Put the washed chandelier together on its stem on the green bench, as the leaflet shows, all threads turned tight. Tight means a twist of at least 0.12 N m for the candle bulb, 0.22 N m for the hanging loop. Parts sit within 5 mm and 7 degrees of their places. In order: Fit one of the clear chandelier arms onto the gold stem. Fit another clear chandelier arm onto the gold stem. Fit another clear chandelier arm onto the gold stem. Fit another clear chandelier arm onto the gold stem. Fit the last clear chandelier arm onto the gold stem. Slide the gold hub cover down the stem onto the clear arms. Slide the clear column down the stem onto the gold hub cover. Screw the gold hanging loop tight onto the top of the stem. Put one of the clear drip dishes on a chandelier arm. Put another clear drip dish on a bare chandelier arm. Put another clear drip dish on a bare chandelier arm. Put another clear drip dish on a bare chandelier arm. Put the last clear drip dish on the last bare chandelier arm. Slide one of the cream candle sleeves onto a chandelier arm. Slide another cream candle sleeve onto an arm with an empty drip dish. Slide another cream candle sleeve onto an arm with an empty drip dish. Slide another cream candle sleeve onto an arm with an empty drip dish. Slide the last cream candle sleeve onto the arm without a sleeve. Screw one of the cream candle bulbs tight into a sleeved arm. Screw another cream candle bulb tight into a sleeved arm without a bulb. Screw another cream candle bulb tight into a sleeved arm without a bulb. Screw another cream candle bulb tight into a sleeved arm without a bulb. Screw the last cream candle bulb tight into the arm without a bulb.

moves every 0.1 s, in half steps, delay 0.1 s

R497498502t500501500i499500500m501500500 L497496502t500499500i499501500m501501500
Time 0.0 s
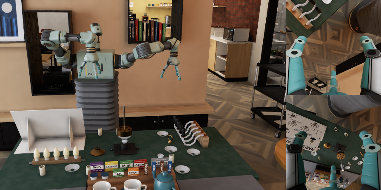C518 R416612696500600500600500501142t500418647i571541647m429541647e347554706 L556627749500600500400500499142t500582647i571459647m429459647e501572706

Rt500509500i492496500m508496500 L498500497500504500500t500491500i492505500m508505500
Rt500512500i490494500m510494500 L496504488500512500500t500488500i490506500m510506500
Rt500511500i491494500m509494500 L493512468500530500500t500489500i490505500m510505500
Rt500508499i491495499m509495499 L488522447500548500500t500492500i491505500m510505500
Rt500506500i491495500m509495500 L485530426500564500500t500494500i490505500m510505500
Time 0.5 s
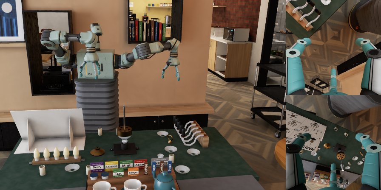C518 R416612696500600500600500501123t500431647i560535647m440535647e347554706 L555628746500600500400500509123t500570647i560465647m440465647e498572704

Rt500505500i491495500m509495500 L484536415500574500500t500495500i490506500m510506500
Rt500506500i490494500m510494500 L484538407499580498500t500495500i491506500m509506500e445512476
Rt500507500i490494500m510494500 L484540407499582498500t500493500i490506500m510506500e447510479
Rt500508500i490494500m510494500 L484540407499582498500t500492500i490506500m510506500
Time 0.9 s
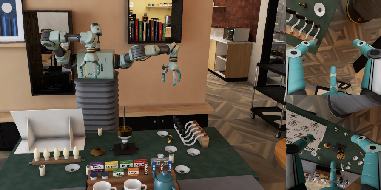C518 R416612696500600500600500501101t500438647i549528647m451528647e347554706 L553635731500600501414500551101t500563647i549472647m451472647e489574700

Rt500508500i490494500m510494500 L484540407500580500500t500492500i490506500m510506500
Rt500508500i490494500m510494500 L483540406500580500500t500492500i490506500m510506500
Rt500508500i490494500m510494500 L483540406498582501500t500491500i489506500m510506500
Rt500508500i489494500m511494500 L483540406498582501500t500491500i489506500m511506500
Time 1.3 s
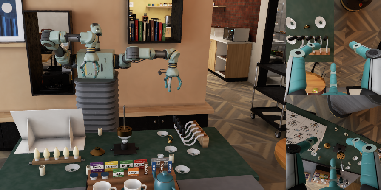C518 R416612696500600500600500501076t500448647i537521647m463521647e347554706 L551643714500600501448499586076t500553647i537479647m463479647e482577697

Rt500511500i489494500m511494500 L484540407497582500500t500489500i489506500m511506500e478514491
Rt500512500i489494500m511494500 L484540407499582498500t500488500i489506500m511506500e481514491
Rt500512500i495497500m505497500 L483538406499582498500t500488500i495503500m505503500
Rt500512500i495497500m505497500 L483538406500582500500t500487500i495503500m505503500
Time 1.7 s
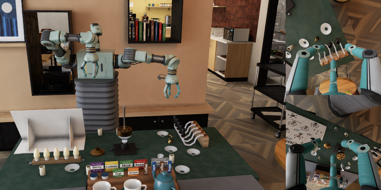C518 R416612696500600500600500501049t500461647i525515647m475515647e347554706 L548650697500600500496500600048t500539647i525486647m475486647e479579696

Rt500512500i497498500m503498500 L483540406500580500500t500487500
Rt500503499i494496498m506496498 L484540407498580501500t500496498i492504497m508504497
Rt500512496i482489492m518489492 L484540407497580500500t500488495i482510492m518510492
Rt500503499i496498499m504498499 L484538407497582500500t500495498i495503498m505503498
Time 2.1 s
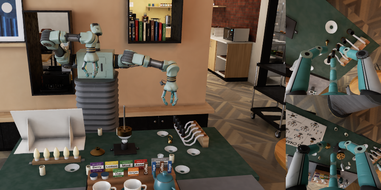C518 R416612696500600500600500501034t500472646i520511646m480511646e347554706 L546658680500600501544499590031t500527646i519489646m481489646e479584694

Rt500511497i490494495m510494495 L484538407499582498500t500490498i492505497m508505497e520532497
Rt500499502i509505504m491505504 L483538410499578498500t500503503i510495504m490495504
Ri508505503m492505503 L485536416499574498500
L487528432497560500500
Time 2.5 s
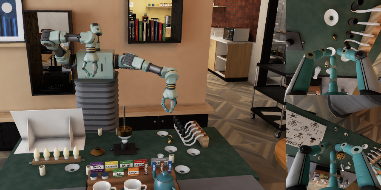C518 R416612696500600500600500501020t500479645i514508644m486508644e347554706 L544665664500600501581500559020t500521645i514492644m486492644e483589694

L489520451498544501500
L493508473498526501500
hold
L497498500499504498500
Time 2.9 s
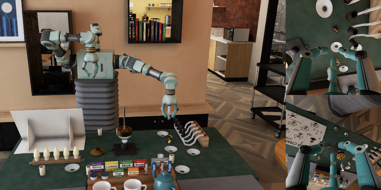C518 R416612696500600500600500501031t500476646i520512646m480512646e347554706 L543669655500600500593500536031t500524647i520489646m480489646e486593694

L497496502
hold
hold
hold
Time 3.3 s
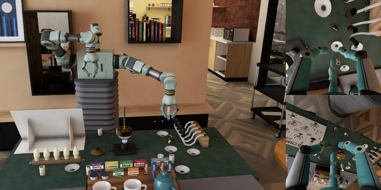C518 R416612696500600500600500501032t500476646i520512646m480512646e347554706 L542669655500600500594500535032t500524647i520489646m480489646e486593694

R498498504 L498496504
R496496505 L496494505
L495492506
R496496505
hold
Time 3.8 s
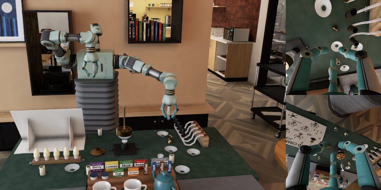C518 R416612696500600500600500501032t500476646i520512646m480512646e346554706 L542669655500600500593500536032t500524647i520489646m480489646e485592694

hold
hold
B502501502
B510503509
B521506519
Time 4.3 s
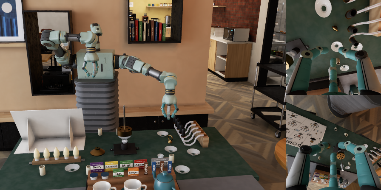C518 R417612696500600500600500502032t500476646i520512646m480512646e348554704 L543668656500600500593500536032t500524647i520489646m480488646e486592693

B532509528
B538511533
L504504495 B539511534
B533509529
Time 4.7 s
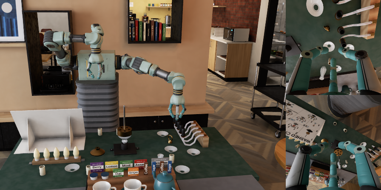C518 R430612681500600501599500510032t500476646i520512646m480512646e360554685 L559669652500600501590499544032t500524647i520489646m480488646e499593687

B522506519
hold
hold
hold
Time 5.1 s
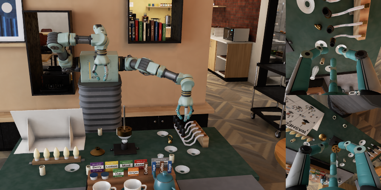C518 R436612677499600500599501514032t500476646i520512646m479512646e364553678 L566669653500600500588500547032t500524647i520489646m480489646e503591684

hold
hold
hold
hold
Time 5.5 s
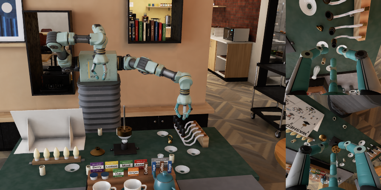C518 R435612677500600500599500514032t500476646i520512646m479512646e365554678 L565669653500600500588500547032t500524647i520489646m480489646e504593684

hold
hold
hold
hold
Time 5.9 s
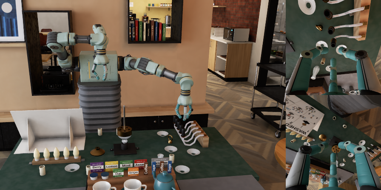C518 R435612678500600500599500514032t500476646i520512646m479512646e365554678 L565668653500600500588500547032t500524647i520489646m480489646e503592684

hold
L499504498500508500500
R498498501 L498510497500518500500
L495526496500528500500
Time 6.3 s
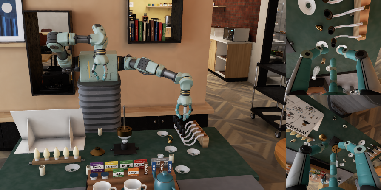C518 R435612677499600500599501514032t500476646i520512646m479512646e365554678 L565669652500600500590500543032t500524647i520489646m480489646e504593684

L494540495500532500500
L493544498500526500500
L496536498500516500500
L498522501
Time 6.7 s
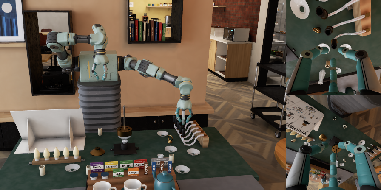C518 R435612678500600500599500514032t500476646i520512646m479512646e365554678 L565677651500600501596500529032t500524647i520489646m480489646e505597684

hold
hold
hold
L498510504
L500526503497502500500
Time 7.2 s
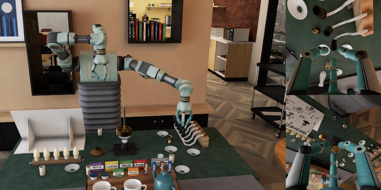C518 R435612678500600500599500514032t500476646i520512646m479512646e365554678 L565678651500600500596500528032t500524647i520489646m480489646e506598684

L501552504
L501564502
L500560503
L498542501
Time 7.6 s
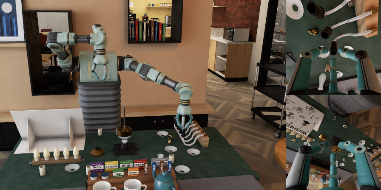C518 R435612677500600500599500514032t500476646i520512646m479512646e365554678 L566687651500600500596500527032t500524647i521489646m480489646e508606684

L497518502
hold
hold
L497496502t500495500i497501500m503501500
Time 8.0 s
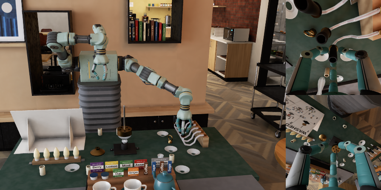C518 R435612677500600500599500514032t500476646i520512646m479512646e365554678 L566692651500600500596500527032t500524647i521489646m480489646e508608685

Lt500489500i491505500m509505500
Lt500493497i491505496m509505496
Lt500498500i498501500m502501500
Lt500495498i495503498m505503498
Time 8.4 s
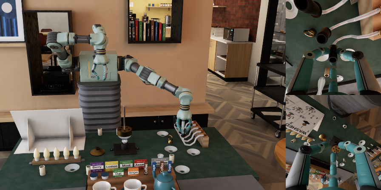C518 R435612677500600500599500514032t500476646i520512646m479512646e365554678 L566692651500600499596500527018t500517646i515492646m485492646e508608685

Lt500484493i483510491m517510491
Lt500474485i470517478m530517478
Lt500472482i467519473m533519473
Lt500473483m532518474
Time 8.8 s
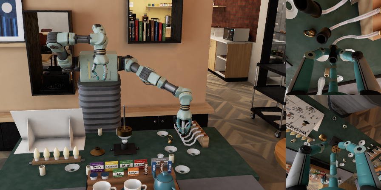C518 R435612678499600500599500514032t500476646i520512646m479512646e365554678 L566692651500600499596500527014t500514645i514492645m487493645e508608685

Li468519474m531517475
Lt500474484
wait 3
Lt500475484i469519475m531516476
L494494502
hold
hold
L494484502500500497500
L494474502501500494500
L494462502500500490500
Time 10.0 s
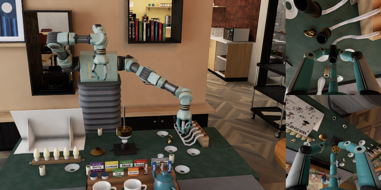C518 R435612677499600500599500514032t500476646i520512646m479512646e365554678 L566691651501600500596499527014t500514645i514492645m487493645e507607684

L495458504502500489500
L495452504502500489500
L495448504501502492500
L490450503501510494500e485464496
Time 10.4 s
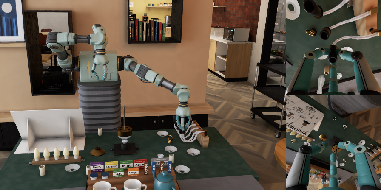C518 R435612677500600500599500514032t500476646i520512646m479512646e365554678 L565684651507600500596493527014t500514645i514492645m487493645e501602682

L483454500500522497500
L469458498502546499500
L458460497502570499500
L448460494502588496500m531515476
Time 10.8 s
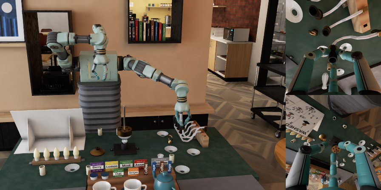C518 R435612678499600500599501514032t500476646i520512646m479512646e365554678 L563677651508600499599492511014t500514645i514492645m487493645e497593682

L444462492502596496500
L444464492504598495500
L445466493504598495500e461454504
L445468493502598493500e457462502
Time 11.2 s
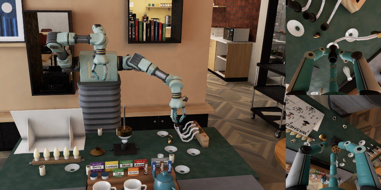C518 R435612677500600500599500514032t500476646i520512646m479512646e365554678 L553671649509599496589490455014t500514645i514493645m488492645e490582682

L444470494502598493500e450472500
L442470493503598490500e444478499
L444470492504598489500e450476502
L445470493503598488500e452476503
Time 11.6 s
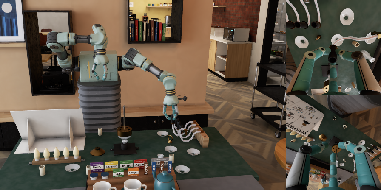C518 R435612677499600500599500514032t500476646i520512646m479512646e365554678 L544667647510599492548488413014t500514645i515493645m488492645e480576682

L445472493504598489500e459472508
L445472493503598488500
L445474493505598486500i468517475m529516477
L445474493504596485500e468466514
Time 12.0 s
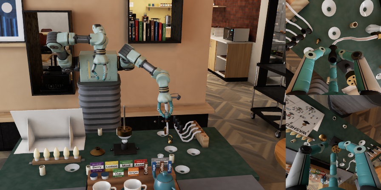C518 R435612677500600500599500514032t500476646i520512646m479512646e365554678 L535662645511599488491489401014t500514645i515493645m488492645e474569685

L445474493505596484500e467472512
L446474490505596484500
L446476490505596484500
L447478492507596482500
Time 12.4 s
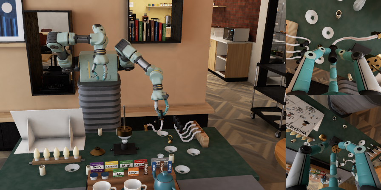C518 R435612677500600500599500514032t500476646i520512646m479512646e365554678 L526658643513598484437495422014t500514645i514493645m488492645e468562688

L447480492506596481500
L448484491506594481500e481478514
L453490490506590481500e470494507
L463500490505570484500t501475485i467517475e470510497
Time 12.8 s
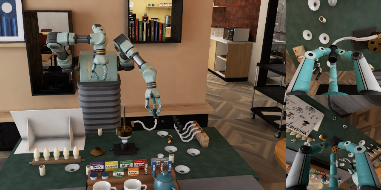C518 R435612678500600500599500514032t500476646i520512646m479512646e365554678 L517656641514597480405507469014t500514645i514493645m488492645e465557691

L474506492503548488500e480516493
L488506497501526494500e491514492
Le497512492
L500498503
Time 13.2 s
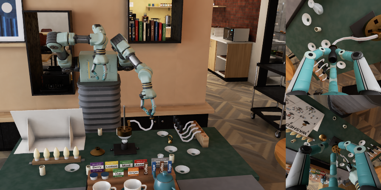C518 R435612677500600500599500514032t500476646i520512646m479512646e365554678 L513657639514596478401514497014t500514645i514492646m488492645e462558691

hold
hold
Lt501476485i468516475m529516478
hold
L500498503
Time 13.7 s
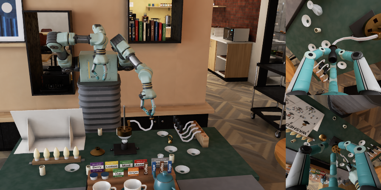C518 R435612677500600500599500514032t500476646i520512646m479512646e365554678 L513657639514596478401514498014t500514645i514492646m488492645e462558691

L501500504
hold
hold
L500496503
hold
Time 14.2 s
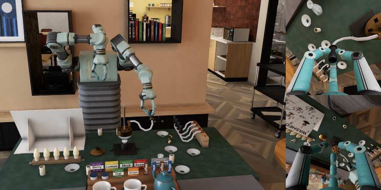C518 R435612677500600500599500514032t500476646i520512646m479512646e365554678 L513657639514596478401514498014t500514645i514492646m488492645e462558691

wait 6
L501506502497494500500
L504514502496488501500t501476485i467516474
L504520502496488501500t501476485
L503518500496490501500t501476485
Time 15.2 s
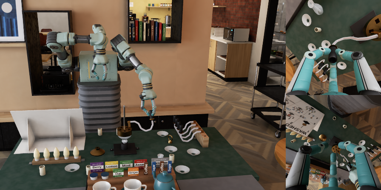C518 R435612678500600500599500514032t500476646i520512646m479512646e365554678 L514659639515596477401514493014t500514645i514492645m488492645e462560690

L501514502t501476485
L500510503498498497500t501476485
Lt501476485
L497502502499500496500t501476485
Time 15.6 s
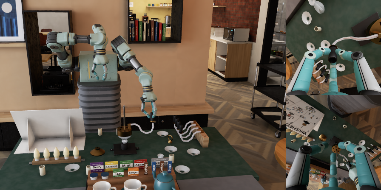C518 R435612677500600500599500514032t500476646i520512646m479512646e365554678 L514662639516596476401514490014t500514645i514492645m488492645e462561689

L497498502499502498500t501476485
L498498504499504498500t501476486e495512494
L498498504499508498500t501476486
L498498504500510497500t501476486
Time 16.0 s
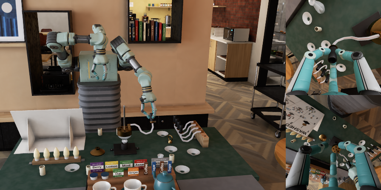C518 R435612677500600500599500514032t500476646i520512646m479512646e365554678 L514662639517595475402515491014t500514645i514492646m488492645e462561689

Lt502477486
L497496502500506500500t502477486m529516478e496510495
L495498504500502500500t502477486i468516475e491514494
L494498502502500499500t502477486e487516492
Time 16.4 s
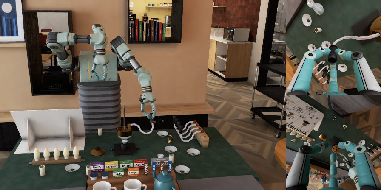C518 R435612677500600500599500514032t500476646i520512646m479512646e365554678 L514662639516595475401516496014t500514645i514491646m487492645e461561689

L494500499504498499500t502478487
L495502494507498500500t502478487m529515479
L498506491510498503500t502478487
L502508489514500505500t502478487m528515479
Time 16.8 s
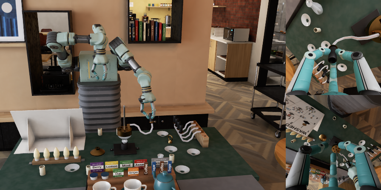C518 R435612678500600500599500514032t500476646i520512646m479512646e365554678 L513663638517596478401516496014t500514645i514491646m487492645e459564688

L503512488516500508500t502478487
L508516487517500510500t502478487
L509520488517498513500t502478487
L509524488518498514500t502478487
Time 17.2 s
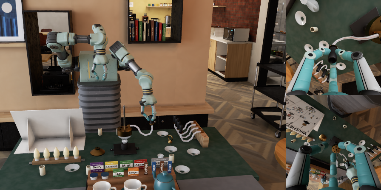C518 R435612677500600500599500514032t500476646i520512646m479512646e365554678 L514666636512598487401511497014t500514645i514491646m487492645e463571684

L508528491516498515500t502478487
L507530492515498514500t502478487
L505528496510498510500t502478487
L502524499t502478487
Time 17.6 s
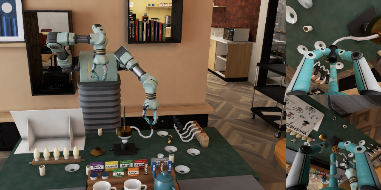C518 R435612677500600500599500514032t500476646i520512646m479512646e365554678 L515671634503600497400503496014t500514645i514492646m487492645e471578681

L500516500t502478487
L498508501t502478487
L498502501t502478487
Lt502478487
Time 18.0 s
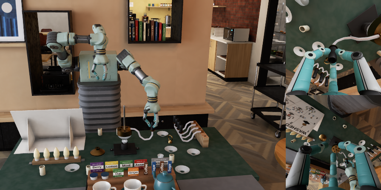C518 R435612678500600500599500514032t500476646i520512646m479512646e365554678 L516674634502600499400502496014t500513645i514491646m487492645e472580680

Lt502478487
Lt502479487
Lt502479487
Lt501484491i474512483m522512486
Lt500494497i490505495m508505496
Lt500501500i501500500m499500500
Lt500502500i501499500m498499500
Lt500503500i502499500m497499500
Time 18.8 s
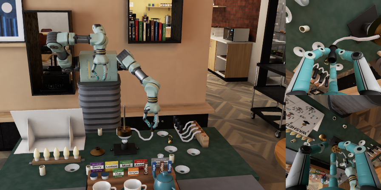C518 R435612678500600500599500514032t500476646i520512646m479512646e365554678 L516674634502600498400502496018t500515646i516491646m486491646e472581680

Lt500504500i502498500m497498500
Lt500507501i504498500m495498501
Li504498500
Li502499500
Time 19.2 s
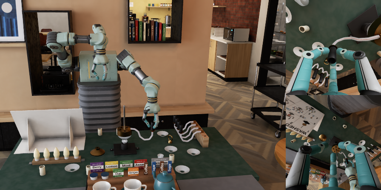C518 R435612677500600500599500514032t500476646i520512646m479512646e365554678 L516675634502600498400502496027t500521646i519489646m482489646e472581680

Lt500502500m498499500
L500494503
L500484503t500501500m499500500
L498468504
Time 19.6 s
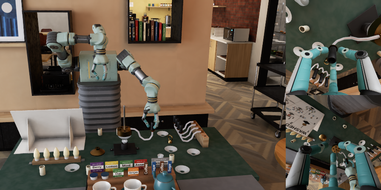C518 R435612677500600500599500514032t500476646i520512646m479512646e365554678 L516674634502600498400502496031t500523646i520488646m480488646e472580680

L498442504
L496422505
L499424506500496500500
L502440509500490500500
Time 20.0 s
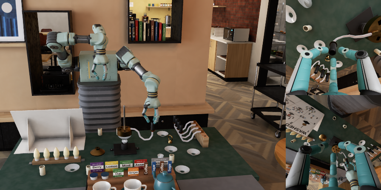C518 R435612677500600500599500514032t500476646i520512646m479512646e365554678 L516663634502600498400502496032t500524646i520488646m480488647e471574683

L514464512500468500500
L527480520500444500500
L541496529500412503500
L553506538500390503500
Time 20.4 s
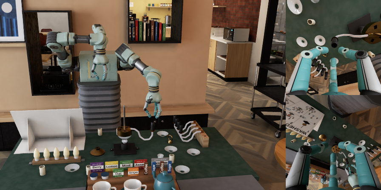C518 R435612677500600500599500514032t500476646i520512646m479512646e365554678 L519659637502600499405501467032t500524646i520488646m480488647e471573683

L561510542500376503500
L565514544498370501500
R498498504 L565516544498368501500
L565518544498368501500
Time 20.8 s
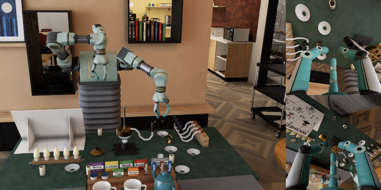C518 R435612678500600500599500514032t500476646i520512646m479512646e365554678 L530661644501600499454500411032t500524646i520488646m479488647e474579681

L564518542498368501500
L564518542498368501500
L562520544500368500500
L563522545500368500500
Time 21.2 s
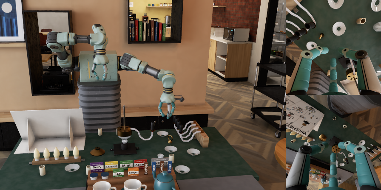C518 R435612678500600500599500514032t500476646i520512646m479512646e365554678 L542665651501600499532499405032t500524646i520488646m479488647e479587679

L562524544500368500500
L564526542500368500500e553558498
L564528542500368500500
L564530542500370500500
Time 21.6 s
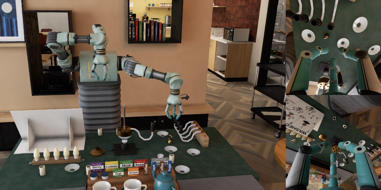C518 R435612678500600500599500514032t500476646i520512646m479512646e365554678 L553670658500600500590500457032t500524646i520488646m479488647e487597679

L557532540500382500500
L548532534500398500500
L531530525500428500500
L517526517500456500500
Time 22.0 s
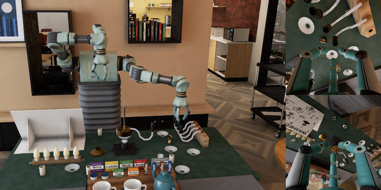C518 R435612678500600500599500514032t500476646i520512646m479512646e365554678 L562676664500600501598500519032t500524646i520488646m479488647e494607680

L506514508499480498500
hold
hold
L497498502500500500500
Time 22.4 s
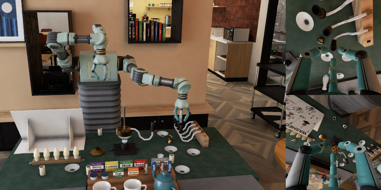C518 R435612678500600500599500514032t500476646i520512646m479512646e365554678 L564678665500600500596500528032t500524646i520488646m479488647e495609680

hold
L497500502
L500510503
L500524503
L500546503
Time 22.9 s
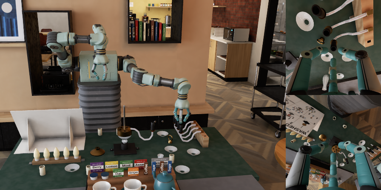C518 R435612678500600500599500514032t500476646i520512646m479512646e365554678 L564680665500600500596500528032t500524646i520488646m479488647e496610680

L498558501
L497556502
L497540502
L497518502
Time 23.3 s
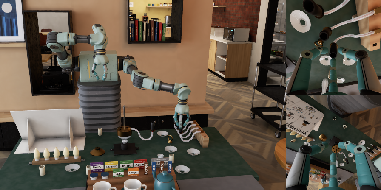C518 R435612678500600500599500514032t500476646i520512646m479512646e365554678 L564690665500600501596500528032t500524646i520488646m479488647e496618681

L497504502
hold
Lt500497500i497502500m503502500
Lt500489500i491506500m509506500
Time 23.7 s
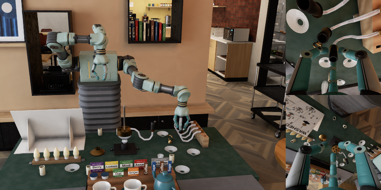C518 R435612678500600500599500514032t500476646i520512646m479512646e365554678 L564691665500600500596500528031t500523646i520488646m480488647e496618681

Lt500493497i492505496m509505496
Lt500499500i499501500m502501500
Lt500498499i498501499m503501499
Lt500486495i485509493m516509492
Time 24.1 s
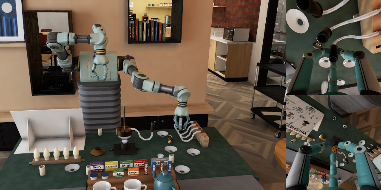C518 R435612678500600500599500514032t500476646i520512646m479512646e365554678 L564692665500600500596500528020t500518646i516491646m485491646e496618681

Lt500476488i472516481m529517480
Lt500472482i467519473m533519472
Lt500473483i468518474m532519473
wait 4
L496494501
hold
hold
L494486502499500498500
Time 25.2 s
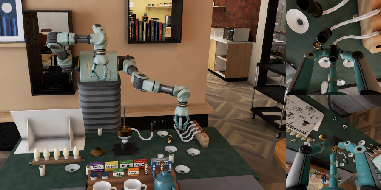C518 R435612678499600500599500514032t500476646i520512646m479512646e365554678 L564691665500600500596500528014t500515645i513492645m487493645e496618681

L494476502499500496500
L494464502501500492500
L496458501502500489500
L497456502
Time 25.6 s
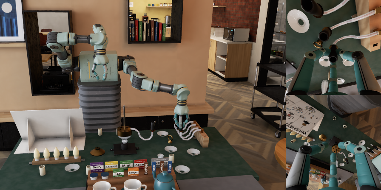C518 R435612678500600500599500514032t500476646i520512646m479512646e365554678 L563687665504600501596496528014t500515645i513492645m487493645e493616680

L497452502501500492500
L495432504
L493410500e488440494
L488388494498490501500
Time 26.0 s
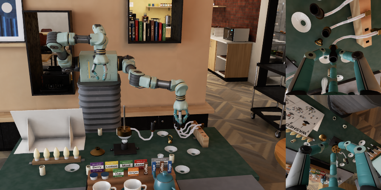C518 R435612677499600500599500514032t500476646i520512646m479512646e365554678 L563677665508600501596492528014t500515645i513492645m487493645e490610679

L482382486498476504500
L477396475498456507500
L475418466497444510500
L479450468497448510500
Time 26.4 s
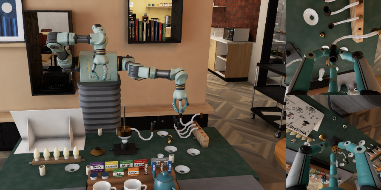C518 R435612678500600500599500514032t500476646i520512646m479512646e365554678 L560659660504600501588496547014t500515645i513492645m487493645e489599679

L487470475499460508500
L492486489499478506500i469519474m532518474
hold
hold
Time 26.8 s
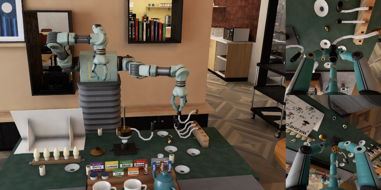C518 R435612677499600500599501514032t500476646i520512646m479512646e365554678 L558656657500600500578500563014t500515645i513492645m487492645e491597680

hold
hold
B500500499
B500500492
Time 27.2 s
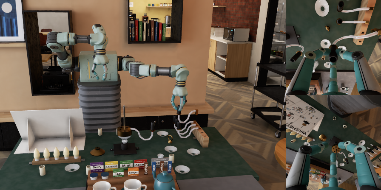C518 R435612678500600500599500514032t500476646i520512646m479512646e365554678 L558656657500600500578500563014t500515645i513492645m487492645e491597679

B500501480
B500501464
B500501450
B500501438
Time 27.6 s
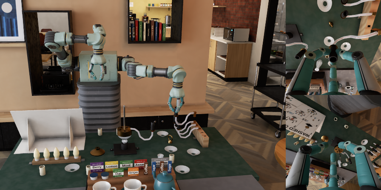C518 R427612676499600500600501505032t500476646i520512646m479512646e357554683 L548656645499600500583500555014t500515645i513492645m487492645e483597673

B500501429
B500502424
B500502422
B499502423
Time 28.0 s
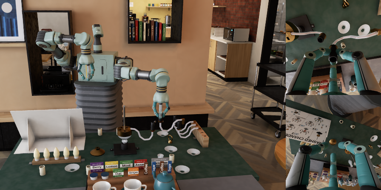C518 R408612676500600500599500484032t500476646i520512646m479512646e341554698 L519656620500600500593500537014t500515645i513492645m487492645e462597662

B499501427
B500501435
B500501445
B500501458
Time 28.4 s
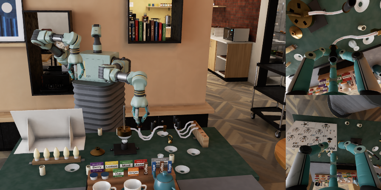C518 R391612680500600500594500466032t500476646i520512646m479512646e329554713 L490656604500600500598500519014t500515645i513492645m487492645e441597655

B500501474
B500500489
hold
hold
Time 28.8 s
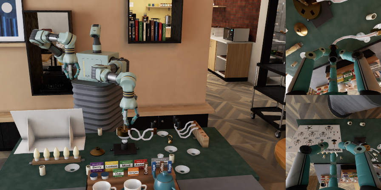C518 R387612681500600500592500462032t500476646i520512646m479512646e326554717 L482656601500600501599500514014t500515645i513492645m487492645e436597654

hold
hold
L498496504500498500500
L498494504498490501500
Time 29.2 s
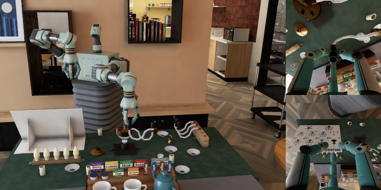C518 R387612681500600500592500462032t500476646i520512646m479512646e327554717 L482656601500600500599500514014t500515645i513492645m487492645e436597654

L501494504497476502500
L502492506494454505500
L503492508493432508500
L503490508493418510500
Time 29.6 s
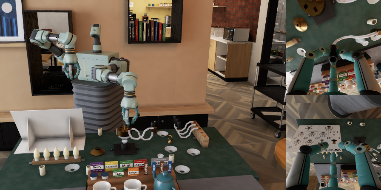C518 R387612681500600500592500462032t500476646i520512646m479512646e327554717 L483655601497600497593503537014t500515645i513492645m487492645e436599654

L505488506494412512500
L504490505495412514500
L504490505496412515500
L502492506497412520500
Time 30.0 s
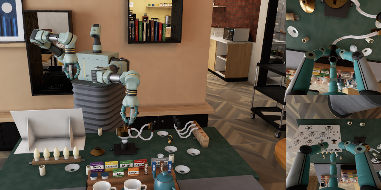C518 R387612681500600500592500462032t500476646i520512646m479512646e327554717 L483654601492599491561511578014t500515645i513492645m487492645e436602654

L503494508499412518500t500473483i469519474m531518475
L504496505500412520500
L504498505501414522500e508522497
L502502503502416523500
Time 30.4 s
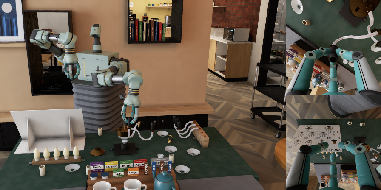C518 R387612681500600500592500462032t500476646i520512646m479512646e327554717 L484654601487598485511516598014t500515645i513492645m487492645e437607653

L500506503502420523500
L498512501503438518500
L498516501501460512500
L498510501501480504500
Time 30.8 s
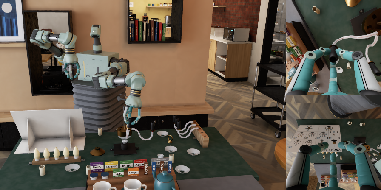C518 R387612681500600500592500462032t500476646i520512646m479512646e327554718 L484656601482596480470514594014t500515645i513492645m487492645e438611653

L497504502500492503500
hold
hold
hold
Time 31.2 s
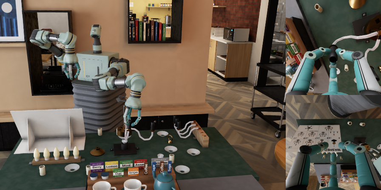C518 R387612681500600500592500462032t500476646i520512646m479512646e327554718 L483657601482596480467514593014t500515645i513492645m487492645e438612653

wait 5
L500502503
L501508502
L501514502
L501514502498500501500
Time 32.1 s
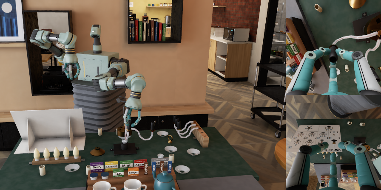C518 R387612681500600500592500462032t500476646i520512646m479512646e327554717 L484659601482596480467514593014t500515645i513492645m487492645e438614653

L500512503
L501508504496498501500
L499504506
L498500504497500500500
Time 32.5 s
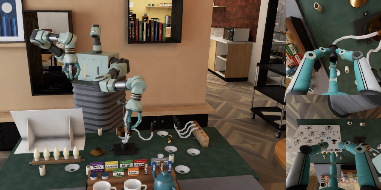C518 R387612681500600500592500462032t500476646i520512646m479512646e327554717 L484661601482596478466515593014t500515645i513492645m487492645e438616654

L498498504497504500500
L501498504497506500500
L501498504497508500500
L501496504500508500500
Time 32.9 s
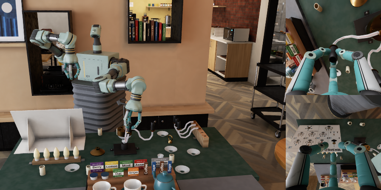C518 R387612681500600500592500462032t500476646i520512646m479512646e327554717 L484662601481595477469516594014t500515645i513492645m487493645e438616654

L499496506500508500500
L498496507499506498500
L496496508
L496496508498500497500
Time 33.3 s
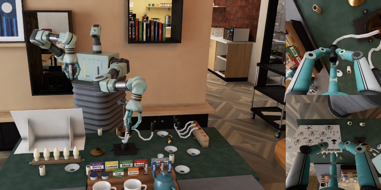C518 R387612681500600500592500462032t500476646i520512646m479512646e327554718 L484662601480596478472516595014t500515645i513492645m487493645e438616654

L495498506501498494500
L494502505502498493500
L490504500506500491500
L488508497509500488500
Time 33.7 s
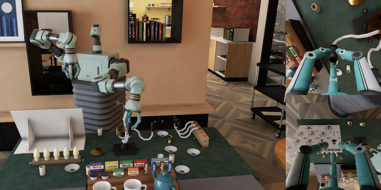C518 R387612681500600500592500462032t500476646i520512646m479512646e327554717 L483663602484596479472516595014t500515645i513492645m487493645e436617654

L484510492512500486500
L486514491515500486500
L486520491516500485500
L487524490518498487500
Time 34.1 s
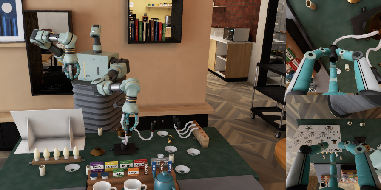C518 R387612681500600500592500462032t500476646i520512646m479512646e327554717 L481666600492599488473510596014t500515645i513492645m487493645e436621655

L488528491519498489500
L491528492517498490500
L495526496
L497522500505500496500
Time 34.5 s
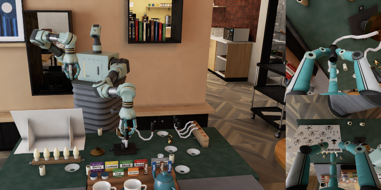C518 R387612681500600500592500462032t500476646i520512646m479512646e327554717 L479671598498600498472501596014t500515645i513492645m487493645e438624655

L497516502
L498508501500500500500
hold
hold
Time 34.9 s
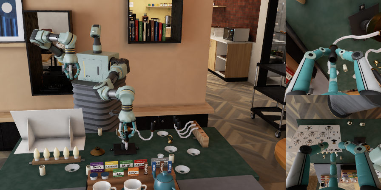C518 R387612681500600500592500462032t500476646i520512646m479512646e327554718 L479674597499600499472501596014t500515645i513492645m487492645e439626655

hold
Lt500479488i475516482m525514483
Lt500493496i491506495m509505495
Lt500501500i501500500m499500500
Lt500502500i501499500m498499500
Lt500503500i502499500m498499500
Lt500504500i503499500m497498500
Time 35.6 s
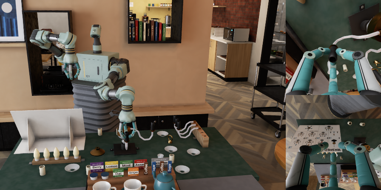C518 R387612681500600500592500462032t500476646i520512646m479512646e327554718 L479674597499600499472501596019t500517646i515490646m485491646e439626655

Lt500506500i505498500m495497500
L498496504t500505501
Li503498501
hold
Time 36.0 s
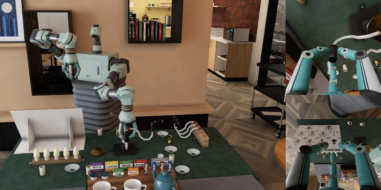C518 R387612681500600500592500462032t500476646i520512646m479512646e327554717 L479674598499600499472501596030t500523646i520489646m481488646e439626655

L498494504m499500501
L500482503
L500466503
L501434504
L501402504
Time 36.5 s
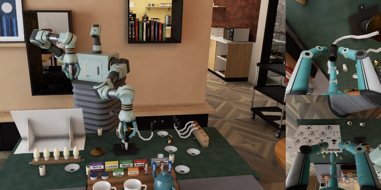C518 R387612681500600500592500462032t500476646i520512646m479512646e327554718 L479671597499600499472501596032t500524646i521488647m479488647e439623654

L499370506
L499352506
L499344506502508499500
L502344506502520499500e522370499
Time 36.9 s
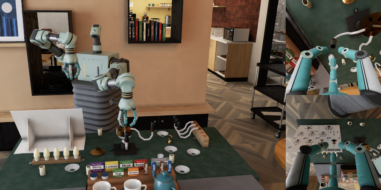C518 R387612681500600500592500462032t500476646i520512646m479512646e327554718 L479650598498600498472501596032t500524646i521488647m479488647e439605653

L501358504500554497500e524372505
L501376504499586498500e526380511
L498406504499614498500e525400517
L498428504499626498500
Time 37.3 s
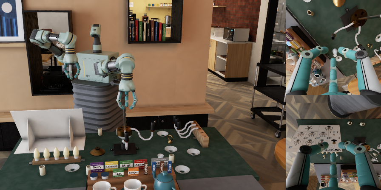C518 R387612681500600500592500462032t500476646i520512646m479512646e327554717 L480626598499600499507501600032t500524646i521488647m479488647e442584655

L497448502499632498500
L497460502500630497500
L497472502500624497500
L497478502500612497500
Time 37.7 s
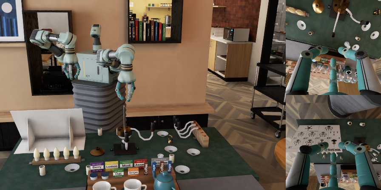C518 R387612681500600500592500462032t500476646i520512646m479512646e327554717 L479618598500600500575501566032t500524646i521488647m479488647e445573658

L497486502500586500500
L498490504500558500500
L498494504500530500500
hold
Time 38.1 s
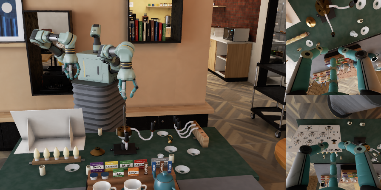C518 R387612681500600500592500462032t500476646i520512646m479512646e327554717 L479616598500600500597500522032t500524646i521488647m479488647e446569659

L498496504
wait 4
L499498506
hold
L499498506
hold
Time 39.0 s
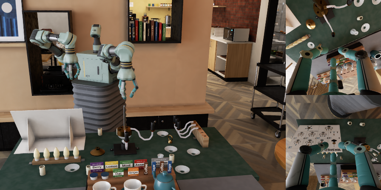C518 R387612681500600500592500462032t500476646i520512646m479512646e327554717 L479616598500600500598500520032t500524646i521488647m479488647e446569659

hold
B500499502
B500498510
B501495522
B501493534
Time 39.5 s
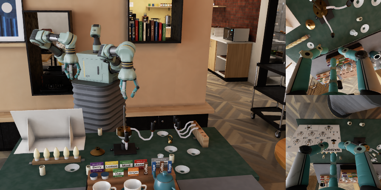C518 R388612680500600500593500464032t500476646i520512646m479512646e327554715 L483616600500600500597500522032t500524646i521488647m479488647e448569660

B502490545
B502488556
B503486565
B503484572
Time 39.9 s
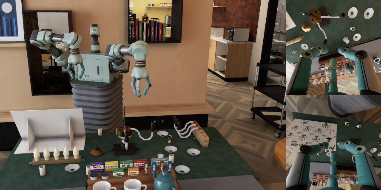C518 R398612678500600500598500478032t500476646i520512646m479512646e332554703 L503616612500600500593500537032t500524646i521488647m479488647e460569667

B504483577
B504482582
B504482584
B503482584
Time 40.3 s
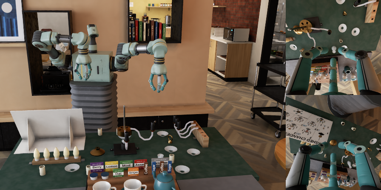C518 R412612677500600500600500501032t500476646i520512646m479512646e342554687 L529616636500600500582500557032t500524646i521488647m479488647e475569680

B503483582
B504483579
B504484574
B503485567
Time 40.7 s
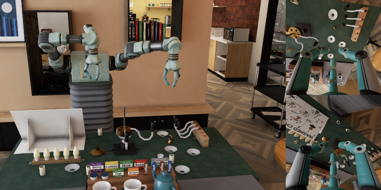C518 R426612679499600500597501523032t500476646i520512646m479512646e356554673 L550616666500600500568500573032t500524646i521488647m479488647e487569696

B502488559
B502490549
B501492538
B501494526
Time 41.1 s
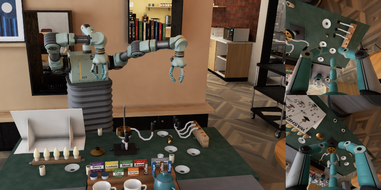C518 R435612682499600500593501537032t500476646i520512646m479512646e366554666 L559616687500600500557500582032t500524646i521488647m479488647e492569708

B500497514
hold
hold
B500500500
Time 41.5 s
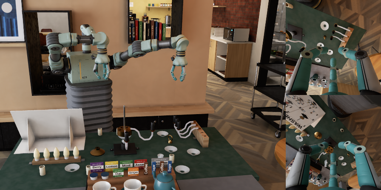C518 R436612683499600500592500539032t500476646i520512646m479512646e368554665 L560616691500600500554500584032t500524646i521488647m479488647e493569710

hold
L498496504
L499496506502500499500
L503496510502498496500
L505496514505498494500
L509494516507496492500
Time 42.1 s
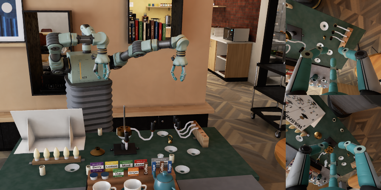C518 R436612683499600500592500539032t500476646i520512646m479512646e368554665 L561616692501600501554499584032t500524646i521488647m479488647e493569710

L510494517510496493500
L514492522508496491500e512522496
L516492525512496489500
L517490527513494488500
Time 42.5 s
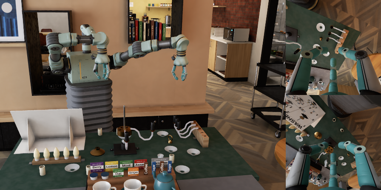C518 R436612683500600500592500539032t500476646i520512646m479512646e368554665 L564615695506600506552492585032t500524646i521488647m479488647e494571709

L520488527515494486500
L523484531516494485500e513528498
L522482533517494483500e510530493
L522482533520494480500e510534490
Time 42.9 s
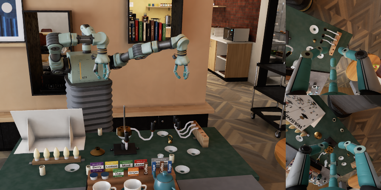C518 R436612683500600500592500539032t500476646i520512646m479512646e368554665 L568613700513598516548480586032t500524646i521488647m479488647e495575709

L522478533522494479500e507528492
L522474533525494479500e512530496
L519470533526494478500e511532494
L518466531525494477500e512536493
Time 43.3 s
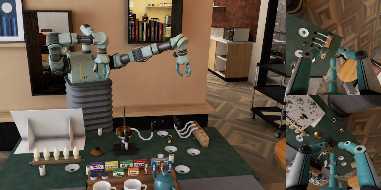C518 R436612683499600500592500539032t500476646i520512646m479512646e368554665 L573610706524593529541463583032t500524646i521488647m479488647e495579707

L517464530528494474500e511538492
L516460525530494473500e511536494
L513458520533496473500e506538495
L509456516534496472500e509540496
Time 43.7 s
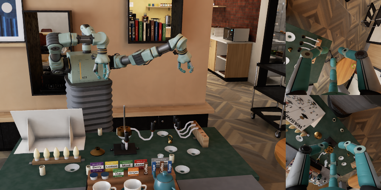C518 R436612683500600500592500539032t500476646i520512646m479512646e368554665 L577603711535582545531444577032t500524646i521488647m479488647e496585705

L506452511536496471500e508542497
L501452504536498468500e504546492
L496450498536498468500e502542493
L489452488539500469500e504544492
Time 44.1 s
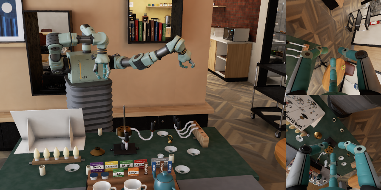C518 R436612683499600500592500539032t500476646i520512646m479512646e368554665 L579595713547563562519425563032t500524646i521488647m479488647e496593704

L486450481542500469500e504546499
L481454471543502468500e500550497
L475458463545504467500e498552494
L468462454545504467500e499554496
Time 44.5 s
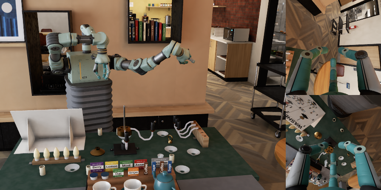C518 R436612683500600500592500539032t500476646i520512646m479512646e368554665 L578586709557536574503409542032t500524646i521488647m479488647e496602703

L461468444547506466500e495556496
L455474436547506466500e497552500
L451486427548508464500e493556500
L445494422549510466500e493558500
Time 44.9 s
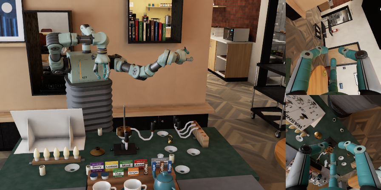C518 R436612683499600500592500539032t500476646i520512646m479512646e368554665 L572580699563502577485402515032t500524646i521488647m479488647e495613702

L440504415551510465500e490558503
L435512416554510465500e495560506
L442510428561504462500e506562518
L463486463575490457500e538564541
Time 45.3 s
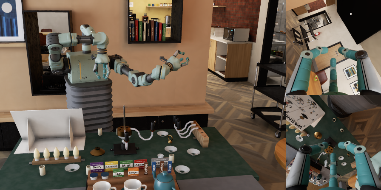C518 R436612683499600500592500539032t500476646i520512646m479512646e368554665 L562581683565466568465407486032t500524646i521488647m479488647e494625703

L485456504583470451500e574552570
L502434533588452447500e601540592
L507430542586442449500e608526606
L499444536584434448500e602516614
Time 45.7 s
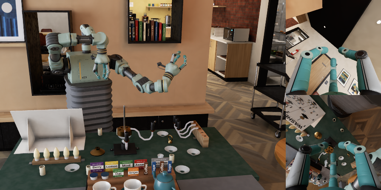C518 R436612683500600500592500539032t500476646i520512646m479512646e368554665 L559572681538421549450438439032t500524646i521488647m479488647e509634718

L488464521581432448500e594508620
L480486507580430446500e587500627
L480510497578430445500e578496632
L481534491576428441500e569486633
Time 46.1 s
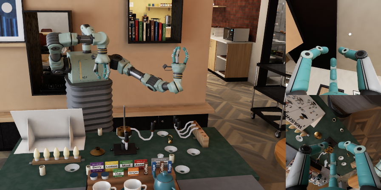C518 R436612683500600500592500539032t500476646i520512646m479512646e368554665 L557567683497401510473491404032t500524646i521488647m479488647e525635741

L472552489573430431500e560474632
L445562483567438416500e551458619
L417560482554454405500e538448591
L399554481542472402500
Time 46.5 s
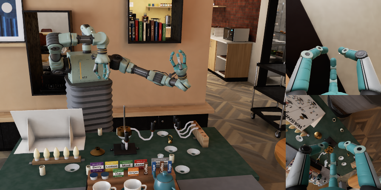C518 R436612683499600500592500539032t500476646i520512646m479512646e368554665 L550577679463416461519535408032t500524646i521488647m479488647e534630764

L398550483533486406500
L409556488529494411500
L425564496527496415500
L442570503525498419500
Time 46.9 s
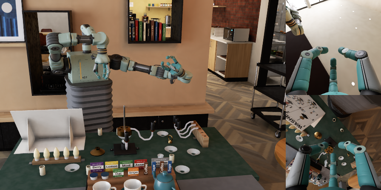C518 R436612683500600500592500539032t500476646i520512646m479512646e368554665 L533588675432456442547534419032t500524646i521488647m479488647e537621770

L458576507527498423500
L469580508532502429500
L474584509542504436500
L476582508552506446500
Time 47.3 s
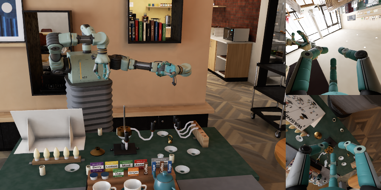C518 R436612683499600500592500539032t500476646i520512646m479512646e368554665 L526604676422500437561523424032t500524646i521488647m479488647e538614774

L479574508561506458500e502450479
L484566509564502465500e501448474
L494556515565496470500e497446472
L504550519563492471500e495450476
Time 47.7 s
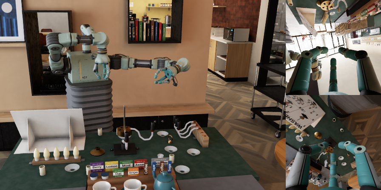C518 R436612683499600500592500539032t500476646i520512646m479512646e368554665 L524618677425540447566534433032t500524646i521488647m479488647e538606771

L515542526560486470500e497452475
L524534529557484470500e493452480
L531526532552480469500e494452482
L537520533549476469500e492452489
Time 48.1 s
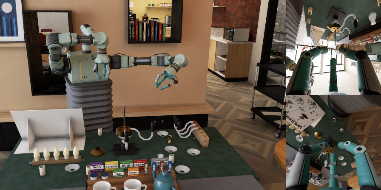C518 R436612683499600500592500539032t500476646i520512646m479512646e368554665 L528627682439569462577543453032t500524646i521488647m479488647e537597769

L541514535545474469500e491452492
L543508538542472469500
L546502538539472471500
L546498538534470472500
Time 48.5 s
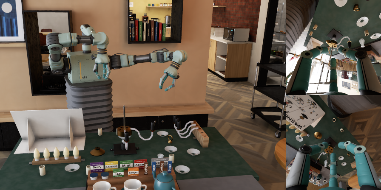C518 R436612683499600500592500539032t500476646i520512646m479512646e368554665 L536631688458587474590537477032t500524646i521488647m479488647e536590769

L546494538530470473500e492462496
L544490539527472473500
L543486538524472475500
L540484537522474476500
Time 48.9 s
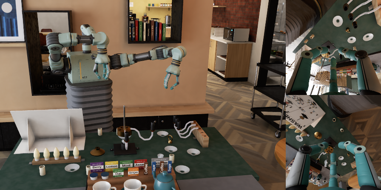C518 R436612683499600500592500539032t500476646i520512646m479512646e368554665 L545630695476596485597525500032t500524646i521488647m479488647e535584770

L536484535519474479500
L534484532517478480500e490472500
L529484529514480482500
L525482527511482484500
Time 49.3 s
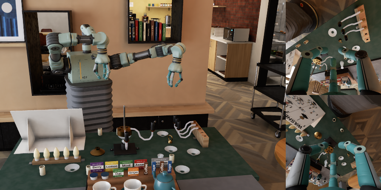C518 R436612683499600500592500539032t500476646i520512646m479512646e368554665 L552629701489599494598511517032t500524646i521488647m479488647e534580771

L519484523509484486500
L515486521507486490500
L512490516506490491500
L508490511505492494500
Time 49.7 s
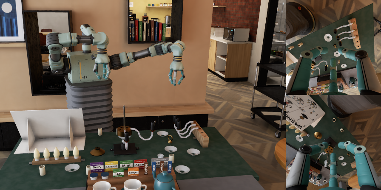C518 R436612683499600500592500539032t500476646i520512646m479512646e368554665 L556626705497600498596503526032t500524646i521488647m479488647e533577772

L503494508
hold
hold
L497496502
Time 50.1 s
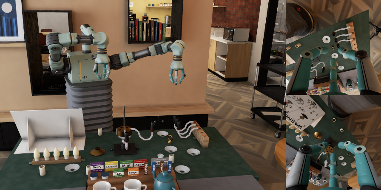C518 R436612683499600500592500539032t500476646i520512646m479512646e368554665 L558626706500600500596500529032t500524646i521488647m479488647e533577772

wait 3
L497508502499504498500
L497524502499510498500
L497556502499514498500
L498584501500518500500
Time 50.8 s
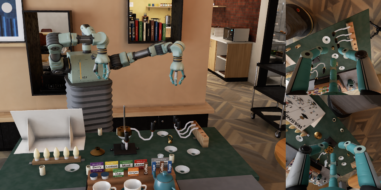C518 R436612683500600500592500539032t500476646i520512646m479512646e368554665 L558630707500600500597500524032t500524646i521488647m479488647e534579773

L497616500500516500500
L498636501500514500500
L496648501498510501500e513564498
L497648502497508500500
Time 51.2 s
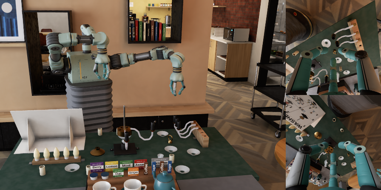C518 R436612683499600500592500539032t500476646i520512646m479512646e368554665 L558652706500600501599500516032t500524646i521488647m479488647e537590774

L497636502
L497620502499502498500
L497586502
L497556500
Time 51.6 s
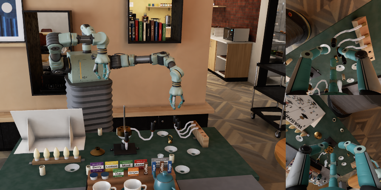C518 R436612683499600500592500539032t500476646i520512646m479512646e368554665 L558675706500600500599500514032t500524646i521488647m479488647e538599772

L497526500
hold
hold
L497496502
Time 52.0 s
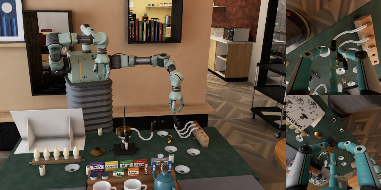C518 R436612683500600500592500539032t500476646i520512646m479512646e368554665 L558679706500600500599500514032t500524646i521488647m479488647e538600772

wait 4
L498496501
hold
hold
hold
L497508500
L497524500
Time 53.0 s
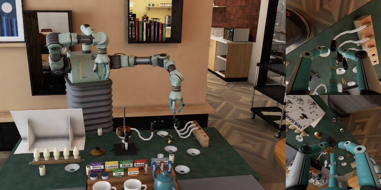C518 R436612683499600500592500539032t500476646i520512646m479512646e368554665 L558679706500600500599500514032t500524646i521488647m479488647e538601772

L496548498501500502500
L497560500
L497556500
L497538500
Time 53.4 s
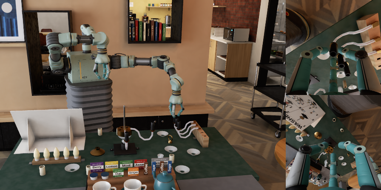C518 R436612683499600500592500539032t500476646i520512646m479512646e368554665 L558688706499600501599501514032t500524646i521488647m479488647e538605769

L497518502
L497504502
L497498502
Lt500496500i496503500m504503500
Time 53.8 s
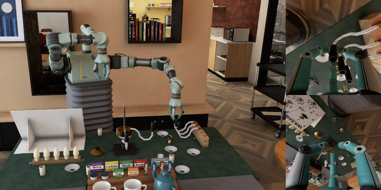C518 R436612683499600500592500539032t500476646i520512646m479512646e368554665 L558691706499600500599500514032t500524646i521488647m479488647e538606769

Lt500489500i490506500m510506500
Lt500493498i491506496m510506496
Lt500498500i497501499m503502499
Lt500497498i495503497m506503497
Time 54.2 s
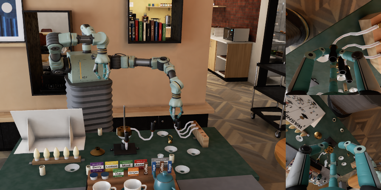C518 R436612683500600500592500539032t500476646i520512646m479512646e368554665 L558691706499600500599501514019t500517646i515491646m485492646e538606768

Lt500487495i484509492m517509492
Lt500477488i472516481m528516481
Lt500472483i466520473m534520472
Lt500473483i467519474m533520473
Lt500475484i469519475m531519474
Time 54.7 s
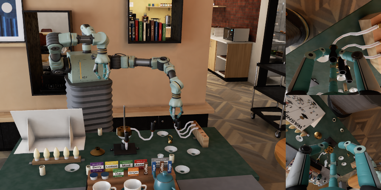C518 R436612683499600500592500539032t500476646i520512646m479512646e368554665 L558691706499600500599500514014t500515646i513492646m487492646e538606768

Lt500476485i470518477m530518476
Li471518478
Lt500476486m529518477
hold
R494498502 L497494502t500477486
R482498496 L497486502499500496500
R464498489 L496476501500500493500i472518479m528518478
R431498474 L496466501500500490500
R400498462 L496458501502500489500
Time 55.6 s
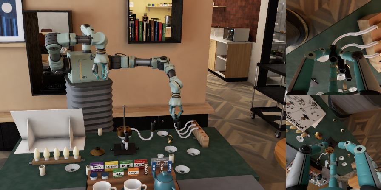C518 R432612681499600500592500539032t500476646i520512646m479512646e363554664 L558689706502600500599498514014t500515646i513492646m487492646e538605770

R369500448 L496454501503500490500
R353500442 L493446500501500492500
R345500438 L493428500e498466501
R343500439 L487410500
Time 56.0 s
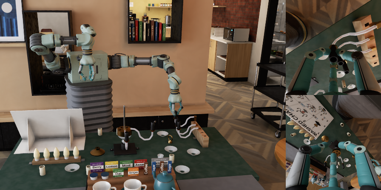C518 R408612671500600500592500539032t500476646i520512646m479512646e338557661 L558680706507600501599492514014t500515646i513492646m487492646e538601771

R343500439 L474402495501506502500
R342500438 L452408488502512503500
R342500438 L420422479502520506500
R344500437 L394436471502526509500
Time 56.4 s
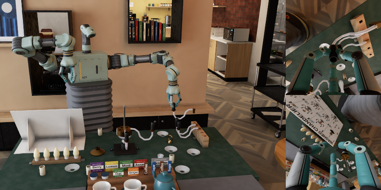C518 R381613660500600500592500539032t500476646i520512646m479512646e311562666 L551665704506600501599494508014t500515646i513492646m487492646e537593772

R354500441 L376450467501532512500
R369500448498500501500 L369460465500534513500
R401500461 L369470465500536513500e489478451
R434498474 L368476463500534513500e486478444
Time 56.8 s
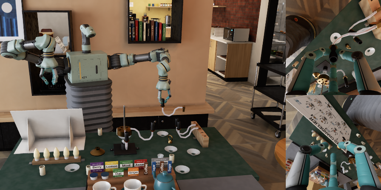C518 R358613650501600500592499539032t500476646i520512646m479512646e293569674 L529657697499600500599501488014t500515646i513492646m487492646e536590767

R466496488 L369480465498536514500
L369482465498536514500
R497496500 L369484465496536515500
L368486463495536514500i473518480m527519479
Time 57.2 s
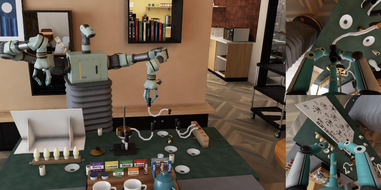C518 R354613648500600500592500539032t500476646i520512646m479512646e291570675 L506655690492600501594508467014t500515646i513492646m487492646e533587757

L367488464495534514500
L365488465494534512500
L367490464494534512500e464496417
R500498503 L367492464492536513500e460502415
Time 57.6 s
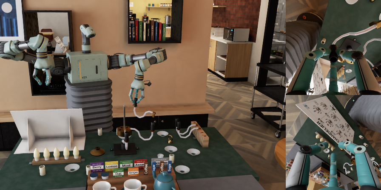C518 R354613648500600500592500539032t500476646i520512646m479512646e291570675 L483653683485599500584513448014t500515646i513492646m487493646e528586743

L367496464492536513500e454504414
L368500466491534514500e454514417
L376508467491530512500e451516420
L390514472493528510500e451518427
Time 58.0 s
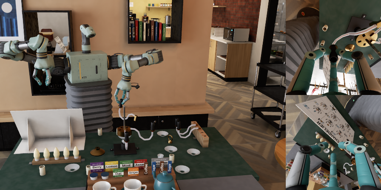C518 R354613648500600500592500539032t500476646i520512646m479512646e291570675 L460653677477597499571516431014t500515646i513492646m487493646e520587729

L419520481493520508500
L448520491496512505500
L476512498
L492504503498502501500
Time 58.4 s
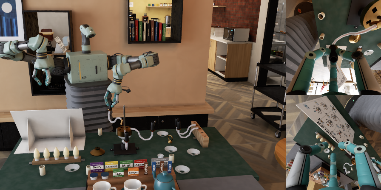C518 R354613648500600500592500539032t500476646i520512646m479512646e291570675 L448657673474597500563517424014t500515646i513492646m487493646e515590721

L500500503
L502498503498500501500
hold
hold
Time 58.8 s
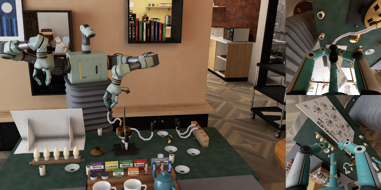C518 R354613648500600500592500539032t500476646i520512646m479512646e291570675 L448657673474596499563517424014t500515646i513492646m487493646e515591721

hold
L502498503
R504496505 L505498504
hold
hold
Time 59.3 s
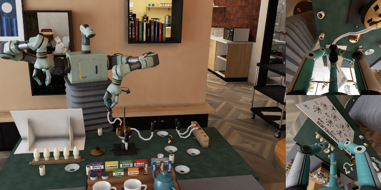C518 R354613648500600500592500539032t500476646i520512646m479512646e291570675 L448657673474596499563517424014t500515646i513492646m487493646e516591721

hold
hold
hold
Lt500476485i474518480
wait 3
L496502505
L495508506498498501500
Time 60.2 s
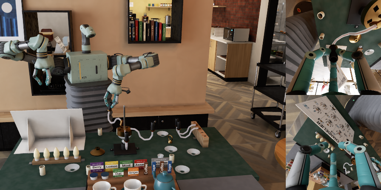C518 R354613648500600500592500539032t500476646i520512646m479512646e291570675 L448657674474596499563517424014t500515646i513493646m487493646e516591721

L495514506
L498516507t500475485i474519481m527519478
L499514506
L500510503500500503500
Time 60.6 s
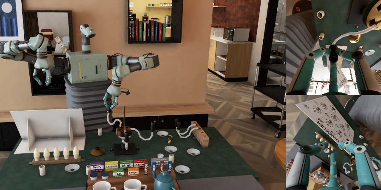C518 R354613648500600500592500539032t500476646i520512646m479512646e291570675 L447660674473596499564517425014t500515646i513493646m487493646e516593721

L501504502
L501500502502500503500
L502498503501498502500t500476485i475518481m526519479
L501498502501494502500
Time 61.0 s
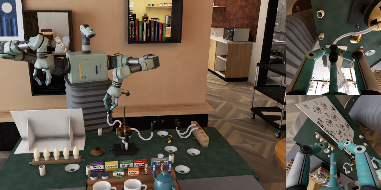C518 R354613648500600500592500539032t500476646i520512646m479512646e291570675 L448661674472596499564518425014t500515646i514493646m487493646e516594721

L501498502501492502500
L501498502501490502500
L504498502
L504500502500494500500
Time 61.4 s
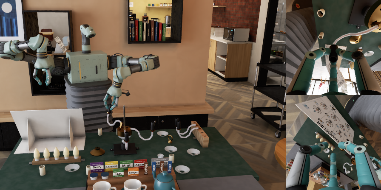C518 R354613648500600500592500539032t500476646i520512646m479512646e291570675 L448661674471596498567519428015t500515646i514493646m487493646e516594722

L504500499502498499500
L502500499502500499500
L500500497502502496500
L496502498502502493500
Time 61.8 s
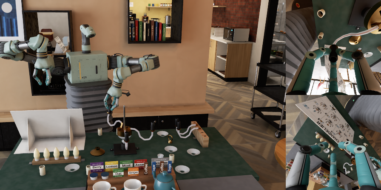C518 R354613648500600500592500539032t500476646i520512646m479512646e291570675 L448662673472596499568519429015t500515646i514493646m487493646e516594721

L492504496504502489500
L488508497504500485500
L484512499501500482500
L483516500500500480500
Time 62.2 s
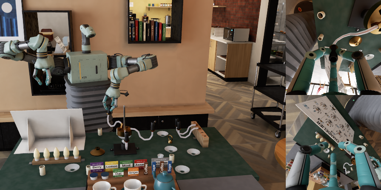C518 R354613648500600500592500539032t500476646i520512646m479512646e291570675 L446663672480598501569515429015t500515646i514493646m487493646e511592716

L481522501499500478500
L482526503498500477500
L485530504496502478500m525519480
L488530504495502479500
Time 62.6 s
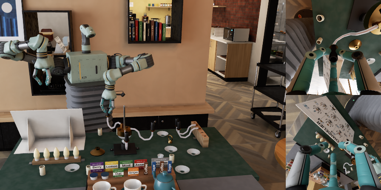C518 R354613648500600500592500539032t500476646i520512646m479512646e291570675 L443668672493600501570505428015t500515646i514493646m487493646e504590710

L492528503
L497524502
L500518503500500497500
L500510503
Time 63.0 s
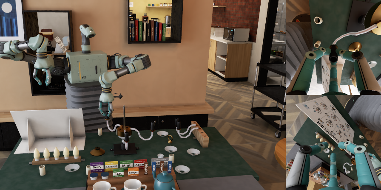C518 R354613648500600500592500539032t500476646i520512646m479512646e291570675 L442673672499600499569500428015t500515646i513493646m487493646e501592707

hold
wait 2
Lt500481489i481514487m520515486
Lt500493497i493505496m507506496
Lt500501500i501500500m499500500
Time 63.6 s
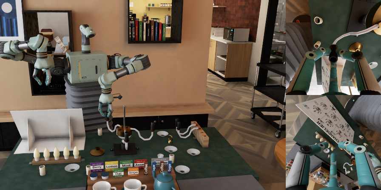C518 R354613648500600500592500539032t500476646i520512646m479512646e291570675 L442673672500600500569500428015t500515646i514492646m487493646e500592706

Lt500502500i502499500m498499500
L502500503t500503500i502499500m498499500
Lt500504500i503499500m497499500
Lt500506501i505498500m494497500
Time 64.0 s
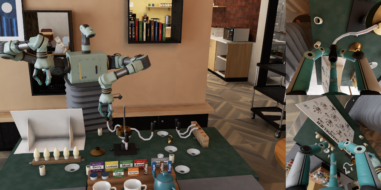C518 R354613648500600500592500539032t500476646i520512646m479512646e291570675 L442674672500600500569500428021t500518646i516490647m484491647e500592707

Li505498500m495497500
Li503498500m497498500
hold
L501494502
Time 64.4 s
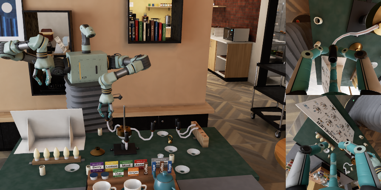C518 R354613648500600500592500539032t500476646i520512646m479512646e291570675 L442674672500600500569500428031t500523647i521488647m479488647e500592707

L501484502
L501466502
L501440504
L502420506
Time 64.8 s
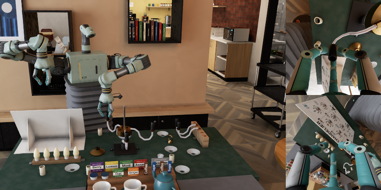C518 R354613648500600500592500539032t500476646i520512646m479512646e291570675 L442671672500600500569500428031t500523647i521488647m479488647e500589707

L506420505498502501500
L518438507500506500500
L547462510500516500500
L581480515500524500500
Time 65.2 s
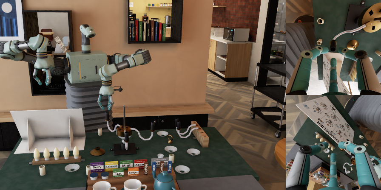C518 R354613648500600500592500539032t500476646i520512646m479512646e291570675 L444659673499600499568500427031t500523647i521488647m479488647e502582711

L620494521500534500500
L643502526500542500500
L657508528499548498500
L659512529499550498500
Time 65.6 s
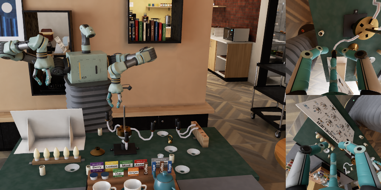C518 R354613648500600500592500539032t500476646i520512646m479512646e291570675 L464658676499600499551500414031t500523647i521488647m479488647e516581726

L657516528499550498500e564508590
L657518528502550499500e554506587
L659518527500548497500
L660520528500548497500
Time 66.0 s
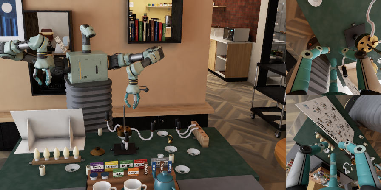C518 R354613648500600500592500539032t500476646i520512646m479512646e291570675 L492661681499600499524500403031t500523647i521488647m479488647e527583742

L657522528499548498500
L657524528499550498500
L657526528499550498500
L657526528500550497500e519536536
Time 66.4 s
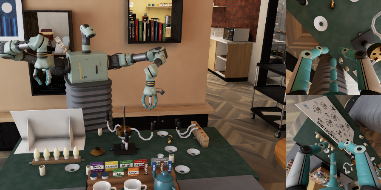C518 R355613648500600500592500539032t500476646i520512646m479512646e291570675 L519665685499600499495499400031t500523647i521488647m479488647e532587754

L656530526500550497500e515542524
L652534527500548497500e510542507
L638538525500544497500e504534495
L615540522499538498500
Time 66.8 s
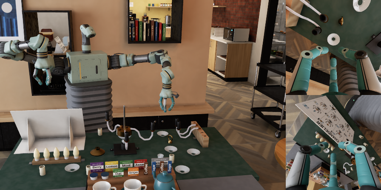C518 R355613648500600500592500539032t500476646i520512646m479512646e291570675 L546671690499600500467500406031t500523647i521488647m479488647e535593757

L579538516499526498500
L546532508499516498500
L519518506
hold
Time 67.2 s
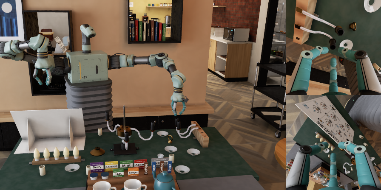C518 R355613648500600500592500539032t500476646i520512646m479512646e291570675 L560678692500600500453500412031t500523647i521488647m479488647e535598755

hold
hold
hold
hold
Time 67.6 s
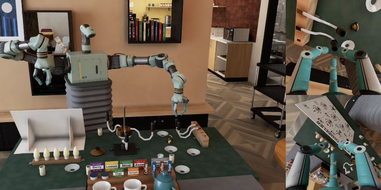C518 R355613648500600500592500539032t500476646i520512646m479512646e291570675 L561678692500600499453500412031t500523647i521488647m479488647e535598755

L497498500
L494496499
hold
hold
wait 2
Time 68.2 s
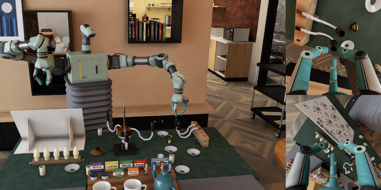C518 R355613648500600500592500539032t500476646i520512646m479512646e291570675 L560678692500600499453500412031t500523647i521488647m479488647e535598755

L497512502
L496528501501502502500
L496550501
L496560501
L497556502
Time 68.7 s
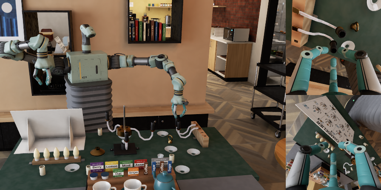C518 R355613648500600500592500539032t500476646i520512646m479512646e291570675 L560684692499600500452500412032t500523647i521488647m479488647e534602753

L497540502
L498518501
hold
hold
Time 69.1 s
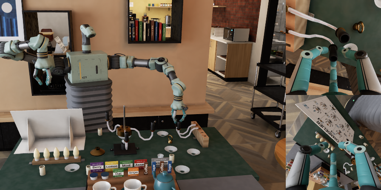C518 R355613648500600500592500539032t500476646i520512646m479512646e291570675 L560691692499600500452500412032t500523647i521488647m479488647e534605752

Lt500495500i497502500m504502500
Lt500489500i490506500m510505500
Lt500492497i491505496m510505496
Lt500497500i498501500m502501500
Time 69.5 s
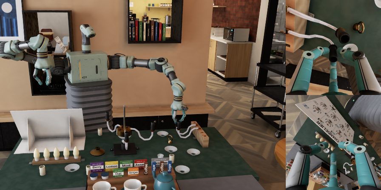C518 R355613648500600500592500539032t500476646i520512646m479512646e291570675 L560691692499600500452500412018t500516647i515491647m485491647e534605752

Lt500496498i496502498m505503498
Lt500487495i485509493m515509492
Lt500477488i473516482m528516481
Lt500472483i468519475m533519474
Lt500478488i474515482m527515481
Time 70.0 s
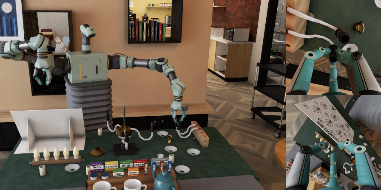C518 R355613648500600500592500539032t500476646i520512646m479512646e291570675 L560691692499600500452500412015t500514646i514492646m486492646e534605752

Lt500483491i479513487m522512486
Lt500484492i480512488m520511488
Lt500485492i481512488
Lm519510488
Lt500485492i482511489m519510489
Lt500486492m519509489
L497488502500500497500t500486493i483511490
L497478502501500494500
L497466502502500489500
L497460502502500489500t500485492i481512488
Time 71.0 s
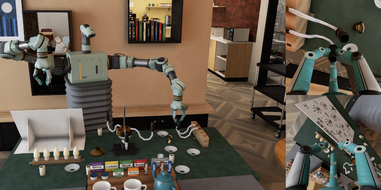C518 R355613648500600500592500539032t500476646i520512646m479512646e291570675 L560689692501600500452501412015t500514646i514492646m486492646e535603753

L496454501502500489500
L496448501t500483491i479513486m521511487
L493430500t500482490i476515484m524512485e500476507
L490410500500502497500t500481489i475515482m524514483
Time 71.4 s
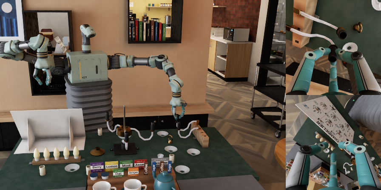C518 R355613648500600500592500539032t500476646i520512646m479512646e291570675 L560682692507600501452504412015t500514646i515492646m487492646e535598755

L479396498500514497500
L464396495505532496500m523514484
L443406490508556497500
L427420485511576494500
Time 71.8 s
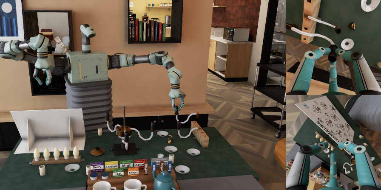C518 R355613648500600500592500539032t500476646i520512646m479512646e291570675 L556665691509600501443506418015t500514646i515492646m487492646e534590758

L418436483512588493500
L415446483514592495500i474515482m524514484
L417456485515594494500e484470475
L418462486516592495500e483474470
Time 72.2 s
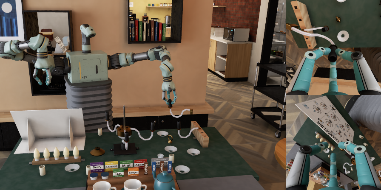C518 R355613648500600500592500539032t500476646i520512646m479512646e291570675 L542654688513599503410513458015t500514646i515492646m487492646e532582755

L417466485516592495500
L418468483518592497500
L414472484519592496500
L409478485520592497500
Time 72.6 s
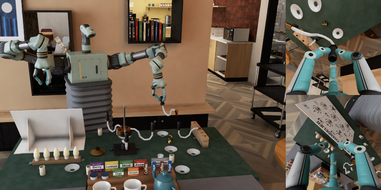C518 R355613648500600500592500539032t500476646i520512646m479512646e291570675 L528649685518598504403518514015t500514646i515492646m487492646e528576750

L402484485522592496500i473514481m523514484
L398492486523590498500
L386506487522586496500
L380520489520578497500
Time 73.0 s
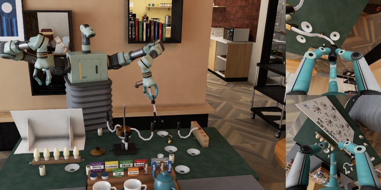C518 R355613648500600500592500539032t500476646i520512646m479512646e291570675 L512647682523597506425514565015t500514646i515492646m487492646e521570741

L382538492517562500500
L395548496513544500500
L423546500507524500500
L450534502
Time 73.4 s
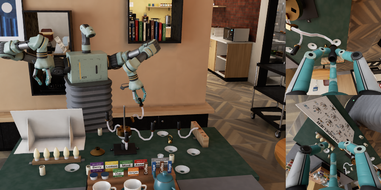C518 R354613648500600500592500539032t500476646i520512646m479512646e291570675 L492653680527596507454507588015t500514646i515492646m487492646e514572728

L478518504
L492506506500500503500
hold
hold
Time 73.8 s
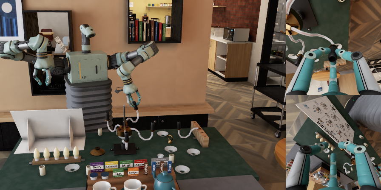C518 R354613648500600500592500539032t500476646i520512646m479512646e291570675 L487657680527596507456506590015t500514646i515492646m487492646e513573726

hold
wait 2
L502498503
L504498502
hold
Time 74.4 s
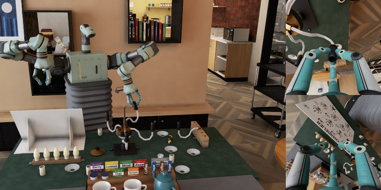C518 R354613648500600500592500539032t500476646i520512646m479512646e291570675 L487657680526596507456506590015t500514646i515492646m487492646e513573726

hold
hold
Lt501481489i472514480
hold
hold
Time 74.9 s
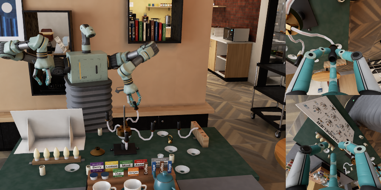C518 R354613648500600500592500539032t500476646i520512646m479512646e291570675 L488657680526596507456506590015t500514646i515492646m487492646e513573726

hold
hold
L501502504494494502500
L502508506490488503500
L503514508490488503500
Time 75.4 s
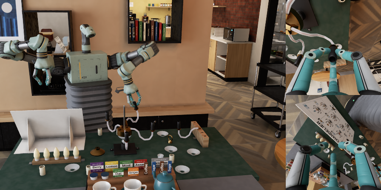C518 R354613648500600500592500539032t500476646i520512646m479512646e291570675 L488658680526597505453508588014t500514646i514492646m487492646e514574727

L502518506491490502500
L501516504t501481490
L500512503500496500500t501481490
Lt501481490i472514480
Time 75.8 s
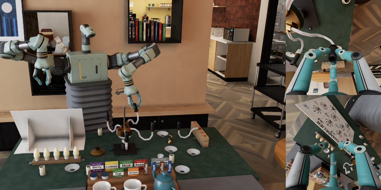C518 R354613648500600500592500539032t500476646i520512646m479512646e291570675 L488661680525597503449510585015t500514646i514492646m487492646e516576728

L501500502503500498500t501481489
L501500502502504499500t501481490i473514481
L501498502502506499500t501481490
L500498503500508500500t501481490i473513481m523514485
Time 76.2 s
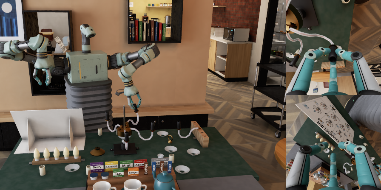C518 R354613648500600500592500539032t500476646i520512646m479512646e291570675 L488662680526597504450509586015t500514646i514492646m487492646e515576727

L500498503502508499500t501481489
L498498501500508500500t501481490
L499498498t501482490i474514482m523513485
L499498498500502500500t501482490
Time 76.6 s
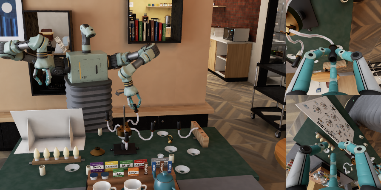C518 R354613648500600500592500539032t500476646i520512646m479512646e291570675 L488662680526597503454509588015t500514646i514491646m487492646e515576727

L500498497501500502500t501482490
L503500498502498503500t501482490
L506502498500498507500t501482490
L510506500501498512500t501482490
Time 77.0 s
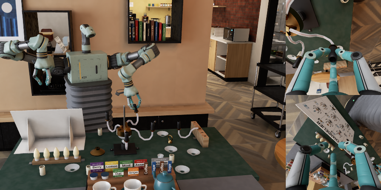C518 R354613648500600500592500539032t500476646i520512646m479512646e291570675 L488662679524597505454507588015t500514646i514492646m487492646e515577726

L514508502499500516500t501482490
L518514504497500520500t501482490
L521516505494500519500t501482490
L520522507491500522500t501482490
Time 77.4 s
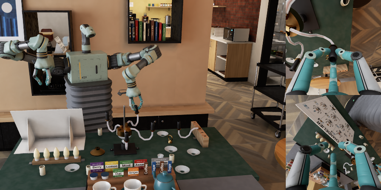C518 R354613648500600500592500539032t500476646i520512646m479512646e291570675 L490664679514599504453504588015t500514646i514492646m487492646e520581731

L519526509491500522500t501482490
L516530508491498522500t502482490
L513530508491498519500t502482490
L509528506492498513500t502482490
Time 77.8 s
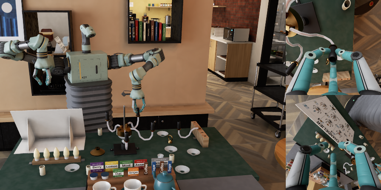C518 R354613648500600500592500539032t500476646i520512646m479512646e291570675 L493670680502600499452502588015t500514646i514492646m487492646e526587738

L505524504t502482490i474513482
L502518503t502482490
L500510503t502482490
L500504503t502482490
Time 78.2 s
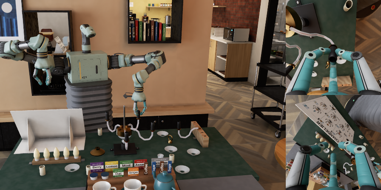C518 R355613648500600500592500539032t500476646i520512646m479512646e291570675 L494674680499600497452502588015t500514646i514492646m487492646e528591740

Lt502482490
Lt502482490
R501498502 Lt502482490
Lt502482490
L500498503t502482490
Lt502482490
Lt502482490
Lt502482490
Lt502482490
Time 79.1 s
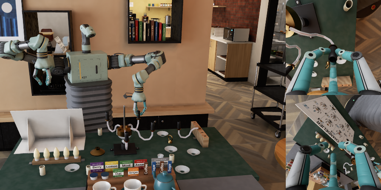C518 R355613648500600500592500539032t500476646i520512646m479512646e291570675 L494674680499600496452503588016t500514646i515492646m487492646e528591740

L500498503t502482490
Lt502482490
Lt502482490
Lt502483491i475513483m521513486
Lt501492496i487506493m511506494
Lt500501500i500500501m500500501
Lt500502500i501499500m499499500
Lt500503500i502499500m498499500
Lt500503500i503498499m497498499
Lt500507500i505497500m494497500
Li505497500
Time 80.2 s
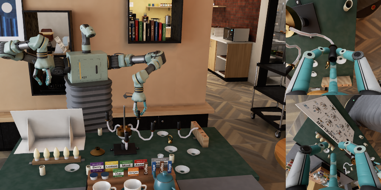C518 R355613648500600500592500539032t500476646i520512646m479512646e291570675 L494674680499600496452503587022t500518646i518490646m484490646e528591740

Li502499500
hold
hold
L501490502
L501478502t500501500i501499500
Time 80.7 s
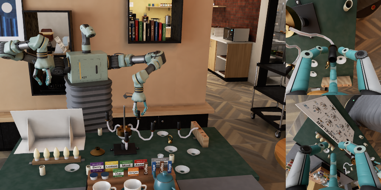C518 R355613648500600500592500539032t500476646i520512646m479512646e291570675 L494674680499600496452503587032t500523646i521488646m479488647e528591740

L501452502t500506500i505497500m496498499
L501426504
L497418502t500504500m496498500
L490428497
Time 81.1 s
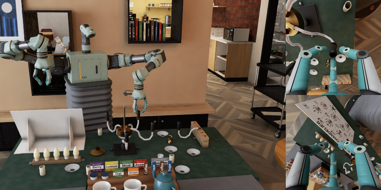C518 R355613648500600500592500539032t500476646i520512646m479512646e291570675 L494665680499600496452503587040t500529646i524486646m476486646e528585742

L469456481
L443484460
L414512437500498500500
L392530418
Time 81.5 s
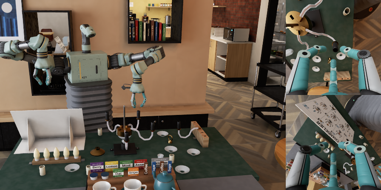C518 R355613648500600500592500539032t500476646i520512646m479512646e291570675 L488658676499600496452503587042t500529646i525485646m475486647e523582734

L381540409497498500500
L377546407
L376550410496498498500
L377554412
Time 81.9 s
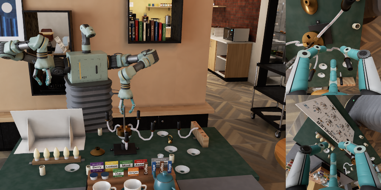C518 R354613648500600500592500539032t500476646i520512646m479512646e291570675 L468666659499600496451503587042t500529646i525485646m475486647e507588713

L381562414494498499500
L387570414
L395582418496498501500
L402594421496498501500
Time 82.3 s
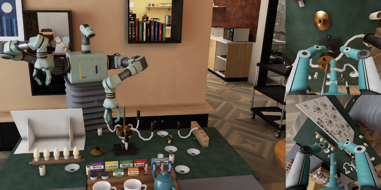C518 R354613648500600500592500539032t500476646i520512646m479512646e291570675 L447677644500600495450505586042t500529646i526485646m475486647e487598698

L420604435
L440608450
L466594468
L485572484497500500500
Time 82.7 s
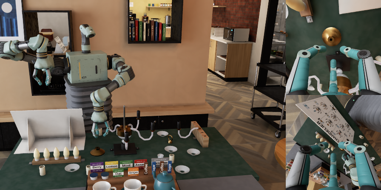C518 R354613648500600500592500539032t500476646i520512646m479512646e291570675 L433695632500600494449505586042t500529646i526485646m475486647e468614691

L498542494
hold
hold
hold
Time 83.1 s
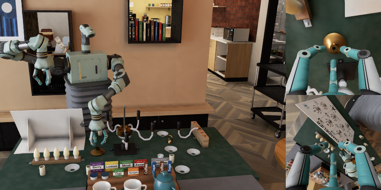C518 R354613648500600500592500539032t500476646i520512646m479512646e291569675 L432703630500600493449506586042t500529646i526485646m475486647e466618691

L502498503
L502506503
L501518504
L501532504
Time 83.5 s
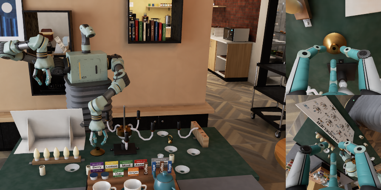C518 R354613648500600500592500539032t500476646i520512646m479512646e291570675 L432704630500600493449506586042t500529646i526485646m475486647e465619691

L501538504
L501536504
L500526503
hold
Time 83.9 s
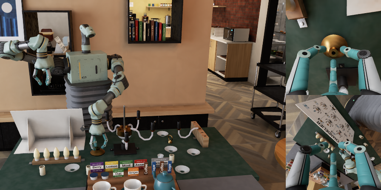C518 R354613648500600500592500539032t500476646i520512646m479512646e291570675 L432711630500600493449506586042t500529646i526485646m475486647e463624691

hold
L502498503
Lt500496500i497502500m504502500
Lt500489500i490506500m510505500
Lt500496500i497502500m502501500
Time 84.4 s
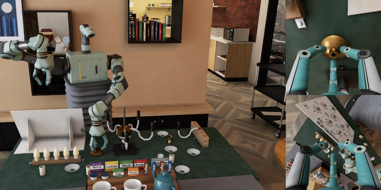C518 R354613648500600500592500539032t500476646i520512646m479512646e291570675 L432712630500600493449506586039t500527646i524486646m476486647e463625692

Lt500494498i492505497m508505497
Lt500485494i482510491m519512490
Lt500480491i477513487m524514486
Lt500481491i476513486m523513486
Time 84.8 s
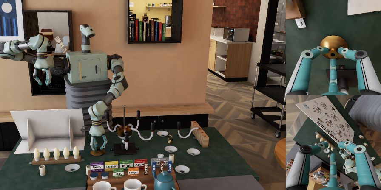C518 R354613648500600500592500539032t500476646i520512646m479512646e291570675 L432711630500600493449506586023t500519645i518490645m484491645e463625692

Li476514484m523514485
hold
Li476514485
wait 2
L499484506
L500466507
L502428509497500500500t500485493i478511487m520512488
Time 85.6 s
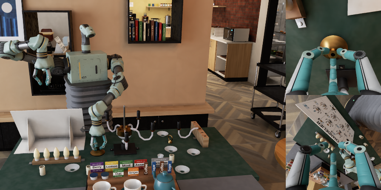C518 R354613648500600500592500539032t500476646i520512646m479512646e291570675 L432711630500600493449506586021t500518645i517491645m485491644e463623691

L503398510t500489495i483509491m515509492
L505380516t500487494i482509490m517509491
L511380524t500485493i479511488m520510489
L532380543t500483491i477512486m522512486
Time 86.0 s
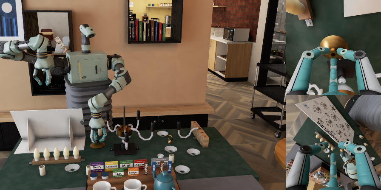C518 R354613648500600500592500539032t500476646i520512646m479512646e291570675 L432694631501600492449507586022t500519645i517490645m484492645e471609691

L555380564503500500500t500482491i476513485m523512485
L576382586
L586388596
L592394601504500499500
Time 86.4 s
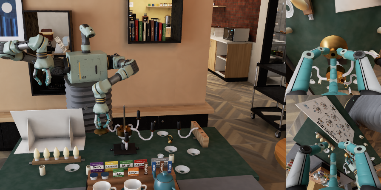C518 R354613648500600500592500539032t500476646i520512646m479512646e291570675 L441674642500600492449507586021t500518645i517490645m485491645e488592699

L593398603
L595400604506498501500
L597402605
L598404606506498501500
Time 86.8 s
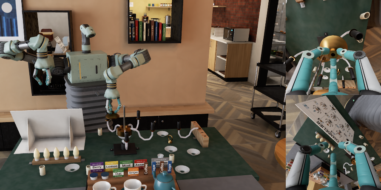C518 R354613648500600500592500539032t500476646i520512646m479512646e291570675 L457657660501600494448505585021t500518645i517490645m485491645e506578716

L598406606
L600408608504500499500
L601410607504500499500
L601412607
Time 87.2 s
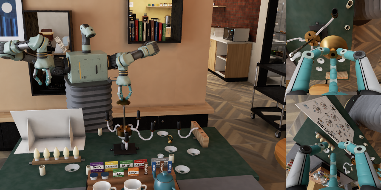C518 R354613648500600500592500539032t500476646i520512646m479512646e291570675 L474641678500600495448504585021t500518645i517490645m485491645e519569738

L601412607506500501500
L600412608
L600414608506498501500
L594420600
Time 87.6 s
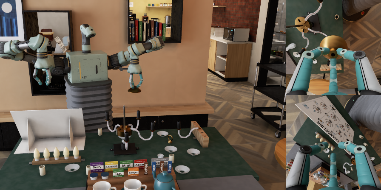C518 R355613648500600500592500539032t500476646i520512646m479512646e291570675 L491626696500600497448502585021t500518645i517490645m485491645e527566762

L584428590504498499500
L563444568
L543462545
L522480523
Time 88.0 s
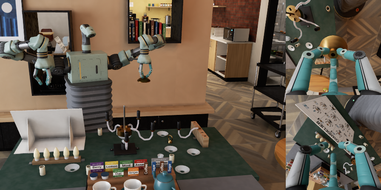C518 R355613648500600500592500539032t500476646i520512646m479512646e291570675 L504615711500600498447501585021t500518645i517490645m485491645e529566778

L510490510
L502496503502500499500
hold
Lm524512485
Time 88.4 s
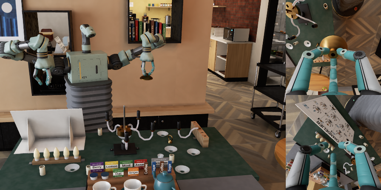C518 R355613648500600500592500539032t500476646i520512646m479512646e291570675 L507613713500600499447501585021t500518645i517490645m485491645e529566779

hold
hold
L497496502
R497498502
hold
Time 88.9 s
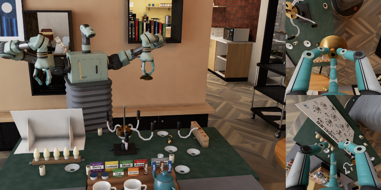C518 R355613648500600500592500539032t500476646i520512646m479512646e291570675 L507613713500600500447500585021t500518645i517490645m485491645e529565779

hold
hold
hold
B501502500
B502508500
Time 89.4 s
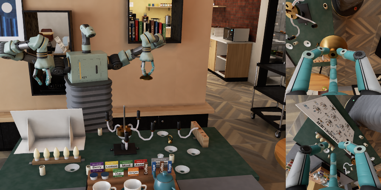C518 R354613648500600500592500539032t500476646i520512646m479512646e291570675 L506613713500600500447500585021t500518645i517490645m485491645e529565779

B505518500
B507528500
B510538500
B512546500
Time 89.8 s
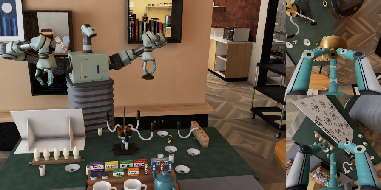C518 R361613649500600500592500539032t500476646i520512646m479512646e302569676 L513613713501600500447501585021t500518645i517490645m485491645e539566781

B515553499
B516559499
B517564499
B518567500
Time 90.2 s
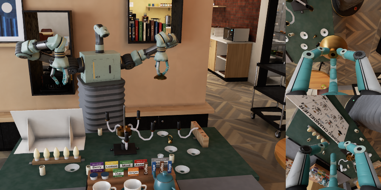C518 R385613652500600500592500539032t500476646i520512646m479512646e325570680 L537613717500600500447500585021t500518645i517490645m485491645e563565783

B519569500
B519570500
B518570499
B517567499
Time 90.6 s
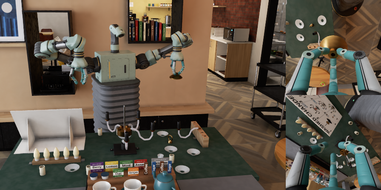C518 R414613656500600500592500539032t500476646i520512646m479512646e354570684 L566613721500600500448500585021t500518645i517490645m485491645e592565787

B517563499
B516558500
B514552500
B511544500
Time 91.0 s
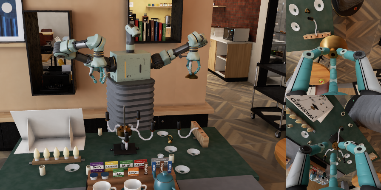C518 R440613660500600500592500539032t500476646i520512646m479512646e378570688 L592613724500600499448500585021t500518645i517490645m485491645e617565791

B509535500
B507526500
Li475512485m524511485 B505516500
hold
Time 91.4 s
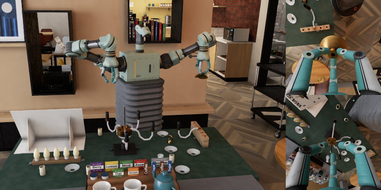C518 R454613662500600500592500539032t500476646i520512646m479512646e390570690 L606613726500600499448500585021t500518645i517490645m485491645e628565792

hold
hold
hold
hold
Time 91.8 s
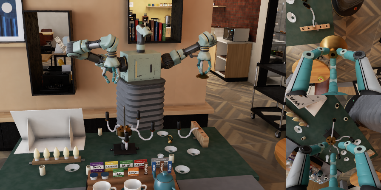C518 R453613662500600500592500539032t500476646i520512646m479512646e390570689 L605613726500600500448501585021t500518645i517490645m485491645e629565792

hold
hold
hold
hold
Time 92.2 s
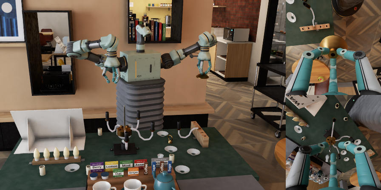C518 R454613662500600500592500539032t500476646i520512646m479512646e391570689 L606613726500600500448500585021t500518645i517490645m485491645e629565792

R497500502
R508504504500492500500
R525510507500482500500
R552524509500462500500
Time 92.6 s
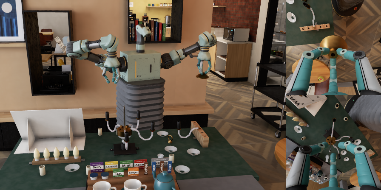C518 R454614662500600500591500541032t500476646i520512646m479512646e391570689 L606613726500600500448501585021t500518645i517490645m485491645e629565792

R577538513500444500500
R605556517500424500500
R625566522500408500500
R639574524500398500500
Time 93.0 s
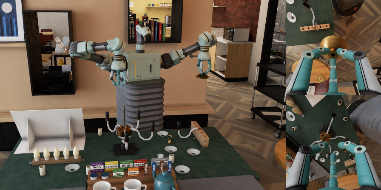C518 R468621664499600500572501570032t500476646i520512646m479512646e403569680 L606613726500600500448500585021t500518645i517490645m485491645e629565792

R645576525500394497500
R647578523500392497500
R645578525500392497500e645520447
R644580523499392498500
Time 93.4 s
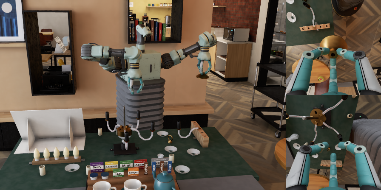C518 R493635668499600500516500599032t500476646i521512646m479512646e427572669 L606613726500600500448500585021t500518645i517490645m485491645e629565792

R644580523499392498500
R643580521499394498500
R643580521500394497500
R643582521500394497500
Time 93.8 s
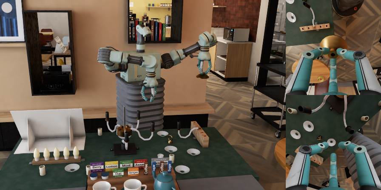C518 R519649672499600500453499588032t500476646i521512646m479512646e454578665 L606613726500600500448500585021t500518645i517490645m485491645e629565792

R641584520499394498500
R639586519498396497500
R633586518498400497500
R617580518498410497500
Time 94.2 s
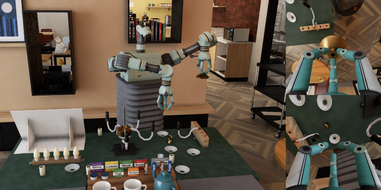C518 R544664676499600501410499544032t500476646i521512646m479512646e479587668 L606613726500600500448500585021t500518645i517490645m485491645e629565792

R597572513499424498500
R566554508499448498500
R538540504499468498500
R517522503
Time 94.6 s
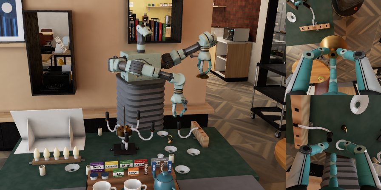C518 R560676679499600501400499503032t500476646i521512646m479512646e494596673 L606613726500600500448500585021t500518645i517490645m485491645e629565792

hold
hold
R496496501499500498500
hold
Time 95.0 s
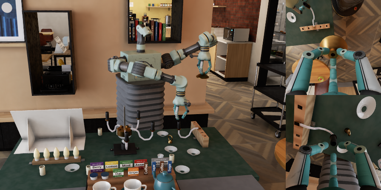C518 R562678679500600500400500499032t500476646i521512646m479512646e495597674 L606613726500600500448500585021t500518645i517490645m485491645e629565792

hold
R497510500
R497526500
R497550500
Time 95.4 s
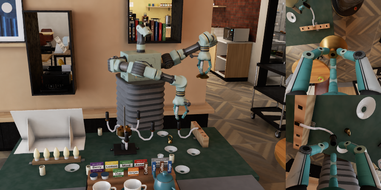C518 R562679678500600500400500499032t500476646i521512646m479512646e495598674 L606613726500600500448500585021t500518645i517490645m485491645e629565792

R496562501
R496556501
R497540502
R498518501
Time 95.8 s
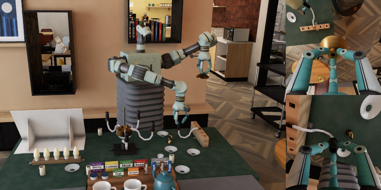C518 R562689678500600500400500499032t500476646i521512646m479512646e496605674 L606613726500600500448500585021t500518645i517490645m485491645e629565792

R497506502
hold
R497498502t500504500i497498500m503498500
Rt500511500i491494500m509494500
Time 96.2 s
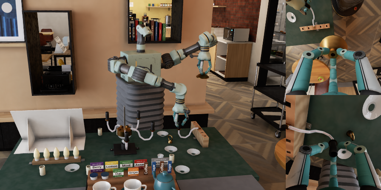C518 R562691678500600500400500499031t500477646i520512646m480512646e496606674 L606613726500600500448500585021t500518645i517490645m485491645e629565792

Rt500507497i491495496m509495496
Rt500502500i498499500m502499500
Rt500502499i498499499m503498499
Rt500514495i485491493m516491492
Rt500524487i472484480m528483480
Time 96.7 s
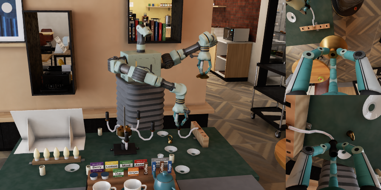C518 R562691678500600500400500499019t500483646i515509646m485509646e496606674 L606613726500600500448500585021t500518645i517490645m485491645e629565792

Rt500528483i467481473m533481473
hold
Ri469482474m531482474
Rt500526484i469482475m531482475
hold
hold
Rt500525484i470482476m530482476
hold
R494496499
Li475512485m525511485
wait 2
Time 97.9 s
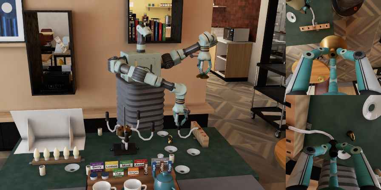C518 R562691678500600500400500499014t500485646i513508645m487508645e496606674 L606613726500600500448500585021t500518645i517490645m485490645e629565792

R493486500500500497500i469482475
R493476500501500494500
R493466500501500492500
R494460502502500489500
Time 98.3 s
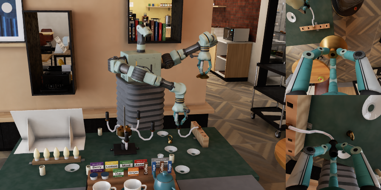C518 R561689678503600500400503499014t500485646i513508645m487508645e493604673 L606613726500600500448500585021t500518645i517490645m485490645e629565792

R496454501500500490500t500523486i472483478m528483479
R494450499501500492500t500518490i478486484m522486485
R491448502
R483446500t500521488i475484481m525485482
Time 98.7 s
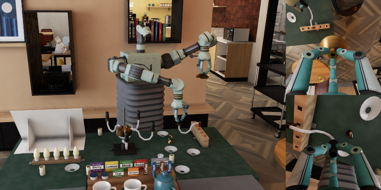C518 R561681678508600501400508499015t500485646i513508645m486508646e489600671 L606613726500600500448500585021t500518645i517490645m485490645e629565792

R456446495498498501500t500524486i472483478m528483479
R426446488496496501500t500526483i469481474m531482475
R396446480494496502500
R378448476492494503500t500526484
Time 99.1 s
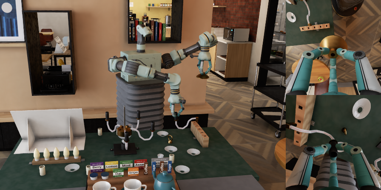C518 R551672676507600499400507497014t500485646i513508645m487508645e479592667 L606613726500600500448500585021t500518645i517490645m485490645e629565792

R369450475494494505500
R368454476494494505500
R371456476494494505500
R371458476494494505500
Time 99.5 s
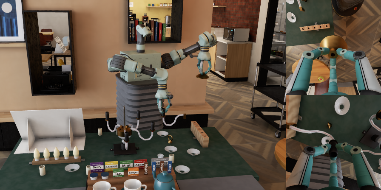C518 R529664671505600495400505493014t500485646i513508645m487508645e459583664 L606613726500600500448500585021t500518645i517490645m485490645e629565792

R369458475492494506500
R367460474492494506500
R367460474494492505500
R365460475494494505500 Lt500484492i474511485
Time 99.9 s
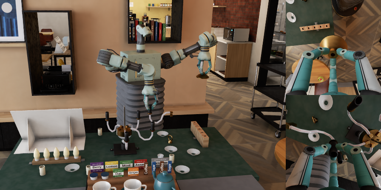C518 R506657666503599490401502489014t500485646i513508645m487508645e437576665 L606613726500600500448500585021t500518645i517490645m485490645e629565792

R367460474494494505500
R367462474492494506500
R368464473493494508500e382484550
R368464473493494508500e384490556
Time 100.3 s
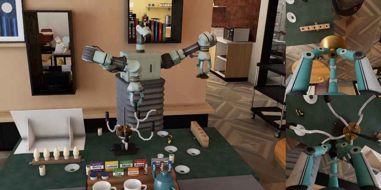C518 R483651661501599486401499485014t500485646i513508645m487508645e415573672 L606613726500600500448500585021t500518645i517489645m485490645e629565792

R369466470493494508500m530481476
R368470466492492506500e385524560
R368474463492492506500e391544558
R369478458492492506500e400558557
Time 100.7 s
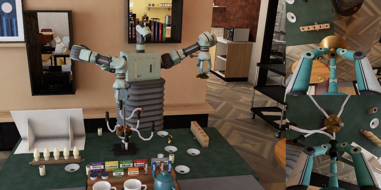C518 R460646654498598482402495481014t500485646i513508645m487508645e394576683 L606613726500600500448500585021t500518645i517489645m485490645e629565792

R372484451493494508500e416562552
R377494442493494508500e430562547
R388510429493494508500e451556534
R405528419492494506500e473544517
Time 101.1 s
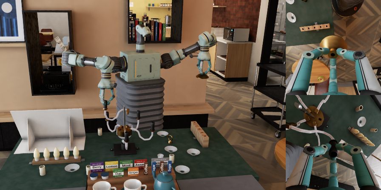C518 R439645644496597478403491477014t500485646i513508645m487508645e380587692 L606613726500600500448500585021t500518645i517489645m485490645e629565792

R439548414492496506500e500528493
R474560417e521516472
R501554437e533508461
R513540458
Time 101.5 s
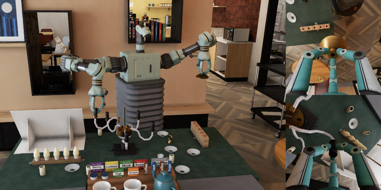C518 R431654630494597475404488475014t500485646i513508645m487508645e381591690 L606613726500600500448500585021t500518645i517489645m485490645e629565792

R513520480498498501500
hold
R501498502
hold
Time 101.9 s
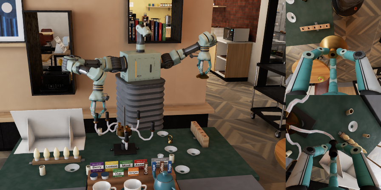C518 R433657627493597475404487475014t500485646i513508645m487508645e383592688 L606613726500600500448500585021t500518645i517489645m485490645e629565792

hold
Ri470480474
hold
R502496503
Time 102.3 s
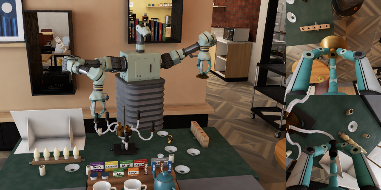C518 R433657627494597475404487475014t500485646i513507645m487508645e383592688 L606613726500600500448500585021t500518645i517489645m485490645e629565792

R505496504
hold
hold
hold
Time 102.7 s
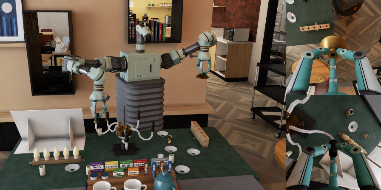C518 R433657627494597475404487475014t500485646i513507645m487508645e383591687 L606613726500600500448500585021t500518645i517490645m485490645e629565792

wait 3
Li475513484m525512484
hold
hold
R500502503
R501508504497500500500
R499514506
R499514506
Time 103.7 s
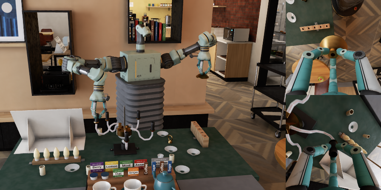C518 R433659627494596474404487475014t500485646i513507645m487508645e383592687 L606613726500600500448500585021t500518645i517490645m485490645e629565792

R498512504
R500510503498500501500
R501506502498500504500
R502502503
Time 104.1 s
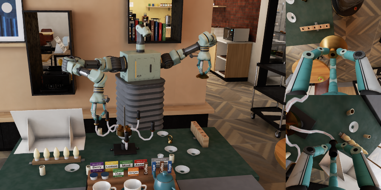C518 R433661627493596473404486475014t500485646i513507645m487508645e383593687 L606613726500600500448500585021t500518645i517490645m485490645e629565792

R502500503500498503500
R501498504498496501500
R500498503498492501500
R500498503498492501500i470479473
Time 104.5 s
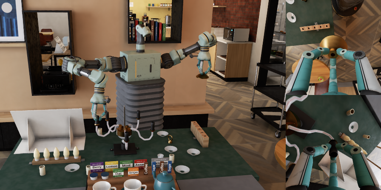C518 R434662628492596472405485473014t500485646i513507645m487507645e383593687 L606613726500600500448500585021t500518645i517490645m485490645e629565792

R501498504500492503500
hold
R504498505
R504498502501500502500
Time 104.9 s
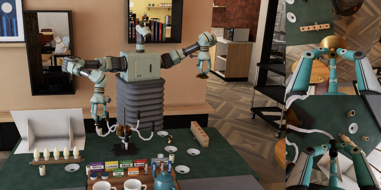C518 R434662628492596472406484470014t500485646i513507645m486507645e383593687 L606613726500600500448500585021t500518645i517490645m485490645e629565792

R506500501504500502500
R505500496506502501500
R502504493510502500500
R500506490513500500500
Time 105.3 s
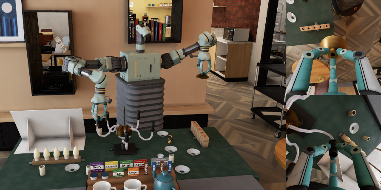C518 R435662627492597475406484470014t500485646i513507645m486507645e385592685 L606613726500600500448500585021t500518645i517490645m485490645e629565792

R498510487516500498500
R496514485519500496500
R495520484520500493500
R495524484520500490500
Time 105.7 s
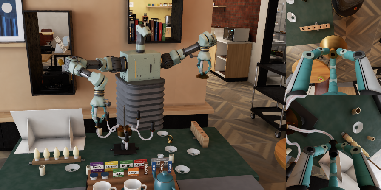C518 R434665625494599486406490468014t500485646i513507645m486507645e389592682 L606613726500600500448500585021t500518645i517490645m485490645e629565792

R495528486520500490500
R494530489517502490500
R497528492512502493500
R498526497506502495500
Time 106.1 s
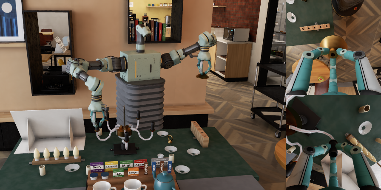C518 R434671622499600497405499469014t500485646i513507645m487507645e392595679 L606613726500600500448500585021t500518645i517490645m485490645e629565792

R499518498503500498500
R497510502
R500504503
hold
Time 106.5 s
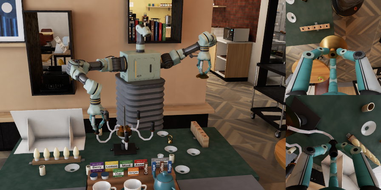C518 R433674622501600499405500469014t500485646i513507645m487508645e393596678 L606613726500600500448501585021t500518645i517490645m485490645e629565792

hold
R501496502
hold
hold
hold
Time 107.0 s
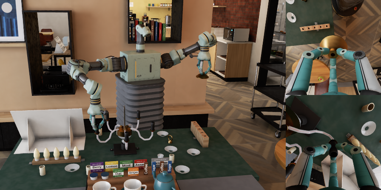C518 R433673622501600499405500469014t500485646i513507645m487508645e393596678 L606613726500600500448500585021t500518645i517490645m485490645e629565792

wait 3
Ri469479472m529482477
hold
Rt500518491i478485484m520487487
Rt500504498i494496497m505497498
Rt500499500i501500500m499500500
Rt500498500i502501500m498501500
Rt500497500i502501500m498501500
Rt500495500i504502500m496502500
Rt500494500i505503500m495503500
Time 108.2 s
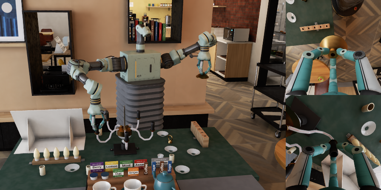C518 R434673622500600499405500469021t500482646i516509646m484509646e393596678 L606613726500600500448500585021t500518645i517490645m485490645e629565792

hold
hold
Ri501501501
R500492503
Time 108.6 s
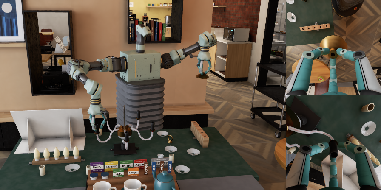C518 R434674622500600499405500469032t500476646i520512646m479512646e393596678 L606613726500600500448500585021t500518645i517490645m485490645e629565792

R500482503t500500501
R501462504t500493500i506503500m494503500
R499430506t500485501i513508500m487508501
R499400506t500477500i520511500m480511500
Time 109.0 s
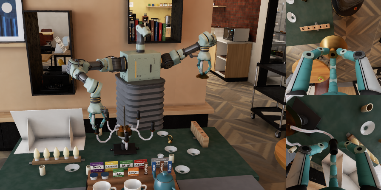C518 R434668622500600499405500469043t500470647i525515647m475515646e393594679 L606613726500600500448500585021t500518645i517490645m485490645e629565792

R502386509t500478500i520511500m480511500
R508386521m486508500
R524386547
R536382573
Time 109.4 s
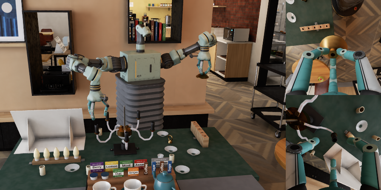C518 R435649625501600499405500469086t500449647i544525647m456525647e391586682 L606613726500600500448500585021t500518645i517490645m485490645e629565792

R547382594i501501500
R552386608503500500500
R557392614
R557396614
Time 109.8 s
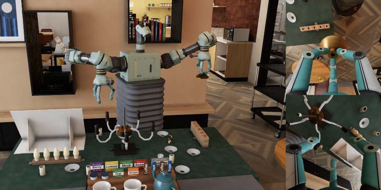C518 R443629642500600499405500469088t500448647i545526647m455526647e388578687 L606613726500600500448500585021t500518645i517490645m485490645e629565792

R554406607
R547420594e514452512
R535442571e514460509
R522462546
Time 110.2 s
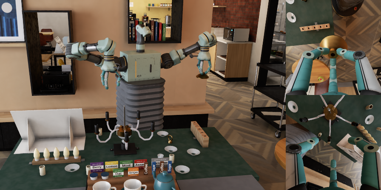C518 R452615659500600499405500469088t500448647i545526647m455526647e390570690 L606613726500600500448500585021t500518645i517490645m485490645e629565792

R509482523
R503492510
hold
hold
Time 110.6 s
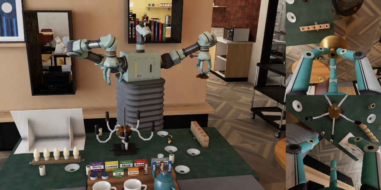C518 R453613661500600500405500469088t500448647i545526647m455526647e390569690 L606613726500600500448500585021t500518645i517490645m485490645e629565792

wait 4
R497498502
hold
hold
hold
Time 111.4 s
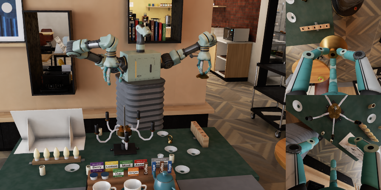C518 R453613661500600500405500469088t500448647i545526647m455526647e390569690 L606613726500600500448500585021t500518645i517490645m485490645e629565792

hold
B500500496
B500500487
B500500475
B500499463
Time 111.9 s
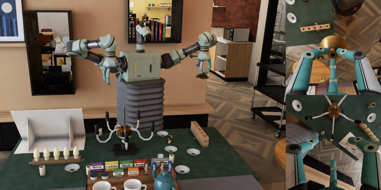C518 R450613662500600500404500471088t500448647i545526647m455526647e387569694 L605613724500600500450500586021t500518645i517490645m485490645e629565788

B500499452
B500499442
B500499433
B500499426
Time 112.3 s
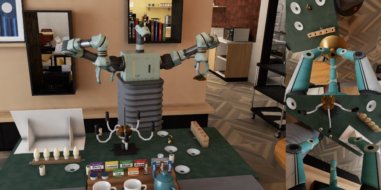C518 R433613669500600500401500485088t500448647i545526647m455526647e374569711 L595613708500600500462500593021t500518645i517490645m485490645e628565766

B500499421
B499499417
B499499416
B500499416
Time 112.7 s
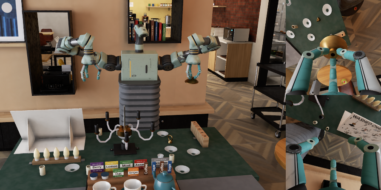C518 R409613685500600500400500507088t500448647i545526647m455526647e361569740 L576613687500600500484500599021t500518645i517490645m485490645e620565736

B500499419
L501498502 B500498423
B500499429
B500499437
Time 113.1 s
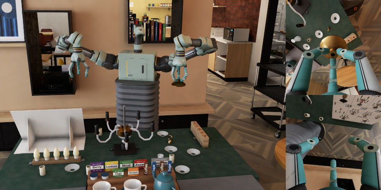C518 R389613707500600500404500529088t500448647i545526647m455526647e354569770 L552613671500600500506500600021t500518645i517490645m485490645e607565709

B500499446
B500499457
B500500469
B500500481
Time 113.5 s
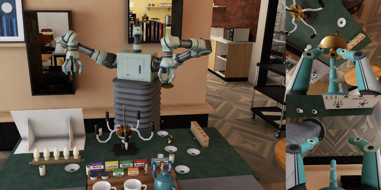C518 R379613722500600500410500543088t500448647i545526647m455526647e354569788 L535613664500600500521500598021t500518645i517490645m485490645e596565695

hold
Lt501485493
hold
hold
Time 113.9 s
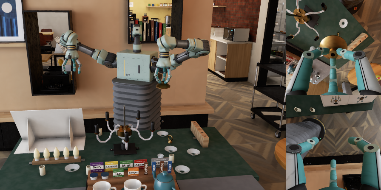C518 R378613725500600500410500545088t500448647i545526647m455526647e354569790 L532613663500600500523500597021t500518645i517490645m485490645e595565694

hold
L489500498500496500500
L474504492500488500500
L446512478500476500500
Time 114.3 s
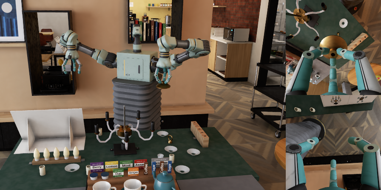C518 R378613725500600500410500545088t500448647i545526647m455526647e354569789 L532613662500600500522500598021t500518645i517490645m485491645e594565693

L421520464500464500500
L392528451500452500500
L373534442500444500500
L362540438498440501500
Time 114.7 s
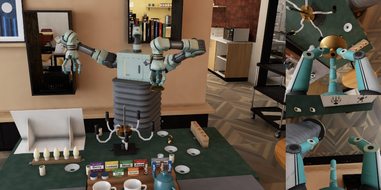C518 R378613724500600500410500545088t500448647i545526647m455526647e354569789 L517617655500600500499500600021t500518645i517490645m485491645e579563682

L362544438498440501500
L375544446500444503500
L394542454500452503500
L427536469498466501500t501484492m524513484
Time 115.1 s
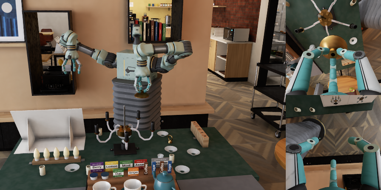C518 R378613724500600500410500545088t500448647i545526647m455526647e354569790 L494625644501600501465500594021t500518645i517490645m485491645e557566672

L459530481498478501500
L484516492
L496506498
hold
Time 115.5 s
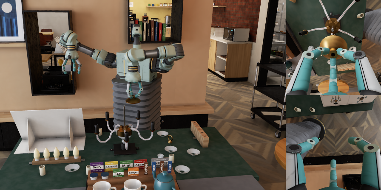C518 R378613725500600500410500545088t500448647i545526647m455526647e354569790 L486630641500600500453500588021t500518645i517490645m485491645e551569670

hold
hold
hold
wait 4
L490500503498500501500
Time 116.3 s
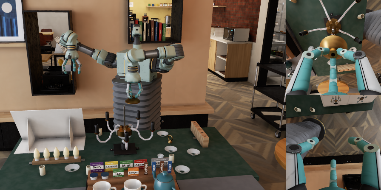C518 R378613725500600500410500545088t500448647i545526647m455526647e354569790 L486630641500600500453500588021t500518645i517490645m485491645e551569670

L475502503497500500500
L455506506494500499500
L443508507494500499500
L445510506494500499500
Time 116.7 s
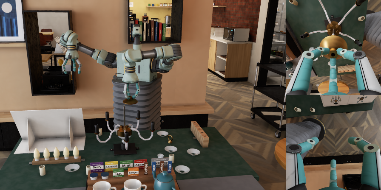C518 R378613725500600500410500545088t500448647i545526647m455526647e354569790 L479632641500600498453502588021t500518645i517490645m485491645e545569669

L456512505496500501500
L475516503
L492518503
L502518503
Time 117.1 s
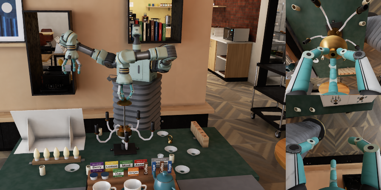C518 R378613725500600500410500545088t500448647i545526647m455526647e354569790 L473635641500600496453504588021t500518645i517490645m485491645e540571668

L504514502
L504514502
L501512502
L502512503500492500500
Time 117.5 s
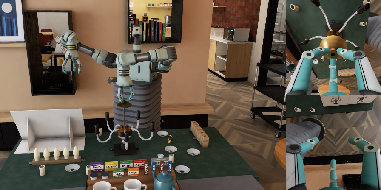C518 R378613725500600500410500544088t500448647i545526647m455526647e354569790 L473638641500600496453504588021t500518645i517490645m485491645e540572667

L503510500500482500500
L503508500500474500500
L503504498498472501500
L506502501498472501500
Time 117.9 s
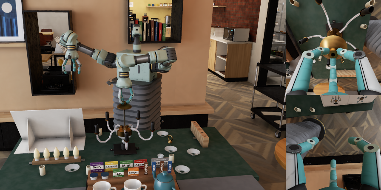C518 R378613725500600500410500545088t500448647i545526647m455526647e354569790 L473640641501600496443504582021t500518645i517490645m485491645e539574667

L505502504500470500500
L505502506500470500500
L502504506500470500500
L500502503500472500500
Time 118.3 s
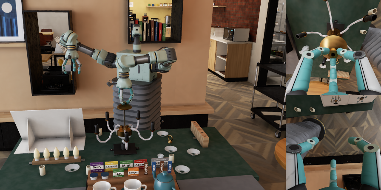C518 R378613725500600500410500545088t500448647i545526647m455526647e354569790 L473640641501600496429504570021t500518645i517490645m485491645e539574667

L498502501500472500500
L500502500500470500500
L504504502500472500500
L506502501500480500500
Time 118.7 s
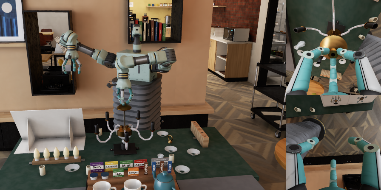C518 R378613725500600500410500545088t500448647i545526647m455526647e354569790 L473642641502600496418504557021t500518645i517490645m485491645e538575666

hold
L503498500
hold
hold
L502510503t501487494i480510489m520510488
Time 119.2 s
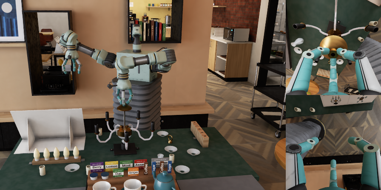C518 R378613725500600500410500545088t500448647i545526647m455526647e354569790 L473642641502600497415504553021t500518645i517490645m485491645e538575666

L504526502t501491495i483508491m516508491
L504548502t501493497i486506493m513506493
L504562502t501494497i488505494m511505494
L504570502t501495498i489504495m510504495
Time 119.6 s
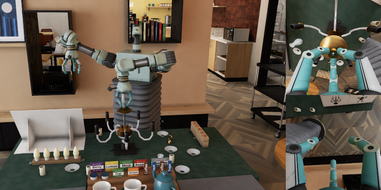C518 R378613725500600500410500545088t500448647i545526647m455526647e354569790 L473649641502600496415504553022t500519646i517490645m484491645e538579665

L504570502t501496498i490504496m509504496
L501562502499500498500i491503496m509503496
L501554502496500495500t501496499m508503497
L500540503490500487500t501496499i492503497
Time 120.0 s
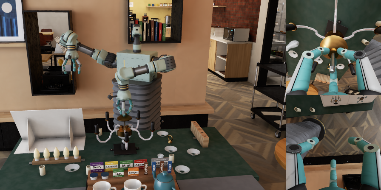C518 R378613725500600500410500545088t500448647i545526647m455526647e354569790 L473661641504600496415505553023t500520646i517490646m484491645e537586663

L498532504486500481500
L499526506483500473500m508502497
L498524504482500469500
L500526503481498467500
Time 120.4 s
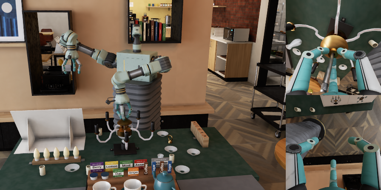C518 R378613725500600500410500545088t500448647i545526647m455526647e354569790 L473666642517598488417521552024t500520646i518489646m484490646e528586664

L500528503482500469500t501497499i491504496m507504497
L500524503483500473500t500496499i497503499m503504499
L499518506486500478500t500496499i498503500
L502514503491500484500t500498500
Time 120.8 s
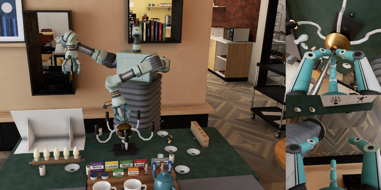C518 R378613725500600500410500545088t500448647i545526647m455526647e354569790 L472670642534592478423540549011t500513643i512492644m489493644e516586666

Lm503502499
Li495503498m504502499
Lt500507504i504498502m495497503
L504498499500500500500t500508505i504497503m494496504
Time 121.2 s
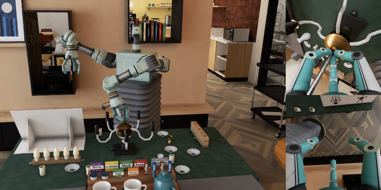C518 R378613725500600500410500545088t500448647i545526647m455526647e354568789 L471670642537590476424544548009t500511642i512494645m489494645e513586667

Lt500509505i505496502m493495503
Lt500511506i502498501m497498501
Lt500509505m500500499
Li499501499
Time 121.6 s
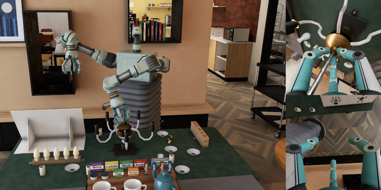C518 R378613724500600500410500544088t500448647i545526647m455526647e354569789 L472670642537590476424544548023t500520648i516490647m483490647e513586667

L502498503t500504501i500500499m500500499
Lt500513500i508496500m492495500
Lt500513499
Lt500512498
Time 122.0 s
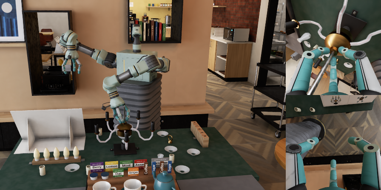C518 R378613725500600500410500545088t500448647i545526647m455526647e354569790 L472670642537590476424544548036t500530648i521488647m479488646e513586667

Li503498500
Lt500497499
Lt500494500
Lt500493500
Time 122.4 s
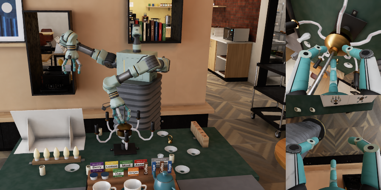C518 R378613725500600500410500545088t500448647i545526647m455526647e354569790 L472670642537590476424544548042t500532647i524486647m476486647e513586667

hold
L504488502
L504478502
L504464502502500503500
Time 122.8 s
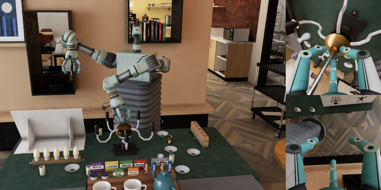C518 R378613725500600500410500545088t500448647i545526647m455526647e354569790 L472669642537590476424544548040t500528647i524486647m476486647e513585667

L504454502506500511500
L506450498514500522500
L509450496522500533500
L512454496528500541500
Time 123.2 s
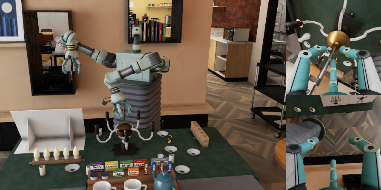C518 R378613725500600500410500545088t500448647i545526647m455526647e354569790 L472661642527595482420532551040t500528647i524486647m476486647e521581666

L512456496529500546500
L509462498525500541500
L507470500520500530500
L503472500513500518500
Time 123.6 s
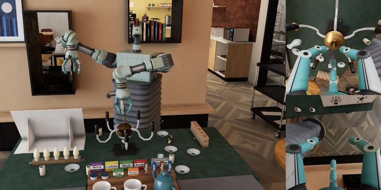C518 R378613725500600500410500544088t500448647i545526647m455526647e354569790 L472655642503600497416504554040t500528647i524486647m476486647e537583664

L503468500t500502500i501499500m498499500
L501444502t500504500i504498500m496498500
L504420502
L504406502
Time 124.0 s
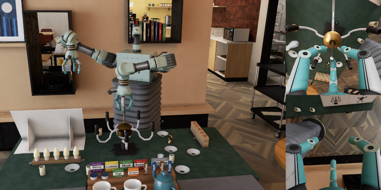C518 R378613725500600500410500545088t500448647i545526647m455526647e354569790 L472647641500600500416500554046t500531647i527485647m473484647e539579665

L504410502
L518434491496500501500
L538460477490500500500
L569490456484498499500
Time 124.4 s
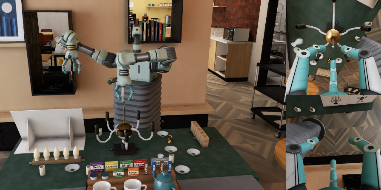C518 R378613725500600500410500545088t500448647i545526647m455526647e354569790 L474634640499600498416501554048t500532647i528484647m472484647e541572668

L595512440477496499500
L614530426473496500500
L622540420470496500500
L624548418470498500500
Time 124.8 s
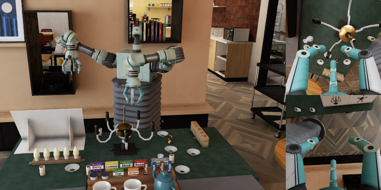C518 R378613725500600500410500545088t500448647i545526647m455526647e354569790 L492638628500599483414509551048t500532647i528484647m472484647e556574668

L619556419471496501500
L610566416473498500500
L600580416476496501500
L586592414477498499500
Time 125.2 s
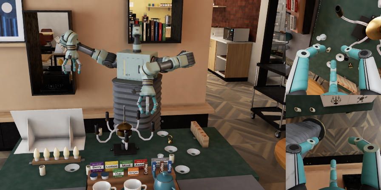C518 R378613725500600500410500545088t500448647i545526647m455526647e354569790 L511650612500595468414516548048t500532647i528484647m472484647e570583670

L575604417480498500500
L561614418484498499500
L546622421488498501500
L531620427491500502500
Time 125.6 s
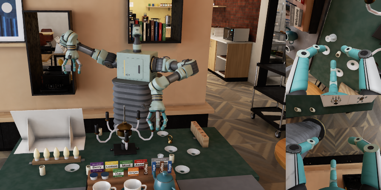C518 R378613725500600500410500545088t500448647i545526647m455526647e354569790 L523669597501591459413521545048t500532647i528484647m472484647e573596668

L519612439
L508586454496500501500
L503560470
L499532486
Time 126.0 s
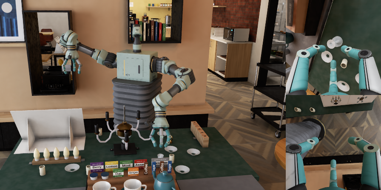C518 R378613724500600500410500545088t500448647i545526647m455526647e354569790 L526686588501590457413522544048t500532647i528484647m472484647e567608666

hold
hold
hold
hold
hold
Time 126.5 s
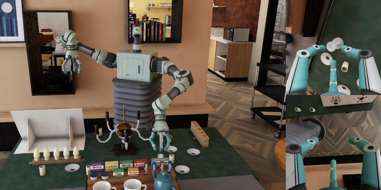C518 R378613725500600500410500545088t500448647i545526647m455526647e354569790 L526688587500590456413522544048t500532647i528484647m472484647e566609665

hold
L500498503
hold
hold
L500496503
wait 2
L499508496
L499520488
L499540478499500498500
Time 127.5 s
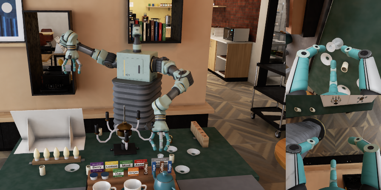C518 R378613725500600500410500545088t500448647i545526647m455526647e354569790 L525689586500590456413522544048t500532647i528484647m472484647e565610665

L498550474
L501548477
L501534484
hold
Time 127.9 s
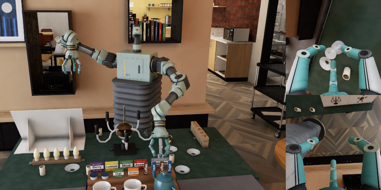C518 R378613724500600500410500545088t500448647i545526647m455526647e354569790 L525697582501590456413523544048t500532647i528484647m472484647e558617664

hold
L502498503
Lt500496500i496502500m504502500
Lt500488500i489506500m511506500
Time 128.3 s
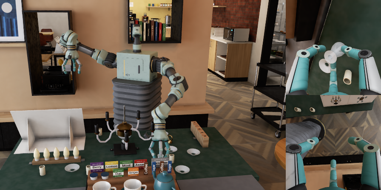C518 R378613725500600500410500545088t500448647i545526647m455526647e354569790 L525699581501590456413523544048t500532647i528484647m472484647e558618664

Lt500488500
Lt500488500i489506500m511506500
Lt500495498i492504497m507504497
Lt500489494i484509491m515509491
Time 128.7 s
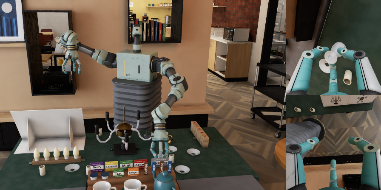C518 R378613724500600500410500545088t500448647i545526647m455526647e354569790 L525699581501590456413523544026t500519647i519489648m482489648e558618664

Lt500482490i476514484m524514484
Lt500481490i477513485m524514484
Lm525515483
Lt500482490
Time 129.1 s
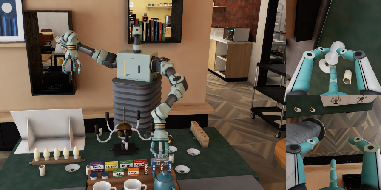C518 R378613725500600500410500545088t500448647i545526647m455526647e354569790 L525699581501590456413523544021t500518645i515491645m483490646e558618664

hold
hold
L500484507
L500468517
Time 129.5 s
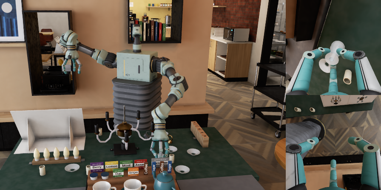C518 R378613725500600500410500545088t500448647i545526647m455526647e354569790 L525699581501590456413523544020t500518645i515491645m483490646e558618664

L501436532
L502406546i481512489m524515484
L500376560
L500358570
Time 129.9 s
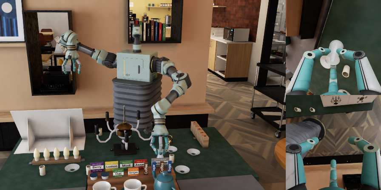C518 R378613724500600500410500545088t500448647i545526647m455526647e354569790 L525688586501590456413523544019t500518645i514492644m484490646e567607665

L499350576
L499348576
L493350578503500500500
L484352579506500501500
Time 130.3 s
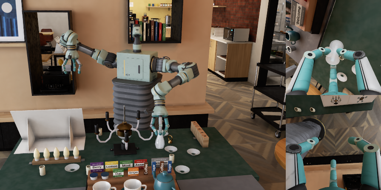C518 R378613725500600500410500545088t500448647i545526647m455526647e354569790 L525663599501589455413523544019t500518645i514492644m484490646e577591671

L470358584510500500500m523516483
L457362587514500499500
L437372589520500500500
L419382589524500499500
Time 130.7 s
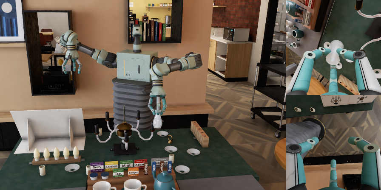C518 R378613725500600500410500545088t500448647i545526647m455526647e354569790 L520639613501592460413520545019t500518645i514492644m484491646e578578675

L401400591530500500500e416422497
L387414589533500501500
L378430588536500501500
L374442586536500501500
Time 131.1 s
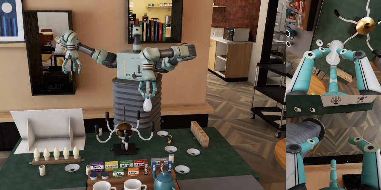C518 R378613725500600500410500545088t500448647i545526647m455526647e354569790 L502623628500597476413512548019t500518645i514492644m484491646e563565674

L382458580536500501500t499481490i482511489m524516483
L398478571530500500500
L430500550521500502500
L460516530513500500500
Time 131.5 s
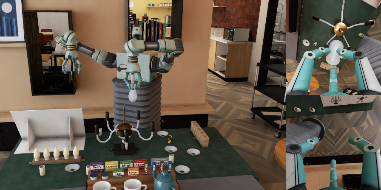C518 R378613725500600500410500545088t500448647i545526647m455526647e354569790 L482617642500600496413502549019t500518645i514492644m484491646e545562673

L487516512
L499508506
hold
hold
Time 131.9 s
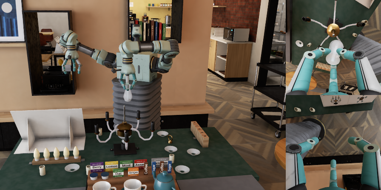C518 R378613725500600500410500545088t500448647i545526647m455526647e354569790 L478619644500600500413500549019t500518645i514492644m484491646e544563672

hold
Lt499481490i483511490m523517483
hold
hold
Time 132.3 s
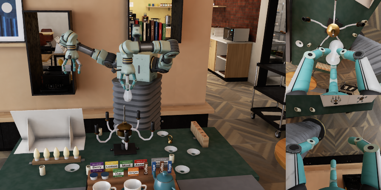C518 R378613725500600500410500545088t500448647i545526647m455526647e354569790 L478619644500600500413500549019t500518645i514492644m483491646e544563672

L506498501
hold
hold
hold
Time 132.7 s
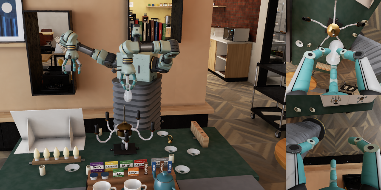C518 R378613725500600500410500545088t500448647i545526647m455526647e354569790 L479619644500600500413500549019t500518645i514492644m483491646e544563672

Lt499481489i484511490m524517482
hold
Lt499480489i485511491
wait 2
L496498498493500500500
L485502494484500499500
L473506487476500498500
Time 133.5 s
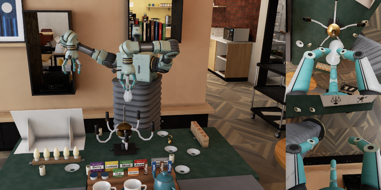C518 R378613725500600500410500545088t500448647i545526647m455526647e354569790 L478620643500600496413502549019t500518645i514492644m484491645e543563672

L468510487472500496500
L476514491478500497500
L489518496t499480489i485510492
L500518500t499480489m524517481
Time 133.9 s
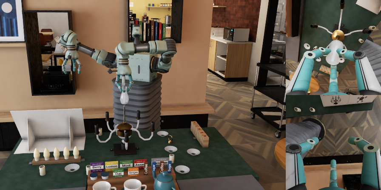C518 R378613725500600500410500545088t500448647i545526647m455526647e354569790 L473622641503599483413511548019t500518645i514492645m484491645e539563672

L504516499498500501500t499480489
L504514499t499480489
L504514502t499480489
L502512503500492500500t499480489i485510492
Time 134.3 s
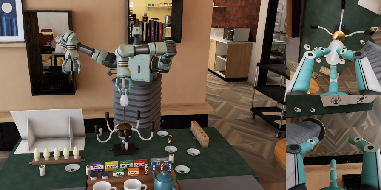C518 R378613725500600500410500544088t500448647i545526647m455526647e354569790 L473626640502598483413511548019t500518645i514492645m484491645e540564671

L502510503500482500500t499480489
L502508499500474500500t499480489
L503506498500472500500t499480489
L506504501500472500500t499480489m524518482
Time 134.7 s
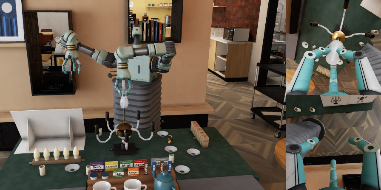C518 R378613725500600500410500545088t500448647i545526647m455526647e354569790 L473628640505598483408511537019t500518645i514492645m484491645e538566670

L506502505500472500500t499480489i486510492
L505500506500470500500t499480489
L500500507500470500500t499480488m524518481
L500500503500470500500t499480489
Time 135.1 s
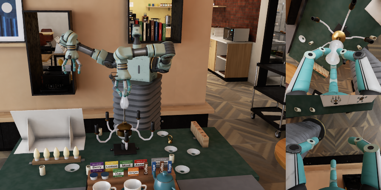C518 R378613725500600500410500545088t500448647i545526647m455526647e354569790 L473629641508598484403511520019t500518645i515493645m484491645e537566670

L497502500500470500500t499480489
L502504499500470500500t499480489
L504504499500472500500t499480489i486509492
Lt499480489
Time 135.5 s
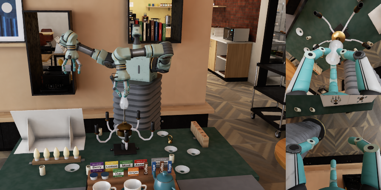C518 R378613725500600500410500545088t500448647i545526647m455526647e354569790 L473630641511598486401511502019t500518645i515493645m484491645e534566670

Lt499480489m524519481
L504498502500498500500t499480489
Lt498480489
Lt498480489
L502500503t498480489
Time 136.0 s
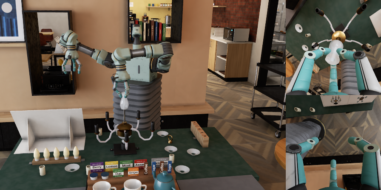C518 R378613725500600500410500545088t500448647i545526647m455526647e354569790 L473630641511598487401511498019t500518645i515493645m484491645e534567670

L502510503t498480489
L504524502t498480489
L504544502t498480489
L504558502t498480489
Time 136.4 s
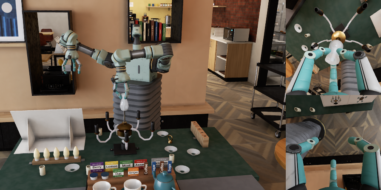C518 R378613725500600500410500545088t500448647i545526647m455526647e354569790 L473634641511598486401511498019t500518645i515493645m484491645e534569669

L504566502t498480489
L503566500t498480489
L503562500t498480489
L502556503t498480489i487508493
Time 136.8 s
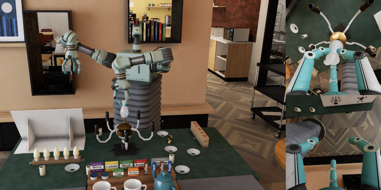C518 R378613725500600500410500545088t500448647i545526647m455526647e354569790 L473646641511598487401511498019t500518645i515493645m484491645e534576666

L504542502t498480489
L504530502t498479489
Lt498479489
Lt498479489
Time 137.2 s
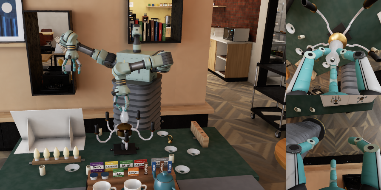C518 R378613725500600500410500545088t500448647i545526647m455526647e354569790 L473652641511598487401511498019t500517645i515492645m484491645e534580665

Lt498480489m522519482
Lt498480489m524520481
Lt498480488m524520480
Lt499484492i490506495m520514486
Lt500494498i497502499m507506497
L502500503t500501500i501500500m499500500
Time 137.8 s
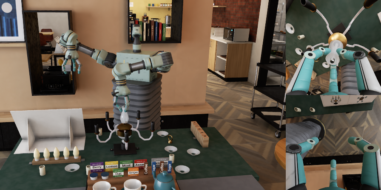C518 R378613725500600500410500545088t500448647i545526647m455526647e354569790 L473652641511598487401511498020t500518645i515492646m484491645e534580665

Lt500502500i502499500m498499500
Lt500503500i502499500m497499500
L503500500t500504500i503498500m497499500
L503498500t500510500i509494500m492496500
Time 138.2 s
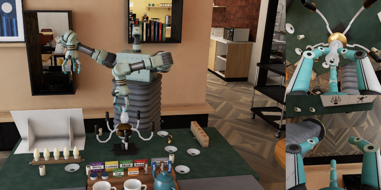C518 R378613725500600500410500545088t500448647i545526647m455526647e354569790 L473653641511598487401511498026t500521646i518491646m481489646e534580665

Lt500508501m493496501
Li506496501
Li503498501
L504496502
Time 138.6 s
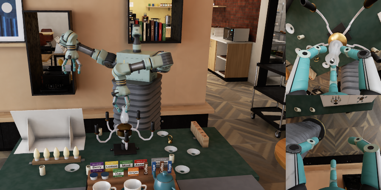C518 R378613725500600500410500545088t500448647i545526647m455526647e354569790 L473652641511598487401511498043t500529646i526485647m475485647e534580665

L502484503
L499466506t500502500i501499500m499499500
L496436511
L494416515
L496414515498498501500
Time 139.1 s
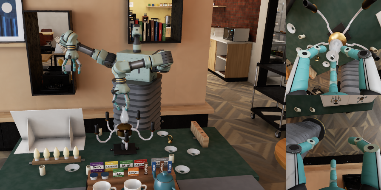C518 R378613725500600500410500545088t500448647i545526647m455526647e354569790 L472646641511598487401511498045t500531647i526485647m474485647e534574667

L504432515500494503500
L525466517501482504500
L549498519500468507500
L582530524500448510500
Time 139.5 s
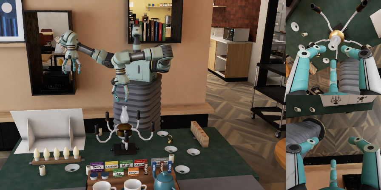C518 R378613725500600500410500545088t500448647i545526647m455526647e354569790 L473636644510599487401509492046t500531647i527484647m474485647e537570668

L605552532498432511500
L625570537500418513500
L631580540501414514500
L634584540501410514500
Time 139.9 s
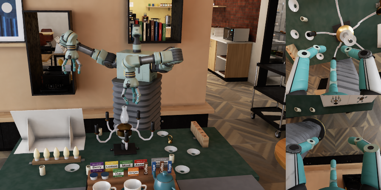C518 R378613725500600500410500545088t500448647i545526647m455526647e354569790 L491645649508599490412502453046t500531647i527484647m474485647e559579668

L634588540502410513500
L631590540503410510500
L630592538504412509500
L627594538504414509500
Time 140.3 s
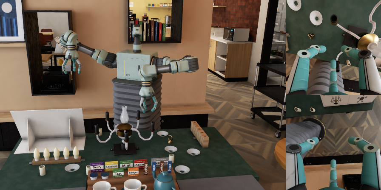C518 R378613725500600500410500545088t500448647i545526647m455526647e354569790 L514661656504600494448497415046t500531647i527484647m474485647e582593674

L625598537503416508500
L621604535503420508500
L612608534504426505500
L593606528504438505500
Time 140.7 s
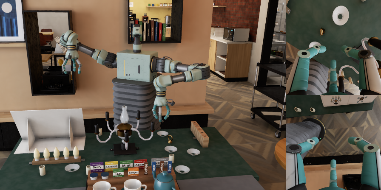C518 R378613725500600500410500545088t500448647i545526647m455526647e354569790 L535679663501600498496498400046t500531647i527484647m474485647e602606687

L571598522504452502500
L544578512501470502500
L523556508501484502500
L508530504
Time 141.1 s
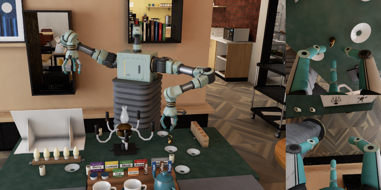C518 R378613725500600500410500545088t500448647i545526647m455526647e354569789 L547695666500600500523500403046t500531647i527484647m474485647e607612693

L502512503500498500500
L500500503
hold
hold
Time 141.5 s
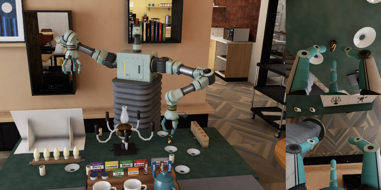C518 R378613724500600500410500545088t500448647i545526647m455526647e354569789 L547698666500600500525500403046t500531647i527484647m474485647e607612693

hold
hold
L498496501
hold
L497496502
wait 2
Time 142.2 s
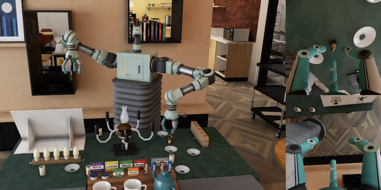C518 R378613725500600500410500545088t500448647i545526647m455526647e354569789 L547698666500600500525500403046t500531647i527484647m474485647e607612692

hold
L501510502
L498524501
L498548501
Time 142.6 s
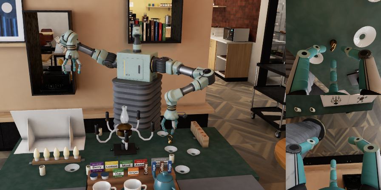C518 R378613725500600500410500545088t500448647i545526647m455526647e354569789 L547700666500600500525500403046t500531647i527484647m474485647e606613692

L497564502e476522478
L500574503
L500568503
L501554504
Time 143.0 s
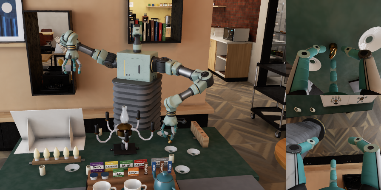C518 R378613724500600500410500545088t500448647i545526647m455526647e354569789 L546712666500600500525500403046t500531647i527484647m474485647e603617689

L501536502
hold
hold
hold
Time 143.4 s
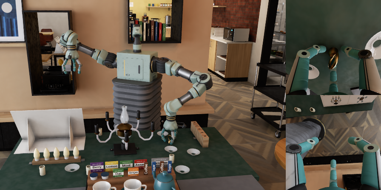C518 R378613725500600500410500545088t500448647i545526647m455526647e354569789 L547716666500600500525500403046t500531647i527484647m474484647e602619688

L500500503t500492500i493504500m507504500
Lt500488500i490506500m510506500
Lt500488500i490506500m510506500
Lt500488500i489506500m510506500
Lt500496499i495503498m505503498
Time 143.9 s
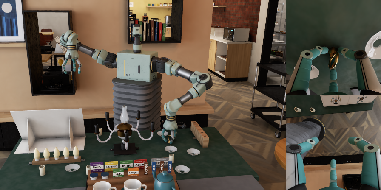C518 R378613725500600500410500545088t500448647i545526647m455526647e354569789 L546716666500600500525500403025t500520647i518489647m482490647e602619688

L501500502t500487493i483510490m516509490
Lt500478486i471517478m527516479
Lt500475484i469519475m530517476
Lt500475484i469519475
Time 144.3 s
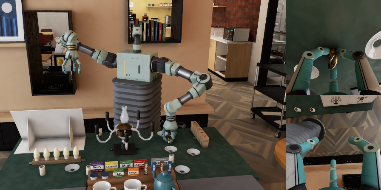C518 R378613724500600500410500545088t500448647i545526647m455526647e354569789 L546717666500600500525500403019t500517646i516490646m485492645e602619688

Li469520475m530515477
hold
hold
L501484502
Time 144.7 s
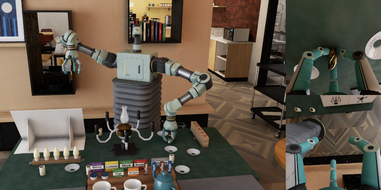C518 R378613725500600500410500545088t500448647i545526647m455526647e354569789 L546717666500600500525500403018t500516645i516490646m486492645e602619688

L501464502
L500428500
L498398501
L492372499500496500500i469521474
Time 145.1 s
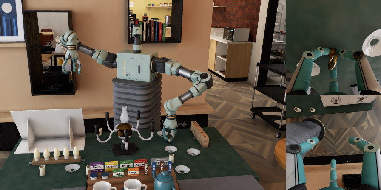C518 R378613724500600500410500545088t500448647i545526647m455526647e354569789 L547710666500600500525500403018t500516645i516490646m486492645e605615690

L482360496500488500500e513450508
L459356485502470499500e487452482
L435360476502454499500e460452460
L409370465502438499500i469522474m531514477e435456436
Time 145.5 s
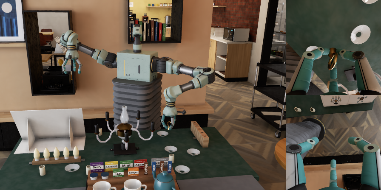C518 R378613725500600500410500545088t500448647i545526647m455526647e354569789 L543686665500600500535500406018t500516645i516490646m486492645e604607689

L393382460500426500500e415454426
L383390457500418500500e400458422
L379396455500416500500
L376402453500414500500
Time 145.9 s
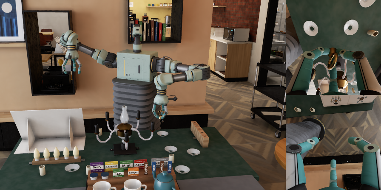C518 R378613724500600500410500545088t500448647i545526647m455526647e354569789 L524666657500600500572500430018t500516645i517490646m486492645e589600677

L374406451500412500500
L372410451500408500500
L372412451501408502500
L370416452500408503500
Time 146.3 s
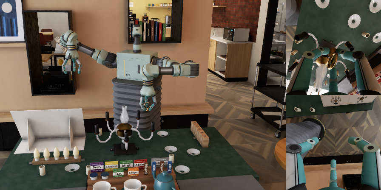C518 R378613725500600500410500545088t500448647i545526647m455526647e354569790 L502650648500600500597500477018t500516645i517491646m487492645e567593667

L373424452498410501500
L385438456498416501500m529514478
L403456463500428500500
L434480474498450501500
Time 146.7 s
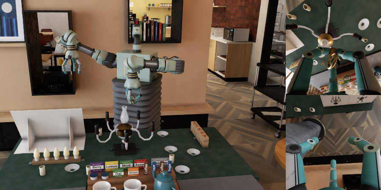C518 R378613725500600500410500545088t500448647i545526647m455526647e354569790 L480638639500600501596500529018t500516645i517491646m487491645e544587663

L459500485498470501500
L485508494498486501500
hold
L503498500
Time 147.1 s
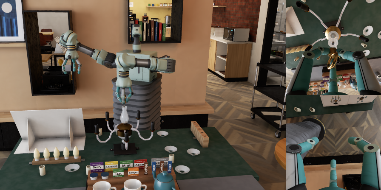C518 R378613725500600500410500545088t500448647i545526647m455526647e354569790 L473637636500600500589500547018t500516645i517491646m487491645e538588663

hold
hold
hold
hold
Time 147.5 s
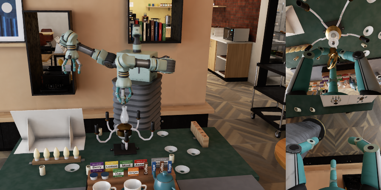C518 R378613725500600500410500545088t500448647i545526647m455526647e354569790 L473637636500600500589500547018t500516645i517491646m487491645e538588663

L506498501
L507498502
hold
hold
hold
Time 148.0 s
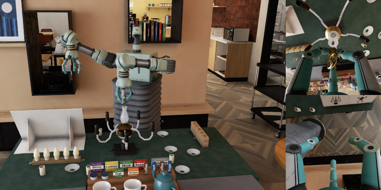C518 R378613725500600500410500545088t500448647i545526647m455526647e354569790 L473637636500600500589500546018t500516645i517491646m487491645e539588663

Lt501477485i468520473m528514479
hold
hold
Lt501477486i467520472m528514480
hold
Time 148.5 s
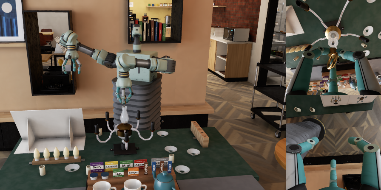C518 R378613725500600500410500545088t500448647i545526647m455526647e354569790 L473637636500600500589500546018t500516645i517491646m487491645e539588663

hold
L504500512501500502500
L505504524504500505500
L506512525
L505516521502500506500
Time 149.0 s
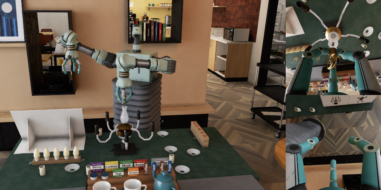C518 R378613725500600500410500545088t500448647i545526647m455526647e354569790 L473638638498600501589501547018t500516645i517491646m487491645e541590662

L505518514
L503518508
L502514503
L501514502
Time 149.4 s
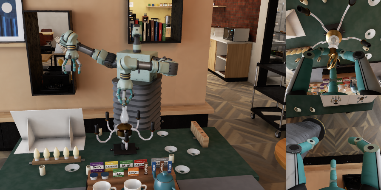C518 R378613725500600500410500545088t500448647i545526647m455526647e354569790 L474642640496600502588503547018t500516645i517491646m487491645e542593662

L501508502498500497500
L502502503497500492500
hold
Lt501477486m527514481
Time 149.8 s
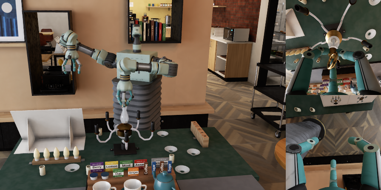C518 R378613725500600500410500545088t500448647i545526647m455526647e354569790 L473643640499600500589501546018t500516645i517490646m487492645e541592662

Lt501477486
Lt501477486
Lt501477486
Lt501477486
L503498500500514500500t501477486m527513481
L503500500500532500500t501477486
L503500500498560501500t501477487
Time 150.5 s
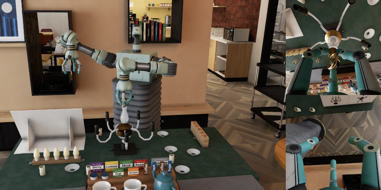C518 R378613725500600500410500545088t500448647i545526647m455526647e354569790 L473643640500600501590500543018t500516645i517490645m486492645e541592662

L503500500498582501500t501477487
L503500500497600500500t501477487
L503500500499606498500t501477487
L503498500499610498500t501477487m527512482
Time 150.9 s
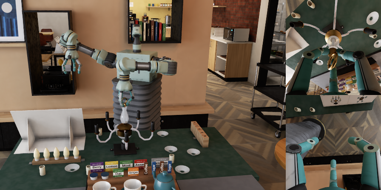C518 R378613725500600500410500545088t500448647i545526647m455526647e354569790 L473643640499600500600501495018t500516645i516490645m486492645e541589662

L503498500500610500500t501477486
L503498500500608500500t501477486i468521472
L503498500500608500500t501477487
L503498500500606500500t501477487
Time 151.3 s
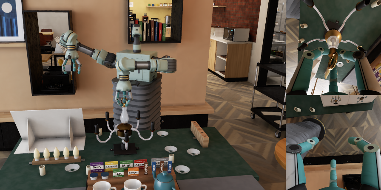C518 R378613725500600500410500545088t500448647i545526647m455526647e354569790 L473643640500600500576501436018t500516645i516490645m486492645e540587663

L503498500498606501500t501477487i468522472
L501498502498608501500t501477486
L501498502498610501500t501477487
L501498502498610501500t501477487m528511482
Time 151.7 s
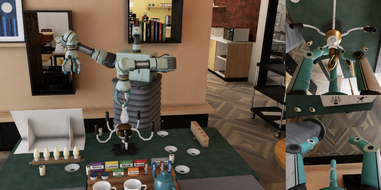C518 R378613725500600500410500545088t500448647i545526647m455526647e354569790 L472643641500600500522501403018t500516645i516490645m486492645e540584663

L504498502498610501500t501477486
L504498502498608501500t501477487
L504500502499608498500t501477486i468522471
L504498502499606498500t501477486i467523470
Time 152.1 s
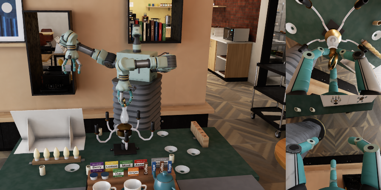C518 R378613725500600500410500545088t500448647i545526647m455526647e354569790 L472643641499600500458500409018t500516645i516490645m486492645e540582664

L504498502498606501500t501477486i468522471
L504498502498608501500t501477486
L504498502498610501500t501477486i468522472
L504498502500610500500t501477486i468522471
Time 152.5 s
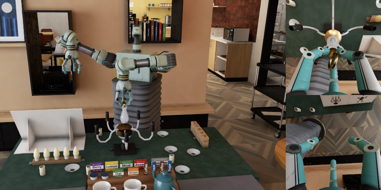C518 R378613725500600500410500545088t500448647i545526647m455526647e354569790 L472643641500600500412500452018t500516645i516490645m486492645e540580665

L504498502500608500500t501477486
L506498501500608500500t501477486i468522472m528510482
L506498501498608501500t501477486
L506498501498608501500t501477486i468522471
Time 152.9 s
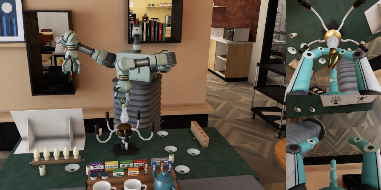C518 R378613725500600500410500545088t500448647i545526647m455526647e354569790 L473643641500600500401500515018t500516645i516490645m486492645e539578665

L506498501498608501500t501477486
L506498501500608500500t501477486
L506498501500610500500t501477486
L504498499500610500500t501477486
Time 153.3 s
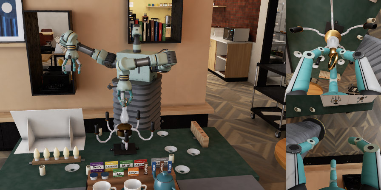C518 R378613725500600500410500545088t500448647i545526647m455526647e354569790 L473644641500600500431500572018t500516645i516490645m486492645e540577666

L504498499500608500500t502477486
L504500499500608500500t502477486
L504500499500606500500t502477486
L504498499500606500500t502477486
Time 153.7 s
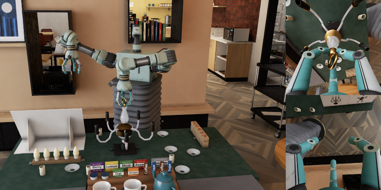C518 R378613725500600500410500545088t500448647i545526647m455526647e354569790 L473644641500600500488500599018t500517645i516491645m486492645e539576666

L504498499500588500500t502477487i468522472
L504498499500554500500t502477487m527510483
Lt502477487
Lt502477486
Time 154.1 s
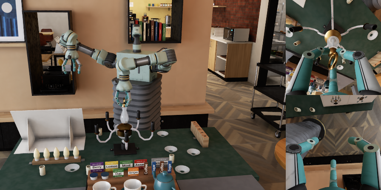C518 R378613725500600500410500545088t500448647i545526647m455526647e354569790 L473644641500600500535500594018t500517645i517491645m486492645e539576666

Lt502477486
Lt502477486
L503498500500496500500t501488494i482513488m514505493
L501498502500488500500t500500501i499500500m501500500
L500498500498480501500t500501500i501499500m499499500
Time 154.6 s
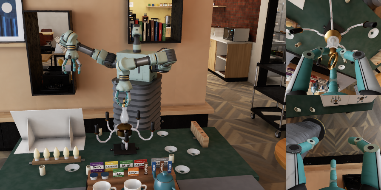C518 R378613725500600500410500545088t500448647i545526647m455526647e354569790 L473644641500600500533500594020t500518646i518491645m486492645e539575666

L500498500500476503500t500502500i501499500m498499500
L501500502501456502500t500503499i502498500m497498500
L501500502500420500500t500505499i504497500m494496500
L501498502500386500500t500506500i505496500m493496501
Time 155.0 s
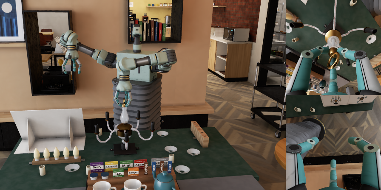C518 R378613725500600500410500544088t500448647i545526647m455526647e354569790 L473644641500600500509500600028t500522645i520489646m483490645e539576666

L501498502500368500500t500506501i503498501
L502498503501364502500t500503501
L504498502500362500500
L504498502500362500500
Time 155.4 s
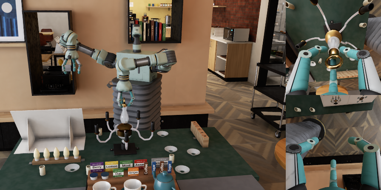C518 R378613725500600500410500545088t500448647i545526647m455526647e354569790 L473644641500600500435500576038t500527646i524487647m478487646e539577665

L504498502500362500500
L502498503500362500500
L504496502500362500500
L504496502500362500500
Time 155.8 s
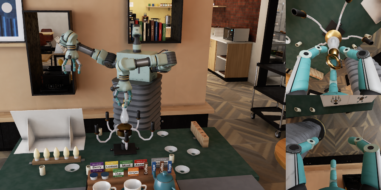C518 R378613725500600500410500545088t500448647i545526647m455526647e354569790 L473644641500600500400500503038t500527646i523487647m478487646e539579665

L504498502500362500500
L502498503500364500500
L503498500500364500500
L503498500500362500500
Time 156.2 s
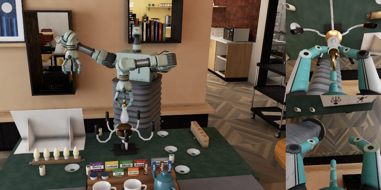C518 R378613725500600500410500545088t500448647i545526647m455526647e354569790 L473644641500600500430500429038t500527646i523487647m477487646e540581664

L503498500500362500500
L502498503500362500500
L502498503500362500500
L502498503500362500500
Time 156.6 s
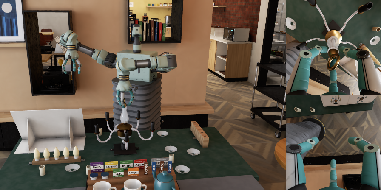C518 R378613725500600500410500545088t500448647i545526647m455526647e354569790 L473644641500600500505500400038t500527646i523487647m477487646e540583664

L502498503500362500500
L503498500500362500500
L503498500500362500500
L503498500500362500500
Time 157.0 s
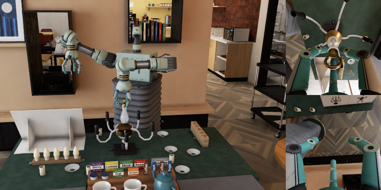C518 R378613725500600500410500545088t500448647i545526647m455526647e354569790 L473644641500600500577500436038t500527646i523487647m477487646e540586663

L502498503500364500500
L504498502500380500500t500492500i492504500m506504500
L504496502500408500500t500489500i489506500m509506500
L504498502500442500500t500488500i489506500m510506500
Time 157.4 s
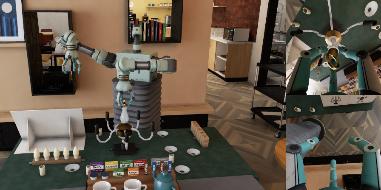C518 R378613725500600500410500545088t500448647i545526647m455526647e354569790 L473644641500600500600500504027t500521646i519489647m481489646e540588663

Lt500499499i496502498m503502499
Lt500492494i484508489m513508491
L503500500t500482488i472515479m525515481
Lt500479488i470516478m527517479
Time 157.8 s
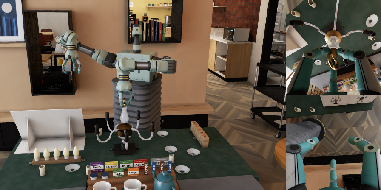C518 R378613725500600500410500545088t500448647i545526647m455526647e354569790 L473644641500600500599500516021t500518645i517491646m484491645e540589662

Lt500477486i467517475m529518476
L506496501498514501500m529518477
L504496499498540501500
L504496499498574501500
L504496499500606500500
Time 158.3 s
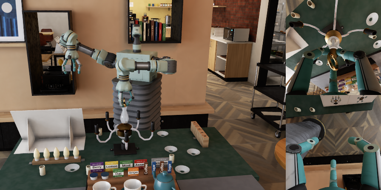C518 R378613725500600500410500545088t500448647i545526647m455526647e354569790 L473644641500600500600500504020t500517644i516490646m485491645e541588663

L503496500500626500500
L503496500500634500500
L503496500498636501500
L504496499498636501500t500480489i472518479m527517480
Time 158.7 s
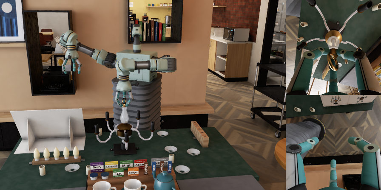C518 R378613725500600500410500545088t500448647i545526647m455526647e354569790 L473644641500600500577500436019t500517644i516490645m485491645e540585663

L504496499498636501500t500479488i471518477m528517478
L504496499498636501500t500478487i470519476m530518477
L504496499498636501500
L503496500498636501500
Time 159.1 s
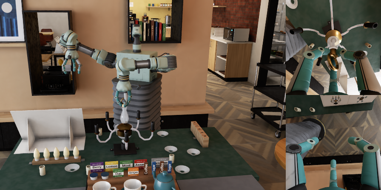C518 R378613725500600500410500545088t500448647i545526647m455526647e354569790 L473644641500600500507500400020t500517644i516490645m484491645e540583664

L503496500500634500500
L503496500499634498500
L503496500498634501500
L503496500498636501500
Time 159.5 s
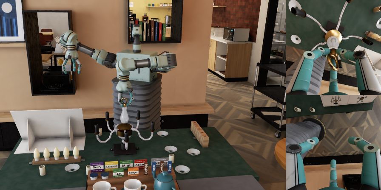C518 R378613725500600500410500545088t500448647i545526647m455526647e354569790 L473644641500600500433500426020t500517644i515491645m484492645e540580665

L506496501498636501500
L504496499498636501500t500480489i473518480m528516479
L504496502500634500500t500479488i472518479m530516478
L503496500500634500500t500477487i471519477m531517476
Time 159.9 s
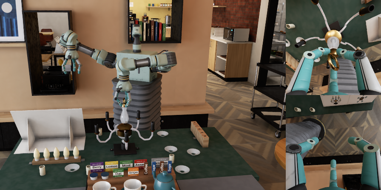C518 R378613725500600500410500545088t500448647i545526647m455526647e354569790 L473644641500600500400500498020t500517644i515491645m484492645e540579665

L504496502498636501500
L504496502498636501500
L506496501498636501500
L504496502499634498500
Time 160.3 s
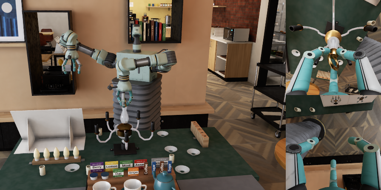C518 R378613725500600500410500545088t500448647i545526647m455526647e354569790 L473644641499600500429500571020t500518645i516492645m484492645e539577666

L504496502500634500500
L504496502500634500500
L506496501500620500500t500488494i484510491m517509490
L504496502498592501500t500501500i499500500m500501500
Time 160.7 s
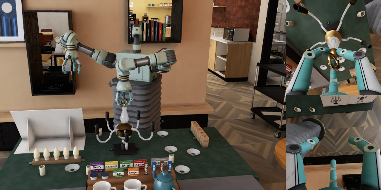C518 R378613725500600500410500545088t500448647i545526647m455526647e354569790 L473644641500600500502500600020t500518645i516492645m484492645e539576666

L504496502498552501500t500502500i501499500m499500500
L504498502500516500500t500502500i502499499m498499500
L504498502500472500500t500503500i502499499m497498500
L504498502500428500500t500503500i502499500
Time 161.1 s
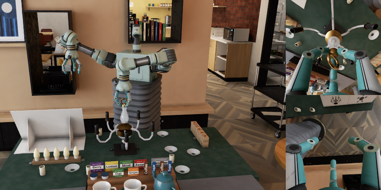C518 R378613725500600500410500545088t500448647i545526647m455526647e354569790 L473644641499600500531500595025t500521645i519490646m482491645e539575666

L502498503500392500500i502499500
L502498503500376500500i503498500m498498500
L502498503500372500500t500502501m498498501
L503498500500372500500t500503501i502498501m497497501
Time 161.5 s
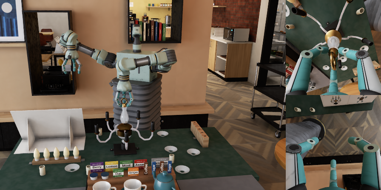C518 R378613725500600500410500545088t500448647i545526647m455526647e354569790 L473644641500600500471500596031t500523645i521488646m479489646e539576666

L504498502501372502500i502499501
L504498502501372502500t500502501
L504498502500372500500
L503498500500370500500
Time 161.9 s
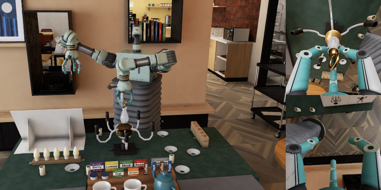C518 R378613725500600500410500545088t500448647i545526647m455526647e354569790 L473644641499600500413499549037t500526646i523487646m477487646e540578665

L501498502500370500500
L502498503500370500500i500499500
L504498502500372500500
L504498502500372500500
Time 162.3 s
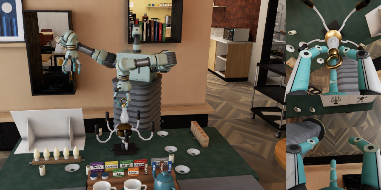C518 R378613725500600500410500545088t500448647i545526647m455526647e354569790 L473644641500600500404500473037t500527647i523487647m477487646e540579665

L504498502500372500500
L501498502500372500500
L503498500500370500500
L501496502501370502500
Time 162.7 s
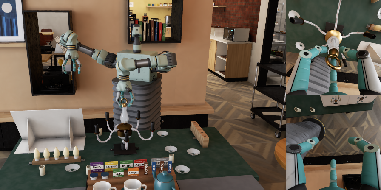C518 R378613725500600500410500545088t500448647i545526647m455526647e354569790 L473644641500600500449500414037t500527647i523486647m477487646e540581664

L504498502500370500500
L502498503500372500500
L502498503500372500500
L501498502500372500500e498526494
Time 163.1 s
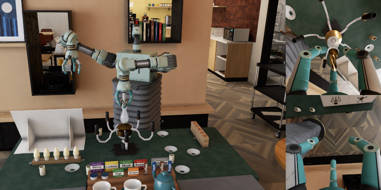C518 R378613725500600500410500545088t500448647i545526647m455526647e354569790 L473644641500600500524500403037t500527647i523486647m477487646e540583664

L504498502500372500500
L504498502500372500500
L504498502500372500500
L504498502500370500500
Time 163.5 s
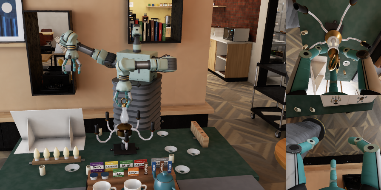C518 R378613725500600500410500545088t500448647i545526647m455526647e354569790 L473644641500600500585500447037t500527647i523486647m477487646e541587663

L503498500500386500500t500491500i493504500m507504500
L503498500501412502500t500488500i490506500m510506500
L501498502501446502500t500488500i490506500m510506500
L502498503500472500500t500496498i495503498m505503498
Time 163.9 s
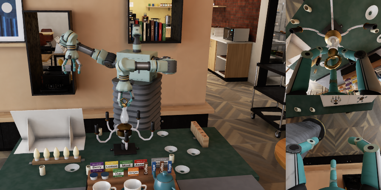C518 R378613725500600500410500545088t500448647i545526647m455526647e354569790 L473644641500600500600500509024t500519647i518490647m483490647e541590662

L502498503t500486492i482510489m516509490
Lt500478485i471516478m527516479
Lt500476485i470517477m528516478
Lt500475484i468518475m531517476
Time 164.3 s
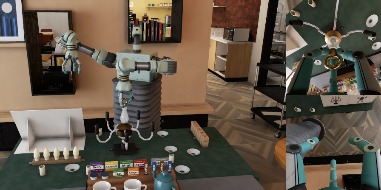C518 R378613725500600500410500545088t500448647i545526647m455526647e354569790 L473644641500600500599500516020t500517646i516490646m484492646e540590662

Lt500474484i468519474m531516476
hold
L502494503m532516476
L501494504
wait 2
L501494504498528501500
L501494504498558501500
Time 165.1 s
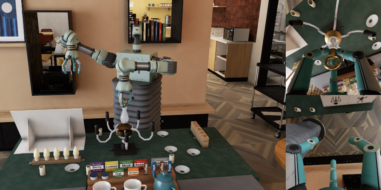C518 R378613724500600500410500545088t500448647i545526647m455526647e354569790 L473644641500600500599500516019t500517645i516490646m485492645e541590662

L502494503500594500500
L502494503500616500500
L502494503500630500500i470522474m534514475
L502494503500634500500t500477486i472521477m532511478
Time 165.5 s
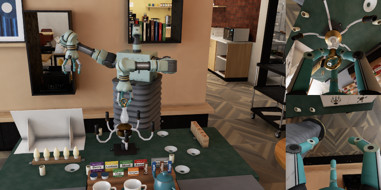C518 R378613725500600500410500545088t500448647i545526647m455526647e354569790 L473644641500600500592500462019t500516645i515489646m484494645e541587663

L502494503500634500500t500476486i472522476m533512477
L502494503500636500500t500475484i470522474m534513475
L504494505500636500500
L504494505498636501500
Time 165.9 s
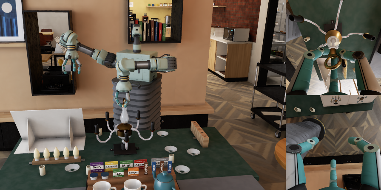C518 R378613725500600500410500545088t500448647i545526647m455526647e354569790 L473644641500600500536500407019t500516645i515490646m484493645e540584664

L504494505498636501500
L504494505500636500500
L505494504500634500500t500475485i470522474m534512476
L505494504500634500500
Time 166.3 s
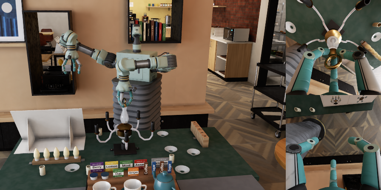C518 R378613725500600500410500545088t500448647i545526647m455526647e354569790 L473644641500600500457500410019t500517645i515490646m484493645e540581664

L505494504498634501500
L505494504498636501500
L507494502498636501500
L506494501500636500500
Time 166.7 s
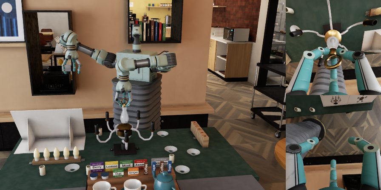C518 R378613725500600500410500545088t500448647i545526647m455526647e354569790 L473644641499600500405499468019t500517645i516490646m485493645e540579665

L506494501499636498500
L506494501500634500500
L506494501498634501500
L504494499498634501500i469522474m534512476
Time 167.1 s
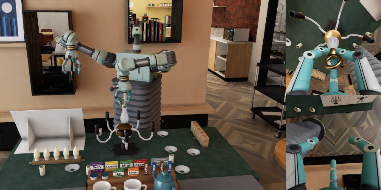C518 R378613725500600500410500545088t500448647i545526647m455526647e354569790 L473644641500600500412500547019t500516645i516490646m485493645e539578665

L504494499498636501500
L503494500500636500500
L503494500500636500500
L502494499500630500500t500481489i474518481m525511483
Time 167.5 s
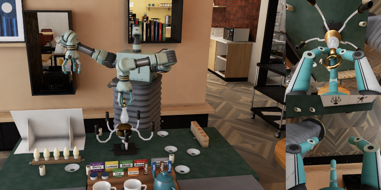C518 R378613725500600500410500544088t500448647i545526647m455526647e354569790 L473644641500600500473500596019t500516645i517491646m486492645e539576666

L500494500498606501500t500493497i490507495m510504495
L501494502498574501500t500501500i500499500m499500500
L500494503498532501500t500502500i501499500m498499500
L500496503500496500500t500503500i503499500m498498500
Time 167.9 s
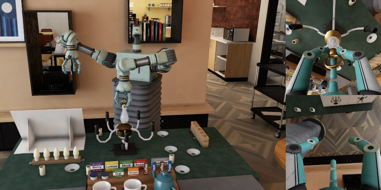C518 R378613725500600500410500545088t500448647i545526647m455526647e354569790 L473644641499600500532500595023t500519646i518490646m483492646e539575666

L501498502500448500500t500503500i504499500m498497500
L502498503500408500500t500507500i505497500m495495500
L504498502500382500500m495495500
L504498502500374500500m496497500
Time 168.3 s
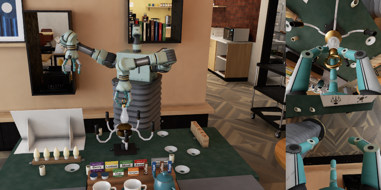C518 R378613725500600500410500545088t500448647i545526647m455526647e354569790 L473644641500600500500500600032t500524646i522488646m480488646e539576666

L504500502500372500500t500501501m498499501
L504498502501372502500
L504498502501370502500
L504498502501370502500
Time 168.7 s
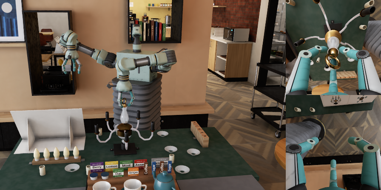C518 R378613725500600500410500545088t500448647i545526647m455526647e354569790 L473644641500600500431500572038t500526647i523487646m477486647e540577665

L504498502500370500500t500501500
L502498503500372500500
L501498502500372500500
L503498500500372500500
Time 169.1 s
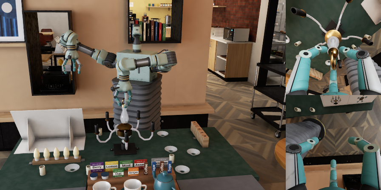C518 R378613725500600500410500545088t500448647i545526647m455526647e354569790 L473644641500600500400500503038t500527647i523487646m477486647e540579665

L503498500500372500500
L504498502500372500500
L502498503500370500500
L502498503501370502500
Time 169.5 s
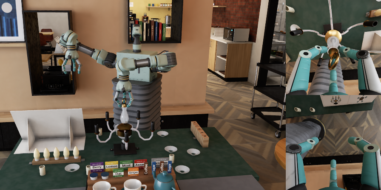C518 R378613725500600500410500545088t500448647i545526647m455526647e354569790 L473644641500600500426500432038t500527647i523487646m477486647e540581664

L502496503501370502500
L504498502500372500500
L504498502500372500500
L503498500500372500500
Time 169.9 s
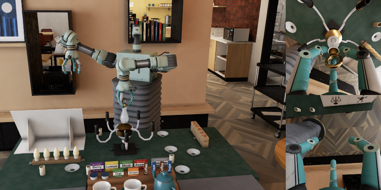C518 R378613725500600500410500545088t500448647i545526647m455526647e354569790 L473644641500600500495500400038t500527647i523487646m477486647e540583664

L501498502500372500500
L501498502500372500500
L502498503500372500500
L504498502501370502500
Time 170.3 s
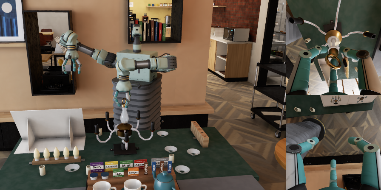C518 R378613725500600500410500545088t500448647i545526647m455526647e354569790 L473644641500600500566500425038t500527647i523487646m477486647e540585663

L504498502501370502500
L503498500501376502500t500495500i497502500m504503500
L503498500500400500500t500488500i490505500m511506500
L503498500500428500500t500488500m511506500
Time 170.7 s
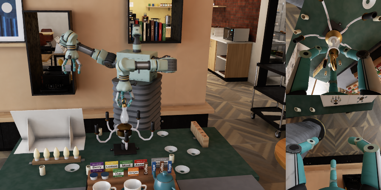C518 R378613725500600500410500545088t500448647i545526647m455526647e354569790 L473644641499600500600501491034t500525647i522488646m478487647e541588663

L504498502500460500500t500494500i491505500m505503500
Lt500494497i494503497m507505496
Lt500484491i481510488m520513487
Lt500478488i474514482m527517481
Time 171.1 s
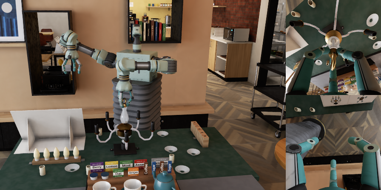C518 R378613725500600500410500545088t500448647i545526647m455526647e354569790 L473644641500600500599500516022t500518647i517491647m484489648e541589662

Lt500480489i475513484m526517482
Lt500478488i473513482m527518480
Lt500478487i472513481m528519479
hold
L503498500t500477487i471513480m528520478
Lt500477486i470514479m529521476
Lt500476485i469514478m530521475
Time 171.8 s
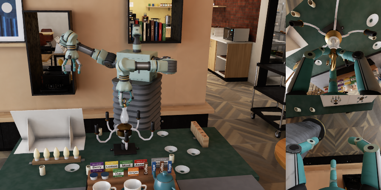C518 R378613725500600500410500545088t500448647i545526647m455526647e354569790 L473644641500600500599500515019t500517646i516492646m485490647e541589662

Lt500475485i469514477
Lt500474484i467515475m533523472
Lt500473483i466515474m533523471
L503498500500514500500
L503498500500540500500m533524471
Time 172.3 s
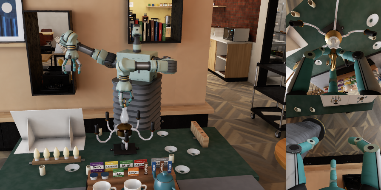C518 R378613725500600500410500545088t500448647i545526647m455526647e354569790 L473644641500600500599500514019t500516646i516492646m485490646e541589662

L503498500500574500500
L503498500500604500500
L502498499500624500500
L502498499500634500500
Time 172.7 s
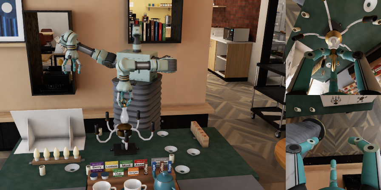C518 R378613725500600500410500545088t500448647i545526647m455526647e354569790 L473644641500600500592500462019t500516646i514491645m483492647e541587663

L502498499500636500500i468516476m535521472
L500498500498636501500
L500498500498636501500
L501498502498636501500
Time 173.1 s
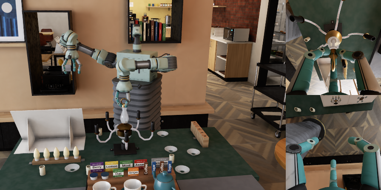C518 R378613725500600500410500545088t500448647i545526647m455526647e354569790 L473644641499600500537500407019t500516646i514491645m483491647e541584664

L501498502499638498500
L500498503499636498500
L500498503499636498500
L501498504500636500500
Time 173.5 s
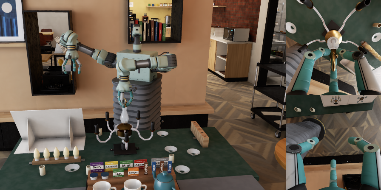C518 R378613724500600500410500545088t500448647i545526647m455526647e354569790 L473644640500600500457500410019t500516646i513491645m483492647e540581664

L501498504500636500500i469516476m536520471
L501498504500636500500
L502498506500634500500
L502498506500634500500
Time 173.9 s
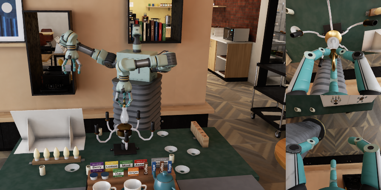C518 R378613724500600500410500545088t500448647i545526647m455526647e354569790 L473644640500600500405500469019t500516646i513491645m482492647e540579665

L505498506500634500500
L505498506498636501500
L505498506498636501500
L506498505500636500500
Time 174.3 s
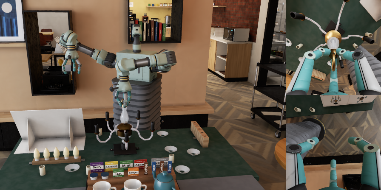C518 R378613725500600500410500545088t500448647i545526647m455526647e354569790 L472644641499600500412500547019t500516646i513491645m482492647e539578665

L506498505500636500500t499474484i470517477m537519471
L508498504500634500500
L507498502500634500500
L507498502500634500500
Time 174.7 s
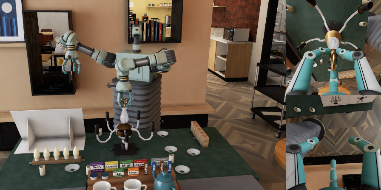C518 R378613725500600500410500545088t500448647i545526647m455526647e354569790 L472644641500600500473500596019t500516646i514492645m483491647e539576666

L506498501500620500500t499486493i483509490m521511488
L506498501498592501500t500499500i499500500m501500500
L504498499498552501500t500501500i501499500m499499500
L504500499500516500500t500502500i502499500m498498500
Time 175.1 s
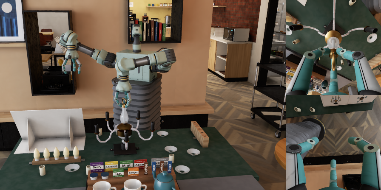C518 R378613725500600500410500545088t500448647i545526647m455526647e354569790 L472644641500600500532501595023t500518647i515490646m481491647e539575666

L504500499500472500500t500503499i503499499m498498499
L504500499501426502500t500506500i506497500m495496500
L504498502501390502500t500507500i507496501
L504498502501372502500
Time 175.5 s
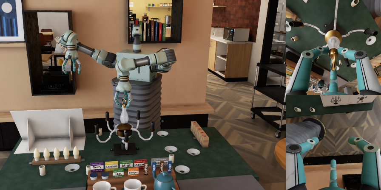C518 R378613724500600500410500544088t500448647i545526647m455526647e354569790 L473645641499600500500500600034t500525646i521488646m477488647e539576666

L502496503500368500500i503498501m499499500
L502498503500366500500
L502498503500366500500
L504498502500368500500
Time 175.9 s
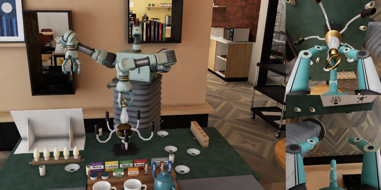C518 R378613725500600500410500545088t500448647i545526647m455526647e354569790 L473645641500600500428500570038t500527646i523486647m476487647e539577665

L503498500500368500500
L503498500500368500500
L504498502501366502500
L504496502501368502500
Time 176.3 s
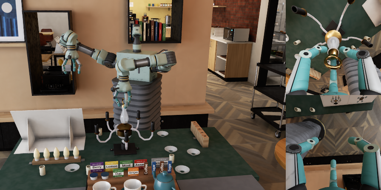C518 R378613725500600500410500545088t500448647i545526647m455526647e354569790 L473645641500600500400500498038t500527646i523486647m476487647e539579665

L504498502500368500500
L504498502500368500500
L502498503500366500500
L501498502500366500500
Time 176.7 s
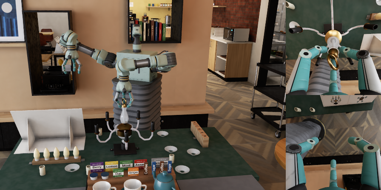C518 R378613725500600500410500545088t500448647i545526647m455526647e354569790 L473644641500600500432500427038t500527646i523486647m476487647e540580664

L501498502500368500500
L501498502500368500500
L504498502500368500500
L504498502500368500500
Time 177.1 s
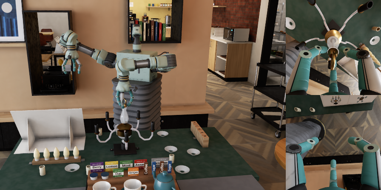C518 R378613725500600500410500545088t500448647i545526647m455526647e354569790 L473645641500600500504500400038t500527646i523486647m476487647e540582664

L504498502500384500500t500492500i492504500m508504500
L502498503501410502500t500488500i489506500m511506500
L501498502501444502500t500488500i489506500m511506500
L503498500500476500500t500496498i494504497m506503497
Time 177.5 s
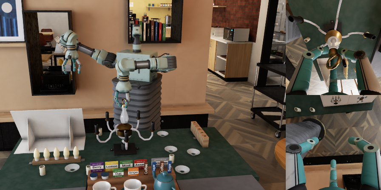C518 R378613725500600500410500545088t500448647i545526647m455526647e354569790 L473644641499600500559500419023t500519647i518490648m484490648e540584663

L504498502500502500500t500487492i481510488m517510488
L502500503500522500500t500480487i472515479m526516480
L501496502500550500500t500483491i476513484m522514485
L503496500500584500500t500482490i476514484m523514484
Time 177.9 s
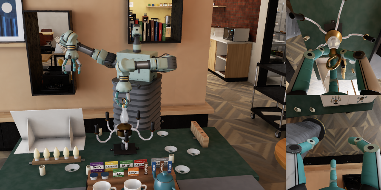C518 R378613725500600500410500545088t500448647i545526647m455526647e354569790 L473645641500600500552500415020t500518645i516490646m485491646e540584663

L503496500498612501500
L503496500498626501500
L501496502498630501500t500480489i474517481m527516481
L501496502500630500500i475516482m526515482
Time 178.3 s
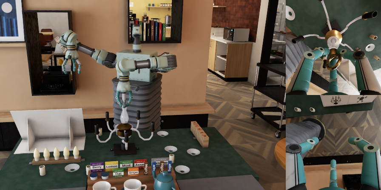C518 R378613725500600500410500545088t500448647i545526647m455526647e354569790 L473645641500600500485500401020t500518645i515490646m485491646e540582664

L501496502500630500500t500482491i477515484m524514484
L501496502498630501500t500480489i474517481m526516481
L501496502498630501500t500482491i477515484m523514484
L501496502498630501500t500480489i474517481m526516481
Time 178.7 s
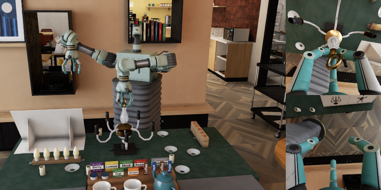C518 R378613725500600500410500545088t500448647i545526647m455526647e354569790 L473645641500600500420500440020t500518645i516490646m485491646e540580665

L501496502500630500500t500477486i471519477m530518477
L501496502500632500500t500482491i477515484m524514484
L501496502498632501500t500480489i474517481m527516481
L501496502498632501500t500477487i471519478m530518478
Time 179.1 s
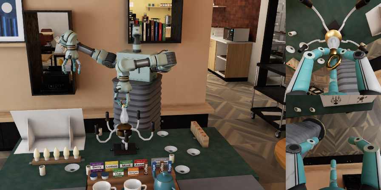C518 R378613725500600500410500545088t500448647i545526647m455526647e354569790 L473645641500600500401500515020t500518645i515490646m484491646e539578665

L501496502498630501500t500475485i468520474m533519474
L501496502500630500500
L501496502500630500500
L501496502500630500500i469520474
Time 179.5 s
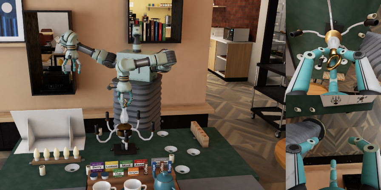C518 R378613725500600500410500545088t500448647i545526647m455526647e354569790 L473645641500600500440500580020t500518645i515490646m484491646e539577666

L501496502498630501500
L502496503498630501500
L502496503500616500500t500486493i483511489m518510489
L501496502500590500500t500499500i500501500m501500500
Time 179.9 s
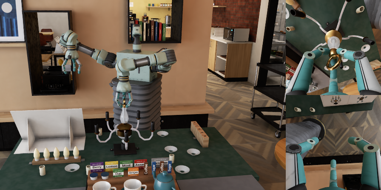C518 R378613725500600500410500545088t500448647i545526647m455526647e354569790 L473645641500600499512501599020t500518645i515490646m484492646e539576666

L503496500501556502500t500502500i502500500m499499500
L504496502501528502500t500503500i503499500m499498500
Lt500503499i504498500m499497499
Lt500505500i506497500m495496500
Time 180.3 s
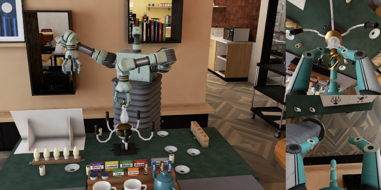C518 R378613725500600500410500545088t500448647i545526647m455526647e354569790 L473645641499600500536500593026t500522646i517489646m481490646e539575666

Lt500505501m495496500
hold
Li502500500
hold
hold
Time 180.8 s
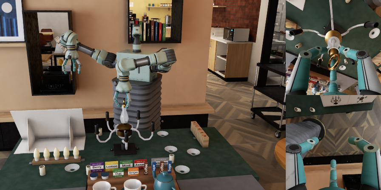C518 R378613725500600500410500545088t500448647i545526647m455526647e354569790 L473645641500600500536500593037t500526646i523487646m477486646e539575666

hold
L504498502500492500500
L504498502500478500500t500501500
L504498502500442500500
L504498502500404500500
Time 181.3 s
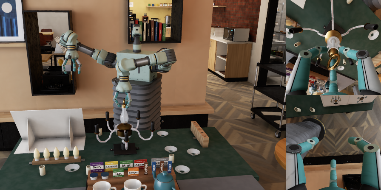C518 R378613725500600500410500545088t500448647i545526647m455526647e354569790 L473645641500600500524500597038t500527646i523487646m477486646e539576666

L503498500500378500500
L501498502500368500500
L501498502500366500500
L502498503500366500500
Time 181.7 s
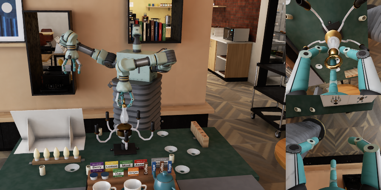C518 R378613725500600500410500545088t500448647i545526647m455526647e354569790 L473645641500600500451500587038t500527646i523487646m477486646e539577666

L504498502500366500500
L504498502500366500500
L504498502500366500500
L503498500500366500500
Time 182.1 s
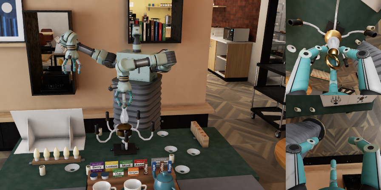C518 R378613725500600500410500545088t500448647i545526647m455526647e354569790 L473645641500600500403500525038t500527646i523487646m477486646e539578665

L504498502500366500500
L504498502500364500500
L504498502500364500500
L503498500500366500500
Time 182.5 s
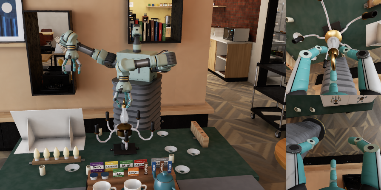C518 R378613725500600500410500545088t500448647i545526647m455526647e354569790 L473645641500600500415500447038t500527646i523487646m477486646e540580665

L501498502500366500500
L501498502500366500500
L502498503500366500500
L504498502500366500500
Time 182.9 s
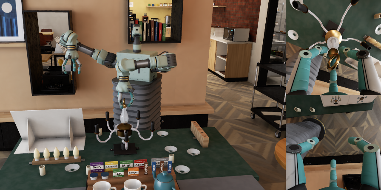C518 R378613725500600500410500545088t500448647i545526647m455526647e354569790 L473645641500600500479500402038t500527646i523487646m477486646e540582664

L504498502500366500500
L504498502500366500500e498524494
L501498502500366500500
L502498503500370500500
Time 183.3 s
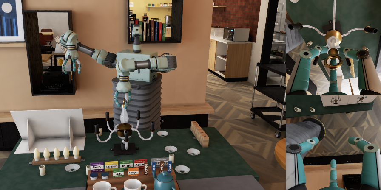C518 R378613725500600500410500545088t500448647i545526647m455526647e354569790 L473645641500600500556500417038t500527646i523487646m477486646e540585663

L501500502500394500500
L504502502500426500500t500496500i497501500m503502500
L504502502500460500500t500495500i497502500m504502500
Lm504502500
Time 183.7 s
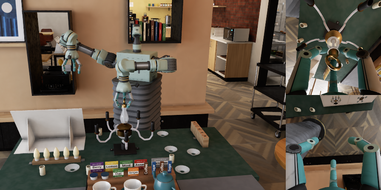C518 R378613725500600500410500545088t500448647i545526647m455526647e354569790 L473646641500600500590500456033t500524646i521488646m478487647e540587663

Lt500495500i497502500m504502500
Lt500495500i497502500m504502500
Lt500495500i497502500m504503500
Lt500499500i499500500m501501500
Lt500494497i493504497m507504496
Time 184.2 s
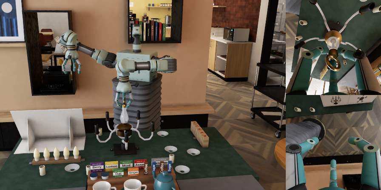C518 R378613725500600500410500545088t500448647i545526647m455526647e354569790 L473645641500600500590500457026t500520647i519489647m482489647e540587663

Lt500492497i492505497m509505496
Lm508505497
Lt500492497
Lt500491496i493504497m508505497
Lt500490496i492505496m509505496
hold
L502500503500502500500t500489495i490506495m511506495
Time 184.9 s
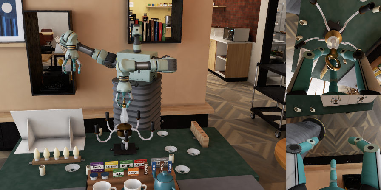C518 R378613725500600500410500545088t500448647i545526647m455526647e354569790 L473645641500600500590500457022t500519647i516491646m484491646e540587663

L502500503500512500500t500488494i489507494m512507494
L502500503500528500500
L501500502499566498500t500487494i487509493m514508493
L501500502499602498500t500486493i487510492m515507492
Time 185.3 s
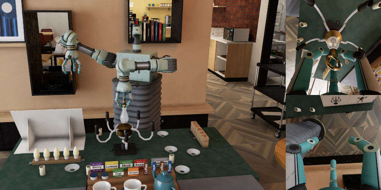C518 R378613725500600500410500545088t500448647i545526647m455526647e354569790 L473645641500600500583500444021t500518646i515489646m483493646e541586663

L502500503499626498500i486512491m517506491
L502500503500636500500t500486493i486515491m519504491
L502500503500638500500t500485493i486517490m521504490
L502500503500638500500t500484492i486518489m522503489
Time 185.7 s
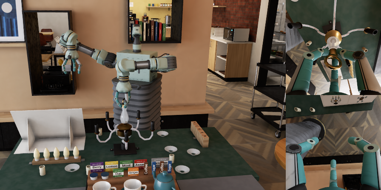C518 R378613725500600500410500545088t500448647i545526647m455526647e354569790 L473645641500600500520500402021t500517646i514487646m482495646e540584664

L502500503500638500500i485519488m524503489
L504500502500638500500t500483492i483520487m525504488
L504500502500638500500t500482491i482520486m525504487
L504502502500632500500i481521485m526505486
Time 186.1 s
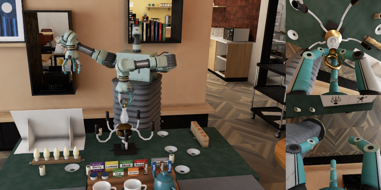C518 R378613725500600500410500545088t500448647i545526647m455526647e354569790 L473645641500600500442500418020t500517646i516489646m484494646e540581664

L506502501500604500500t500481490i480521484m527505485
L506500501498572501500t500480489i479522483m528506484
L506500501498548501500t500479489i478523482m529506483
L504502499500540500500t500479488i477524481m530506482
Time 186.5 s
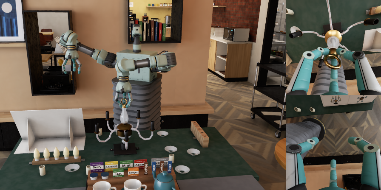C518 R378613725500600500410500545088t500448647i545526647m455526647e354569790 L473645641500600500410500457020t500517646i516489646m484494646e540580665

L504502499500538500500
L504502499500536500500t500477487i476525479m532506481
L504500499498530501500i475526478m532507480
L504500499500522500500t500476486i474526477m533507479
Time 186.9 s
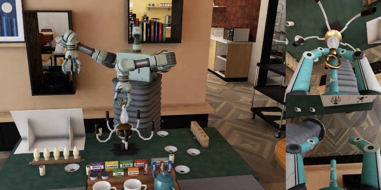C518 R378613725500600500410500545088t500448647i545526647m455526647e354569790 L473645641500600500403500477019t500517645i516489646m485494646e539579665

L504500499500516500500i473527476m534507478
L504500499501514502500t500475485i473527474m535507477
L504500499500512503500t500474484i472528473m535508476
L504500499500512503500t500473484m536508475
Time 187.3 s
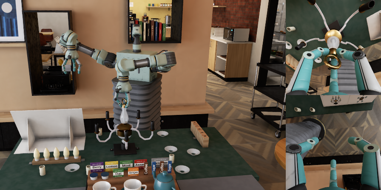C518 R378613725500600500410500545088t500448647i545526647m455526647e354569790 L473645641500600500401500486019t500517645i516489646m484494646e539579665

L504500499500514500500
L504500499500514500500
L504500499500514500500i472529473m536507476
L504500499498514501500
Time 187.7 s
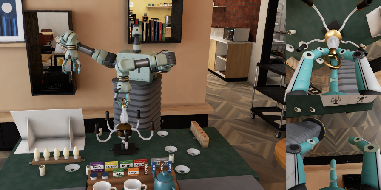C518 R378613725500600500410500545088t500448647i545526647m455526647e354569790 L473645641501600500400501493019t500517645i516488646m484494646e539579665

L504500499500514503500i472530472m537506475
L504500499500514503500
L504500499501514502500
L503500498500514500500t499474484i473531472m537505476
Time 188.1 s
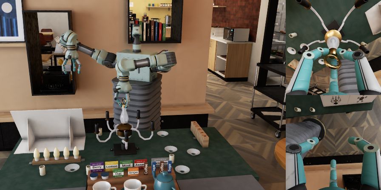C518 R378613725500600500410500545088t500448647i545526647m455526647e354569790 L473645641500600500400500500020t500517645i516488646m484494646e539579665

L503498500500496500500
hold
hold
Lt499474484i472532471m536504476
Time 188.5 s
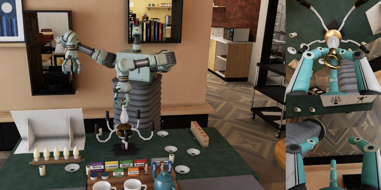C518 R378613725500600500410500545088t500448647i545526647m455526647e354569790 L473645641501600500400501498019t500516645i516489646m485493646e539579665

hold
Lt500485492i480517486m522507488
Lt500499499i498502499m502500499
Lt500501500i501499500m499499500
Lt500502500i503499500m498498500
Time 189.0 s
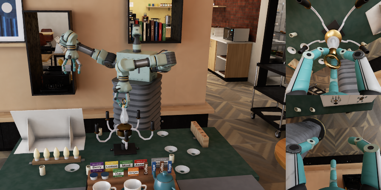C518 R378613725500600500410500545088t500448647i545526647m455526647e354569790 L473645641500600500400500498022t500518646i517488646m483493646e539579665

Lt500503500i503499500m498498500
Lt500507500i507497500m494495500
Lt500508500i505498500m493494500
hold
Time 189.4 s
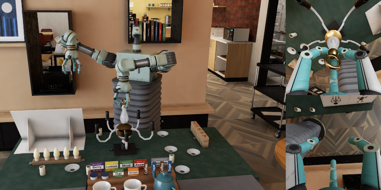C518 R378613725500600500410500545088t500448647i545526647m455526647e354569790 L473645641500600500400500498035t500525646i522486646m478489646e539579665

Lt500503501m497497501
hold
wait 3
L504484502
L504468502
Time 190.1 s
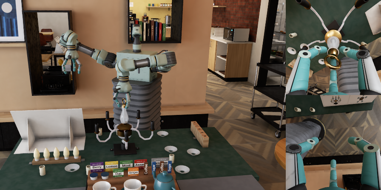C518 R378613725500600500410500545088t500448647i545526647m455526647e354569790 L473645641500600500400500499040t500528647i524485646m475486647e539579665

L502438503
L502414503t500504500i504499501m497498500
L502400503t500513500i511494501m490494500
L504404502t500521500i519490500m483490500
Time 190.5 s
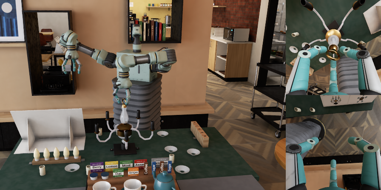C518 R378613725500600500410500545088t500448647i545526647m455526647e354569790 L473635641500600500400500498044t500530647i526485647m474485647e539571668

L517430503t500520500i518490500m483490500
L534460499
L568496494
L598520492
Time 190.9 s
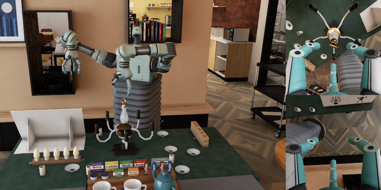C518 R378613725500600500410500545088t500448647i545526647m455526647e354569790 L476624641500600500400500499085t500551647i544475647m457475647e542566670

L627542490
L639554489500502500500
L644562490
L642566490
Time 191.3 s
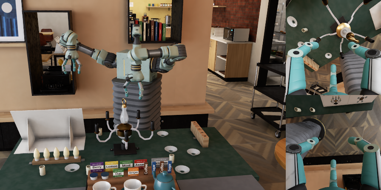C518 R378613725500600500410500544088t500448647i545526647m455526647e354569790 L497631639500600500400500499087t500552647i545474647m456474647e563572671

L637574491
L630582491
L621596492500500500500
L611606492
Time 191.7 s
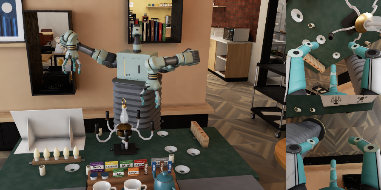C518 R378613725500600500410500545088t500448647i545526647m455526647e354569790 L520645638500600500400500499087t500552647i545474647m456474647e582582676

L598618495
L585628494500502500500
L569636496
L556642498
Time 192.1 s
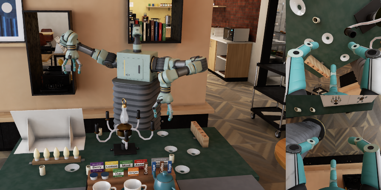C518 R378613725500600500410500545088t500448647i545526647m455526647e354569790 L537666636499600500400499500087t500552647i545474647m456474647e592594680

L542646499
L533646501e492566489
L520636500e482556486
L511620502
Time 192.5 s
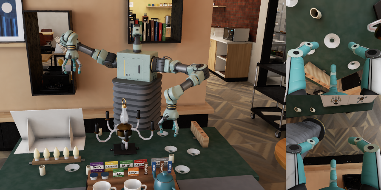C518 R378613724500600500410500545088t500448647i545526647m455526647e354569790 L544692636500600500400500500087t500552647i545474647m456474647e592605679

L504588502
L502558503
L501526502
hold
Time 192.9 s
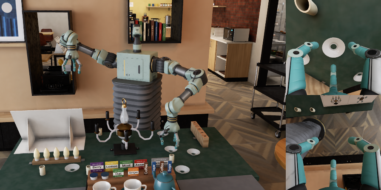C518 R378613724500600500410500545088t500448647i545526647m455526647e354569790 L545707636500600500400500500087t500552647i545474647m456474647e590611677

hold
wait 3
L498498501
hold
hold
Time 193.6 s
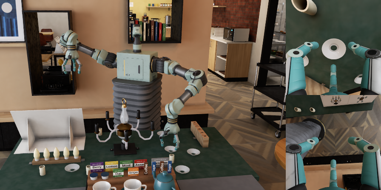C518 R378613725500600500410500545088t500448647i545526647m455526647e354569790 L545708635500600500400500500087t500552647i545474647m456474647e589611677

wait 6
L501504504
L502512506500498500500
L502524509
L502530509500498500500
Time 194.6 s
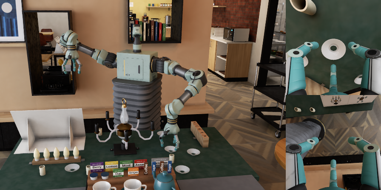C518 R378613725500600500410500545088t500448647i545526647m455526647e354569790 L545709636500600500400500500087t500552647i545474647m456474647e589613677

L500528507
L501522504
hold
L500504503
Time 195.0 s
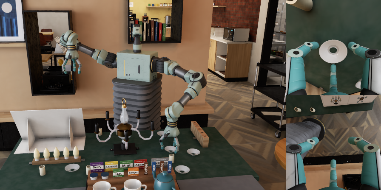C518 R378613724500600500410500545088t500448647i545526647m455526647e354569790 L545714637500600500400500499087t500552647i545474647m456474647e588615676

hold
L501498502t500496500i497502500m503502500
Lt500495500i496502500m504502500
Lt500495500
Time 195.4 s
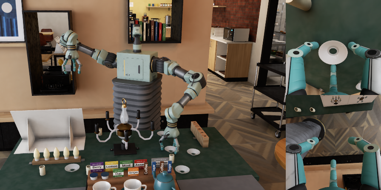C518 R378613725500600500410500545088t500448647i545526647m455526647e354569790 L545715637500600500400500499085t500550647i544475647m457475647e588615676

Lt500495500i496502500m504502500
Lt500495500i496502500m504503500
Lt500495500i496503500m504503500
Lt500499500i499501500m501501500
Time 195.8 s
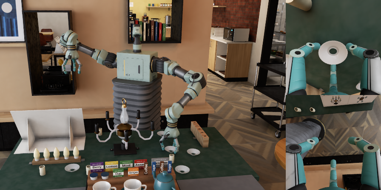C518 R378613725500600500410500545088t500448647i545526647m455526647e354569790 L545715637500600500400500499075t500544647i540477647m460477647e588615676

Lt500499499i498501499m502501499
hold
hold
L500484503t500498500
L500468503
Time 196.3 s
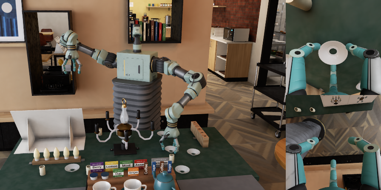C518 R378613725500600500410500545088t500448647i545526647m455526647e354569790 L545715637500600500400500499075t500545646i540477646m461477646e588615676

L500436503
L500406503
L501374502
L498356504
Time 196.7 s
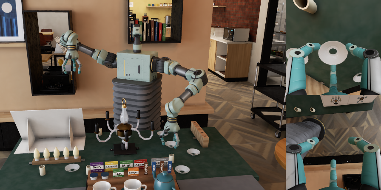C518 R378613724500600500410500545088t500448647i545526647m455526647e354569790 L545701637499600500400499499075t500545647i540477646m460477646e592608679

L488348514502502499500
L472350526502506499500e508432511
L448366548502510499500e499436506
L426386568500514500500e484446495
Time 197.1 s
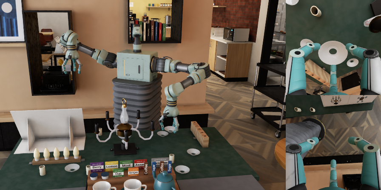C518 R378613725500600500410500545088t500448647i545526647m455526647e354569790 L541675640499600500400499502075t500545647i540477646m461477646e596597682

L407414586502518499500e467456482
L395436597500520500500e453462473
L388454600502522499500
L380464596500524500500
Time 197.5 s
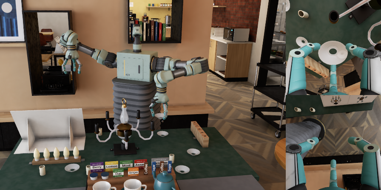C518 R378613725500600500410500545088t500448647i545526647m455526647e354569789 L524663655500600499401500513075t500545647i540477646m460477646e589589678

L374468588501524502500
L367470579501524502500
L363468567501524502500
L356468554501524502500
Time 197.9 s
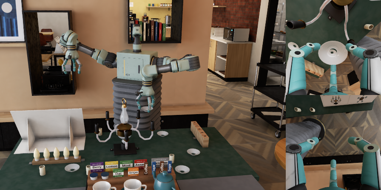C518 R378613725500600500410500545088t500448647i545526647m455526647e354569789 L501658669500600499404500528075t500545647i540477646m460477646e570584669

L352468542501524502500
L349468532501524502500
L349472522501524502500e342478492
L351476518501522502500
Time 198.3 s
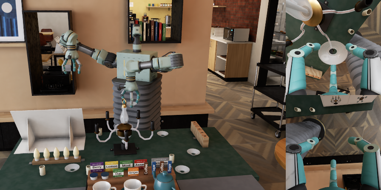C518 R378613725500600500410500545088t500448647i545526647m455526647e354569790 L475652675500600500409500541075t500545647i540477646m460477646e543580665

L364490514498520501500
L384504511498518501500
L422518508498512501500
L458524504500508503500
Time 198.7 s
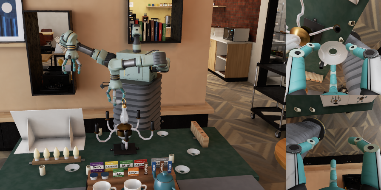C518 R378613725500600500410500545088t500448647i545526647m455526647e354569790 L453653677501600500414501551075t500545647i540477646m461477646e521580666

L486518501
hold
L503500500
hold
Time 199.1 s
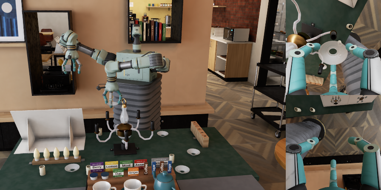C518 R378613725500600500410500544088t500448647i545526647m455526647e354569789 L451655676500600500415500553075t500545647i540477646m461477646e519582666

L502498503
hold
hold
L506498501
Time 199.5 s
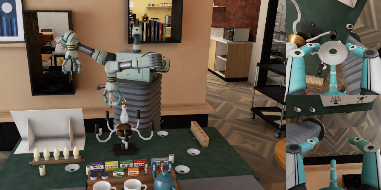C518 R378613725500600500410500545088t500448647i545526647m455526647e354569790 L450655677499600500415500553075t500545647i540477646m461477646e519582666

hold
L506498501
hold
hold
hold
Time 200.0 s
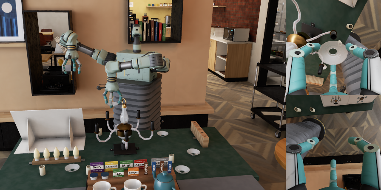C518 R378613725500600500410500545088t500448647i545526647m455526647e354569790 L451655677499600500415500553075t500545647i540477646m461477646e519582666

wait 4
L491500494
L477504489
L463510483
L457516482501500502500
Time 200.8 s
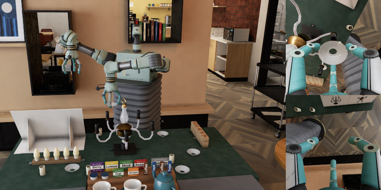C518 R378613725500600500410500545088t500448647i545526647m455526647e354569790 L447656675500600500415500552075t500545647i540477646m460477646e516583666

L466522485
L482526493
L496524498
L503518500
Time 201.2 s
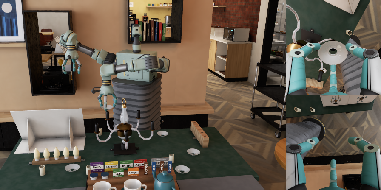C518 R378613725500600500410500545088t500448647i545526647m455526647e354569790 L442661673499600501415499553075t500545647i540477646m461477646e512586667

L503514500
L504516502i499502500
L501526502
L501536502
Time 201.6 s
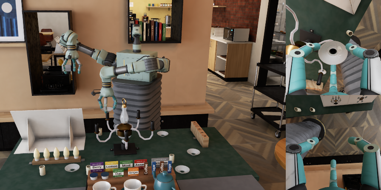C518 R378613725500600500410500544088t500448647i545526647m455526647e354569790 L443664673499600500415499553075t500545647i540477646m461477646e512589666

L501548502
L504552502
L504546502
L504532502
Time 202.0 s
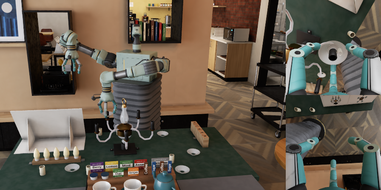C518 R378613725500600500410500545088t500448647i545526647m455526647e354569790 L442673673499600501415499553075t500545647i540477646m461477646e511594666

L504518502
hold
hold
hold
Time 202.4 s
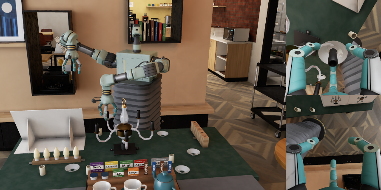C518 R378613725500600500410500545088t500448647i545526647m455526647e354569790 L443676673499600500415499553076t500545647i541477646m460477646e511596665

Li498501500
Lt500499500i499500500m501500500
Lt500501500i501500500m499500500
Lt500502500i502499500m498499500
Lt500504500i503498500m497498500
Lt500505500i504498500m496497500
Lt500506500i504498500m495498500
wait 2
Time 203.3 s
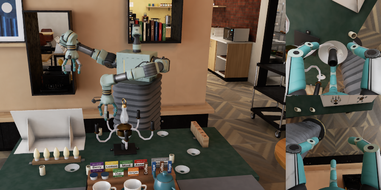C518 R378613725500600500410500545088t500448647i545526647m455526647e354569790 L443676673499600500415499553086t500551647i545475646m456474646e511596665

hold
L501494502i500499500
L503484500
L503466500
L503438500
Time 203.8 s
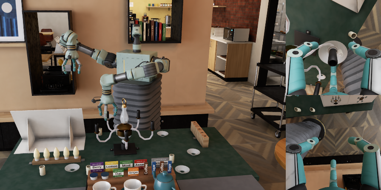C518 R378613725500600500410500545088t500448647i545526647m455526647e354569790 L442674673499600501415499553089t500552647i545474646m455474646e511595666

L504414502
L507408502
L513418500
L539440499
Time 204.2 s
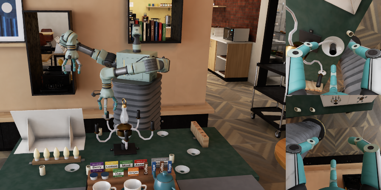C518 R378613725500600500410500545088t500448647i545526647m455526647e354569790 L443661673499600500415499553089t500552647i545474646m455474646e513585667

L570460493
L610480491
L638492488500498500500
L655502487
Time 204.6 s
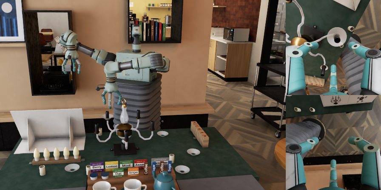C518 R378613725500600500410500545088t500448647i545526647m455526647e354569789 L455655671499600500415499553089t500552647i545474646m455474646e529581665

L659508487
L659512487
L660514484
L658514478
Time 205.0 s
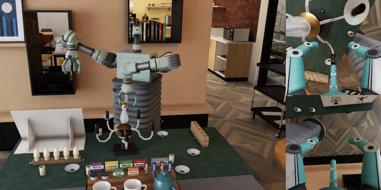C518 R378613725500600500410500544088t500448647i545526647m455526647e354569790 L483656669498600500415498552089t500552647i545474646m455474646e556582666

L657516471
L655516465500498497500
L653516459
L650516451
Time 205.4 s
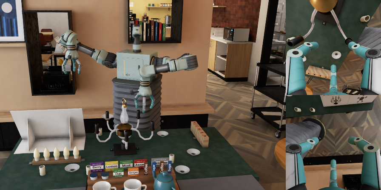C518 R378613725500600500410500545088t500448647i545526647m455526647e354569790 L510659664499600500414499551089t500552647i545474646m455474646e582586675

L647514443
L644514436
L642514430
L639518425499498498500
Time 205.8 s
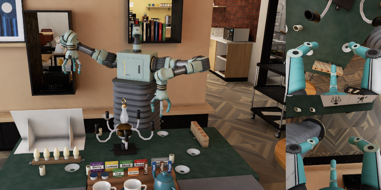C518 R378613725500600500410500545088t500448647i545526647m455526647e354569790 L535662654499600500414499551089t500552647i545474646m455474646e600591686

L636522422
L631536421
L623552424
L610576431
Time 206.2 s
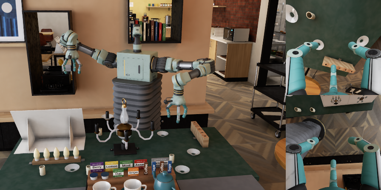C518 R378613725500600500410500545088t500448647i545526647m455526647e354569789 L559667640499600501414498550089t500552647i545474646m455474646e606597692

L598598440
L577618453
L558632464
L537632475
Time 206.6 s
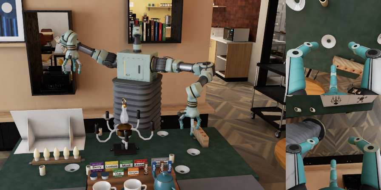C518 R378613724500600500410500545088t500448647i545526647m455526647e354569789 L576685630499600501414499550089t500552647i545474646m455474646e604603689

L520622487
L506590495
L500560500
L498528501
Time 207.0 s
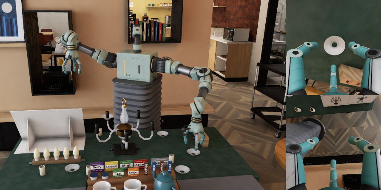C518 R378613724500600500410500545088t500448647i545526647m455526647e354569790 L580705627499600501414499550089t500552647i545474646m455474646e599611685

L497510502
hold
hold
hold
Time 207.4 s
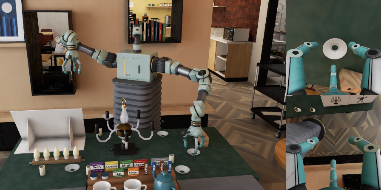C518 R378613724500600500410500545088t500448647i545526647m455526647e354569790 L579708627499600500414499550089t500552647i545474646m455474646e599612684

hold
hold
L498496504
L497496502
L497496502
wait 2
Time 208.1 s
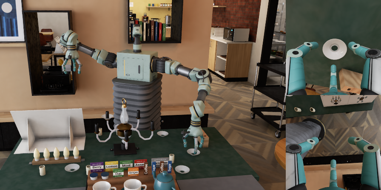C518 R378613724500600500410500545088t500448647i545526647m455526647e354569790 L579708627499600500414499550089t500552647i545474646m455474646e599612684

hold
L500494510499498498500
L502492516499496498500
L504490515
hold
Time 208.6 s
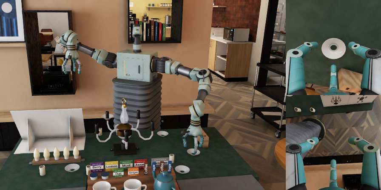C518 R378613724500600500410500545088t500448647i545526647m455526647e354569790 L579707628500600500413500549089t500552647i545474646m455474646e600611686

hold
L500498503
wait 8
L501504502
L500514500
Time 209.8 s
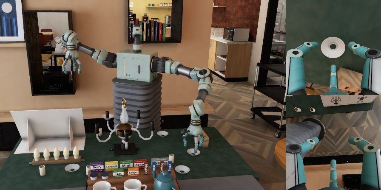C518 R378613724500600500410500545088t500448647i545526647m455526647e354569790 L579707629500600500413500549089t500552647i545474646m455474646e600611686

L500528500
L498534501502502499500
L501532502
L500522503
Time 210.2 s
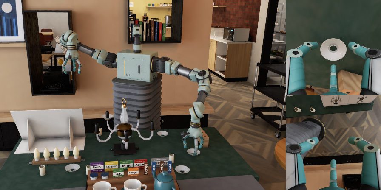C518 R378613724500600500410500545088t500448647i545526647m455526647e354569790 L580712628500600500413500549089t500552647i545474646m455474646e598614684

hold
L498502501
hold
Lt500496500i496502500m504502500
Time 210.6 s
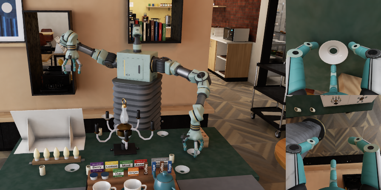C518 R378613725500600500410500545088t500448647i545526647m455526647e354569790 L580715628500600500413500550089t500552647i545474646m455474646e597615683

Lt500495500i496503500m505502500
Lt500495500i496503500
Lt500495500i496503500m505502500
Lt500495500i496502500m504503500
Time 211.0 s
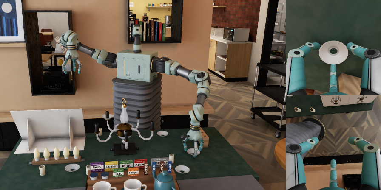C518 R378613724500600500410500545088t500448647i545526647m455526647e354569790 L580715628500600500413500550079t500547647i541477646m459476646e597615683

Lt500495500i496502500m504503500
Lt500499500i498501500m502502500
Lm502501500
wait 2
L500484503
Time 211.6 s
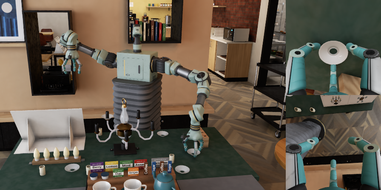C518 R378613724500600500410500545088t500448647i545526647m455526647e354569790 L580715628500600500413500550077t500546647i540477647m460477647e597615683

L500466503
L500436503
L497410502
L484388505
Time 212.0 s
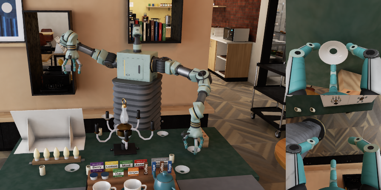C518 R378613724500600500410500545088t500448647i545526647m455526647e354569790 L580706628501600500413500550077t500546647i540477647m460477647e600611685

Re501498494 L466378508e515446514
L437376512e504446505
L413380517e490446493
L391388521
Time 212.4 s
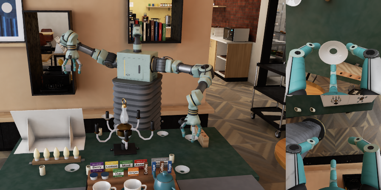C518 R378613725500600500410500545088t500448647i545526647m455526647e354569790 L571686630500600500413500550077t500546647i540477647m460477647e603602688

L383396524
L376402524
L375406526
L372410525
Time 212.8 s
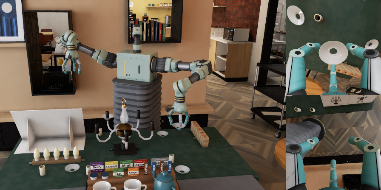C518 R378613724500600500410500545088t500448647i545526647m455526647e354569789 L550669633501600500413501550077t500546647i540477647m460477647e597594683

L373414524
L383428524
L399444522
L427470516498500501500
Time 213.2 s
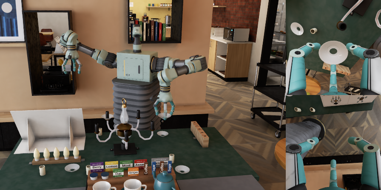C518 R378613724500600500410500545088t500448647i545526647m455526647e354569790 L529656637501600500413501550077t500546647i540477647m460477647e586586677

L456492511
L479504505
hold
L500500503501500502500
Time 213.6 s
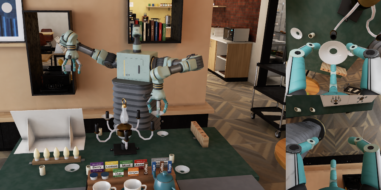C518 R378613725500600500410500545088t500448647i545526647m455526647e354569790 L523655638501600500413501549077t500546647i540477647m460477647e582586675

Li499502500
hold
hold
hold
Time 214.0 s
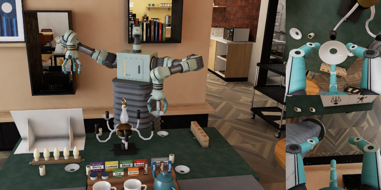C518 R378613725500600500410500545088t500448647i545526647m455526647e354569790 L523655638500600500413500549077t500547647i541477647m460477647e582586675

L503498500
hold
hold
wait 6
L489500496
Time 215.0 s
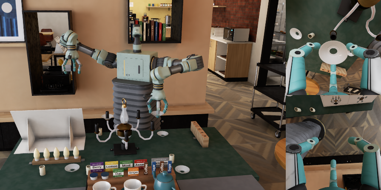C518 R378613725500600500410500545088t500448647i545526647m455526647e354569790 L523655638500600500413500549077t500547647i541477647m460477647e582586675

L476504488
L463510480
L459514478499500498500
L469520485
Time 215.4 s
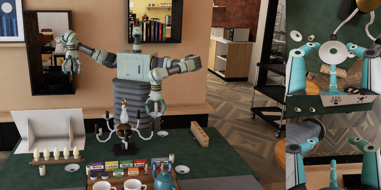C518 R378613725500600500410500545088t500448647i545526647m455526647e354569790 L518657634500600500413500549077t500547647i541477647m460477647e577586672

L482524493
L497524500
L501520502i498500500
L504516502
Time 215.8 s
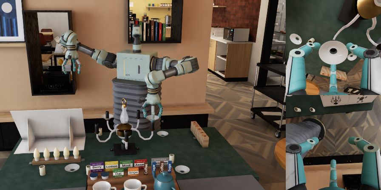C518 R378613725500600500410500545088t500448647i545526647m455526647e354569790 L516662633501600500413501549077t500547647i541477647m460477647e574589670

L502516503
L501524502i498501500
L501536502
L501548502
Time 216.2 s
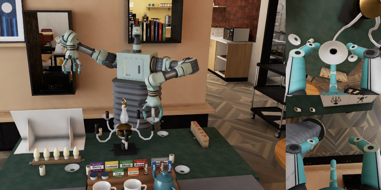C518 R378613725500600500410500545088t500448647i545526647m455526647e354569790 L516666633501600500413501549077t500547647i540477647m460477647e574591670

L502554503
L501546502
L501532502
L501516502
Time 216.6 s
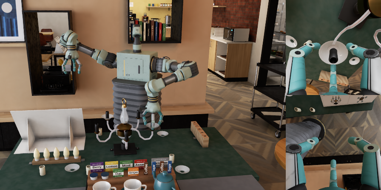C518 R378613725500600500410500545088t500448647i545526647m455526647e354569790 L516675633501600500413501549077t500547647i540477647m460477647e573596669

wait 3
Lt500499500i499501500m501501500
Lt500499500i499500500m501500500
Lt500502500i501499500m499499500
Lt500503500i503498500m497498500
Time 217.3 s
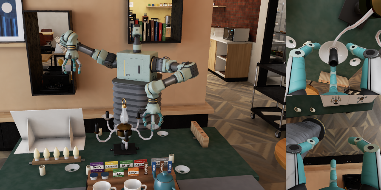C518 R378613725500600500410500545088t500448647i545526647m455526647e354569790 L516676633501600500413501549077t500547647i540477647m460477647e573596669

Lt500505500i504498500m496498500
Lt500505500i504498500m496498500
hold
Lm498499500
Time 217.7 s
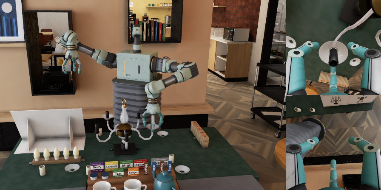C518 R378613725500600500410500545088t500448647i545526647m455526647e354569790 L516676633501600500413501549088t500552647i545474647m456474647e574596669

L500490503
L500478503
L500454503t500492500i493504500m507505500
L501426502t500488500i490506500m510506500
L501398502t500488500i490506500m510506500
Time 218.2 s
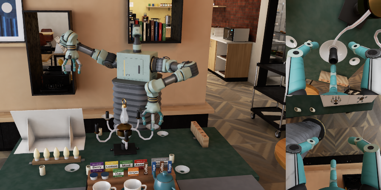C518 R378613724500600500410500545088t500448647i545526647m455526647e354569790 L516671633501600500413501549082t500549647i542476647m458476647e574593669

L501374502t500488500i490506500m511506500
L504362512t500487500i489506500m511506500e501424519
L512358526t500498500i498501500m502501500e509422526
L524364547t500497499i497502499m503502499e526428535
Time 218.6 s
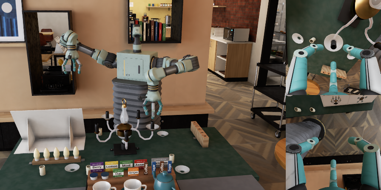C518 R378613725500600500410500545088t500448647i545526647m455526647e354569790 L516650634501600499413501549052t500533647i530483647m470483647e575581673

L538374569t500496500i497502500m503502500e544440547
L550384588t500496499i496502499m503502499e558450554
L557394600e564458560
L558404599t500499500i498501500m502501500e564468560
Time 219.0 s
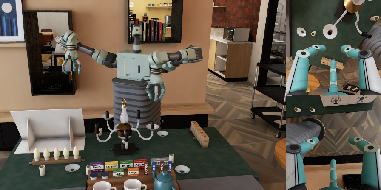C518 R378613725500600500410500545088t500448647i545526647m455526647e354569790 L522629646500600499413501549046t500530646i527484646m473484646e585571682

L553418592t500498500e556474556
L544438577i499501500
L530456555503500500500t500499500i499501500
L519474533t500499500i498501500m502501500
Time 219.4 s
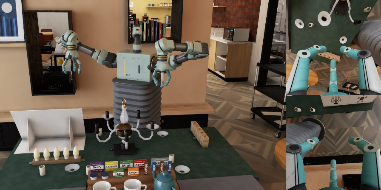C518 R378613725500600500410500545088t500448647i545526647m455526647e354569789 L531615661500600499413501549043t500529646i526485646m474485646e594568691

Lt500501500i499500500m501500500
hold
L501498504t500501500
Li501500500
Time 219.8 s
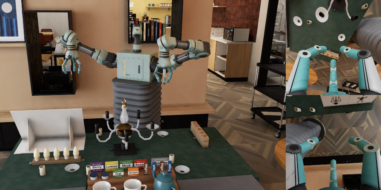C518 R378613724500600500410500545088t500448647i545526647m455526647e354569789 L532613663500600500413500550042t500529646i524486646m475485646e595568692

hold
B500500503
L501498502 B500502510
B499504522
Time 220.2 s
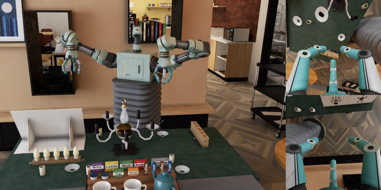C518 R378613724500600500410500544088t500448647i545526647m455526647e354569788 L533613664500600500413500549042t500529646i525486646m475485646e596568693

B498506535
B498508546
B498510556
B497511565
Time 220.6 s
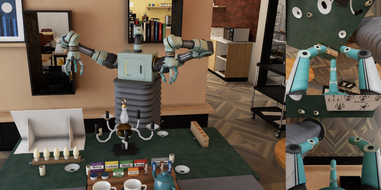C518 R387613712500600500406500535088t500448647i545526647m455526647e357569771 L547613668500600500408500540042t500529646i525486646m475485646e609568706

B496512573
B496513579
B496514582
B496514584
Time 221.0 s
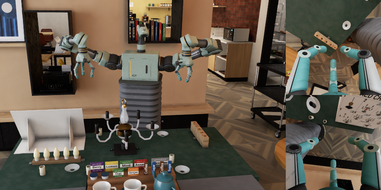C518 R409613692500600500401500514088t500448647i545526647m455526647e368569742 L575613682500600500402500520042t500529646i525486646m475485646e628568733

B496514584
B496513582
B496513578
B497512572
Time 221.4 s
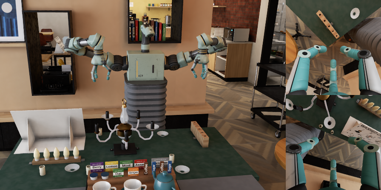C518 R439613675500600500400500491088t500448647i545526647m455526647e386569715 L602613704500600500400500497042t500529646i525486646m475485646e641568766

B497511564
B497509555
B498508545
B499506534
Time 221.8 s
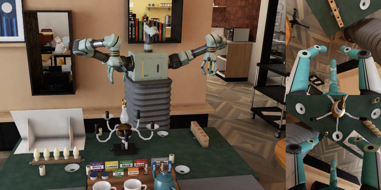C518 R463613667500600500403500474088t500448647i545526647m455526647e402569698 L618613724500600500402500479042t500529646i525486646m475485646e646568790

B499504522
B500502511
B501501508
B503501515
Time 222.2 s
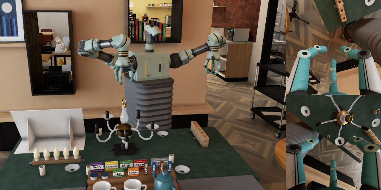C518 R471613666500600500405500468088t500448647i545526647m455526647e408569694 L623613731500600500403500474042t500529646i525486646m475485646e647568796

B504503528
B506505541
B507506552
B509507562
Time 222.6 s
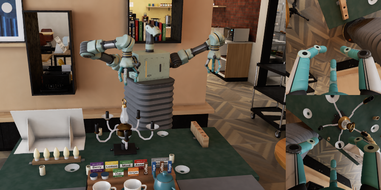C518 R482613661501600500408500460088t500448647i545526647m455526647e420569682 L628613740500600500406500465042t500529646i525486646m475485646e647568809

B510508570
B511509576
B512509580
B512510583
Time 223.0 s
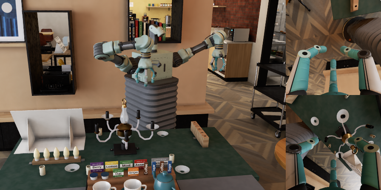C518 R513613656500600500418500443088t500448647i545526647m455526647e449569664 L640613762500600500415500447042t500529646i525486646m475485646e645568835

B512510584
B512510583
B512509579
B511509574
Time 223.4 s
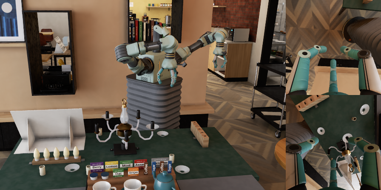C518 R549613658500600500434500425088t500448647i545526647m455526647e484569650 L648613791500600500429500429042t500529646i525486646m475485646e635568862

B509508567
B508507558
B507505548
B506504537
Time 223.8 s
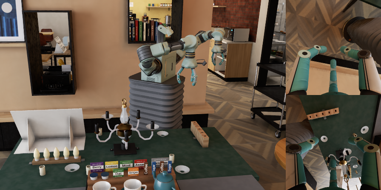C518 R576613665500600500448500414088t500448647i545526647m455526647e511569646 L649613814500600500443500418042t500529646i525486646m475485646e625568880

B503503525
B502502512
hold
hold
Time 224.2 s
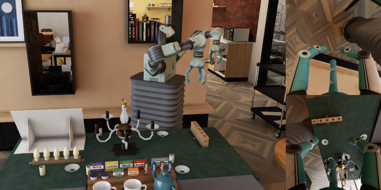C518 R585613668500600500454500411088t500448647i545526647m455526647e519569645 L649613821500600500449500414042t500529646i525486646m475485646e621568885

hold
hold
hold
hold
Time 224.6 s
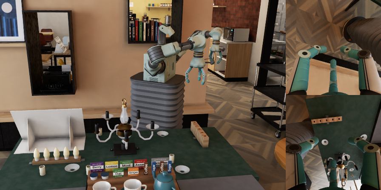C518 R584613668500600500454500411088t500448647i545526647m455526647e519569645 L649613821500600500449500414042t500529646i525486646m475485646e621568885

R494504492
R489512476
R479526448498498501500
R473540423496496501500
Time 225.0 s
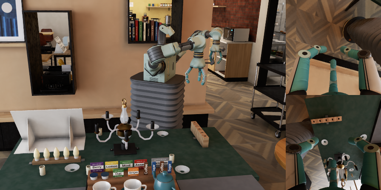C518 R584614666500600500454500411088t500448647i545526647m455526647e517571644 L649613821500600500449500414042t500529646i525486646m475485646e621568884

R464556397494496502500
R459568384494496502500
R456576376492496503500e455566483
R456582376492496503500e461572484
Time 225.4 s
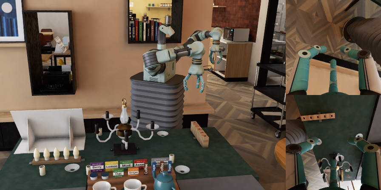C518 R578624648499600497456497410088t500448647i545526647m455526647e509580641 L649613821500600500449500414042t500529646i525486646m475485646e621568885

R457586378492496503500e468570487
R458586379492496503500e476560491
R458590382492496503500e478554494
R458594387492496503500e486548495
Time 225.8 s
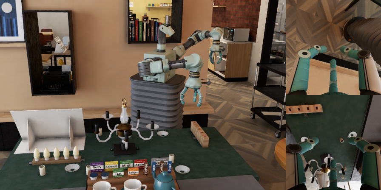C518 R571640626498600494458493409088t500448647i545526647m455526647e503592640 L649613821500600500449500414042t500529646i525486646m475485646e621568885

R461600390494496502500e492542496
R462604394494496502500
R465608399494496502500
R467614405
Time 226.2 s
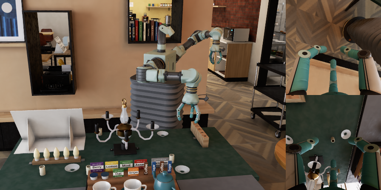C518 R565658606496600491460490409088t500448647i545526647m455526647e502598639 L649613821500600500449500414042t500529646i525486646m475485646e621568884

R469620411494498502500
R472626419
R475630429494498499500
R478634439496498498500
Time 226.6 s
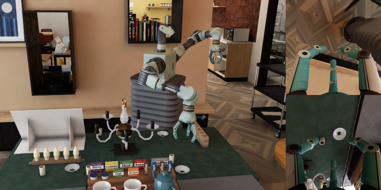C518 R559679591494599489462488408088t500448647i545526647m455526647e509604638 L649613821500600500449500414042t500529646i525486646m475485646e621568884

R484628455496498498500
R491614467
R496586481
R498556491
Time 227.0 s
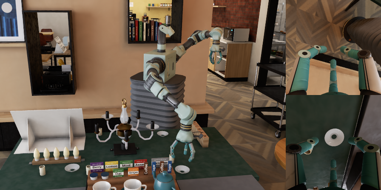C518 R556702582494599488463486408088t500448647i545526647m455526647e519613637 L649613821500600500449500414042t500529646i525486646m475485646e621568885

R499528498
hold
hold
hold
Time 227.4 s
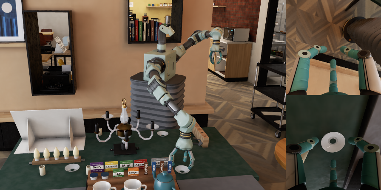C518 R556707581495599487463486408088t500448647i545526647m455526647e520616638 L649613821500600500449500414042t500529646i525486646m475485646e621568885

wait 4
R501494504
hold
hold
hold
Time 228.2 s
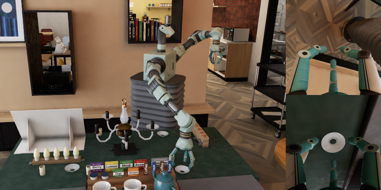C518 R557707581495599487462486408088t500448647i545526647m455526647e520615638 L649613821500600500449500414042t500529646i525486646m475485646e621568885

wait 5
R498504501
R497514500
R496526498
R498534497498500501500
R498530497
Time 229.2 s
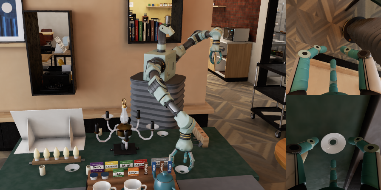C518 R556710581495599487462486408088t500448647i545526647m455526647e523618638 L649613821500600500449500414042t500529646i525486646m475485646e621568885

R499522498
R497510500
R497502502
hold
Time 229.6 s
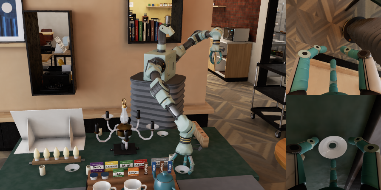C518 R556715580494599487462486408088t500448647i545526647m455526647e525621639 L649613821500600500449500414042t500529646i525486646m475485646e621568885

Rt500503500i497498500m503498500
Rt500502500i498499500m502499500
Rt500502500i498499500m502499500
Rt500502500i498499500m502499500
Ri498499500
R502496509503500498500t500502500i497499500m502499500
R504496515508500497500t500501500i500500499m501500500
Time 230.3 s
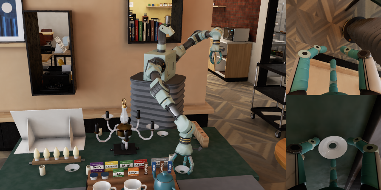C518 R556715580494599487463486408081t500451647i542524647m458524647e525621639 L649613821500600500449500414042t500529646i525486646m475485646e621568885

R505496521509500496500i501500500
R508496524511500494500i501500500
R509496526511498494500
R509496526512500496500
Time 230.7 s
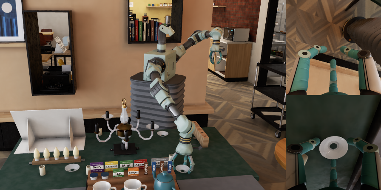C518 R558715583497600492462492408081t500452647i542524647m458524647e524621639 L649613821500600500449500414042t500529646i525486646m475485646e621568885

R508496524512500496500
R505496521510500497500
R504496515
R502496509503500498500
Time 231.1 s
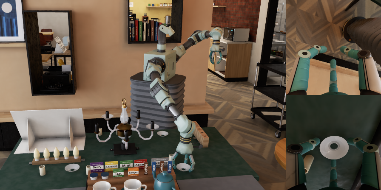C518 R559715587499600499463499407081t500452647i542524647m458524647e524621639 L649613821500600500449500414042t500529646i525486646m475485646e621568885

hold
Rt500504500i496498500m503498500
Rt500505500m504497500
Rt500505500i496498500
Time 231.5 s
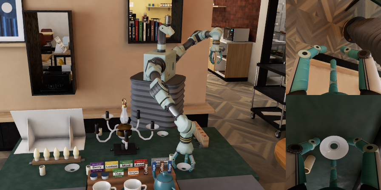C518 R559715587500600500462500407078t500454647i541524647m459524647e524621639 L649613821500600500449500414042t500529646i525486646m475485646e621568885

Rt500501500i498499500m502499500
hold
hold
R498482504t500501500
R498466504
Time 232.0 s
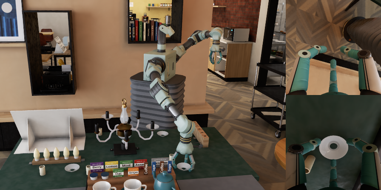C518 R559714587500600500463500407077t500454647i541523647m460523647e524621639 L649613821500600500449500414042t500529646i525486646m475485646e621568885

R498442504
R504424505
R516414515
R536410528
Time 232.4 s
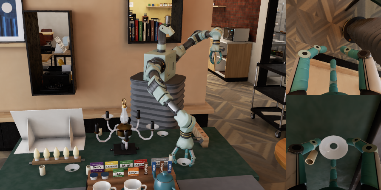C518 R560703588500600500462500407077t500454647i541523647m460523647e519614638 L649613821500600500449500414042t500529646i525486646m475485646e621568885

R562406546e500446497 Le502498496
R585398561
R600394571
R606394576
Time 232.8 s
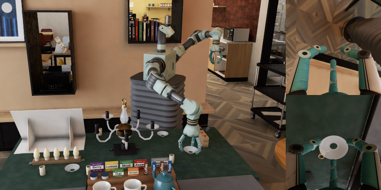C518 R573687597500600500462500407077t500454647i541523647m460523647e519605637 L649613821500600500449500414042t500529646i525486646m475485646e621567884

R607398578i498498500
R608398579
R608400579
R608402579i498499500
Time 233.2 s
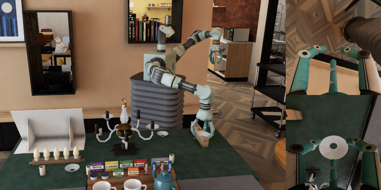C518 R592669610500600499462499407077t500454647i541523647m460523647e528596638 L649613821500600500449500414042t500529646i525486646m475485646e621567884

R602410574
R592420567
R567440550
R543460535
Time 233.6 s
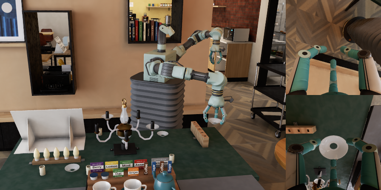C518 R608656622500600500463499407077t500454647i541523647m460523647e540589642 L649613821500600500449500414042t500529646i525486646m475485646e621567885

R520478517
hold
hold
hold
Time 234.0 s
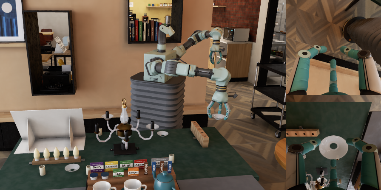C518 R611653624500600500462500407077t500454647i541523647m460523647e543588643 L649613821500600500449500414042t500529646i525486646m475485646e621567885

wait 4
R496498501
hold
hold
hold
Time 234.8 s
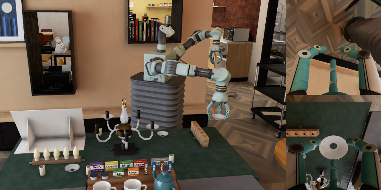C518 R611653624500600500462500407077t500454647i541523647m460523647e543588643 L649613821500600500449500414042t500529646i525486646m475485646e621567885

B499500500
B494496497
B483489493
B470482488
B458476483
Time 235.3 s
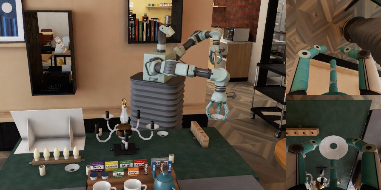C518 R606654623499600499461499408077t500454647i541523647m460523647e532588641 L647614819499600500448499415042t500529646i525486646m475485646e616567882

B450471479
B445468478
B444467478
B447469478
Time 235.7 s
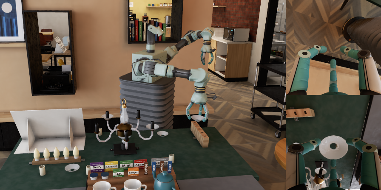C518 R570653615500600500456500410077t500454647i541523647m460523647e499588639 L622612810500600500443500418042t500529646i525486646m475485646e597567874

B454473480
B464479485
B475486490
B488493495
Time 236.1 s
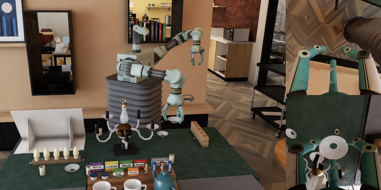C518 R542653611500600500452500412077t500454647i541523647m460523647e477588638 L603613802500600500439500421042t500529646i525486646m475485646e584568868

B492494496
B486488493
B474478488
B464470483
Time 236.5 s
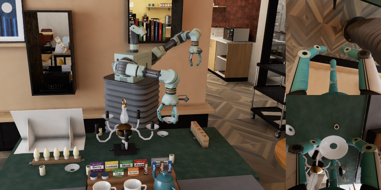C518 R536654610498600500450499413077t500454647i541523647m460523647e466588637 L601615800498600500437499422042t500529646i525486646m475485646e578567865

B455463479
B450460476
B449459476
B453462478
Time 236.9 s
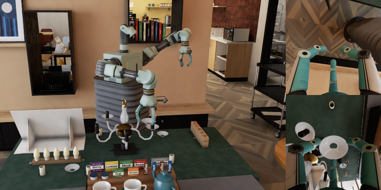C518 R498653603500600500445500417077t500454647i541523647m460523647e431588635 L574612789501600500433501426042t500529646i525486646m475485646e558567856

B459467481
B468474484
B479482489
hold
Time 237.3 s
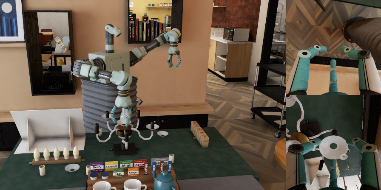C518 R470653599500600500441500419077t500454647i541523647m460523647e409588634 L556613781500600500429500430042t500529646i525486646m475485646e545568849

hold
hold
hold
hold
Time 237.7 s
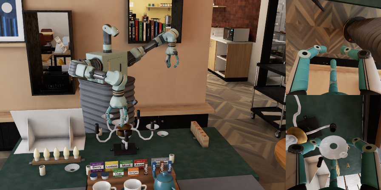C518 R470654599499600500441500420077t500454647i541523647m460523647e408588634 L556614780499600500429500430042t500529646i525486646m475485646e544568849

hold
hold
hold
hold
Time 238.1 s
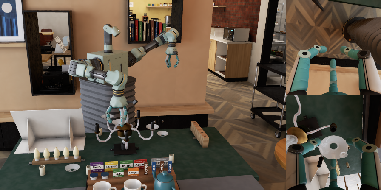C518 R468653599500600500440500420077t500454647i541523647m460523647e407588634 L554613780500600500429500430042t500529646i525486646m475485646e544567849

hold
hold
hold
R501502502
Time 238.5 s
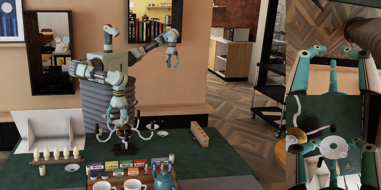C518 R469653599500600500441500420077t500454647i541523647m460523647e407588634 L555613780500600500429500430042t500529646i525486646m475485646e544567849

R508510501
R510510500
hold
hold
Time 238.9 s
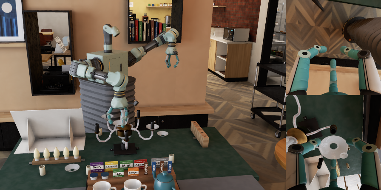C518 R470655599500600500440500420077t500454647i541523647m460523647e409589634 L555613780500600500429500430042t500529646i525486646m475485646e544567849

Ri498500499
hold
hold
Ri498499500
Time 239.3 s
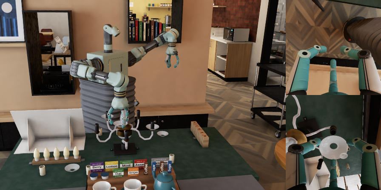C518 R470655599500600500440500420077t500454647i540523646m460523647e409589634 L555613780500600500429500430042t500529646i525486646m475485646e544567849

hold
hold
hold
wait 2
R511500502502500499500
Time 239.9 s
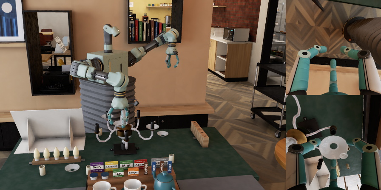C518 R470655599500600500440500420077t500454647i540523646m460523647e409589634 L555613780500600500429500430042t500529646i525486646m475485646e544567849

R527504500
R542512499
R546516498502500499500
R534522499i499498500
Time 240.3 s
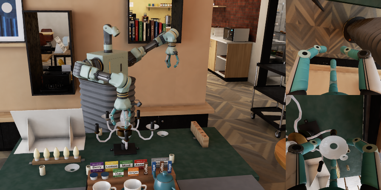C518 R476657598500600501441501420077t500454647i540523646m460523647e416590634 L555613780500600500429500430042t500529646i525486646m475485646e544567849

R517524500
R503524500
R498518501i498499500
R497516502
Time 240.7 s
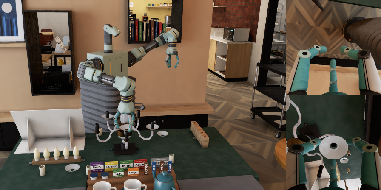C518 R479662598500600501441501420077t500454647i541523646m460523647e419593634 L555613780500600500429500430042t500529646i525486646m475485646e544567849

R497516502
R497524502
R498534501
R498548501
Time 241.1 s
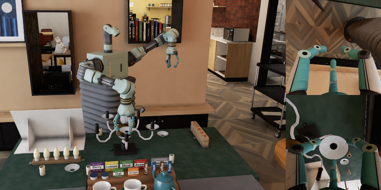C518 R479666598500600501440501420077t500454647i541523646m460523647e419595634 L555613780500600500429500430042t500529646i525486646m475485646e544567849

R497554502
R497546502
R497532502
R500516503
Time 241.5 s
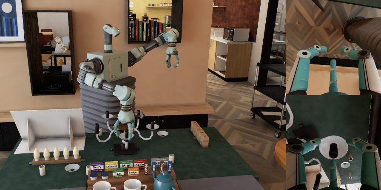C518 R479675598500600502440501420077t500454647i541523646m460523647e419600634 L555613780500600500429500430042t500529646i525486646m475485646e544567849

R500504503
hold
hold
hold
Ri498500500 L498498501
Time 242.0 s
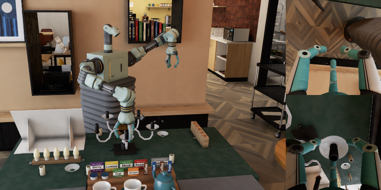C518 R479675598501600501441501420078t500454647i541523647m459524647e420600634 L555613780500600500429500430042t500529646i525486646m475485646e544567849

Rt500501500i499500500m501500500
Rt500499500i501500500m499500500
Rt500497500i502501500m498501500
Rt500496500i504502500m497502500
Rt500495500i504502500m496503500
Rt500495500i503502500
Rt500497500
R498496501i501501500
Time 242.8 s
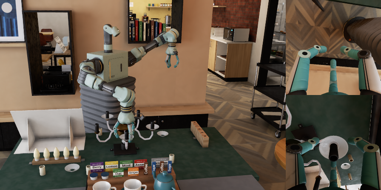C518 R479675598501600501441501420088t500448647i545525647m455526647e420600634 L555613780500600500429500430042t500529646i525486646m475485646e544567849

R498484501
R498470501
R498448501
R497434502
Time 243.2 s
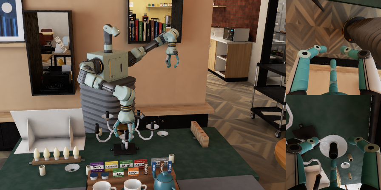C518 R479672598501600501441501420088t500448647i545526647m455526647e419598634 L555613780500600500429500430042t500529646i525486646m475485646e544567849

R497440502498500501500
R497458502
R497480502498500501500
hold
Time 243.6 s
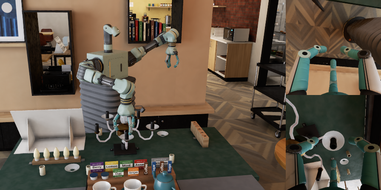C518 R479664598500600500441500420088t500448647i545526647m455526647e419594634 L555613780500600500429500430042t500529646i525486646m475485646e544567849

hold
hold
R498492501 L497492502
R500478503e508482501 L497480502e504480495
R500460503e508464501 L498460501e504462495
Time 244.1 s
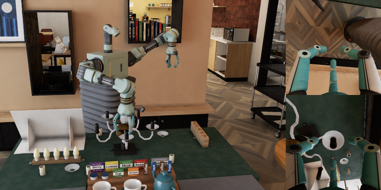C518 R479663598500600500440500420088t500448647i545526647m455526647e419593634 L555612780500600500429500430042t500529646i525486646m475485646e544567849

R500442503e508446501 L498444501e502444493
R497438502e508444501 L498438501e502440493
R497444502e508448501 L497444502e502444496
R497456502e508458501 L497456502e504456495
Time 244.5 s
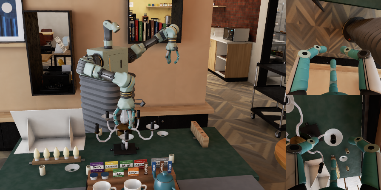C518 R479653598500600500440500420088t500448647i545526647m455526647e418583634 L555602780500600500429500430042t500529646i525486646m475485646e544557849

hold
hold
hold
hold
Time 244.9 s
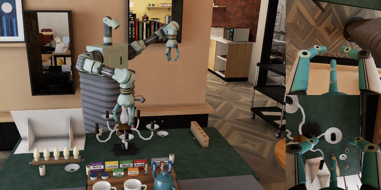C518 R479650598500600500440500420088t500448647i545526647m455526647e419580634 L555600780500600500429500430042t500529646i525486646m475485646e544554849

hold
hold
R503488510
R512482523
R531482552
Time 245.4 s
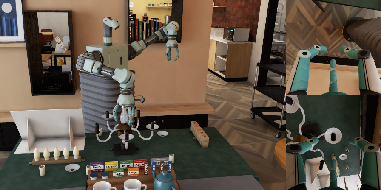C518 R479650598500600500440500420088t500448647i545526647m455526647e419579634 L555600780500600500429500430042t500529646i525486646m475485646e544554849

R548492579500502500500
R565502608
R577510625
R582518634500502500500
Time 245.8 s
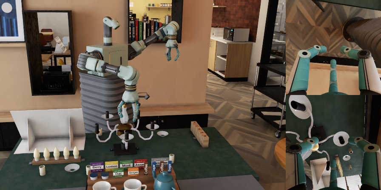C518 R488649612500600500440500420088t500448647i545526647m455526647e422578635 L555600780500600500429500430042t500529646i525486646m475485646e544554849

R583524635
R581528637500504500500
R580528635 L498496501
R582532634
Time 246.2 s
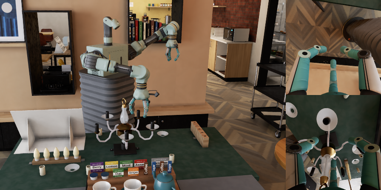C518 R502653636500600500439499421088t500448647i545526647m455526647e435580638 L555600780500600500429500430042t500529646i525486646m475485646e544554849

R580534632500502497500
R579542631
R577550627499502498500
R574564624500502500500
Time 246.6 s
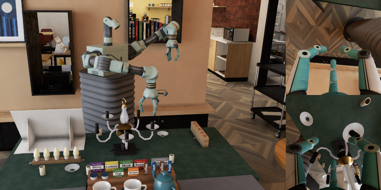C518 R517660659500600500438500422088t500448647i545526647m455526647e451585645 L555600781500600500429500430042t500529646i525486646m475485646e544554849

R572574618
R565588608502502499500
R558602599
R548618582
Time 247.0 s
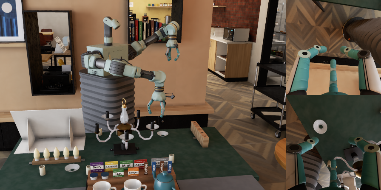C518 R529674679499600500437499423088t500448647i545526647m455526647e468596657 L555600781500600500429500430042t500529646i525486646m475485646e544554849

R539630566499502498500
R526630545
R514618529
R505590514
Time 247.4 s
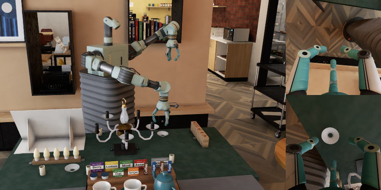C518 R536697690499600499436499423088t500448647i545526647m455526647e476612669 L555600781500600500429500430042t500529646i525486646m475485646e544554849

R499560506
R498530501
hold
hold
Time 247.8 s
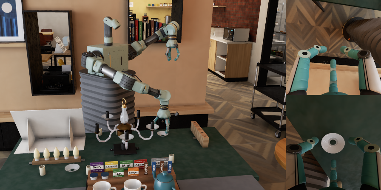C518 R537707692500600499436499423088t500448647i545526647m455526647e476618672 L555600781500600500429500430042t500529646i525486646m475485646e544554849

hold
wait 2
R496496498
R495496496
hold
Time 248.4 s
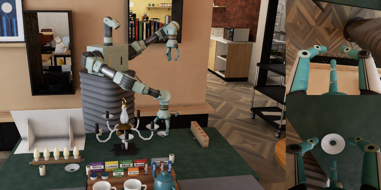C518 R537707691500600499436499423088t500448647i545526647m455526647e476618672 L555600781500600500429500430042t500529646i525486646m475485646e544554849

hold
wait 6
R494504502
R492514503502500499500
R491526504
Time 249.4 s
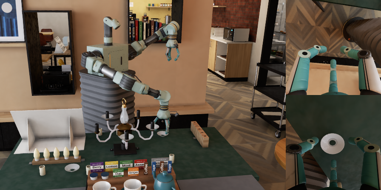C518 R537708691500600499436500423088t500448647i545526647m455526647e476618672 L555600781500600500429500430042t500529646i525486646m475485646e544554849

R492532503503500500500
R494530502
R496522501
R496512501
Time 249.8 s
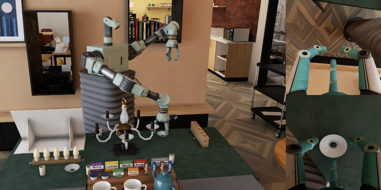C518 R536714692500600501436500423088t500448647i545526647m455526647e475622674 L555600781500600500429500430042t500529646i525486646m475485646e544554849

hold
hold
Rt500504500i496498500m503498500
Rt500505500m504497500
Ri496498500
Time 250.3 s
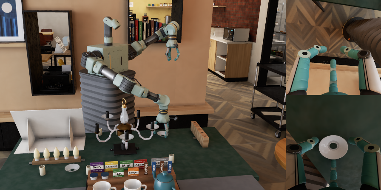C518 R536715692500600501436500423085t500450647i544525647m456526647e475623674 L555600781500600500429500430042t500529646i525486646m475485646e544554849

Rt500505500i496498500m504497500
Rt500505500i496498500m504497500
Rt500505500i496498500m504497500
Rt500501500i499500500m501500500
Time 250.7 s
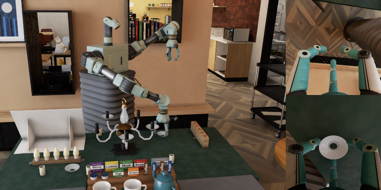C518 R536715692500600501436500423076t500455647i540523647m460523647e475623674 L555600781500600500429500430042t500529646i525486646m475485646e544554849

Rt500502499i498498499m502499499
hold
Ri498498500
hold
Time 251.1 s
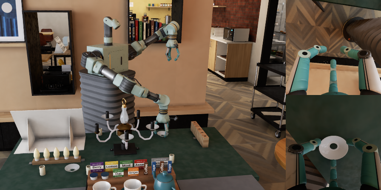C518 R536715692500600501436500423075t500455646i540523646m460523646e475623674 L555600781500600500429500430042t500529646i525486646m475485646e544554849

hold
R497484500t500501500
R497466500
R497434500
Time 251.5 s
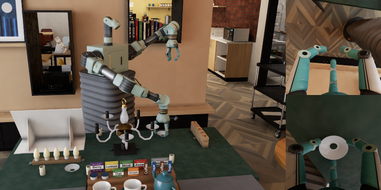C518 R536713692500600501436500423075t500455646i540523647m461523646e475622673 L555600781500600500429500430042t500529646i525486646m475485646e544554849

R497406500
R496376501
R492358499
R476350495
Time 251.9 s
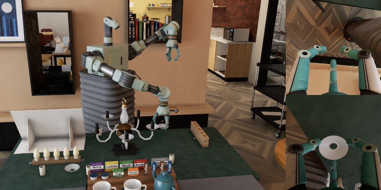C518 R536694692500600500436500423075t500455646i540523647m461523646e475608667 L555600781500600500429500430042t500529646i525486646m475485646e544554849

R456352491
R428364486
R401380481e426420430
R381402476
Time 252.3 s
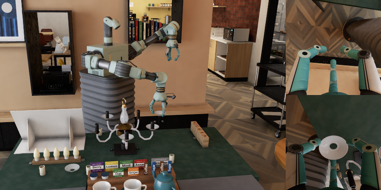C518 R526670690501600500436500423075t500455646i540523647m461523646e466591656 L555600781500600500429500430042t500529646i525486646m475485646e544554849

R365418473
R358432473498500501500
R355442473
R365456475
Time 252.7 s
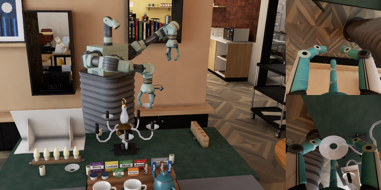C518 R503657685501600499436500423075t500455646i540523647m461523646e448581644 L555600780500600500429500430042t500529646i525486646m475485646e544554849

R381470476
R413490483
R444504489
R474508495
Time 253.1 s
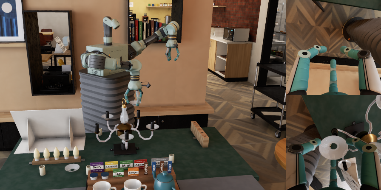C518 R486654681501600499436500423075t500455646i540523647m461523646e433579638 L555600781500600500429500430042t500529646i525486646m475485646e544554849

hold
hold
hold
hold
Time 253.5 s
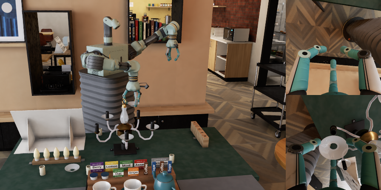C518 R485655681500600499436500423075t500455646i540523647m461523646e432580638 L555600781500600500429500430042t500529646i525486646m475485646e544554849

R496498501
hold
hold
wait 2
R510502497
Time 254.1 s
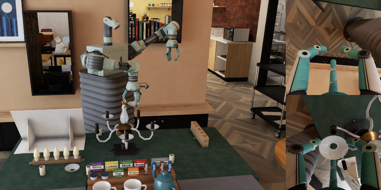C518 R485655681500600499436500423075t500455646i540523647m461523646e432580638 L555600780500600500429500430042t500529646i525486646m475485646e544554849

R525504494
R541512492
R544518492500500497500
R532524493
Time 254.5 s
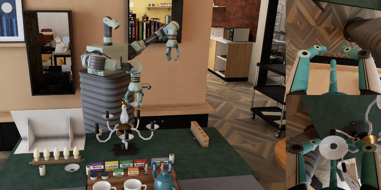C518 R491657680500600500436500423075t500455646i540523647m461523646e436581639 L555600781500600500429500430042t500529646i525486646m475485646e544554849

R516526495
R503524498
R497520500
R496516501
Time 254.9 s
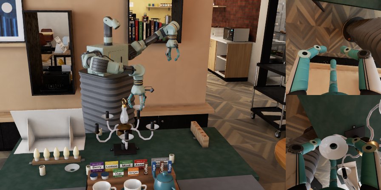C518 R493662679501600500436500423075t500455646i540523647m461523646e438584639 L555600781500600500429500430042t500529646i525486646m475485646e544554849

R497516500
R498524501
R497536500
R496548501
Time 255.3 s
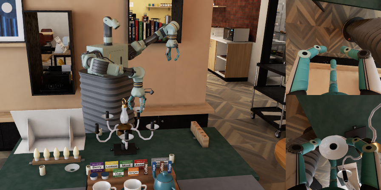C518 R493666679501600500436500423075t500455646i540523647m461523646e439587639 L555600781500600500429500430042t500529646i525486646m475485646e544554849

R497554500
R497546500
R497532500
R497516500
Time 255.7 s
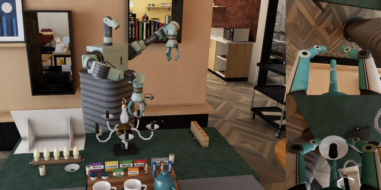C518 R493675679501600500436500423075t500455646i540523647m461523646e440592639 L555600780500600500429500430042t500529646i525486646m475485646e544554849

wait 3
Ri498500500m501499500
Rt500501500i499500500
Rt500499500i501500500m499500500
Rt500498500i502501500m498501500
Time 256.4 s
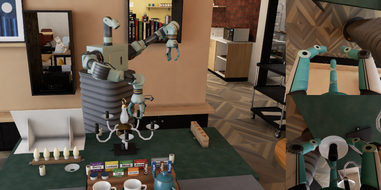C518 R493676679501600500436500423077t500454646i541523647m460523646e440593639 L555600781500600500429500430042t500529646i525486646m475485646e544554849

Rt500496500i504502500m497502500
Rt500495500i504502500m496503500
Rt500495500i504502500m496503500
Ri503502500
Rt500498500m498501500
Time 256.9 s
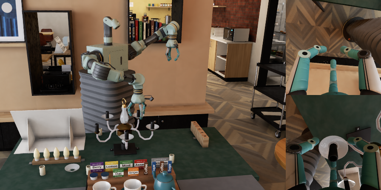C518 R493676679501600500436500423088t500448647i545526647m455526646e440593639 L555600781500600500429500430042t500529646i525486646m475485646e544554849

hold
R498496501
R498486501
R498468501
R496440501
R496414501
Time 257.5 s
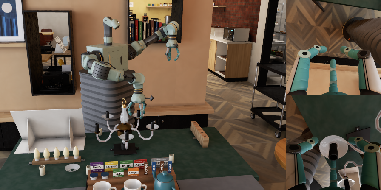C518 R494673679501600500436500423089t500448647i546526647m455526646e439590639 L555600780500600500429500430042t500529646i525486646m475485646e544554849

R494394499
R489388498
R465404493
R438426486
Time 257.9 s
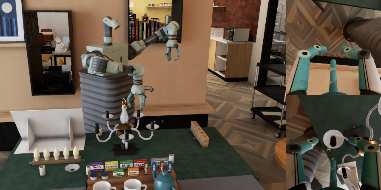C518 R493656679501600500436501423089t500448647i546526647m455526646e435579639 L555600781500600500429500430042t500529646i525486646m475485646e544554849

R398458476
R371480464501498502500
R358498449
R360506432500498503500
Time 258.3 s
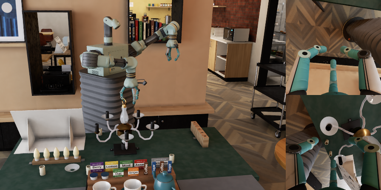C518 R476648674501600500437501423089t500448647i546526647m455526646e414576634 L555600781500600500429500430042t500529646i525486646m475485646e544554849

R376510413498498501500
R388510396498498501500
R403510383
R414510377500498503500
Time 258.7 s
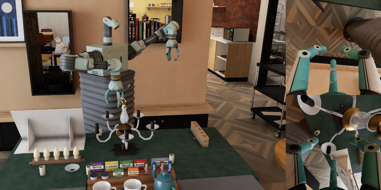C518 R455650659501600500438500422089t500448647i546526647m455526646e385581635 L555600780500600500429500430042t500529646i525486646m475485646e544554849

R429508381
R443506393498496501500
R459504418
R474502447498498501500
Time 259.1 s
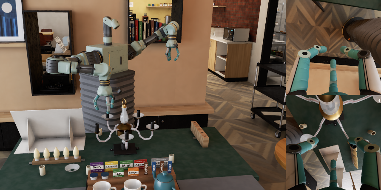C518 R443652638501600500439501421089t500448647i546526647m455526646e371586639 L555600780500600500429500430042t500529646i525486646m475485646e544554849

R487500475
hold
R499496498
hold
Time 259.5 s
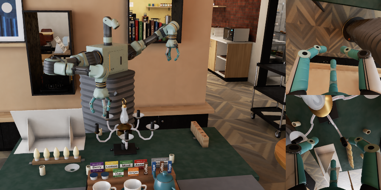C518 R440652633500600500439500421089t500448647i546526647m455526646e370586639 L555600780500600500429500430042t500529646i525486646m475485646e544554849

hold
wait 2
R501498504
hold
hold
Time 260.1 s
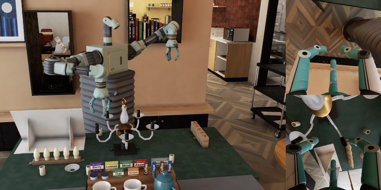C518 R441652633500600500439500421089t500448647i546526647m455526646e371586639 L555600780500600500429500430042t500529646i525486646m475485646e544554849

hold
hold
B497498503
B489492510
B478483521
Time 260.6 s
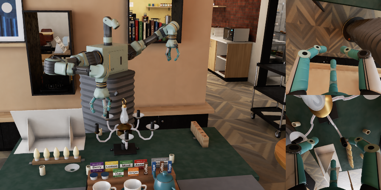C518 R441652633500600500440499420089t500448647i546526647m455526646e370586639 L554600782499600500429500429042t500529646i525486646m475485646e541554850

B468473532
B459466542
B453461547
B450459550
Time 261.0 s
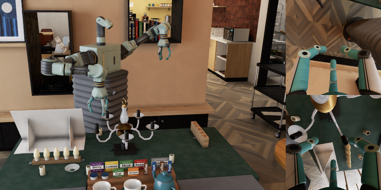C518 R435652635500600499449500414089t500448647i546526647m455526646e364586632 L531599794500600500438500422042t500529646i525486646m475485646e512554861

R502500499 B451459549
B455463545
B462469538
B472477529
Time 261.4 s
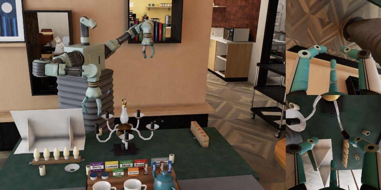C518 R428652635500600500460500408089t500448647i546526647m455526646e360586624 L503599805500600500448500415042t500529646i525486646m475485646e478554869

B483485518
hold
hold
hold
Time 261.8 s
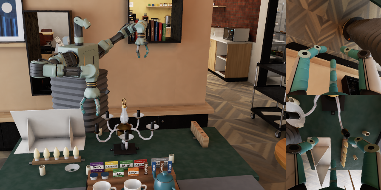C518 R428652634500600500463500407089t500448647i546526647m455526646e360586621 L497599807500600500451500413042t500529646i525486646m475485646e469554870

hold
hold
hold
hold
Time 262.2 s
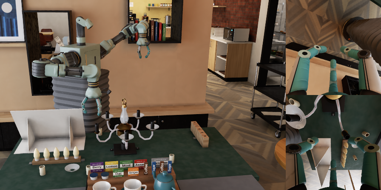C518 R428652635500600500463500407089t500448647i546526647m455526646e359586621 L498600807500600500451500413042t500529646i525486646m475485646e469554870

hold
hold
hold
hold
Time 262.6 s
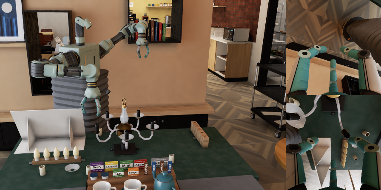C518 R428652634500600500463500407089t500448647i546526647m455526646e359586621 L498600807500600500451500413042t500529646i525486646m475485646e469554870

hold
R491504492
R486512478
R476532451
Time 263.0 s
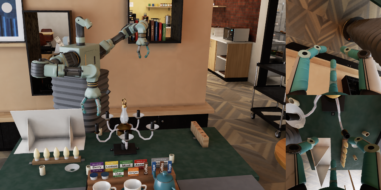C518 R427653633500600500463500407089t500448647i546526647m455526646e358586621 L498600807500600500451500413042t500529646i525486646m475485646e469554870

R466546428500498500500
R455564406
R448576392500496500500
R443586386
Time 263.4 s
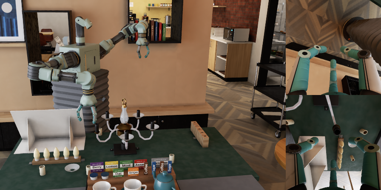C518 R421664618500600500464500407089t500448647i546526647m455526646e352591622 L498600807500600500451500413042t500529646i525486646m475485646e469554870

R444590384
R446592386499498498500
R449596391
R451604397497496500500
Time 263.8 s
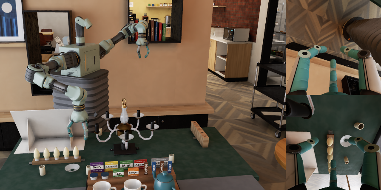C518 R412680598500600501465501406089t500448647i546526647m455526646e351594622 L498600807500600500451500413042t500529646i525486646m475485646e469554870

R454608404
R463608423
R472600441
R483580467
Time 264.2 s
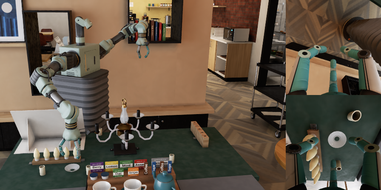C518 R405700583500600500466500406089t500448647i546526647m455526646e361600621 L498600807500600500451500413042t500529646i525486646m475485646e469554870

R492554486
R498526497
hold
R500500503
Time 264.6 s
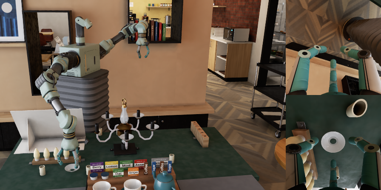C518 R404707581500600500466500406089t500448647i546526647m455526646e365604621 L498600807500600500451500413042t500529646i525486646m475485646e469554870

R498498504500500500500
hold
hold
hold
hold
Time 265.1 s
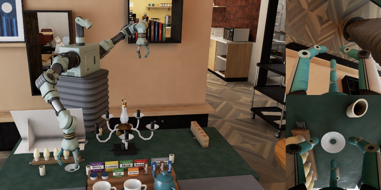C518 R404707581500600500467500406089t500448647i546526647m455526646e365605621 L498600807500600500451500413042t500529646i525486646m475485646e469554870

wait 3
R500504503
R500512503
R501524504
R502530503
R501530502500498500500
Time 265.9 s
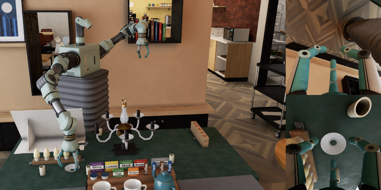C518 R404711581500600500466500406089t500448647i546526647m455526646e368607622 L498600807500600500451500413042t500529646i525486646m475485646e469554870

R500522503
R498510501
hold
hold
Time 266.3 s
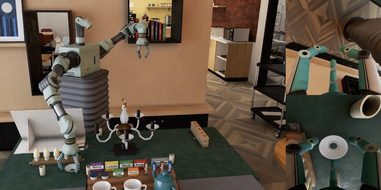C518 R405715581500600500467500406089t500448647i546526647m455526646e370610622 L498600807500600500451500413042t500529646i525486646m475485646e469554870

Rt500504500i496498500m504498500
Rt500505500
Rt500505500i496498500m505498500
Rt500505500i496498500m504498500
Rt500505500i496497500m504497500
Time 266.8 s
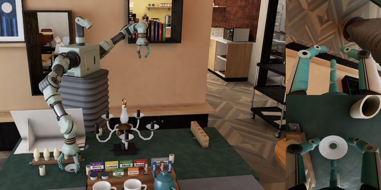C518 R405715581500600500467500406079t500453647i542524647m459524646e370610622 L498600807500600500451500413042t500529646i525486646m475485646e469554870

Rt500505500i496497500m504497500
Rt500501500i499499500m501499500
Rt500501500i498499500m502499500
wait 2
R500484503
R500466503
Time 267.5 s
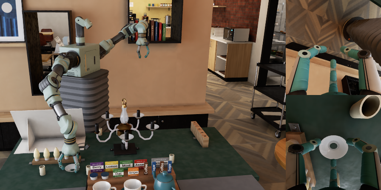C518 R405714581500600500467500406076t500455647i540523647m460523647e369609622 L498600807500600500451500413042t500529646i525486646m475485646e469554870

R498432501
R498402504
R503372510500494500500
R513356520500486500500
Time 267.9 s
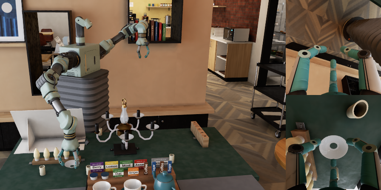C518 R405703581500600500467500405076t500455647i540523647m460523647e362601621 L498600807500600500451500413042t500529646i525486646m475485646e469554870

R528352541500468500500
R545360561500450500500
R561372579501434502500
R569384590501422502500
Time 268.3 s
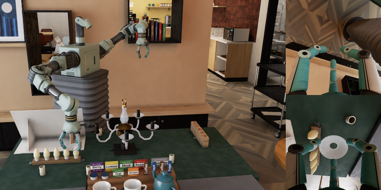C518 R410678588501600500487500401076t500455647i540523647m460523647e352594622 L497600807500600500451500413042t500529646i525486646m475485646e469554870

R577394597501416502500e522468496 Le502500499
R577402600500416500500e536462495
R569418590500424500500e545466494
R557438577501436502500
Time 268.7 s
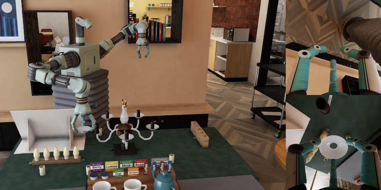C518 R423661604501600499536499407076t500455647i540523647m460523647e356588622 L498600807500600500451500413042t500529646i525486646m475485646e469554870

R540466557501452502500
R526484538500470500500
R511496519502484499500
hold
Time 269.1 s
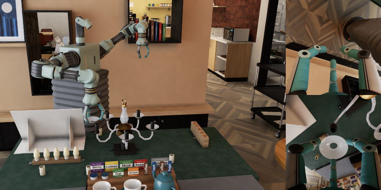C518 R430655614500600499560499420076t500455647i540523647m460523647e360586621 L498600807500600500451500413042t500529646i525486646m475485646e469554870

hold
hold
hold
hold
hold
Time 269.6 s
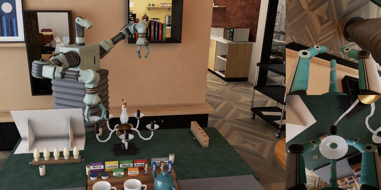C518 R430655614500600500561500421076t500455647i540523647m460523647e360586621 L498600807500600500451500413042t500529646i525486646m475485646e469554870

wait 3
R504500515
R509504528
R517510543500500503500
R516516545
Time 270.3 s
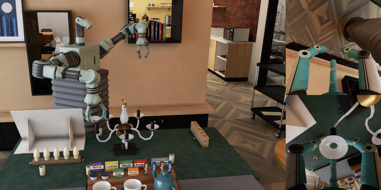C518 R432656618500600500561500421076t500455647i540523647m460523647e362586621 L498600807500600500451500413042t500529646i525486646m475485646e469554870

R512520536
R505524521
R500522507
R498520501
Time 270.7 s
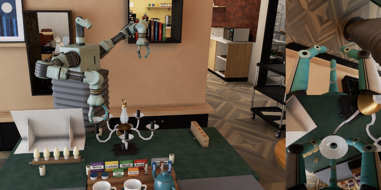C518 R434660622499600500561501421076t500455647i540523647m460523647e365587621 L498600807500600500451500413042t500529646i525486646m475485646e469554870

R497516500
R498516501
R498524501
R498534501
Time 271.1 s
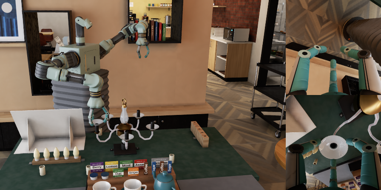C518 R434664622499600500561501421076t500455647i540523647m460523647e365588621 L498600807500600500451500413042t500529646i525486646m475485646e469554870

R497546502
R497552502
R498546501
R498532501
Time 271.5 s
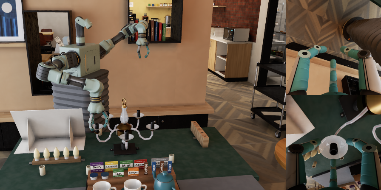C518 R433673622499600500561501421076t500455647i540523647m460523647e367591621 L498600807500600500451500413042t500529646i525486646m475485646e469554870

R498516501
hold
hold
hold
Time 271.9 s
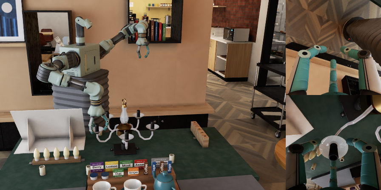C518 R433675622499600500561501421077t500454647i540523647m460523647e367591620 L498600807500600500451500413042t500529646i525486646m475485646e469554870

Ri499499500
Rt500501500m501500500
Rt500499500i501500500m499500500
Rt500497500i502501500m498501500
Rt500496500i503502500m497502500
Rt500495500i504503500m496503500
Rt500495500m496502500
hold
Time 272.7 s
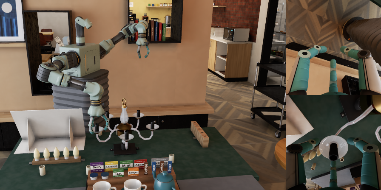C518 R433675622499600500561501421086t500449647i544526647m456526647e367591620 L498600807500600500451500413042t500529646i525486646m475485646e469554870

hold
Ri501500500
R500494503
R500482503
R500464503t500504500i497498500m504498500
R498436501t500512500i490494500m510494500
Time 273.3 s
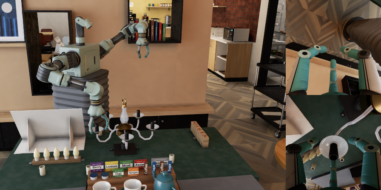C518 R434674622499600500561501421088t500447647i545526647m455526647e367591621 L498600807500600500451500413042t500529646i525486646m475485646e469554870

R497416500m510494500
R496420495500504500500t500512500i490494500m510494500
R495440486499508498500t500512500i489494500m511494500
R489474461495524496500t500512500i489494500m510494500
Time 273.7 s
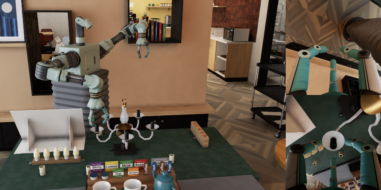C518 R433661621500600500560500420063t500461647i535520647m466519647e364588621 L498600807500600500451500413042t500529646i525486646m475485646e469554870

R484500432491540494500t500502499i497498499m503498499e484498502
R475528399488558491500t500503500i497499500m502499500
R469546374486570485500t500503499i497498499m502499499
R466566363487576482500
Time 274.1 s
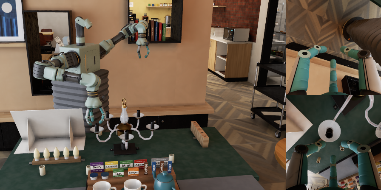C518 R431662609503600495539494408048t500468647i528516647m472516646e360589621 L498600807500600500451500413042t500529646i525486646m475485646e469554870

R470582365487574482500t500501500i499499500m501500500
R478604379490564483500t500501500i499499500m501499500
R485620396491550484500t500500501i500500501m501500501
R496628421493534488500t500501500i498499500m501499500
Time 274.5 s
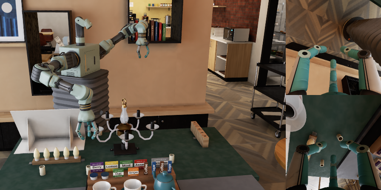C518 R427678585509599486496487401043t500471646i525514646m474515646e363595621 L497600807500600500451500413042t500529646i525486646m475485646e469554870

R501622444494520492500t500499500i500501500
R506596468496510495500i500501500
R505566484i501500500
R504534495
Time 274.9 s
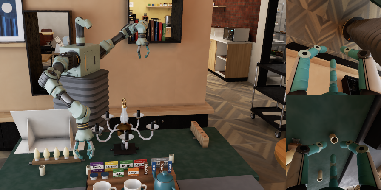C518 R427698575511598483483485403042t500471646i525515647m475514646e372604621 L498600807500600500451500413042t500529646i525486646m475485646e469554870

hold
hold
hold
hold
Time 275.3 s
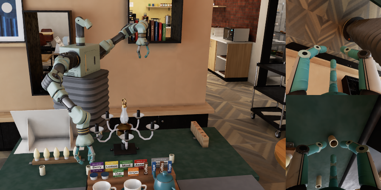C518 R428701575511598482483485403042t500471646i525514647m475514646e373605621 L498600807500600500451500413042t500529646i525486646m475485646e469554870

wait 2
R501506502
R504516502
R507532500
R508540497
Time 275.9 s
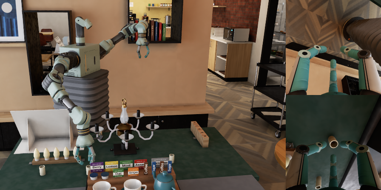C518 R428703575511598483483485403042t500471646i525514647m475514646e375607622 L498600807500600500451500413042t500529646i525486646m475485646e469554870

R504540495498500501500
R502528496
R500514500
hold
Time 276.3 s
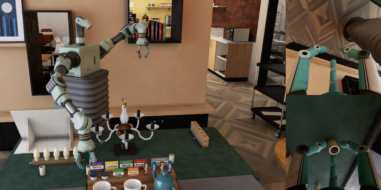C518 R429710574511598482483484403042t500471646i525514647m475514646e380611623 L498600807500600500451500413042t500529646i525486646m475485646e469554870

hold
Rt500504500i496498500m503499500
R498496501t500511500i491495500m509495500
Rt500503499i495498498m504498499
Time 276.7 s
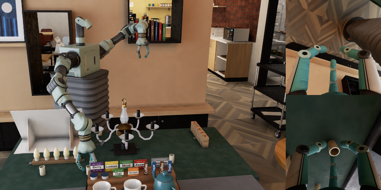C518 R429710574511598482483484403039t500472646i524513647m476514646e380612623 L498600807500600500451500413042t500529646i525486646m475485646e469554870

Rt500502500i498499500m501499500
Rt500504500i497498500m503498500
Rt500503501i498499501m502499501
Rt500504500i496498500m503498500
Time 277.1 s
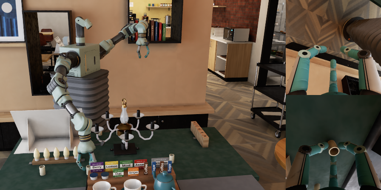C518 R429710573511598482483484403028t500479646i519511646m480511646e380612623 L498600807500600500451500413042t500529646i525486646m475485646e469554870

Ri498499499
Rt500506497i492495496m508495496
Rt500511495i486492493m514492493
Rt500512494i484491491m516491491
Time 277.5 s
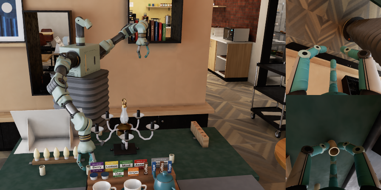C518 R429710573511598482483484403024t500480646i517510646m482510646e380612623 L498600807500600500451500413042t500529646i525486646m475485646e469554870

Ri485492492m515492492
hold
hold
hold
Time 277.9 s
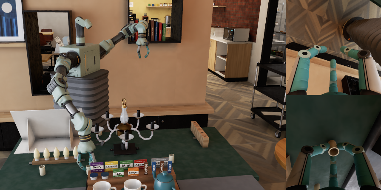C518 R429710573511598482483484403023t500481646i516509646m483510646e380612623 L498600807500600500451500413042t500529646i525486646m475485646e469554870

hold
R498494504
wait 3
R496482505
R496464508
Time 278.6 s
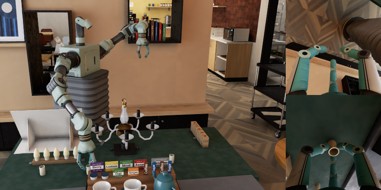C518 R429710574511598482483484403023t500481646i516509646m483510646e379611623 L498600807500600500451500413042t500529646i525486646m475485646e469554870

R492430513
R490400520e453434487
R485368526
R485350536503500500500
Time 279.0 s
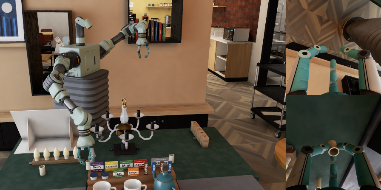C518 R428698576511598482483484403023t500481646i516509646m483510646e370601621 L498600807500600500451500413042t500529646i525486646m475485646e469554870

R486346552504500502500m514491492
R492350570508502504500
R502362590510502507500
R511376609513500508500
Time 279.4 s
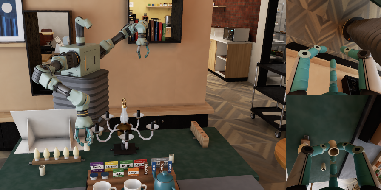C518 R426672585510598484483486403023t500481646i516509646m483510645e357592621 L497600807500600500451500413042t500529646i525486646m475485646e469554870

R517394627516500511500
R520408635518500511500
R520426632518500511500
R520444617517500510500
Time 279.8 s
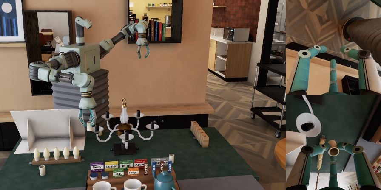C518 R429654606505600492483493402023t500481646i516509646m483510645e357588621 L498600807500600500451500413042t500529646i525486646m475485646e469554870

R513470588513500508500e529476499
R510492557509500506500e526484498
R503502528
R500502513
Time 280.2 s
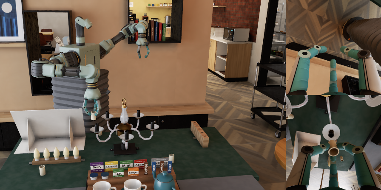C518 R431650620501600499483499401023t500481646i516509646m483510645e360585621 L498600807500600500451500413042t500529646i525486646m475485646e469554870

hold
hold
hold
hold
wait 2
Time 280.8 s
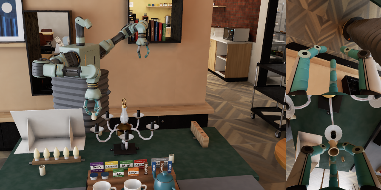C518 R431650621500600500483500401023t500481646i516509646m483510645e360585621 L498600807500600500451500413042t500529646i525486646m475485646e469554870

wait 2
R502502503495500496500
R508508507490500493500
R512518509482500489500
R514526509480500487500i487493493
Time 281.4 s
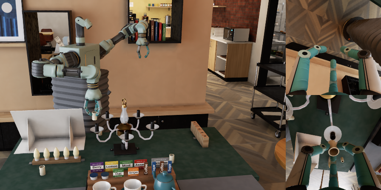C518 R432652622503600495483495402023t500481646i516509646m483510645e360586621 L498600807500600500451500413042t500529646i525486646m475485646e469554870

R509528508486500491500
R504526505
R500520503
R498516501
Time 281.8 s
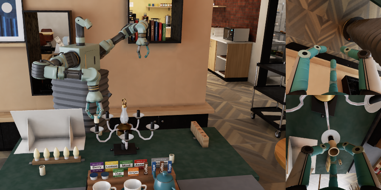C518 R434657622507599489483490402023t500481646i516509645m483510645e360588621 L498600807500600500451500413042t500529646i525486646m475485646e469554870

R498514501
R498514501499500498500
R498522501
R498532501
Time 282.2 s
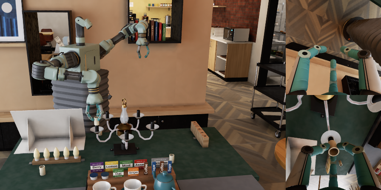C518 R434660622508599488483490402023t500481646i516509645m483510645e360589621 L498600807500600500451500413042t500529646i525486646m475485646e469554870

R497544502
R497548502
R498542501
R498528501
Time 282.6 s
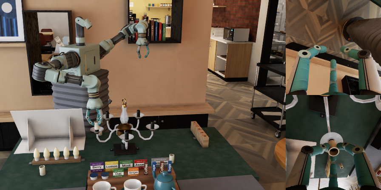C518 R434668622508599488483490402023t500481646i516509645m483510645e361591621 L498600807500600500451500413042t500529646i525486646m475485646e469554870

R498514501
hold
hold
hold
hold
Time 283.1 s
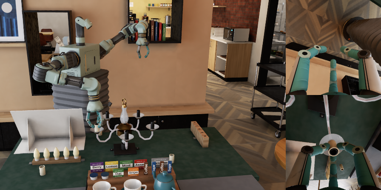C518 R434670622508599488483490402022t500481646i516509645m483510645e362591621 L498600807500600500451500413042t500529646i525486646m475485646e469554870

hold
R497500500
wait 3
Rt500506498i493496497m507495497
Rt500500501i499500500m501500500
Rt500498500i501501500m499501500
Rt500497500i502501500m498501500
Rt500497499i503502500m497502500
Rt500495500i505503500m495503500
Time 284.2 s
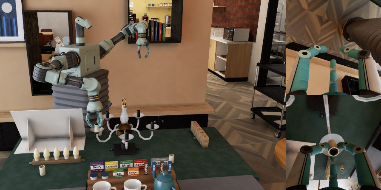C518 R434671622508599488483490402028t500478646i519510646m481511646e362591621 L498600807500600500451500413042t500529646i525486646m475485646e469554870

hold
Rt500497501m497502501
Ri502501501
Rt500499501i501501501
R497490502t500499500
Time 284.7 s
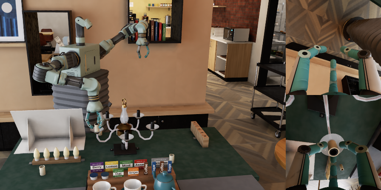C518 R434671622508599488483490402039t500473647i524513647m476514647e362591621 L498600807500600500451500413042t500529646i525486646m475485646e469554870

R496476505
R495448506t500495500i504503500m496502500
R493414510
R489380516
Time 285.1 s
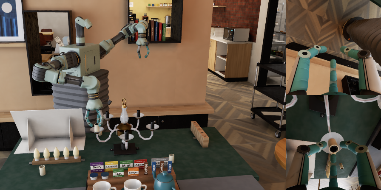C518 R433664623508599488483490402045t500469647i526515647m474515647e360590621 L498600807500600500451500413042t500529646i525486646m475485646e469554870

R488354521
R491344534501500502500
R498344551505500504500e520444503
R507356577508500507500
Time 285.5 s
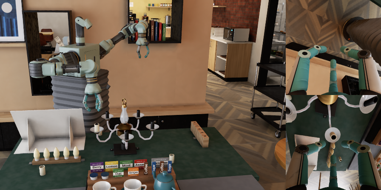C518 R432638628508599489483490402048t500468647i528516647m472516647e357584622 L498600807500600500451500413042t500529646i525486646m475485646e469554870

R518370601512500509500
R523392615513500510500
R526412615514500509500
R523436598512500509500
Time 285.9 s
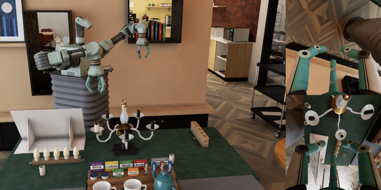C518 R435619646503600495483496402048t500468647i528516647m472516647e368572623 L498600807500600500451500413042t500529646i525486646m475485646e469554870

R516456573509500506500
R508476544
R503488520504500502500
hold
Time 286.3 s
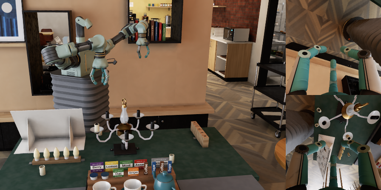C518 R437613656500600499483499401048t500468647i528516647m472516647e375567624 L498600807500600500451500413042t500529646i525486646m475485646e469554870

hold
R497498500
hold
B500500498
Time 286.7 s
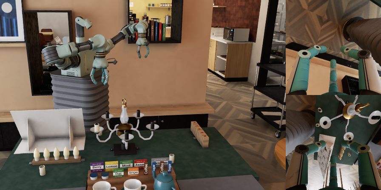C518 R437613656500600500483500401048t500468647i528516647m472516647e376567624 L498600807500600500451500413042t500529646i525486646m475485646e469554870

B499499492
B498498482
B497497472
B497496462
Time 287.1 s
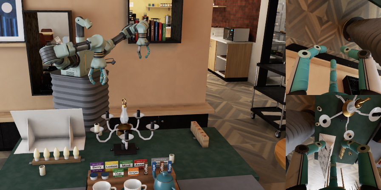C518 R432613653499600500479500402048t500468647i528516647m472516647e369567624 L499600802500600500447500415042t500529646i525486646m475485646e472554866

B496495453
B495495445
B494494437
B494494430
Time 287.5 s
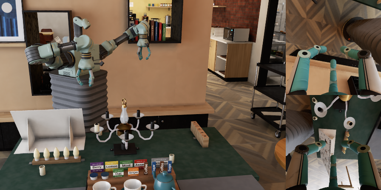C518 R412613645500600500465500406048t500468647i528516647m472516647e345567626 L500600782500600500435500424042t500529646i525486646m475485646e484554850

B493493425
B493493420
B492492416
B492492414
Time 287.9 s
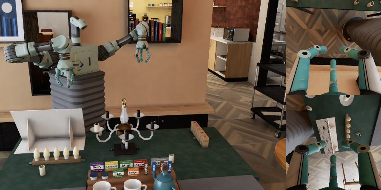C518 R380613640500600500445500417048t500468647i528516647m472516647e311567636 L497600754500600500420500440042t500529646i525486646m475485646e496554823

B492492413
B492492413
B492492413
B492492416
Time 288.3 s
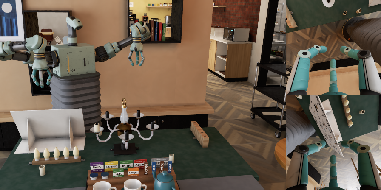C518 R345613641500600500426500433048t500468647i528516647m472516647e277567655 L486600724500600500408500462042t500529646i525486646m475485646e502554791

B493492419
B493493424
B494493429
B494494436
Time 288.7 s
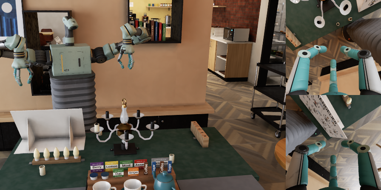C518 R315613650500600500413500450048t500468647i528516647m472516647e252567678 L470600700500600500401500483042t500529646i525486646m475485646e501554763

B495495443
B496496451
B497496460
B497497470
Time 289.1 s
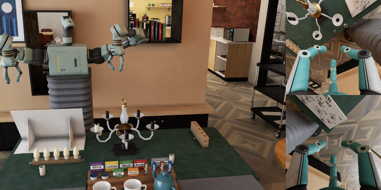C518 R297613660500600500407500463048t500468647i528516647m472516647e238567696 L458600687500600500400500497042t500529646i525486646m475485646e496554744

B498498480
B499499490
B500499494
B501499490
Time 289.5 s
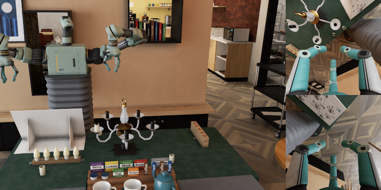C518 R292613663500600500406500467048t500468647i528516647m472516647e235567701 L454600683500600500400500501042t500529646i525486646m475485646e495554739

B502498480
B503497470
B504496460
B504495451
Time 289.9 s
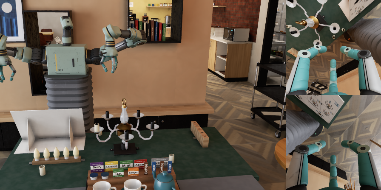C518 R284613667500600500403500474048t500468647i528516647m472516647e229567710 L447600675500600500400500509042t500529646i525486646m475485646e491554728

B505494443
B505493435
B506493428
B506492423
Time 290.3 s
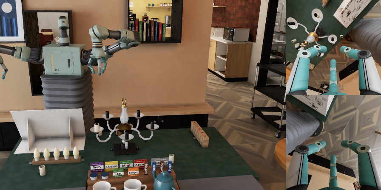C518 R264613680500600500400500492048t500468647i528516647m472516647e219567732 L426600659500600500404500526042t500529646i525486646m475485646e480554703

B507492419
B507491415
B508491413
B508491413
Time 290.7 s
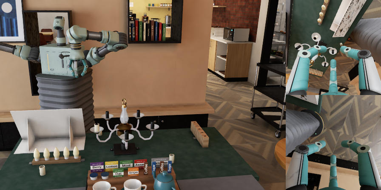C518 R243613702500600500401500515048t500468647i528516647m472516647e211567763 L396600643500600500412500548042t500529646i525486646m475485646e458554674

B507491413
B507491414
B507492417
B506492422
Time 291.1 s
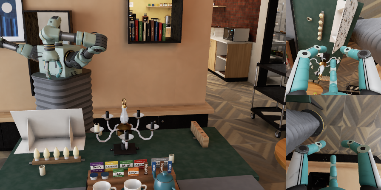C518 R228613729500600500408500539048t500468647i528516647m472516647e211567796 L362600635500600500426500568042t500529646i525486646m475485646e430554649

B506492427
B506493433
B505494440
B504495448
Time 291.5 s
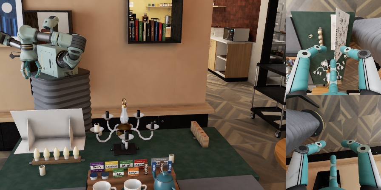C518 R220613752500600500417500556048t500468647i528516647m472516647e217567821 L334600635500600500441500581042t500529646i525486646m475485646e403554636

B504496457
B503497467
B502497477
B501498486
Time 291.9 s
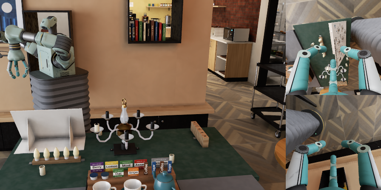C518 R218613765500600500423500564048t500468647i528516647m472516647e222567834 L320600637500600500449500586042t500529646i525486646m475485646e389554631

hold
hold
hold
hold
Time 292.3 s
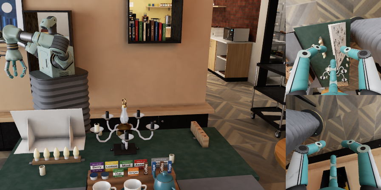C518 R218613767500600500424500564048t500468647i528516647m472516647e223567835 L318600637500600500450500587042t500529646i525486646m475485646e387554630

hold
hold
hold
L510506493
L519518479
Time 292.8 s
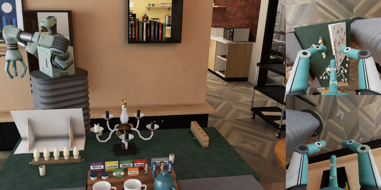C518 R218613766500600500424500564048t500468647i528516647m472516647e223567835 L318600637500600500450500587042t500529646i525486646m475485646e387554630

L536540454
L552562432
L566582411
L573594401
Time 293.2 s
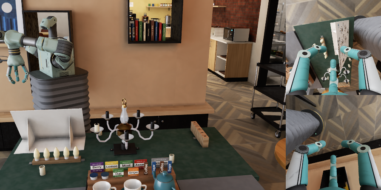C518 R218613766500600500424500564048t500468647i528516647m472516647e223567835 L326609627500600500450500587042t500529646i525486646m475485646e395563629

L575602397e558592494
L575606397e553592498
L575608400
L573610401
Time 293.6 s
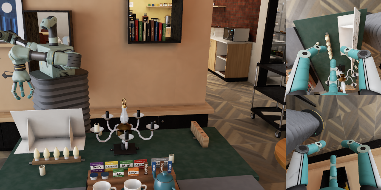C518 R218613766500600500424500564048t500468647i528516647m472516647e223567835 L339628609500600501450499587042t500529646i525486646m475485646e406579629

L573612404
L570616406497498500500
L568620410
L565624412
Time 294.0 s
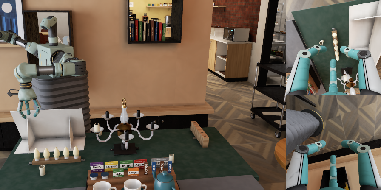C518 R218613766500600500424500564048t500468647i528516647m472516647e222567835 L351649592500600501449500586042t500529646i525486646m475485646e410587630

Re499500498 L561628418e483530490
L557632423
L549638432
L540642440
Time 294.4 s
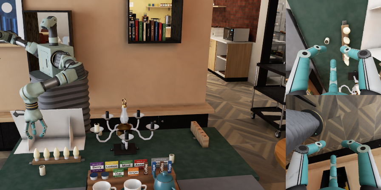C518 R218613766500600500424500564048t500468647i528516647m472516647e223567835 L362672578501600501449500586042t500529646i525486646m475485646e406592628

L531640455
L522628469
L511598484
L501566494
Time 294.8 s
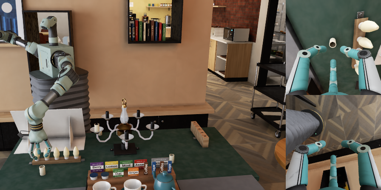C518 R218613766500600500424500564048t500468647i528516647m472516647e223567835 L367695571501600501449500586042t500529646i525486646m475485646e395600624

L498532501
L498512504
hold
hold
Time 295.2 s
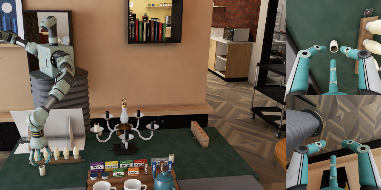C518 R218613766500600500424500564048t500468647i528516647m472516647e223567835 L367700570500600500449500586042t500529646i525486646m475485646e393603624

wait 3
L500496503
L498494504
hold
hold
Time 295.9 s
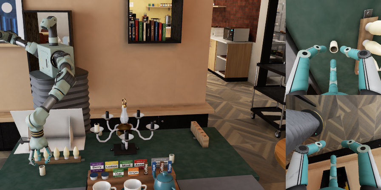C518 R218613766500600500424500564048t500468647i528516647m472516647e223567835 L366700571500600500449500586042t500529646i525486646m475485646e393602624

hold
L502506503
L504518505
L504534505
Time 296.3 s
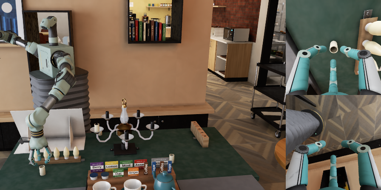C518 R218613766500600500424500564048t500468647i528516647m472516647e223567835 L366701571500600500449500586042t500529646i525486646m475485646e393603624

L502544506
L501540504
L501530504
L501514502
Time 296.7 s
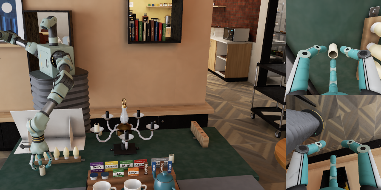C518 R218613766500600500424500564048t500468647i528516647m472516647e223567835 L367708571500600500449500586042t500529646i525486646m475485646e390608624

hold
hold
Lt500497500i497502500m503502500
Lt500489500i491505500m509505500
Lt500497499i496502499m504503499
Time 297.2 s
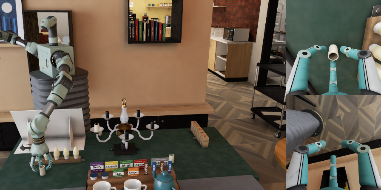C518 R218613766500600500424500564048t500468647i528516647m472516647e223567835 L367710571500600500449500586040t500528646i524486646m476486646e389609624

Lt500499500i498501500m501501500
Lt500498500i498501500m501501500
Lt500494499i494504498m506504498
Lt500498500i498501500m502501500
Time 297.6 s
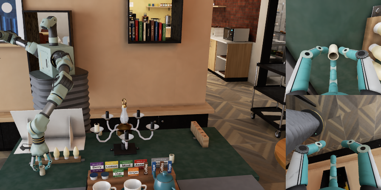C518 R218613766500600500424500564048t500468647i528516647m472516647e223567835 L367710571500600500449500586030t500523646i520489646m480489646e389608624

Li499500500
Lt500495498i494503497m506503497
Lt500490496i487507494m513507494
Lt500488495i485509492m515509492
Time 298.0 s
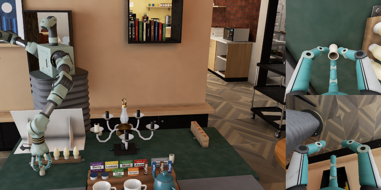C518 R218613766500600500424500564048t500468647i528516647m472516647e223567835 L367709571500600500449500586024t500520646i517490645m483490646e389608624

Li486508493m514508493
hold
hold
L501482504
L500466503
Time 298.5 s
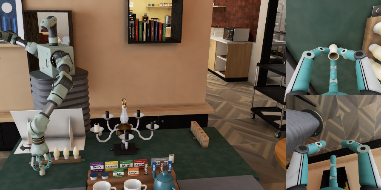C518 R218613766500600500424500564048t500468647i528516647m472516647e223567835 L367709571500600500449500586022t500520645i516491645m483491645e390608624

L500446503
L495438504
L476432508
L448432514e492460493
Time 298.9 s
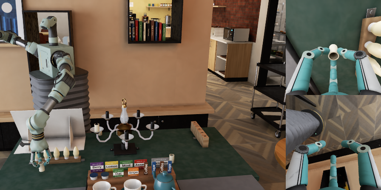C518 R218613766500600500424500564048t500468647i528516647m472516647e223567835 L366701571500600500449500586022t500520645i516491645m483491645e394602624

L411424521
L385416526
L367410529
L361408531
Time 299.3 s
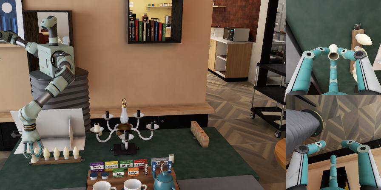C518 R218613766500600500424500564048t500468647i528516647m472516647e223567835 L351688574500600500449500586022t500520645i516491645m483491645e389595622

L359410532
L359412532
L359414532
L357414531
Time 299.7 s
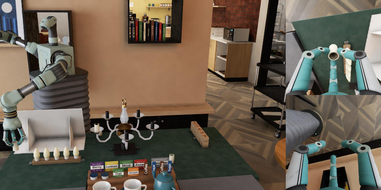C518 R218613766500600500424500564048t500468647i528516647m472516647e223567835 L326673579500600500449500586022t500520645i516491645m483491645e376588620

L357414531
L358416533
L368422530
L381430528
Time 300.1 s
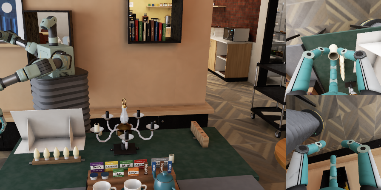C518 R218613766500600500424500564048t500468647i528516647m472516647e223567835 L301659583500600500449500586022t500520645i516491645m483491645e356582621

L411446521
L442462516
L473480507
hold
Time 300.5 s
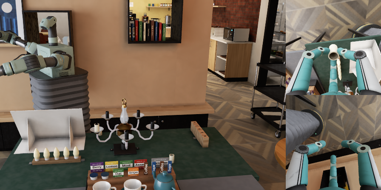C518 R218613766500600500424500564048t500468647i528516647m472516647e223567836 L286651587501600500449500586022t500520645i516491645m483491645e345579624

L501496502
hold
hold
hold
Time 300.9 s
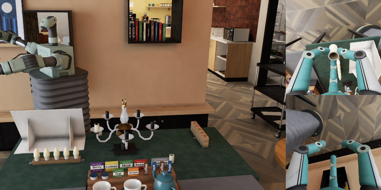C518 R218613766500600500424500564048t500468647i528516647m472516647e223567836 L285650587500600500449500586022t500520645i516491645m483491645e344579624

hold
L504498502
L506498501
hold
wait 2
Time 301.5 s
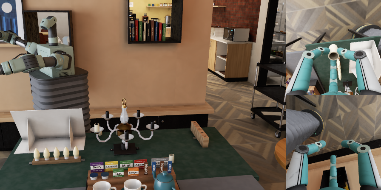C518 R218613766500600500424500564048t500468647i528516647m472516647e223567836 L285650586500600500449500586022t500520645i516491645m483491645e345579624

L502498503
B495503501
Lm514506493 B486509504
B475516507
B466523510
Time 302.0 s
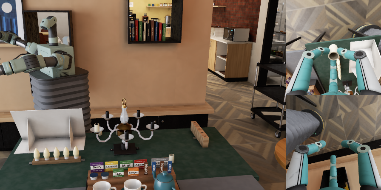C518 R222614766501600500423501564048t500468647i528516647m472516647e228567835 L291651587501600500449501586022t500520645i516491645m484490645e352578624

B457528513
B450533515
B445536517
B442538517
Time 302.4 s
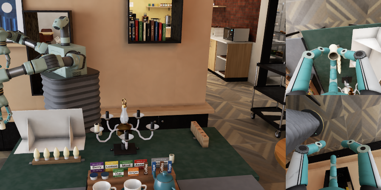C518 R247613763500600500420500560048t500468647i528516647m472516647e248567832 L323650586500600500445500584022t500519645i516491645m484490645e381578626

B441538517
B443537517
B446535517
B450532515
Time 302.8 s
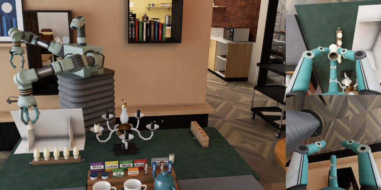C518 R275613761500600500418500557048t500468647i528516647m472516647e272567830 L359650588500600500441500581022t500519645i516491645m484490645e414579631

B457528513
B466523510
B476516507
B486509504
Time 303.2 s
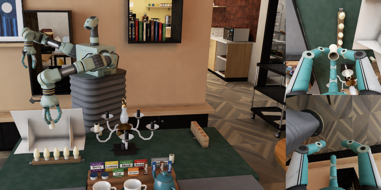C518 R293612760500600500416499554048t500468647i528516647m472516647e287567829 L382650590500600500439500579022t500519645i516491645m484490645e435579635

B493505502
B492507503
B485513505
B475522508
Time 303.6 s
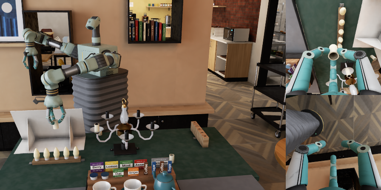C518 R294614759501600501415501553048t500468647i528516647m472516647e292567828 L386651590501600500438501579022t500519645i516491645m484490645e442579636

B465530511
B457536514
Lt500489495i487507494m513507494 B452541516
B449544516
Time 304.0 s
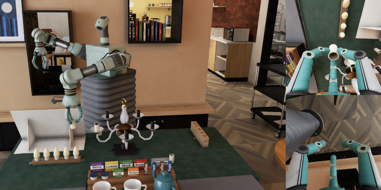C518 R320612757500600500413500550048t500468647i528516647m472516647e311567826 L417650592500600500435500576022t500519645i516491645m484490645e470578638

B447545517
B447545517
B448544517
B452541515
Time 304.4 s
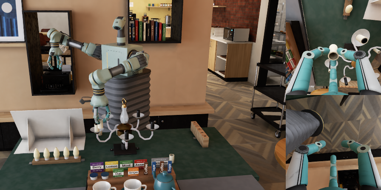C518 R347613755500600500411500546048t500468647i528516647m472516647e336567823 L452650594500600500432500573022t500519645i516490645m483490645e502579644

B457536514
B464531512
B472524509
B481516506
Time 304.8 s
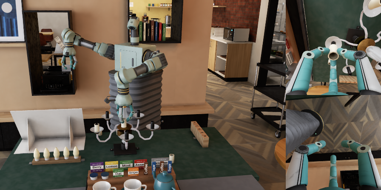C518 R369612754499600500410499543048t500468647i528516647m472516647e355567822 L480650597500600500429500571022t500519645i516490645m483490645e526579648

B491508503
hold
hold
hold
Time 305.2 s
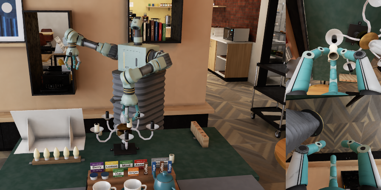C518 R370613754500600500409500543048t500468647i528516647m472516647e357568822 L482651598500600500429500570022t500519645i516490645m483490645e529579649

hold
hold
hold
hold
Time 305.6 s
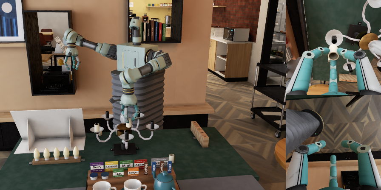C518 R371613754500600500409500542048t500468647i528516647m472516647e357567822 L483650598500600500429500570022t500519645i516490645m483490645e530579649

hold
hold
hold
hold
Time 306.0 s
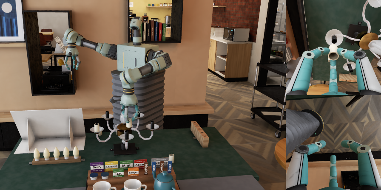C518 R371613754500600500409500542048t500468647i528516647m472516647e357567822 L482650598500600500429500570022t500519645i516490645m483490645e530579649

L501496504
L496498505
hold
hold
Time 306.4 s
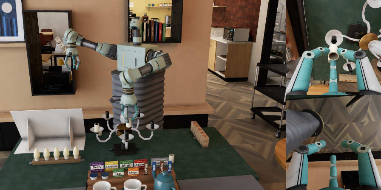C518 R371613754500600500409500542048t500468647i528516647m472516647e357567822 L481650598500600500429500570022t500519645i516490645m483490645e529579649

hold
hold
hold
hold
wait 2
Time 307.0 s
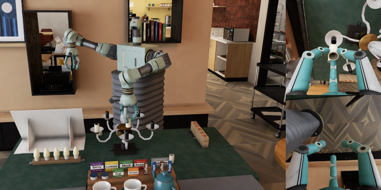C518 R371613754500600500409500542048t500468647i528516647m472516647e357567822 L481650598500600500429500570022t500519645i516490645m483490645e529579649

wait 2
L494506502
L487514502500500503500
L487524502
L492528503
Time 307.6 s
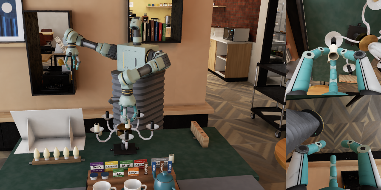C518 R371613754500600500409500542048t500468647i528516647m472516647e357567822 L479653598499600500429500570022t500519645i516490645m483490645e528581649

L497526502
L500520503
L502516503
L502514503
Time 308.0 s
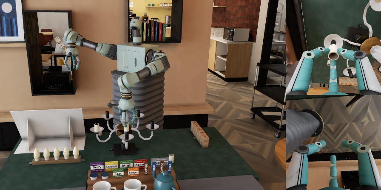C518 R371613754500600500409500542048t500468647i528516647m472516647e357567822 L479657598499600500429499570022t500519645i516490645m483490645e527583649

L502522503
L502530503
L502544503
L501550502
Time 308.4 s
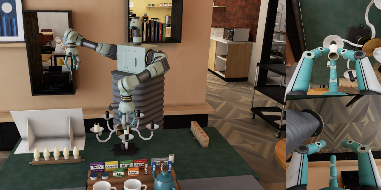C518 R371613754500600500409500542048t500468647i528516647m472516647e357567822 L479662598499600500429500570022t500519645i516490645m483490645e527586648

L501546502
L501532502
L502516503
hold
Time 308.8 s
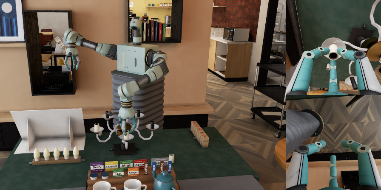C518 R371613754500600500409500542048t500468647i528516647m472516647e357567822 L479669598499600500429499570022t500519645i516490645m483490645e526590648

hold
hold
Lt500495498i493504497m507504497
Lt500499500i499500500m501500500
Lt500502500i501499500m499499500
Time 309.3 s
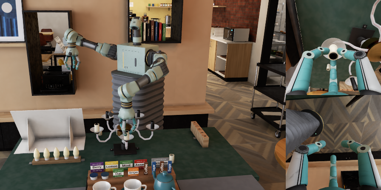C518 R371613754500600500409500542048t500468647i528516647m472516647e357567822 L479670598499600500429499570024t500520646i517490646m483490646e526591648

Lt500503500i502499500m498499500
Lt500504500i503498500m497498500
Li503498500m497498500
Lt500502500i503498500m497498500
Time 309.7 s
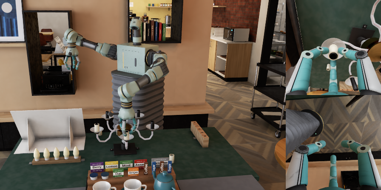C518 R371613754500600500409500542048t500468647i528516647m472516647e357567822 L479670598499600500429500570031t500524646i520488646m480488646e526591648

L502496503t500502500i503499500m497499500
Lt500503501m497499501
Li502499501
L502490503
L502478503
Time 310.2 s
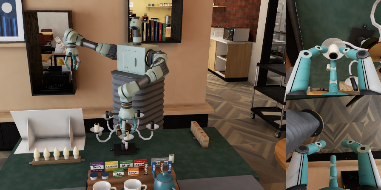C518 R371613754500600500409500542048t500468647i528516647m472516647e357567822 L479669598499600500429499570038t500527647i523487647m477487647e526590648

L502460503t500502500i502499500m498499500
L502438503
L508436504
L518448504
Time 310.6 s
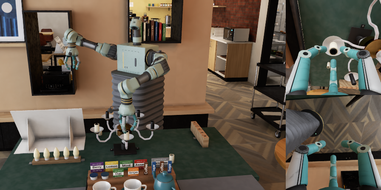C518 R371613754500600500409500542048t500468647i528516647m472516647e357567822 L479661598499600500429500570041t500529647i525486647m475486647e528585648

L540480507502502499500
L568510507
L597536510500504500500
L618556512500504500500
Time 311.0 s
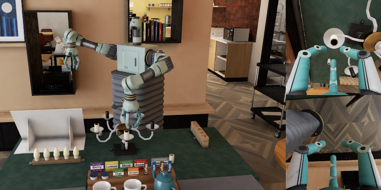C518 R371613754500600500409500542048t500468647i528516647m472516647e357567822 L488661599499600500430500571042t500529647i525486647m475486647e537584649

L631568515500506500500
L633574516
L633576516500506500500
L631578515
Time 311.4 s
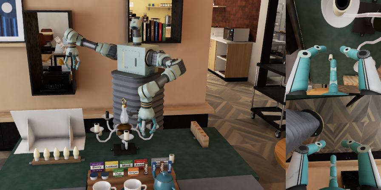C518 R371613754500600500409500542048t500468647i528516647m472516647e357567822 L511674601499600500432500573042t500529647i525486647m475486647e555590652

L629582516500506500500
L626584516
L615584514500504500500
L601580512499504498500
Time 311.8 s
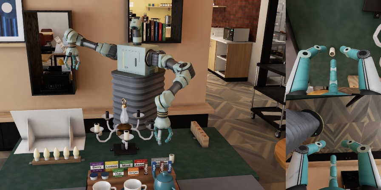C518 R371613754500600500409500542048t500468647i528516647m472516647e357567822 L533689604499600500434499575042t500529647i525486647m475486647e568597656

L574568510
L546552506
L521532505
hold
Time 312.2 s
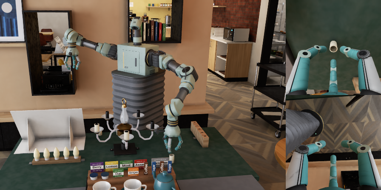C518 R371613754500600500409500542048t500468647i528516647m472516647e357567822 L543699605500600500435500576042t500529647i525486647m475486647e570602658

hold
hold
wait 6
L500506503
L500518503500502500500
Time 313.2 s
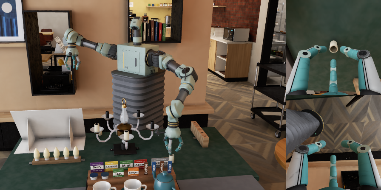C518 R371613754500600500409500542048t500468647i528516647m472516647e357567822 L543700605500600500435500576042t500529647i525486647m475486647e570602658

L501534504
L500544503
L501540504
L501530502
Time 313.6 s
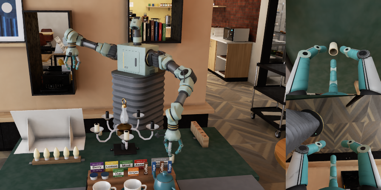C518 R371613754500600500409500542048t500468647i528516647m472516647e357567822 L543706605500600500436500576042t500529647i525486647m475486647e567607657

hold
hold
hold
Lt500496500i496502500m504502500
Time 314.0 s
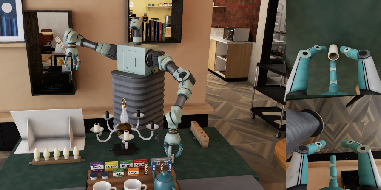C518 R371613754500600500409500542048t500468647i528516647m472516647e357567822 L543710605500600500436500576042t500529647i525486647m475486647e566608657

Lt500494500m505502500
Lt500495499i494503498m506503498
Lt500497500i497502500m503502500
Lt500495500i496502500m504503500
Lm503502501
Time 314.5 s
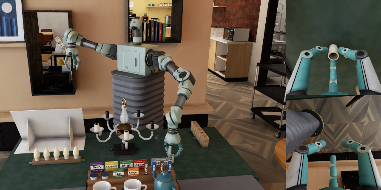C518 R371613754500600500409500542048t500468647i528516647m472516647e357567822 L543709605500600500436500576030t500523646i520488646m480489646e566608657

Li496502500m504502500
Lt500497498i495503497m506503497
L500498503t500493496i490506495m511506494
Lt500490495i488507493m513507493
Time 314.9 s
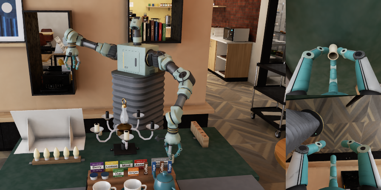C518 R371613754500600500409500542048t500468647i528516647m472516647e357567822 L543709605500600500436500576025t500520646i518490646m482490647e566608657

Li488507494
Li488507494m512507494
Lt500493497i491505496m509506495
hold
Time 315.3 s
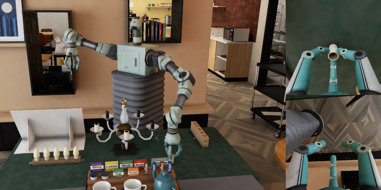C518 R371613754500600500409500542048t500468647i528516647m472516647e357567822 L543710605500600500436500576023t500519646i517490645m483490646e566608657

Lm510505495
Li491506496
L500494503
L500482503
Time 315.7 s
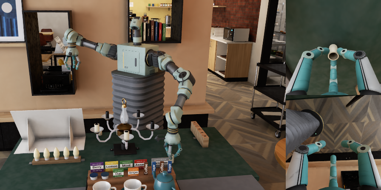C518 R371613754500600500409500542048t500468647i528516647m472516647e357567822 L543710605500600500436500576023t500519646i517490645m483490646e566608657

L500466503
L501436502
L502406503e528448504
L500374503e540434513
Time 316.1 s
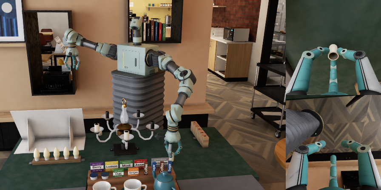C518 R371613754500600500409500542048t500468647i528516647m472516647e357567822 L543703605500600500436500577023t500519646i517490646m483490646e570603658

L496354508e542430516
Re499496496 L487346520t500491497i490507495m511506495e543434521
L473348535t500490496i488508494m513507494
L454362556t500489495i486509493m515508492
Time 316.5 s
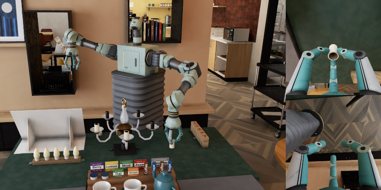C518 R371613754500600500409500542048t500468647i528516647m472516647e357567822 L542679606500600499436500577023t500519646i517490646m483490646e579591662

L439376575
L425394590
L419410599
L421428598
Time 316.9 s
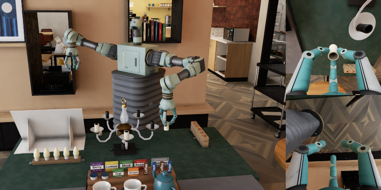C518 R371613754500600500409500542048t500468647i528516647m472516647e357567822 L532658619500600499436501577023t500519646i517490646m483491646e584586666

L428444588
L446470565
L467490542
L484502522
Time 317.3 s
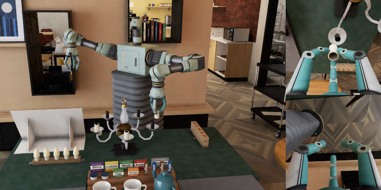C518 R371613754500600500409500542048t500468647i528516647m472516647e357567822 L520650632500600499436501576023t500519646i517490646m483491646e582584665

L494500509501500502500t500493497i492506496m509505496
hold
hold
hold
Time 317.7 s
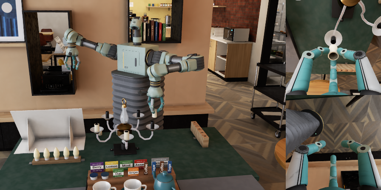C518 R371613754500600500409500542048t500468647i528516647m472516647e357567822 L518650634500600500436500576023t500519646i517490646m483490646e582584665

hold
hold
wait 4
L492506503
L486516501
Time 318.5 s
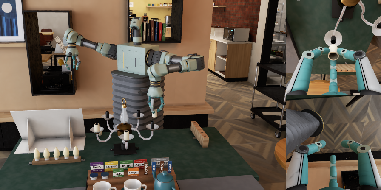C518 R371613754500600500409500542048t500468647i528516647m472516647e357567822 L518650634500600500436500576023t500519646i517490646m483490646e582584665

L483526500
L490530500
L496526501
L500520503
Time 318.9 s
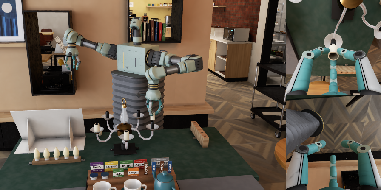C518 R371613754500600500409500542048t500468647i528516647m472516647e357567822 L516656633500600500436500576023t500519646i517490646m483490646e579585663

L501516502
L502516503
L501522502
L500528503e491502494
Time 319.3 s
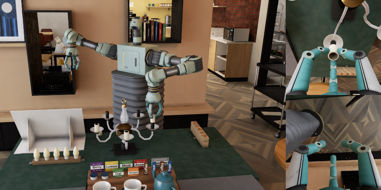C518 R371613754500600500409500542048t500468647i528516647m472516647e357567822 L516659633500600500436500577023t500519646i517490646m483490646e579586663

L500542503
L501550502
L501546502
L501532502
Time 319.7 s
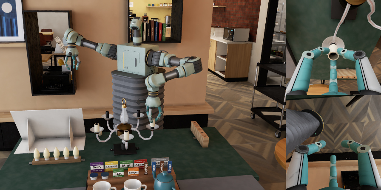C518 R371613754500600500409500542048t500468647i528516647m472516647e357567822 L516667633500600500435500576023t500519646i517490646m483490646e577588661

L501516502
hold
hold
Lt500492496i491506495m510506495
Lt500493497i491506496m509506496
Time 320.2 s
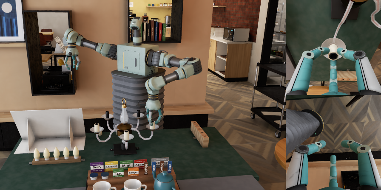C518 R371613754500600500409500542048t500468647i528516647m472516647e357567822 L516670633500600500436500576023t500519646i517490646m483491646e577588661

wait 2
Lt500496499i496503498m505503498
Lt500499500i499500500m501500500
Lt500501500i501499500m499499500
Lt500503500i502499500m498498500
Lt500504500i503498500m497498500
Lt500504500i504498500m497498500
Lt500503500m497498500
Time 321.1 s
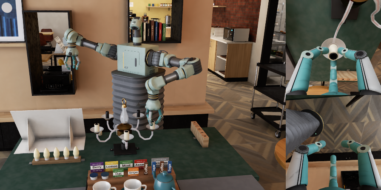C518 R371613754500600500409500542048t500468647i528516647m472516647e357567822 L516670633500600500436500576030t500523646i520488646m480489646e577589661

Lt500503500i503499500m497498500
hold
hold
L500490503i501499500
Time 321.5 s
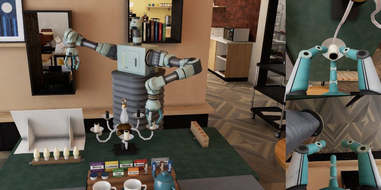C518 R371613754500600500409500542048t500468647i528516647m472516647e357567822 L516670633500600500436500576038t500527646i523487646m477487646e577589661

L500476503
L500452503t500502500i502499500m498499500
L502422503
L499406508
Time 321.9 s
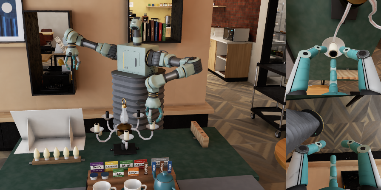C518 R371613754500600500409500542048t500468647i528516647m472516647e357567822 L516663633500600500436500577041t500528646i524486646m475486646e578587662

L490406517
L469426543
L445450573
L421474601e451472474
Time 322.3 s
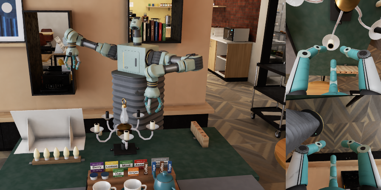C518 R371613754500600500409500542048t500468647i528516647m472516647e357567822 L511650639499600500436500576042t500529646i525486646m475486646e578582662

L408494618
L400506624
L397514623
L391516618
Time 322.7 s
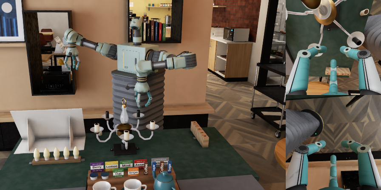C518 R371613754500600500409500542048t500468647i528516647m472516647e357567822 L494650659500600499436501576042t500529646i525486646m475486646e564579656

L384518608
L377518599501498502500
L368518588e323504482
L361518578e320510496
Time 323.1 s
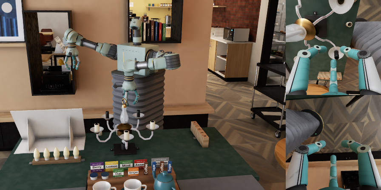C518 R371613754500600500409500542048t500468647i528516647m472516647e357567822 L473653676500600499435501576042t500529646i525486646m475486646e536579649

L356518567
L356526557
L357538549
L368560540
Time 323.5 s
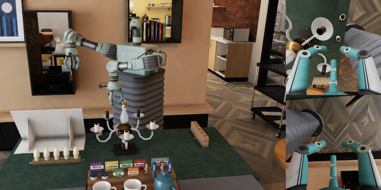C518 R371613754500600500409500542048t500468647i528516647m472516647e357567822 L447658687501600500435501576042t500529646i525486646m475486646e506582652

L383586534
L409614528
L433636520
L458642511
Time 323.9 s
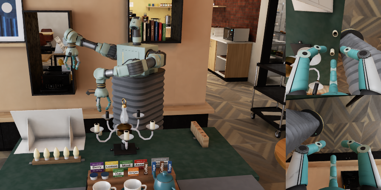C518 R371613754500600500409500542048t500468647i528516647m472516647e357567822 L429676692501600500435500576042t500529646i525486646m475486646e487596659

L476634505
L491610502
L498578501
L503546498
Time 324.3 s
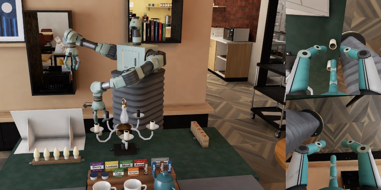C518 R371613754500600500409500542048t500468647i528516647m472516647e357567822 L425697693500600500435500576042t500529646i525486646m475486646e482610663

L504520499
hold
hold
L503498500
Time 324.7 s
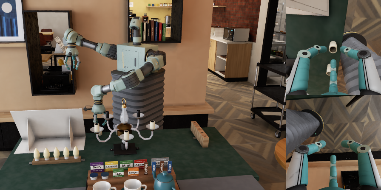C518 R371613754500600500409500542048t500468647i528516647m472516647e357567822 L425700693500600500435500576042t500529646i525486646m475486646e483612664

hold
L504504499
L506512501
L507528500
L507542500
L507546500
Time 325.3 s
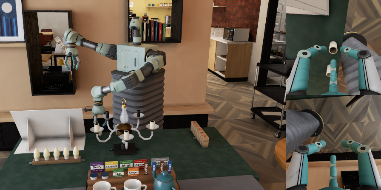C518 R371613754500600500409500542048t500468647i528516647m472516647e357567822 L425703693500600500435500576042t500529646i525486646m475486646e483615664

L504538499
L503522500
L503510500
hold
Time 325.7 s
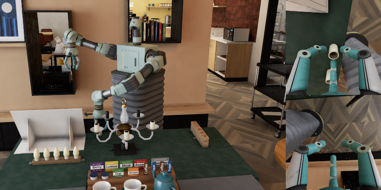C518 R371613754500600500409500542048t500468647i528516647m472516647e357567822 L426709693500600500435500576042t500529646i525486646m475486646e483619666

hold
Lt500492500i494503500m507504500
Lt500499500i499500500m502501500
Lt500495499i493504498m507504498
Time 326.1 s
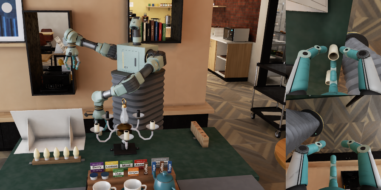C518 R371613754500600500409500542048t500468647i528516647m472516647e357567822 L426710693500600500435500576034t500525646i522487646m478488646e483619666

Lt500496500i497502500m504502500
Lt500496501
Lt500497501i498501501m502501501
Lt500497500i497501501m503501500
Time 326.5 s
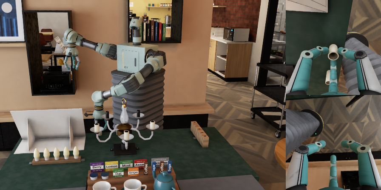C518 R371613754500600500409500542048t500468647i528516647m472516647e357567822 L426710693500600500435500576027t500521647i519489646m481489646e483619666

Lt500498499i499500500m501500500
Lt500494497i494503497m507504497
Lt500490495i488507493m513508493
Lt500488495i485509492m516510491
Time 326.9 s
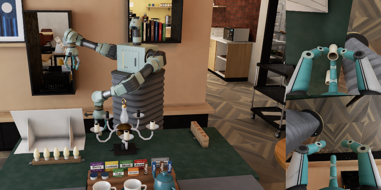C518 R371613754500600500409500542048t500468647i528516647m472516647e357567822 L426710693500600500435500576024t500519646i518490646m483490646e483619665

hold
hold
hold
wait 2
L504498499
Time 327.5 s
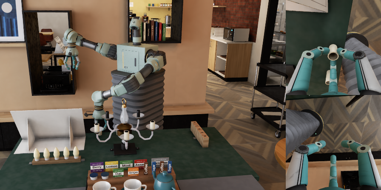C518 R371613754500600500409500542048t500468647i528516647m472516647e357567822 L426710693500600500435500576023t500519646i517490645m484490646e483619665

hold
hold
L504484499
L503464500
L503428500
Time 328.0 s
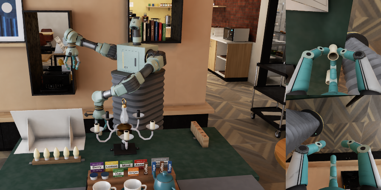C518 R371613754500600500409500542048t500468647i528516647m472516647e357567822 L426708692500600500435500576023t500519646i517490645m484490646e483618665

L503396500
L506362498
L511344494
L521338482
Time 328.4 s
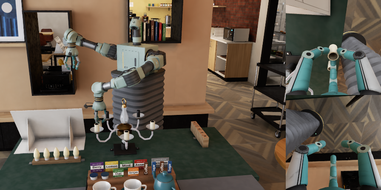C518 R371613754500600500409500542048t500468647i528516647m472516647e357567822 L427687692499600500435500576022t500519646i517490645m484490646e485603661

L535344467
L555356447
L572372432
L579392425
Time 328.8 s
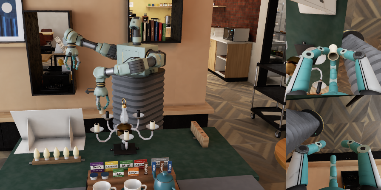C518 R371613754500600500409500542048t500468647i528516647m472516647e357567822 L434662684499600499435500576022t500519646i517491645m484490646e496584655

L575416430
L557446446
L538472464
L520490483i485507493m513509493
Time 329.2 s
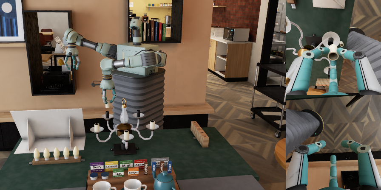C518 R371613754500600500409500542048t500468647i528516647m472516647e357567822 L445651674499600500435500576022t500519646i517491645m484490646e510576652

L510496493
hold
hold
hold
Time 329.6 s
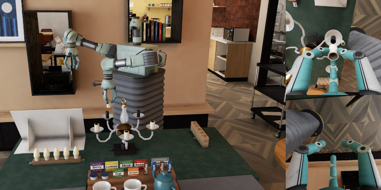C518 R371613754500600500409500542048t500468647i528516647m472516647e357567822 L446650673500600500435500576022t500519646i517490645m483491646e511576651

hold
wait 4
L494506499
L486516498503500500500
L483526497
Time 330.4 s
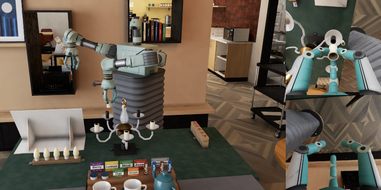C518 R371613754500600500409500542048t500468647i528516647m472516647e357567822 L445651673500600500435500576022t500519646i517490645m483491646e510577652

L489532498
L494528499
L500522500
L503516500
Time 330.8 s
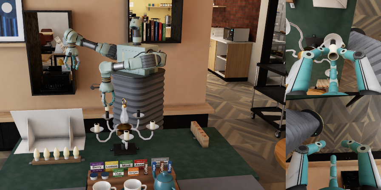C518 R371613754500600500409500542048t500468647i528516647m472516647e357567822 L443656672500600501435499576022t500519646i517490645m483491646e508581651

L506516501
L504522502
L503530500
L503542500
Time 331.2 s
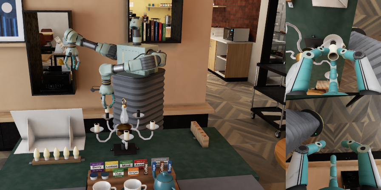C518 R371613754500600500409500542048t500468647i528516647m472516647e357567822 L443660673500600501435499576022t500519646i517490645m483491646e508583651

L503552500
L504548502
L503534500
L503516500
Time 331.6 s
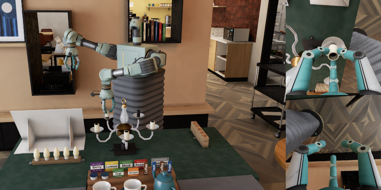C518 R371613754500600500409500542048t500468647i528516647m472516647e357567822 L443669672500600501435499576022t500519646i517490645m483491646e507589651

hold
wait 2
Lt500494498i493504497m507504497
Lt500499500i499500500m501500500
Lt500501500i501499500m499499500
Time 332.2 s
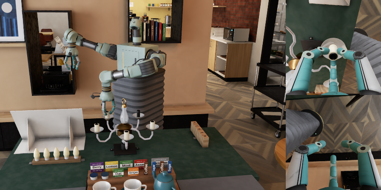C518 R371613754500600500409500542048t500468647i528516647m472516647e357567822 L443670672500600501435499576025t500520647i518489646m482490646e507589651

Lt500503500i502499500m498499500
Lt500504500i503498500m497499500
Lt500506500i505497500m495497500
hold
hold
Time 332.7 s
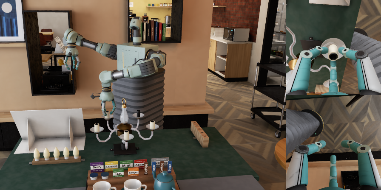C518 R371613754500600500409500542048t500468647i528516647m472516647e357567822 L443670672500600501435499576035t500526646i522487646m478488646e507589651

Li501499501
Lt500501500
L503490500
L503476500
L503458500t500502500i502500500m498499500
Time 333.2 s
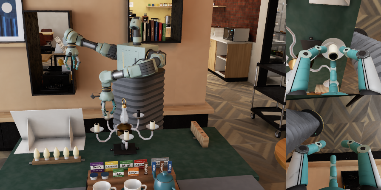C518 R371613754500600500409500542048t500468647i528516647m472516647e357567822 L443669672500600501435499576038t500527646i524486647m477487646e507588651

L504446502
L510450510500510500500
L519468523500526500500
L535488544498550501500
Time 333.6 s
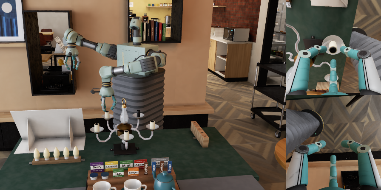C518 R371613754500600500409500542048t500468647i528516647m472516647e357567822 L443661674500600501439499579042t500529646i525486647m475486646e508583651

L550504565498574501500
L561526579498590501500
L563554582499594498500
L558592574499582498500
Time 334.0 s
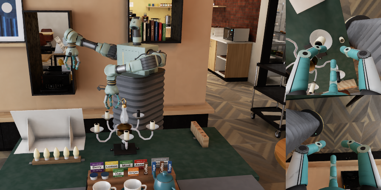C518 R371613754500600500409500542048t500468647i528516647m472516647e357567822 L452665686499600500483500599042t500529646i525486647m475486646e509583651

L543624558500564500500
L529642539500542500500
L517642523500524500500
L510618510500512500500
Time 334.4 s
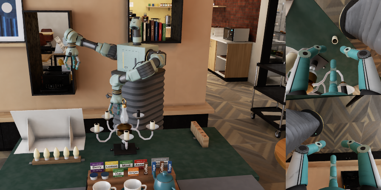C518 R371613754500600500409500542048t500468647i528516647m472516647e357567822 L458688694500600500514500599042t500529646i525486647m475486646e504597652

L506584505
L504548502
L504522502
L503506500
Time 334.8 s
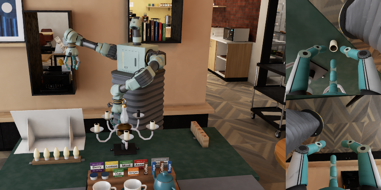C518 R371613754500600500409500542048t500468647i528516647m472516647e357567822 L458700695500600500516500599042t500529646i525486647m475486646e503606653

hold
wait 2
L503508500
L503520500500502500500
L503536500
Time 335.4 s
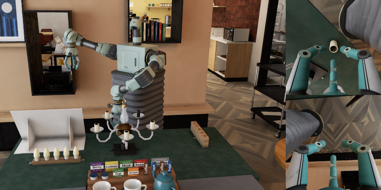C518 R371613754500600500409500542048t500468647i528516647m472516647e357567822 L458701694500600500516500599042t500529646i525486647m475486646e503607653

L503544500
L503540500
L503530500
L503516500
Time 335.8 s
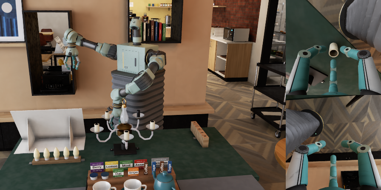C518 R371613754500600500409500542048t500468647i528516647m472516647e357567822 L458708695500600500517500599042t500529646i525486647m475486646e502612654

hold
hold
Lt500496500i496502500m503501500
Lt500489500i491505500m509505500
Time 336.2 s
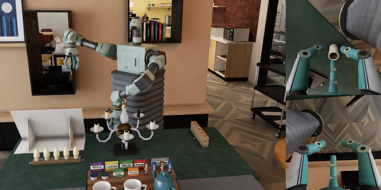C518 R371613754500600500409500542048t500468647i528516647m472516647e357567822 L458709694500600500517500599042t500529646i525486647m475486646e502613655

Lt500497499i495502498m504502499
Lt500498500i497501500m501501500
Lt500497500i496502500m504502500
Lt500494499i494503499m506503499
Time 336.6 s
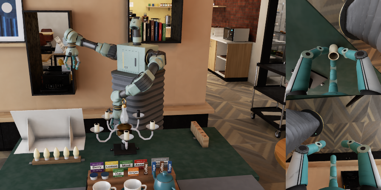C518 R371613754500600500409500542048t500468647i528516647m472516647e357567822 L458709695500600500517500599030t500524646i519489646m480488646e502613655

Lt500498500i498501500m501501500
Lt500498499i497502499m502501499
Lt500494497i491505496m508505496
Lt500489495i485508492m515508493
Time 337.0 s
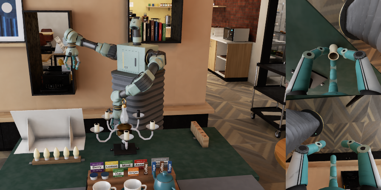C518 R371613754500600500409500542048t500468647i528516647m472516647e357567822 L458709695500600500517500599025t500521646i517490646m482489646e502613655

Lt500488495i484509491m516509492
Lm515509492
Li486508492
hold
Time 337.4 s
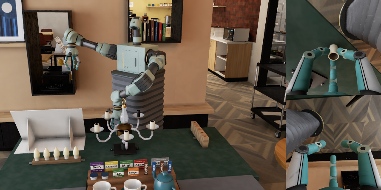C518 R371613754500600500409500542048t500468647i528516647m472516647e357567822 L458709694500600500517500599022t500519646i516491646m483490646e502613655

hold
L503484500
L503468500
L503436500
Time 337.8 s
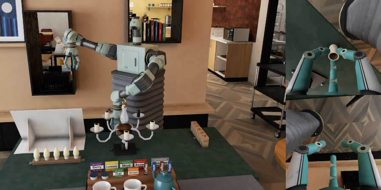C518 R371613754500600500409500542048t500468647i528516647m472516647e357567822 L458708695500600500517500599022t500519646i516491646m483490646e502611654

L503410500
L494386502
L482374506
L457372512
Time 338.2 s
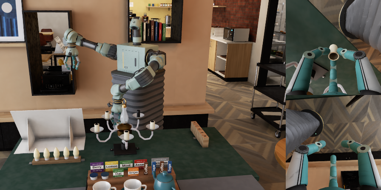C518 R371613754500600500409500542048t500468647i528516647m472516647e357567822 L458693694500600500517500599022t500519646i516491646m483490646e503599652

L430374520
L407382526e435428526
L394388528e425440536
L388396530e422446543
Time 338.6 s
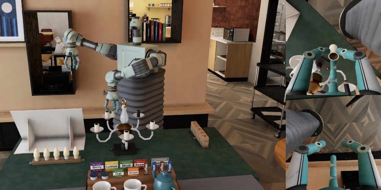C518 R371613754500600500409500542048t500468647i528516647m472516647e357567822 L445672698500600500517500599022t500519646i516491646m483490646e493585656

L387404532e419446552
L394416528
L405424526
L430444520
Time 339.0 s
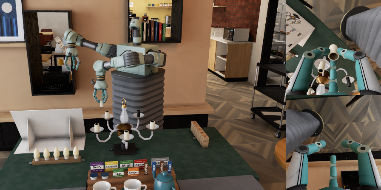C518 R371613754500600500409500542048t500468647i528516647m472516647e358568822 L425656702500600500517500599022t500519646i516491646m483490646e479576665

L455462513
L479482505
hold
hold
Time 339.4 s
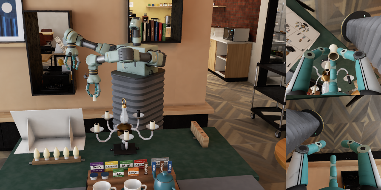C518 R371613754500600500409500542048t500468647i528516647m472516647e358567822 L417650705500600500517500599022t500519646i516491646m483490646e475574669

hold
hold
hold
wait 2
R504496499
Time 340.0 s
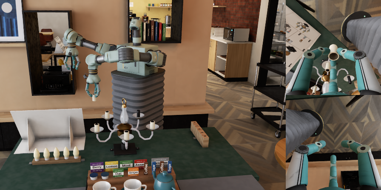C518 R371613754500600500409500542048t500468647i528516647m472516647e358567822 L417650704500600500517500599022t500519646i516491646m483490646e475574669

hold
hold
B500500502
B500498507
B501495515
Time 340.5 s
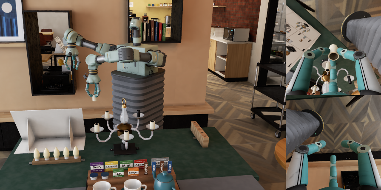C518 R371613753500600500409500542048t500468647i528516647m472516647e357567821 L417650704500600500516500599022t500519646i516491646m483490646e476574669

B501492524
B501490533
R503498500 B502488541
B503485549
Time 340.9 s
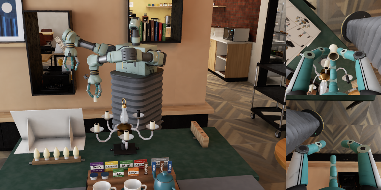C518 R370613745500600500406500534048t500468647i528516647m472516647e351567811 L421650700500600500508500600022t500519646i516491646m483490646e482574670

B503483556
B503481563
B503479568
B504478573
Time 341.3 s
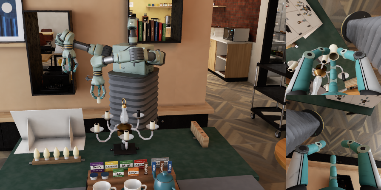C518 R371613728500600500402500517048t500468647i528516647m472516647e341567789 L429650692500600500491500600022t500519646i516491646m483490646e494574673

B504477578
B505475583
B505474586
B506474587
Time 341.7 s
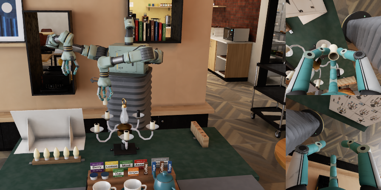C518 R378613706500600500400500494048t500468647i528516647m472516647e334567759 L441650684500600500468500595022t500519646i516491646m483490646e510574680

B505473588
B505473589
B505473589
B506474588
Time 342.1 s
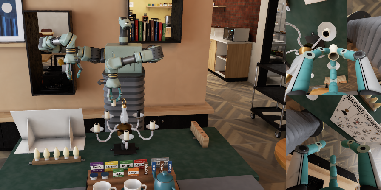C518 R389613684500600500405500470048t500468647i528516647m472516647e334567724 L457650678500600500446500584022t500519646i516491646m483490646e524574692

B505474586
B505475583
B504476579
L501496504 B504478574
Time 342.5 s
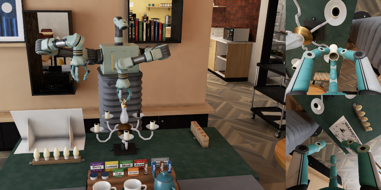C518 R405613666500600500414500448048t500468647i528516647m472516647e342567693 L472650677500600500428500569022t500519646i516491646m483490646e535574706

B504479569
B504481563
B503483556
B502486549
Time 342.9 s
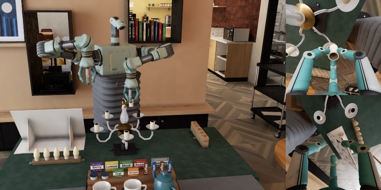C518 R420613656500600500425500434048t500468647i528516647m472516647e353567670 L484650678500600500416500555022t500519646i516491646m483490646e540574718

B502487542
B501490534
B501492525
B501495516
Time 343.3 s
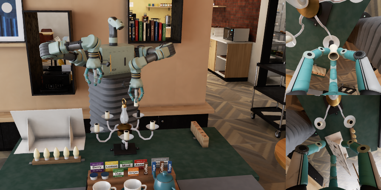C518 R429613651500600500432500426048t500468647i528516647m472516647e361567659 L491650680500600500411500546022t500519646i516491646m483490646e542574725

Lt500488495i487508493m514510492 B500497508
hold
hold
hold
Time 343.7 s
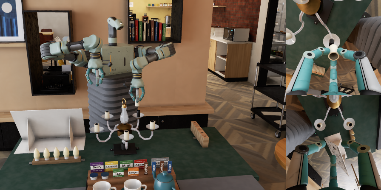C518 R431613651500600500433500425048t500468647i528516647m472516647e362567657 L491650680500600500411500545022t500519646i516491646m483491646e542574726

hold
hold
L510498503
L516498505
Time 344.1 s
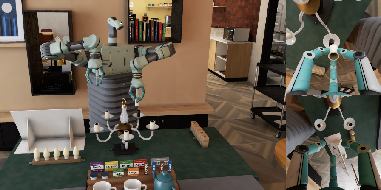C518 R431613651500600500433500426048t500468647i528516647m472516647e362567657 L492650680500600500411500545022t500519646i516491646m483491646e542574726

L524500505
L524500505
L516500505
hold
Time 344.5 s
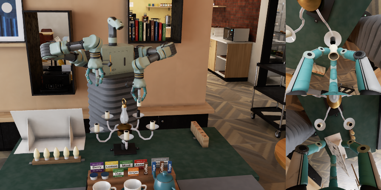C518 R431613651500600500433500426048t500468647i528516647m472516647e362567657 L495650681500600500411500545022t500519646i516491646m483491646e545574728

hold
L500498503
hold
hold
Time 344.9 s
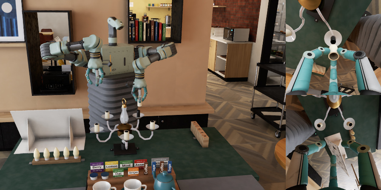C518 R431613651500600500433500426048t500468647i528516647m472516647e362567657 L495650681500600500411500545022t500519646i516491646m483491646e545574728

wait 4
L494506499501500502500
L490514493
L488526494
L492530496500500503500m515508492
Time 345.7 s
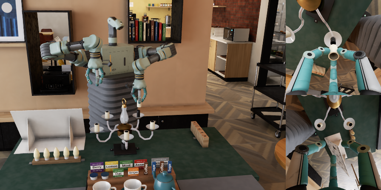C518 R431613651500600500433500425048t500468647i528516647m472516647e362567657 L494653679500600501411499545022t500519646i516491646m483491646e544576726

L497528502
L501520502
L501516504
L501514504
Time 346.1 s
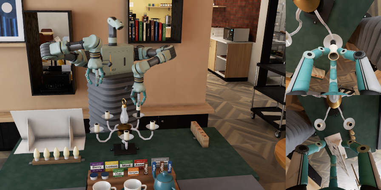C518 R431613651500600500433500426048t500468647i528516647m472516647e362567657 L494657679498600501411498545022t500519646i516491646m483490645e544579726

L501522504
L500530503
L500544503
L500550503
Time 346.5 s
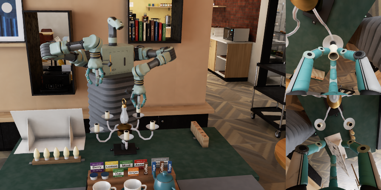C518 R430613651500600500433500425048t500468647i528516647m472516647e362567657 L494663679498600501411498545022t500519646i516491646m483490645e544583725

L502546503
L502532503
L500516503
Lt500488494m514510492
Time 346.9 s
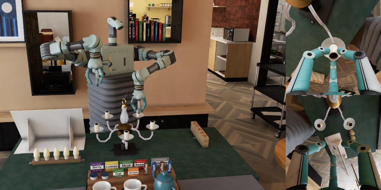C518 R431613651500600500433500426048t500468647i528516647m472516647e362567657 L494669679498600501411498545022t500519646i516491646m483490645e543587724

hold
hold
hold
Lt500492496i491505496m509506495
Lt500498499i498501499m502501499
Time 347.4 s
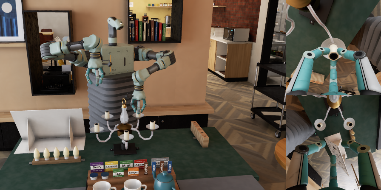C518 R431613651500600500433500426048t500468647i528516647m472516647e362567657 L494670679498600501411498545022t500519646i516491646m483490645e543587724

Lt500501500i501500500m499499500
Lt500502500i502499500m498499500
Lt500503500i503498500m497499500
Lt500505500i505497500m496498500
Li505497500
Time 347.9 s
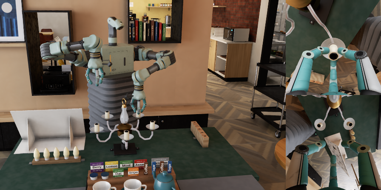C518 R431613651500600500433500426048t500468647i528516647m472516647e362567657 L494670679498600501411498545029t500522646i519490646m480489646e543587724

Lt500504501m497498501
R498498501 L501494504i502498501
R494506495500504500500 L502482503
R486518481500510500500 L502464503
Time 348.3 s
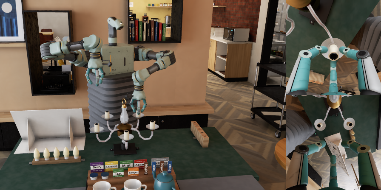C518 R430613651500600500433500426048t500468647i528516647m472516647e362567657 L494670679498600501411498545038t500527647i523487646m477487646e543587724

R473536460500520500500 L501442502
R462554439500528500500 L501430504
R451576420500536500500 L506434508
R443592410498540501500 L518444521
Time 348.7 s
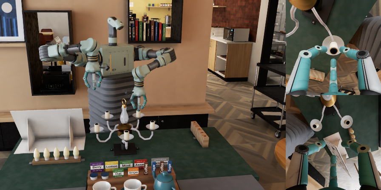C518 R426620643500600501425500434048t500468647i528516647m472516647e357573658 L494660679498600500411498545038t500527647i524486647m477487647e544580726

R441602407498540501500 L540446540
R442608408497540500500 L562442561
R446612413497538500500 L582436581
R449618421497536500500 L595434594499500498500
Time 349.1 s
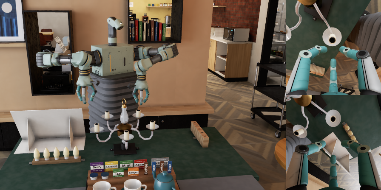C518 R416638626500600501411500454048t500468647i528516647m472516647e353583659 L501651686499600500411499545038t500527647i524486647m477487647e553572736

R454622427498532501500 L599432601
R457630435498530501500 L602432601
R463636443497526500500 L602434601
R470638453497522500500 L602436601
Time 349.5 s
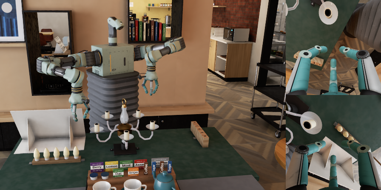C518 R408660613499600501404500473048t500468647i528516647m472516647e355591657 L518639703499600499411500545038t500527647i524486647m477487647e567564757

R481630467497514500500 L603438603
R489612481499510498500e533540483 L603438603502500499500
R497582492 L603438603
R500552500 L603438603
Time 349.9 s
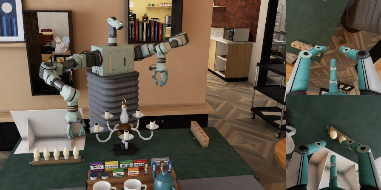C518 R404683606500600501402500481048t500468647i528516647m472516647e360598654 L536629720499600499411500545038t500527647i524486647m477487647e574560784

R502524503 L603440603
L601442599
R501498502 L592446591
L579454576
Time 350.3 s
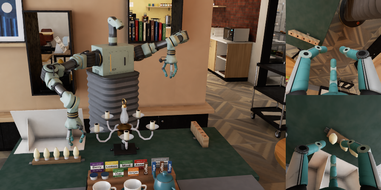C518 R404688606500600501402500482048t500468647i528516647m472516647e360600654 L553619738499600499411500545038t500527647i524486647m477487647e575560808

L557466557
L537478537
L519488519
hold
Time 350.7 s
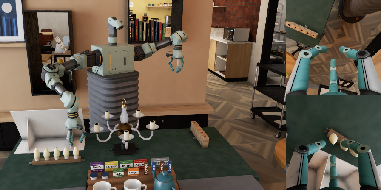C518 R404688606500600500402500482048t500468647i528516647m472516647e361600654 L563613747499600499411499545038t500527647i524486647m477487647e574562817

L501496502
hold
hold
R500508503498500501500
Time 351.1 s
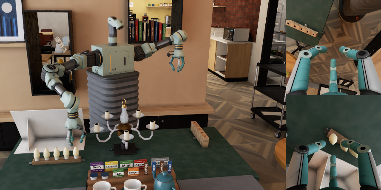C518 R404688606500600501402500482048t500468647i528516647m472516647e361600654 L563613747499600500411500545038t500527647i524486647m477487647e574561817

R500522503
R502546503
R501562502
R501570502
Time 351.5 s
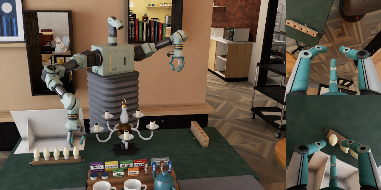C518 R404693606500600500402500482048t500468647i528516647m472516647e363603653 L563613747500600500411500545038t500527647i524486647m477487647e574561817

R498568501
R500552503
R500534503
R500514503
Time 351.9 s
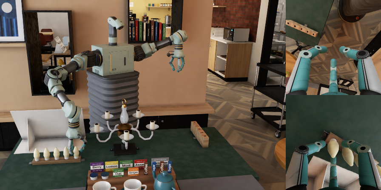C518 R404705606499600500402500482048t500468647i528516647m472516647e366608653 L563613747500600500411500545038t500527647i524486647m477487647e574561817

R500504503
hold
Rt500505500i496497500m504498500
Rt500506500i490494500m510495500
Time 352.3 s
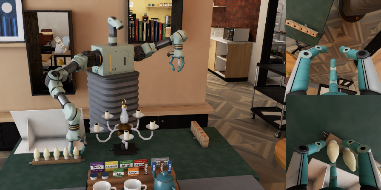C518 R404706606500600500402500482047t500469647i527516647m473516647e366609652 L563613747500600500411500545038t500527647i524486647m477487647e574561817

Rt500506500m509495500
Rt500506500i495497500m505497500
Rt500503499i498499499m502499499
Rt500508496i491495495m509495495
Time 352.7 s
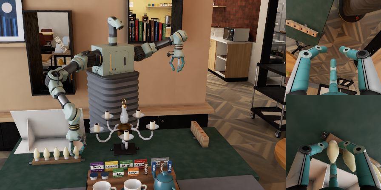C518 R404706606500600500402500482032t500475647i520512647m480512647e366609652 L563613747500600500411500545038t500527647i524486647m477487647e574561817

Rt500513494i484490491m516491491
Rt500514494i482489490m518489490
Rt500515494i481489490m519489490
hold
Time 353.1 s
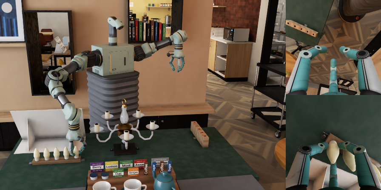C518 R404706606500600500402500482029t500476646i519511646m481511645e366609652 L563613747500600500411500545038t500527647i524486647m477487647e574561817

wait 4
R500496500
hold
hold
hold
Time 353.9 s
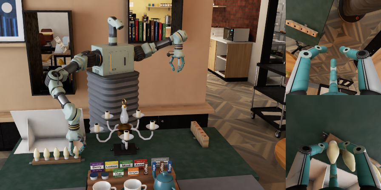C518 R404706606500600500402500482029t500477646i519511646m481511645e367609652 L563613747500600500411500545038t500527647i524486647m477487647e574561817

R500484503
R500466503
R500442503
R500420503
R500390503
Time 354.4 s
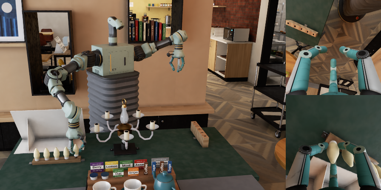C518 R405700606500600500402500482029t500477646i518511646m481511645e364605653 L563613747500600500411500545038t500527647i524486647m477487647e574561817

R505366504500496500500
R527356503500488500500
R556362498500474500500
R595384494500458500500
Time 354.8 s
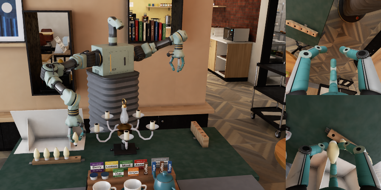C518 R407678606500600499402500478028t500477646i518511646m481511645e360595654 L563613747500600500411500545038t500527647i524486647m477487647e574561817

R624406490501444502500e590456461
R646430489501434502500e620460454
R656446489501430502500
R660456494500428500500
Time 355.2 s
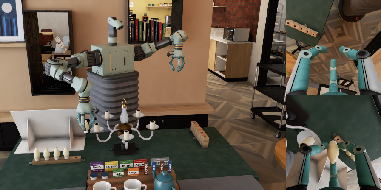C518 R428663604500600500415500447028t500477646i518511646m481511645e377588647 L563613747500600500411500545038t500527647i524486647m477487647e574562817

R661462503500426500500t500515493m519491490
R660462514500424500500
R658464525500424500500
R656464536499424498500
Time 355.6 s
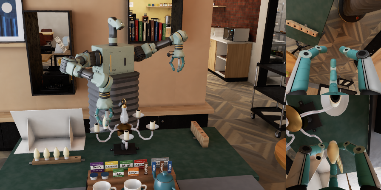C518 R456656605499600500447500415028t500477646i519511646m482512645e402584644 L564613747500600500411500545038t500527647i524486647m477487647e574562817

R653464549499424498500
R650464561500424500500
R644464570500426500500
R640468575500426500500
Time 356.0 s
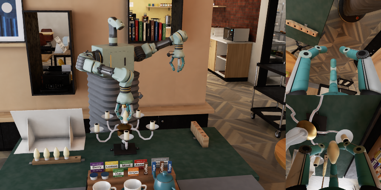C518 R483651613499600500490500401028t500477646i519511646m482512645e424581647 L564613747500600500411500545038t500527647i524486647m477487647e574562817

R635474579500428497500
R624488573500434497500
R604502563500444497500
R569518543500462500500
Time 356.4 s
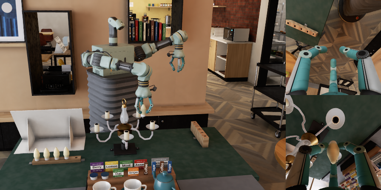C518 R507647626500600500531500405028t500477646i519511646m482512645e443580654 L564613748499600500411500545038t500527647i524486647m477487647e574562817

R538522524500478500500
R513518510500490500500
hold
hold
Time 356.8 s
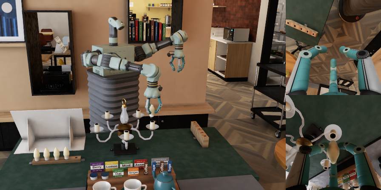C518 R515651631499600500545501411028t500477646i519511646m482512645e449583657 L564613748499600500411500545038t500527647i524486647m477487647e574561817

hold
Ri480490490m518490491
hold
hold
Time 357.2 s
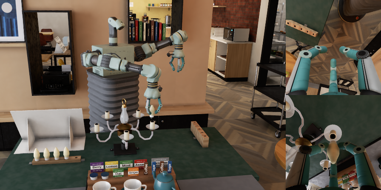C518 R514651631500600500545500411028t500477646i518511646m482512645e449583657 L564613748499600500411500545038t500527647i524486647m477487647e574562817

R494498502
R493498500
hold
hold
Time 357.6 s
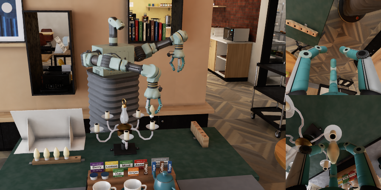C518 R514651631500600500545500411028t500477646i518512646m481512646e449583657 L564613748499600500411500545038t500527647i524486647m477487647e574562817

R494498502
hold
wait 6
R501502512497500500500
R507508520494500499500
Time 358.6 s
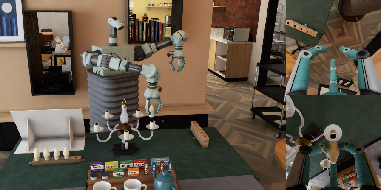C518 R514651631500600500545500411028t500477646i518512646m481512646e448583657 L564613748499600500411500545038t500527647i524486647m477487647e574562817

R507514522
R504518515496500498500
R499520508
R497518502
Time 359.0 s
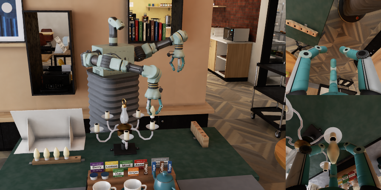C518 R516654633500600497545498411028t500477646i518512646m481512646e448584656 L564613748499600500411500545038t500527647i524486647m477487647e574562817

R496516501
R496514501i481488490m520490490
R497510502503500500500
R497506502506500501500
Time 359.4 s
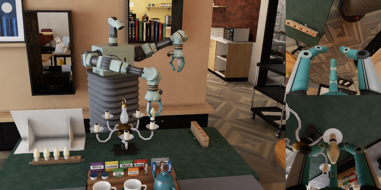C518 R516657633500600497545498411028t500477646i518511646m482512646e449586656 L564613747499600500411500545038t500527647i524486647m477487647e574562817

hold
hold
hold
R495498504500502500500
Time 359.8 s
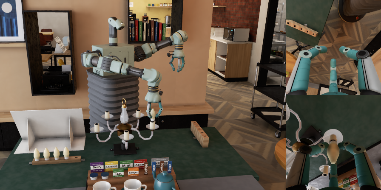C518 R516658633500600500545500411028t500477646i519511646m482512646e449586657 L564613748499600500411500545038t500527647i524486647m477487647e574562817

R495498504500516500500
R497500502500534500500
R496500501500562500500
R496500501500586500500
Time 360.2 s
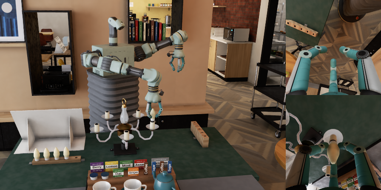C518 R516658633500600500529500404028t500477645i519511646m482512646e449587657 L564613748499600500411500545038t500527647i524486647m477487647e574562817

R494500502500602500500t500514494i480490489m519489490
R497500502502608499500
R496500501502608499500
R496498501500608500500
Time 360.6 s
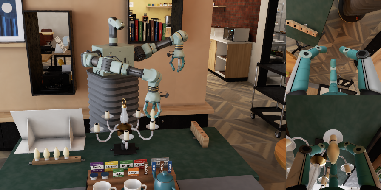C518 R516658633500600500467500406028t500477646i518512646m482512646e449587657 L564613748499600500411500545038t500527647i524486647m477487647e574562817

R494498502500608500500
R495500504500608500500
R497500502500608500500
R496500501500608500500
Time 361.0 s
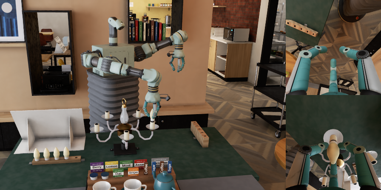C518 R516658633500600500417500444028t500477646i518511646m482512646e449588656 L564613748499600500411500545038t500527647i524486647m477487647e574562817

R496500501500608500500
R494498502499608498500
R496498501500608500500
R496500501500608500500
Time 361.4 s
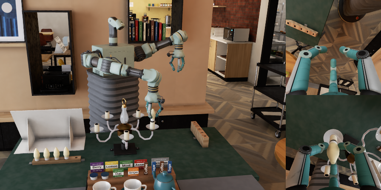C518 R516658633500600500400500506028t500477646i518511646m482512646e449589656 L564613748499600500411500545038t500527647i524486647m477487647e574562817

R496500501500610500500
R496500501500610500500
R496498501500608500500
R496500501500608500500
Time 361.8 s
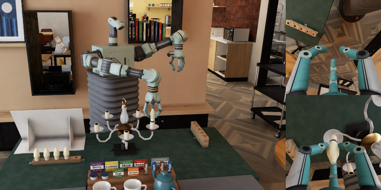C518 R516658634500600501424500566028t500477646i518511646m482512646e449590656 L564613748499600500411500545038t500527647i524486647m477487647e574562817

R496500501500608500500
R496500501500608500500
R496498501500608500500
R496498501500608500500
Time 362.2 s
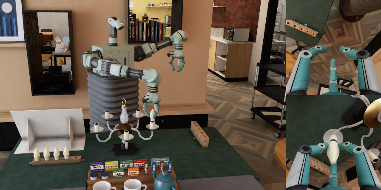C518 R516658634500600501479499598028t500477646i518511646m482512646e448591656 L564613748499600500411500545038t500527647i524486647m477487647e574561817

R496500501498610501500
R496500501498610501500
R494500502500608500500
R494500502500608500500
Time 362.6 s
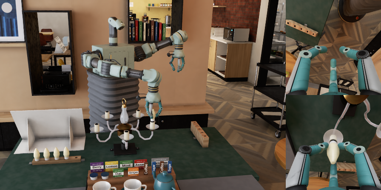C518 R516658634500600500543500590028t500477646i518512646m482512646e449592656 L564613748499600500411500545038t500527647i524486647m477487647e574561817

R494500502500608500500
R496500501500608500500
R494498502500608500500
R494498502500608500500
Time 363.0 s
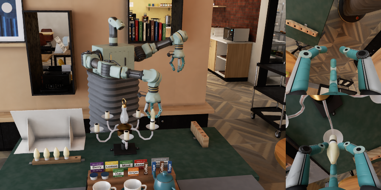C518 R516658634500600500589500546028t500477646i518512646m482512646e448594656 L564613748499600500411500545038t500527647i524486647m477487647e574561817

R494500502500610500500
R496500501500610500500
R494500502500610500500
R494500502500592500500
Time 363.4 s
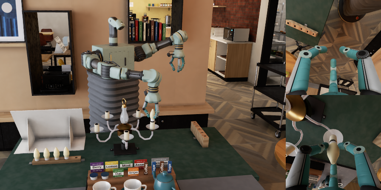C518 R516658633500600500598500482028t500478646i518512646m482512646e448595656 L564613748499600500411500545038t500527647i524486647m477487647e574561817

R494500502500558500500
hold
hold
hold
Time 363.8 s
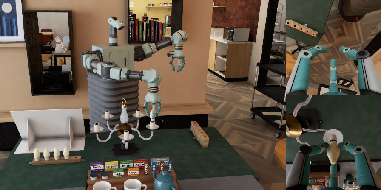C518 R516658633500600500591500458028t500478645i518512646m482512646e448596656 L564613748499600500411500545038t500527647i524486647m477487647e574561817

R495500504500488500500t500511495i484491492m515491492
R495500504500470500500t500504499i494496498m506496498
R495500504500432500500t500499500i501500500m500501500
R495500504500396500500t500498500i502501500m499501500
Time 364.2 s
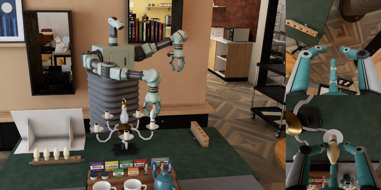C518 R516658634500600500596500472030t500477646i519513646m480512646e448596656 L564613748499600500411500545038t500527647i524486647m477487647e574561817

R494500502500370500500t500497500i503501500m498502500
R497496502502362499500t500497500
R497494502500362500500t500499500
R497494502500362500500i502501500m499501500
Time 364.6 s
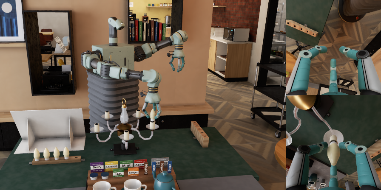C518 R516659634500600500587500548035t500474646i521514646m479514646e448594656 L564613747499600500411500545038t500527647i524486647m477487647e574562817

R497496502500362500500t500499500m498500500
R497496502500362500500i502500500m498500500
R498498501500362500500t500498500i502500500m498500500
R496498501500362500500t500498501
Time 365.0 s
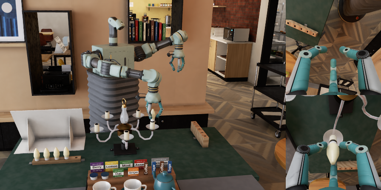C518 R516659634500600500523500597038t500473646i523514646m477514646e448591656 L564613748499600500411500545038t500527647i524486647m477487647e574562817

R496498501500362500500
R496496501500362500500i501500501
R497496502500362500500m499500500
R497496502500362500500
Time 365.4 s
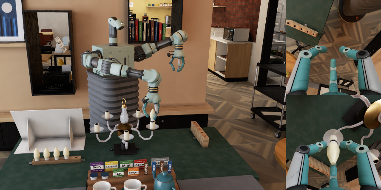C518 R516659634500600500444500583041t500471647i525514647m476514646e449590656 L564613748499600500411500545038t500527647i524486647m477487647e574562817

R496498501500362500500
R494498502500362500500
R496498501502362499500
R496498501502362499500
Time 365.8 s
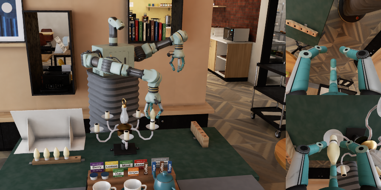C518 R516659634499600500401499515041t500471647i525514647m475514646e449588657 L564613748499600500411500545038t500527647i524486647m477487647e574562817

R496496501502362499500
R495496504499362498500
R495496504499362498500
R497498502500368500500t500504500i496498500m503498500
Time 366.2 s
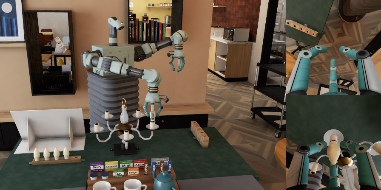C518 R516658634500600500422500437041t500471647i525514647m475514646e449587657 L564613748499600500411500545038t500527647i524486647m477487647e574562817

R496498501500392500500t500505500i495497500m504498500
R496498501500426500500t500505500i495497500m504498500
R496498501500474500500t500505500i496498500m504498500
R496498501500518500500t500501500i497498499m501499500
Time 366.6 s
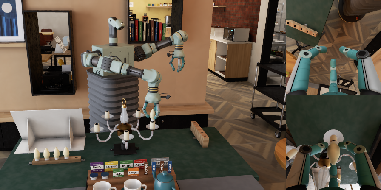C518 R516659634500600500463500407032t500477647i521512647m479512646e450586657 L564613748499600500411500545038t500527647i524486647m477487647e574562817

R497498502500568500500t500505497i492495496m506496497
R495498504500606500500t500509495i487493493m511493494
R495498504500628500500t500508496i488495494m510494495
R495496504500636500500t500509497i486494494m511493495
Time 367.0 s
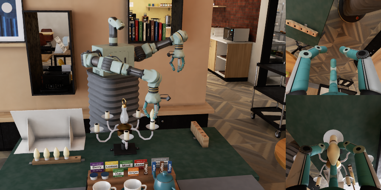C518 R516659633500600500422500438028t500478645i519510646m481512645e450587657 L564613747499600500411500545038t500527647i524486647m477487647e574562817

R495494504500636500500t500512495i483492492m514491493
R495494504499638498500t500513494i481491490m516490491e504518499
R495496504499638498500t500514494i480491490m517489491
R495494504499638498500
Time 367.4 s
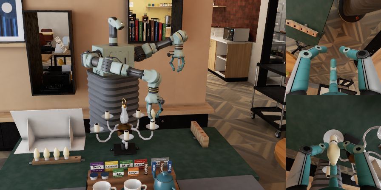C518 R516659633500600500401500515027t500479645i519510646m481511645e449589656 L564613747499600500411500545038t500527647i524486647m477487647e574561817

R495494504500636500500
R495494504500636500500
R497494502500636500500
R497494502500638500500
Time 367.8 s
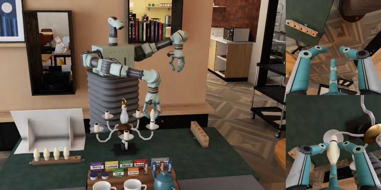C518 R516659633500600500443500582027t500479646i519510646m481511645e449590656 L564613747499600500411500545038t500527647i524486647m477487647e574561817

R497494502500638500500
R495494504500638500500
R495494504500636500500
R497496502500636500500
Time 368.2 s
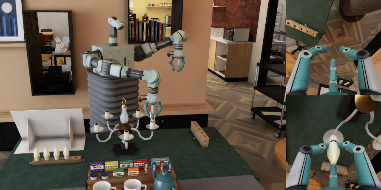C518 R516659633500600500522500598027t500479646i518510646m481511645e449592656 L564613747499600500411500545038t500527647i524486647m477487647e574561817

R497496502500636500500t500513494i482492491m516490492
R497494502499638498500
R497494502499638498500
R497496502500638500500
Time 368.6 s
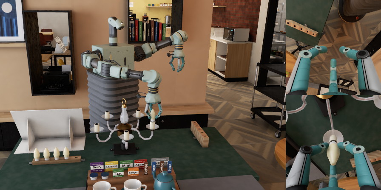C518 R516659634500600500586500550027t500479646i518510646m481511645e448594656 L564613748499600500411500545038t500527647i524486647m477487647e574561817

R497496502500638500500
R497496502500632500500t500510496i486494494m512493494
R496494501500606500500t500503499i495498498m504497498
R496494501500568500500t500499500i501500500m499500500
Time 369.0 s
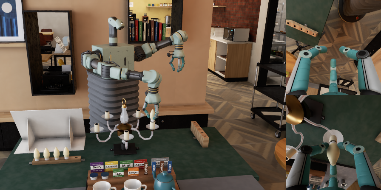C518 R516659634500600500597500475028t500478646i519510646m480511646e448595656 L564613748499600500411500545038t500527647i524486647m477487647e574561817

R496496501500498500500t500498500i502501500m498501500
R495496504500434500500t500497500i502502500m497501500
R495496504500388500500t500497500i502502500m497501500
R494496502500372500500m498501500
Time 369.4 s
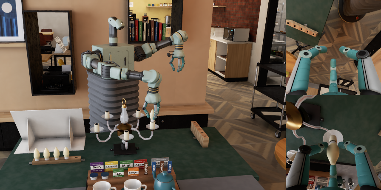C518 R516659634500600500600500496034t500475646i521512646m477512646e448595656 L564613748499600500411500545038t500527647i524486647m477487647e574561817

R496498501500370500500i503501500
R496498501500370500500t500499500i502501500m499501500
R497498502500372500500t500499500i502501500
R496498501500372500500t500498500i501501500m499501501
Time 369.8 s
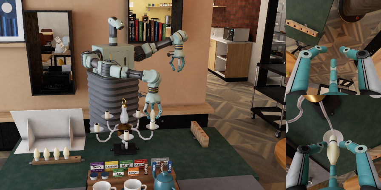C518 R516659634500600500574500568038t500473646i524513647m476513646e449592656 L564613748499600500411500545038t500527647i524486647m477487647e574561817

R497498502502372499500i501501500
R496498501500370500500
R497496502500370500500
R494496502500370500500
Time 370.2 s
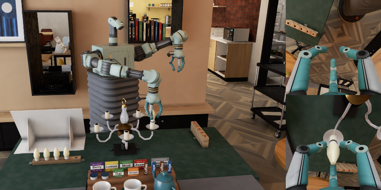C518 R516659634500600500505500600041t500472646i525514647m475514647e449591656 L564613748499600500411500545038t500527647i524486647m477487647e574561817

R496496501500370500500
R496498501500370500500
R496498501500372500500
R495498504500372500500
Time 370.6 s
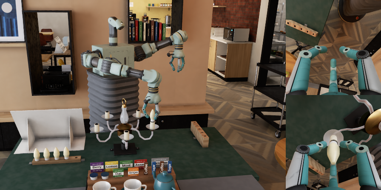C518 R516659634499600500434500575041t500472646i525514647m475514647e449589656 L564613748499600500411500545038t500527647i524486647m477487647e574561817

R496496501502372499500
R497496502502370499500
R496496501500370500500
R497498502499370498500
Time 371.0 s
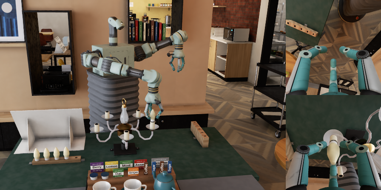C518 R516659634500600500400500507041t500472646i525514647m475514647e450588657 L564613748499600500411500545038t500527647i524486647m477487647e574561817

R496498501499370498500
R496498501500370500500
R494496502500372500500
R495498504500376500500t500504500i496498500m504498500
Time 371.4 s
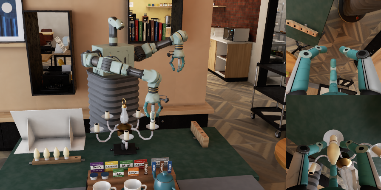C518 R516659634500600500424500435041t500472646i525514647m475514647e450587657 L564613748499600500411500545038t500527647i524486647m477487647e574561817

R496498501500398500500m505498500
R496498501500428500500t500504500i496498500m505497500
R497496502500460500500t500504500i496498500m504498500
Rt500502500i497498499m504498499
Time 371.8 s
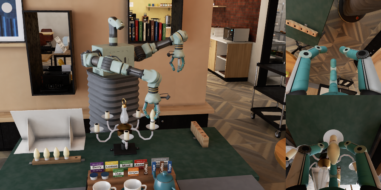C518 R516659634500600500464500407032t500476646i521512647m480511647e450586657 L564613748499600500411500545038t500527647i524486647m477487647e574561817

Rt500507497i490494495m510495495
Rt500512495i483490491m517490491
Rt500513494i482489490m518490490
R497496502t500513494m518490490
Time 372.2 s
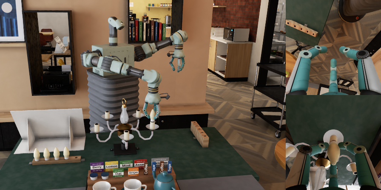C518 R516659634500600500467500406027t500479645i519511646m482510646e450586657 L564613747499600500411500545038t500527647i524486647m477487647e574561817

Ri482489490
R497494502500514500500m518490490
R497494502500540500500m519490490
R497496502500574500500
R497496502499604498500e503516500
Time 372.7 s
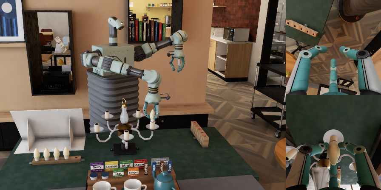C518 R516659634499600500449500414027t500479645i519511646m482511646e450587657 L564613748499600500411500545038t500527647i524486647m477487647e574561817

R497496502499622498500
R496496501500632500500
R496494501500634500500
R496496501500634500500
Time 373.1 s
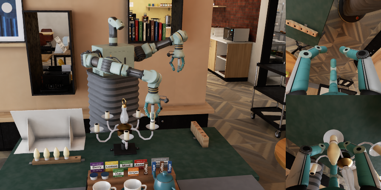C518 R516660634499600500404500473027t500479645i519511646m482511646e450589657 L564613748499600500411500545038t500527647i524486647m477487647e574562817

R496496501499634498500
R496496501499634498500
R496496501500634500500t500513494m518488490
R496496501500634500500
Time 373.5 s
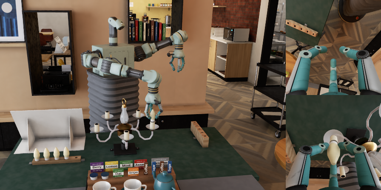C518 R516660634500600500413500550027t500479645i519511646m482511646e449590656 L564613748499600500411500545038t500527647i524486647m477487647e574561817

R496496501500634500500
R494496502500634500500
R494496502500634500500
R494496502500634500500
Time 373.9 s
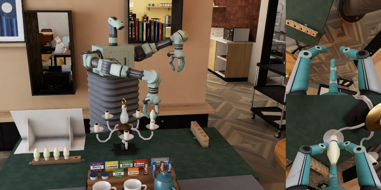C518 R516660634500600500476500597027t500479645i519511646m482510646e449591656 L564613748499600500411500545038t500527647i524486647m477487647e574561817

R495496504500634500500
R495496504500634500500
R495496504500634500500
R495496504500634500500
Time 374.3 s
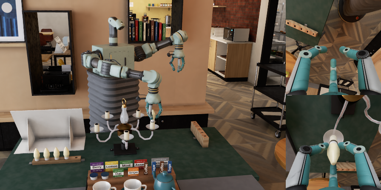C518 R516660633500600500553500585027t500478645i519511646m482510646e449592656 L564613747499600500411500545038t500527647i524486647m477487647e574561817

R495496504500634500500
R495496504500634500500
R495496504500634500500
R495496504500634500500e506522505 Le502502493
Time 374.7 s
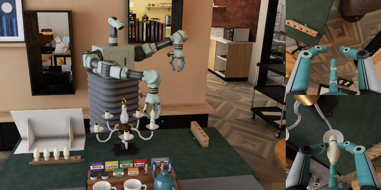C518 R516660633500600500598500521027t500478645i519511646m482510646e448594656 L564613747499600500411500545038t500527647i524486647m477487647e574561817

R495496504500618500500t500507497i490495496m509494496
R495496504500590500500t500500499i499500500m500499500
R495494504500532500500t500498500i501501500m499501500
R495496504500462500500t500497500i502501500m498501500
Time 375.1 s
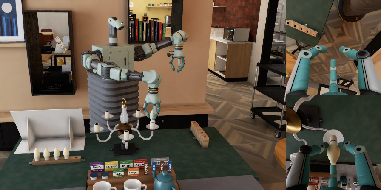C518 R516660634500600500594500465030t500477645i520512646m480511647e448596656 L564613748499600500411500545038t500527647i524486647m477487647e574562817

R497496502500406500500t500497500i503501499m498501499
R496498501500380500500
R497496502500372500500t500499500i502501500
R496498501500372500500
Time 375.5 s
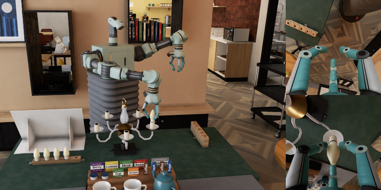C518 R516660634499600500597501525036t500474645i522513645m478512646e449595656 L564613748499600500411500545038t500527647i524486647m477487647e574562817

R496496501502370499500
R496498501502372499500
R497496502500372500500t500499500i501500500m498502500
R497496502499372498500t500499501m498502501
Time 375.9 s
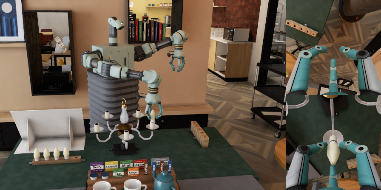C518 R516660634500600500552500586036t500474646i523513646m478512646e449593656 L564613748499600500411500545038t500527647i524486647m477487647e574562817

R497496502499370498500t500498501i501501501
R496498501500370500500i501501501
R496498501500372500500
R496498501500372500500m499500500
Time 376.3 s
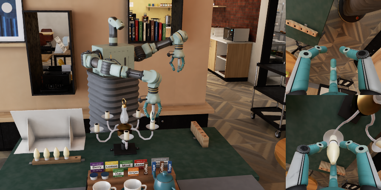C518 R516660634500600500477500597040t500472646i524514647m476514647e449591656 L564613748499600500411500545038t500527647i524486647m477487647e574562817

R496496501500372500500
R494496502500370500500
R495496504500370500500
R497498502500372500500
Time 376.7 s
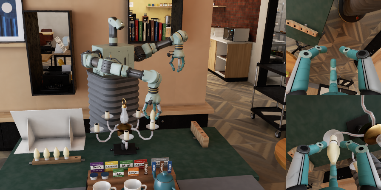C518 R516659634500600500415500553041t500472646i524514647m475514647e449589656 L564613748499600500411500545038t500527647i524486647m477487647e574562817

R496498501500372500500
R496498501500372500500
R496498501502370499500
R497498502502370499500
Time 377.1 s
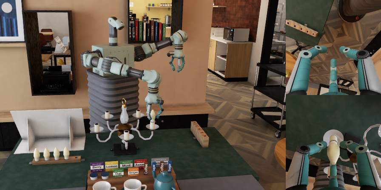C518 R516660634500600500402500479041t500472646i524514647m475514647e450588657 L564613748499600500411500545038t500527647i524486647m477487647e574562817

R496496501500372500500
R497496502499372498500
R495496504500386500500t500505500i495497500m505498500
R494498502500412500500
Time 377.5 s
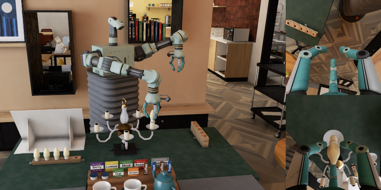C518 R516660634500600500443500418039t500473646i524514647m476514647e450587657 L564613748499600500411500545038t500527647i524486647m477487647e574562817

R496498501500446500500i495497500
R496498501500474500500t500501500i498499499m501499499
R497498502t500505498i493495496m506496497
R497498502500498500500t500507497i491494495m509495496
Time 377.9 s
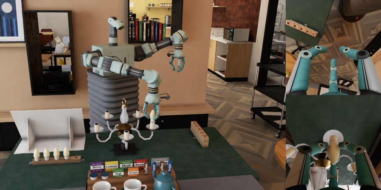C518 R516660633500600500465500406031t500477646i520512646m480512646e450587657 L564613748499600500411500545038t500527647i524486647m477487647e574562817

Rt500507497i491494496m509495496
Rt500508496i489493495m511494495
R495496504500514500500t500510496i488492494m512493494
R495496504500538500500
R495496504500570500500
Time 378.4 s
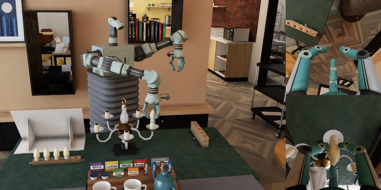C518 R516660633499600500461500408028t500478645i519511646m481511645e450587657 L564613748499600500411500545038t500527647i524486647m477487647e574562817

R497496502499598498500
R497496502499618498500
R497496502499626498500
R497496502500628500500t500510496i485491493m513491494
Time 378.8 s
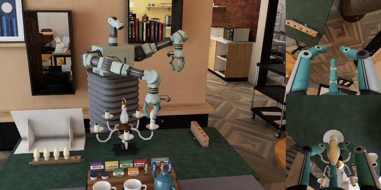C518 R516660634500600500417500444028t500478645i519511646m481512645e450588657 L564613747499600500411500545038t500527647i524486647m477487647e574562817

R497496502500630500500t500512494i483490491m515490492
R497496502500630500500t500514494i482489490m517489491e505516504
R497496502499630498500
R496496501499630498500
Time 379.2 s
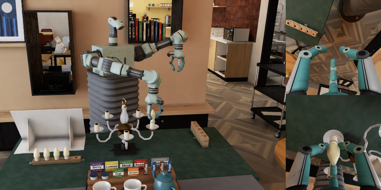C518 R516660634499600500402499518027t500479645i519511646m482511645e449589657 L564613748499600500411500545038t500527647i524486647m477487647e574562817

R494494502500630500500i481489490m516488491
R496494501500630500500
R496496501500630500500
R497496502500628500500
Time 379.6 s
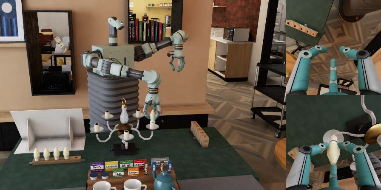C518 R516660634500600500443500582027t500478646i519511646m482511645e449591656 L564613748499600500411500545038t500527647i524486647m477487647e574562817

R497496502500628500500
R497496502500618500500
R496496501500600500500
R494494502500584500500
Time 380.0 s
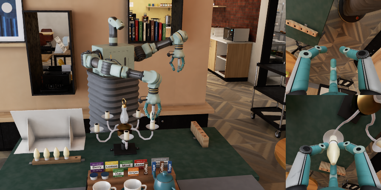C518 R516660634500600500513500599027t500478646i519511646m482511645e449592656 L564613748499600500411500545038t500527647i524486647m477487647e574562817

R494494502500574500500t500509496i488493494m510492495
R495496504500572500500
R495496504500570500500
R494496502499570498500
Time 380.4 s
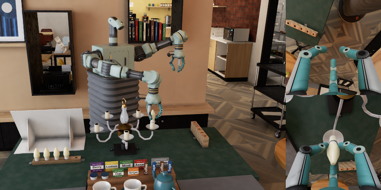C518 R516660634500600500556500583028t500478646i519511646m481510645e449593656 L564613748499600500411499545038t500527647i524486647m477487647e574562817

R496496501500570500500
R496496501500570500500
R496496501500570500500t500510496i489493495
R495496504500570500500
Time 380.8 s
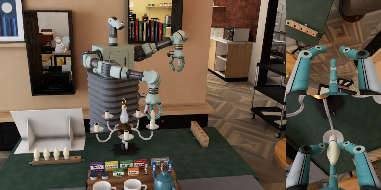C518 R516660633500600500585500553028t500478646i519510646m482511645e449593656 L564613748499600500411500545038t500527647i524486647m477487647e574562817

R495496504500570500500t500512495i485493493m512490493
R495496504500572500500t500513494i483492492m513488492
R495496504500572500500t500515493i480492490m515486491
R495496504500564500500m514486491
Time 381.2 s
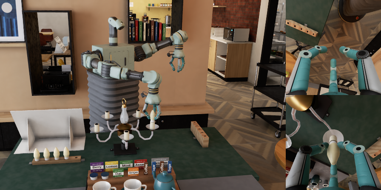C518 R516660633500600500599500514027t500478646i520509646m483512645e448594656 L564613747499600500411500545038t500527647i524486647m477487647e574562817

R495494504500548500500i480495491m514485491
R495494504500534500500i479497491m513483491
R494494502500526500500
R496498501500494500500i479499491m512481490
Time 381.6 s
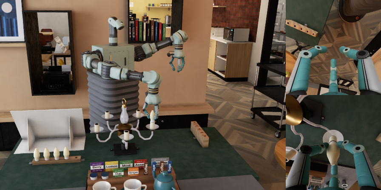C518 R516661634500600500599500486027t500478645i520506645m484514645e448595656 L564613748499600500411500545038t500527647i524486647m477487647e574562817

Ri479500491m511480490
hold
R496496501i479501491m512480490
hold
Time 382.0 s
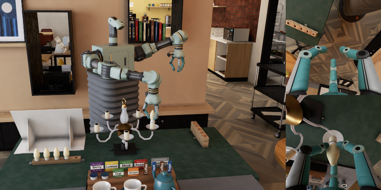C518 R516661634500600500600500491027t500478645i519507645m483513645e449595656 L564613748499600500411500545038t500527647i524486647m477487647e574562817

R496496501500498500500i479501492m512479490
R496496501500488500500
R496496501500478500500
R496496501500472500500
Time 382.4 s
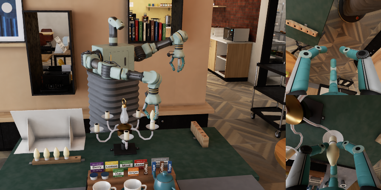C518 R516661634499600500600501495026t500478645i518508645m482512645e449595656 L564613748499600500411500545038t500527647i524486647m477487647e574562817

R494496499500474500500t500509497i488500496m510491495
Rt500502499i499499499m503499499
R496496498499492498500t500499500i503499500m501502500
Rt500497500i504499500m500502500
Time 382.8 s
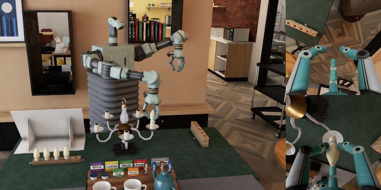C518 R516661634499600500600501509029t500478646i518510646m479512646e449594656 L564613748499600500411500545038t500527647i524486647m477487647e574562817

Rt500496500i503500500m498502500
Rt500495500i505502500m496503500
Ri505504500m496502500
Rt500497500i504504500
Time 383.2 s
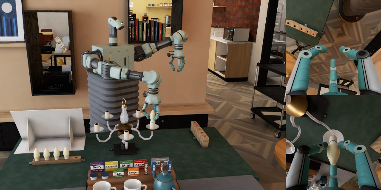C518 R516660633500600500600500509037t500473646i523511646m477514646e448594656 L564613747499600500411500545038t500527647i524486647m477487647e574562817

Rm498501501
Rt500499501i501502501
R496492501
R496480501
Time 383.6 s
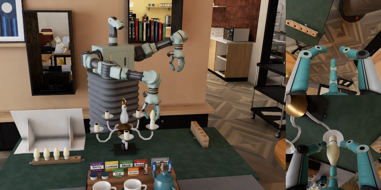C518 R516660634500600500600500510044t500470647i526515647m474515647e448594656 L564613748499600500411500545038t500527647i524486647m477487647e574562817

R496456501
R495424504
R495402504t500498500i501501500m498501500
R497396502
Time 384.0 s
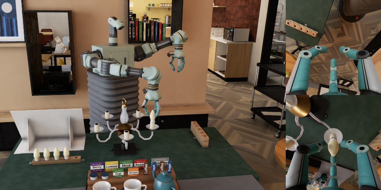C518 R516650634500600500600500509044t500470647i526515647m474516647e448588656 L564613747499600500411500545038t500527647i524486647m477487647e574562817

R490412500500496500500
R476438491500484500500
R452468478501468502500
R421496461501446502500
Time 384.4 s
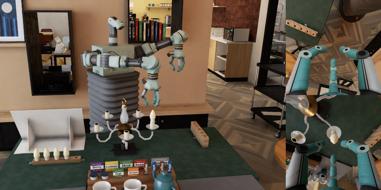C518 R513638632500600500598500518048t500469647i527516647m473516647e445580655 L564613748499600500411500545038t500527647i524486647m477487647e574562817

R395516448500428500500
R374532437502412499500
R363542432502402499500
R358550433500398500500
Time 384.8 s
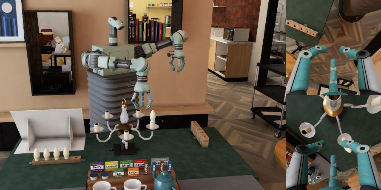C518 R494642622500600500579500561048t500469647i527516647m473516647e427581648 L564613747499600500411500545038t500527647i524486647m477487647e574562817

R358552436500396500500
R356554440500396500500
R354552447500394500500
R350554455500394500500
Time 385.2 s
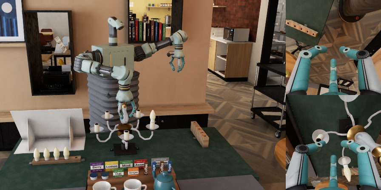C518 R469652610500600500528500596048t500469647i527516647m473516647e407584644 L564613748499600500411500545038t500527647i524486647m477487647e574562817

R347554464500394500500
R345554473500394500500
R344554481500394500500
R344554488498394501500
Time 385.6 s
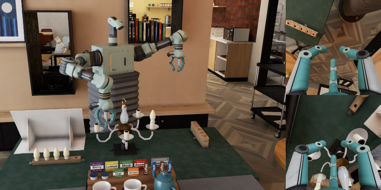C518 R443662604500600501465500594048t500469647i527516647m473516647e387588645 L563613747499600500411500545038t500527647i524486647m477487647e574562817

R345552495497396500500
R345552503499396498500
R346554507500398500500
R348560510500400500500
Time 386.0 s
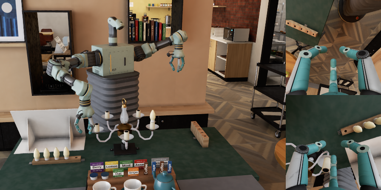C518 R416672603501600500417500556048t500469647i527516647m473516647e367592651 L563613747499600500411500545038t500527647i524486647m477487647e574562817

R358564510498406501500
R380564509500420500500
R409558508500438500500
R442548506500460500500
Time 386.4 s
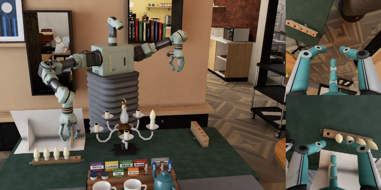C518 R394683604501600500400501509048t500469647i527516647m472516647e355596657 L563613747500600500411500545038t500527647i524486647m477487647e574562817

R468536504498478501500
hold
hold
R502498503
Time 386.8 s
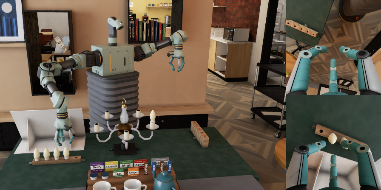C518 R390688604500600500400500500048t500469647i527516647m472516647e354598657 L563613747500600500411500545038t500527647i524486647m477487647e574562817

hold
hold
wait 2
R502496503
hold
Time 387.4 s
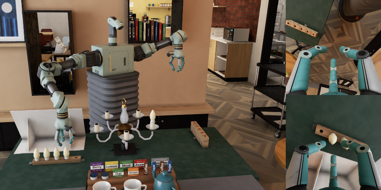C518 R390688605500600500400500500048t500469647i527516647m472516647e354598657 L563613747500600500411500545038t500527647i524486647m477487647e574562817

R502496503
hold
hold
R501508502
R503522500500498500500
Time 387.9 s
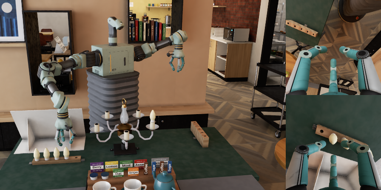C518 R391688605500600500400500500048t500469647i527516647m472516647e355598657 L563613747500600500411500545038t500527647i524486647m477487647e574562817

R503546500
R503562500
R501570502
R501566502
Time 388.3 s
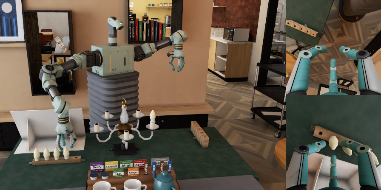C518 R391698604500600500400500499048t500469647i527516647m472516647e359602655 L563613747500600500411500545038t500527647i524486647m477487647e574562817

R500550503
R500532503
R500514503
hold
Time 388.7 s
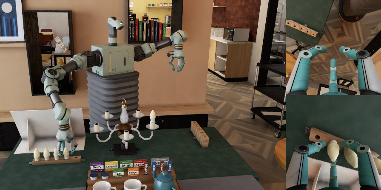C518 R391706604500600500400500499048t500469647i527516647m472516647e361606654 L563613747500600500411500545038t500527647i524486647m477487647e574562817

hold
R500498503t500505500i496498500m504497500
Rt500506500i495497500m505497500
Rt500506500i495497500m505497500
Rt500506500i495497500m505497500
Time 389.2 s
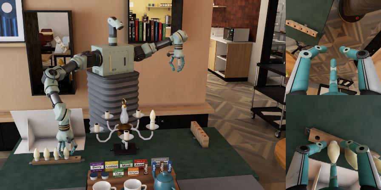C518 R391706604500600500400500499039t500473647i524514647m476514647e361607654 L563613747500600500411500545038t500527647i524486647m477487647e574562817

Rt500505500i495497500m505497500
Rt500505499i494497498m506496498
Rt500509496i488493494m512493494
Rt500511494i485492492m515491492
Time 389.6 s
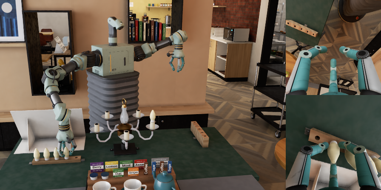C518 R391706604500600500400500499031t500477647i520512647m479512647e361607654 L563613747500600500411500545038t500527647i524486647m477487647e574562817

Rt500509495i488493494m512493494
Rt500510496m513493494
Rt500513495i484491492m517491492
Rt500515494i482490491m519490490
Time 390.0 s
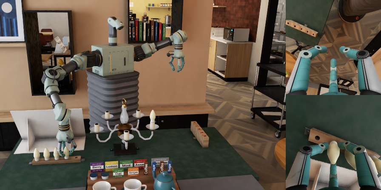C518 R391706604500600500400500499029t500478646i519511646m480511646e361607654 L563613747500600500411500545038t500527647i524486647m477487647e574562817

Ri481490490
Ri482490491m519489490
R500494503t500513494i483490491m518489491
R500482503
R500468503m517490491
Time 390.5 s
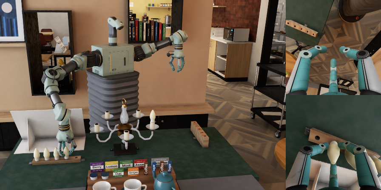C518 R391706604500600500400500499028t500479646i519511646m480512646e361606654 L563613747500600500411500545038t500527647i524486647m477487647e574562817

R500448503
R501434502500498500500
R510430500500494500500e491464502
R524432499500486500500
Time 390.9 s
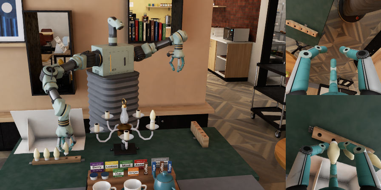C518 R391696604500600500400500498028t500479646i519511646m480512646e358601656 L563613747500600500411500545038t500527647i524486647m477487647e574562817

R555430497500472500500
R584424495500458500500
R613418491500442500500
R627414490500432500500
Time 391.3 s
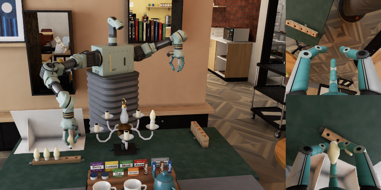C518 R404684603500600500403500476028t500479646i519511646m480512646e362596653 L563613747500600500411500545038t500527647i524486647m477487647e574562817

R636414489500428500500
R639414489500426500500
R642418490500426500500
R642420490500424500500
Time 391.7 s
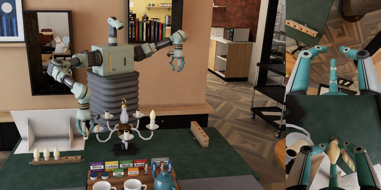C518 R428670601500600500423500436028t500479646i519511646m480512646e378589647 L563613747500600500411500545038t500527647i524486647m477487647e574562817

R643422489500424500500
R643422489500424500500
R643426489500424500500
R642432490499424498500
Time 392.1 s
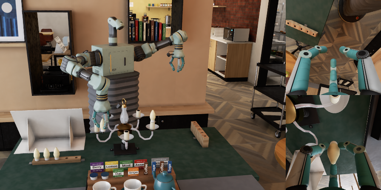C518 R453657599500600500459500409028t500479646i519511646m480512646e400583644 L564613747500600500411500545038t500527647i524486647m477487647e574562817

R630446491499430498500
R611462492497440500500
R578486495498458501500
R546504498498474501500
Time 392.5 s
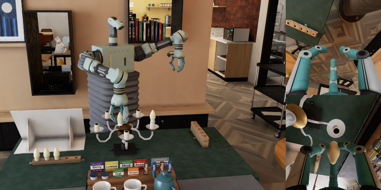C518 R474649597500600500495500400028t500479646i519511646m480512646e423582647 L564613748499600500411500545038t500527647i524486647m477487647e574562817

R517508500500488500500
R501504502499494498500
hold
R495498504
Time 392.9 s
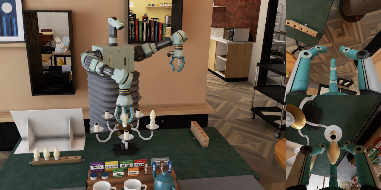C518 R477651597500600500501500400028t500479646i519511646m480512646e427583647 L564613747499600500411500545038t500527647i524486647m477487647e574562817

hold
hold
hold
R495500504
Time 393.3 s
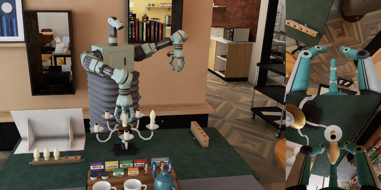C518 R477651597500600500501500400028t500479646i519511646m480512646e427583647 L564613748499600500411500545038t500527647i524486647m477487647e574562817

R492500503
hold
hold
hold
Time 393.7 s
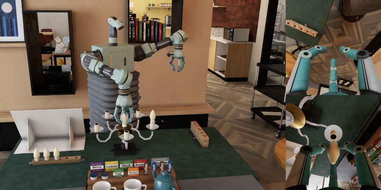C518 R476651597500600500501500400028t500479646i519511646m480512646e426583647 L564613747499600500411500545038t500527647i524486647m477487647e574562817

hold
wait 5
R504500509i484491492
R512506513
R514512515
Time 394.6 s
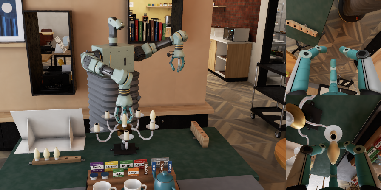C518 R477652597500600500501500400028t500479646i519511646m480512646e427583647 L564613747499600500411500545038t500527647i524486647m477487647e574562817

R508516511503500500500
R502516506
R498516504
R497514502
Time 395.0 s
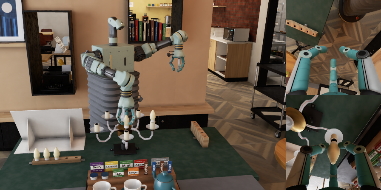C518 R479655598500600501501501400028t500479646i519511646m480512646e429586648 L564613748499600500411500545038t500527647i524486647m477487647e574562817

R495512504
R495510504
R495508504
hold
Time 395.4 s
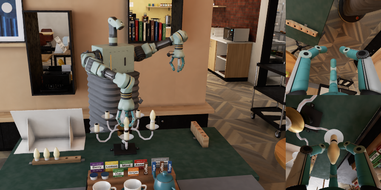C518 R479657598500600501501501400028t500479646i519511646m480512646e429587648 L564613748499600500411500545038t500527647i524486647m477487647e574562817

hold
R498498504
hold
R496498505
R496498505499502498500
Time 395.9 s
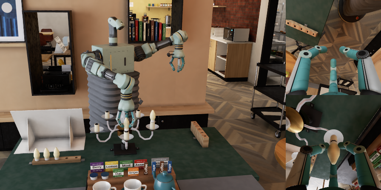C518 R479658598500600501501501400028t500479646i519511646m480512646e429587648 L564613747499600500411500545038t500527647i524486647m477487647e574562817

R496498505499516498500
R496500505500534500500i483490491m517488490
R498500504500562500500
R498500504500586500500
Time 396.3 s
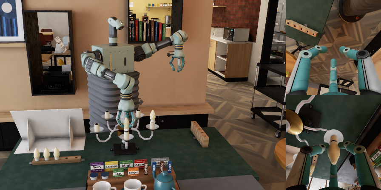C518 R479658598500600501489501401028t500479646i520511646m481512646e429587648 L564613747499600500411500545038t500527647i524486647m477487647e574562817

R498500504500602500500
R495500504500608500500t500513494i481490490m518488490
R495502504500610500500
R495502504500610500500
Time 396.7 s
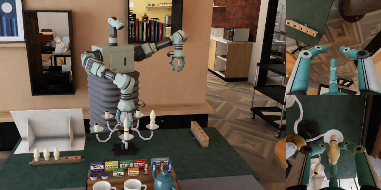C518 R479658598500600501435501424028t500479646i520511646m481512646e429588648 L564613748499600500411500545038t500527647i524486647m477487647e574562817

R495502504500608500500
R495500504500608500500
R495500504500608500500
R495500504500608500500
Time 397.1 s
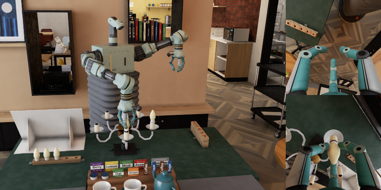C518 R479658598500600500402501478028t500479646i520511646m481512646e429588647 L564613748499600500411500545038t500527647i524486647m477487647e574562817

R495500504501608502500
R495500504501608502500
R495500504500608500500t500514494i480491490m518487490
R495500504500608500500
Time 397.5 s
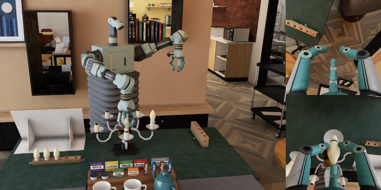C518 R479658598500600501409500542028t500479646i520510646m481512646e429589648 L564613747499600500411500545038t500527647i524486647m477487647e574562817

R495500504500608500500
R496498505500610500500
R496498505500610500500
R495500506500608500500
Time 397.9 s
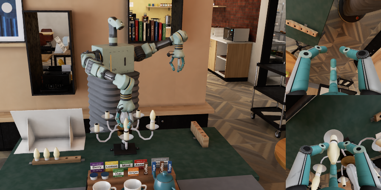C518 R479658598500600500453500588028t500479646i519510646m481511646e428589647 L564613747499600500411500545038t500527647i524486647m477487647e574562817

R494500505500608500500
R494500505501608502500
R496498505501608502500i481492491m518489491
R496498505500608500500
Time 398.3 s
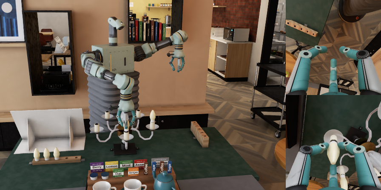C518 R478658598500600500516500599028t500479646i519510646m480511646e428589647 L564613747499600500411500545038t500527647i524486647m477487647e574562817

R496500505500608500500
R495500506502610499500
R496500505502610499500
R496500505500608500500
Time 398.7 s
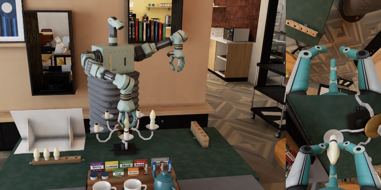C518 R478658598500600500573500568028t500479646i518511646m480511646e428590647 L564613747499600500411500545038t500527647i524486647m477487647e574562817

R496500505500608500500t500514494i483491491m519490491
R496500505500608500500
R496500505502608499500
R496500505500608500500
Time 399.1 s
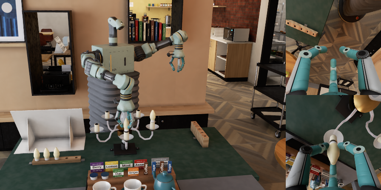C518 R479658598500600500599500510028t500479646i518511646m480511646e427590647 L564613747499600500411500545038t500527647i524486647m477487647e574562817

R496498505500608500500
R498498507500608500500
R498500507502608499500t500513495i484491492m518490491
R496500505502592499500
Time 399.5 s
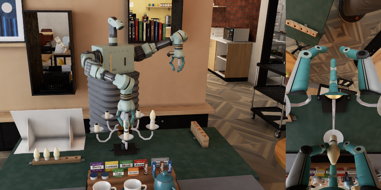C518 R479658598500600500586500448028t500479646i518511646m480511646e427591647 L564613747499600500411500545038t500527647i524486647m477487647e574562817

R496500505502558499500
R498500504500526500500t500511495m517490492
Ri485491492m516490492
Rt500510496
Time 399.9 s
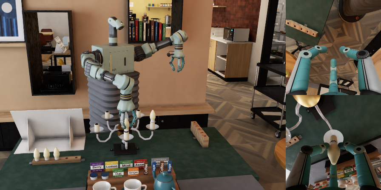C518 R479659598500600500563500423028t500480646i519511646m480512646e427591647 L564613747499600500411500545038t500527647i524486647m477487647e574562817

Ri486492493m515491493
R496500505500494500500t500506498i492495497m509495497
R497500502500482500500t500501500i499499500m501499500
R497500502500456500500t500499500i501500500m499500500
R498500501500418500500t500497500i502501500m498501500
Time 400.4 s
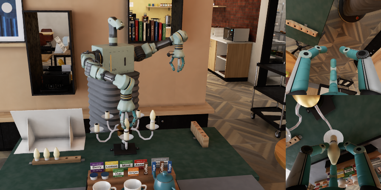C518 R479659598500600500567500426030t500479646i519512647m479512647e428591647 L564613748499600500411500545038t500527647i524486647m477487647e574562817

R498498501499386498500t500496500i503502500m498502500
R497496502499368498500t500496500i503502500m497502500
R494494502499362498500m499501500
R494496502500362500500t500498500i502501500
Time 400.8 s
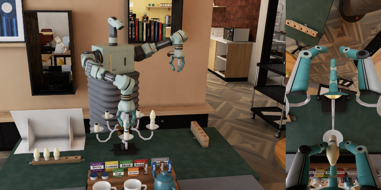C518 R479659598500600500598500482037t500474646i522514647m476514647e427591647 L564613748499600500411500545038t500527647i524486647m477487647e574562817

R497496502500362500500t500498500i502500500m499500500
R498498504500362500500
R497498502500362500500
R497498502500362500500t500499500
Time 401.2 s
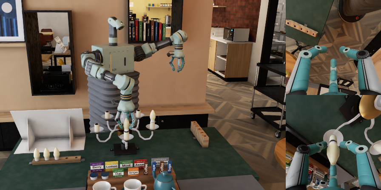C518 R479659598500600500579500561040t500472646i524514647m475514647e428590647 L564613748499600500411500545038t500527647i524486647m477487647e574562817

R497496502500362500500
R495496504499362498500
R495498504499362498500
R495498504499362498500
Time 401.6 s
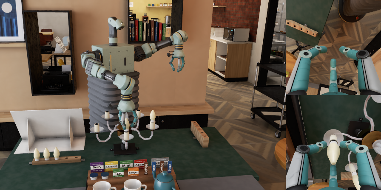C518 R479659598500600500509500600041t500472646i524514647m475514647e428590647 L564613747499600500411500545038t500527647i524486647m477487647e574562817

R497498502500362500500
R498496504500362500500
R498498504500362500500
R496496505499362498500
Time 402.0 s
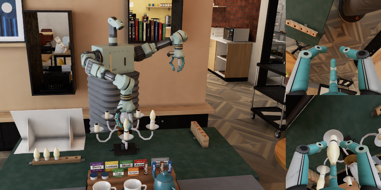C518 R479659598500600501433499574041t500472646i524514647m475514647e429589647 L564613747499600500411500545038t500527647i524486647m477487647e574562817

R495498504499362498500
R495496504499362498500
R495498504500362500500
R497498502500362500500
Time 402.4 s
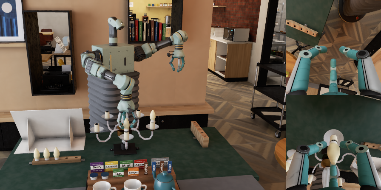C518 R479659598500600500400500500041t500472646i524514647m475514647e428589647 L564613748499600500411500545038t500527647i524486647m477487647e574562817

R497498502500376500500t500504500i496498500m505498500
R497498502500404500500
R495498504500446500500t500504500i496498500m505497500
R495498504500492500500t500504500i496498500m504498500
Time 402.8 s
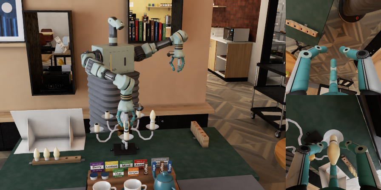C518 R479659598500600500423500436034t500475646i521513647m479512647e429588648 L564613748499600500411500545038t500527647i524486647m477487647e574562817

R495498504500538500500t500503499i496497498m505497498
R496498505500584500500t500508497i489493495m511494495
R498498504500616500500t500513494i482490490m518489490
R498496504500632500500t500514494i481491490m517489490
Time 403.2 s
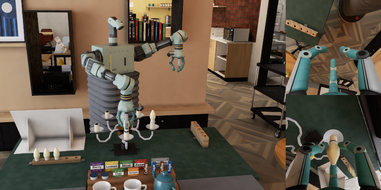C518 R479659598500600501409500458028t500478646i520510646m482511646e429589648 L564613747499600500411500545038t500527647i524486647m477487647e574562817

R498496504500636500500
R497496502500636500500m517488490
R495496504500636500500
R495496504500638500500
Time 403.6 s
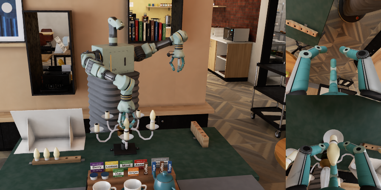C518 R479659598500600501407500536027t500479645i519510645m482511646e429589647 L564613747499600500411500545038t500527647i524486647m477487647e574562817

R495494504500638500500
R497496502500638500500
R497496502500636500500
R495496504500636500500
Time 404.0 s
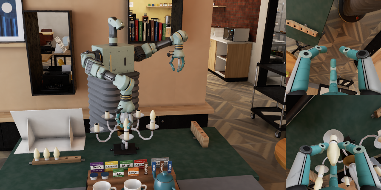C518 R479659598500600501463500593027t500479645i519511646m482511646e428590647 L564613747499600500411500545038t500527647i524486647m477487647e574562817

R495496504500636500500
R495496504501638502500i483491491m516488490
R495496504501638502500
R497496502501638502500
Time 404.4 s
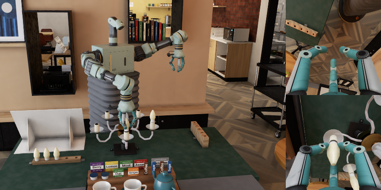C518 R479659598500600500543499590027t500479645i519511646m482511646e428590647 L564613747499600500411500545038t500527647i524486647m477487647e574562817

R495496504500636500500
R496496505500636500500
R496496505500636500500
R496496505500638500500
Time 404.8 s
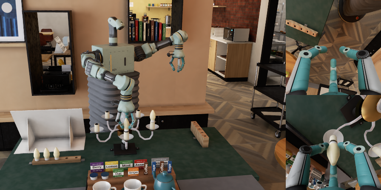C518 R479659598500600500595500530027t500478646i519510646m482511646e428591647 L564613747499600500411500545038t500527647i524486647m477487647e574562817

R496496505500638500500
R496496505500638500500
R496496505500624500500t500507497i490495496m509493496
R498496504500594500500t500501500i499499500m501499500
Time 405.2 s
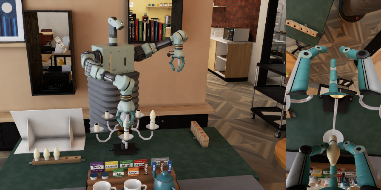C518 R479660598500600500587500451027t500478646i519510646m482511646e428591647 L564613747499600500411500545038t500527647i524486647m477487647e574562817

R498496504500540500500t500499500i501501500m499501500
R496496505502470499500t500498500i502501500m498501500
R496496505502412499500t500497499i503502499m497501499
R495496504500380500500
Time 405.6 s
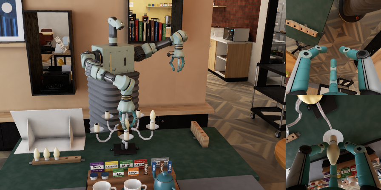C518 R479659598500600501578500437032t500476646i521512646m479512647e428592647 L564613748499600500411500545038t500527647i524486647m477487647e574562817

R497498502499372498500i502501500m499501499
R497498502499370498500
R497498502499370498500
R495496504500370500500t500499501i501501501m498501501
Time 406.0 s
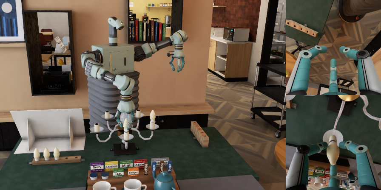C518 R479659598500600501600500508036t500474645i523513646m478513646e428591647 L564613748499600500411500545038t500527647i524486647m477487647e574562817

R495498504500372500500t500498501
R495498504500372500500i501501501m498501501
R497498502499370498500i501501500
R497496502499370498500
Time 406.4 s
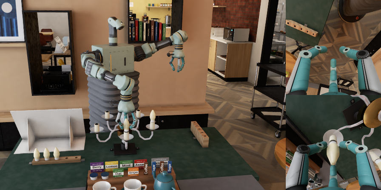C518 R479659598500600501566499575039t500472646i524514647m476514646e428590647 L564613748499600500411500545038t500527647i524486647m477487647e574562817

R496498505500370500500
R495498504500372500500
R496498505500370500500
R497496502499370498500
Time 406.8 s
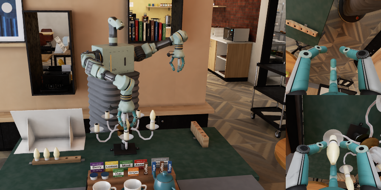C518 R479659598500600501494499600040t500472646i524514646m476514647e429590647 L564613748499600500411500545038t500527647i524486647m477487647e574562817

R498498504499370498500
R497498502499372498500
R495498504500372500500
R495496504500370500500
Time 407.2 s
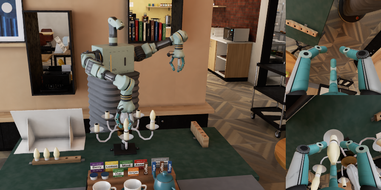C518 R479659598500600501426500567040t500472646i524514646m476514647e429589647 L564613748499600500411500545038t500527647i524486647m477487647e574562817

R495496504500370500500
R497496502499370498500
R498498504499372498500
R495498504499372498500
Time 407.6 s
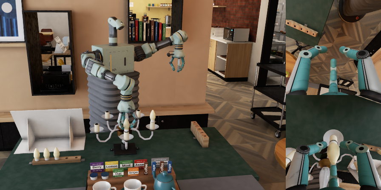C518 R479659598500600500400500495040t500472646i524514646m476514647e429589647 L564613748499600500411500545038t500527647i524486647m477487647e574562817

R495498504500384500500t500504500i496498500m504497500
R495498504500408500500
R497498502500440500500i496498500m504497500
Rt500504500i496497500m503498500
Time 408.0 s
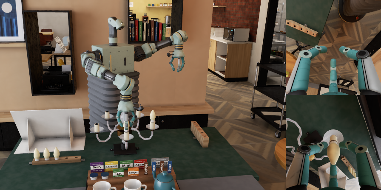C518 R479659598500600500423500436033t500476646i522513646m479512647e429589647 L564613748499600500411500545038t500527647i524486647m477487647e574562817

Rt500503499i496497498m505498498
R496498505500498500500t500508497i490494495m511494495
Rt500510496i487492493m515492493
hold
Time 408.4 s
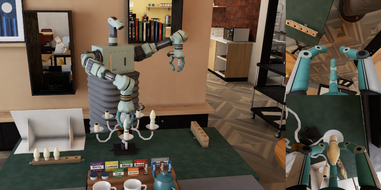C518 R479660598500600500429500429028t500478646i519511646m481510646e429589647 L564613747499600500411500545038t500527647i524486647m477487647e574562817

Rt500509496i487492494m514493493
Rt500510496m514492493
hold
R496494505i486492493
Rt500510495m515492492
Rt500511495i485491492
R495494504m516491491
hold
Ri484490492
R495494504500504500500t500513494i482490491m518490490
R495494504500524500500
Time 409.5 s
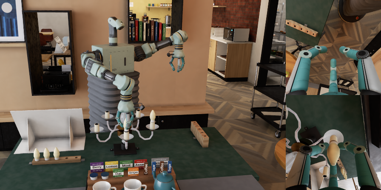C518 R479659598500600500429500429027t500479645i519511645m482510646e428588647 L564613747499600500411500545038t500527647i524486647m477487647e574562817

R497494502500552500500i483490491
R498494504500588500500
R498496504500612500500
R496494505500628500500
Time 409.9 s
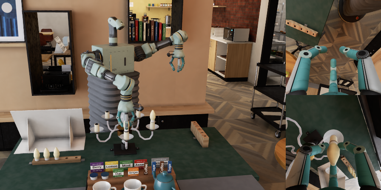C518 R479659598500600501409500458027t500479645i519511645m482510646e429589647 L564613747499600500411500545038t500527647i524486647m477487647e574562817

R495496504500632500500
R495494504500634500500
R495496504500634500500
R495494504500636500500
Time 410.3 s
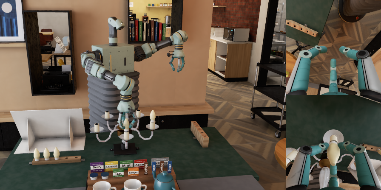C518 R479660598500600501406500534027t500479645i519511645m482510646e428589647 L564613747499600500411500545038t500527647i524486647m477487647e574562817

R495494504500636500500
R495494504500634500500
R495496504500634500500
R495496504500634500500
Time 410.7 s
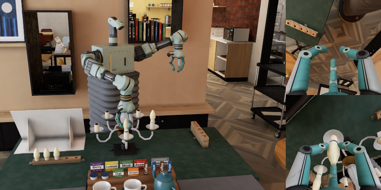C518 R479660598500600500460500591027t500479645i519511645m482510646e428590647 L564613747499600500411500545038t500527647i524486647m477487647e574562817

R496496505501634502500
R496494505501634502500i482491491m517489490
R498496504500634500500
R496496505500636500500
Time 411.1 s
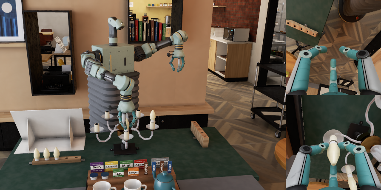C518 R479660598500600500538500593027t500479645i519511646m482510646e428590647 L564613747499600500411500545038t500527647i524486647m477487647e574562817

R496496505500634500500
R496494505500634500500
R496496505500634500500
R496496505500634500500
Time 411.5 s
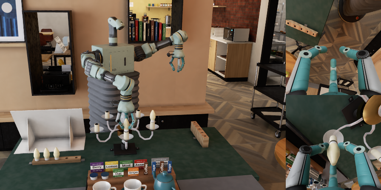C518 R479660598500600500593500537027t500479645i518511645m482510646e427591647 L564613747499600500411500545038t500527647i524486647m477487647e574562817

R496496505500634500500
R498494504500634500500
R498494504502632499500t500511495i486492493m514491493
R498496504500608500500t500504499i495497498m506497498
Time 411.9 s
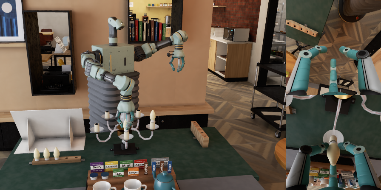C518 R479660598500600500591500459027t500479645i518511645m481510646e428592647 L564613747499600500411500545038t500527647i524486647m477487647e574562817

R498494504500574500500t500499500i500501500m499500500
R496496505500504500500t500498500i501501500m498501500
R496496505500440500500t500497500i502502500m498501500
R495496504499392498500i502501499m498501499
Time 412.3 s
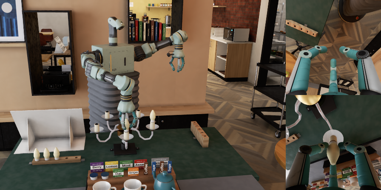C518 R479660598500600501572500431032t500476646i520512646m479511646e428592647 L564613747499600500411500545038t500527647i524486647m477487647e574562817

R495496504499374498500i502501500
R497498502500370500500
R497498502500370500500
R498498504500372500500
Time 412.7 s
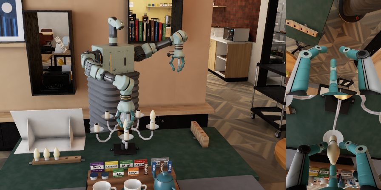C518 R479660598500600500600500497035t500474646i522513646m477512646e428591647 L564613748499600500411500545038t500527647i524486647m477487647e574562817

R495496504500372500500t500499500i502501500m499502501
R495498504500372500500t500498500m498502501
R495498504500372500500
R497498502499372498500t500498500
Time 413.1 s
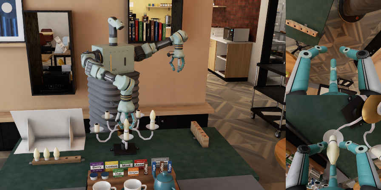C518 R479660598500600501574500568038t500473646i523514646m476513646e428591647 L564613748499600500411500545038t500527647i524486647m477487647e574562817

R497496502499370498500i501500500
R495498504499370498500
R495498504500370500500
R495498504500372500500
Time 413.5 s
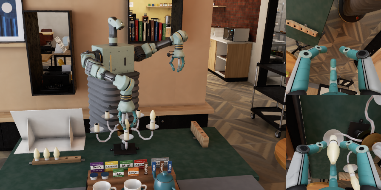C518 R479660598500600500505500600040t500472646i524514646m476514646e428590647 L564613748499600500411500545038t500527647i524486647m477487647e574562817

R497496502500372500500
R498498504500372500500
R498498504499370498500
R496498505499370498500
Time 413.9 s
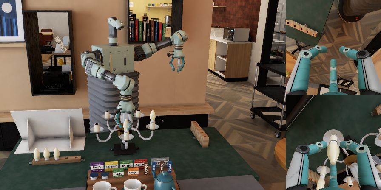C518 R479660598500600501434499575040t500472646i524514646m476514646e429590647 L564613747499600500411500545038t500527647i524486647m477487647e574562817

R495496504499372498500
R495496504500372500500
R496496501500372500500
R497498502500370500500
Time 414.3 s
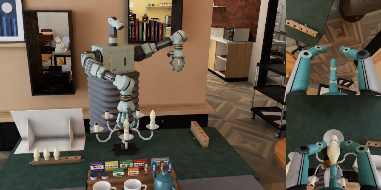C518 R479660598500600500400500508040t500472646i524514646m476514646e429589647 L564613748499600500411500545038t500527647i524486647m477487647e574562817

R497498502500374500500t500502500i499499500m503499500
R498498504499396498500t500504500i497498500m504498500
R496496505499424498500m504498500
R495496504500458500500t500504500i497498500m504498500
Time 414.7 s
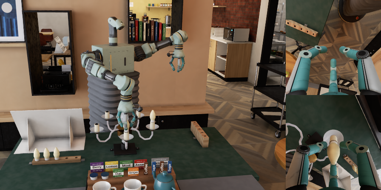C518 R479660598500600500419500442036t500474646i523513646m478512646e428589647 L564613748499600500411500545038t500527647i524486647m477487647e574562817

Rt500504500i497498500
R497498502500496500500t500503501i497498501
Rt500501499i497499499m504498498
Rt500507496i490494495m512493494
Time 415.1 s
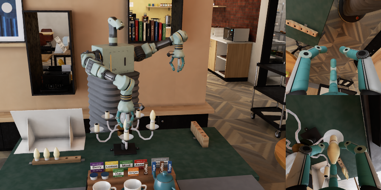C518 R479659598500600500427500432031t500477647i521512647m480512647e429589647 L564613748499600500411500545038t500527647i524486647m477487647e574562817

R495498504500502500500t500512494i483490491m518490491
R495498504500522500500t500513494i483490491m519490490
R495496504500550500500t500514494i483490491m519490490
R498496504500584500500i482491491
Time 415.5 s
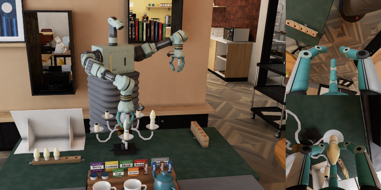C518 R479660598500600500423500436028t500478645i520510646m482510646e429589647 L564613747499600500411500545038t500527647i524486647m477487647e574562817

R497496502500608500500m518489490
R497496502500622500500
R497496502500626500500
R497496502500628500500
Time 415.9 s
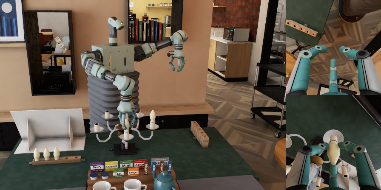C518 R479660598500600501400500494027t500478645i520511646m482510646e429589647 L564613748499600500411500545038t500527647i524486647m477487647e574562817

R495496504500630500500
R495496504500630500500
R495496504500630500500
R495496504500628500500
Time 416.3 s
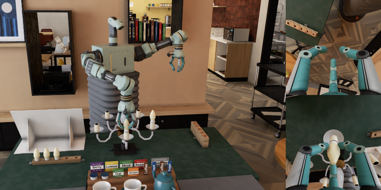C518 R479660598500600501425500566027t500479645i520511646m482510646e428590647 L564613747499600500411500545038t500527647i524486647m477487647e574562817

R495496504500628500500
R495496504500628500500
R495498504500630500500
R495498504500630500500
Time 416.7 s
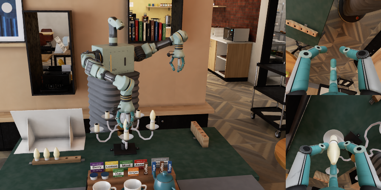C518 R479660598500600500492500600027t500479645i520511646m482510646e428590647 L564613747499600500411500545038t500527647i524486647m477487647e574562817

R496498505500628500500
R496496505501612502500
R496496505501594502500
R496496505500578500500
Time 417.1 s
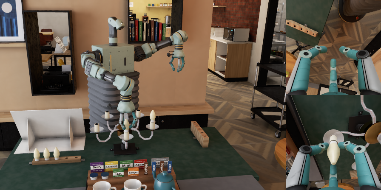C518 R479660598500600500560500580027t500478645i520511646m482510646e428591647 L564613747499600500411500545038t500527647i524486647m477487647e574562817

R496496505500572500500
R496496505500570500500
R496498505502570499500
R496496505500570500500
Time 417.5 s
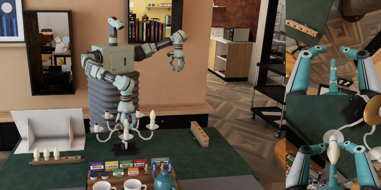C518 R479660598500600500588500547027t500478645i519511646m482510646e428591647 L564613747499600500411500545038t500527647i524486647m477487647e574562817

R496496505500572500500
R496496505500572500500
R496498505500572500500i481492490m517488490
R498498507500570500500
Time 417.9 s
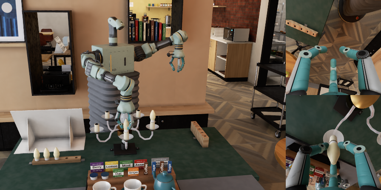C518 R479660598500600500600500506027t500478645i520510646m483511646e428591647 L564613747499600500411500545038t500527647i524486647m477487647e574562817

R498496507500570500500
R498496507500558500500
R499496506500542500500i479494490m515486491
R496496505500492500500
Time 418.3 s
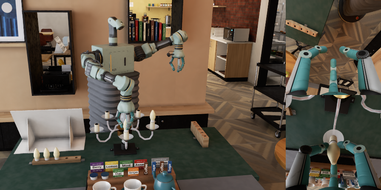C518 R478660598500600500595500468027t500478645i521507645m484513645e428592647 L564613747500600500411500545038t500527647i524486647m477487647e574562817

Ri478498491m513483491
hold
hold
Ri481498491m516484490
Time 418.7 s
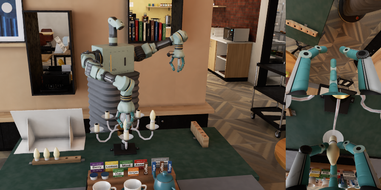C518 R479660598500600500597500475027t500478645i519508645m482511646e428592647 L564613747499600500411500545038t500527647i524486647m477487647e574562817

hold
R497496502500496500500
R497496502500488500500
R497496502500482500500i480499491m515483490
R497496502500482500500t500511495i485499494m513489493
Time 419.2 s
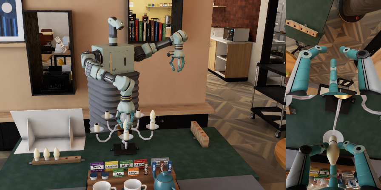C518 R479660598500600500598500480027t500478646i518509645m481510646e428592647 L564613748499600500411500545038t500527647i524486647m477487647e574562817

R497494502500488500500t500504498i495499498m505496498
Rt500499500i502499500m501501500
Rt500498500i503500500m500502500
Rt500497500i503501500m498502500
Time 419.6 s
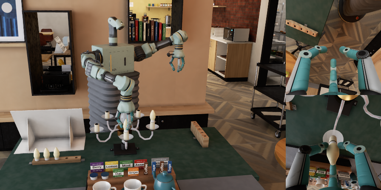C518 R479660598500600500599500486031t500476646i521510646m480511646e428592647 L564613747499600500411500545038t500527647i524486647m477487647e574562817

Rt500496500i503501500m497503500
Ri503501500
Ri502502500m497502500
Rt500499500i502503500m497501500
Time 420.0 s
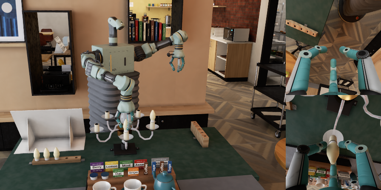C518 R479660598500600500599500486039t500472646i524511645m477514646e428591647 L564613748499600500411500545038t500527647i524486647m477487647e574562817

Rt500499500i502503501
R495498504
R495486504t500499501
R495470504
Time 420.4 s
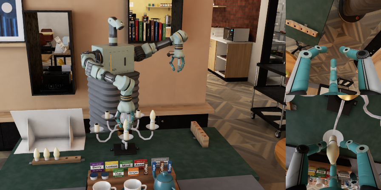C518 R479660598499600500599501486042t500471646i525514646m475514646e428591647 L564613747499600500411500545038t500527647i524486647m477487647e574562817

R495440504
R496418505t500497500i502502500m498501500
R496412505
R495424504500498500500m498501500
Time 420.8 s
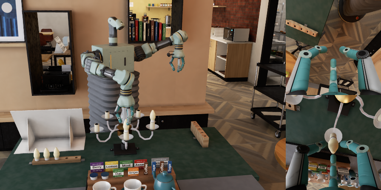C518 R479648598500600500599500486046t500468647i527515646m473515646e427584647 L564613747499600500411500545038t500527647i524486647m477487647e574562817

R485454506500488500500m499501500
R469478508500476500500
R442506516500456500500
R420520519500438500500
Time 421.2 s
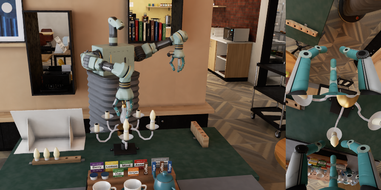C518 R475643599500600500600500498048t500468647i527516646m473516646e422580647 L564613748499600500411499545038t500527647i524486647m477487647e574562817

R396538525502420499500
R386548527502412499500
R395556526502418499500
R415558523500432500500
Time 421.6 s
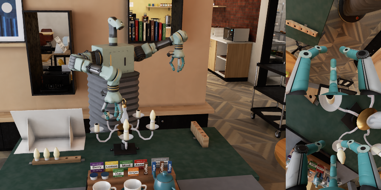C518 R457650603500600500589500545048t500468647i527516646m473516646e399582644 L563613747499600500411500545038t500527647i524486647m477487647e574562817

R446552515500456500500
R472540509500476500500
R491522504
hold
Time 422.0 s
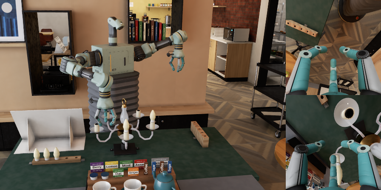C518 R450659604500600500578500563048t500468647i527516646m473516646e392586644 L563613747499600500411500545038t500527647i524486647m477487647e574562817

R498500504
hold
hold
hold
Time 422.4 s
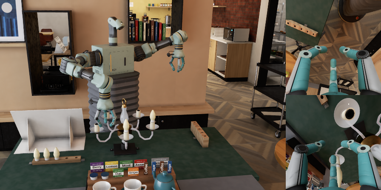C518 R449659604500600500578500563048t500468647i527516646m473516646e392586644 L563613747500600500411500545038t500527647i524486647m477487647e574562817

hold
R500498500 L498498501
R502498499 L497498500
hold
hold
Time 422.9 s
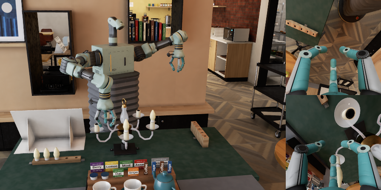C518 R450659604500600500578500563048t500468647i527516646m473516646e393586644 L563613747499600500411500545038t500527647i524486647m477487647e574562817

hold
B500499500
B496493501
B490482502
B482469503
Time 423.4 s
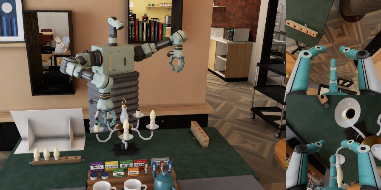C518 R449659604499600500578500563048t500468647i527516646m473516646e390586644 L562614747499600500410499545038t500527647i524486647m477487647e571562817

B476457504
B472448504
B470444505
B469444505
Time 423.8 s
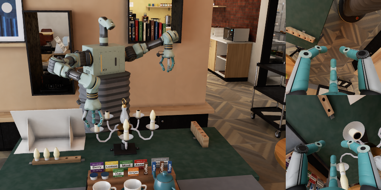C518 R426659601501600500577500563048t500468647i527516646m473516646e368586640 L537613746500600500410500544038t500527647i524486647m477487647e548561815

B471449505
B476456504
B482467503
B489480502
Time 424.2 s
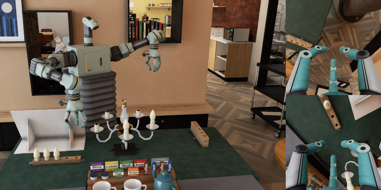C518 R407659598501600500576499565048t500468647i527516646m473516646e351586637 L517613744500600500409500542038t500527647i524486647m477487647e527562814

hold
hold
hold
hold
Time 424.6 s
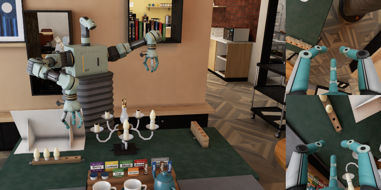C518 R408659598500600500576500565048t500468647i527516646m473516646e349586637 L517614744499600500409499542038t500527647i524486647m477487647e525562814

hold
hold
hold
hold
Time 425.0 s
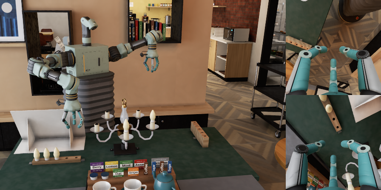C518 R406659598500600500576500565048t500468647i527516646m473516646e348586637 L516613744500600500409500542038t500527647i524486647m477487647e525562814

hold
hold
hold
hold
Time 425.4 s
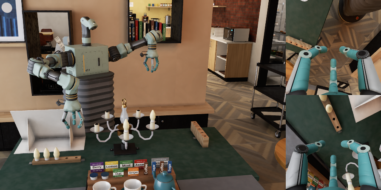C518 R407659598500600500576500565048t500468647i527516646m473516646e348586637 L516613744499600500409499542038t500527647i524486647m477487647e525562814

R492500503500490500500
R488504504500476500500
R479510505500450500500
R470518507500426500500
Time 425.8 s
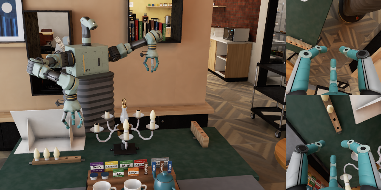C518 R405660598500600500568500574048t500468647i527516646m473516646e347586637 L516613744500600500409500542038t500527647i524486647m477487647e525562814

R462524509500400500500
R453530510500384500500
R450532510500374500500
R447534509500372500500
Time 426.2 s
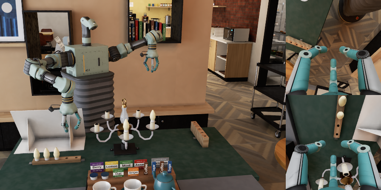C518 R398665599500600500510500600048t500468647i527516646m473516646e341588637 L516613744499600500409500542038t500527647i524486647m477487647e525562814

R450536510500370500500
R450538510499370498500
R451540511500370500500
R450542512500370500500
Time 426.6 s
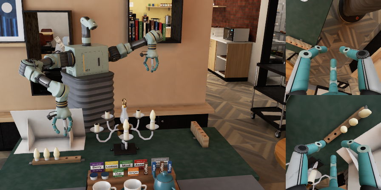C518 R390672600500600500437500577048t500468647i527516646m473516646e334590639 L516613744500600500409500542038t500527647i524486647m477487647e525562814

R450544512500370500500
R450548510500374500500e478514507
R454550509500386500500e482516503
R463550507500404500500e491516502
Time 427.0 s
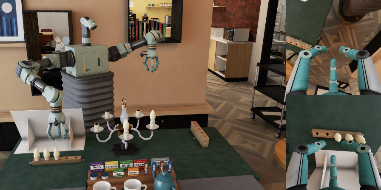C518 R381681602500600500401500513048t500468647i527516646m473516646e329592640 L516613744500600500409500542038t500527647i524486647m477487647e525561814

R475544506499434498500
R485534504499462498500
R494518505500484500500
R497506502500494500500
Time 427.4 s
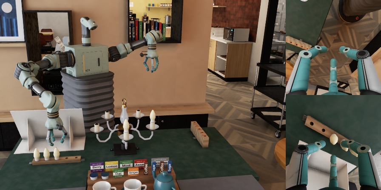C518 R378688602500600500402500482048t500468647i527516646m473516646e328595640 L516613744500600500409500542038t500527647i524486647m477487647e525562814

hold
hold
hold
R500508503
R498522504
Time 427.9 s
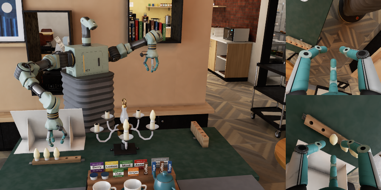C518 R378688602500600500402500481048t500468647i527516646m473516646e328595640 L516613744500600500409500542038t500527647i524486647m477487647e525562814

R498546504
R497564502
R498572501
R497568502
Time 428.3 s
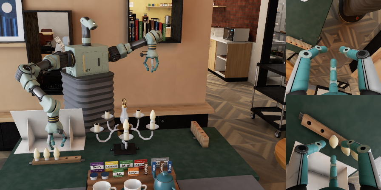C518 R378696603500600500402500482048t500468647i527516646m473516646e331601640 L516613744500600500409500542038t500527647i524486647m477487647e525562814

R498552501
R497534502
hold
R500504503
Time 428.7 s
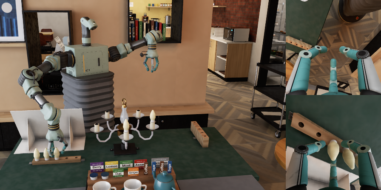C518 R377706602500600500402500482048t500468647i527516646m473516646e333605640 L516613744500600500409500542038t500527647i524486647m477487647e525562814

hold
Rt500505500i497498500m503498500
Rt500511500i491494500m509494500
Rt500505499i495497499m505497499
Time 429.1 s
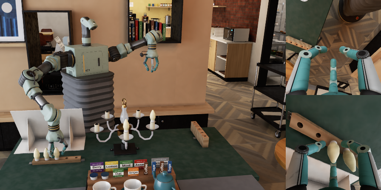C518 R377706602500600500402500482041t500472647i525514647m475514647e333606640 L516613744500600500409500542038t500527647i524486647m477487647e525562814

Rt500502500i498499500m502499500
Rt500501500i499500500m501499500
Rt500509498i491495497m509495497
Rt500503500i498499500m502499500
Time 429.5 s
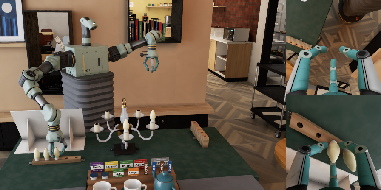C518 R377706602500600500402500482032t500477646i521512646m479512646e333606640 L516613744500600500409500542038t500527647i524486647m477487647e525562814

Rt500503499i497498499m504498499
Rt500508496i490494495m511494495
Rt500514493i482489490m518489490
Rt500515493i481489489m519489489
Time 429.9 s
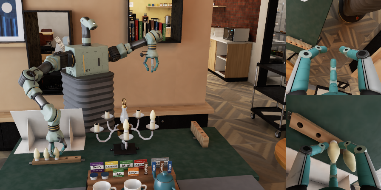C518 R377706602500600500402500482029t500478646i520512646m481511646e333606640 L516613744500600500409500542038t500527647i524486647m477487647e525562814

Rt500514494i481489490m518489490
Rm518490491
hold
Ri482490491
hold
R500496503
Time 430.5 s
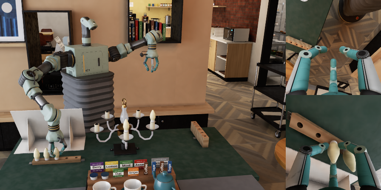C518 R377706602500600500402500482028t500478646i519511645m481511645e333606640 L516613744500600500409500542038t500527647i524486647m477487647e525562814

R500484503
R500470503
R498448501
R500434503
R502424503500496500500
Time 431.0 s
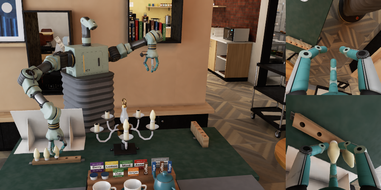C518 R377701602500600500402500482028t500478646i519512645m481511645e331601640 L516613744500600500409500542038t500527647i524486647m477487647e525562814

R509422506500488500500
R531418512500468500500
R553416518501446502500
R579408526501420502500e548446487
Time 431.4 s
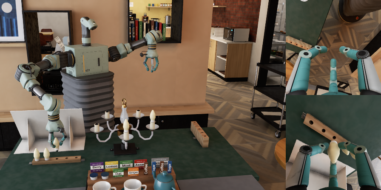C518 R380688603501600500404501471028t500478646i519512645m481511645e330594640 L516613744500600500409500542038t500527647i524486647m477487647e525562814

R597404530500400503500e562440486
R611400535500386500500e575436487
R616404539500378500500
R619406539500374500500
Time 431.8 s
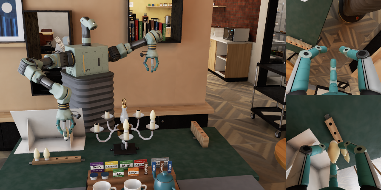C518 R397671608500600500437500422028t500479646i519512645m481511645e340583638 L516613744500600500409500542038t500527647i524486647m477487647e525562814

R620410538500372500500
R617414538500376500500
R612424534500382500500
R597440530500398500500
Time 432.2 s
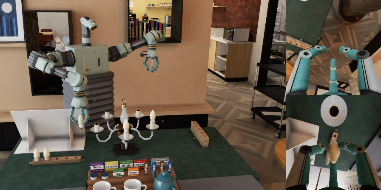C518 R418656615500600500508500400028t500478646i519512645m481511645e356574638 L516613744500600500409500542038t500527647i524486647m477487647e525562814

R579458526502416499500
R553480518502442499500
R531496512502464499500
R512504506500482500500
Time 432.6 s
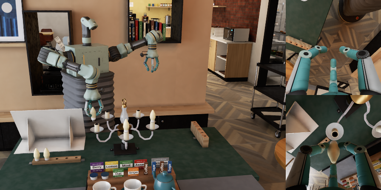C518 R432650619500600500553500415028t500479646i519512645m481511645e366572639 L516613744499600500409500542038t500527647i524486647m477487647e525562814

hold
hold
hold
hold
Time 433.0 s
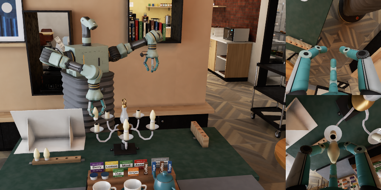C518 R433651620500600500557500418028t500478646i519512645m481511645e367572639 L516613744499600500409500542038t500527647i524486647m477487647e525562814

hold
R496500501i482489491m519491490
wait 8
R500500510
R502504516
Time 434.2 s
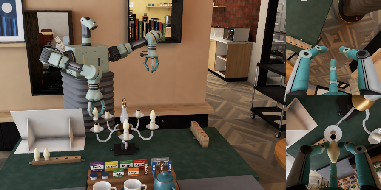C518 R433651619500600500557500418028t500479646i520511646m481511645e367572639 L516613744499600500409500542038t500527647i524486647m477487647e525562814

R503512518
R501516512
R498518507
R498514504
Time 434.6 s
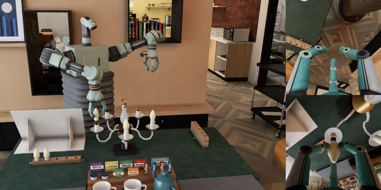C518 R433653622500600500557500418028t500479646i520511646m481511645e368573639 L516613744499600500409500542038t500527647i524486647m477487647e525562814

R497514502
R498512501
R497512502
R497508502
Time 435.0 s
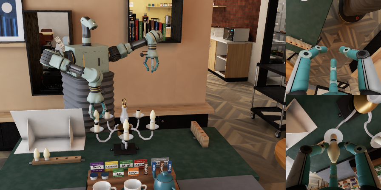C518 R433656622500600500557500418028t500479646i520511646m481511645e368575639 L516613744499600500409500542038t500527647i524486647m477487647e525562814

R497504502
R497500500497500500500
hold
Rt500513494i481490490m518490491
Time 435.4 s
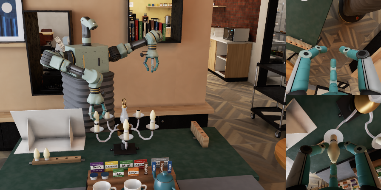C518 R433657622500600500557500418028t500479646i520511646m481511645e368575639 L516613744499600500409500542038t500527647i524486647m477487647e525562814

R497498500500500500500
hold
hold
R497498502500502500500
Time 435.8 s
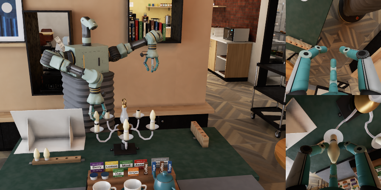C518 R433657622500600500557500418028t500478646i520511645m481511645e368575639 L516613744499600500409500542038t500527647i524486647m477487647e525562814

R497498502500516500500
R497500502500534500500
R497500502500562500500
R497500502500586500500
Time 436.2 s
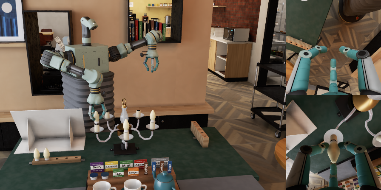C518 R433657622500600500547500412028t500479646i520511645m481511646e368576639 L516613744499600500409500542038t500527647i524486647m477487647e525562814

R497500502500602500500
R498502501499608498500
R498500501499608498500
R498500501499608498500
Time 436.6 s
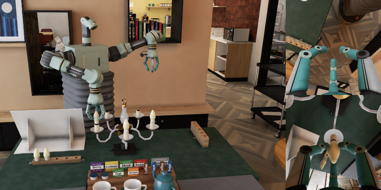C518 R433658622500600499489499401028t500479645i520511645m481511646e368577638 L516613744499600500409500542038t500527647i524486647m477487647e525562814

R498500501502608499500
R498500501502608499500
R498500501500608500500
R498500501500608500500
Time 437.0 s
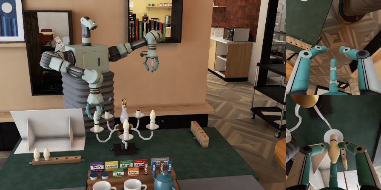C518 R434658622500600500432500427028t500479645i520511645m481511645e367578638 L516613744499600500409500542038t500527647i524486647m477487647e525562814

R498500501500610500500
R498500501499610498500
R498500501499608498500i480491490m517489490
R498500501500608500500
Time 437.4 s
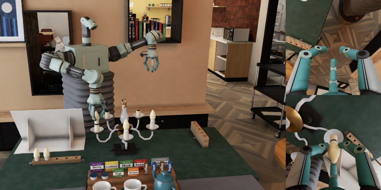C518 R434658622500600500401500484028t500479645i520511645m481511645e367580638 L516613744499600500409500542038t500527647i524486647m477487647e525562814

R498500501500608500500
R498500501500608500500
R498500501499608498500
R498498501499608498500
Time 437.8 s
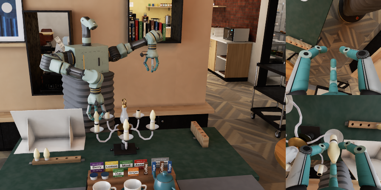C518 R434658622500600499412500547028t500479645i519512645m481511645e367581637 L516613744499600500409500542038t500527647i524486647m477487647e525562814

R498498501500610497500
R497500500502610499500
R497500500502608499500
R497500500500608500500
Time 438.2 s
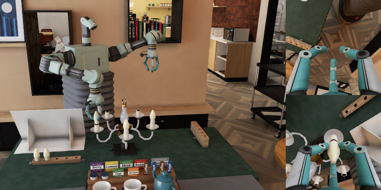C518 R434658622500600500459500591028t500479645i519512645m481511645e366584637 L516613744499600500409500542038t500527647i524486647m477487647e525562814

R498500501500608500500
R498500501500608500500
R498500501500608500500
R496500501499608498500
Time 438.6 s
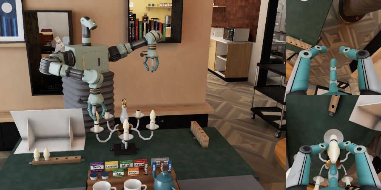C518 R434658622500600500522500598028t500479646i519512645m481511645e366586637 L516613744499600500409500542038t500527647i524486647m477487647e525562814

R496500501499610498500
R496500501499608498500
R498498501502608499500
R498500501502608499500
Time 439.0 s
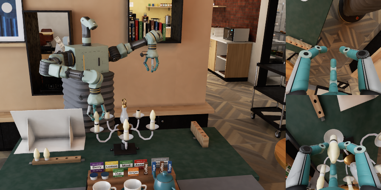C518 R434658622500600499577500564028t500479646i519512645m481511645e365588637 L516613744499600500409500542038t500527647i524486647m477487647e525562814

R497500502500610500500
R496500501500610500500i481490490m518491491
R497498502500608500500
R496498501499592498500
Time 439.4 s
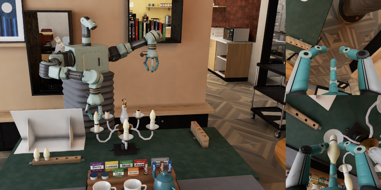C518 R433658622500600500600500504028t500479645i519512645m481511645e364591636 L516613744499600500409500542038t500527647i524486647m477487647e525562814

R497498502500558500500
hold
R497498500500506500500
hold
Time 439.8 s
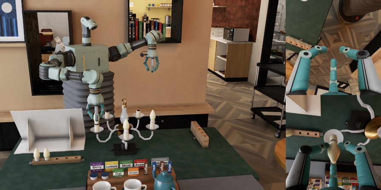C518 R433658622500600500596500471028t500479645i519512645m481511645e364592636 L516613744499600500409500542038t500527647i524486647m477487647e525562814

hold
R498500501500488500500t500507497i489494495m510494495
R498500501500470500500t500501500i499499500m501499500
R498498501500432500500t500499500i501501500m499501500
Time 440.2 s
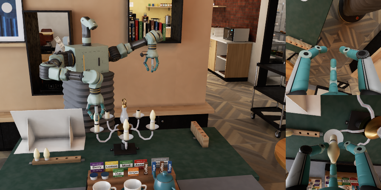C518 R434658622500600500597500477030t500478646i520512645m480511646e364592636 L516613744499600500409500542038t500527647i524486647m477487647e525562814

R498498501500398500500t500498500i503501500m498502500
R498500501500372500500t500497500
R498500501500364500500i502500500
R498496501500362500500i501500500
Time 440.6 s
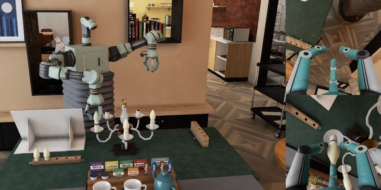C518 R434658622500600500590500543035t500475646i522513646m478512646e365590637 L516613744499600500409500542038t500527647i524486647m477487647e525562814

R498496504500362500500t500499500m499501500
R497496502500362500500t500498500i501501500
R498496501500362500500i501501501m498501501
R498498501500362500500i502501501m498501501
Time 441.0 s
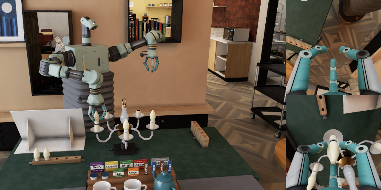C518 R434658622500600500530500595038t500473646i523513646m477513646e365587637 L516613744499600500409500542038t500527647i524486647m477487647e525562814

R498498501498362501500
R498498501500362500500t500499500
R497498502500362500500
R497496502500362500500
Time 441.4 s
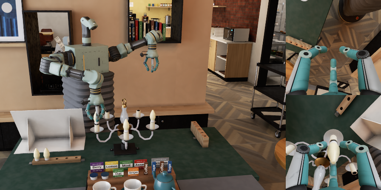C518 R434658622500600500450500586040t500472646i524514647m476514647e366584637 L516613744499600500409500542038t500527647i524486647m477487647e525562814

R496496501499362498500
R497498502500362500500
R497498500500362500500
R498498501500362500500
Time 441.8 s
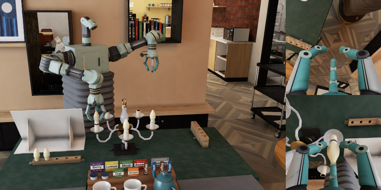C518 R434658622500600500402500521041t500472646i524514647m476514647e367582637 L516613744499600500409500542038t500527647i524486647m477487647e525562814

R498496501500362500500
R497498502500362500500
R497498502498362501500
R498498501500362500500
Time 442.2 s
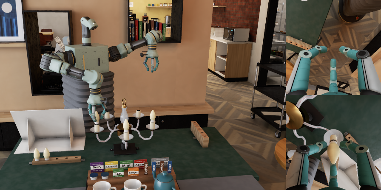C518 R434658622500600500418500443041t500472646i524514647m476514647e367580638 L516613744499600500409500542038t500527647i524486647m477487647e525562814

R498496501500368500500t500503500i496498500m504498500
R496498501500394500500t500504500
R496498501500428500500i496498500m504498500
R496498501500474500500t500504501i496498500m504498500
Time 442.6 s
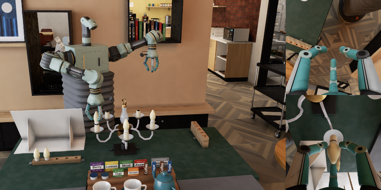C518 R434658622500600500472500404034t500475646i521512647m479512647e367579638 L516613744499600500409500542038t500527647i524486647m477487647e525562814

R498498501500518500500t500504501
R498498501500568500500t500502499i495497498m505497498
R498498501500604500500t500508496i488493494m512493494
R497498502499628498500m512492494
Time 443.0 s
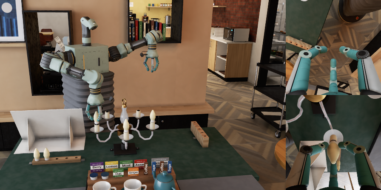C518 R434658622500600500447500415030t500477646i520511646m481512646e367579638 L516613744499600500409500542038t500527647i524486647m477487647e525562814

R497498502499634498500i489495495m510493495
R497496502499636498500t500510495i486493493m513491493
R498496501502636499500t500512494i483491491m516489491e504510499
R498496501502638499500t500514494i481490490m518488490
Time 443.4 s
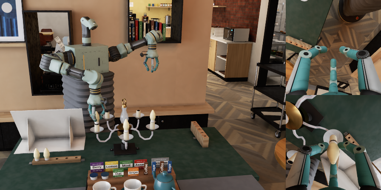C518 R434659622500600500402500480028t500477646i519511646m482511646e367581638 L516613744499600500409500542038t500527647i524486647m477487647e525562814

R498496501500638500500t500514494
R498496501499638498500
R498496501499638498500i482491491
R498496501499638498500
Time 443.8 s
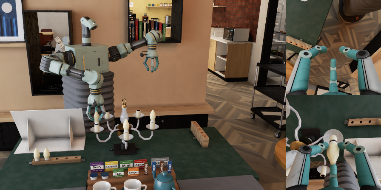C518 R434659622500600500419500559028t500477646i519511646m482511646e366583637 L516613744499600500409500542038t500527647i524486647m477487647e525562814

R498496501500636500500
R497496500500636500500
R496496501500636500500
R496496501499638498500
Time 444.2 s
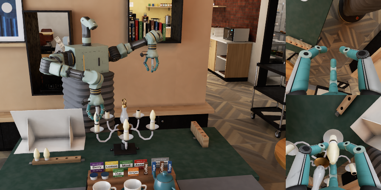C518 R434659622500600500487500599028t500477646i518511646m481511646e366586637 L516613744499600500409500542038t500527647i524486647m477487647e525562814

R496496501499638498500
R496496501499638498500
R496496501502636499500e503510500
R496496501502636499500
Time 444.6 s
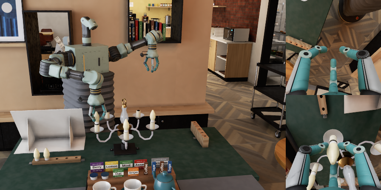C518 R434659622500600499564500577028t500478646i518511646m481511646e365588637 L516613744499600500409500542038t500527647i524486647m477487647e525562814

R496496501500638500500
R496496501500638500500
R496496501500632500500t500510496i486493494m513490493
R496496501500606500500t500503499i495497498m505496498
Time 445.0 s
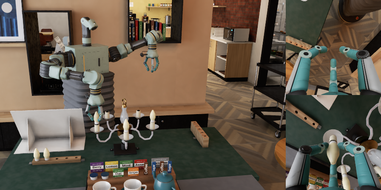C518 R434659622500600500600500506028t500478646i519511646m482511646e365591637 L516613744499600500409500542038t500527647i524486647m477487647e525562814

R494496502500568500500t500499500i501500500m499500500
R497496502500498500500t500498500i501501500m498501500
R495496504500434500500t500497500i502502500m497501500
R497496502500388500500
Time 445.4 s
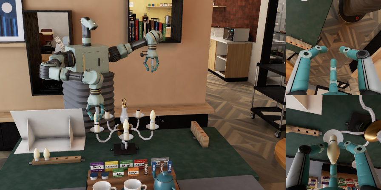C518 R434659622500600500600500492033t500475646i521513646m479512646e365591636 L516613744499600500409500542038t500527647i524486647m477487647e525562814

R497496502500374500500
R498498501500370500500
R498498501500370500500
R498498501500370500500t500501500
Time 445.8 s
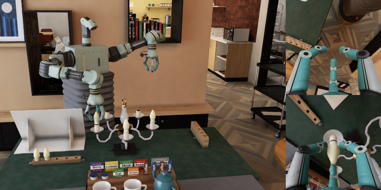C518 R434659622500600500577500564036t500474646i522513646m478513646e365588637 L516613744499600500409500542038t500527647i524486647m477487647e525562814

R498498501500372500500t500499500i502500500m498501500
R497498502500372500500i502501500
R497498502498370501500t500498500i502501500
R498496501498370501500i502501500m499501500
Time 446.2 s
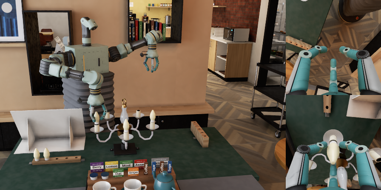C518 R434659622500600500511500599039t500473646i523514646m476514646e365586637 L516613744499600500409500542038t500527647i524486647m477487647e525562814

R498498501498370501500
R498496501500372500500
R496498501500372500500
R496498501500370500500
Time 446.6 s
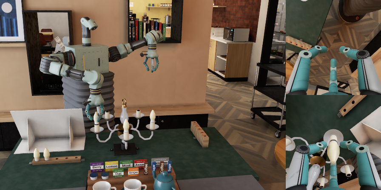C518 R434659622500600499438500579041t500472646i525514646m476514646e366583637 L516613744499600500409500542038t500527647i524486647m477487647e525562814

R497498502500370500500
R498496501500370500500
R498496501500372500500
R498498501500370500500
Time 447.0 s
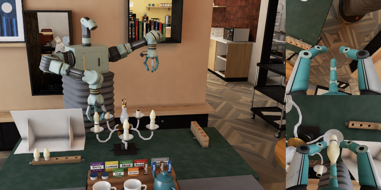C518 R434659622500600500401500512041t500472646i525514646m476514646e367582638 L516613744499600500409500542038t500527647i524486647m477487647e525562814

R497498502500370500500
R497498502500370500500
R497496502500372500500
R497498500498372501500
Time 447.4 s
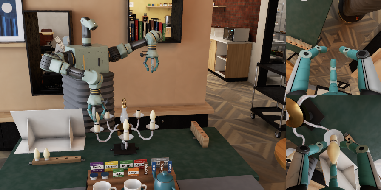C518 R434659622500600500421500439041t500472646i525514646m476514646e367580638 L516613744499600500409500542038t500527647i524486647m477487647e525562814

R496498501498376501500t500503500i497498500m503498500
R498498501500398500500i496498500m504497500
R498498501500426500500t500504500i496498500
R498498501500460500500t500504500i496498500m504498500
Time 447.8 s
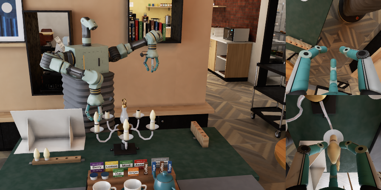C518 R434659622500600500473500404034t500475646i522513646m479512647e368579638 L516613744499600500409500542038t500527647i524486647m477487647e525562814

Ri497498500
Rt500501500i497498499m504498499
Rt500505498i492495496m510495496
Rt500510496i487492493m515492493
R497496502500502500500t500510495i486491493m515492492
R495496504500516500500t500510495
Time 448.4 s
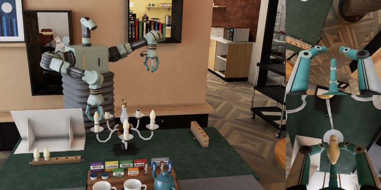C518 R434659622500600499480499402029t500478646i519511646m481511646e368579638 L516613744499600500409500542038t500527647i524486647m477487647e525562814

R496496505500536500500i486492493m515492492
R496496505500572500500t500510496i485492493
R496496505500604500500m514491493
R497496502499626498500
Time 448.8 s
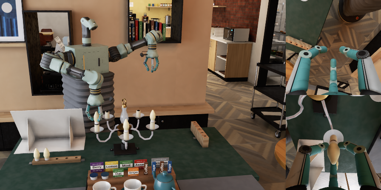C518 R434659622500600500455499411028t500478645i520511646m482511646e367579638 L516613744499600500409500542038t500527647i524486647m477487647e525562814

R497496502500636497500t500511495i484492492m514490492
R497496502500638497500t500513495i482491491m517489491e503510498
R497496502502638499500t500514494i481491490m517489490
R497496502500636500500
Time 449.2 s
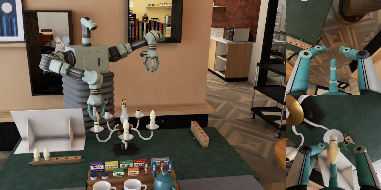C518 R434659622500600500404500471028t500478646i520510646m482510646e366581638 L516613744499600500409500542038t500527647i524486647m477487647e525562814

R497496502500636500500
R497496502500636500500
R497496502500638500500
R496496501499638498500
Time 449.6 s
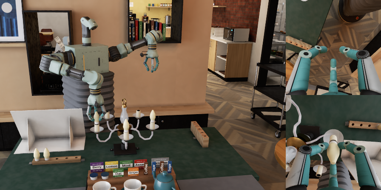C518 R434659622500600500413500550028t500478646i519511645m481510646e366583637 L516613744499600500409500542038t500527647i524486647m477487647e525562814

R496496501499638498500
R496496501499638498500
R497496500502638499500
R496496501502636499500
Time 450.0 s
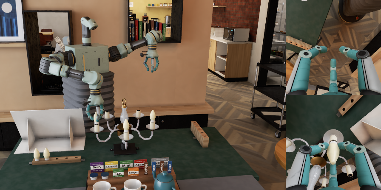C518 R434659622500600499478501597028t500478646i519511645m481510646e365586637 L516613744499600500409500542038t500527647i524486647m477487647e525562814

R496496501502636499500
R497496502500636500500
R497496502500638500500e507512500
R497496502500638500500
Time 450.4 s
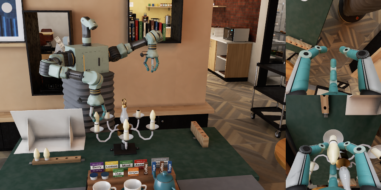C518 R434659622500600500556500583028t500478645i519511645m481510646e365589637 L516613744499600500409500542038t500527647i524486647m477487647e525562814

R496496501499638498500
R496496501499636498500
R496496501500632500500t500510496i487492494m514492493
R496494501502606499500t500503499i495497498m505497498
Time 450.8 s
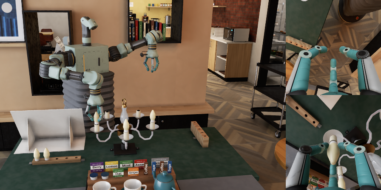C518 R434660622500600499599500516028t500478645i519511645m481510646e364591636 L516613744499600500409500542038t500527647i524486647m477487647e525562814

R496496501502570499500t500499500i501500500m499500500
R496496501500498500500t500498500i501501500m498501500
R496496501500434500500t500497500i502502500m497501500
R498496501500388500500
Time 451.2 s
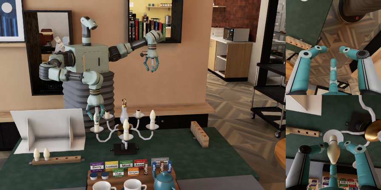C518 R433659622500600500599500485033t500476646i521513646m479512646e364592636 L516613744499600500409500542038t500527647i524486647m477487647e525562814

R498498501500374500500i501500499
R498498501500370500500
R497498502498372501500t500499500i501500500m498501500
R498496501500370500500t500498500i502501501
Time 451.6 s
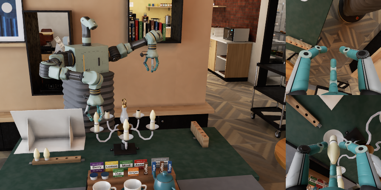C518 R433659622500600500583500555036t500474646i522513645m477512646e365589637 L516613744499600500409500542038t500527647i524486647m477487647e525562814

R497498502500372500500m498501500
R498498501500370500500t500498501
R497498502500372500500m499501500
R497498502500370500500
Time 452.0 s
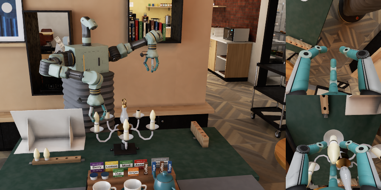C518 R433659622500600500521500598040t500472646i524514646m476513646e365586637 L516613744499600500409500542038t500527647i524486647m477487647e525562814

R497496502500372500500i501500500
R498498501500372500500
R498498501500372500500
R498498501500372500500
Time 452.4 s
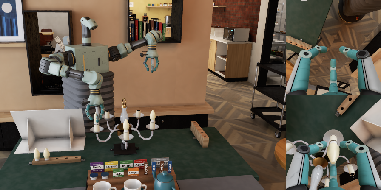C518 R433659622500600500447500585041t500471647i525514646m475514646e366584637 L516613744499600500409500542038t500527647i524486647m477487647e525562814

R497496500499370498500
R496496501500370500500
R496496501500370500500
R497498502498372501500
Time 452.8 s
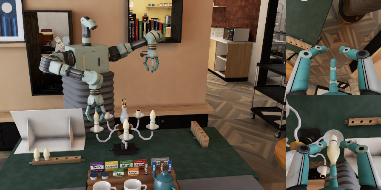C518 R433659622500600500403500523041t500471647i525514646m475514646e366582637 L516613744499600500409500542038t500527647i524486647m477487647e525562814

R498498501500372500500
R498498501500372500500
R498498501500372500500
R497498502500372500500
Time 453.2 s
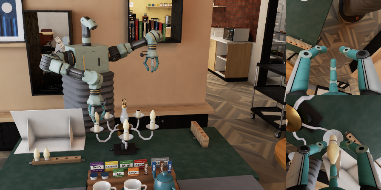C518 R433659622500600500414500449041t500471647i525514646m475514646e367580638 L516613744499600500409500542038t500527647i524486647m477487647e525562814

R497498502500376500500t500505500i497498500m503498500
R497496502500398500500i496498500m504498500
R498496501500426500500t500506500
R497498502500460500500t500504500i496498500m504498500
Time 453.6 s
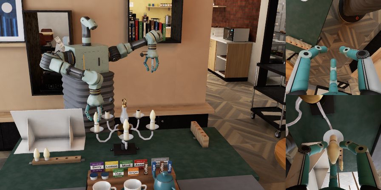C518 R433659622500600500467500406035t500475647i522513646m478513646e367579638 L516613744499600500409500542038t500527647i524486647m477487647e525562814

Rt500502499i499500500m501500500
R496498501t500507497i492495497m508496497
Rt500513494i485491492m515492492
Rt500515493i482489490m518490490
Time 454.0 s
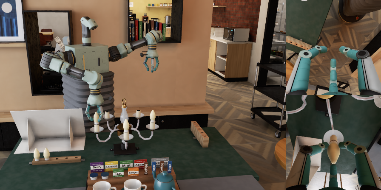C518 R433659622500600500478500402030t500478646i520512646m480511646e367579638 L516613744499600500409500542038t500527647i524486647m477487647e525562814

R497496500500504500500m517491492
R497496500500524500500t500515493m517491491
R496496501500552500500i482489490
R496496501499586498500m517490491
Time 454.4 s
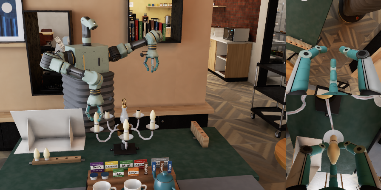C518 R433659622500600500471500404028t500478646i520511646m481511645e367579638 L516613744499600500409500542038t500527647i524486647m477487647e525562814

R496496501499610498500
R497496500499624498500i481490490e503504500
R497496500500628500500m516490491
R497496500500628500500
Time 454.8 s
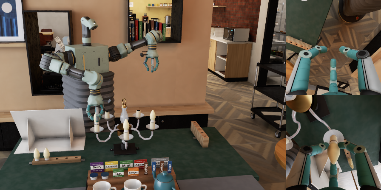C518 R433660622500600500419500441028t500478646i520510646m481511645e367580638 L516613744499600500409500542038t500527647i524486647m477487647e525562814

R496496501500630500500
R496496501499630498500
R496496501499630498500
R496496501500630500500
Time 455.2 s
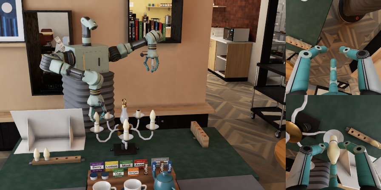C518 R434660622500600499401500514028t500478646i520511646m481511645e366582637 L516613744499600500409500542038t500527647i524486647m477487647e525562814

R496496501502630499500
R496496501502630499500
R496496501499628498500
R496496501500628500500
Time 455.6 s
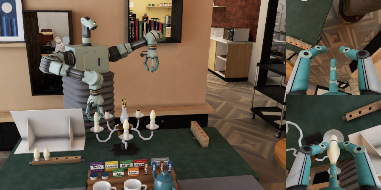C518 R434660622500600500439500579028t500478646i519511646m481511645e366584637 L516613744499600500409500542038t500527647i524486647m477487647e525562814

R494496502500626500500
R496496501500610500500
R496496501500592500500
R496496501500576500500
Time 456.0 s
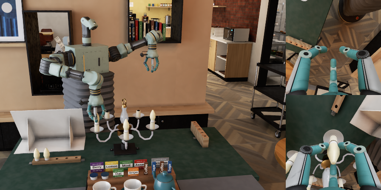C518 R434660622500600500506501600028t500479646i519511646m481511645e365586637 L516613744499600500409500542038t500527647i524486647m477487647e525562814

R496496501499572498500
R496496501499570498500
R497496502499570498500
R497496502502570499500
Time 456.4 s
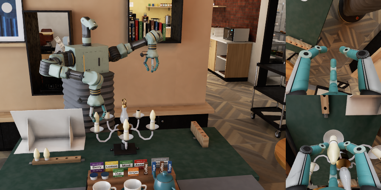C518 R434660622500600499548501588028t500479646i519511646m481511645e365588637 L516613744499600500409500542038t500527647i524486647m477487647e525562814

R497496502502570499500
R496496501502570499500
R496496501500570500500
R497496502500570500500
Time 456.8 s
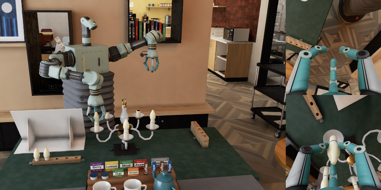C518 R434660622500600500580500561028t500479646i520511646m481511645e364590637 L516613744499600500409500542038t500527647i524486647m477487647e525562814

R497496502500570500500
R497496502500570500500
R496496501499568498500i480491490m514487492
R496496501499556498500
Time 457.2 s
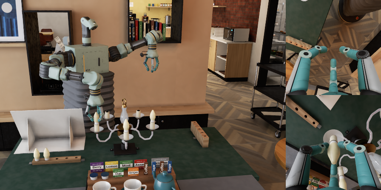C518 R433660622500600500597500523028t500479646i521508646m483514645e364592636 L516613744499600500409500542038t500527647i524486647m477487647e525562814

R496496501500542500500i478495490m512484492
R498496501500530500500i477496490m511483492e508498501
R498496501500526500500
R496498501500494500500i476498490m510482492
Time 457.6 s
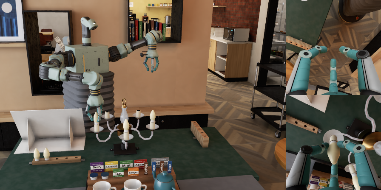C518 R433660622500600500600500499028t500479646i522507645m484514645e364592636 L516613744499600500409500542038t500527647i524486647m477487647e525562814

hold
Rt501514494i476500490m510480492
R497496500
hold
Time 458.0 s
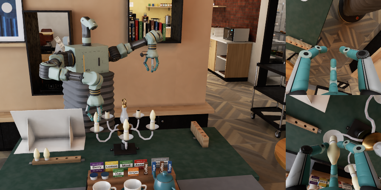C518 R433660622500600500600500504028t500479646i521508645m482513646e364592636 L516613744499600500409500542038t500527647i524486647m477487647e525562814

R497496500500498500500i477499490m511480490
R497496500500488500500
R497496500500476500500t501514494i477500491
R497496500500468500500
R497496500500470500500t501509496i487497494m510491494
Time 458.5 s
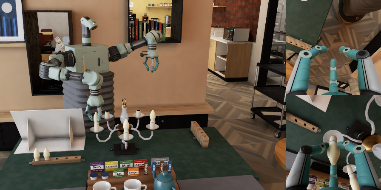C518 R433660622500600500599500513027t500479646i519509645m480511646e364591636 L516613744499600500409500542038t500527647i524486647m477487647e525562814

R496496498499480498500t500502499i498499499m503498499
Rt500499500i503499500m502502500
Rt500497500i504499500m500502500
Rt500496500i504500500m499502500
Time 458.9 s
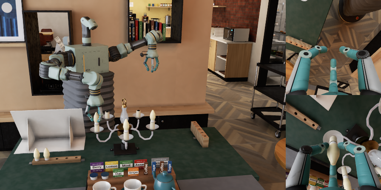C518 R433660622500600500597500524031t500478646i521511646m479512646e364591636 L516613744499600500409500542038t500527647i524486647m477487647e525562814

Rt500494500i504501500m497503500
Ri504503500m496502500
R498498504t500496500i502503501
R498494504i501503501
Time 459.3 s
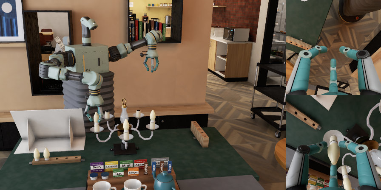C518 R433660622500600500597500524041t500472646i525512646m476515646e364591636 L516613744499600500409500542038t500527647i524486647m477487647e525562814

R497482502
R498458501
R498426501
R497402502t500498500i502501500m498501500
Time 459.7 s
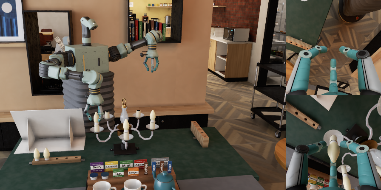C518 R433656622501600500597500524043t500470646i526515647m475515646e364587637 L516613744499600500409500542038t500527647i524486647m477487647e525562814

R497398502
R491414502500496500500
R478446497501486502500i501501500
R454478489501470502500
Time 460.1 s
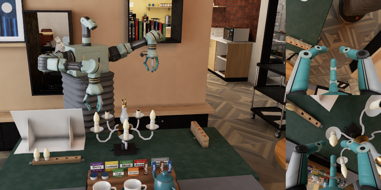C518 R433640622501600500597499525047t500468646i527515647m473516646e362579637 L516613744499600500409500542038t500527647i524486647m477487647e525562814

R423510480501450502500
R397534475500430500500
R372552468500414500500
R359564465500406500500
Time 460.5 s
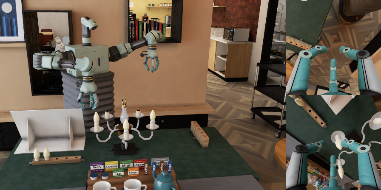C518 R420642619500600500584500554048t500468646i528516647m473516646e349580637 L516613744499600500409499542038t500527647i524486647m477487647e525562814

R354572464500402500500
R355576463500400500500
R357576464498400501500
R359576465498400501500
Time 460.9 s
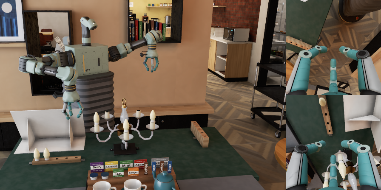C518 R395655612500600500540500592048t500468646i528516647m473516646e329585640 L516613744500600500409500542038t500527647i524486647m477487647e525562814

R359578465498402501500
R359580465500402500500
R362584465500404500500
R370586469500410500500
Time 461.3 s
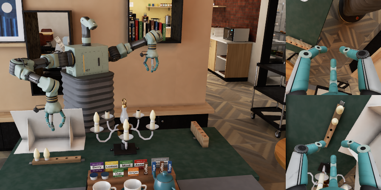C518 R371669605500600500483500598048t500468646i528516647m473516646e315591646 L516613744500600500409500542038t500527647i524486647m477487647e525562814

R388582473498422501500
R410572479497438500500
R442558486497458500500
R468540494498476501500
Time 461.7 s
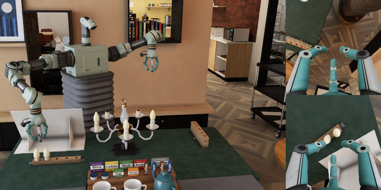C518 R352684600500600500441500581048t500468646i528516647m473516646e309596649 L516613744500600500409500542038t500527647i524486647m477487647e525562814

R490520500
R497506502
hold
R500496503499500498500
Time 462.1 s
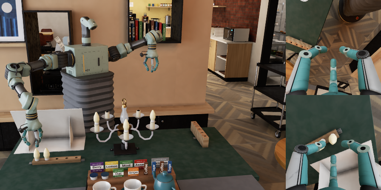C518 R350688599500600500436500577048t500468646i528516647m473516646e310597649 L516613744500600500409500542038t500527647i524486647m477487647e525562814

R500496503
hold
R500500503
R501510502
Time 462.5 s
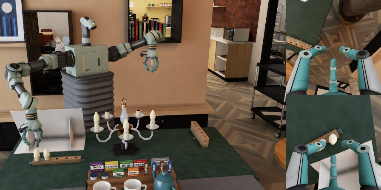C518 R350688599500600500436501577048t500468646i528516647m473516646e309598649 L516613744500600500409500542038t500527647i524486647m477487647e525562814

R503526500500498500500
R504548502
R503564500
R501572502
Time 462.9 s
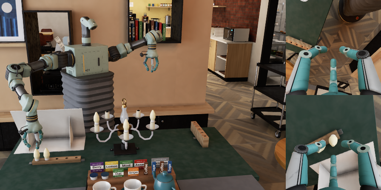C518 R350694599500600500435500576048t500468646i528516647m473516646e312601647 L516613744500600500409500542038t500527647i524486647m477487647e525562814

R501564502500500500500
R500548503
R500530503
hold
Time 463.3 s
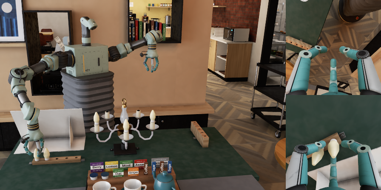C518 R350705599500600500435500576048t500468646i528516647m473516646e316606646 L516613744500600500409500542038t500527647i524486647m477487647e525562814

hold
R500498503
Rt500505500i495497500m504497500
Rt500506500
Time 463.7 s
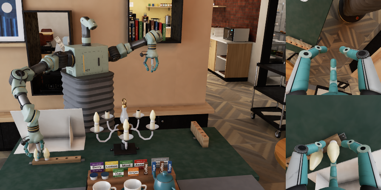C518 R350706599500600500435500576046t500469646i527516647m473516646e316606646 L516613744500600500409500542038t500527647i524486647m477487647e525562814

Rt500504499i493496498m506496498
Rt500502500i497498500m503498500
Rt500503501i496498501m503498501
Ri498499501m502499501
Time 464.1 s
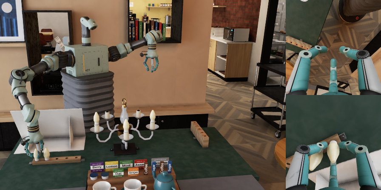C518 R350706599500600500435500576035t500474646i522512646m478512646e316606646 L516613744500600500409500542038t500527647i524486647m477487647e525562814

Rt500504500i497498500m503498500
Rt500503499i495497498m504498498
Rt500507497i489494495m510494496
Rt500510495i485492492m514492493
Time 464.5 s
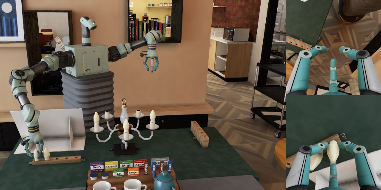C518 R350706599500600500435500576031t500476647i520511647m480511646e316606646 L516613744500600500409500542038t500527647i524486647m477487647e525562814

Ri486492493
Rt500510496
Rm514493494
Rt500510496
Rm515493493
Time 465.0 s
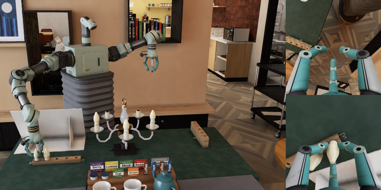C518 R350706599500600500435500576029t500477646i519511646m480511646e316606646 L516613744500600500409500542038t500527647i524486647m477487647e525562814

Rt500511495i486492493
Rm515492493
Ri485492493
R502496503
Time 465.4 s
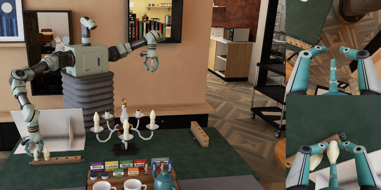C518 R350706599500600500435500576029t500477646i519511646m480511646e316606646 L516613744500600500409500542038t500527647i524486647m477487647e525562814

R502494503
hold
Rt500512495i485491492m516491492
Ri484491492m517491492
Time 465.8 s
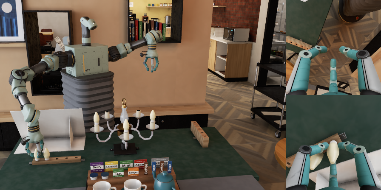C518 R350706599500600500435500576029t500477646i519511646m480511646e316606646 L516613744500600500409500542038t500527647i524486647m477487647e525562814

Ri484490492m517491491
Rt500513495
R501488502i483490491m518490490
R501474502t500513494i482490491e502484496
R500450503t500514494
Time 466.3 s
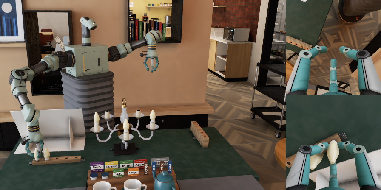C518 R351705599500600500435500576029t500477646i519510646m481511646e316605646 L516613744500600500409500542038t500527647i524486647m477487647e525562814

R500428503i481490490m518490490
R500398503
R501374504500498500500
R514362509500486500500
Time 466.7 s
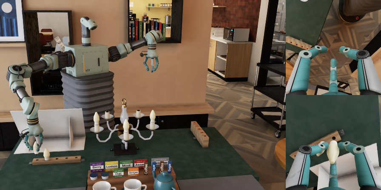C518 R351689599500600500435500576029t500477646i519511646m481511646e311598648 L516613744500600500409500542038t500527647i524486647m477487647e525562814

R536364515500466500500
R573382528501434502500
R606400539501404502500
R630422548501380502500e565452467
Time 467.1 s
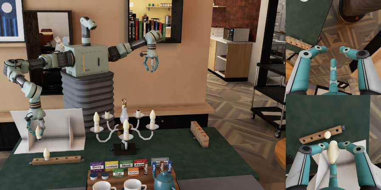C518 R361668603500600500414500551029t500477646i519511646m481511646e310590648 L516613744500600500409500542038t500527647i524486647m477487647e525562814

R642438551500368500500e581454462
R644452557500364500500
R642462561500362500500
R637466568500362500500
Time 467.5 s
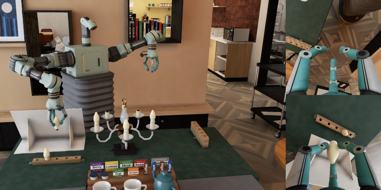C518 R385659612500600500404500473029t500477646i519511646m481511646e324583643 L516613744499600500409500542038t500527647i524486647m477487647e525562814

R632466574500362500500
R626468583500362500500
R621468590500362500500
R614468600502362499500
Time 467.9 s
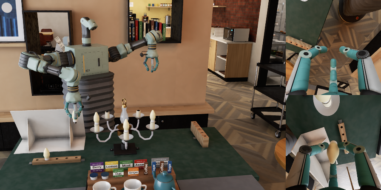C518 R408654626500600499455499411029t500477646i519511646m481511646e341577639 L516613744500600500409500542038t500527647i524486647m477487647e525562814

R608466606502362499500
R602466614502362499500
R598468619500362500500
R593474623500366500500
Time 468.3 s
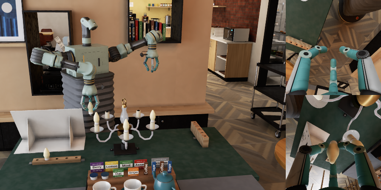C518 R426649645500600500536500407029t500477646i519511646m481511646e359570639 L516613744500600500409500542038t500527647i524486647m477487647e525562814

R589478621500368500500
R578490609500382500500
R566502593502400499500
R546514566502428499500
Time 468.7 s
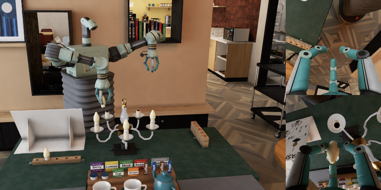C518 R441647664500600499589500455029t500477646i519511646m481511646e377566643 L516613744499600500409500542038t500527647i524486647m477487647e525562814

R526522538502456499500
R510518517502478499500
R500512507
hold
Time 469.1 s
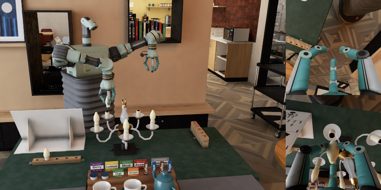C518 R445650669500600500597500474029t500477646i519511646m481511646e383568644 L516613744499600500409500542038t500527647i524486647m477487647e525562814

hold
hold
hold
hold
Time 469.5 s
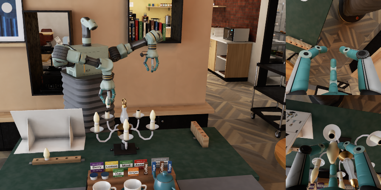C518 R445651670500600500597500474029t500477646i519511646m481511646e383568644 L516613744499600500409500542038t500527647i524486647m477487647e525562814

R496498498
R493498498
hold
hold
hold
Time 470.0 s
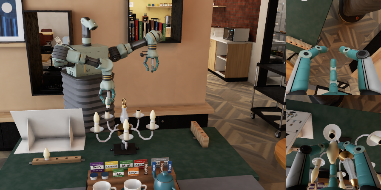C518 R444651669500600500597500474029t500477646i519511646m481511646e382568644 L516613744499600500409500542038t500527647i524486647m477487647e525562814

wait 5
R497498502498500501500
R493502510497500502500
R490506517494500505500
R487514520495500506500
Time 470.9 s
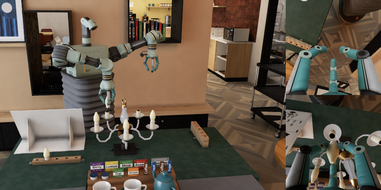C518 R444651670499600499597501474029t500477646i519511646m481511646e384568644 L516613744499600500409500542038t500527647i524486647m477487647e525562814

R487518517
R491520512
R495516504t500515493i482490491m518489490
R496514501
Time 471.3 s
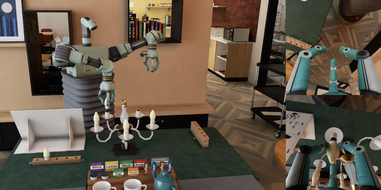C518 R443654673497600497597503474029t500477646i519511646m481511646e386569645 L516613744499600500409500542038t500527647i524486647m477487647e525562814

R497514500
R497512502
R498510501500500497500
R497504500504500495500
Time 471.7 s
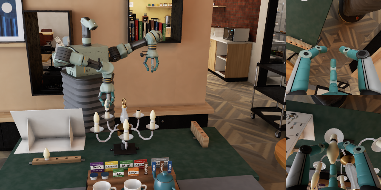C518 R443657672496600497597503474028t500477646i519511646m480511646e387571645 L516613744499600500409500542038t500527647i524486647m477487647e525562814

R494502499505500494500
R497498500505500494500
hold
R497498500
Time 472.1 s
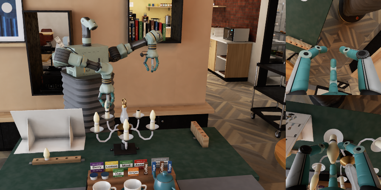C518 R443657672500600500597500474028t500477646i519511646m480511646e384572643 L516613744499600500409500542038t500527647i524486647m477487647e525562814

hold
hold
R497500500500508500500
R497500500500524500500
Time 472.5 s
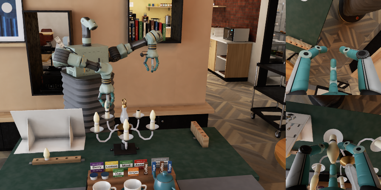C518 R443657672500600500596500473028t500477646i519511646m481511646e384572643 L516613744499600500409500542038t500527647i524486647m477487647e525562814

R497500500500548500500
R497500500499576498500
R497500500499594498500
R497500500500604500500
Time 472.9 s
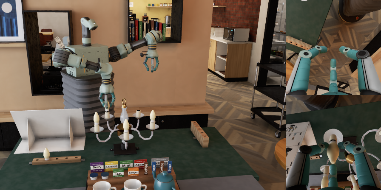C518 R443658672500600500579500439028t500477646i519510646m481511645e384574643 L516613744499600500409500542038t500527647i524486647m477487647e525562814

R497500500502608499500
R497500500502610499500
R497500500499608498500
R497500500500608500500
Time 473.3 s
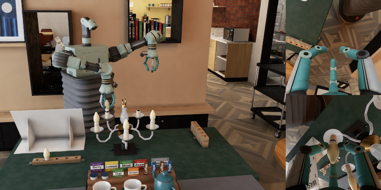C518 R443658672500600500526500404028t500477646i519510646m481511645e383578642 L516613744499600500409500542038t500527647i524486647m477487647e525562814

R497500500500608500500
R497498500500608500500
R496498501499608498500
R496500501499608498500
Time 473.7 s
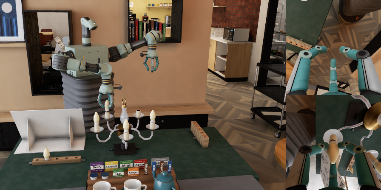C518 R443658672500600500463500407028t500477646i519511646m481511645e382581641 L516613744499600500409500542038t500527647i524486647m477487647e525562814

R496500501499608498500
R496500501500608500500
R497500500500608500500
R497502500500608500500
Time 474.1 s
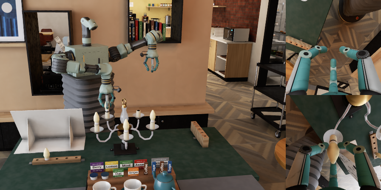C518 R443658672500600500414500448028t500478646i519511646m481511645e381585640 L516613744499600500409500542038t500527647i524486647m477487647e525562814

R497502500500608500500
R496500501500608500500
R496500501500610500500
R497500500500610500500
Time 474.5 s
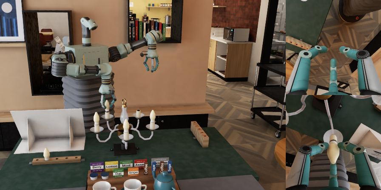C518 R442658672500600500401500511028t500478645i519511646m481511645e381590640 L516613744499600500409500542038t500527647i524486647m477487647e525562814

R498500501500608500500
R498500501500608500500
R497500502500608500500
R497500502500608500500i481491490m518488490
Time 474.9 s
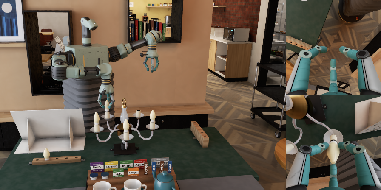C518 R443658672500600500428500569028t500478645i519511646m481511645e380595639 L516613744499600500409500542038t500527647i524486647m477487647e525562814

R498500501500608500500
R498500501500608500500
R498500501500608500500
R498500501500608500500
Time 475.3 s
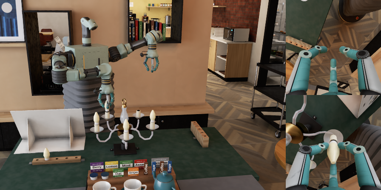C518 R443658673500600500484500599028t500478645i519511646m481511645e380600640 L516613744499600500409500542038t500527647i524486647m477487647e525562814

R498500501500608500500
R497500500500608500500
R497498500500608500500
R497500500500608500500
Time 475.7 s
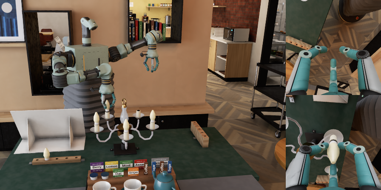C518 R443658673500600500547500588028t500478645i519511646m481511645e380606640 L516613744499600500409500542038t500527647i524486647m477487647e525562814

R498500501500608500500
R497500500500604500500
R497500500500576500500
hold
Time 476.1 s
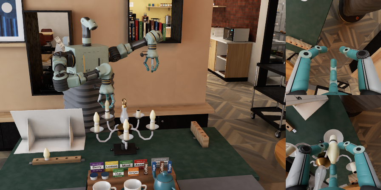C518 R443658673500600500589500545028t500478645i519511646m481511645e381611641 L516613744499600500409500542038t500527647i524486647m477487647e525562814

hold
hold
hold
R497500500500488500500t500508497i489494495m510493495
R499498498500470500500t500501500i499499500m501499500
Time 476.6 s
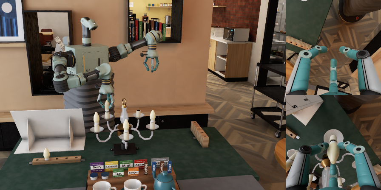C518 R443658673500600500591500540028t500478645i519511646m481511645e381612641 L516613744499600500409500542038t500527647i524486647m477487647e525562814

R499498498500432500500t500499500i501501500m499501500
R499500498499396498500t500498500i502501500m498502500
R497500500500372500500t500498500i502501500
R498498501500364500500
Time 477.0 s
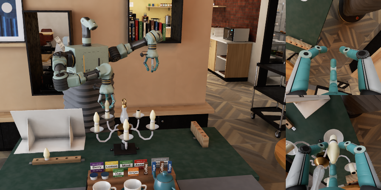C518 R443659672500600499567500575033t500475646i521513647m479512646e381607640 L516613744499600500409500542038t500527647i524486647m477487647e525562814

R497496502500362500500t500499500
R497496502500362500500m499500500
R496496501500362500500
R496498501500362500500i502501500m499501500
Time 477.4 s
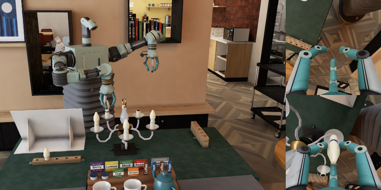C518 R443658672500600500490500600036t500474646i522513647m478513646e381599640 L516613744499600500409500542038t500527647i524486647m477487647e525562814

R497498500500362500500t500499501m499501501
R497498500500362500500t500498501i502501500m499501501
R498496501500362500500m499501501
R497498502500362500500
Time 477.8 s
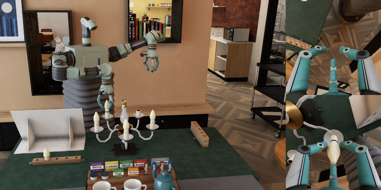C518 R443658672500600500420500560039t500473647i524514647m476514647e381592640 L516613744499600500409500542038t500527647i524486647m477487647e525562814

R497498502500362500500t500499500m499500500
R496498501500362500500m499500500
R496496501500364500500
R497496500500364500500
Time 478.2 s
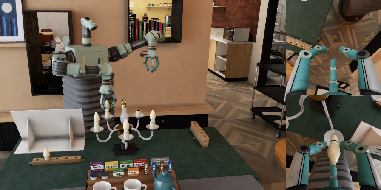C518 R443658672500600500402500482040t500472647i524514647m475514647e382586640 L516613744499600500409500542038t500527647i524486647m477487647e525562814

R497496500500362500500
R497498500500362500500
R496498501500362500500
R497498502500362500500
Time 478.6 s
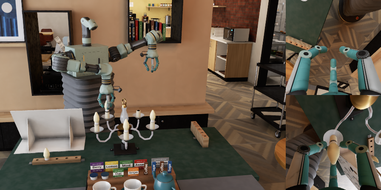C518 R443658672500600500447500415041t500472647i524514647m475514647e383580641 L516613744499600500409500542038t500527647i524486647m477487647e525562814

R498498501500362500500
R497498500500368500500t500505500i496498500m504498500
R497498500500392500500i496497500m505497500
R496498501500426500500t500505500i496497500
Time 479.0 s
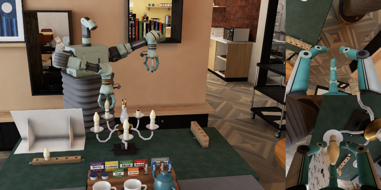C518 R443658672500600500525500403037t500474647i523513647m477513647e383576642 L516613744499600500409500542038t500527647i524486647m477487647e525562814

R496498501500474500500t500501499i499499499m502499499
R496498501500518500500t500506497i493496496m508496496
R498498501500568500500t500509496i490494495m511494495
R498496501500606500500t500510496i488494494m512493494
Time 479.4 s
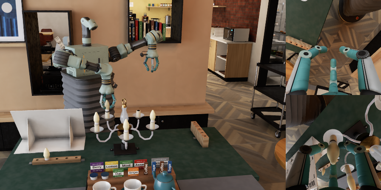C518 R443659672500600500538500407030t500477646i520511646m480512646e384576642 L516613744499600500409500542038t500527647i524486647m477487647e525562814

R498496501500628500500t500510496i487494494m512492494
R497496500499636498500t500510496i487493494m513491494
R496496501499636498500t500512495i485492493m515490492
R496496501499636498500t500513494i483491492m517489491
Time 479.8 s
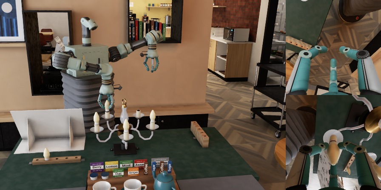C518 R443659672500600500465500406028t500478646i519510645m481511646e383580641 L516613744499600500409500542038t500527647i524486647m477487647e525562814

R497496502502636499500t500514494i482491491m517489490
R498496501502638499500e495542494
R498496501500638500500
R496496501500636500500
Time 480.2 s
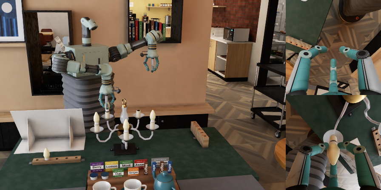C518 R443659672500600500408500462027t500478646i519510645m481511646e382587640 L516613744499600500409500542038t500527647i524486647m477487647e525562814

R496496501500636500500
R496496501499636498500
R497496502500638500500
R497496502500636500500
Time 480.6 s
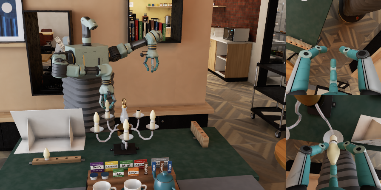C518 R443659672500600500409500541027t500478646i519510645m481511646e381593640 L516613744499600500409500542038t500527647i524486647m477487647e525562814

R498496501500636500500
R497496500500636500500
R498496501500638500500
R497496500500638500500
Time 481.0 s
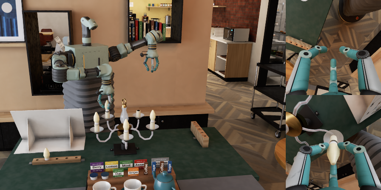C518 R443659672500600500468500595027t500478646i519510645m481511646e380599640 L516613744499600500409500542038t500527647i524486647m477487647e525562814

R497496500500636500500
R497496500499636498500m516488491
R497496500499636498500
R496496501499632498500t500511496i486493494m513490494
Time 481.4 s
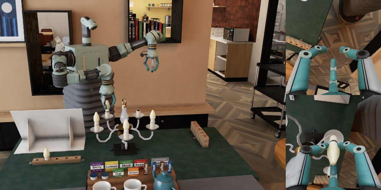C518 R443659672500600500548500588027t500478646i519511645m481511646e380606640 L516613744499600500409500542038t500527647i524486647m477487647e525562814

R496496501500606500500t500504499i495497498m505497498
R497496500500568500500t500499500i501500500m500501500
R498496501500498500500t500498500i502501500m499501500
R498498501500432500500t500497499i502502499m497501499
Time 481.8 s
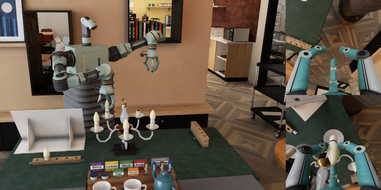C518 R443659672500600500588500547031t500477646i521511646m481513646e381610641 L516613744499600500409500542038t500527647i524486647m477487647e525562814

R497498502500388500500i501502499
R496498501500372500500
R496498501500372500500t500499500i501500500m499501500
R496496501500372500500t500499501i501500501m499501501
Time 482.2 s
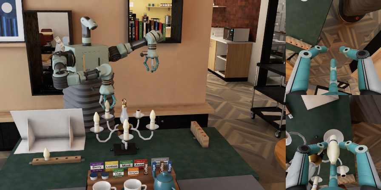C518 R443659672500600500544500590035t500475645i522513645m478513645e380604640 L516613744499600500409500542038t500527647i524486647m477487647e525562814

R497498500500372500500t500498501i502501501m498501501
R497498500500370500500
R497498500500370500500
R497496502500370500500t500499500
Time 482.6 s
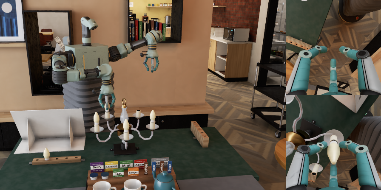C518 R443659672500600500469500595039t500473646i524513646m476514646e381597640 L516613744499600500409500542038t500527647i524486647m477487647e525562814

R497496502500372500500
R497498502500372500500m499500500
R497498500500372500500e504472502
R497496500500370500500
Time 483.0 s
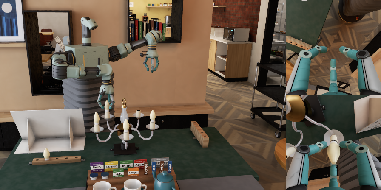C518 R443659672500600500411500546040t500472646i524514646m476514646e381590640 L516613744499600500409500542038t500527647i524486647m477487647e525562814

R497498500500370500500
R496496501500370500500
R497498502500372500500
R497498502500372500500
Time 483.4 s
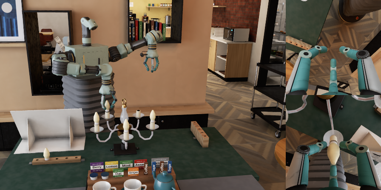C518 R443659672500600500405500470040t500472646i524514646m475514646e382585640 L516613744499600500409500542038t500527647i524486647m477487647e525562814

R497498502500370500500
R497496500500370500500
R497496500500370500500
R497498500500372500500
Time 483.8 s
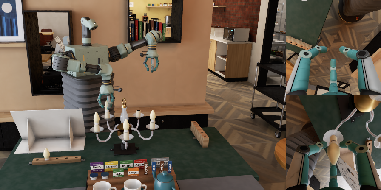C518 R443659672500600500453500412040t500472646i524514646m475514646e383580641 L516613744499600500409500542038t500527647i524486647m477487647e525562814

R497498500500372500500
R496498501500376500500t500503500i497499500m503498500
R496496501500398500500t500504500m504498500
R497498502500426500500t500504500i497498500
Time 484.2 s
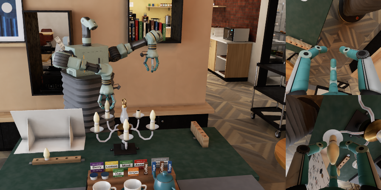C518 R443659672500600500526500404038t500473646i523513646m477513646e384576642 L516613744499600500409500542038t500527647i524486647m477487647e525562814

R498498501500460500500t500504500i497498500m504498500
R498498501t500504500i497498500m503498500
Rt500504498i495497498m506497497
Rt500508496i490494495m511494494
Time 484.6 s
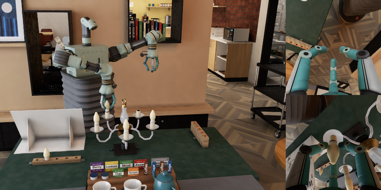C518 R443659672500600500549500413031t500477647i520512646m479512647e384575643 L516613744499600500409500542038t500527647i524486647m477487647e525562814

Rt500510495i488493494m514492493
R497498500500504500500
R496496501500526500500
R496496501500556500500
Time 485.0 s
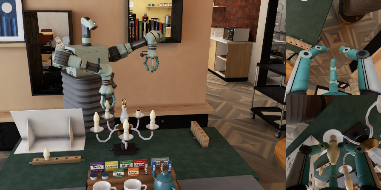C518 R443659672500600500548500412028t500478646i519511645m481511645e384575643 L516613744499600500409500542038t500527647i524486647m477487647e525562814

R497496500500592500500
R498496501500614500500
R497496500499628498500
R497496502499632498500t500511495i486493493m514491493
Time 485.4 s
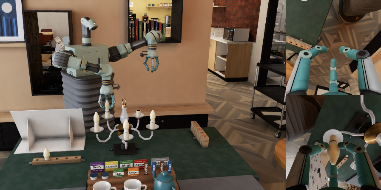C518 R443659672499600500496500400028t500478646i519510645m481511645e383578642 L516613744499600500409500542038t500527647i524486647m477487647e525562814

R496498501499634498500t500512495i484492492m516490492
R497498502502634499500t500514494i482491491m517489491
R497496500502634499500
R497496500500634500500
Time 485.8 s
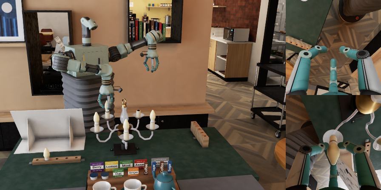C518 R443659672500600500426500433028t500478645i519510645m481511645e382584640 L516613744499600500409500542038t500527647i524486647m477487647e525562814

R497496500500634500500
R497498502500634500500
R497496502500634500500e498542497
R496496501500634500500
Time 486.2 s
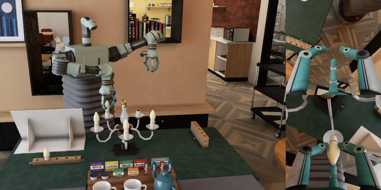C518 R443659672500600500400500507028t500478645i519511645m481511645e381589640 L516613744499600500409500542038t500527647i524486647m477487647e525562814

R497496500500634500500
R497498500499634498500
R498496501499634498500
R497496502500634500500
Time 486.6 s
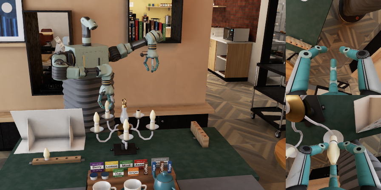C518 R443659672500600500436500577028t500478645i519511645m481511645e380596639 L516613744499600500409500542038t500527647i524486647m477487647e525562814

R497496500500634500500
R497498500500634500500
R497498500500634500500
R497498502500634500500
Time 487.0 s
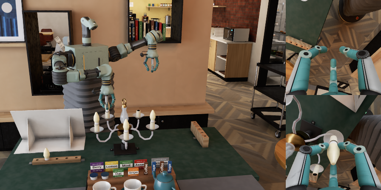C518 R443660672500600500511500599028t500478645i519511645m481511645e380603640 L516613744499600500409500542038t500527647i524486647m477487647e525562814

R497496500500632500500
R497496500500628500500t500510496i487493494m513492494
R497496500499604498500t500504499i495498498m505497498
R496498501499568498500t500499500i501500500m499500500
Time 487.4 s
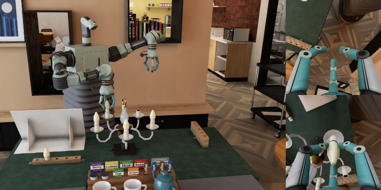C518 R443660672500600500578500563028t500478646i519511645m481511646e381610641 L516613744499600500409500542038t500527647i524486647m477487647e525562814

R496496501499496498500t500498500i501501500m498501500
R496498501500432500500t500497500i502502500m497501500
R496496501500388500500
R497498502500374500500
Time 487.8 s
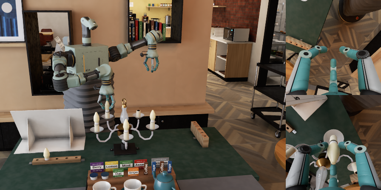C518 R443660672500600500574500567034t500475646i522513646m479513646e380607640 L516613744499600500409500542038t500527647i524486647m477487647e525562814

R497498502500372500500
R498498501500372500500t500498500i501501500m499501500
R497498500498372501500i502501500m498501500
R497498500500372500500i502501501
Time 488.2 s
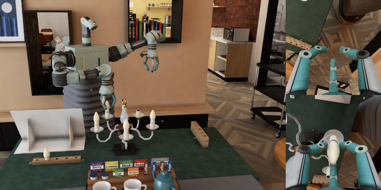C518 R443660672500600500507500600037t500473646i523513646m477513646e380600640 L516613744499600500409500542038t500527647i524486647m477487647e525562814

R496498501500372500500m498501501
R496496501500372500500t500499501
R496496501500372500500
R497496502500370500500t500499500
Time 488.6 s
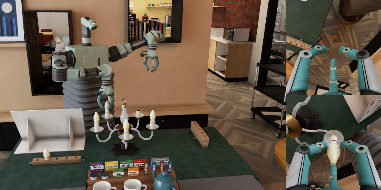C518 R443660672500600500436500577041t500472647i524514647m475514647e381593640 L516613744499600500409500542038t500527647i524486647m477487647e525562814

R498498501500370500500
R498498501500372500500
R497498500500372500500
R496498501500372500500
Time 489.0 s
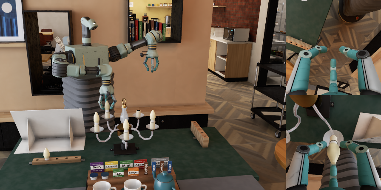C518 R443660672500600500400500510041t500471646i524514647m475514647e382588640 L516613744499600500409500542038t500527647i524486647m477487647e525562814

R496496501500370500500
R496498501500372500500
R498496501500372500500
R498498501500372500500
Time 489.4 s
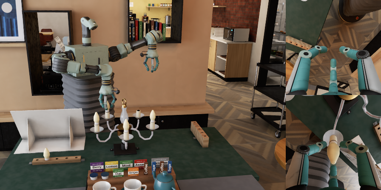C518 R443660672500600500422499437041t500471646i524514647m475514647e383582641 L516613744499600500409500542038t500527647i524486647m477487647e525562814

R497498500500370500500
R497498500500370500500
R496498501500372500500
R496496501500376500500t500504500i496498500m504498500
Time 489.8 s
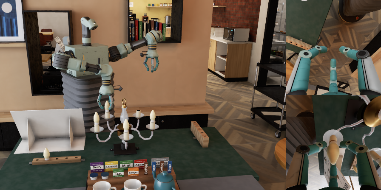C518 R443660672500600500488499401041t500471646i524514647m475514647e384577642 L516613744499600500409500542038t500527647i524486647m477487647e525562814

R496496501500400500500i495497500m505497500
R497498500500428500500t500504500m505497500
R498498501500460500500t500504500i496498500m504497500
Rt500502499i496498498m504498498
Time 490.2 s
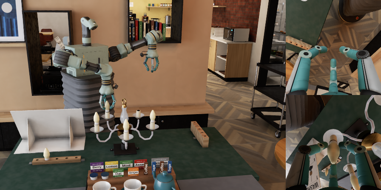C518 R443659672500600499544499410033t500475646i521512647m479512647e384575643 L516613744499600500409500542038t500527647i524486647m477487647e525562814

Rt500506498i491495496m509495496
Rt500510496i487491493m514493493
hold
R496496501502504499500t500510496i487491493m514493493
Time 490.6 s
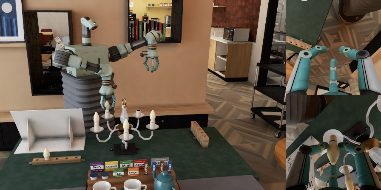C518 R443660672500600499548500412028t500477646i519511646m481511646e384575643 L516613744499600500409500542038t500527647i524486647m477487647e525562814

R496496501502526499500
R496496501500552500500i486491493m514492493
R497496502500586500500m514492493
R497496502500610500500t500511495i484492492m514491493
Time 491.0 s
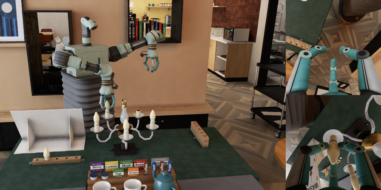C518 R443660672500600500524500403028t500477646i519510646m482511646e384576642 L516613744499600500409500542038t500527647i524486647m477487647e525562814

R497496502499624498500t500512495i483491491m515491492
R497496502500628500500t500513494i482491490m516490491
R497496500500630500500t500513494i481490489m518489490
R497496500500630500500e495536494
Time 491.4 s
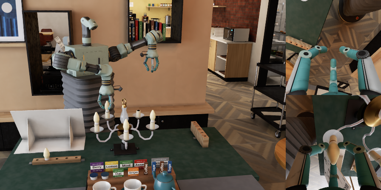C518 R443660672500600500451500413028t500478646i519511646m482511646e383580641 L516613744499600500409500542038t500527647i524486647m477487647e525562814

R496496501499630498500
R497496502499630498500
R497496502499630498500
R497496500500630500500
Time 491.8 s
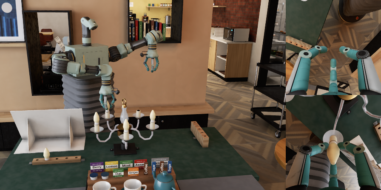C518 R443660672500600500404500472028t500478646i519511646m482511646e382586640 L516613744499600500409500542038t500527647i524486647m477487647e525562814

R497496500500628500500
R497496500500628500500
R496496501500630500500
R496496501500626500500
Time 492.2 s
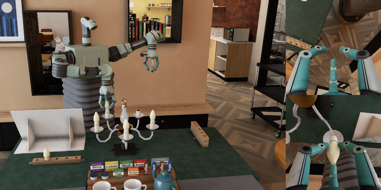C518 R443660672500600500412500547028t500478646i519511646m482511646e381592640 L516613744499600500409500542038t500527647i524486647m477487647e525562814

R496498501500610500500
R497496500499590498500
R497496500499576498500
R498496501500572500500
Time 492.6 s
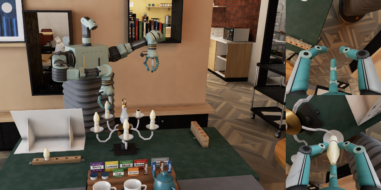C518 R443660672500600500454500589027t500478646i518511646m482511646e380597639 L516613744499600500409500542038t500527647i524486647m477487647e525562814

R498496501500570500500
R498496501500570500500
R496496501500570500500
R496496501500570500500
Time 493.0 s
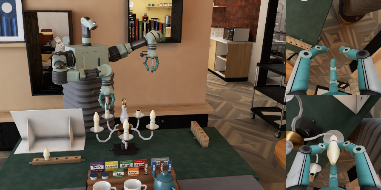C518 R443660672500600500495500600027t500478646i519511646m482511646e380600640 L516613744499600500409500542038t500527647i524486647m477487647e525562814

R496496501500570500500
R496496501500570500500
R497496502499570498500
R496496501500570500500i480492490m516488490
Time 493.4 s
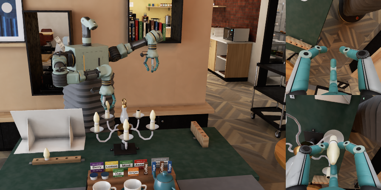C518 R443660672500600500536500593027t500478646i520509646m483512646e380604640 L516613744499600500409500542038t500527647i524486647m477487647e525562814

R496496501500570500500
R496496501500568500500
R496496501500556500500t500514494i479495491m514485491
R496496501500540500500
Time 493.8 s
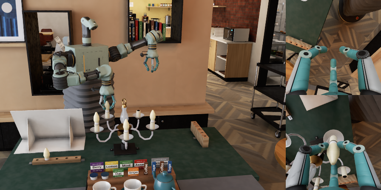C518 R443660672500600500569500572027t500478645i520507646m484513645e380608641 L516613744499600500409500542038t500527647i524486647m477487647e525562814

R496496501500530500500i478497491m513483491
R496498501500494500500
Ri478499491m512481491
hold
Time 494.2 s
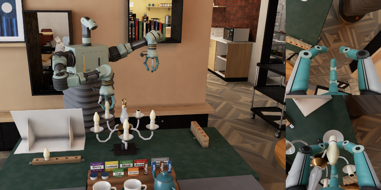C518 R443660673500600500572500569027t500478646i518508645m483514646e380608641 L516613744499600500409500542038t500527647i524486647m477487647e525562814

Rm513481490
hold
R499496498500500500500
R499496498500494500500i480498491m513480490
R499496498500486500500
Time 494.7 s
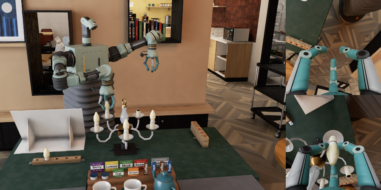C518 R443660673500600500570500571027t500478646i517509645m482513646e380608641 L516613744499600500409500542038t500527647i524486647m477487647e525562814

R497498500500480500500
R499498498499480498500t500510495i487496494m511487493
R499498498499486498500t500503499i497499499m503496499
R499496498t500499500i502499500m500502500
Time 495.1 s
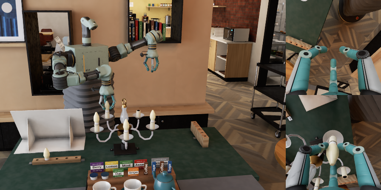C518 R442660673500600500562500579028t500477646i516511645m481512646e380607640 L516613744499600500409500542038t500527647i524486647m477487647e525562814

R499496498500498500500t500498500i503500500m499502500
Rt500497500i503500500m498503500
Rt500496500i504501500m496503500
Rt500495500i506503500m495502500
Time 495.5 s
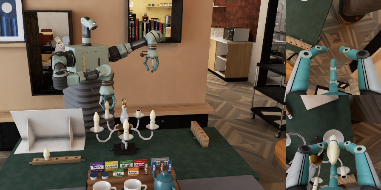C518 R443660672500600500561500579035t500474646i521512646m479515646e380607640 L516613744499600500409499542038t500527647i524486647m477487647e525562814

Rt500497500i506503500
Ri504502500m497500500
Ri501501500
R496496501
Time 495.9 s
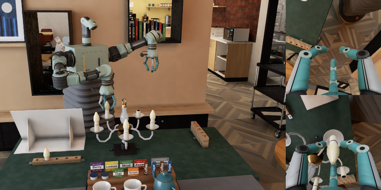C518 R443660672500600500561500579044t500471646i526515646m475515646e380607640 L516613744499600500409500542038t500527647i524486647m477487647e525562814

R497484500
R497466500
R497434500
R497410502t500497500i502501500m498501500
R497398502
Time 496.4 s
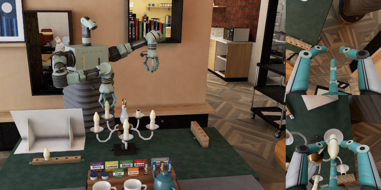C518 R443653672500600500561500579044t500471646i526515646m475515646e381600640 L516613744499600500409500542038t500527647i524486647m477487647e525562814

R494408499
R483432487
R464458472
R436484448
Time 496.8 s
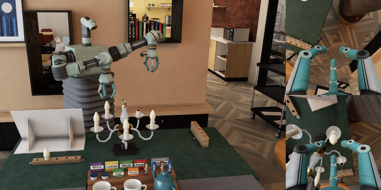C518 R442639671500600500561500579048t500468646i528516646m473516646e379591639 L516613744499600500409500542038t500527647i524486647m477487647e525562814

R412500425
R392512408500502500500
R382520401
R379526398
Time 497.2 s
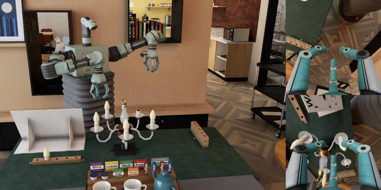C518 R427639658500600500562500579048t500468646i528516646m473516646e358591636 L516613744499600500409500542038t500527647i524486647m477487647e525562814

R379530398500502500500
R382532398
R381534399
R383536400498502501500
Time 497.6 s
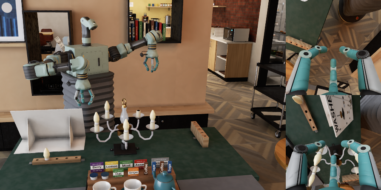C518 R407645640500600500562499578048t500468646i528516646m473516646e334593639 L516613744499600500409500542038t500527647i524486647m477487647e525562814

R383540400
R385548401
R387556404
R392568408
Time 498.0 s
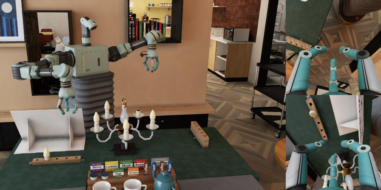C518 R387652622500600500563500578048t500468646i528516646m473516646e318596644 L516613744499600500409500542038t500527647i524486647m477487647e525562814

R399580413498502501500
R409596421
R420608432
R442614451
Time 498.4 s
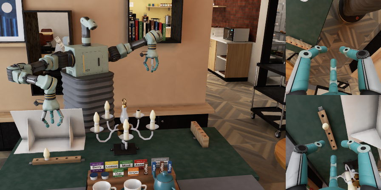C518 R370667607500600501564500577048t500468646i528516646m473516646e313601647 L516613744500600500409500542038t500527647i524486647m477487647e525562814

R462608469
R482584486
R492556496
R498526501499502498500
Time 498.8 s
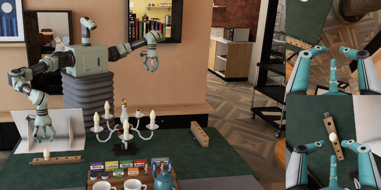C518 R363685600500600500564500577048t500468646i528516646m473516646e314607647 L516613744500600500409500542038t500527647i524486647m477487647e525562814

hold
hold
hold
hold
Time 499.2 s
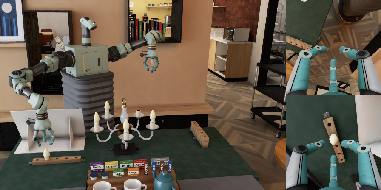C518 R363688601500600500564500577048t500468646i528516646m473516646e314608647 L516613744500600500409500542038t500527647i524486647m477487647e525562814

hold
hold
R502496503
R504496505
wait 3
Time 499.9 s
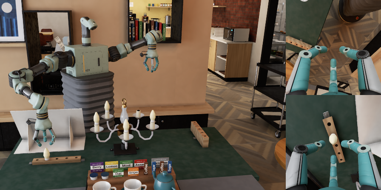C518 R364688601500600500564500577048t500468646i528516646m473516646e314608647 L516613744500600500409500542038t500527647i524486647m477487647e525562814

R500510503
R501524502500498500500
R501548502
R501562502
R500572503
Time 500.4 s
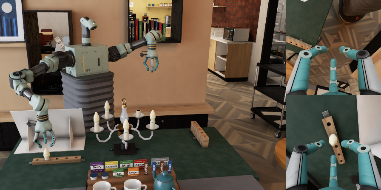C518 R364693601500600500564500577048t500468646i528516646m473516646e316611647 L516613744500600500409500542038t500527647i524486647m477487647e525562814

R500568503
R500552503
R500534503
R498516501
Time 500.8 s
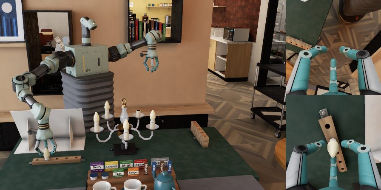C518 R364705601500600501564499577048t500468646i528516646m473516646e319617647 L516613744500600500409500542038t500527647i524486647m477487647e525562814

hold
hold
Rt500503500i497498500m503498500
Rt500511500i490495500m509494500
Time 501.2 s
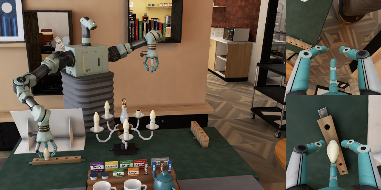C518 R364706601500600500564500577048t500468646i528516646m473516646e319617647 L516613744500600500409500542038t500527647i524486647m477487647e525562814

hold
Rt500503500i495497499m504497499
Rt500499500i500499500m502499500
Rt500505498i493496497m507496497
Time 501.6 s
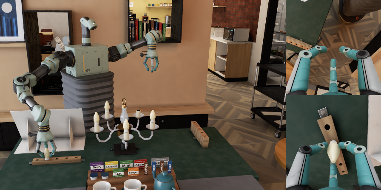C518 R364706601500600500564500577033t500475646i521512646m479512646e319617647 L516613744500600500409500542038t500527647i524486647m477487647e525562814

Rt500512496i485492494m515492494
Rt500517493i479488489m520489489
hold
hold
R500484503
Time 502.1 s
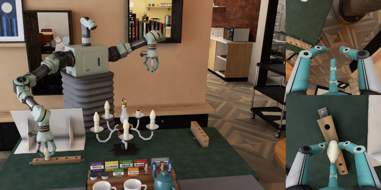C518 R364706601500600500564500577029t500477646i519511646m481511646e319617647 L516613744500600500409500542038t500527647i524486647m477487647e525562814

R500468503
R500446503
R500426503
R500398503
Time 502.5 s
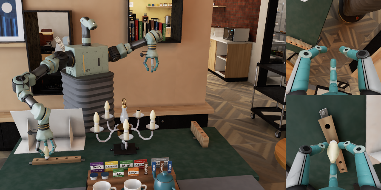C518 R364701601500600500564500577029t500477646i519511646m481511646e317614647 L516613744500600500409500542038t500527647i524486647m477487647e525562814

R502374503500498500500
R506366505500494500500
R514368512500484500500e489444498
R538378524500460500500e506450491
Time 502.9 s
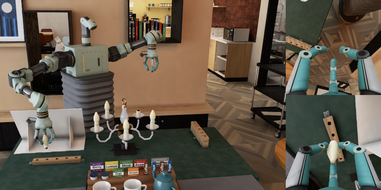C518 R365680601500600500562500578028t500477646i519511646m481511646e313604647 L516613744500600500409500542038t500527647i524486647m477487647e525562814

R564386540500432500500e524452482
R592400554501404502500e539458476
R609410564501384502500
R618420569501374502500
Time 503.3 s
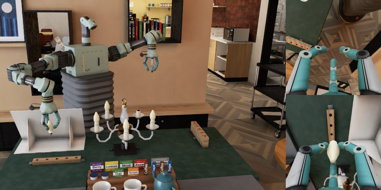C518 R376661608500600500525500597028t500477646i519511646m481511646e317596645 L516613744500600500409500542038t500527647i524486647m477487647e525562814

R624428573500370500500
R624436573500368500500
R624446573500368500500
R624450573500368500500
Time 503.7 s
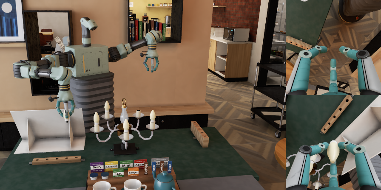C518 R397650620500600500449500586028t500477646i519511646m481511646e331589639 L516613744500600500409500542038t500527647i524486647m477487647e525562814

R624454573500368500500
R624456573502366499500
R624458573502366499500
R622460571500368500500
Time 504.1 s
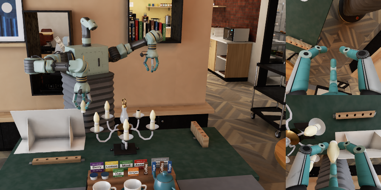C518 R419642632500600500403500523028t500477646i519511646m481511646e351582637 L516613744500600500409500542038t500527647i524486647m477487647e525562814

R622462571500368500500
R622466571500368500500
R621470572502368499500
R622472571500368497500
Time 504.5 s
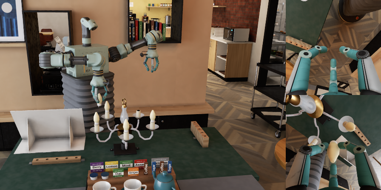C518 R441636645499600500416499446028t500477646i519511646m481511646e373574640 L516613744500600500409500542038t500527647i524486647m477487647e525562814

R622476571500368497500
R621482572499366498500
R621488572500366500500
R620498571500366500500
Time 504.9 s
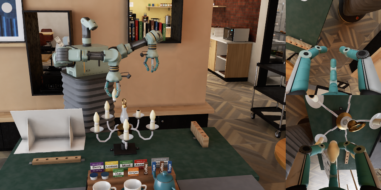C518 R462633658500600500480500402028t500477646i519511646m481511646e395569649 L516613744499600500409500542038t500527647i524486647m477487647e525562814

R620508571502368499500
R614528567500372497500
R606548563500382497500
R584570550499406498500
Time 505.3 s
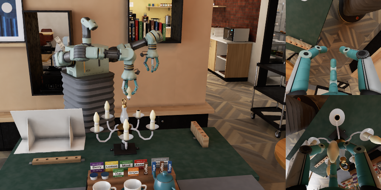C518 R484635670499600500555501416028t500477646i519511646m481511646e416571662 L516613744499600500409500542038t500527647i524486647m477487647e525562814

R558578534499434498500
R529570519499462498500
R509552508
R498528501
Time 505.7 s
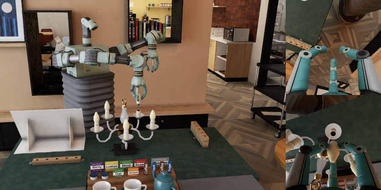C518 R494648676499600500582501443028t500477646i519511646m481511646e424580668 L516613744499600500409500542038t500527647i524486647m477487647e525562814

hold
hold
R497496502
Rm518490491
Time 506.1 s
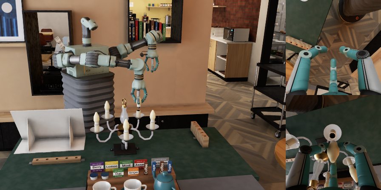C518 R494651676500600500583500444028t500477646i519511646m481511646e424581668 L516613744499600500409500542038t500527647i524486647m477487647e525562814

hold
hold
R493496500
R492496499
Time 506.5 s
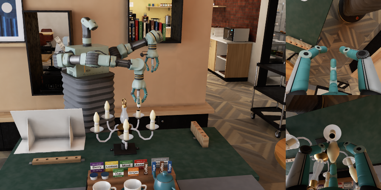C518 R494651676500600500583500444028t500477646i519511646m481511646e424581668 L516613744499600500409500542038t500527647i524486647m477487647e525562814

hold
hold
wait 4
R494498502
hold
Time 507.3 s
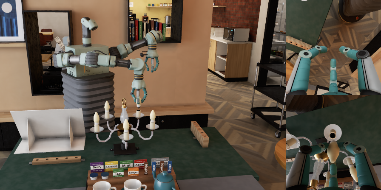C518 R494651676500600500583500444028t500477646i519511646m481511646e424581668 L516613744499600500409500542038t500527647i524486647m477487647e525562814

hold
R496502511501500502500
R495506521502500503500
R495514524
R496518518504500502500
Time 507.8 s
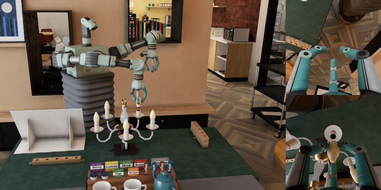C518 R494652678499600501583501444028t500477646i519511646m481511646e425582669 L516613744499600500409500542038t500527647i524486647m477487647e525562814

R496520511
R495518504
R496514501
R496514501
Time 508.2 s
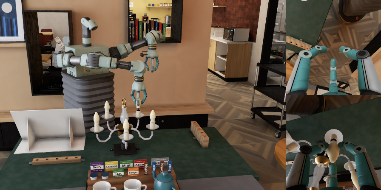C518 R493655679498600502583503444028t500477646i519511646m481511646e425584669 L516613744499600500409500542038t500527647i524486647m477487647e525562814

R496510501498500497500
R497506502496500495500
hold
R494498502498500497500
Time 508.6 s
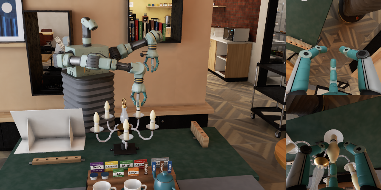C518 R494657679499600501583501444028t500478646i519511646m481511646e425585668 L516613744499600500409500542038t500527647i524486647m477487647e525562814

R496498501
hold
hold
hold
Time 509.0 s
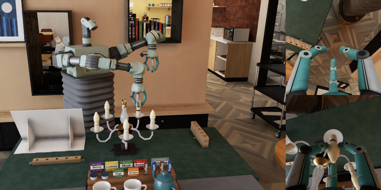C518 R493657679500600500583500444028t500478646i519511646m481511646e424585668 L516613744499600500409500542038t500527647i524486647m477487647e525562814

hold
R496500501
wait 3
R497500500500506500500
R497500500500520500500
R496500501500542500500
R496498501500570500500
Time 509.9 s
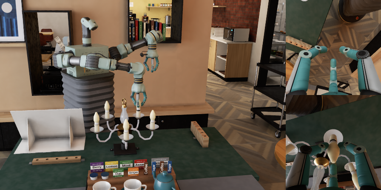C518 R494658679500600500579500439028t500478646i520511646m481511646e424585668 L516613744499600500409500542038t500527647i524486647m477487647e525562814

R496498501500592500500
R496500501500604500500
R496500501500608500500
R496498501500608500500
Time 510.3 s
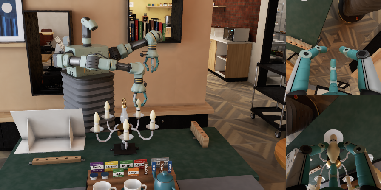C518 R493658679500600500537500407028t500478646i520511646m481511646e424586668 L516613744499600500409500542038t500527647i524486647m477487647e525562814

R496498501500610500500
R496498501500610500500
R496500501500608500500
R496500501499608498500
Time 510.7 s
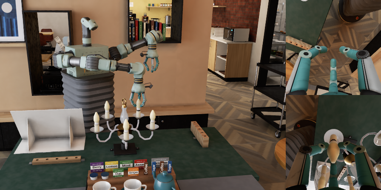C518 R493658679500600500473500404028t500478646i520511646m481511646e424587667 L516613744499600500409500542038t500527647i524486647m477487647e525562814

R496498501499608498500
R496498501500608500500
R496500501500608500500i480490489
R496500501500608500500
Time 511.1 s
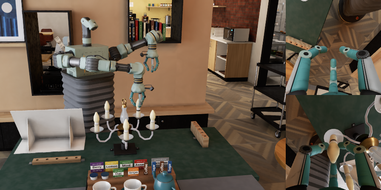C518 R493658679500600500420500440028t500478646i520511646m481511646e424589667 L516613744499600500409500542038t500527647i524486647m477487647e525562814

R496498501500608500500
R496498501500608500500
R497500502500608500500
R497500502500608500500
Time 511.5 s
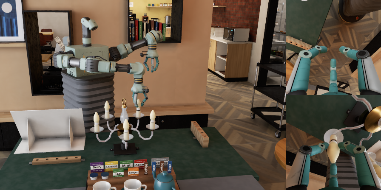C518 R493658680500600500400500500028t500478646i519511646m481511646e424590666 L516613744499600500409500542038t500527647i524486647m477487647e525562814

R497500502500608500500
R496498501500608500500
R496500501500610500500
R496500501500610500500
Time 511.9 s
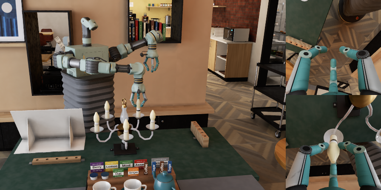C518 R494658680500600500420500560028t500478646i519511646m481511646e424592666 L516613744499600500409500542038t500527647i524486647m477487647e525562814

R497500500502608499500
R497498500502608499500
R497498500502608499500
R497500500500608500500
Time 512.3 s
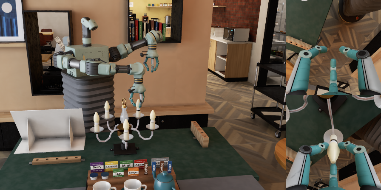C518 R494658679501600500474500596028t500478646i519511646m481511646e424594666 L516613744499600500409500542038t500527647i524486647m477487647e525562814

R496500501501608502500
R496500501500608500500
R496498501500608500500
R497498500500608500500
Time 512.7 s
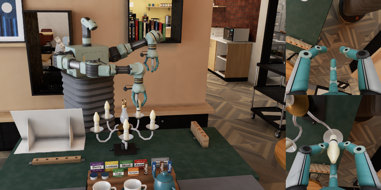C518 R494658679500600500537500593028t500478646i519512646m481511646e424597666 L516613744499600500409500542038t500527647i524486647m477487647e525562814

R497500500502608499500
R497500500502608499500
R496500501500608500500
R496500501500608500500
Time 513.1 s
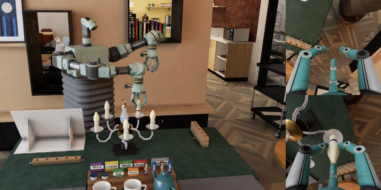C518 R494658679500600500586500551028t500478646i519511646m481511646e424600667 L516613744499600500409500542038t500527647i524486647m477487647e525562814

R496500501500582500500
R496498501500548500500
hold
hold
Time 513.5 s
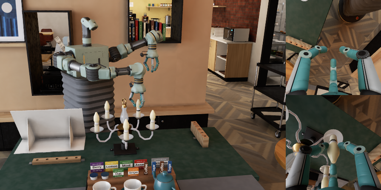C518 R494658679499600500600501509028t500478646i519511646m481511646e424601667 L516613744499600500409500542038t500527647i524486647m477487647e525562814

hold
R497500500500488497500t500510496i487492494m512493494
R497500500500470497500t500502499i497498499m503498499
R497498500500432500500t500499500i501500500m499501500
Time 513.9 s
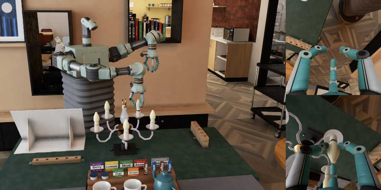C518 R494658679500600500599500511029t500478646i519512646m481511646e424601667 L516613744499600500409500542038t500527647i524486647m477487647e525562814

R496498498500398500500t500498500i502501500m498501500
R497498500500372500500t500497500i503501500m498502500
R496498501500364500500
R496496501500362500500
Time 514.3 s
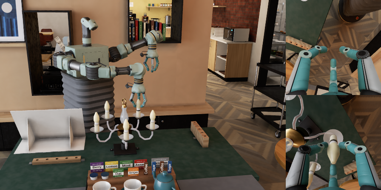C518 R494658679500600500576500565035t500475646i522513646m479513646e424598666 L516613744499600500409500542038t500527647i524486647m477487647e525562814

R497496502499362498500t500499500m498501500
R496496501500362500500t500499500i501501500
R496496501500362500500t500498500m498501500
R496496501500362500500t500498501i501501500
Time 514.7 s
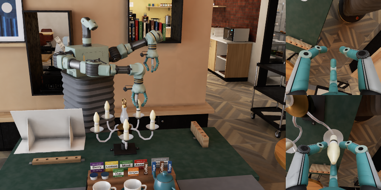C518 R494658679500600500503500600038t500473646i523514646m477514646e424593667 L516613744499600500409500542038t500527647i524486647m477487647e525562814

R498498501500362500500i501500500
R496498501500362500500
R496498501500362500500
R496496501500362500500
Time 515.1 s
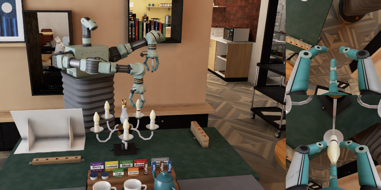C518 R494659679499600500428500570041t500471647i524514646m476514646e424590667 L516613744499600500409500542038t500527647i524486647m477487647e525562814

R496496501500362500500
R496496501500362500500e504498505
R496496501502362499500
R496496501502362499500
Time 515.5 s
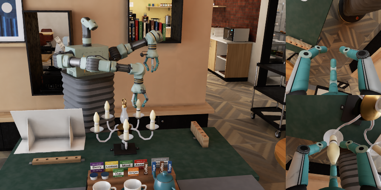C518 R494658679500600500400500494041t500471647i524514646m476514646e424588667 L516613744499600500409500542038t500527647i524486647m477487647e525562814

R497498500500362500500
R497498500499362498500
R496498501500362500500
R496498501500362500500
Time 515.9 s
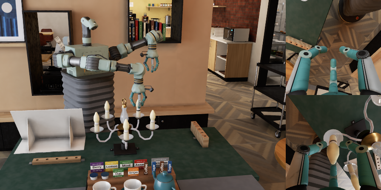C518 R494658679500600500437500422041t500471647i524514646m476514646e425586668 L516613744499600500409500542038t500527647i524486647m477487647e525562814

R496498501500368500500t500504500i497498500m503498500
R497496502500392500500t500505500i496498500
R497496502500426500500t500505500m503498500
R496496501500474500500t500504500i496498500m504498500
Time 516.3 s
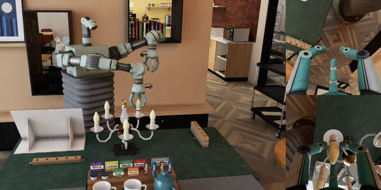C518 R494658679500600500505500400034t500475647i522513646m478513646e425585668 L516613744499600500409500542038t500527647i524486647m477487647e525562814

R496498501500518500500t500501500i499500500m500499500
R496498501500568500500t500507497i492495497m508495497
R496498501500606500500t500513494i485491492m515491492
R496498501502628499500t500515493i482490490m518489491
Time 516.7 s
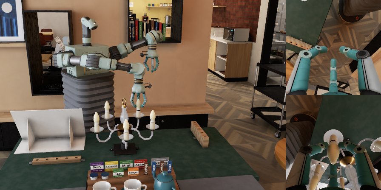C518 R494658679500600500491500400030t500477646i520511646m480512646e425585668 L516613744499600500409500542038t500527647i524486647m477487647e525562814

R496496501499636498500m516490491
R496496501499636498500t500514494i482490491m516489491e502520499
R496496501500638500500
R496496501502638499500i482490490
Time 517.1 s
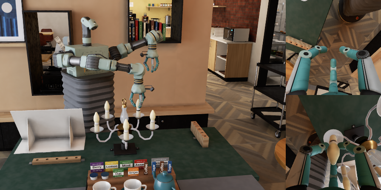C518 R494659679500600500422500437028t500478646i519511646m481511645e424588667 L516613744499600500409500542038t500527647i524486647m477487647e525562814

R496496501500638500500
R496496501500636500500
R497496502500636500500
R497496502500638500500
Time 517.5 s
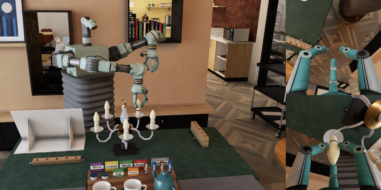C518 R494659679500600500401500514028t500478646i519511645m481511645e424590667 L516613744499600500409500542038t500527647i524486647m477487647e525562814

R497496502500638500500
R497496500500638500500
R496496501500636500500
R496496501500636500500
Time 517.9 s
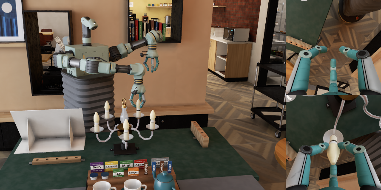C518 R494659679500600500443500582028t500478646i519511645m481511645e424592667 L516613744499600500409500542038t500527647i524486647m477487647e525562814

R496496501500636500500e504524505 Le501502494
R496496501500638500500
R496496501500638500500
R496496501500638500500
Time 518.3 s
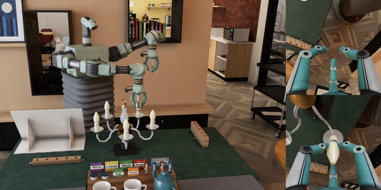C518 R494659679500600500522500598028t500478646i519511645m481511645e424596666 L516613744499600500409499542038t500527647i524486647m477487647e525562814

R496496501500636500500
R496496501500636500500
R496496501500632500500t500511495i487492493m512492493
R496496501500608500500t500504498i495497498m504497498
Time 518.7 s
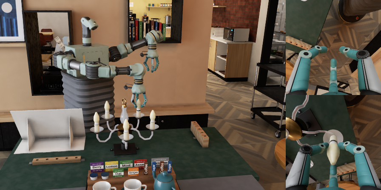C518 R494659679500600500586500551028t500478646i519511645m481511645e424599666 L516613744499600500409500542038t500527647i524486647m477487647e525562814

R496496501500568500500t500499500i500501500m499500500
R496496501500498500500t500498500i502501500m498501500
R496496501500432500500t500497500i502502500m497501500
R496496501500388500500t500497500i502501500e506488505
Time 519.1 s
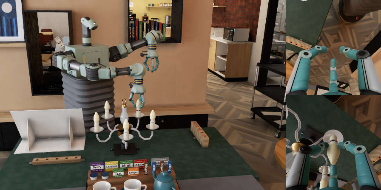C518 R494659679500600500598500522032t500476646i521512646m479513646e424599667 L516613744499600500409500542038t500527647i524486647m477487647e525562814

R496496501499374498500
R497498502500372500500
R497498502500370500500t500499500i501501500m499501500
R498496501500370500500t500499500i502501500
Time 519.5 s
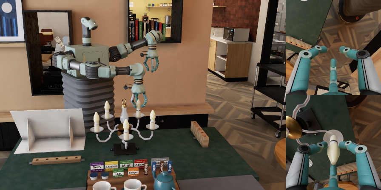C518 R494659679500600500557500582036t500474646i522513646m478513646e424596667 L516613744499600500409500542038t500527647i524486647m477487647e525562814

R496496501500370500500t500498500m498501501
R496496501500370500500
R496498501500370500500
R496498501500372500500
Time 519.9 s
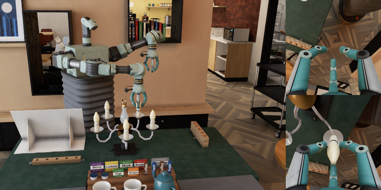C518 R494659679500600500482500598040t500472646i524514646m476514646e424593667 L516613744499600500409500542038t500527647i524486647m477487647e525562814

R497496500500372500500
R496496501500372500500
R496496501500370500500
R496498501500370500500
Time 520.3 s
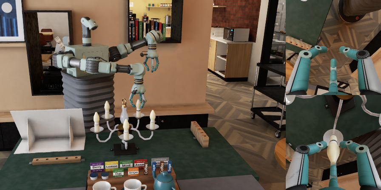C518 R494659679500600500419500558040t500471646i524514646m476514646e424590667 L516613744499600500409500542038t500527647i524486647m477487647e525562814

R496498501500370500500
R496498501500372500500
R496496501502372499500e502498503
R497496500502370499500
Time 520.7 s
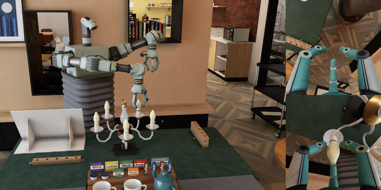C518 R494659679500600500401500485040t500471646i524514646m476514646e425588668 L516613744499600500409500542038t500527647i524486647m477487647e525562814

R496496501500370500500
R497498500500370500500
R497498502500370500500
R497498502500372500500
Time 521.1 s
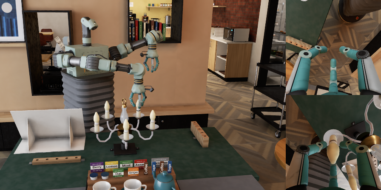C518 R494659679500600500441500420040t500471646i524514646m476514646e425586668 L516613744499600500409500542038t500527647i524486647m477487647e525562814

R496496501499376498500t500503500i497499500m503498500
R496496501499398498500t500504500i497498500m504498500
R496496501500428500500m504498500
R496498501500460500500t500504500i497498500m504498500
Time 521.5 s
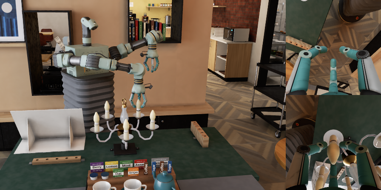C518 R494659679500600500506500400035t500474646i522513646m478513647e425585668 L516613744499600500409500542038t500527647i524486647m477487647e525562814

Rt500504500i497498500m503498500
Rt500503499i496498498m505497498
Rt500507497i489494495m511493494
Rt500512494i484490491m517490490
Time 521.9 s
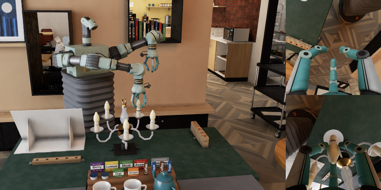C518 R494659679500600500518500402031t500477646i520512646m480511647e425584668 L516613744499600500409500542038t500527647i524486647m477487647e525562814

R496496501500506500500i484490492m517490491
R496496501500528500500t500512494m517491491
R497496502500556500500i484491492
R497496502500590500500t500513495m517490491
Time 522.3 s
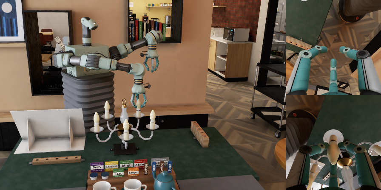C518 R494659679500600500509500400028t500478645i519511645m482511646e425585668 L516613744499600500409500542038t500527647i524486647m477487647e525562814

R497496502502614499500i483491492
R497496502502628499500t500513494i483490491m517489490e503516500
R496496501500632500500
R496496501500634500500
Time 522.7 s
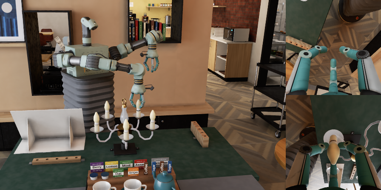C518 R494659679500600500446500416028t500478645i519511645m482511646e425586668 L516613744499600500409500542038t500527647i524486647m477487647e525562814

R496496501500634500500
R496496501500634500500
R496496501500634500500e504520502
R496496501500634500500
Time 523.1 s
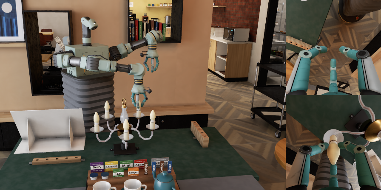C518 R494659679500600500402500481028t500478645i519510645m482511645e425588667 L516613744499600500409500542038t500527647i524486647m477487647e525562814

R496496501500634500500
R496496501500634500500
R496496501500634500500
R496496501499634498500
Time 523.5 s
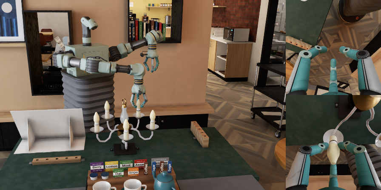C518 R494659679500600500418500557028t500478645i519510645m482511645e424591667 L516613744499600500409500542038t500527647i524486647m477487647e525562814

R496496501500634500500
R496496501500634500500
R496496501500634500500e504526505 Le500500497
R496496501500634500500
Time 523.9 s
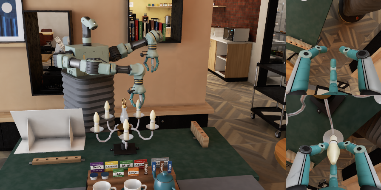C518 R494659679500600500484500599028t500478645i519511645m482511645e424594667 L516613744499600500409500542038t500527647i524486647m477487647e525562814

R496496501500634500500
R496496501500634500500i482491491m516489491
R496496501500634500500
R496496501499634498500
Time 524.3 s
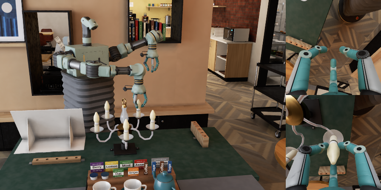C518 R494659679500600500560500580028t500478645i519511645m482511645e424598667 L516613744499600500409500542038t500527647i524486647m477487647e525561814

R496496501499628498500t500510496i487493494m513491494
R497496502500604500500t500503499i495497498m505497498
R497496502500566500500t500499500i501500500m500501500
R498496501500498500500t500498500i502501500m499501500
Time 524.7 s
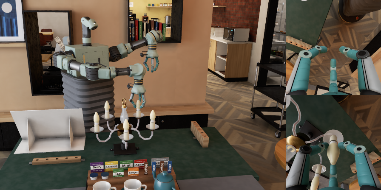C518 R494659679500600500598500521029t500477646i520511645m481511646e424601667 L516613744499600500409500542038t500527647i524486647m477487647e525561814

R497496502500434500500t500498500i502502500m498501500
R497496502500388500500
R496496501500374500500
R496498501500370500500
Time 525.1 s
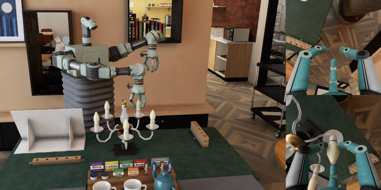C518 R494659679500600500584500555034t500474646i522513646m479512646e424598667 L516613744499600500409500542038t500527647i524486647m477487647e525561814

R496498501500372500500
R497496500500372500500i501500500m498501500
R496496501500372500500t500498500i502501500
R496496501500370500500i502501501m497502501
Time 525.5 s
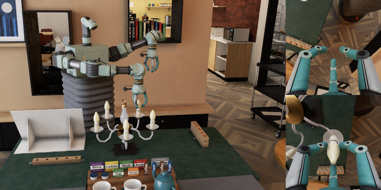C518 R494659679500600500522500598035t500474646i522513646m478513646e424594667 L516613744499600500409500542038t500527647i524486647m477487647e525561814

R496498501500370500500t500498501e505496504
R496498501500372500500i501501501
R496498501500372500500
R497496500500372500500t500499500
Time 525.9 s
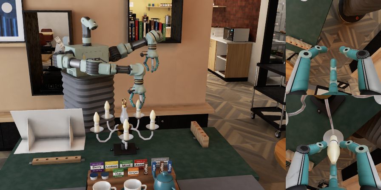C518 R494660679500600500447500585040t500472647i524514647m476514647e424592667 L516613744499600500409500542038t500527647i524486647m477487647e525562814

R497496502500370500500
R497496502502370499500
R496498501500372500500
R496496501500372500500
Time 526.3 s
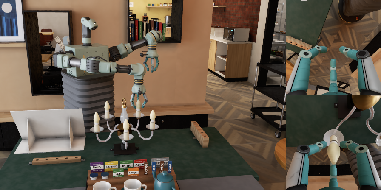C518 R494659679500600500403500523041t500471647i524514647m476514647e425590667 L516613744499600500409500542038t500527647i524486647m477487647e525562814

R496498501500372500500
R496496501500370500500
R496498501500370500500
R497496500500372500500
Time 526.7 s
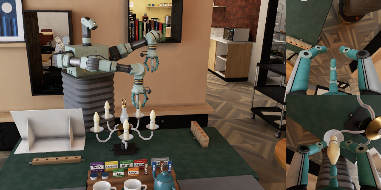C518 R494659679500600500414500449041t500471647i524514647m476514647e425587668 L516613744499600500409500542038t500527647i524486647m477487647e525562814

R497498502500372500500
R496496501500372500500
R496498501500376500500t500504500i496498500m504497500
R496496501500398500500t500505500i496497500m505497500
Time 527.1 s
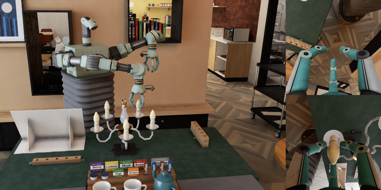C518 R494659679500600500474500403041t500471647i524514647m476514647e425585669 L516613744499600500409500542038t500527647i524486647m477487647e525562814

R496498501502428499500t500505500i496497500
R496496501502460499500i498499500m501499500
R497498500t500503499i495497498m507497497
Rt500508497i489494495m513493494
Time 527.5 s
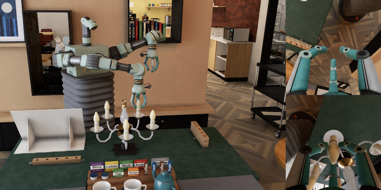C518 R494659679500600500515500401032t500476647i521512647m479512647e425585668 L516613744499600500409500542038t500527647i524486647m477487647e525562814

Rt500510496i487492494m515492493
Rt500509496i489493495m514493494
hold
Rm513494494
R497494502
hold
R495492504
Rt500509496i488492494m515492493
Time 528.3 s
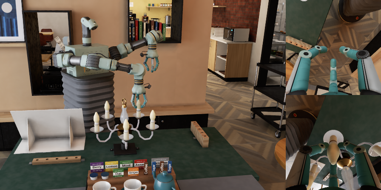C518 R494660679500600500516500401028t500478646i519511646m480511646e425585669 L516613744499600500409500542038t500527647i524486647m477487647e525562814

Rt500511495i486491492m517491491
R498494504t500512494i484490491m518490490
hold
R498494504500514500500i484489491m519489490
R497494502500538500500t500513494i483489490m520489489
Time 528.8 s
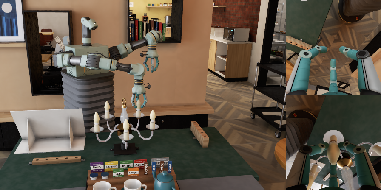C518 R494660679500600500514500401028t500478645i518511646m480511646e425585669 L516613744499600500409500542038t500527647i524486647m477487647e525562814

R497494502500570500500
R497494502500598500500e504516502
R497494502500618500500
R495494504500628500500
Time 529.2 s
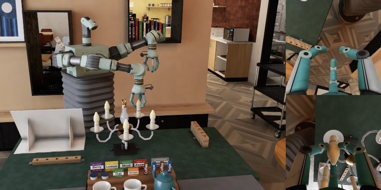C518 R494660679500600500465500406028t500479645i519511646m481511646e425586668 L516613744499600500409500542038t500527647i524486647m477487647e525562814

R496494505499630498500
R496494505499630498500
R498494504500630500500
R497494502502630499500
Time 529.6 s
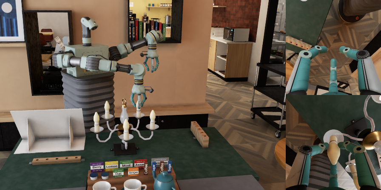C518 R494660679500600500410500457028t500479645i520510646m482512646e425588668 L516613744499600500409500542038t500527647i524486647m477487647e525562814

R497494502502630499500i481490490m517487490
R497494502499630498500
R497494502500632500500
R497494502500632500500e505522504
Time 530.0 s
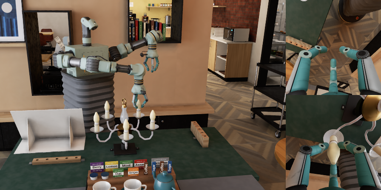C518 R494660679500600500405500533028t500478645i520510646m482511646e425589668 L516613744499600500409500542038t500527647i524486647m477487647e525562814

R497494502502632499500
R495494504502630499500i480491490
R495494504500620500500
R497494502500602500500
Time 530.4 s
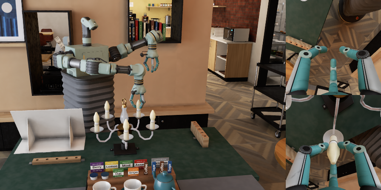C518 R494660679500600500455500589028t500478645i520510646m482510646e424593667 L516613744499600500409500542038t500527647i524486647m477487647e525562814

R497494502500584500500
R497494502500574500500
R497494502500572500500
R497494502500572500500
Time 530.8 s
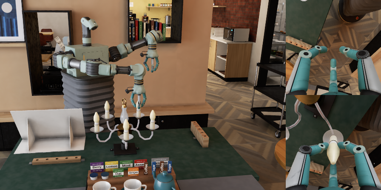C518 R494660679500600500501500600028t500478646i519510646m481510646e424594667 L516613744499600500409500542038t500527647i524486647m477487647e525562814

R497494502499572498500
R497494502499572498500
R497494502499572498500
R497494502500572500500
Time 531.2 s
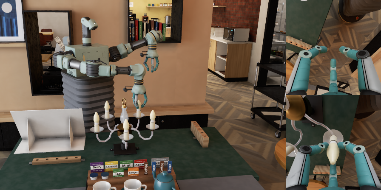C518 R494660679500600500542500591028t500477646i519510646m481510646e424596667 L516613744499600500409500542038t500527647i524486647m477487647e525562814

R495494504502572499500
R495494504502572499500
R495494504500572500500i481493490m517488490
R495494504500572500500
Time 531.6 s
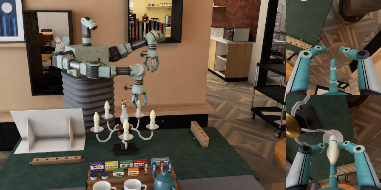C518 R494660679500600500576500565028t500477646i520509646m482511646e424598667 L516613744499600500409500542038t500527647i524486647m477487647e525562814

R495494504500562500500
R495494504500548500500i480495490m515487490
R495494504500534500500
R496496501500498500500i479497491m515484490
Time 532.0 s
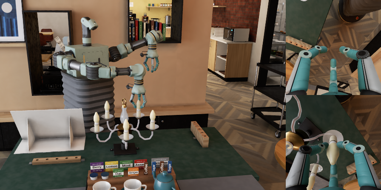C518 R494660679500600500592500538027t500477646i520507645m483512646e424599667 L516613744499600500409500542038t500527647i524486647m477487647e525562814

R496496501
Ri479499491m514482490
hold
hold
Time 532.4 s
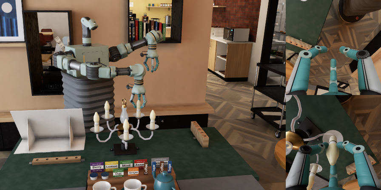C518 R494660679500600500590500544027t500477646i518508645m481511646e424599667 L516613744499600500409500542038t500527647i524486647m477487647e525562814

R496496501500494500500
R496496501500486500500i480499492
R496496501500478500500
R496496501500478500500t500511495i486499494m513489492
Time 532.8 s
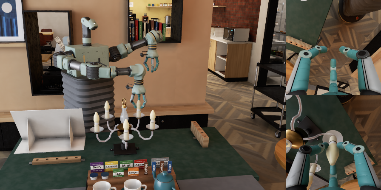C518 R494660680500600500587500550027t500478646i517509645m480510646e424598667 L516613744499600500409500542038t500527647i524486647m477487647e525562814

R494496499500484500500t500504499i496499499m505496498
Rt500499500i502499500m501501500
Rt500497500i503499500m500502500
R497496500t500496500i504500500m499502500
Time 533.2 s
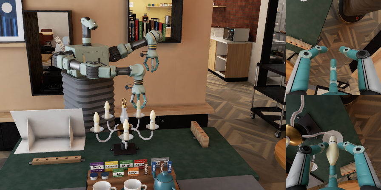C518 R494660679500600500583500556031t500476646i519510646m478512647e424598667 L516613744499600500409500542038t500527647i524486647m477487647e525562814

Rt500496500i504501500m498502500
Rt500498500
hold
Rt500499500i502502500m498501500
Rt500498501i502503501m498501500
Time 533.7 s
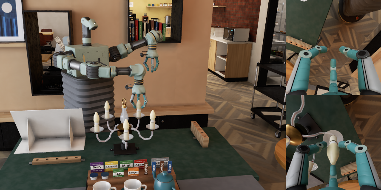C518 R494660679500600500583500556039t500472646i524512646m476514647e424598667 L516613744499600500409500542038t500527647i524486647m477487647e525562814

R496496501i502503501m498501500
R496484501i502502501
R496468501t500499500
R496438501i501501500
R496418501t500496500i503502500m497502500
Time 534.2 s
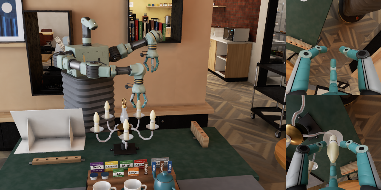C518 R494657679500600500583500556043t500470647i525514647m474515647e424595667 L516613744499600500409500542038t500527647i524486647m477487647e525562814

R496414501t500488500i511507500m490506500
R492426503t500487500i511507500m489507500
R479442508t500491500
R459450515
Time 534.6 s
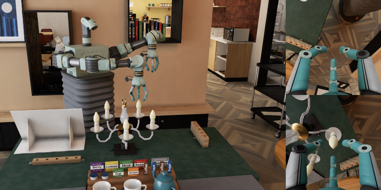C518 R494644679500600500583500556065t500459647i535520647m465520647e423586666 L516613744499600500409500542038t500527647i524486647m477487647e525562814

R429448525
R403440534
R391438538
R394442538
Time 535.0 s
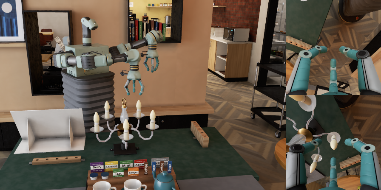C518 R482635684500600499583500556070t500457647i537522647m463522647e414580658 L516613744499600500409499542038t500527647i524486647m477487647e525562814

R418456531
R444470522
R471484511
hold
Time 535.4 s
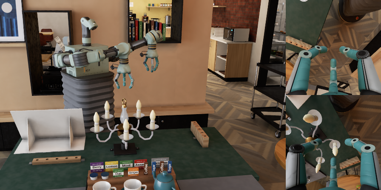C518 R468628688500600499583500556070t500457647i537522647m463522647e407577654 L516613744499600500409500542038t500527647i524486647m477487647e525562814

hold
hold
hold
hold
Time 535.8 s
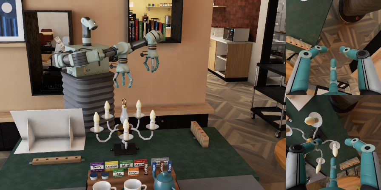C518 R468627689500600500583500556070t500457647i537522647m463522647e407577654 L516613744499600500409499542038t500527647i524486647m477487647e525562814

hold
hold
R497500500
hold
hold
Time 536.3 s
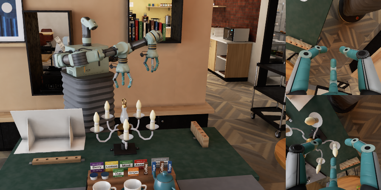C518 R468627689500600500583500556070t500457647i537522647m463522647e407577654 L516613744499600500409500542038t500527647i524486647m477487647e525562814

hold
hold
R484496495 L490502487t500505500i504498500m495497500
R469492488 L485508469
R441488471 L474518435
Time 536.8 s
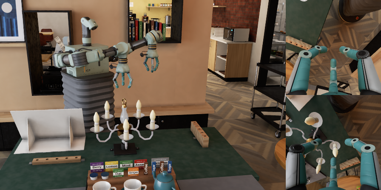C518 R467627688500600500583500556070t500457647i537522647m463522647e406577653 L516614743499600500409500542042t500530647i525485647m475486647e525561812

R415482456 L464528405
R389480440 L453538376
R370476432 L445544359
R360474429e359498450 L443550353
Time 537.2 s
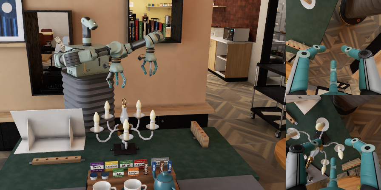C518 R453625680500600500583500556070t500457647i537522647m463522647e389576644 L510619726500600501409499542048t500532647i527484647m472484647e526559791

R359472430 L442552351
R360474432 L445556354
R362474431 L446556356
R362474431 L451558367
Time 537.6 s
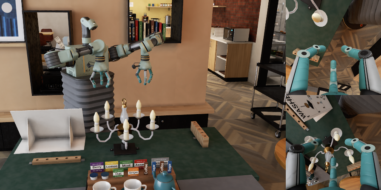C518 R429621667501600500583500556070t500457647i537522647m463522647e362575638 L501629700499600501409499542048t500532647i527484647m472484647e522563764

R362474431 L456558383
R362474431 L471550417
R363474432 L483540450498500497500
R375476438 L493522480
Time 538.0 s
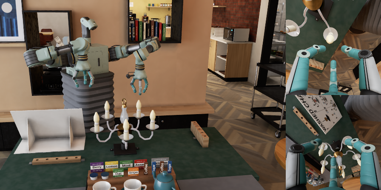C518 R405617654500600500583500556070t500457647i537522647m463522647e334574641 L494639681499600501409499542048t500532647i527484647m472484647e516569746

R392478448
R421482464
R448488476 L504498505498500501500
R474492489
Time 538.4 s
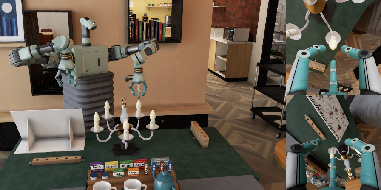C518 R387613645501600500583499556070t500457647i537522647m463522647e318574646 L494641679501600500409501542048t500532647i527484647m472484647e516570745

R491496494
hold
R500498503500500500500 L500496503
hold
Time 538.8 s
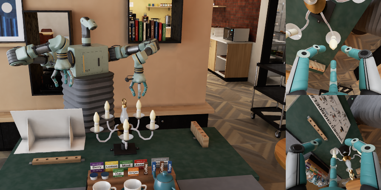C518 R385613643500600500583500556070t500457647i537522647m463522647e317574647 L494641679500600500409500542048t500532647i527484647m472484647e516570746

hold
hold
R504496505 L501498504
R505496506 L502498506
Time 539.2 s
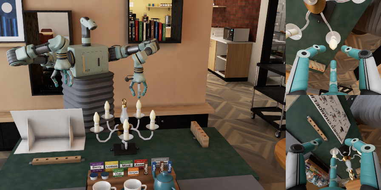C518 R384613643500600500583500556070t500457647i537522647m463522647e317575647 L494641679500600500409500542048t500532647i527484647m472484647e516570746

hold
hold
hold
hold
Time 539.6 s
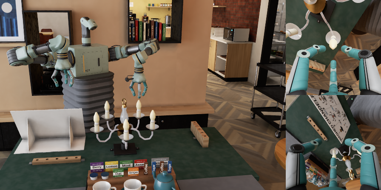C518 R385613644500600500583500556070t500457647i537522647m463522647e318574647 L494641679500600500409500542048t500532647i527484647m472484647e516570746

L500508503
L501522502
L501548502
L502566503
L501574504
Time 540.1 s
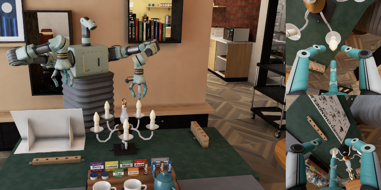C518 R385613644500600500583500556070t500457647i537522647m463522647e318574647 L494646679500600500409500542048t500532647i527484647m472484647e516574745

L501570504
L500552503
L500536503
L500516503
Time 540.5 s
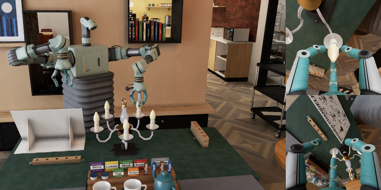C518 R385613644500600500583500556070t500457647i537522647m463522647e318574647 L494658679500600500409500542048t500532647i527484647m472484647e517581744

L501506504
hold
Lt500495500i496503500m504502500
Lt500489500i495503500m510505500
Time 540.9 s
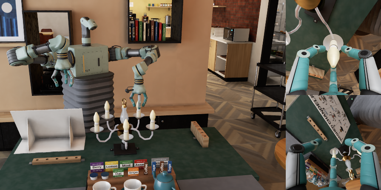C518 R385613644500600500583500556070t500457647i537522647m463522647e318574647 L494659679500600500409500542048t500532647i527484647m472484647e517581744

Lt500492500
Lt500494500i495503500m505503500
Lt500500499i495503500m503502500
Lt500495498i495503498m504503498
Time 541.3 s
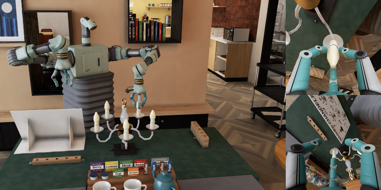C518 R385613644500600500583500556070t500457647i537522647m463522647e318574647 L494659679500600500409500542032t500524647i522487647m480488647e517581744

Lt500491496i491505495m510506495
Lt500488496i488506494m512507494
Li488506494m512507494
Lt500488496i487507494m513508494
Lt500488495i487508493m513508493
hold
Lt500489495
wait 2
L498496504t500488495i485509493m514509493
L496496505t500487494m515509492
L493496508i484509492m515510492
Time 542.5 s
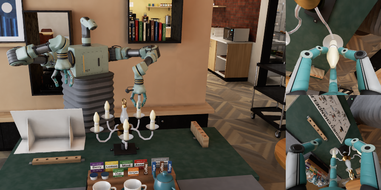C518 R385613644500600500583500556070t500457647i537522647m463522647e318574647 L494659679500600500409500542029t500522646i521488646m482489646e517581744

L493496508t500486494i484510492
Li483511491m516510491
Lt500486494m517511491
L498496504i482511491
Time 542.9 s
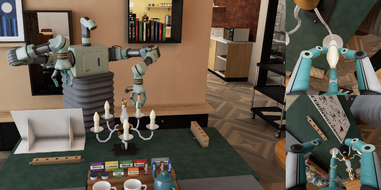C518 R385613644500600500583500556070t500457647i537522647m463522647e317574647 L493659680500600500409500542029t500522646i520488646m482489646e517581744

Li482512490m518511490
hold
Lt500489495i486509493m514508493
Lt500496498i495503498m505503498
Lt500501500i501500500m499500500
Lt500502500i502499500m498499500
Lt500503500i503499500m498499500
Lt500504500i503498500m497498500
Lt500505500i504498500m495497500
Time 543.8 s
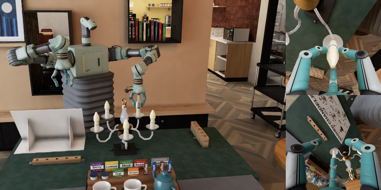C518 R385613644500600500583500556070t500457647i537522647m463522647e317574647 L493659680500600500409500542035t500525646i523486646m479488646e517581744

Lt500504500i502499500
hold
Li501500500
L501496504t500501500
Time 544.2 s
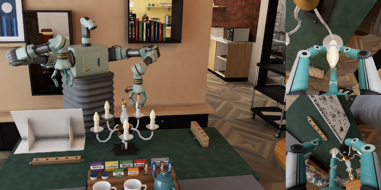C518 R385613644500600500583500556070t500457647i537522647m463522647e318574647 L493659680500600500409500542043t500529646i526485646m474485646e517581744

L501486504
L501470504
L500440503
L500420503t500505500i504498500m496498500
L498416504t500513500i511494500m489494500
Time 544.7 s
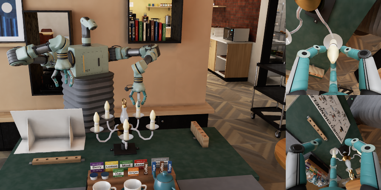C518 R385613644500600500583500556070t500457647i537522647m463522647e318574647 L493653680500600500409500542044t500530646i526485646m474485646e517576745

L498430507m489494500
L491444522
L485452541
L471448571
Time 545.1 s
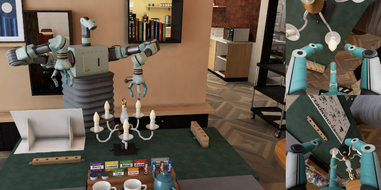C518 R385613644500600500583500556070t500457647i537522647m463522647e318574647 L492642681500600500409500542068t500543646i536479646m464479646e517569748

L461440596
L456438605
L458444601
L467458579
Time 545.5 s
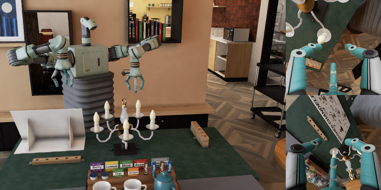C518 R385613644500600500583500556070t500457647i537522647m463522647e318574647 L486632696501600499409501542070t500543646i537479646m463479646e520562759

R501498502 L478472554
L490484527
L496494511
hold
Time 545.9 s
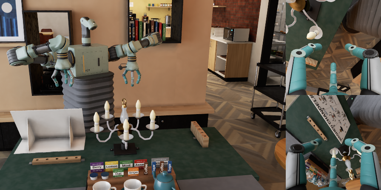C518 R385613644500600500583500556070t500457647i537522647m463522647e318574646 L482627705500600499409501542070t500543646i537479646m463479646e521560763

hold
hold
hold
hold
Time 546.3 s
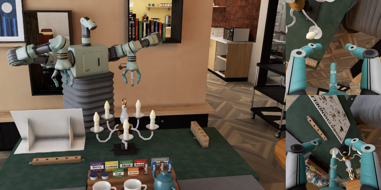C518 R385613644500600500583500556070t500457647i537522647m463522647e318574647 L482627705500600500409500542070t500543646i537479646m463479646e521560763

hold
hold
hold
hold
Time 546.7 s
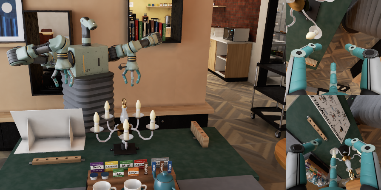C518 R385613644500600500583500556070t500457647i537522647m463522647e318574647 L482627705500600500409500542070t500543646i537479646m463479646e521560763

hold
hold
hold
hold
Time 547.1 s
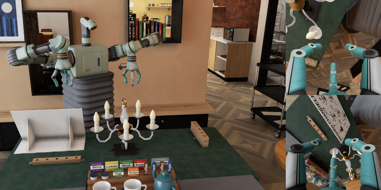C518 R385613644500600500583500556070t500457647i537522647m463522647e318574647 L482627705500600500409500542070t500543646i537479646m463479646e521560763

done
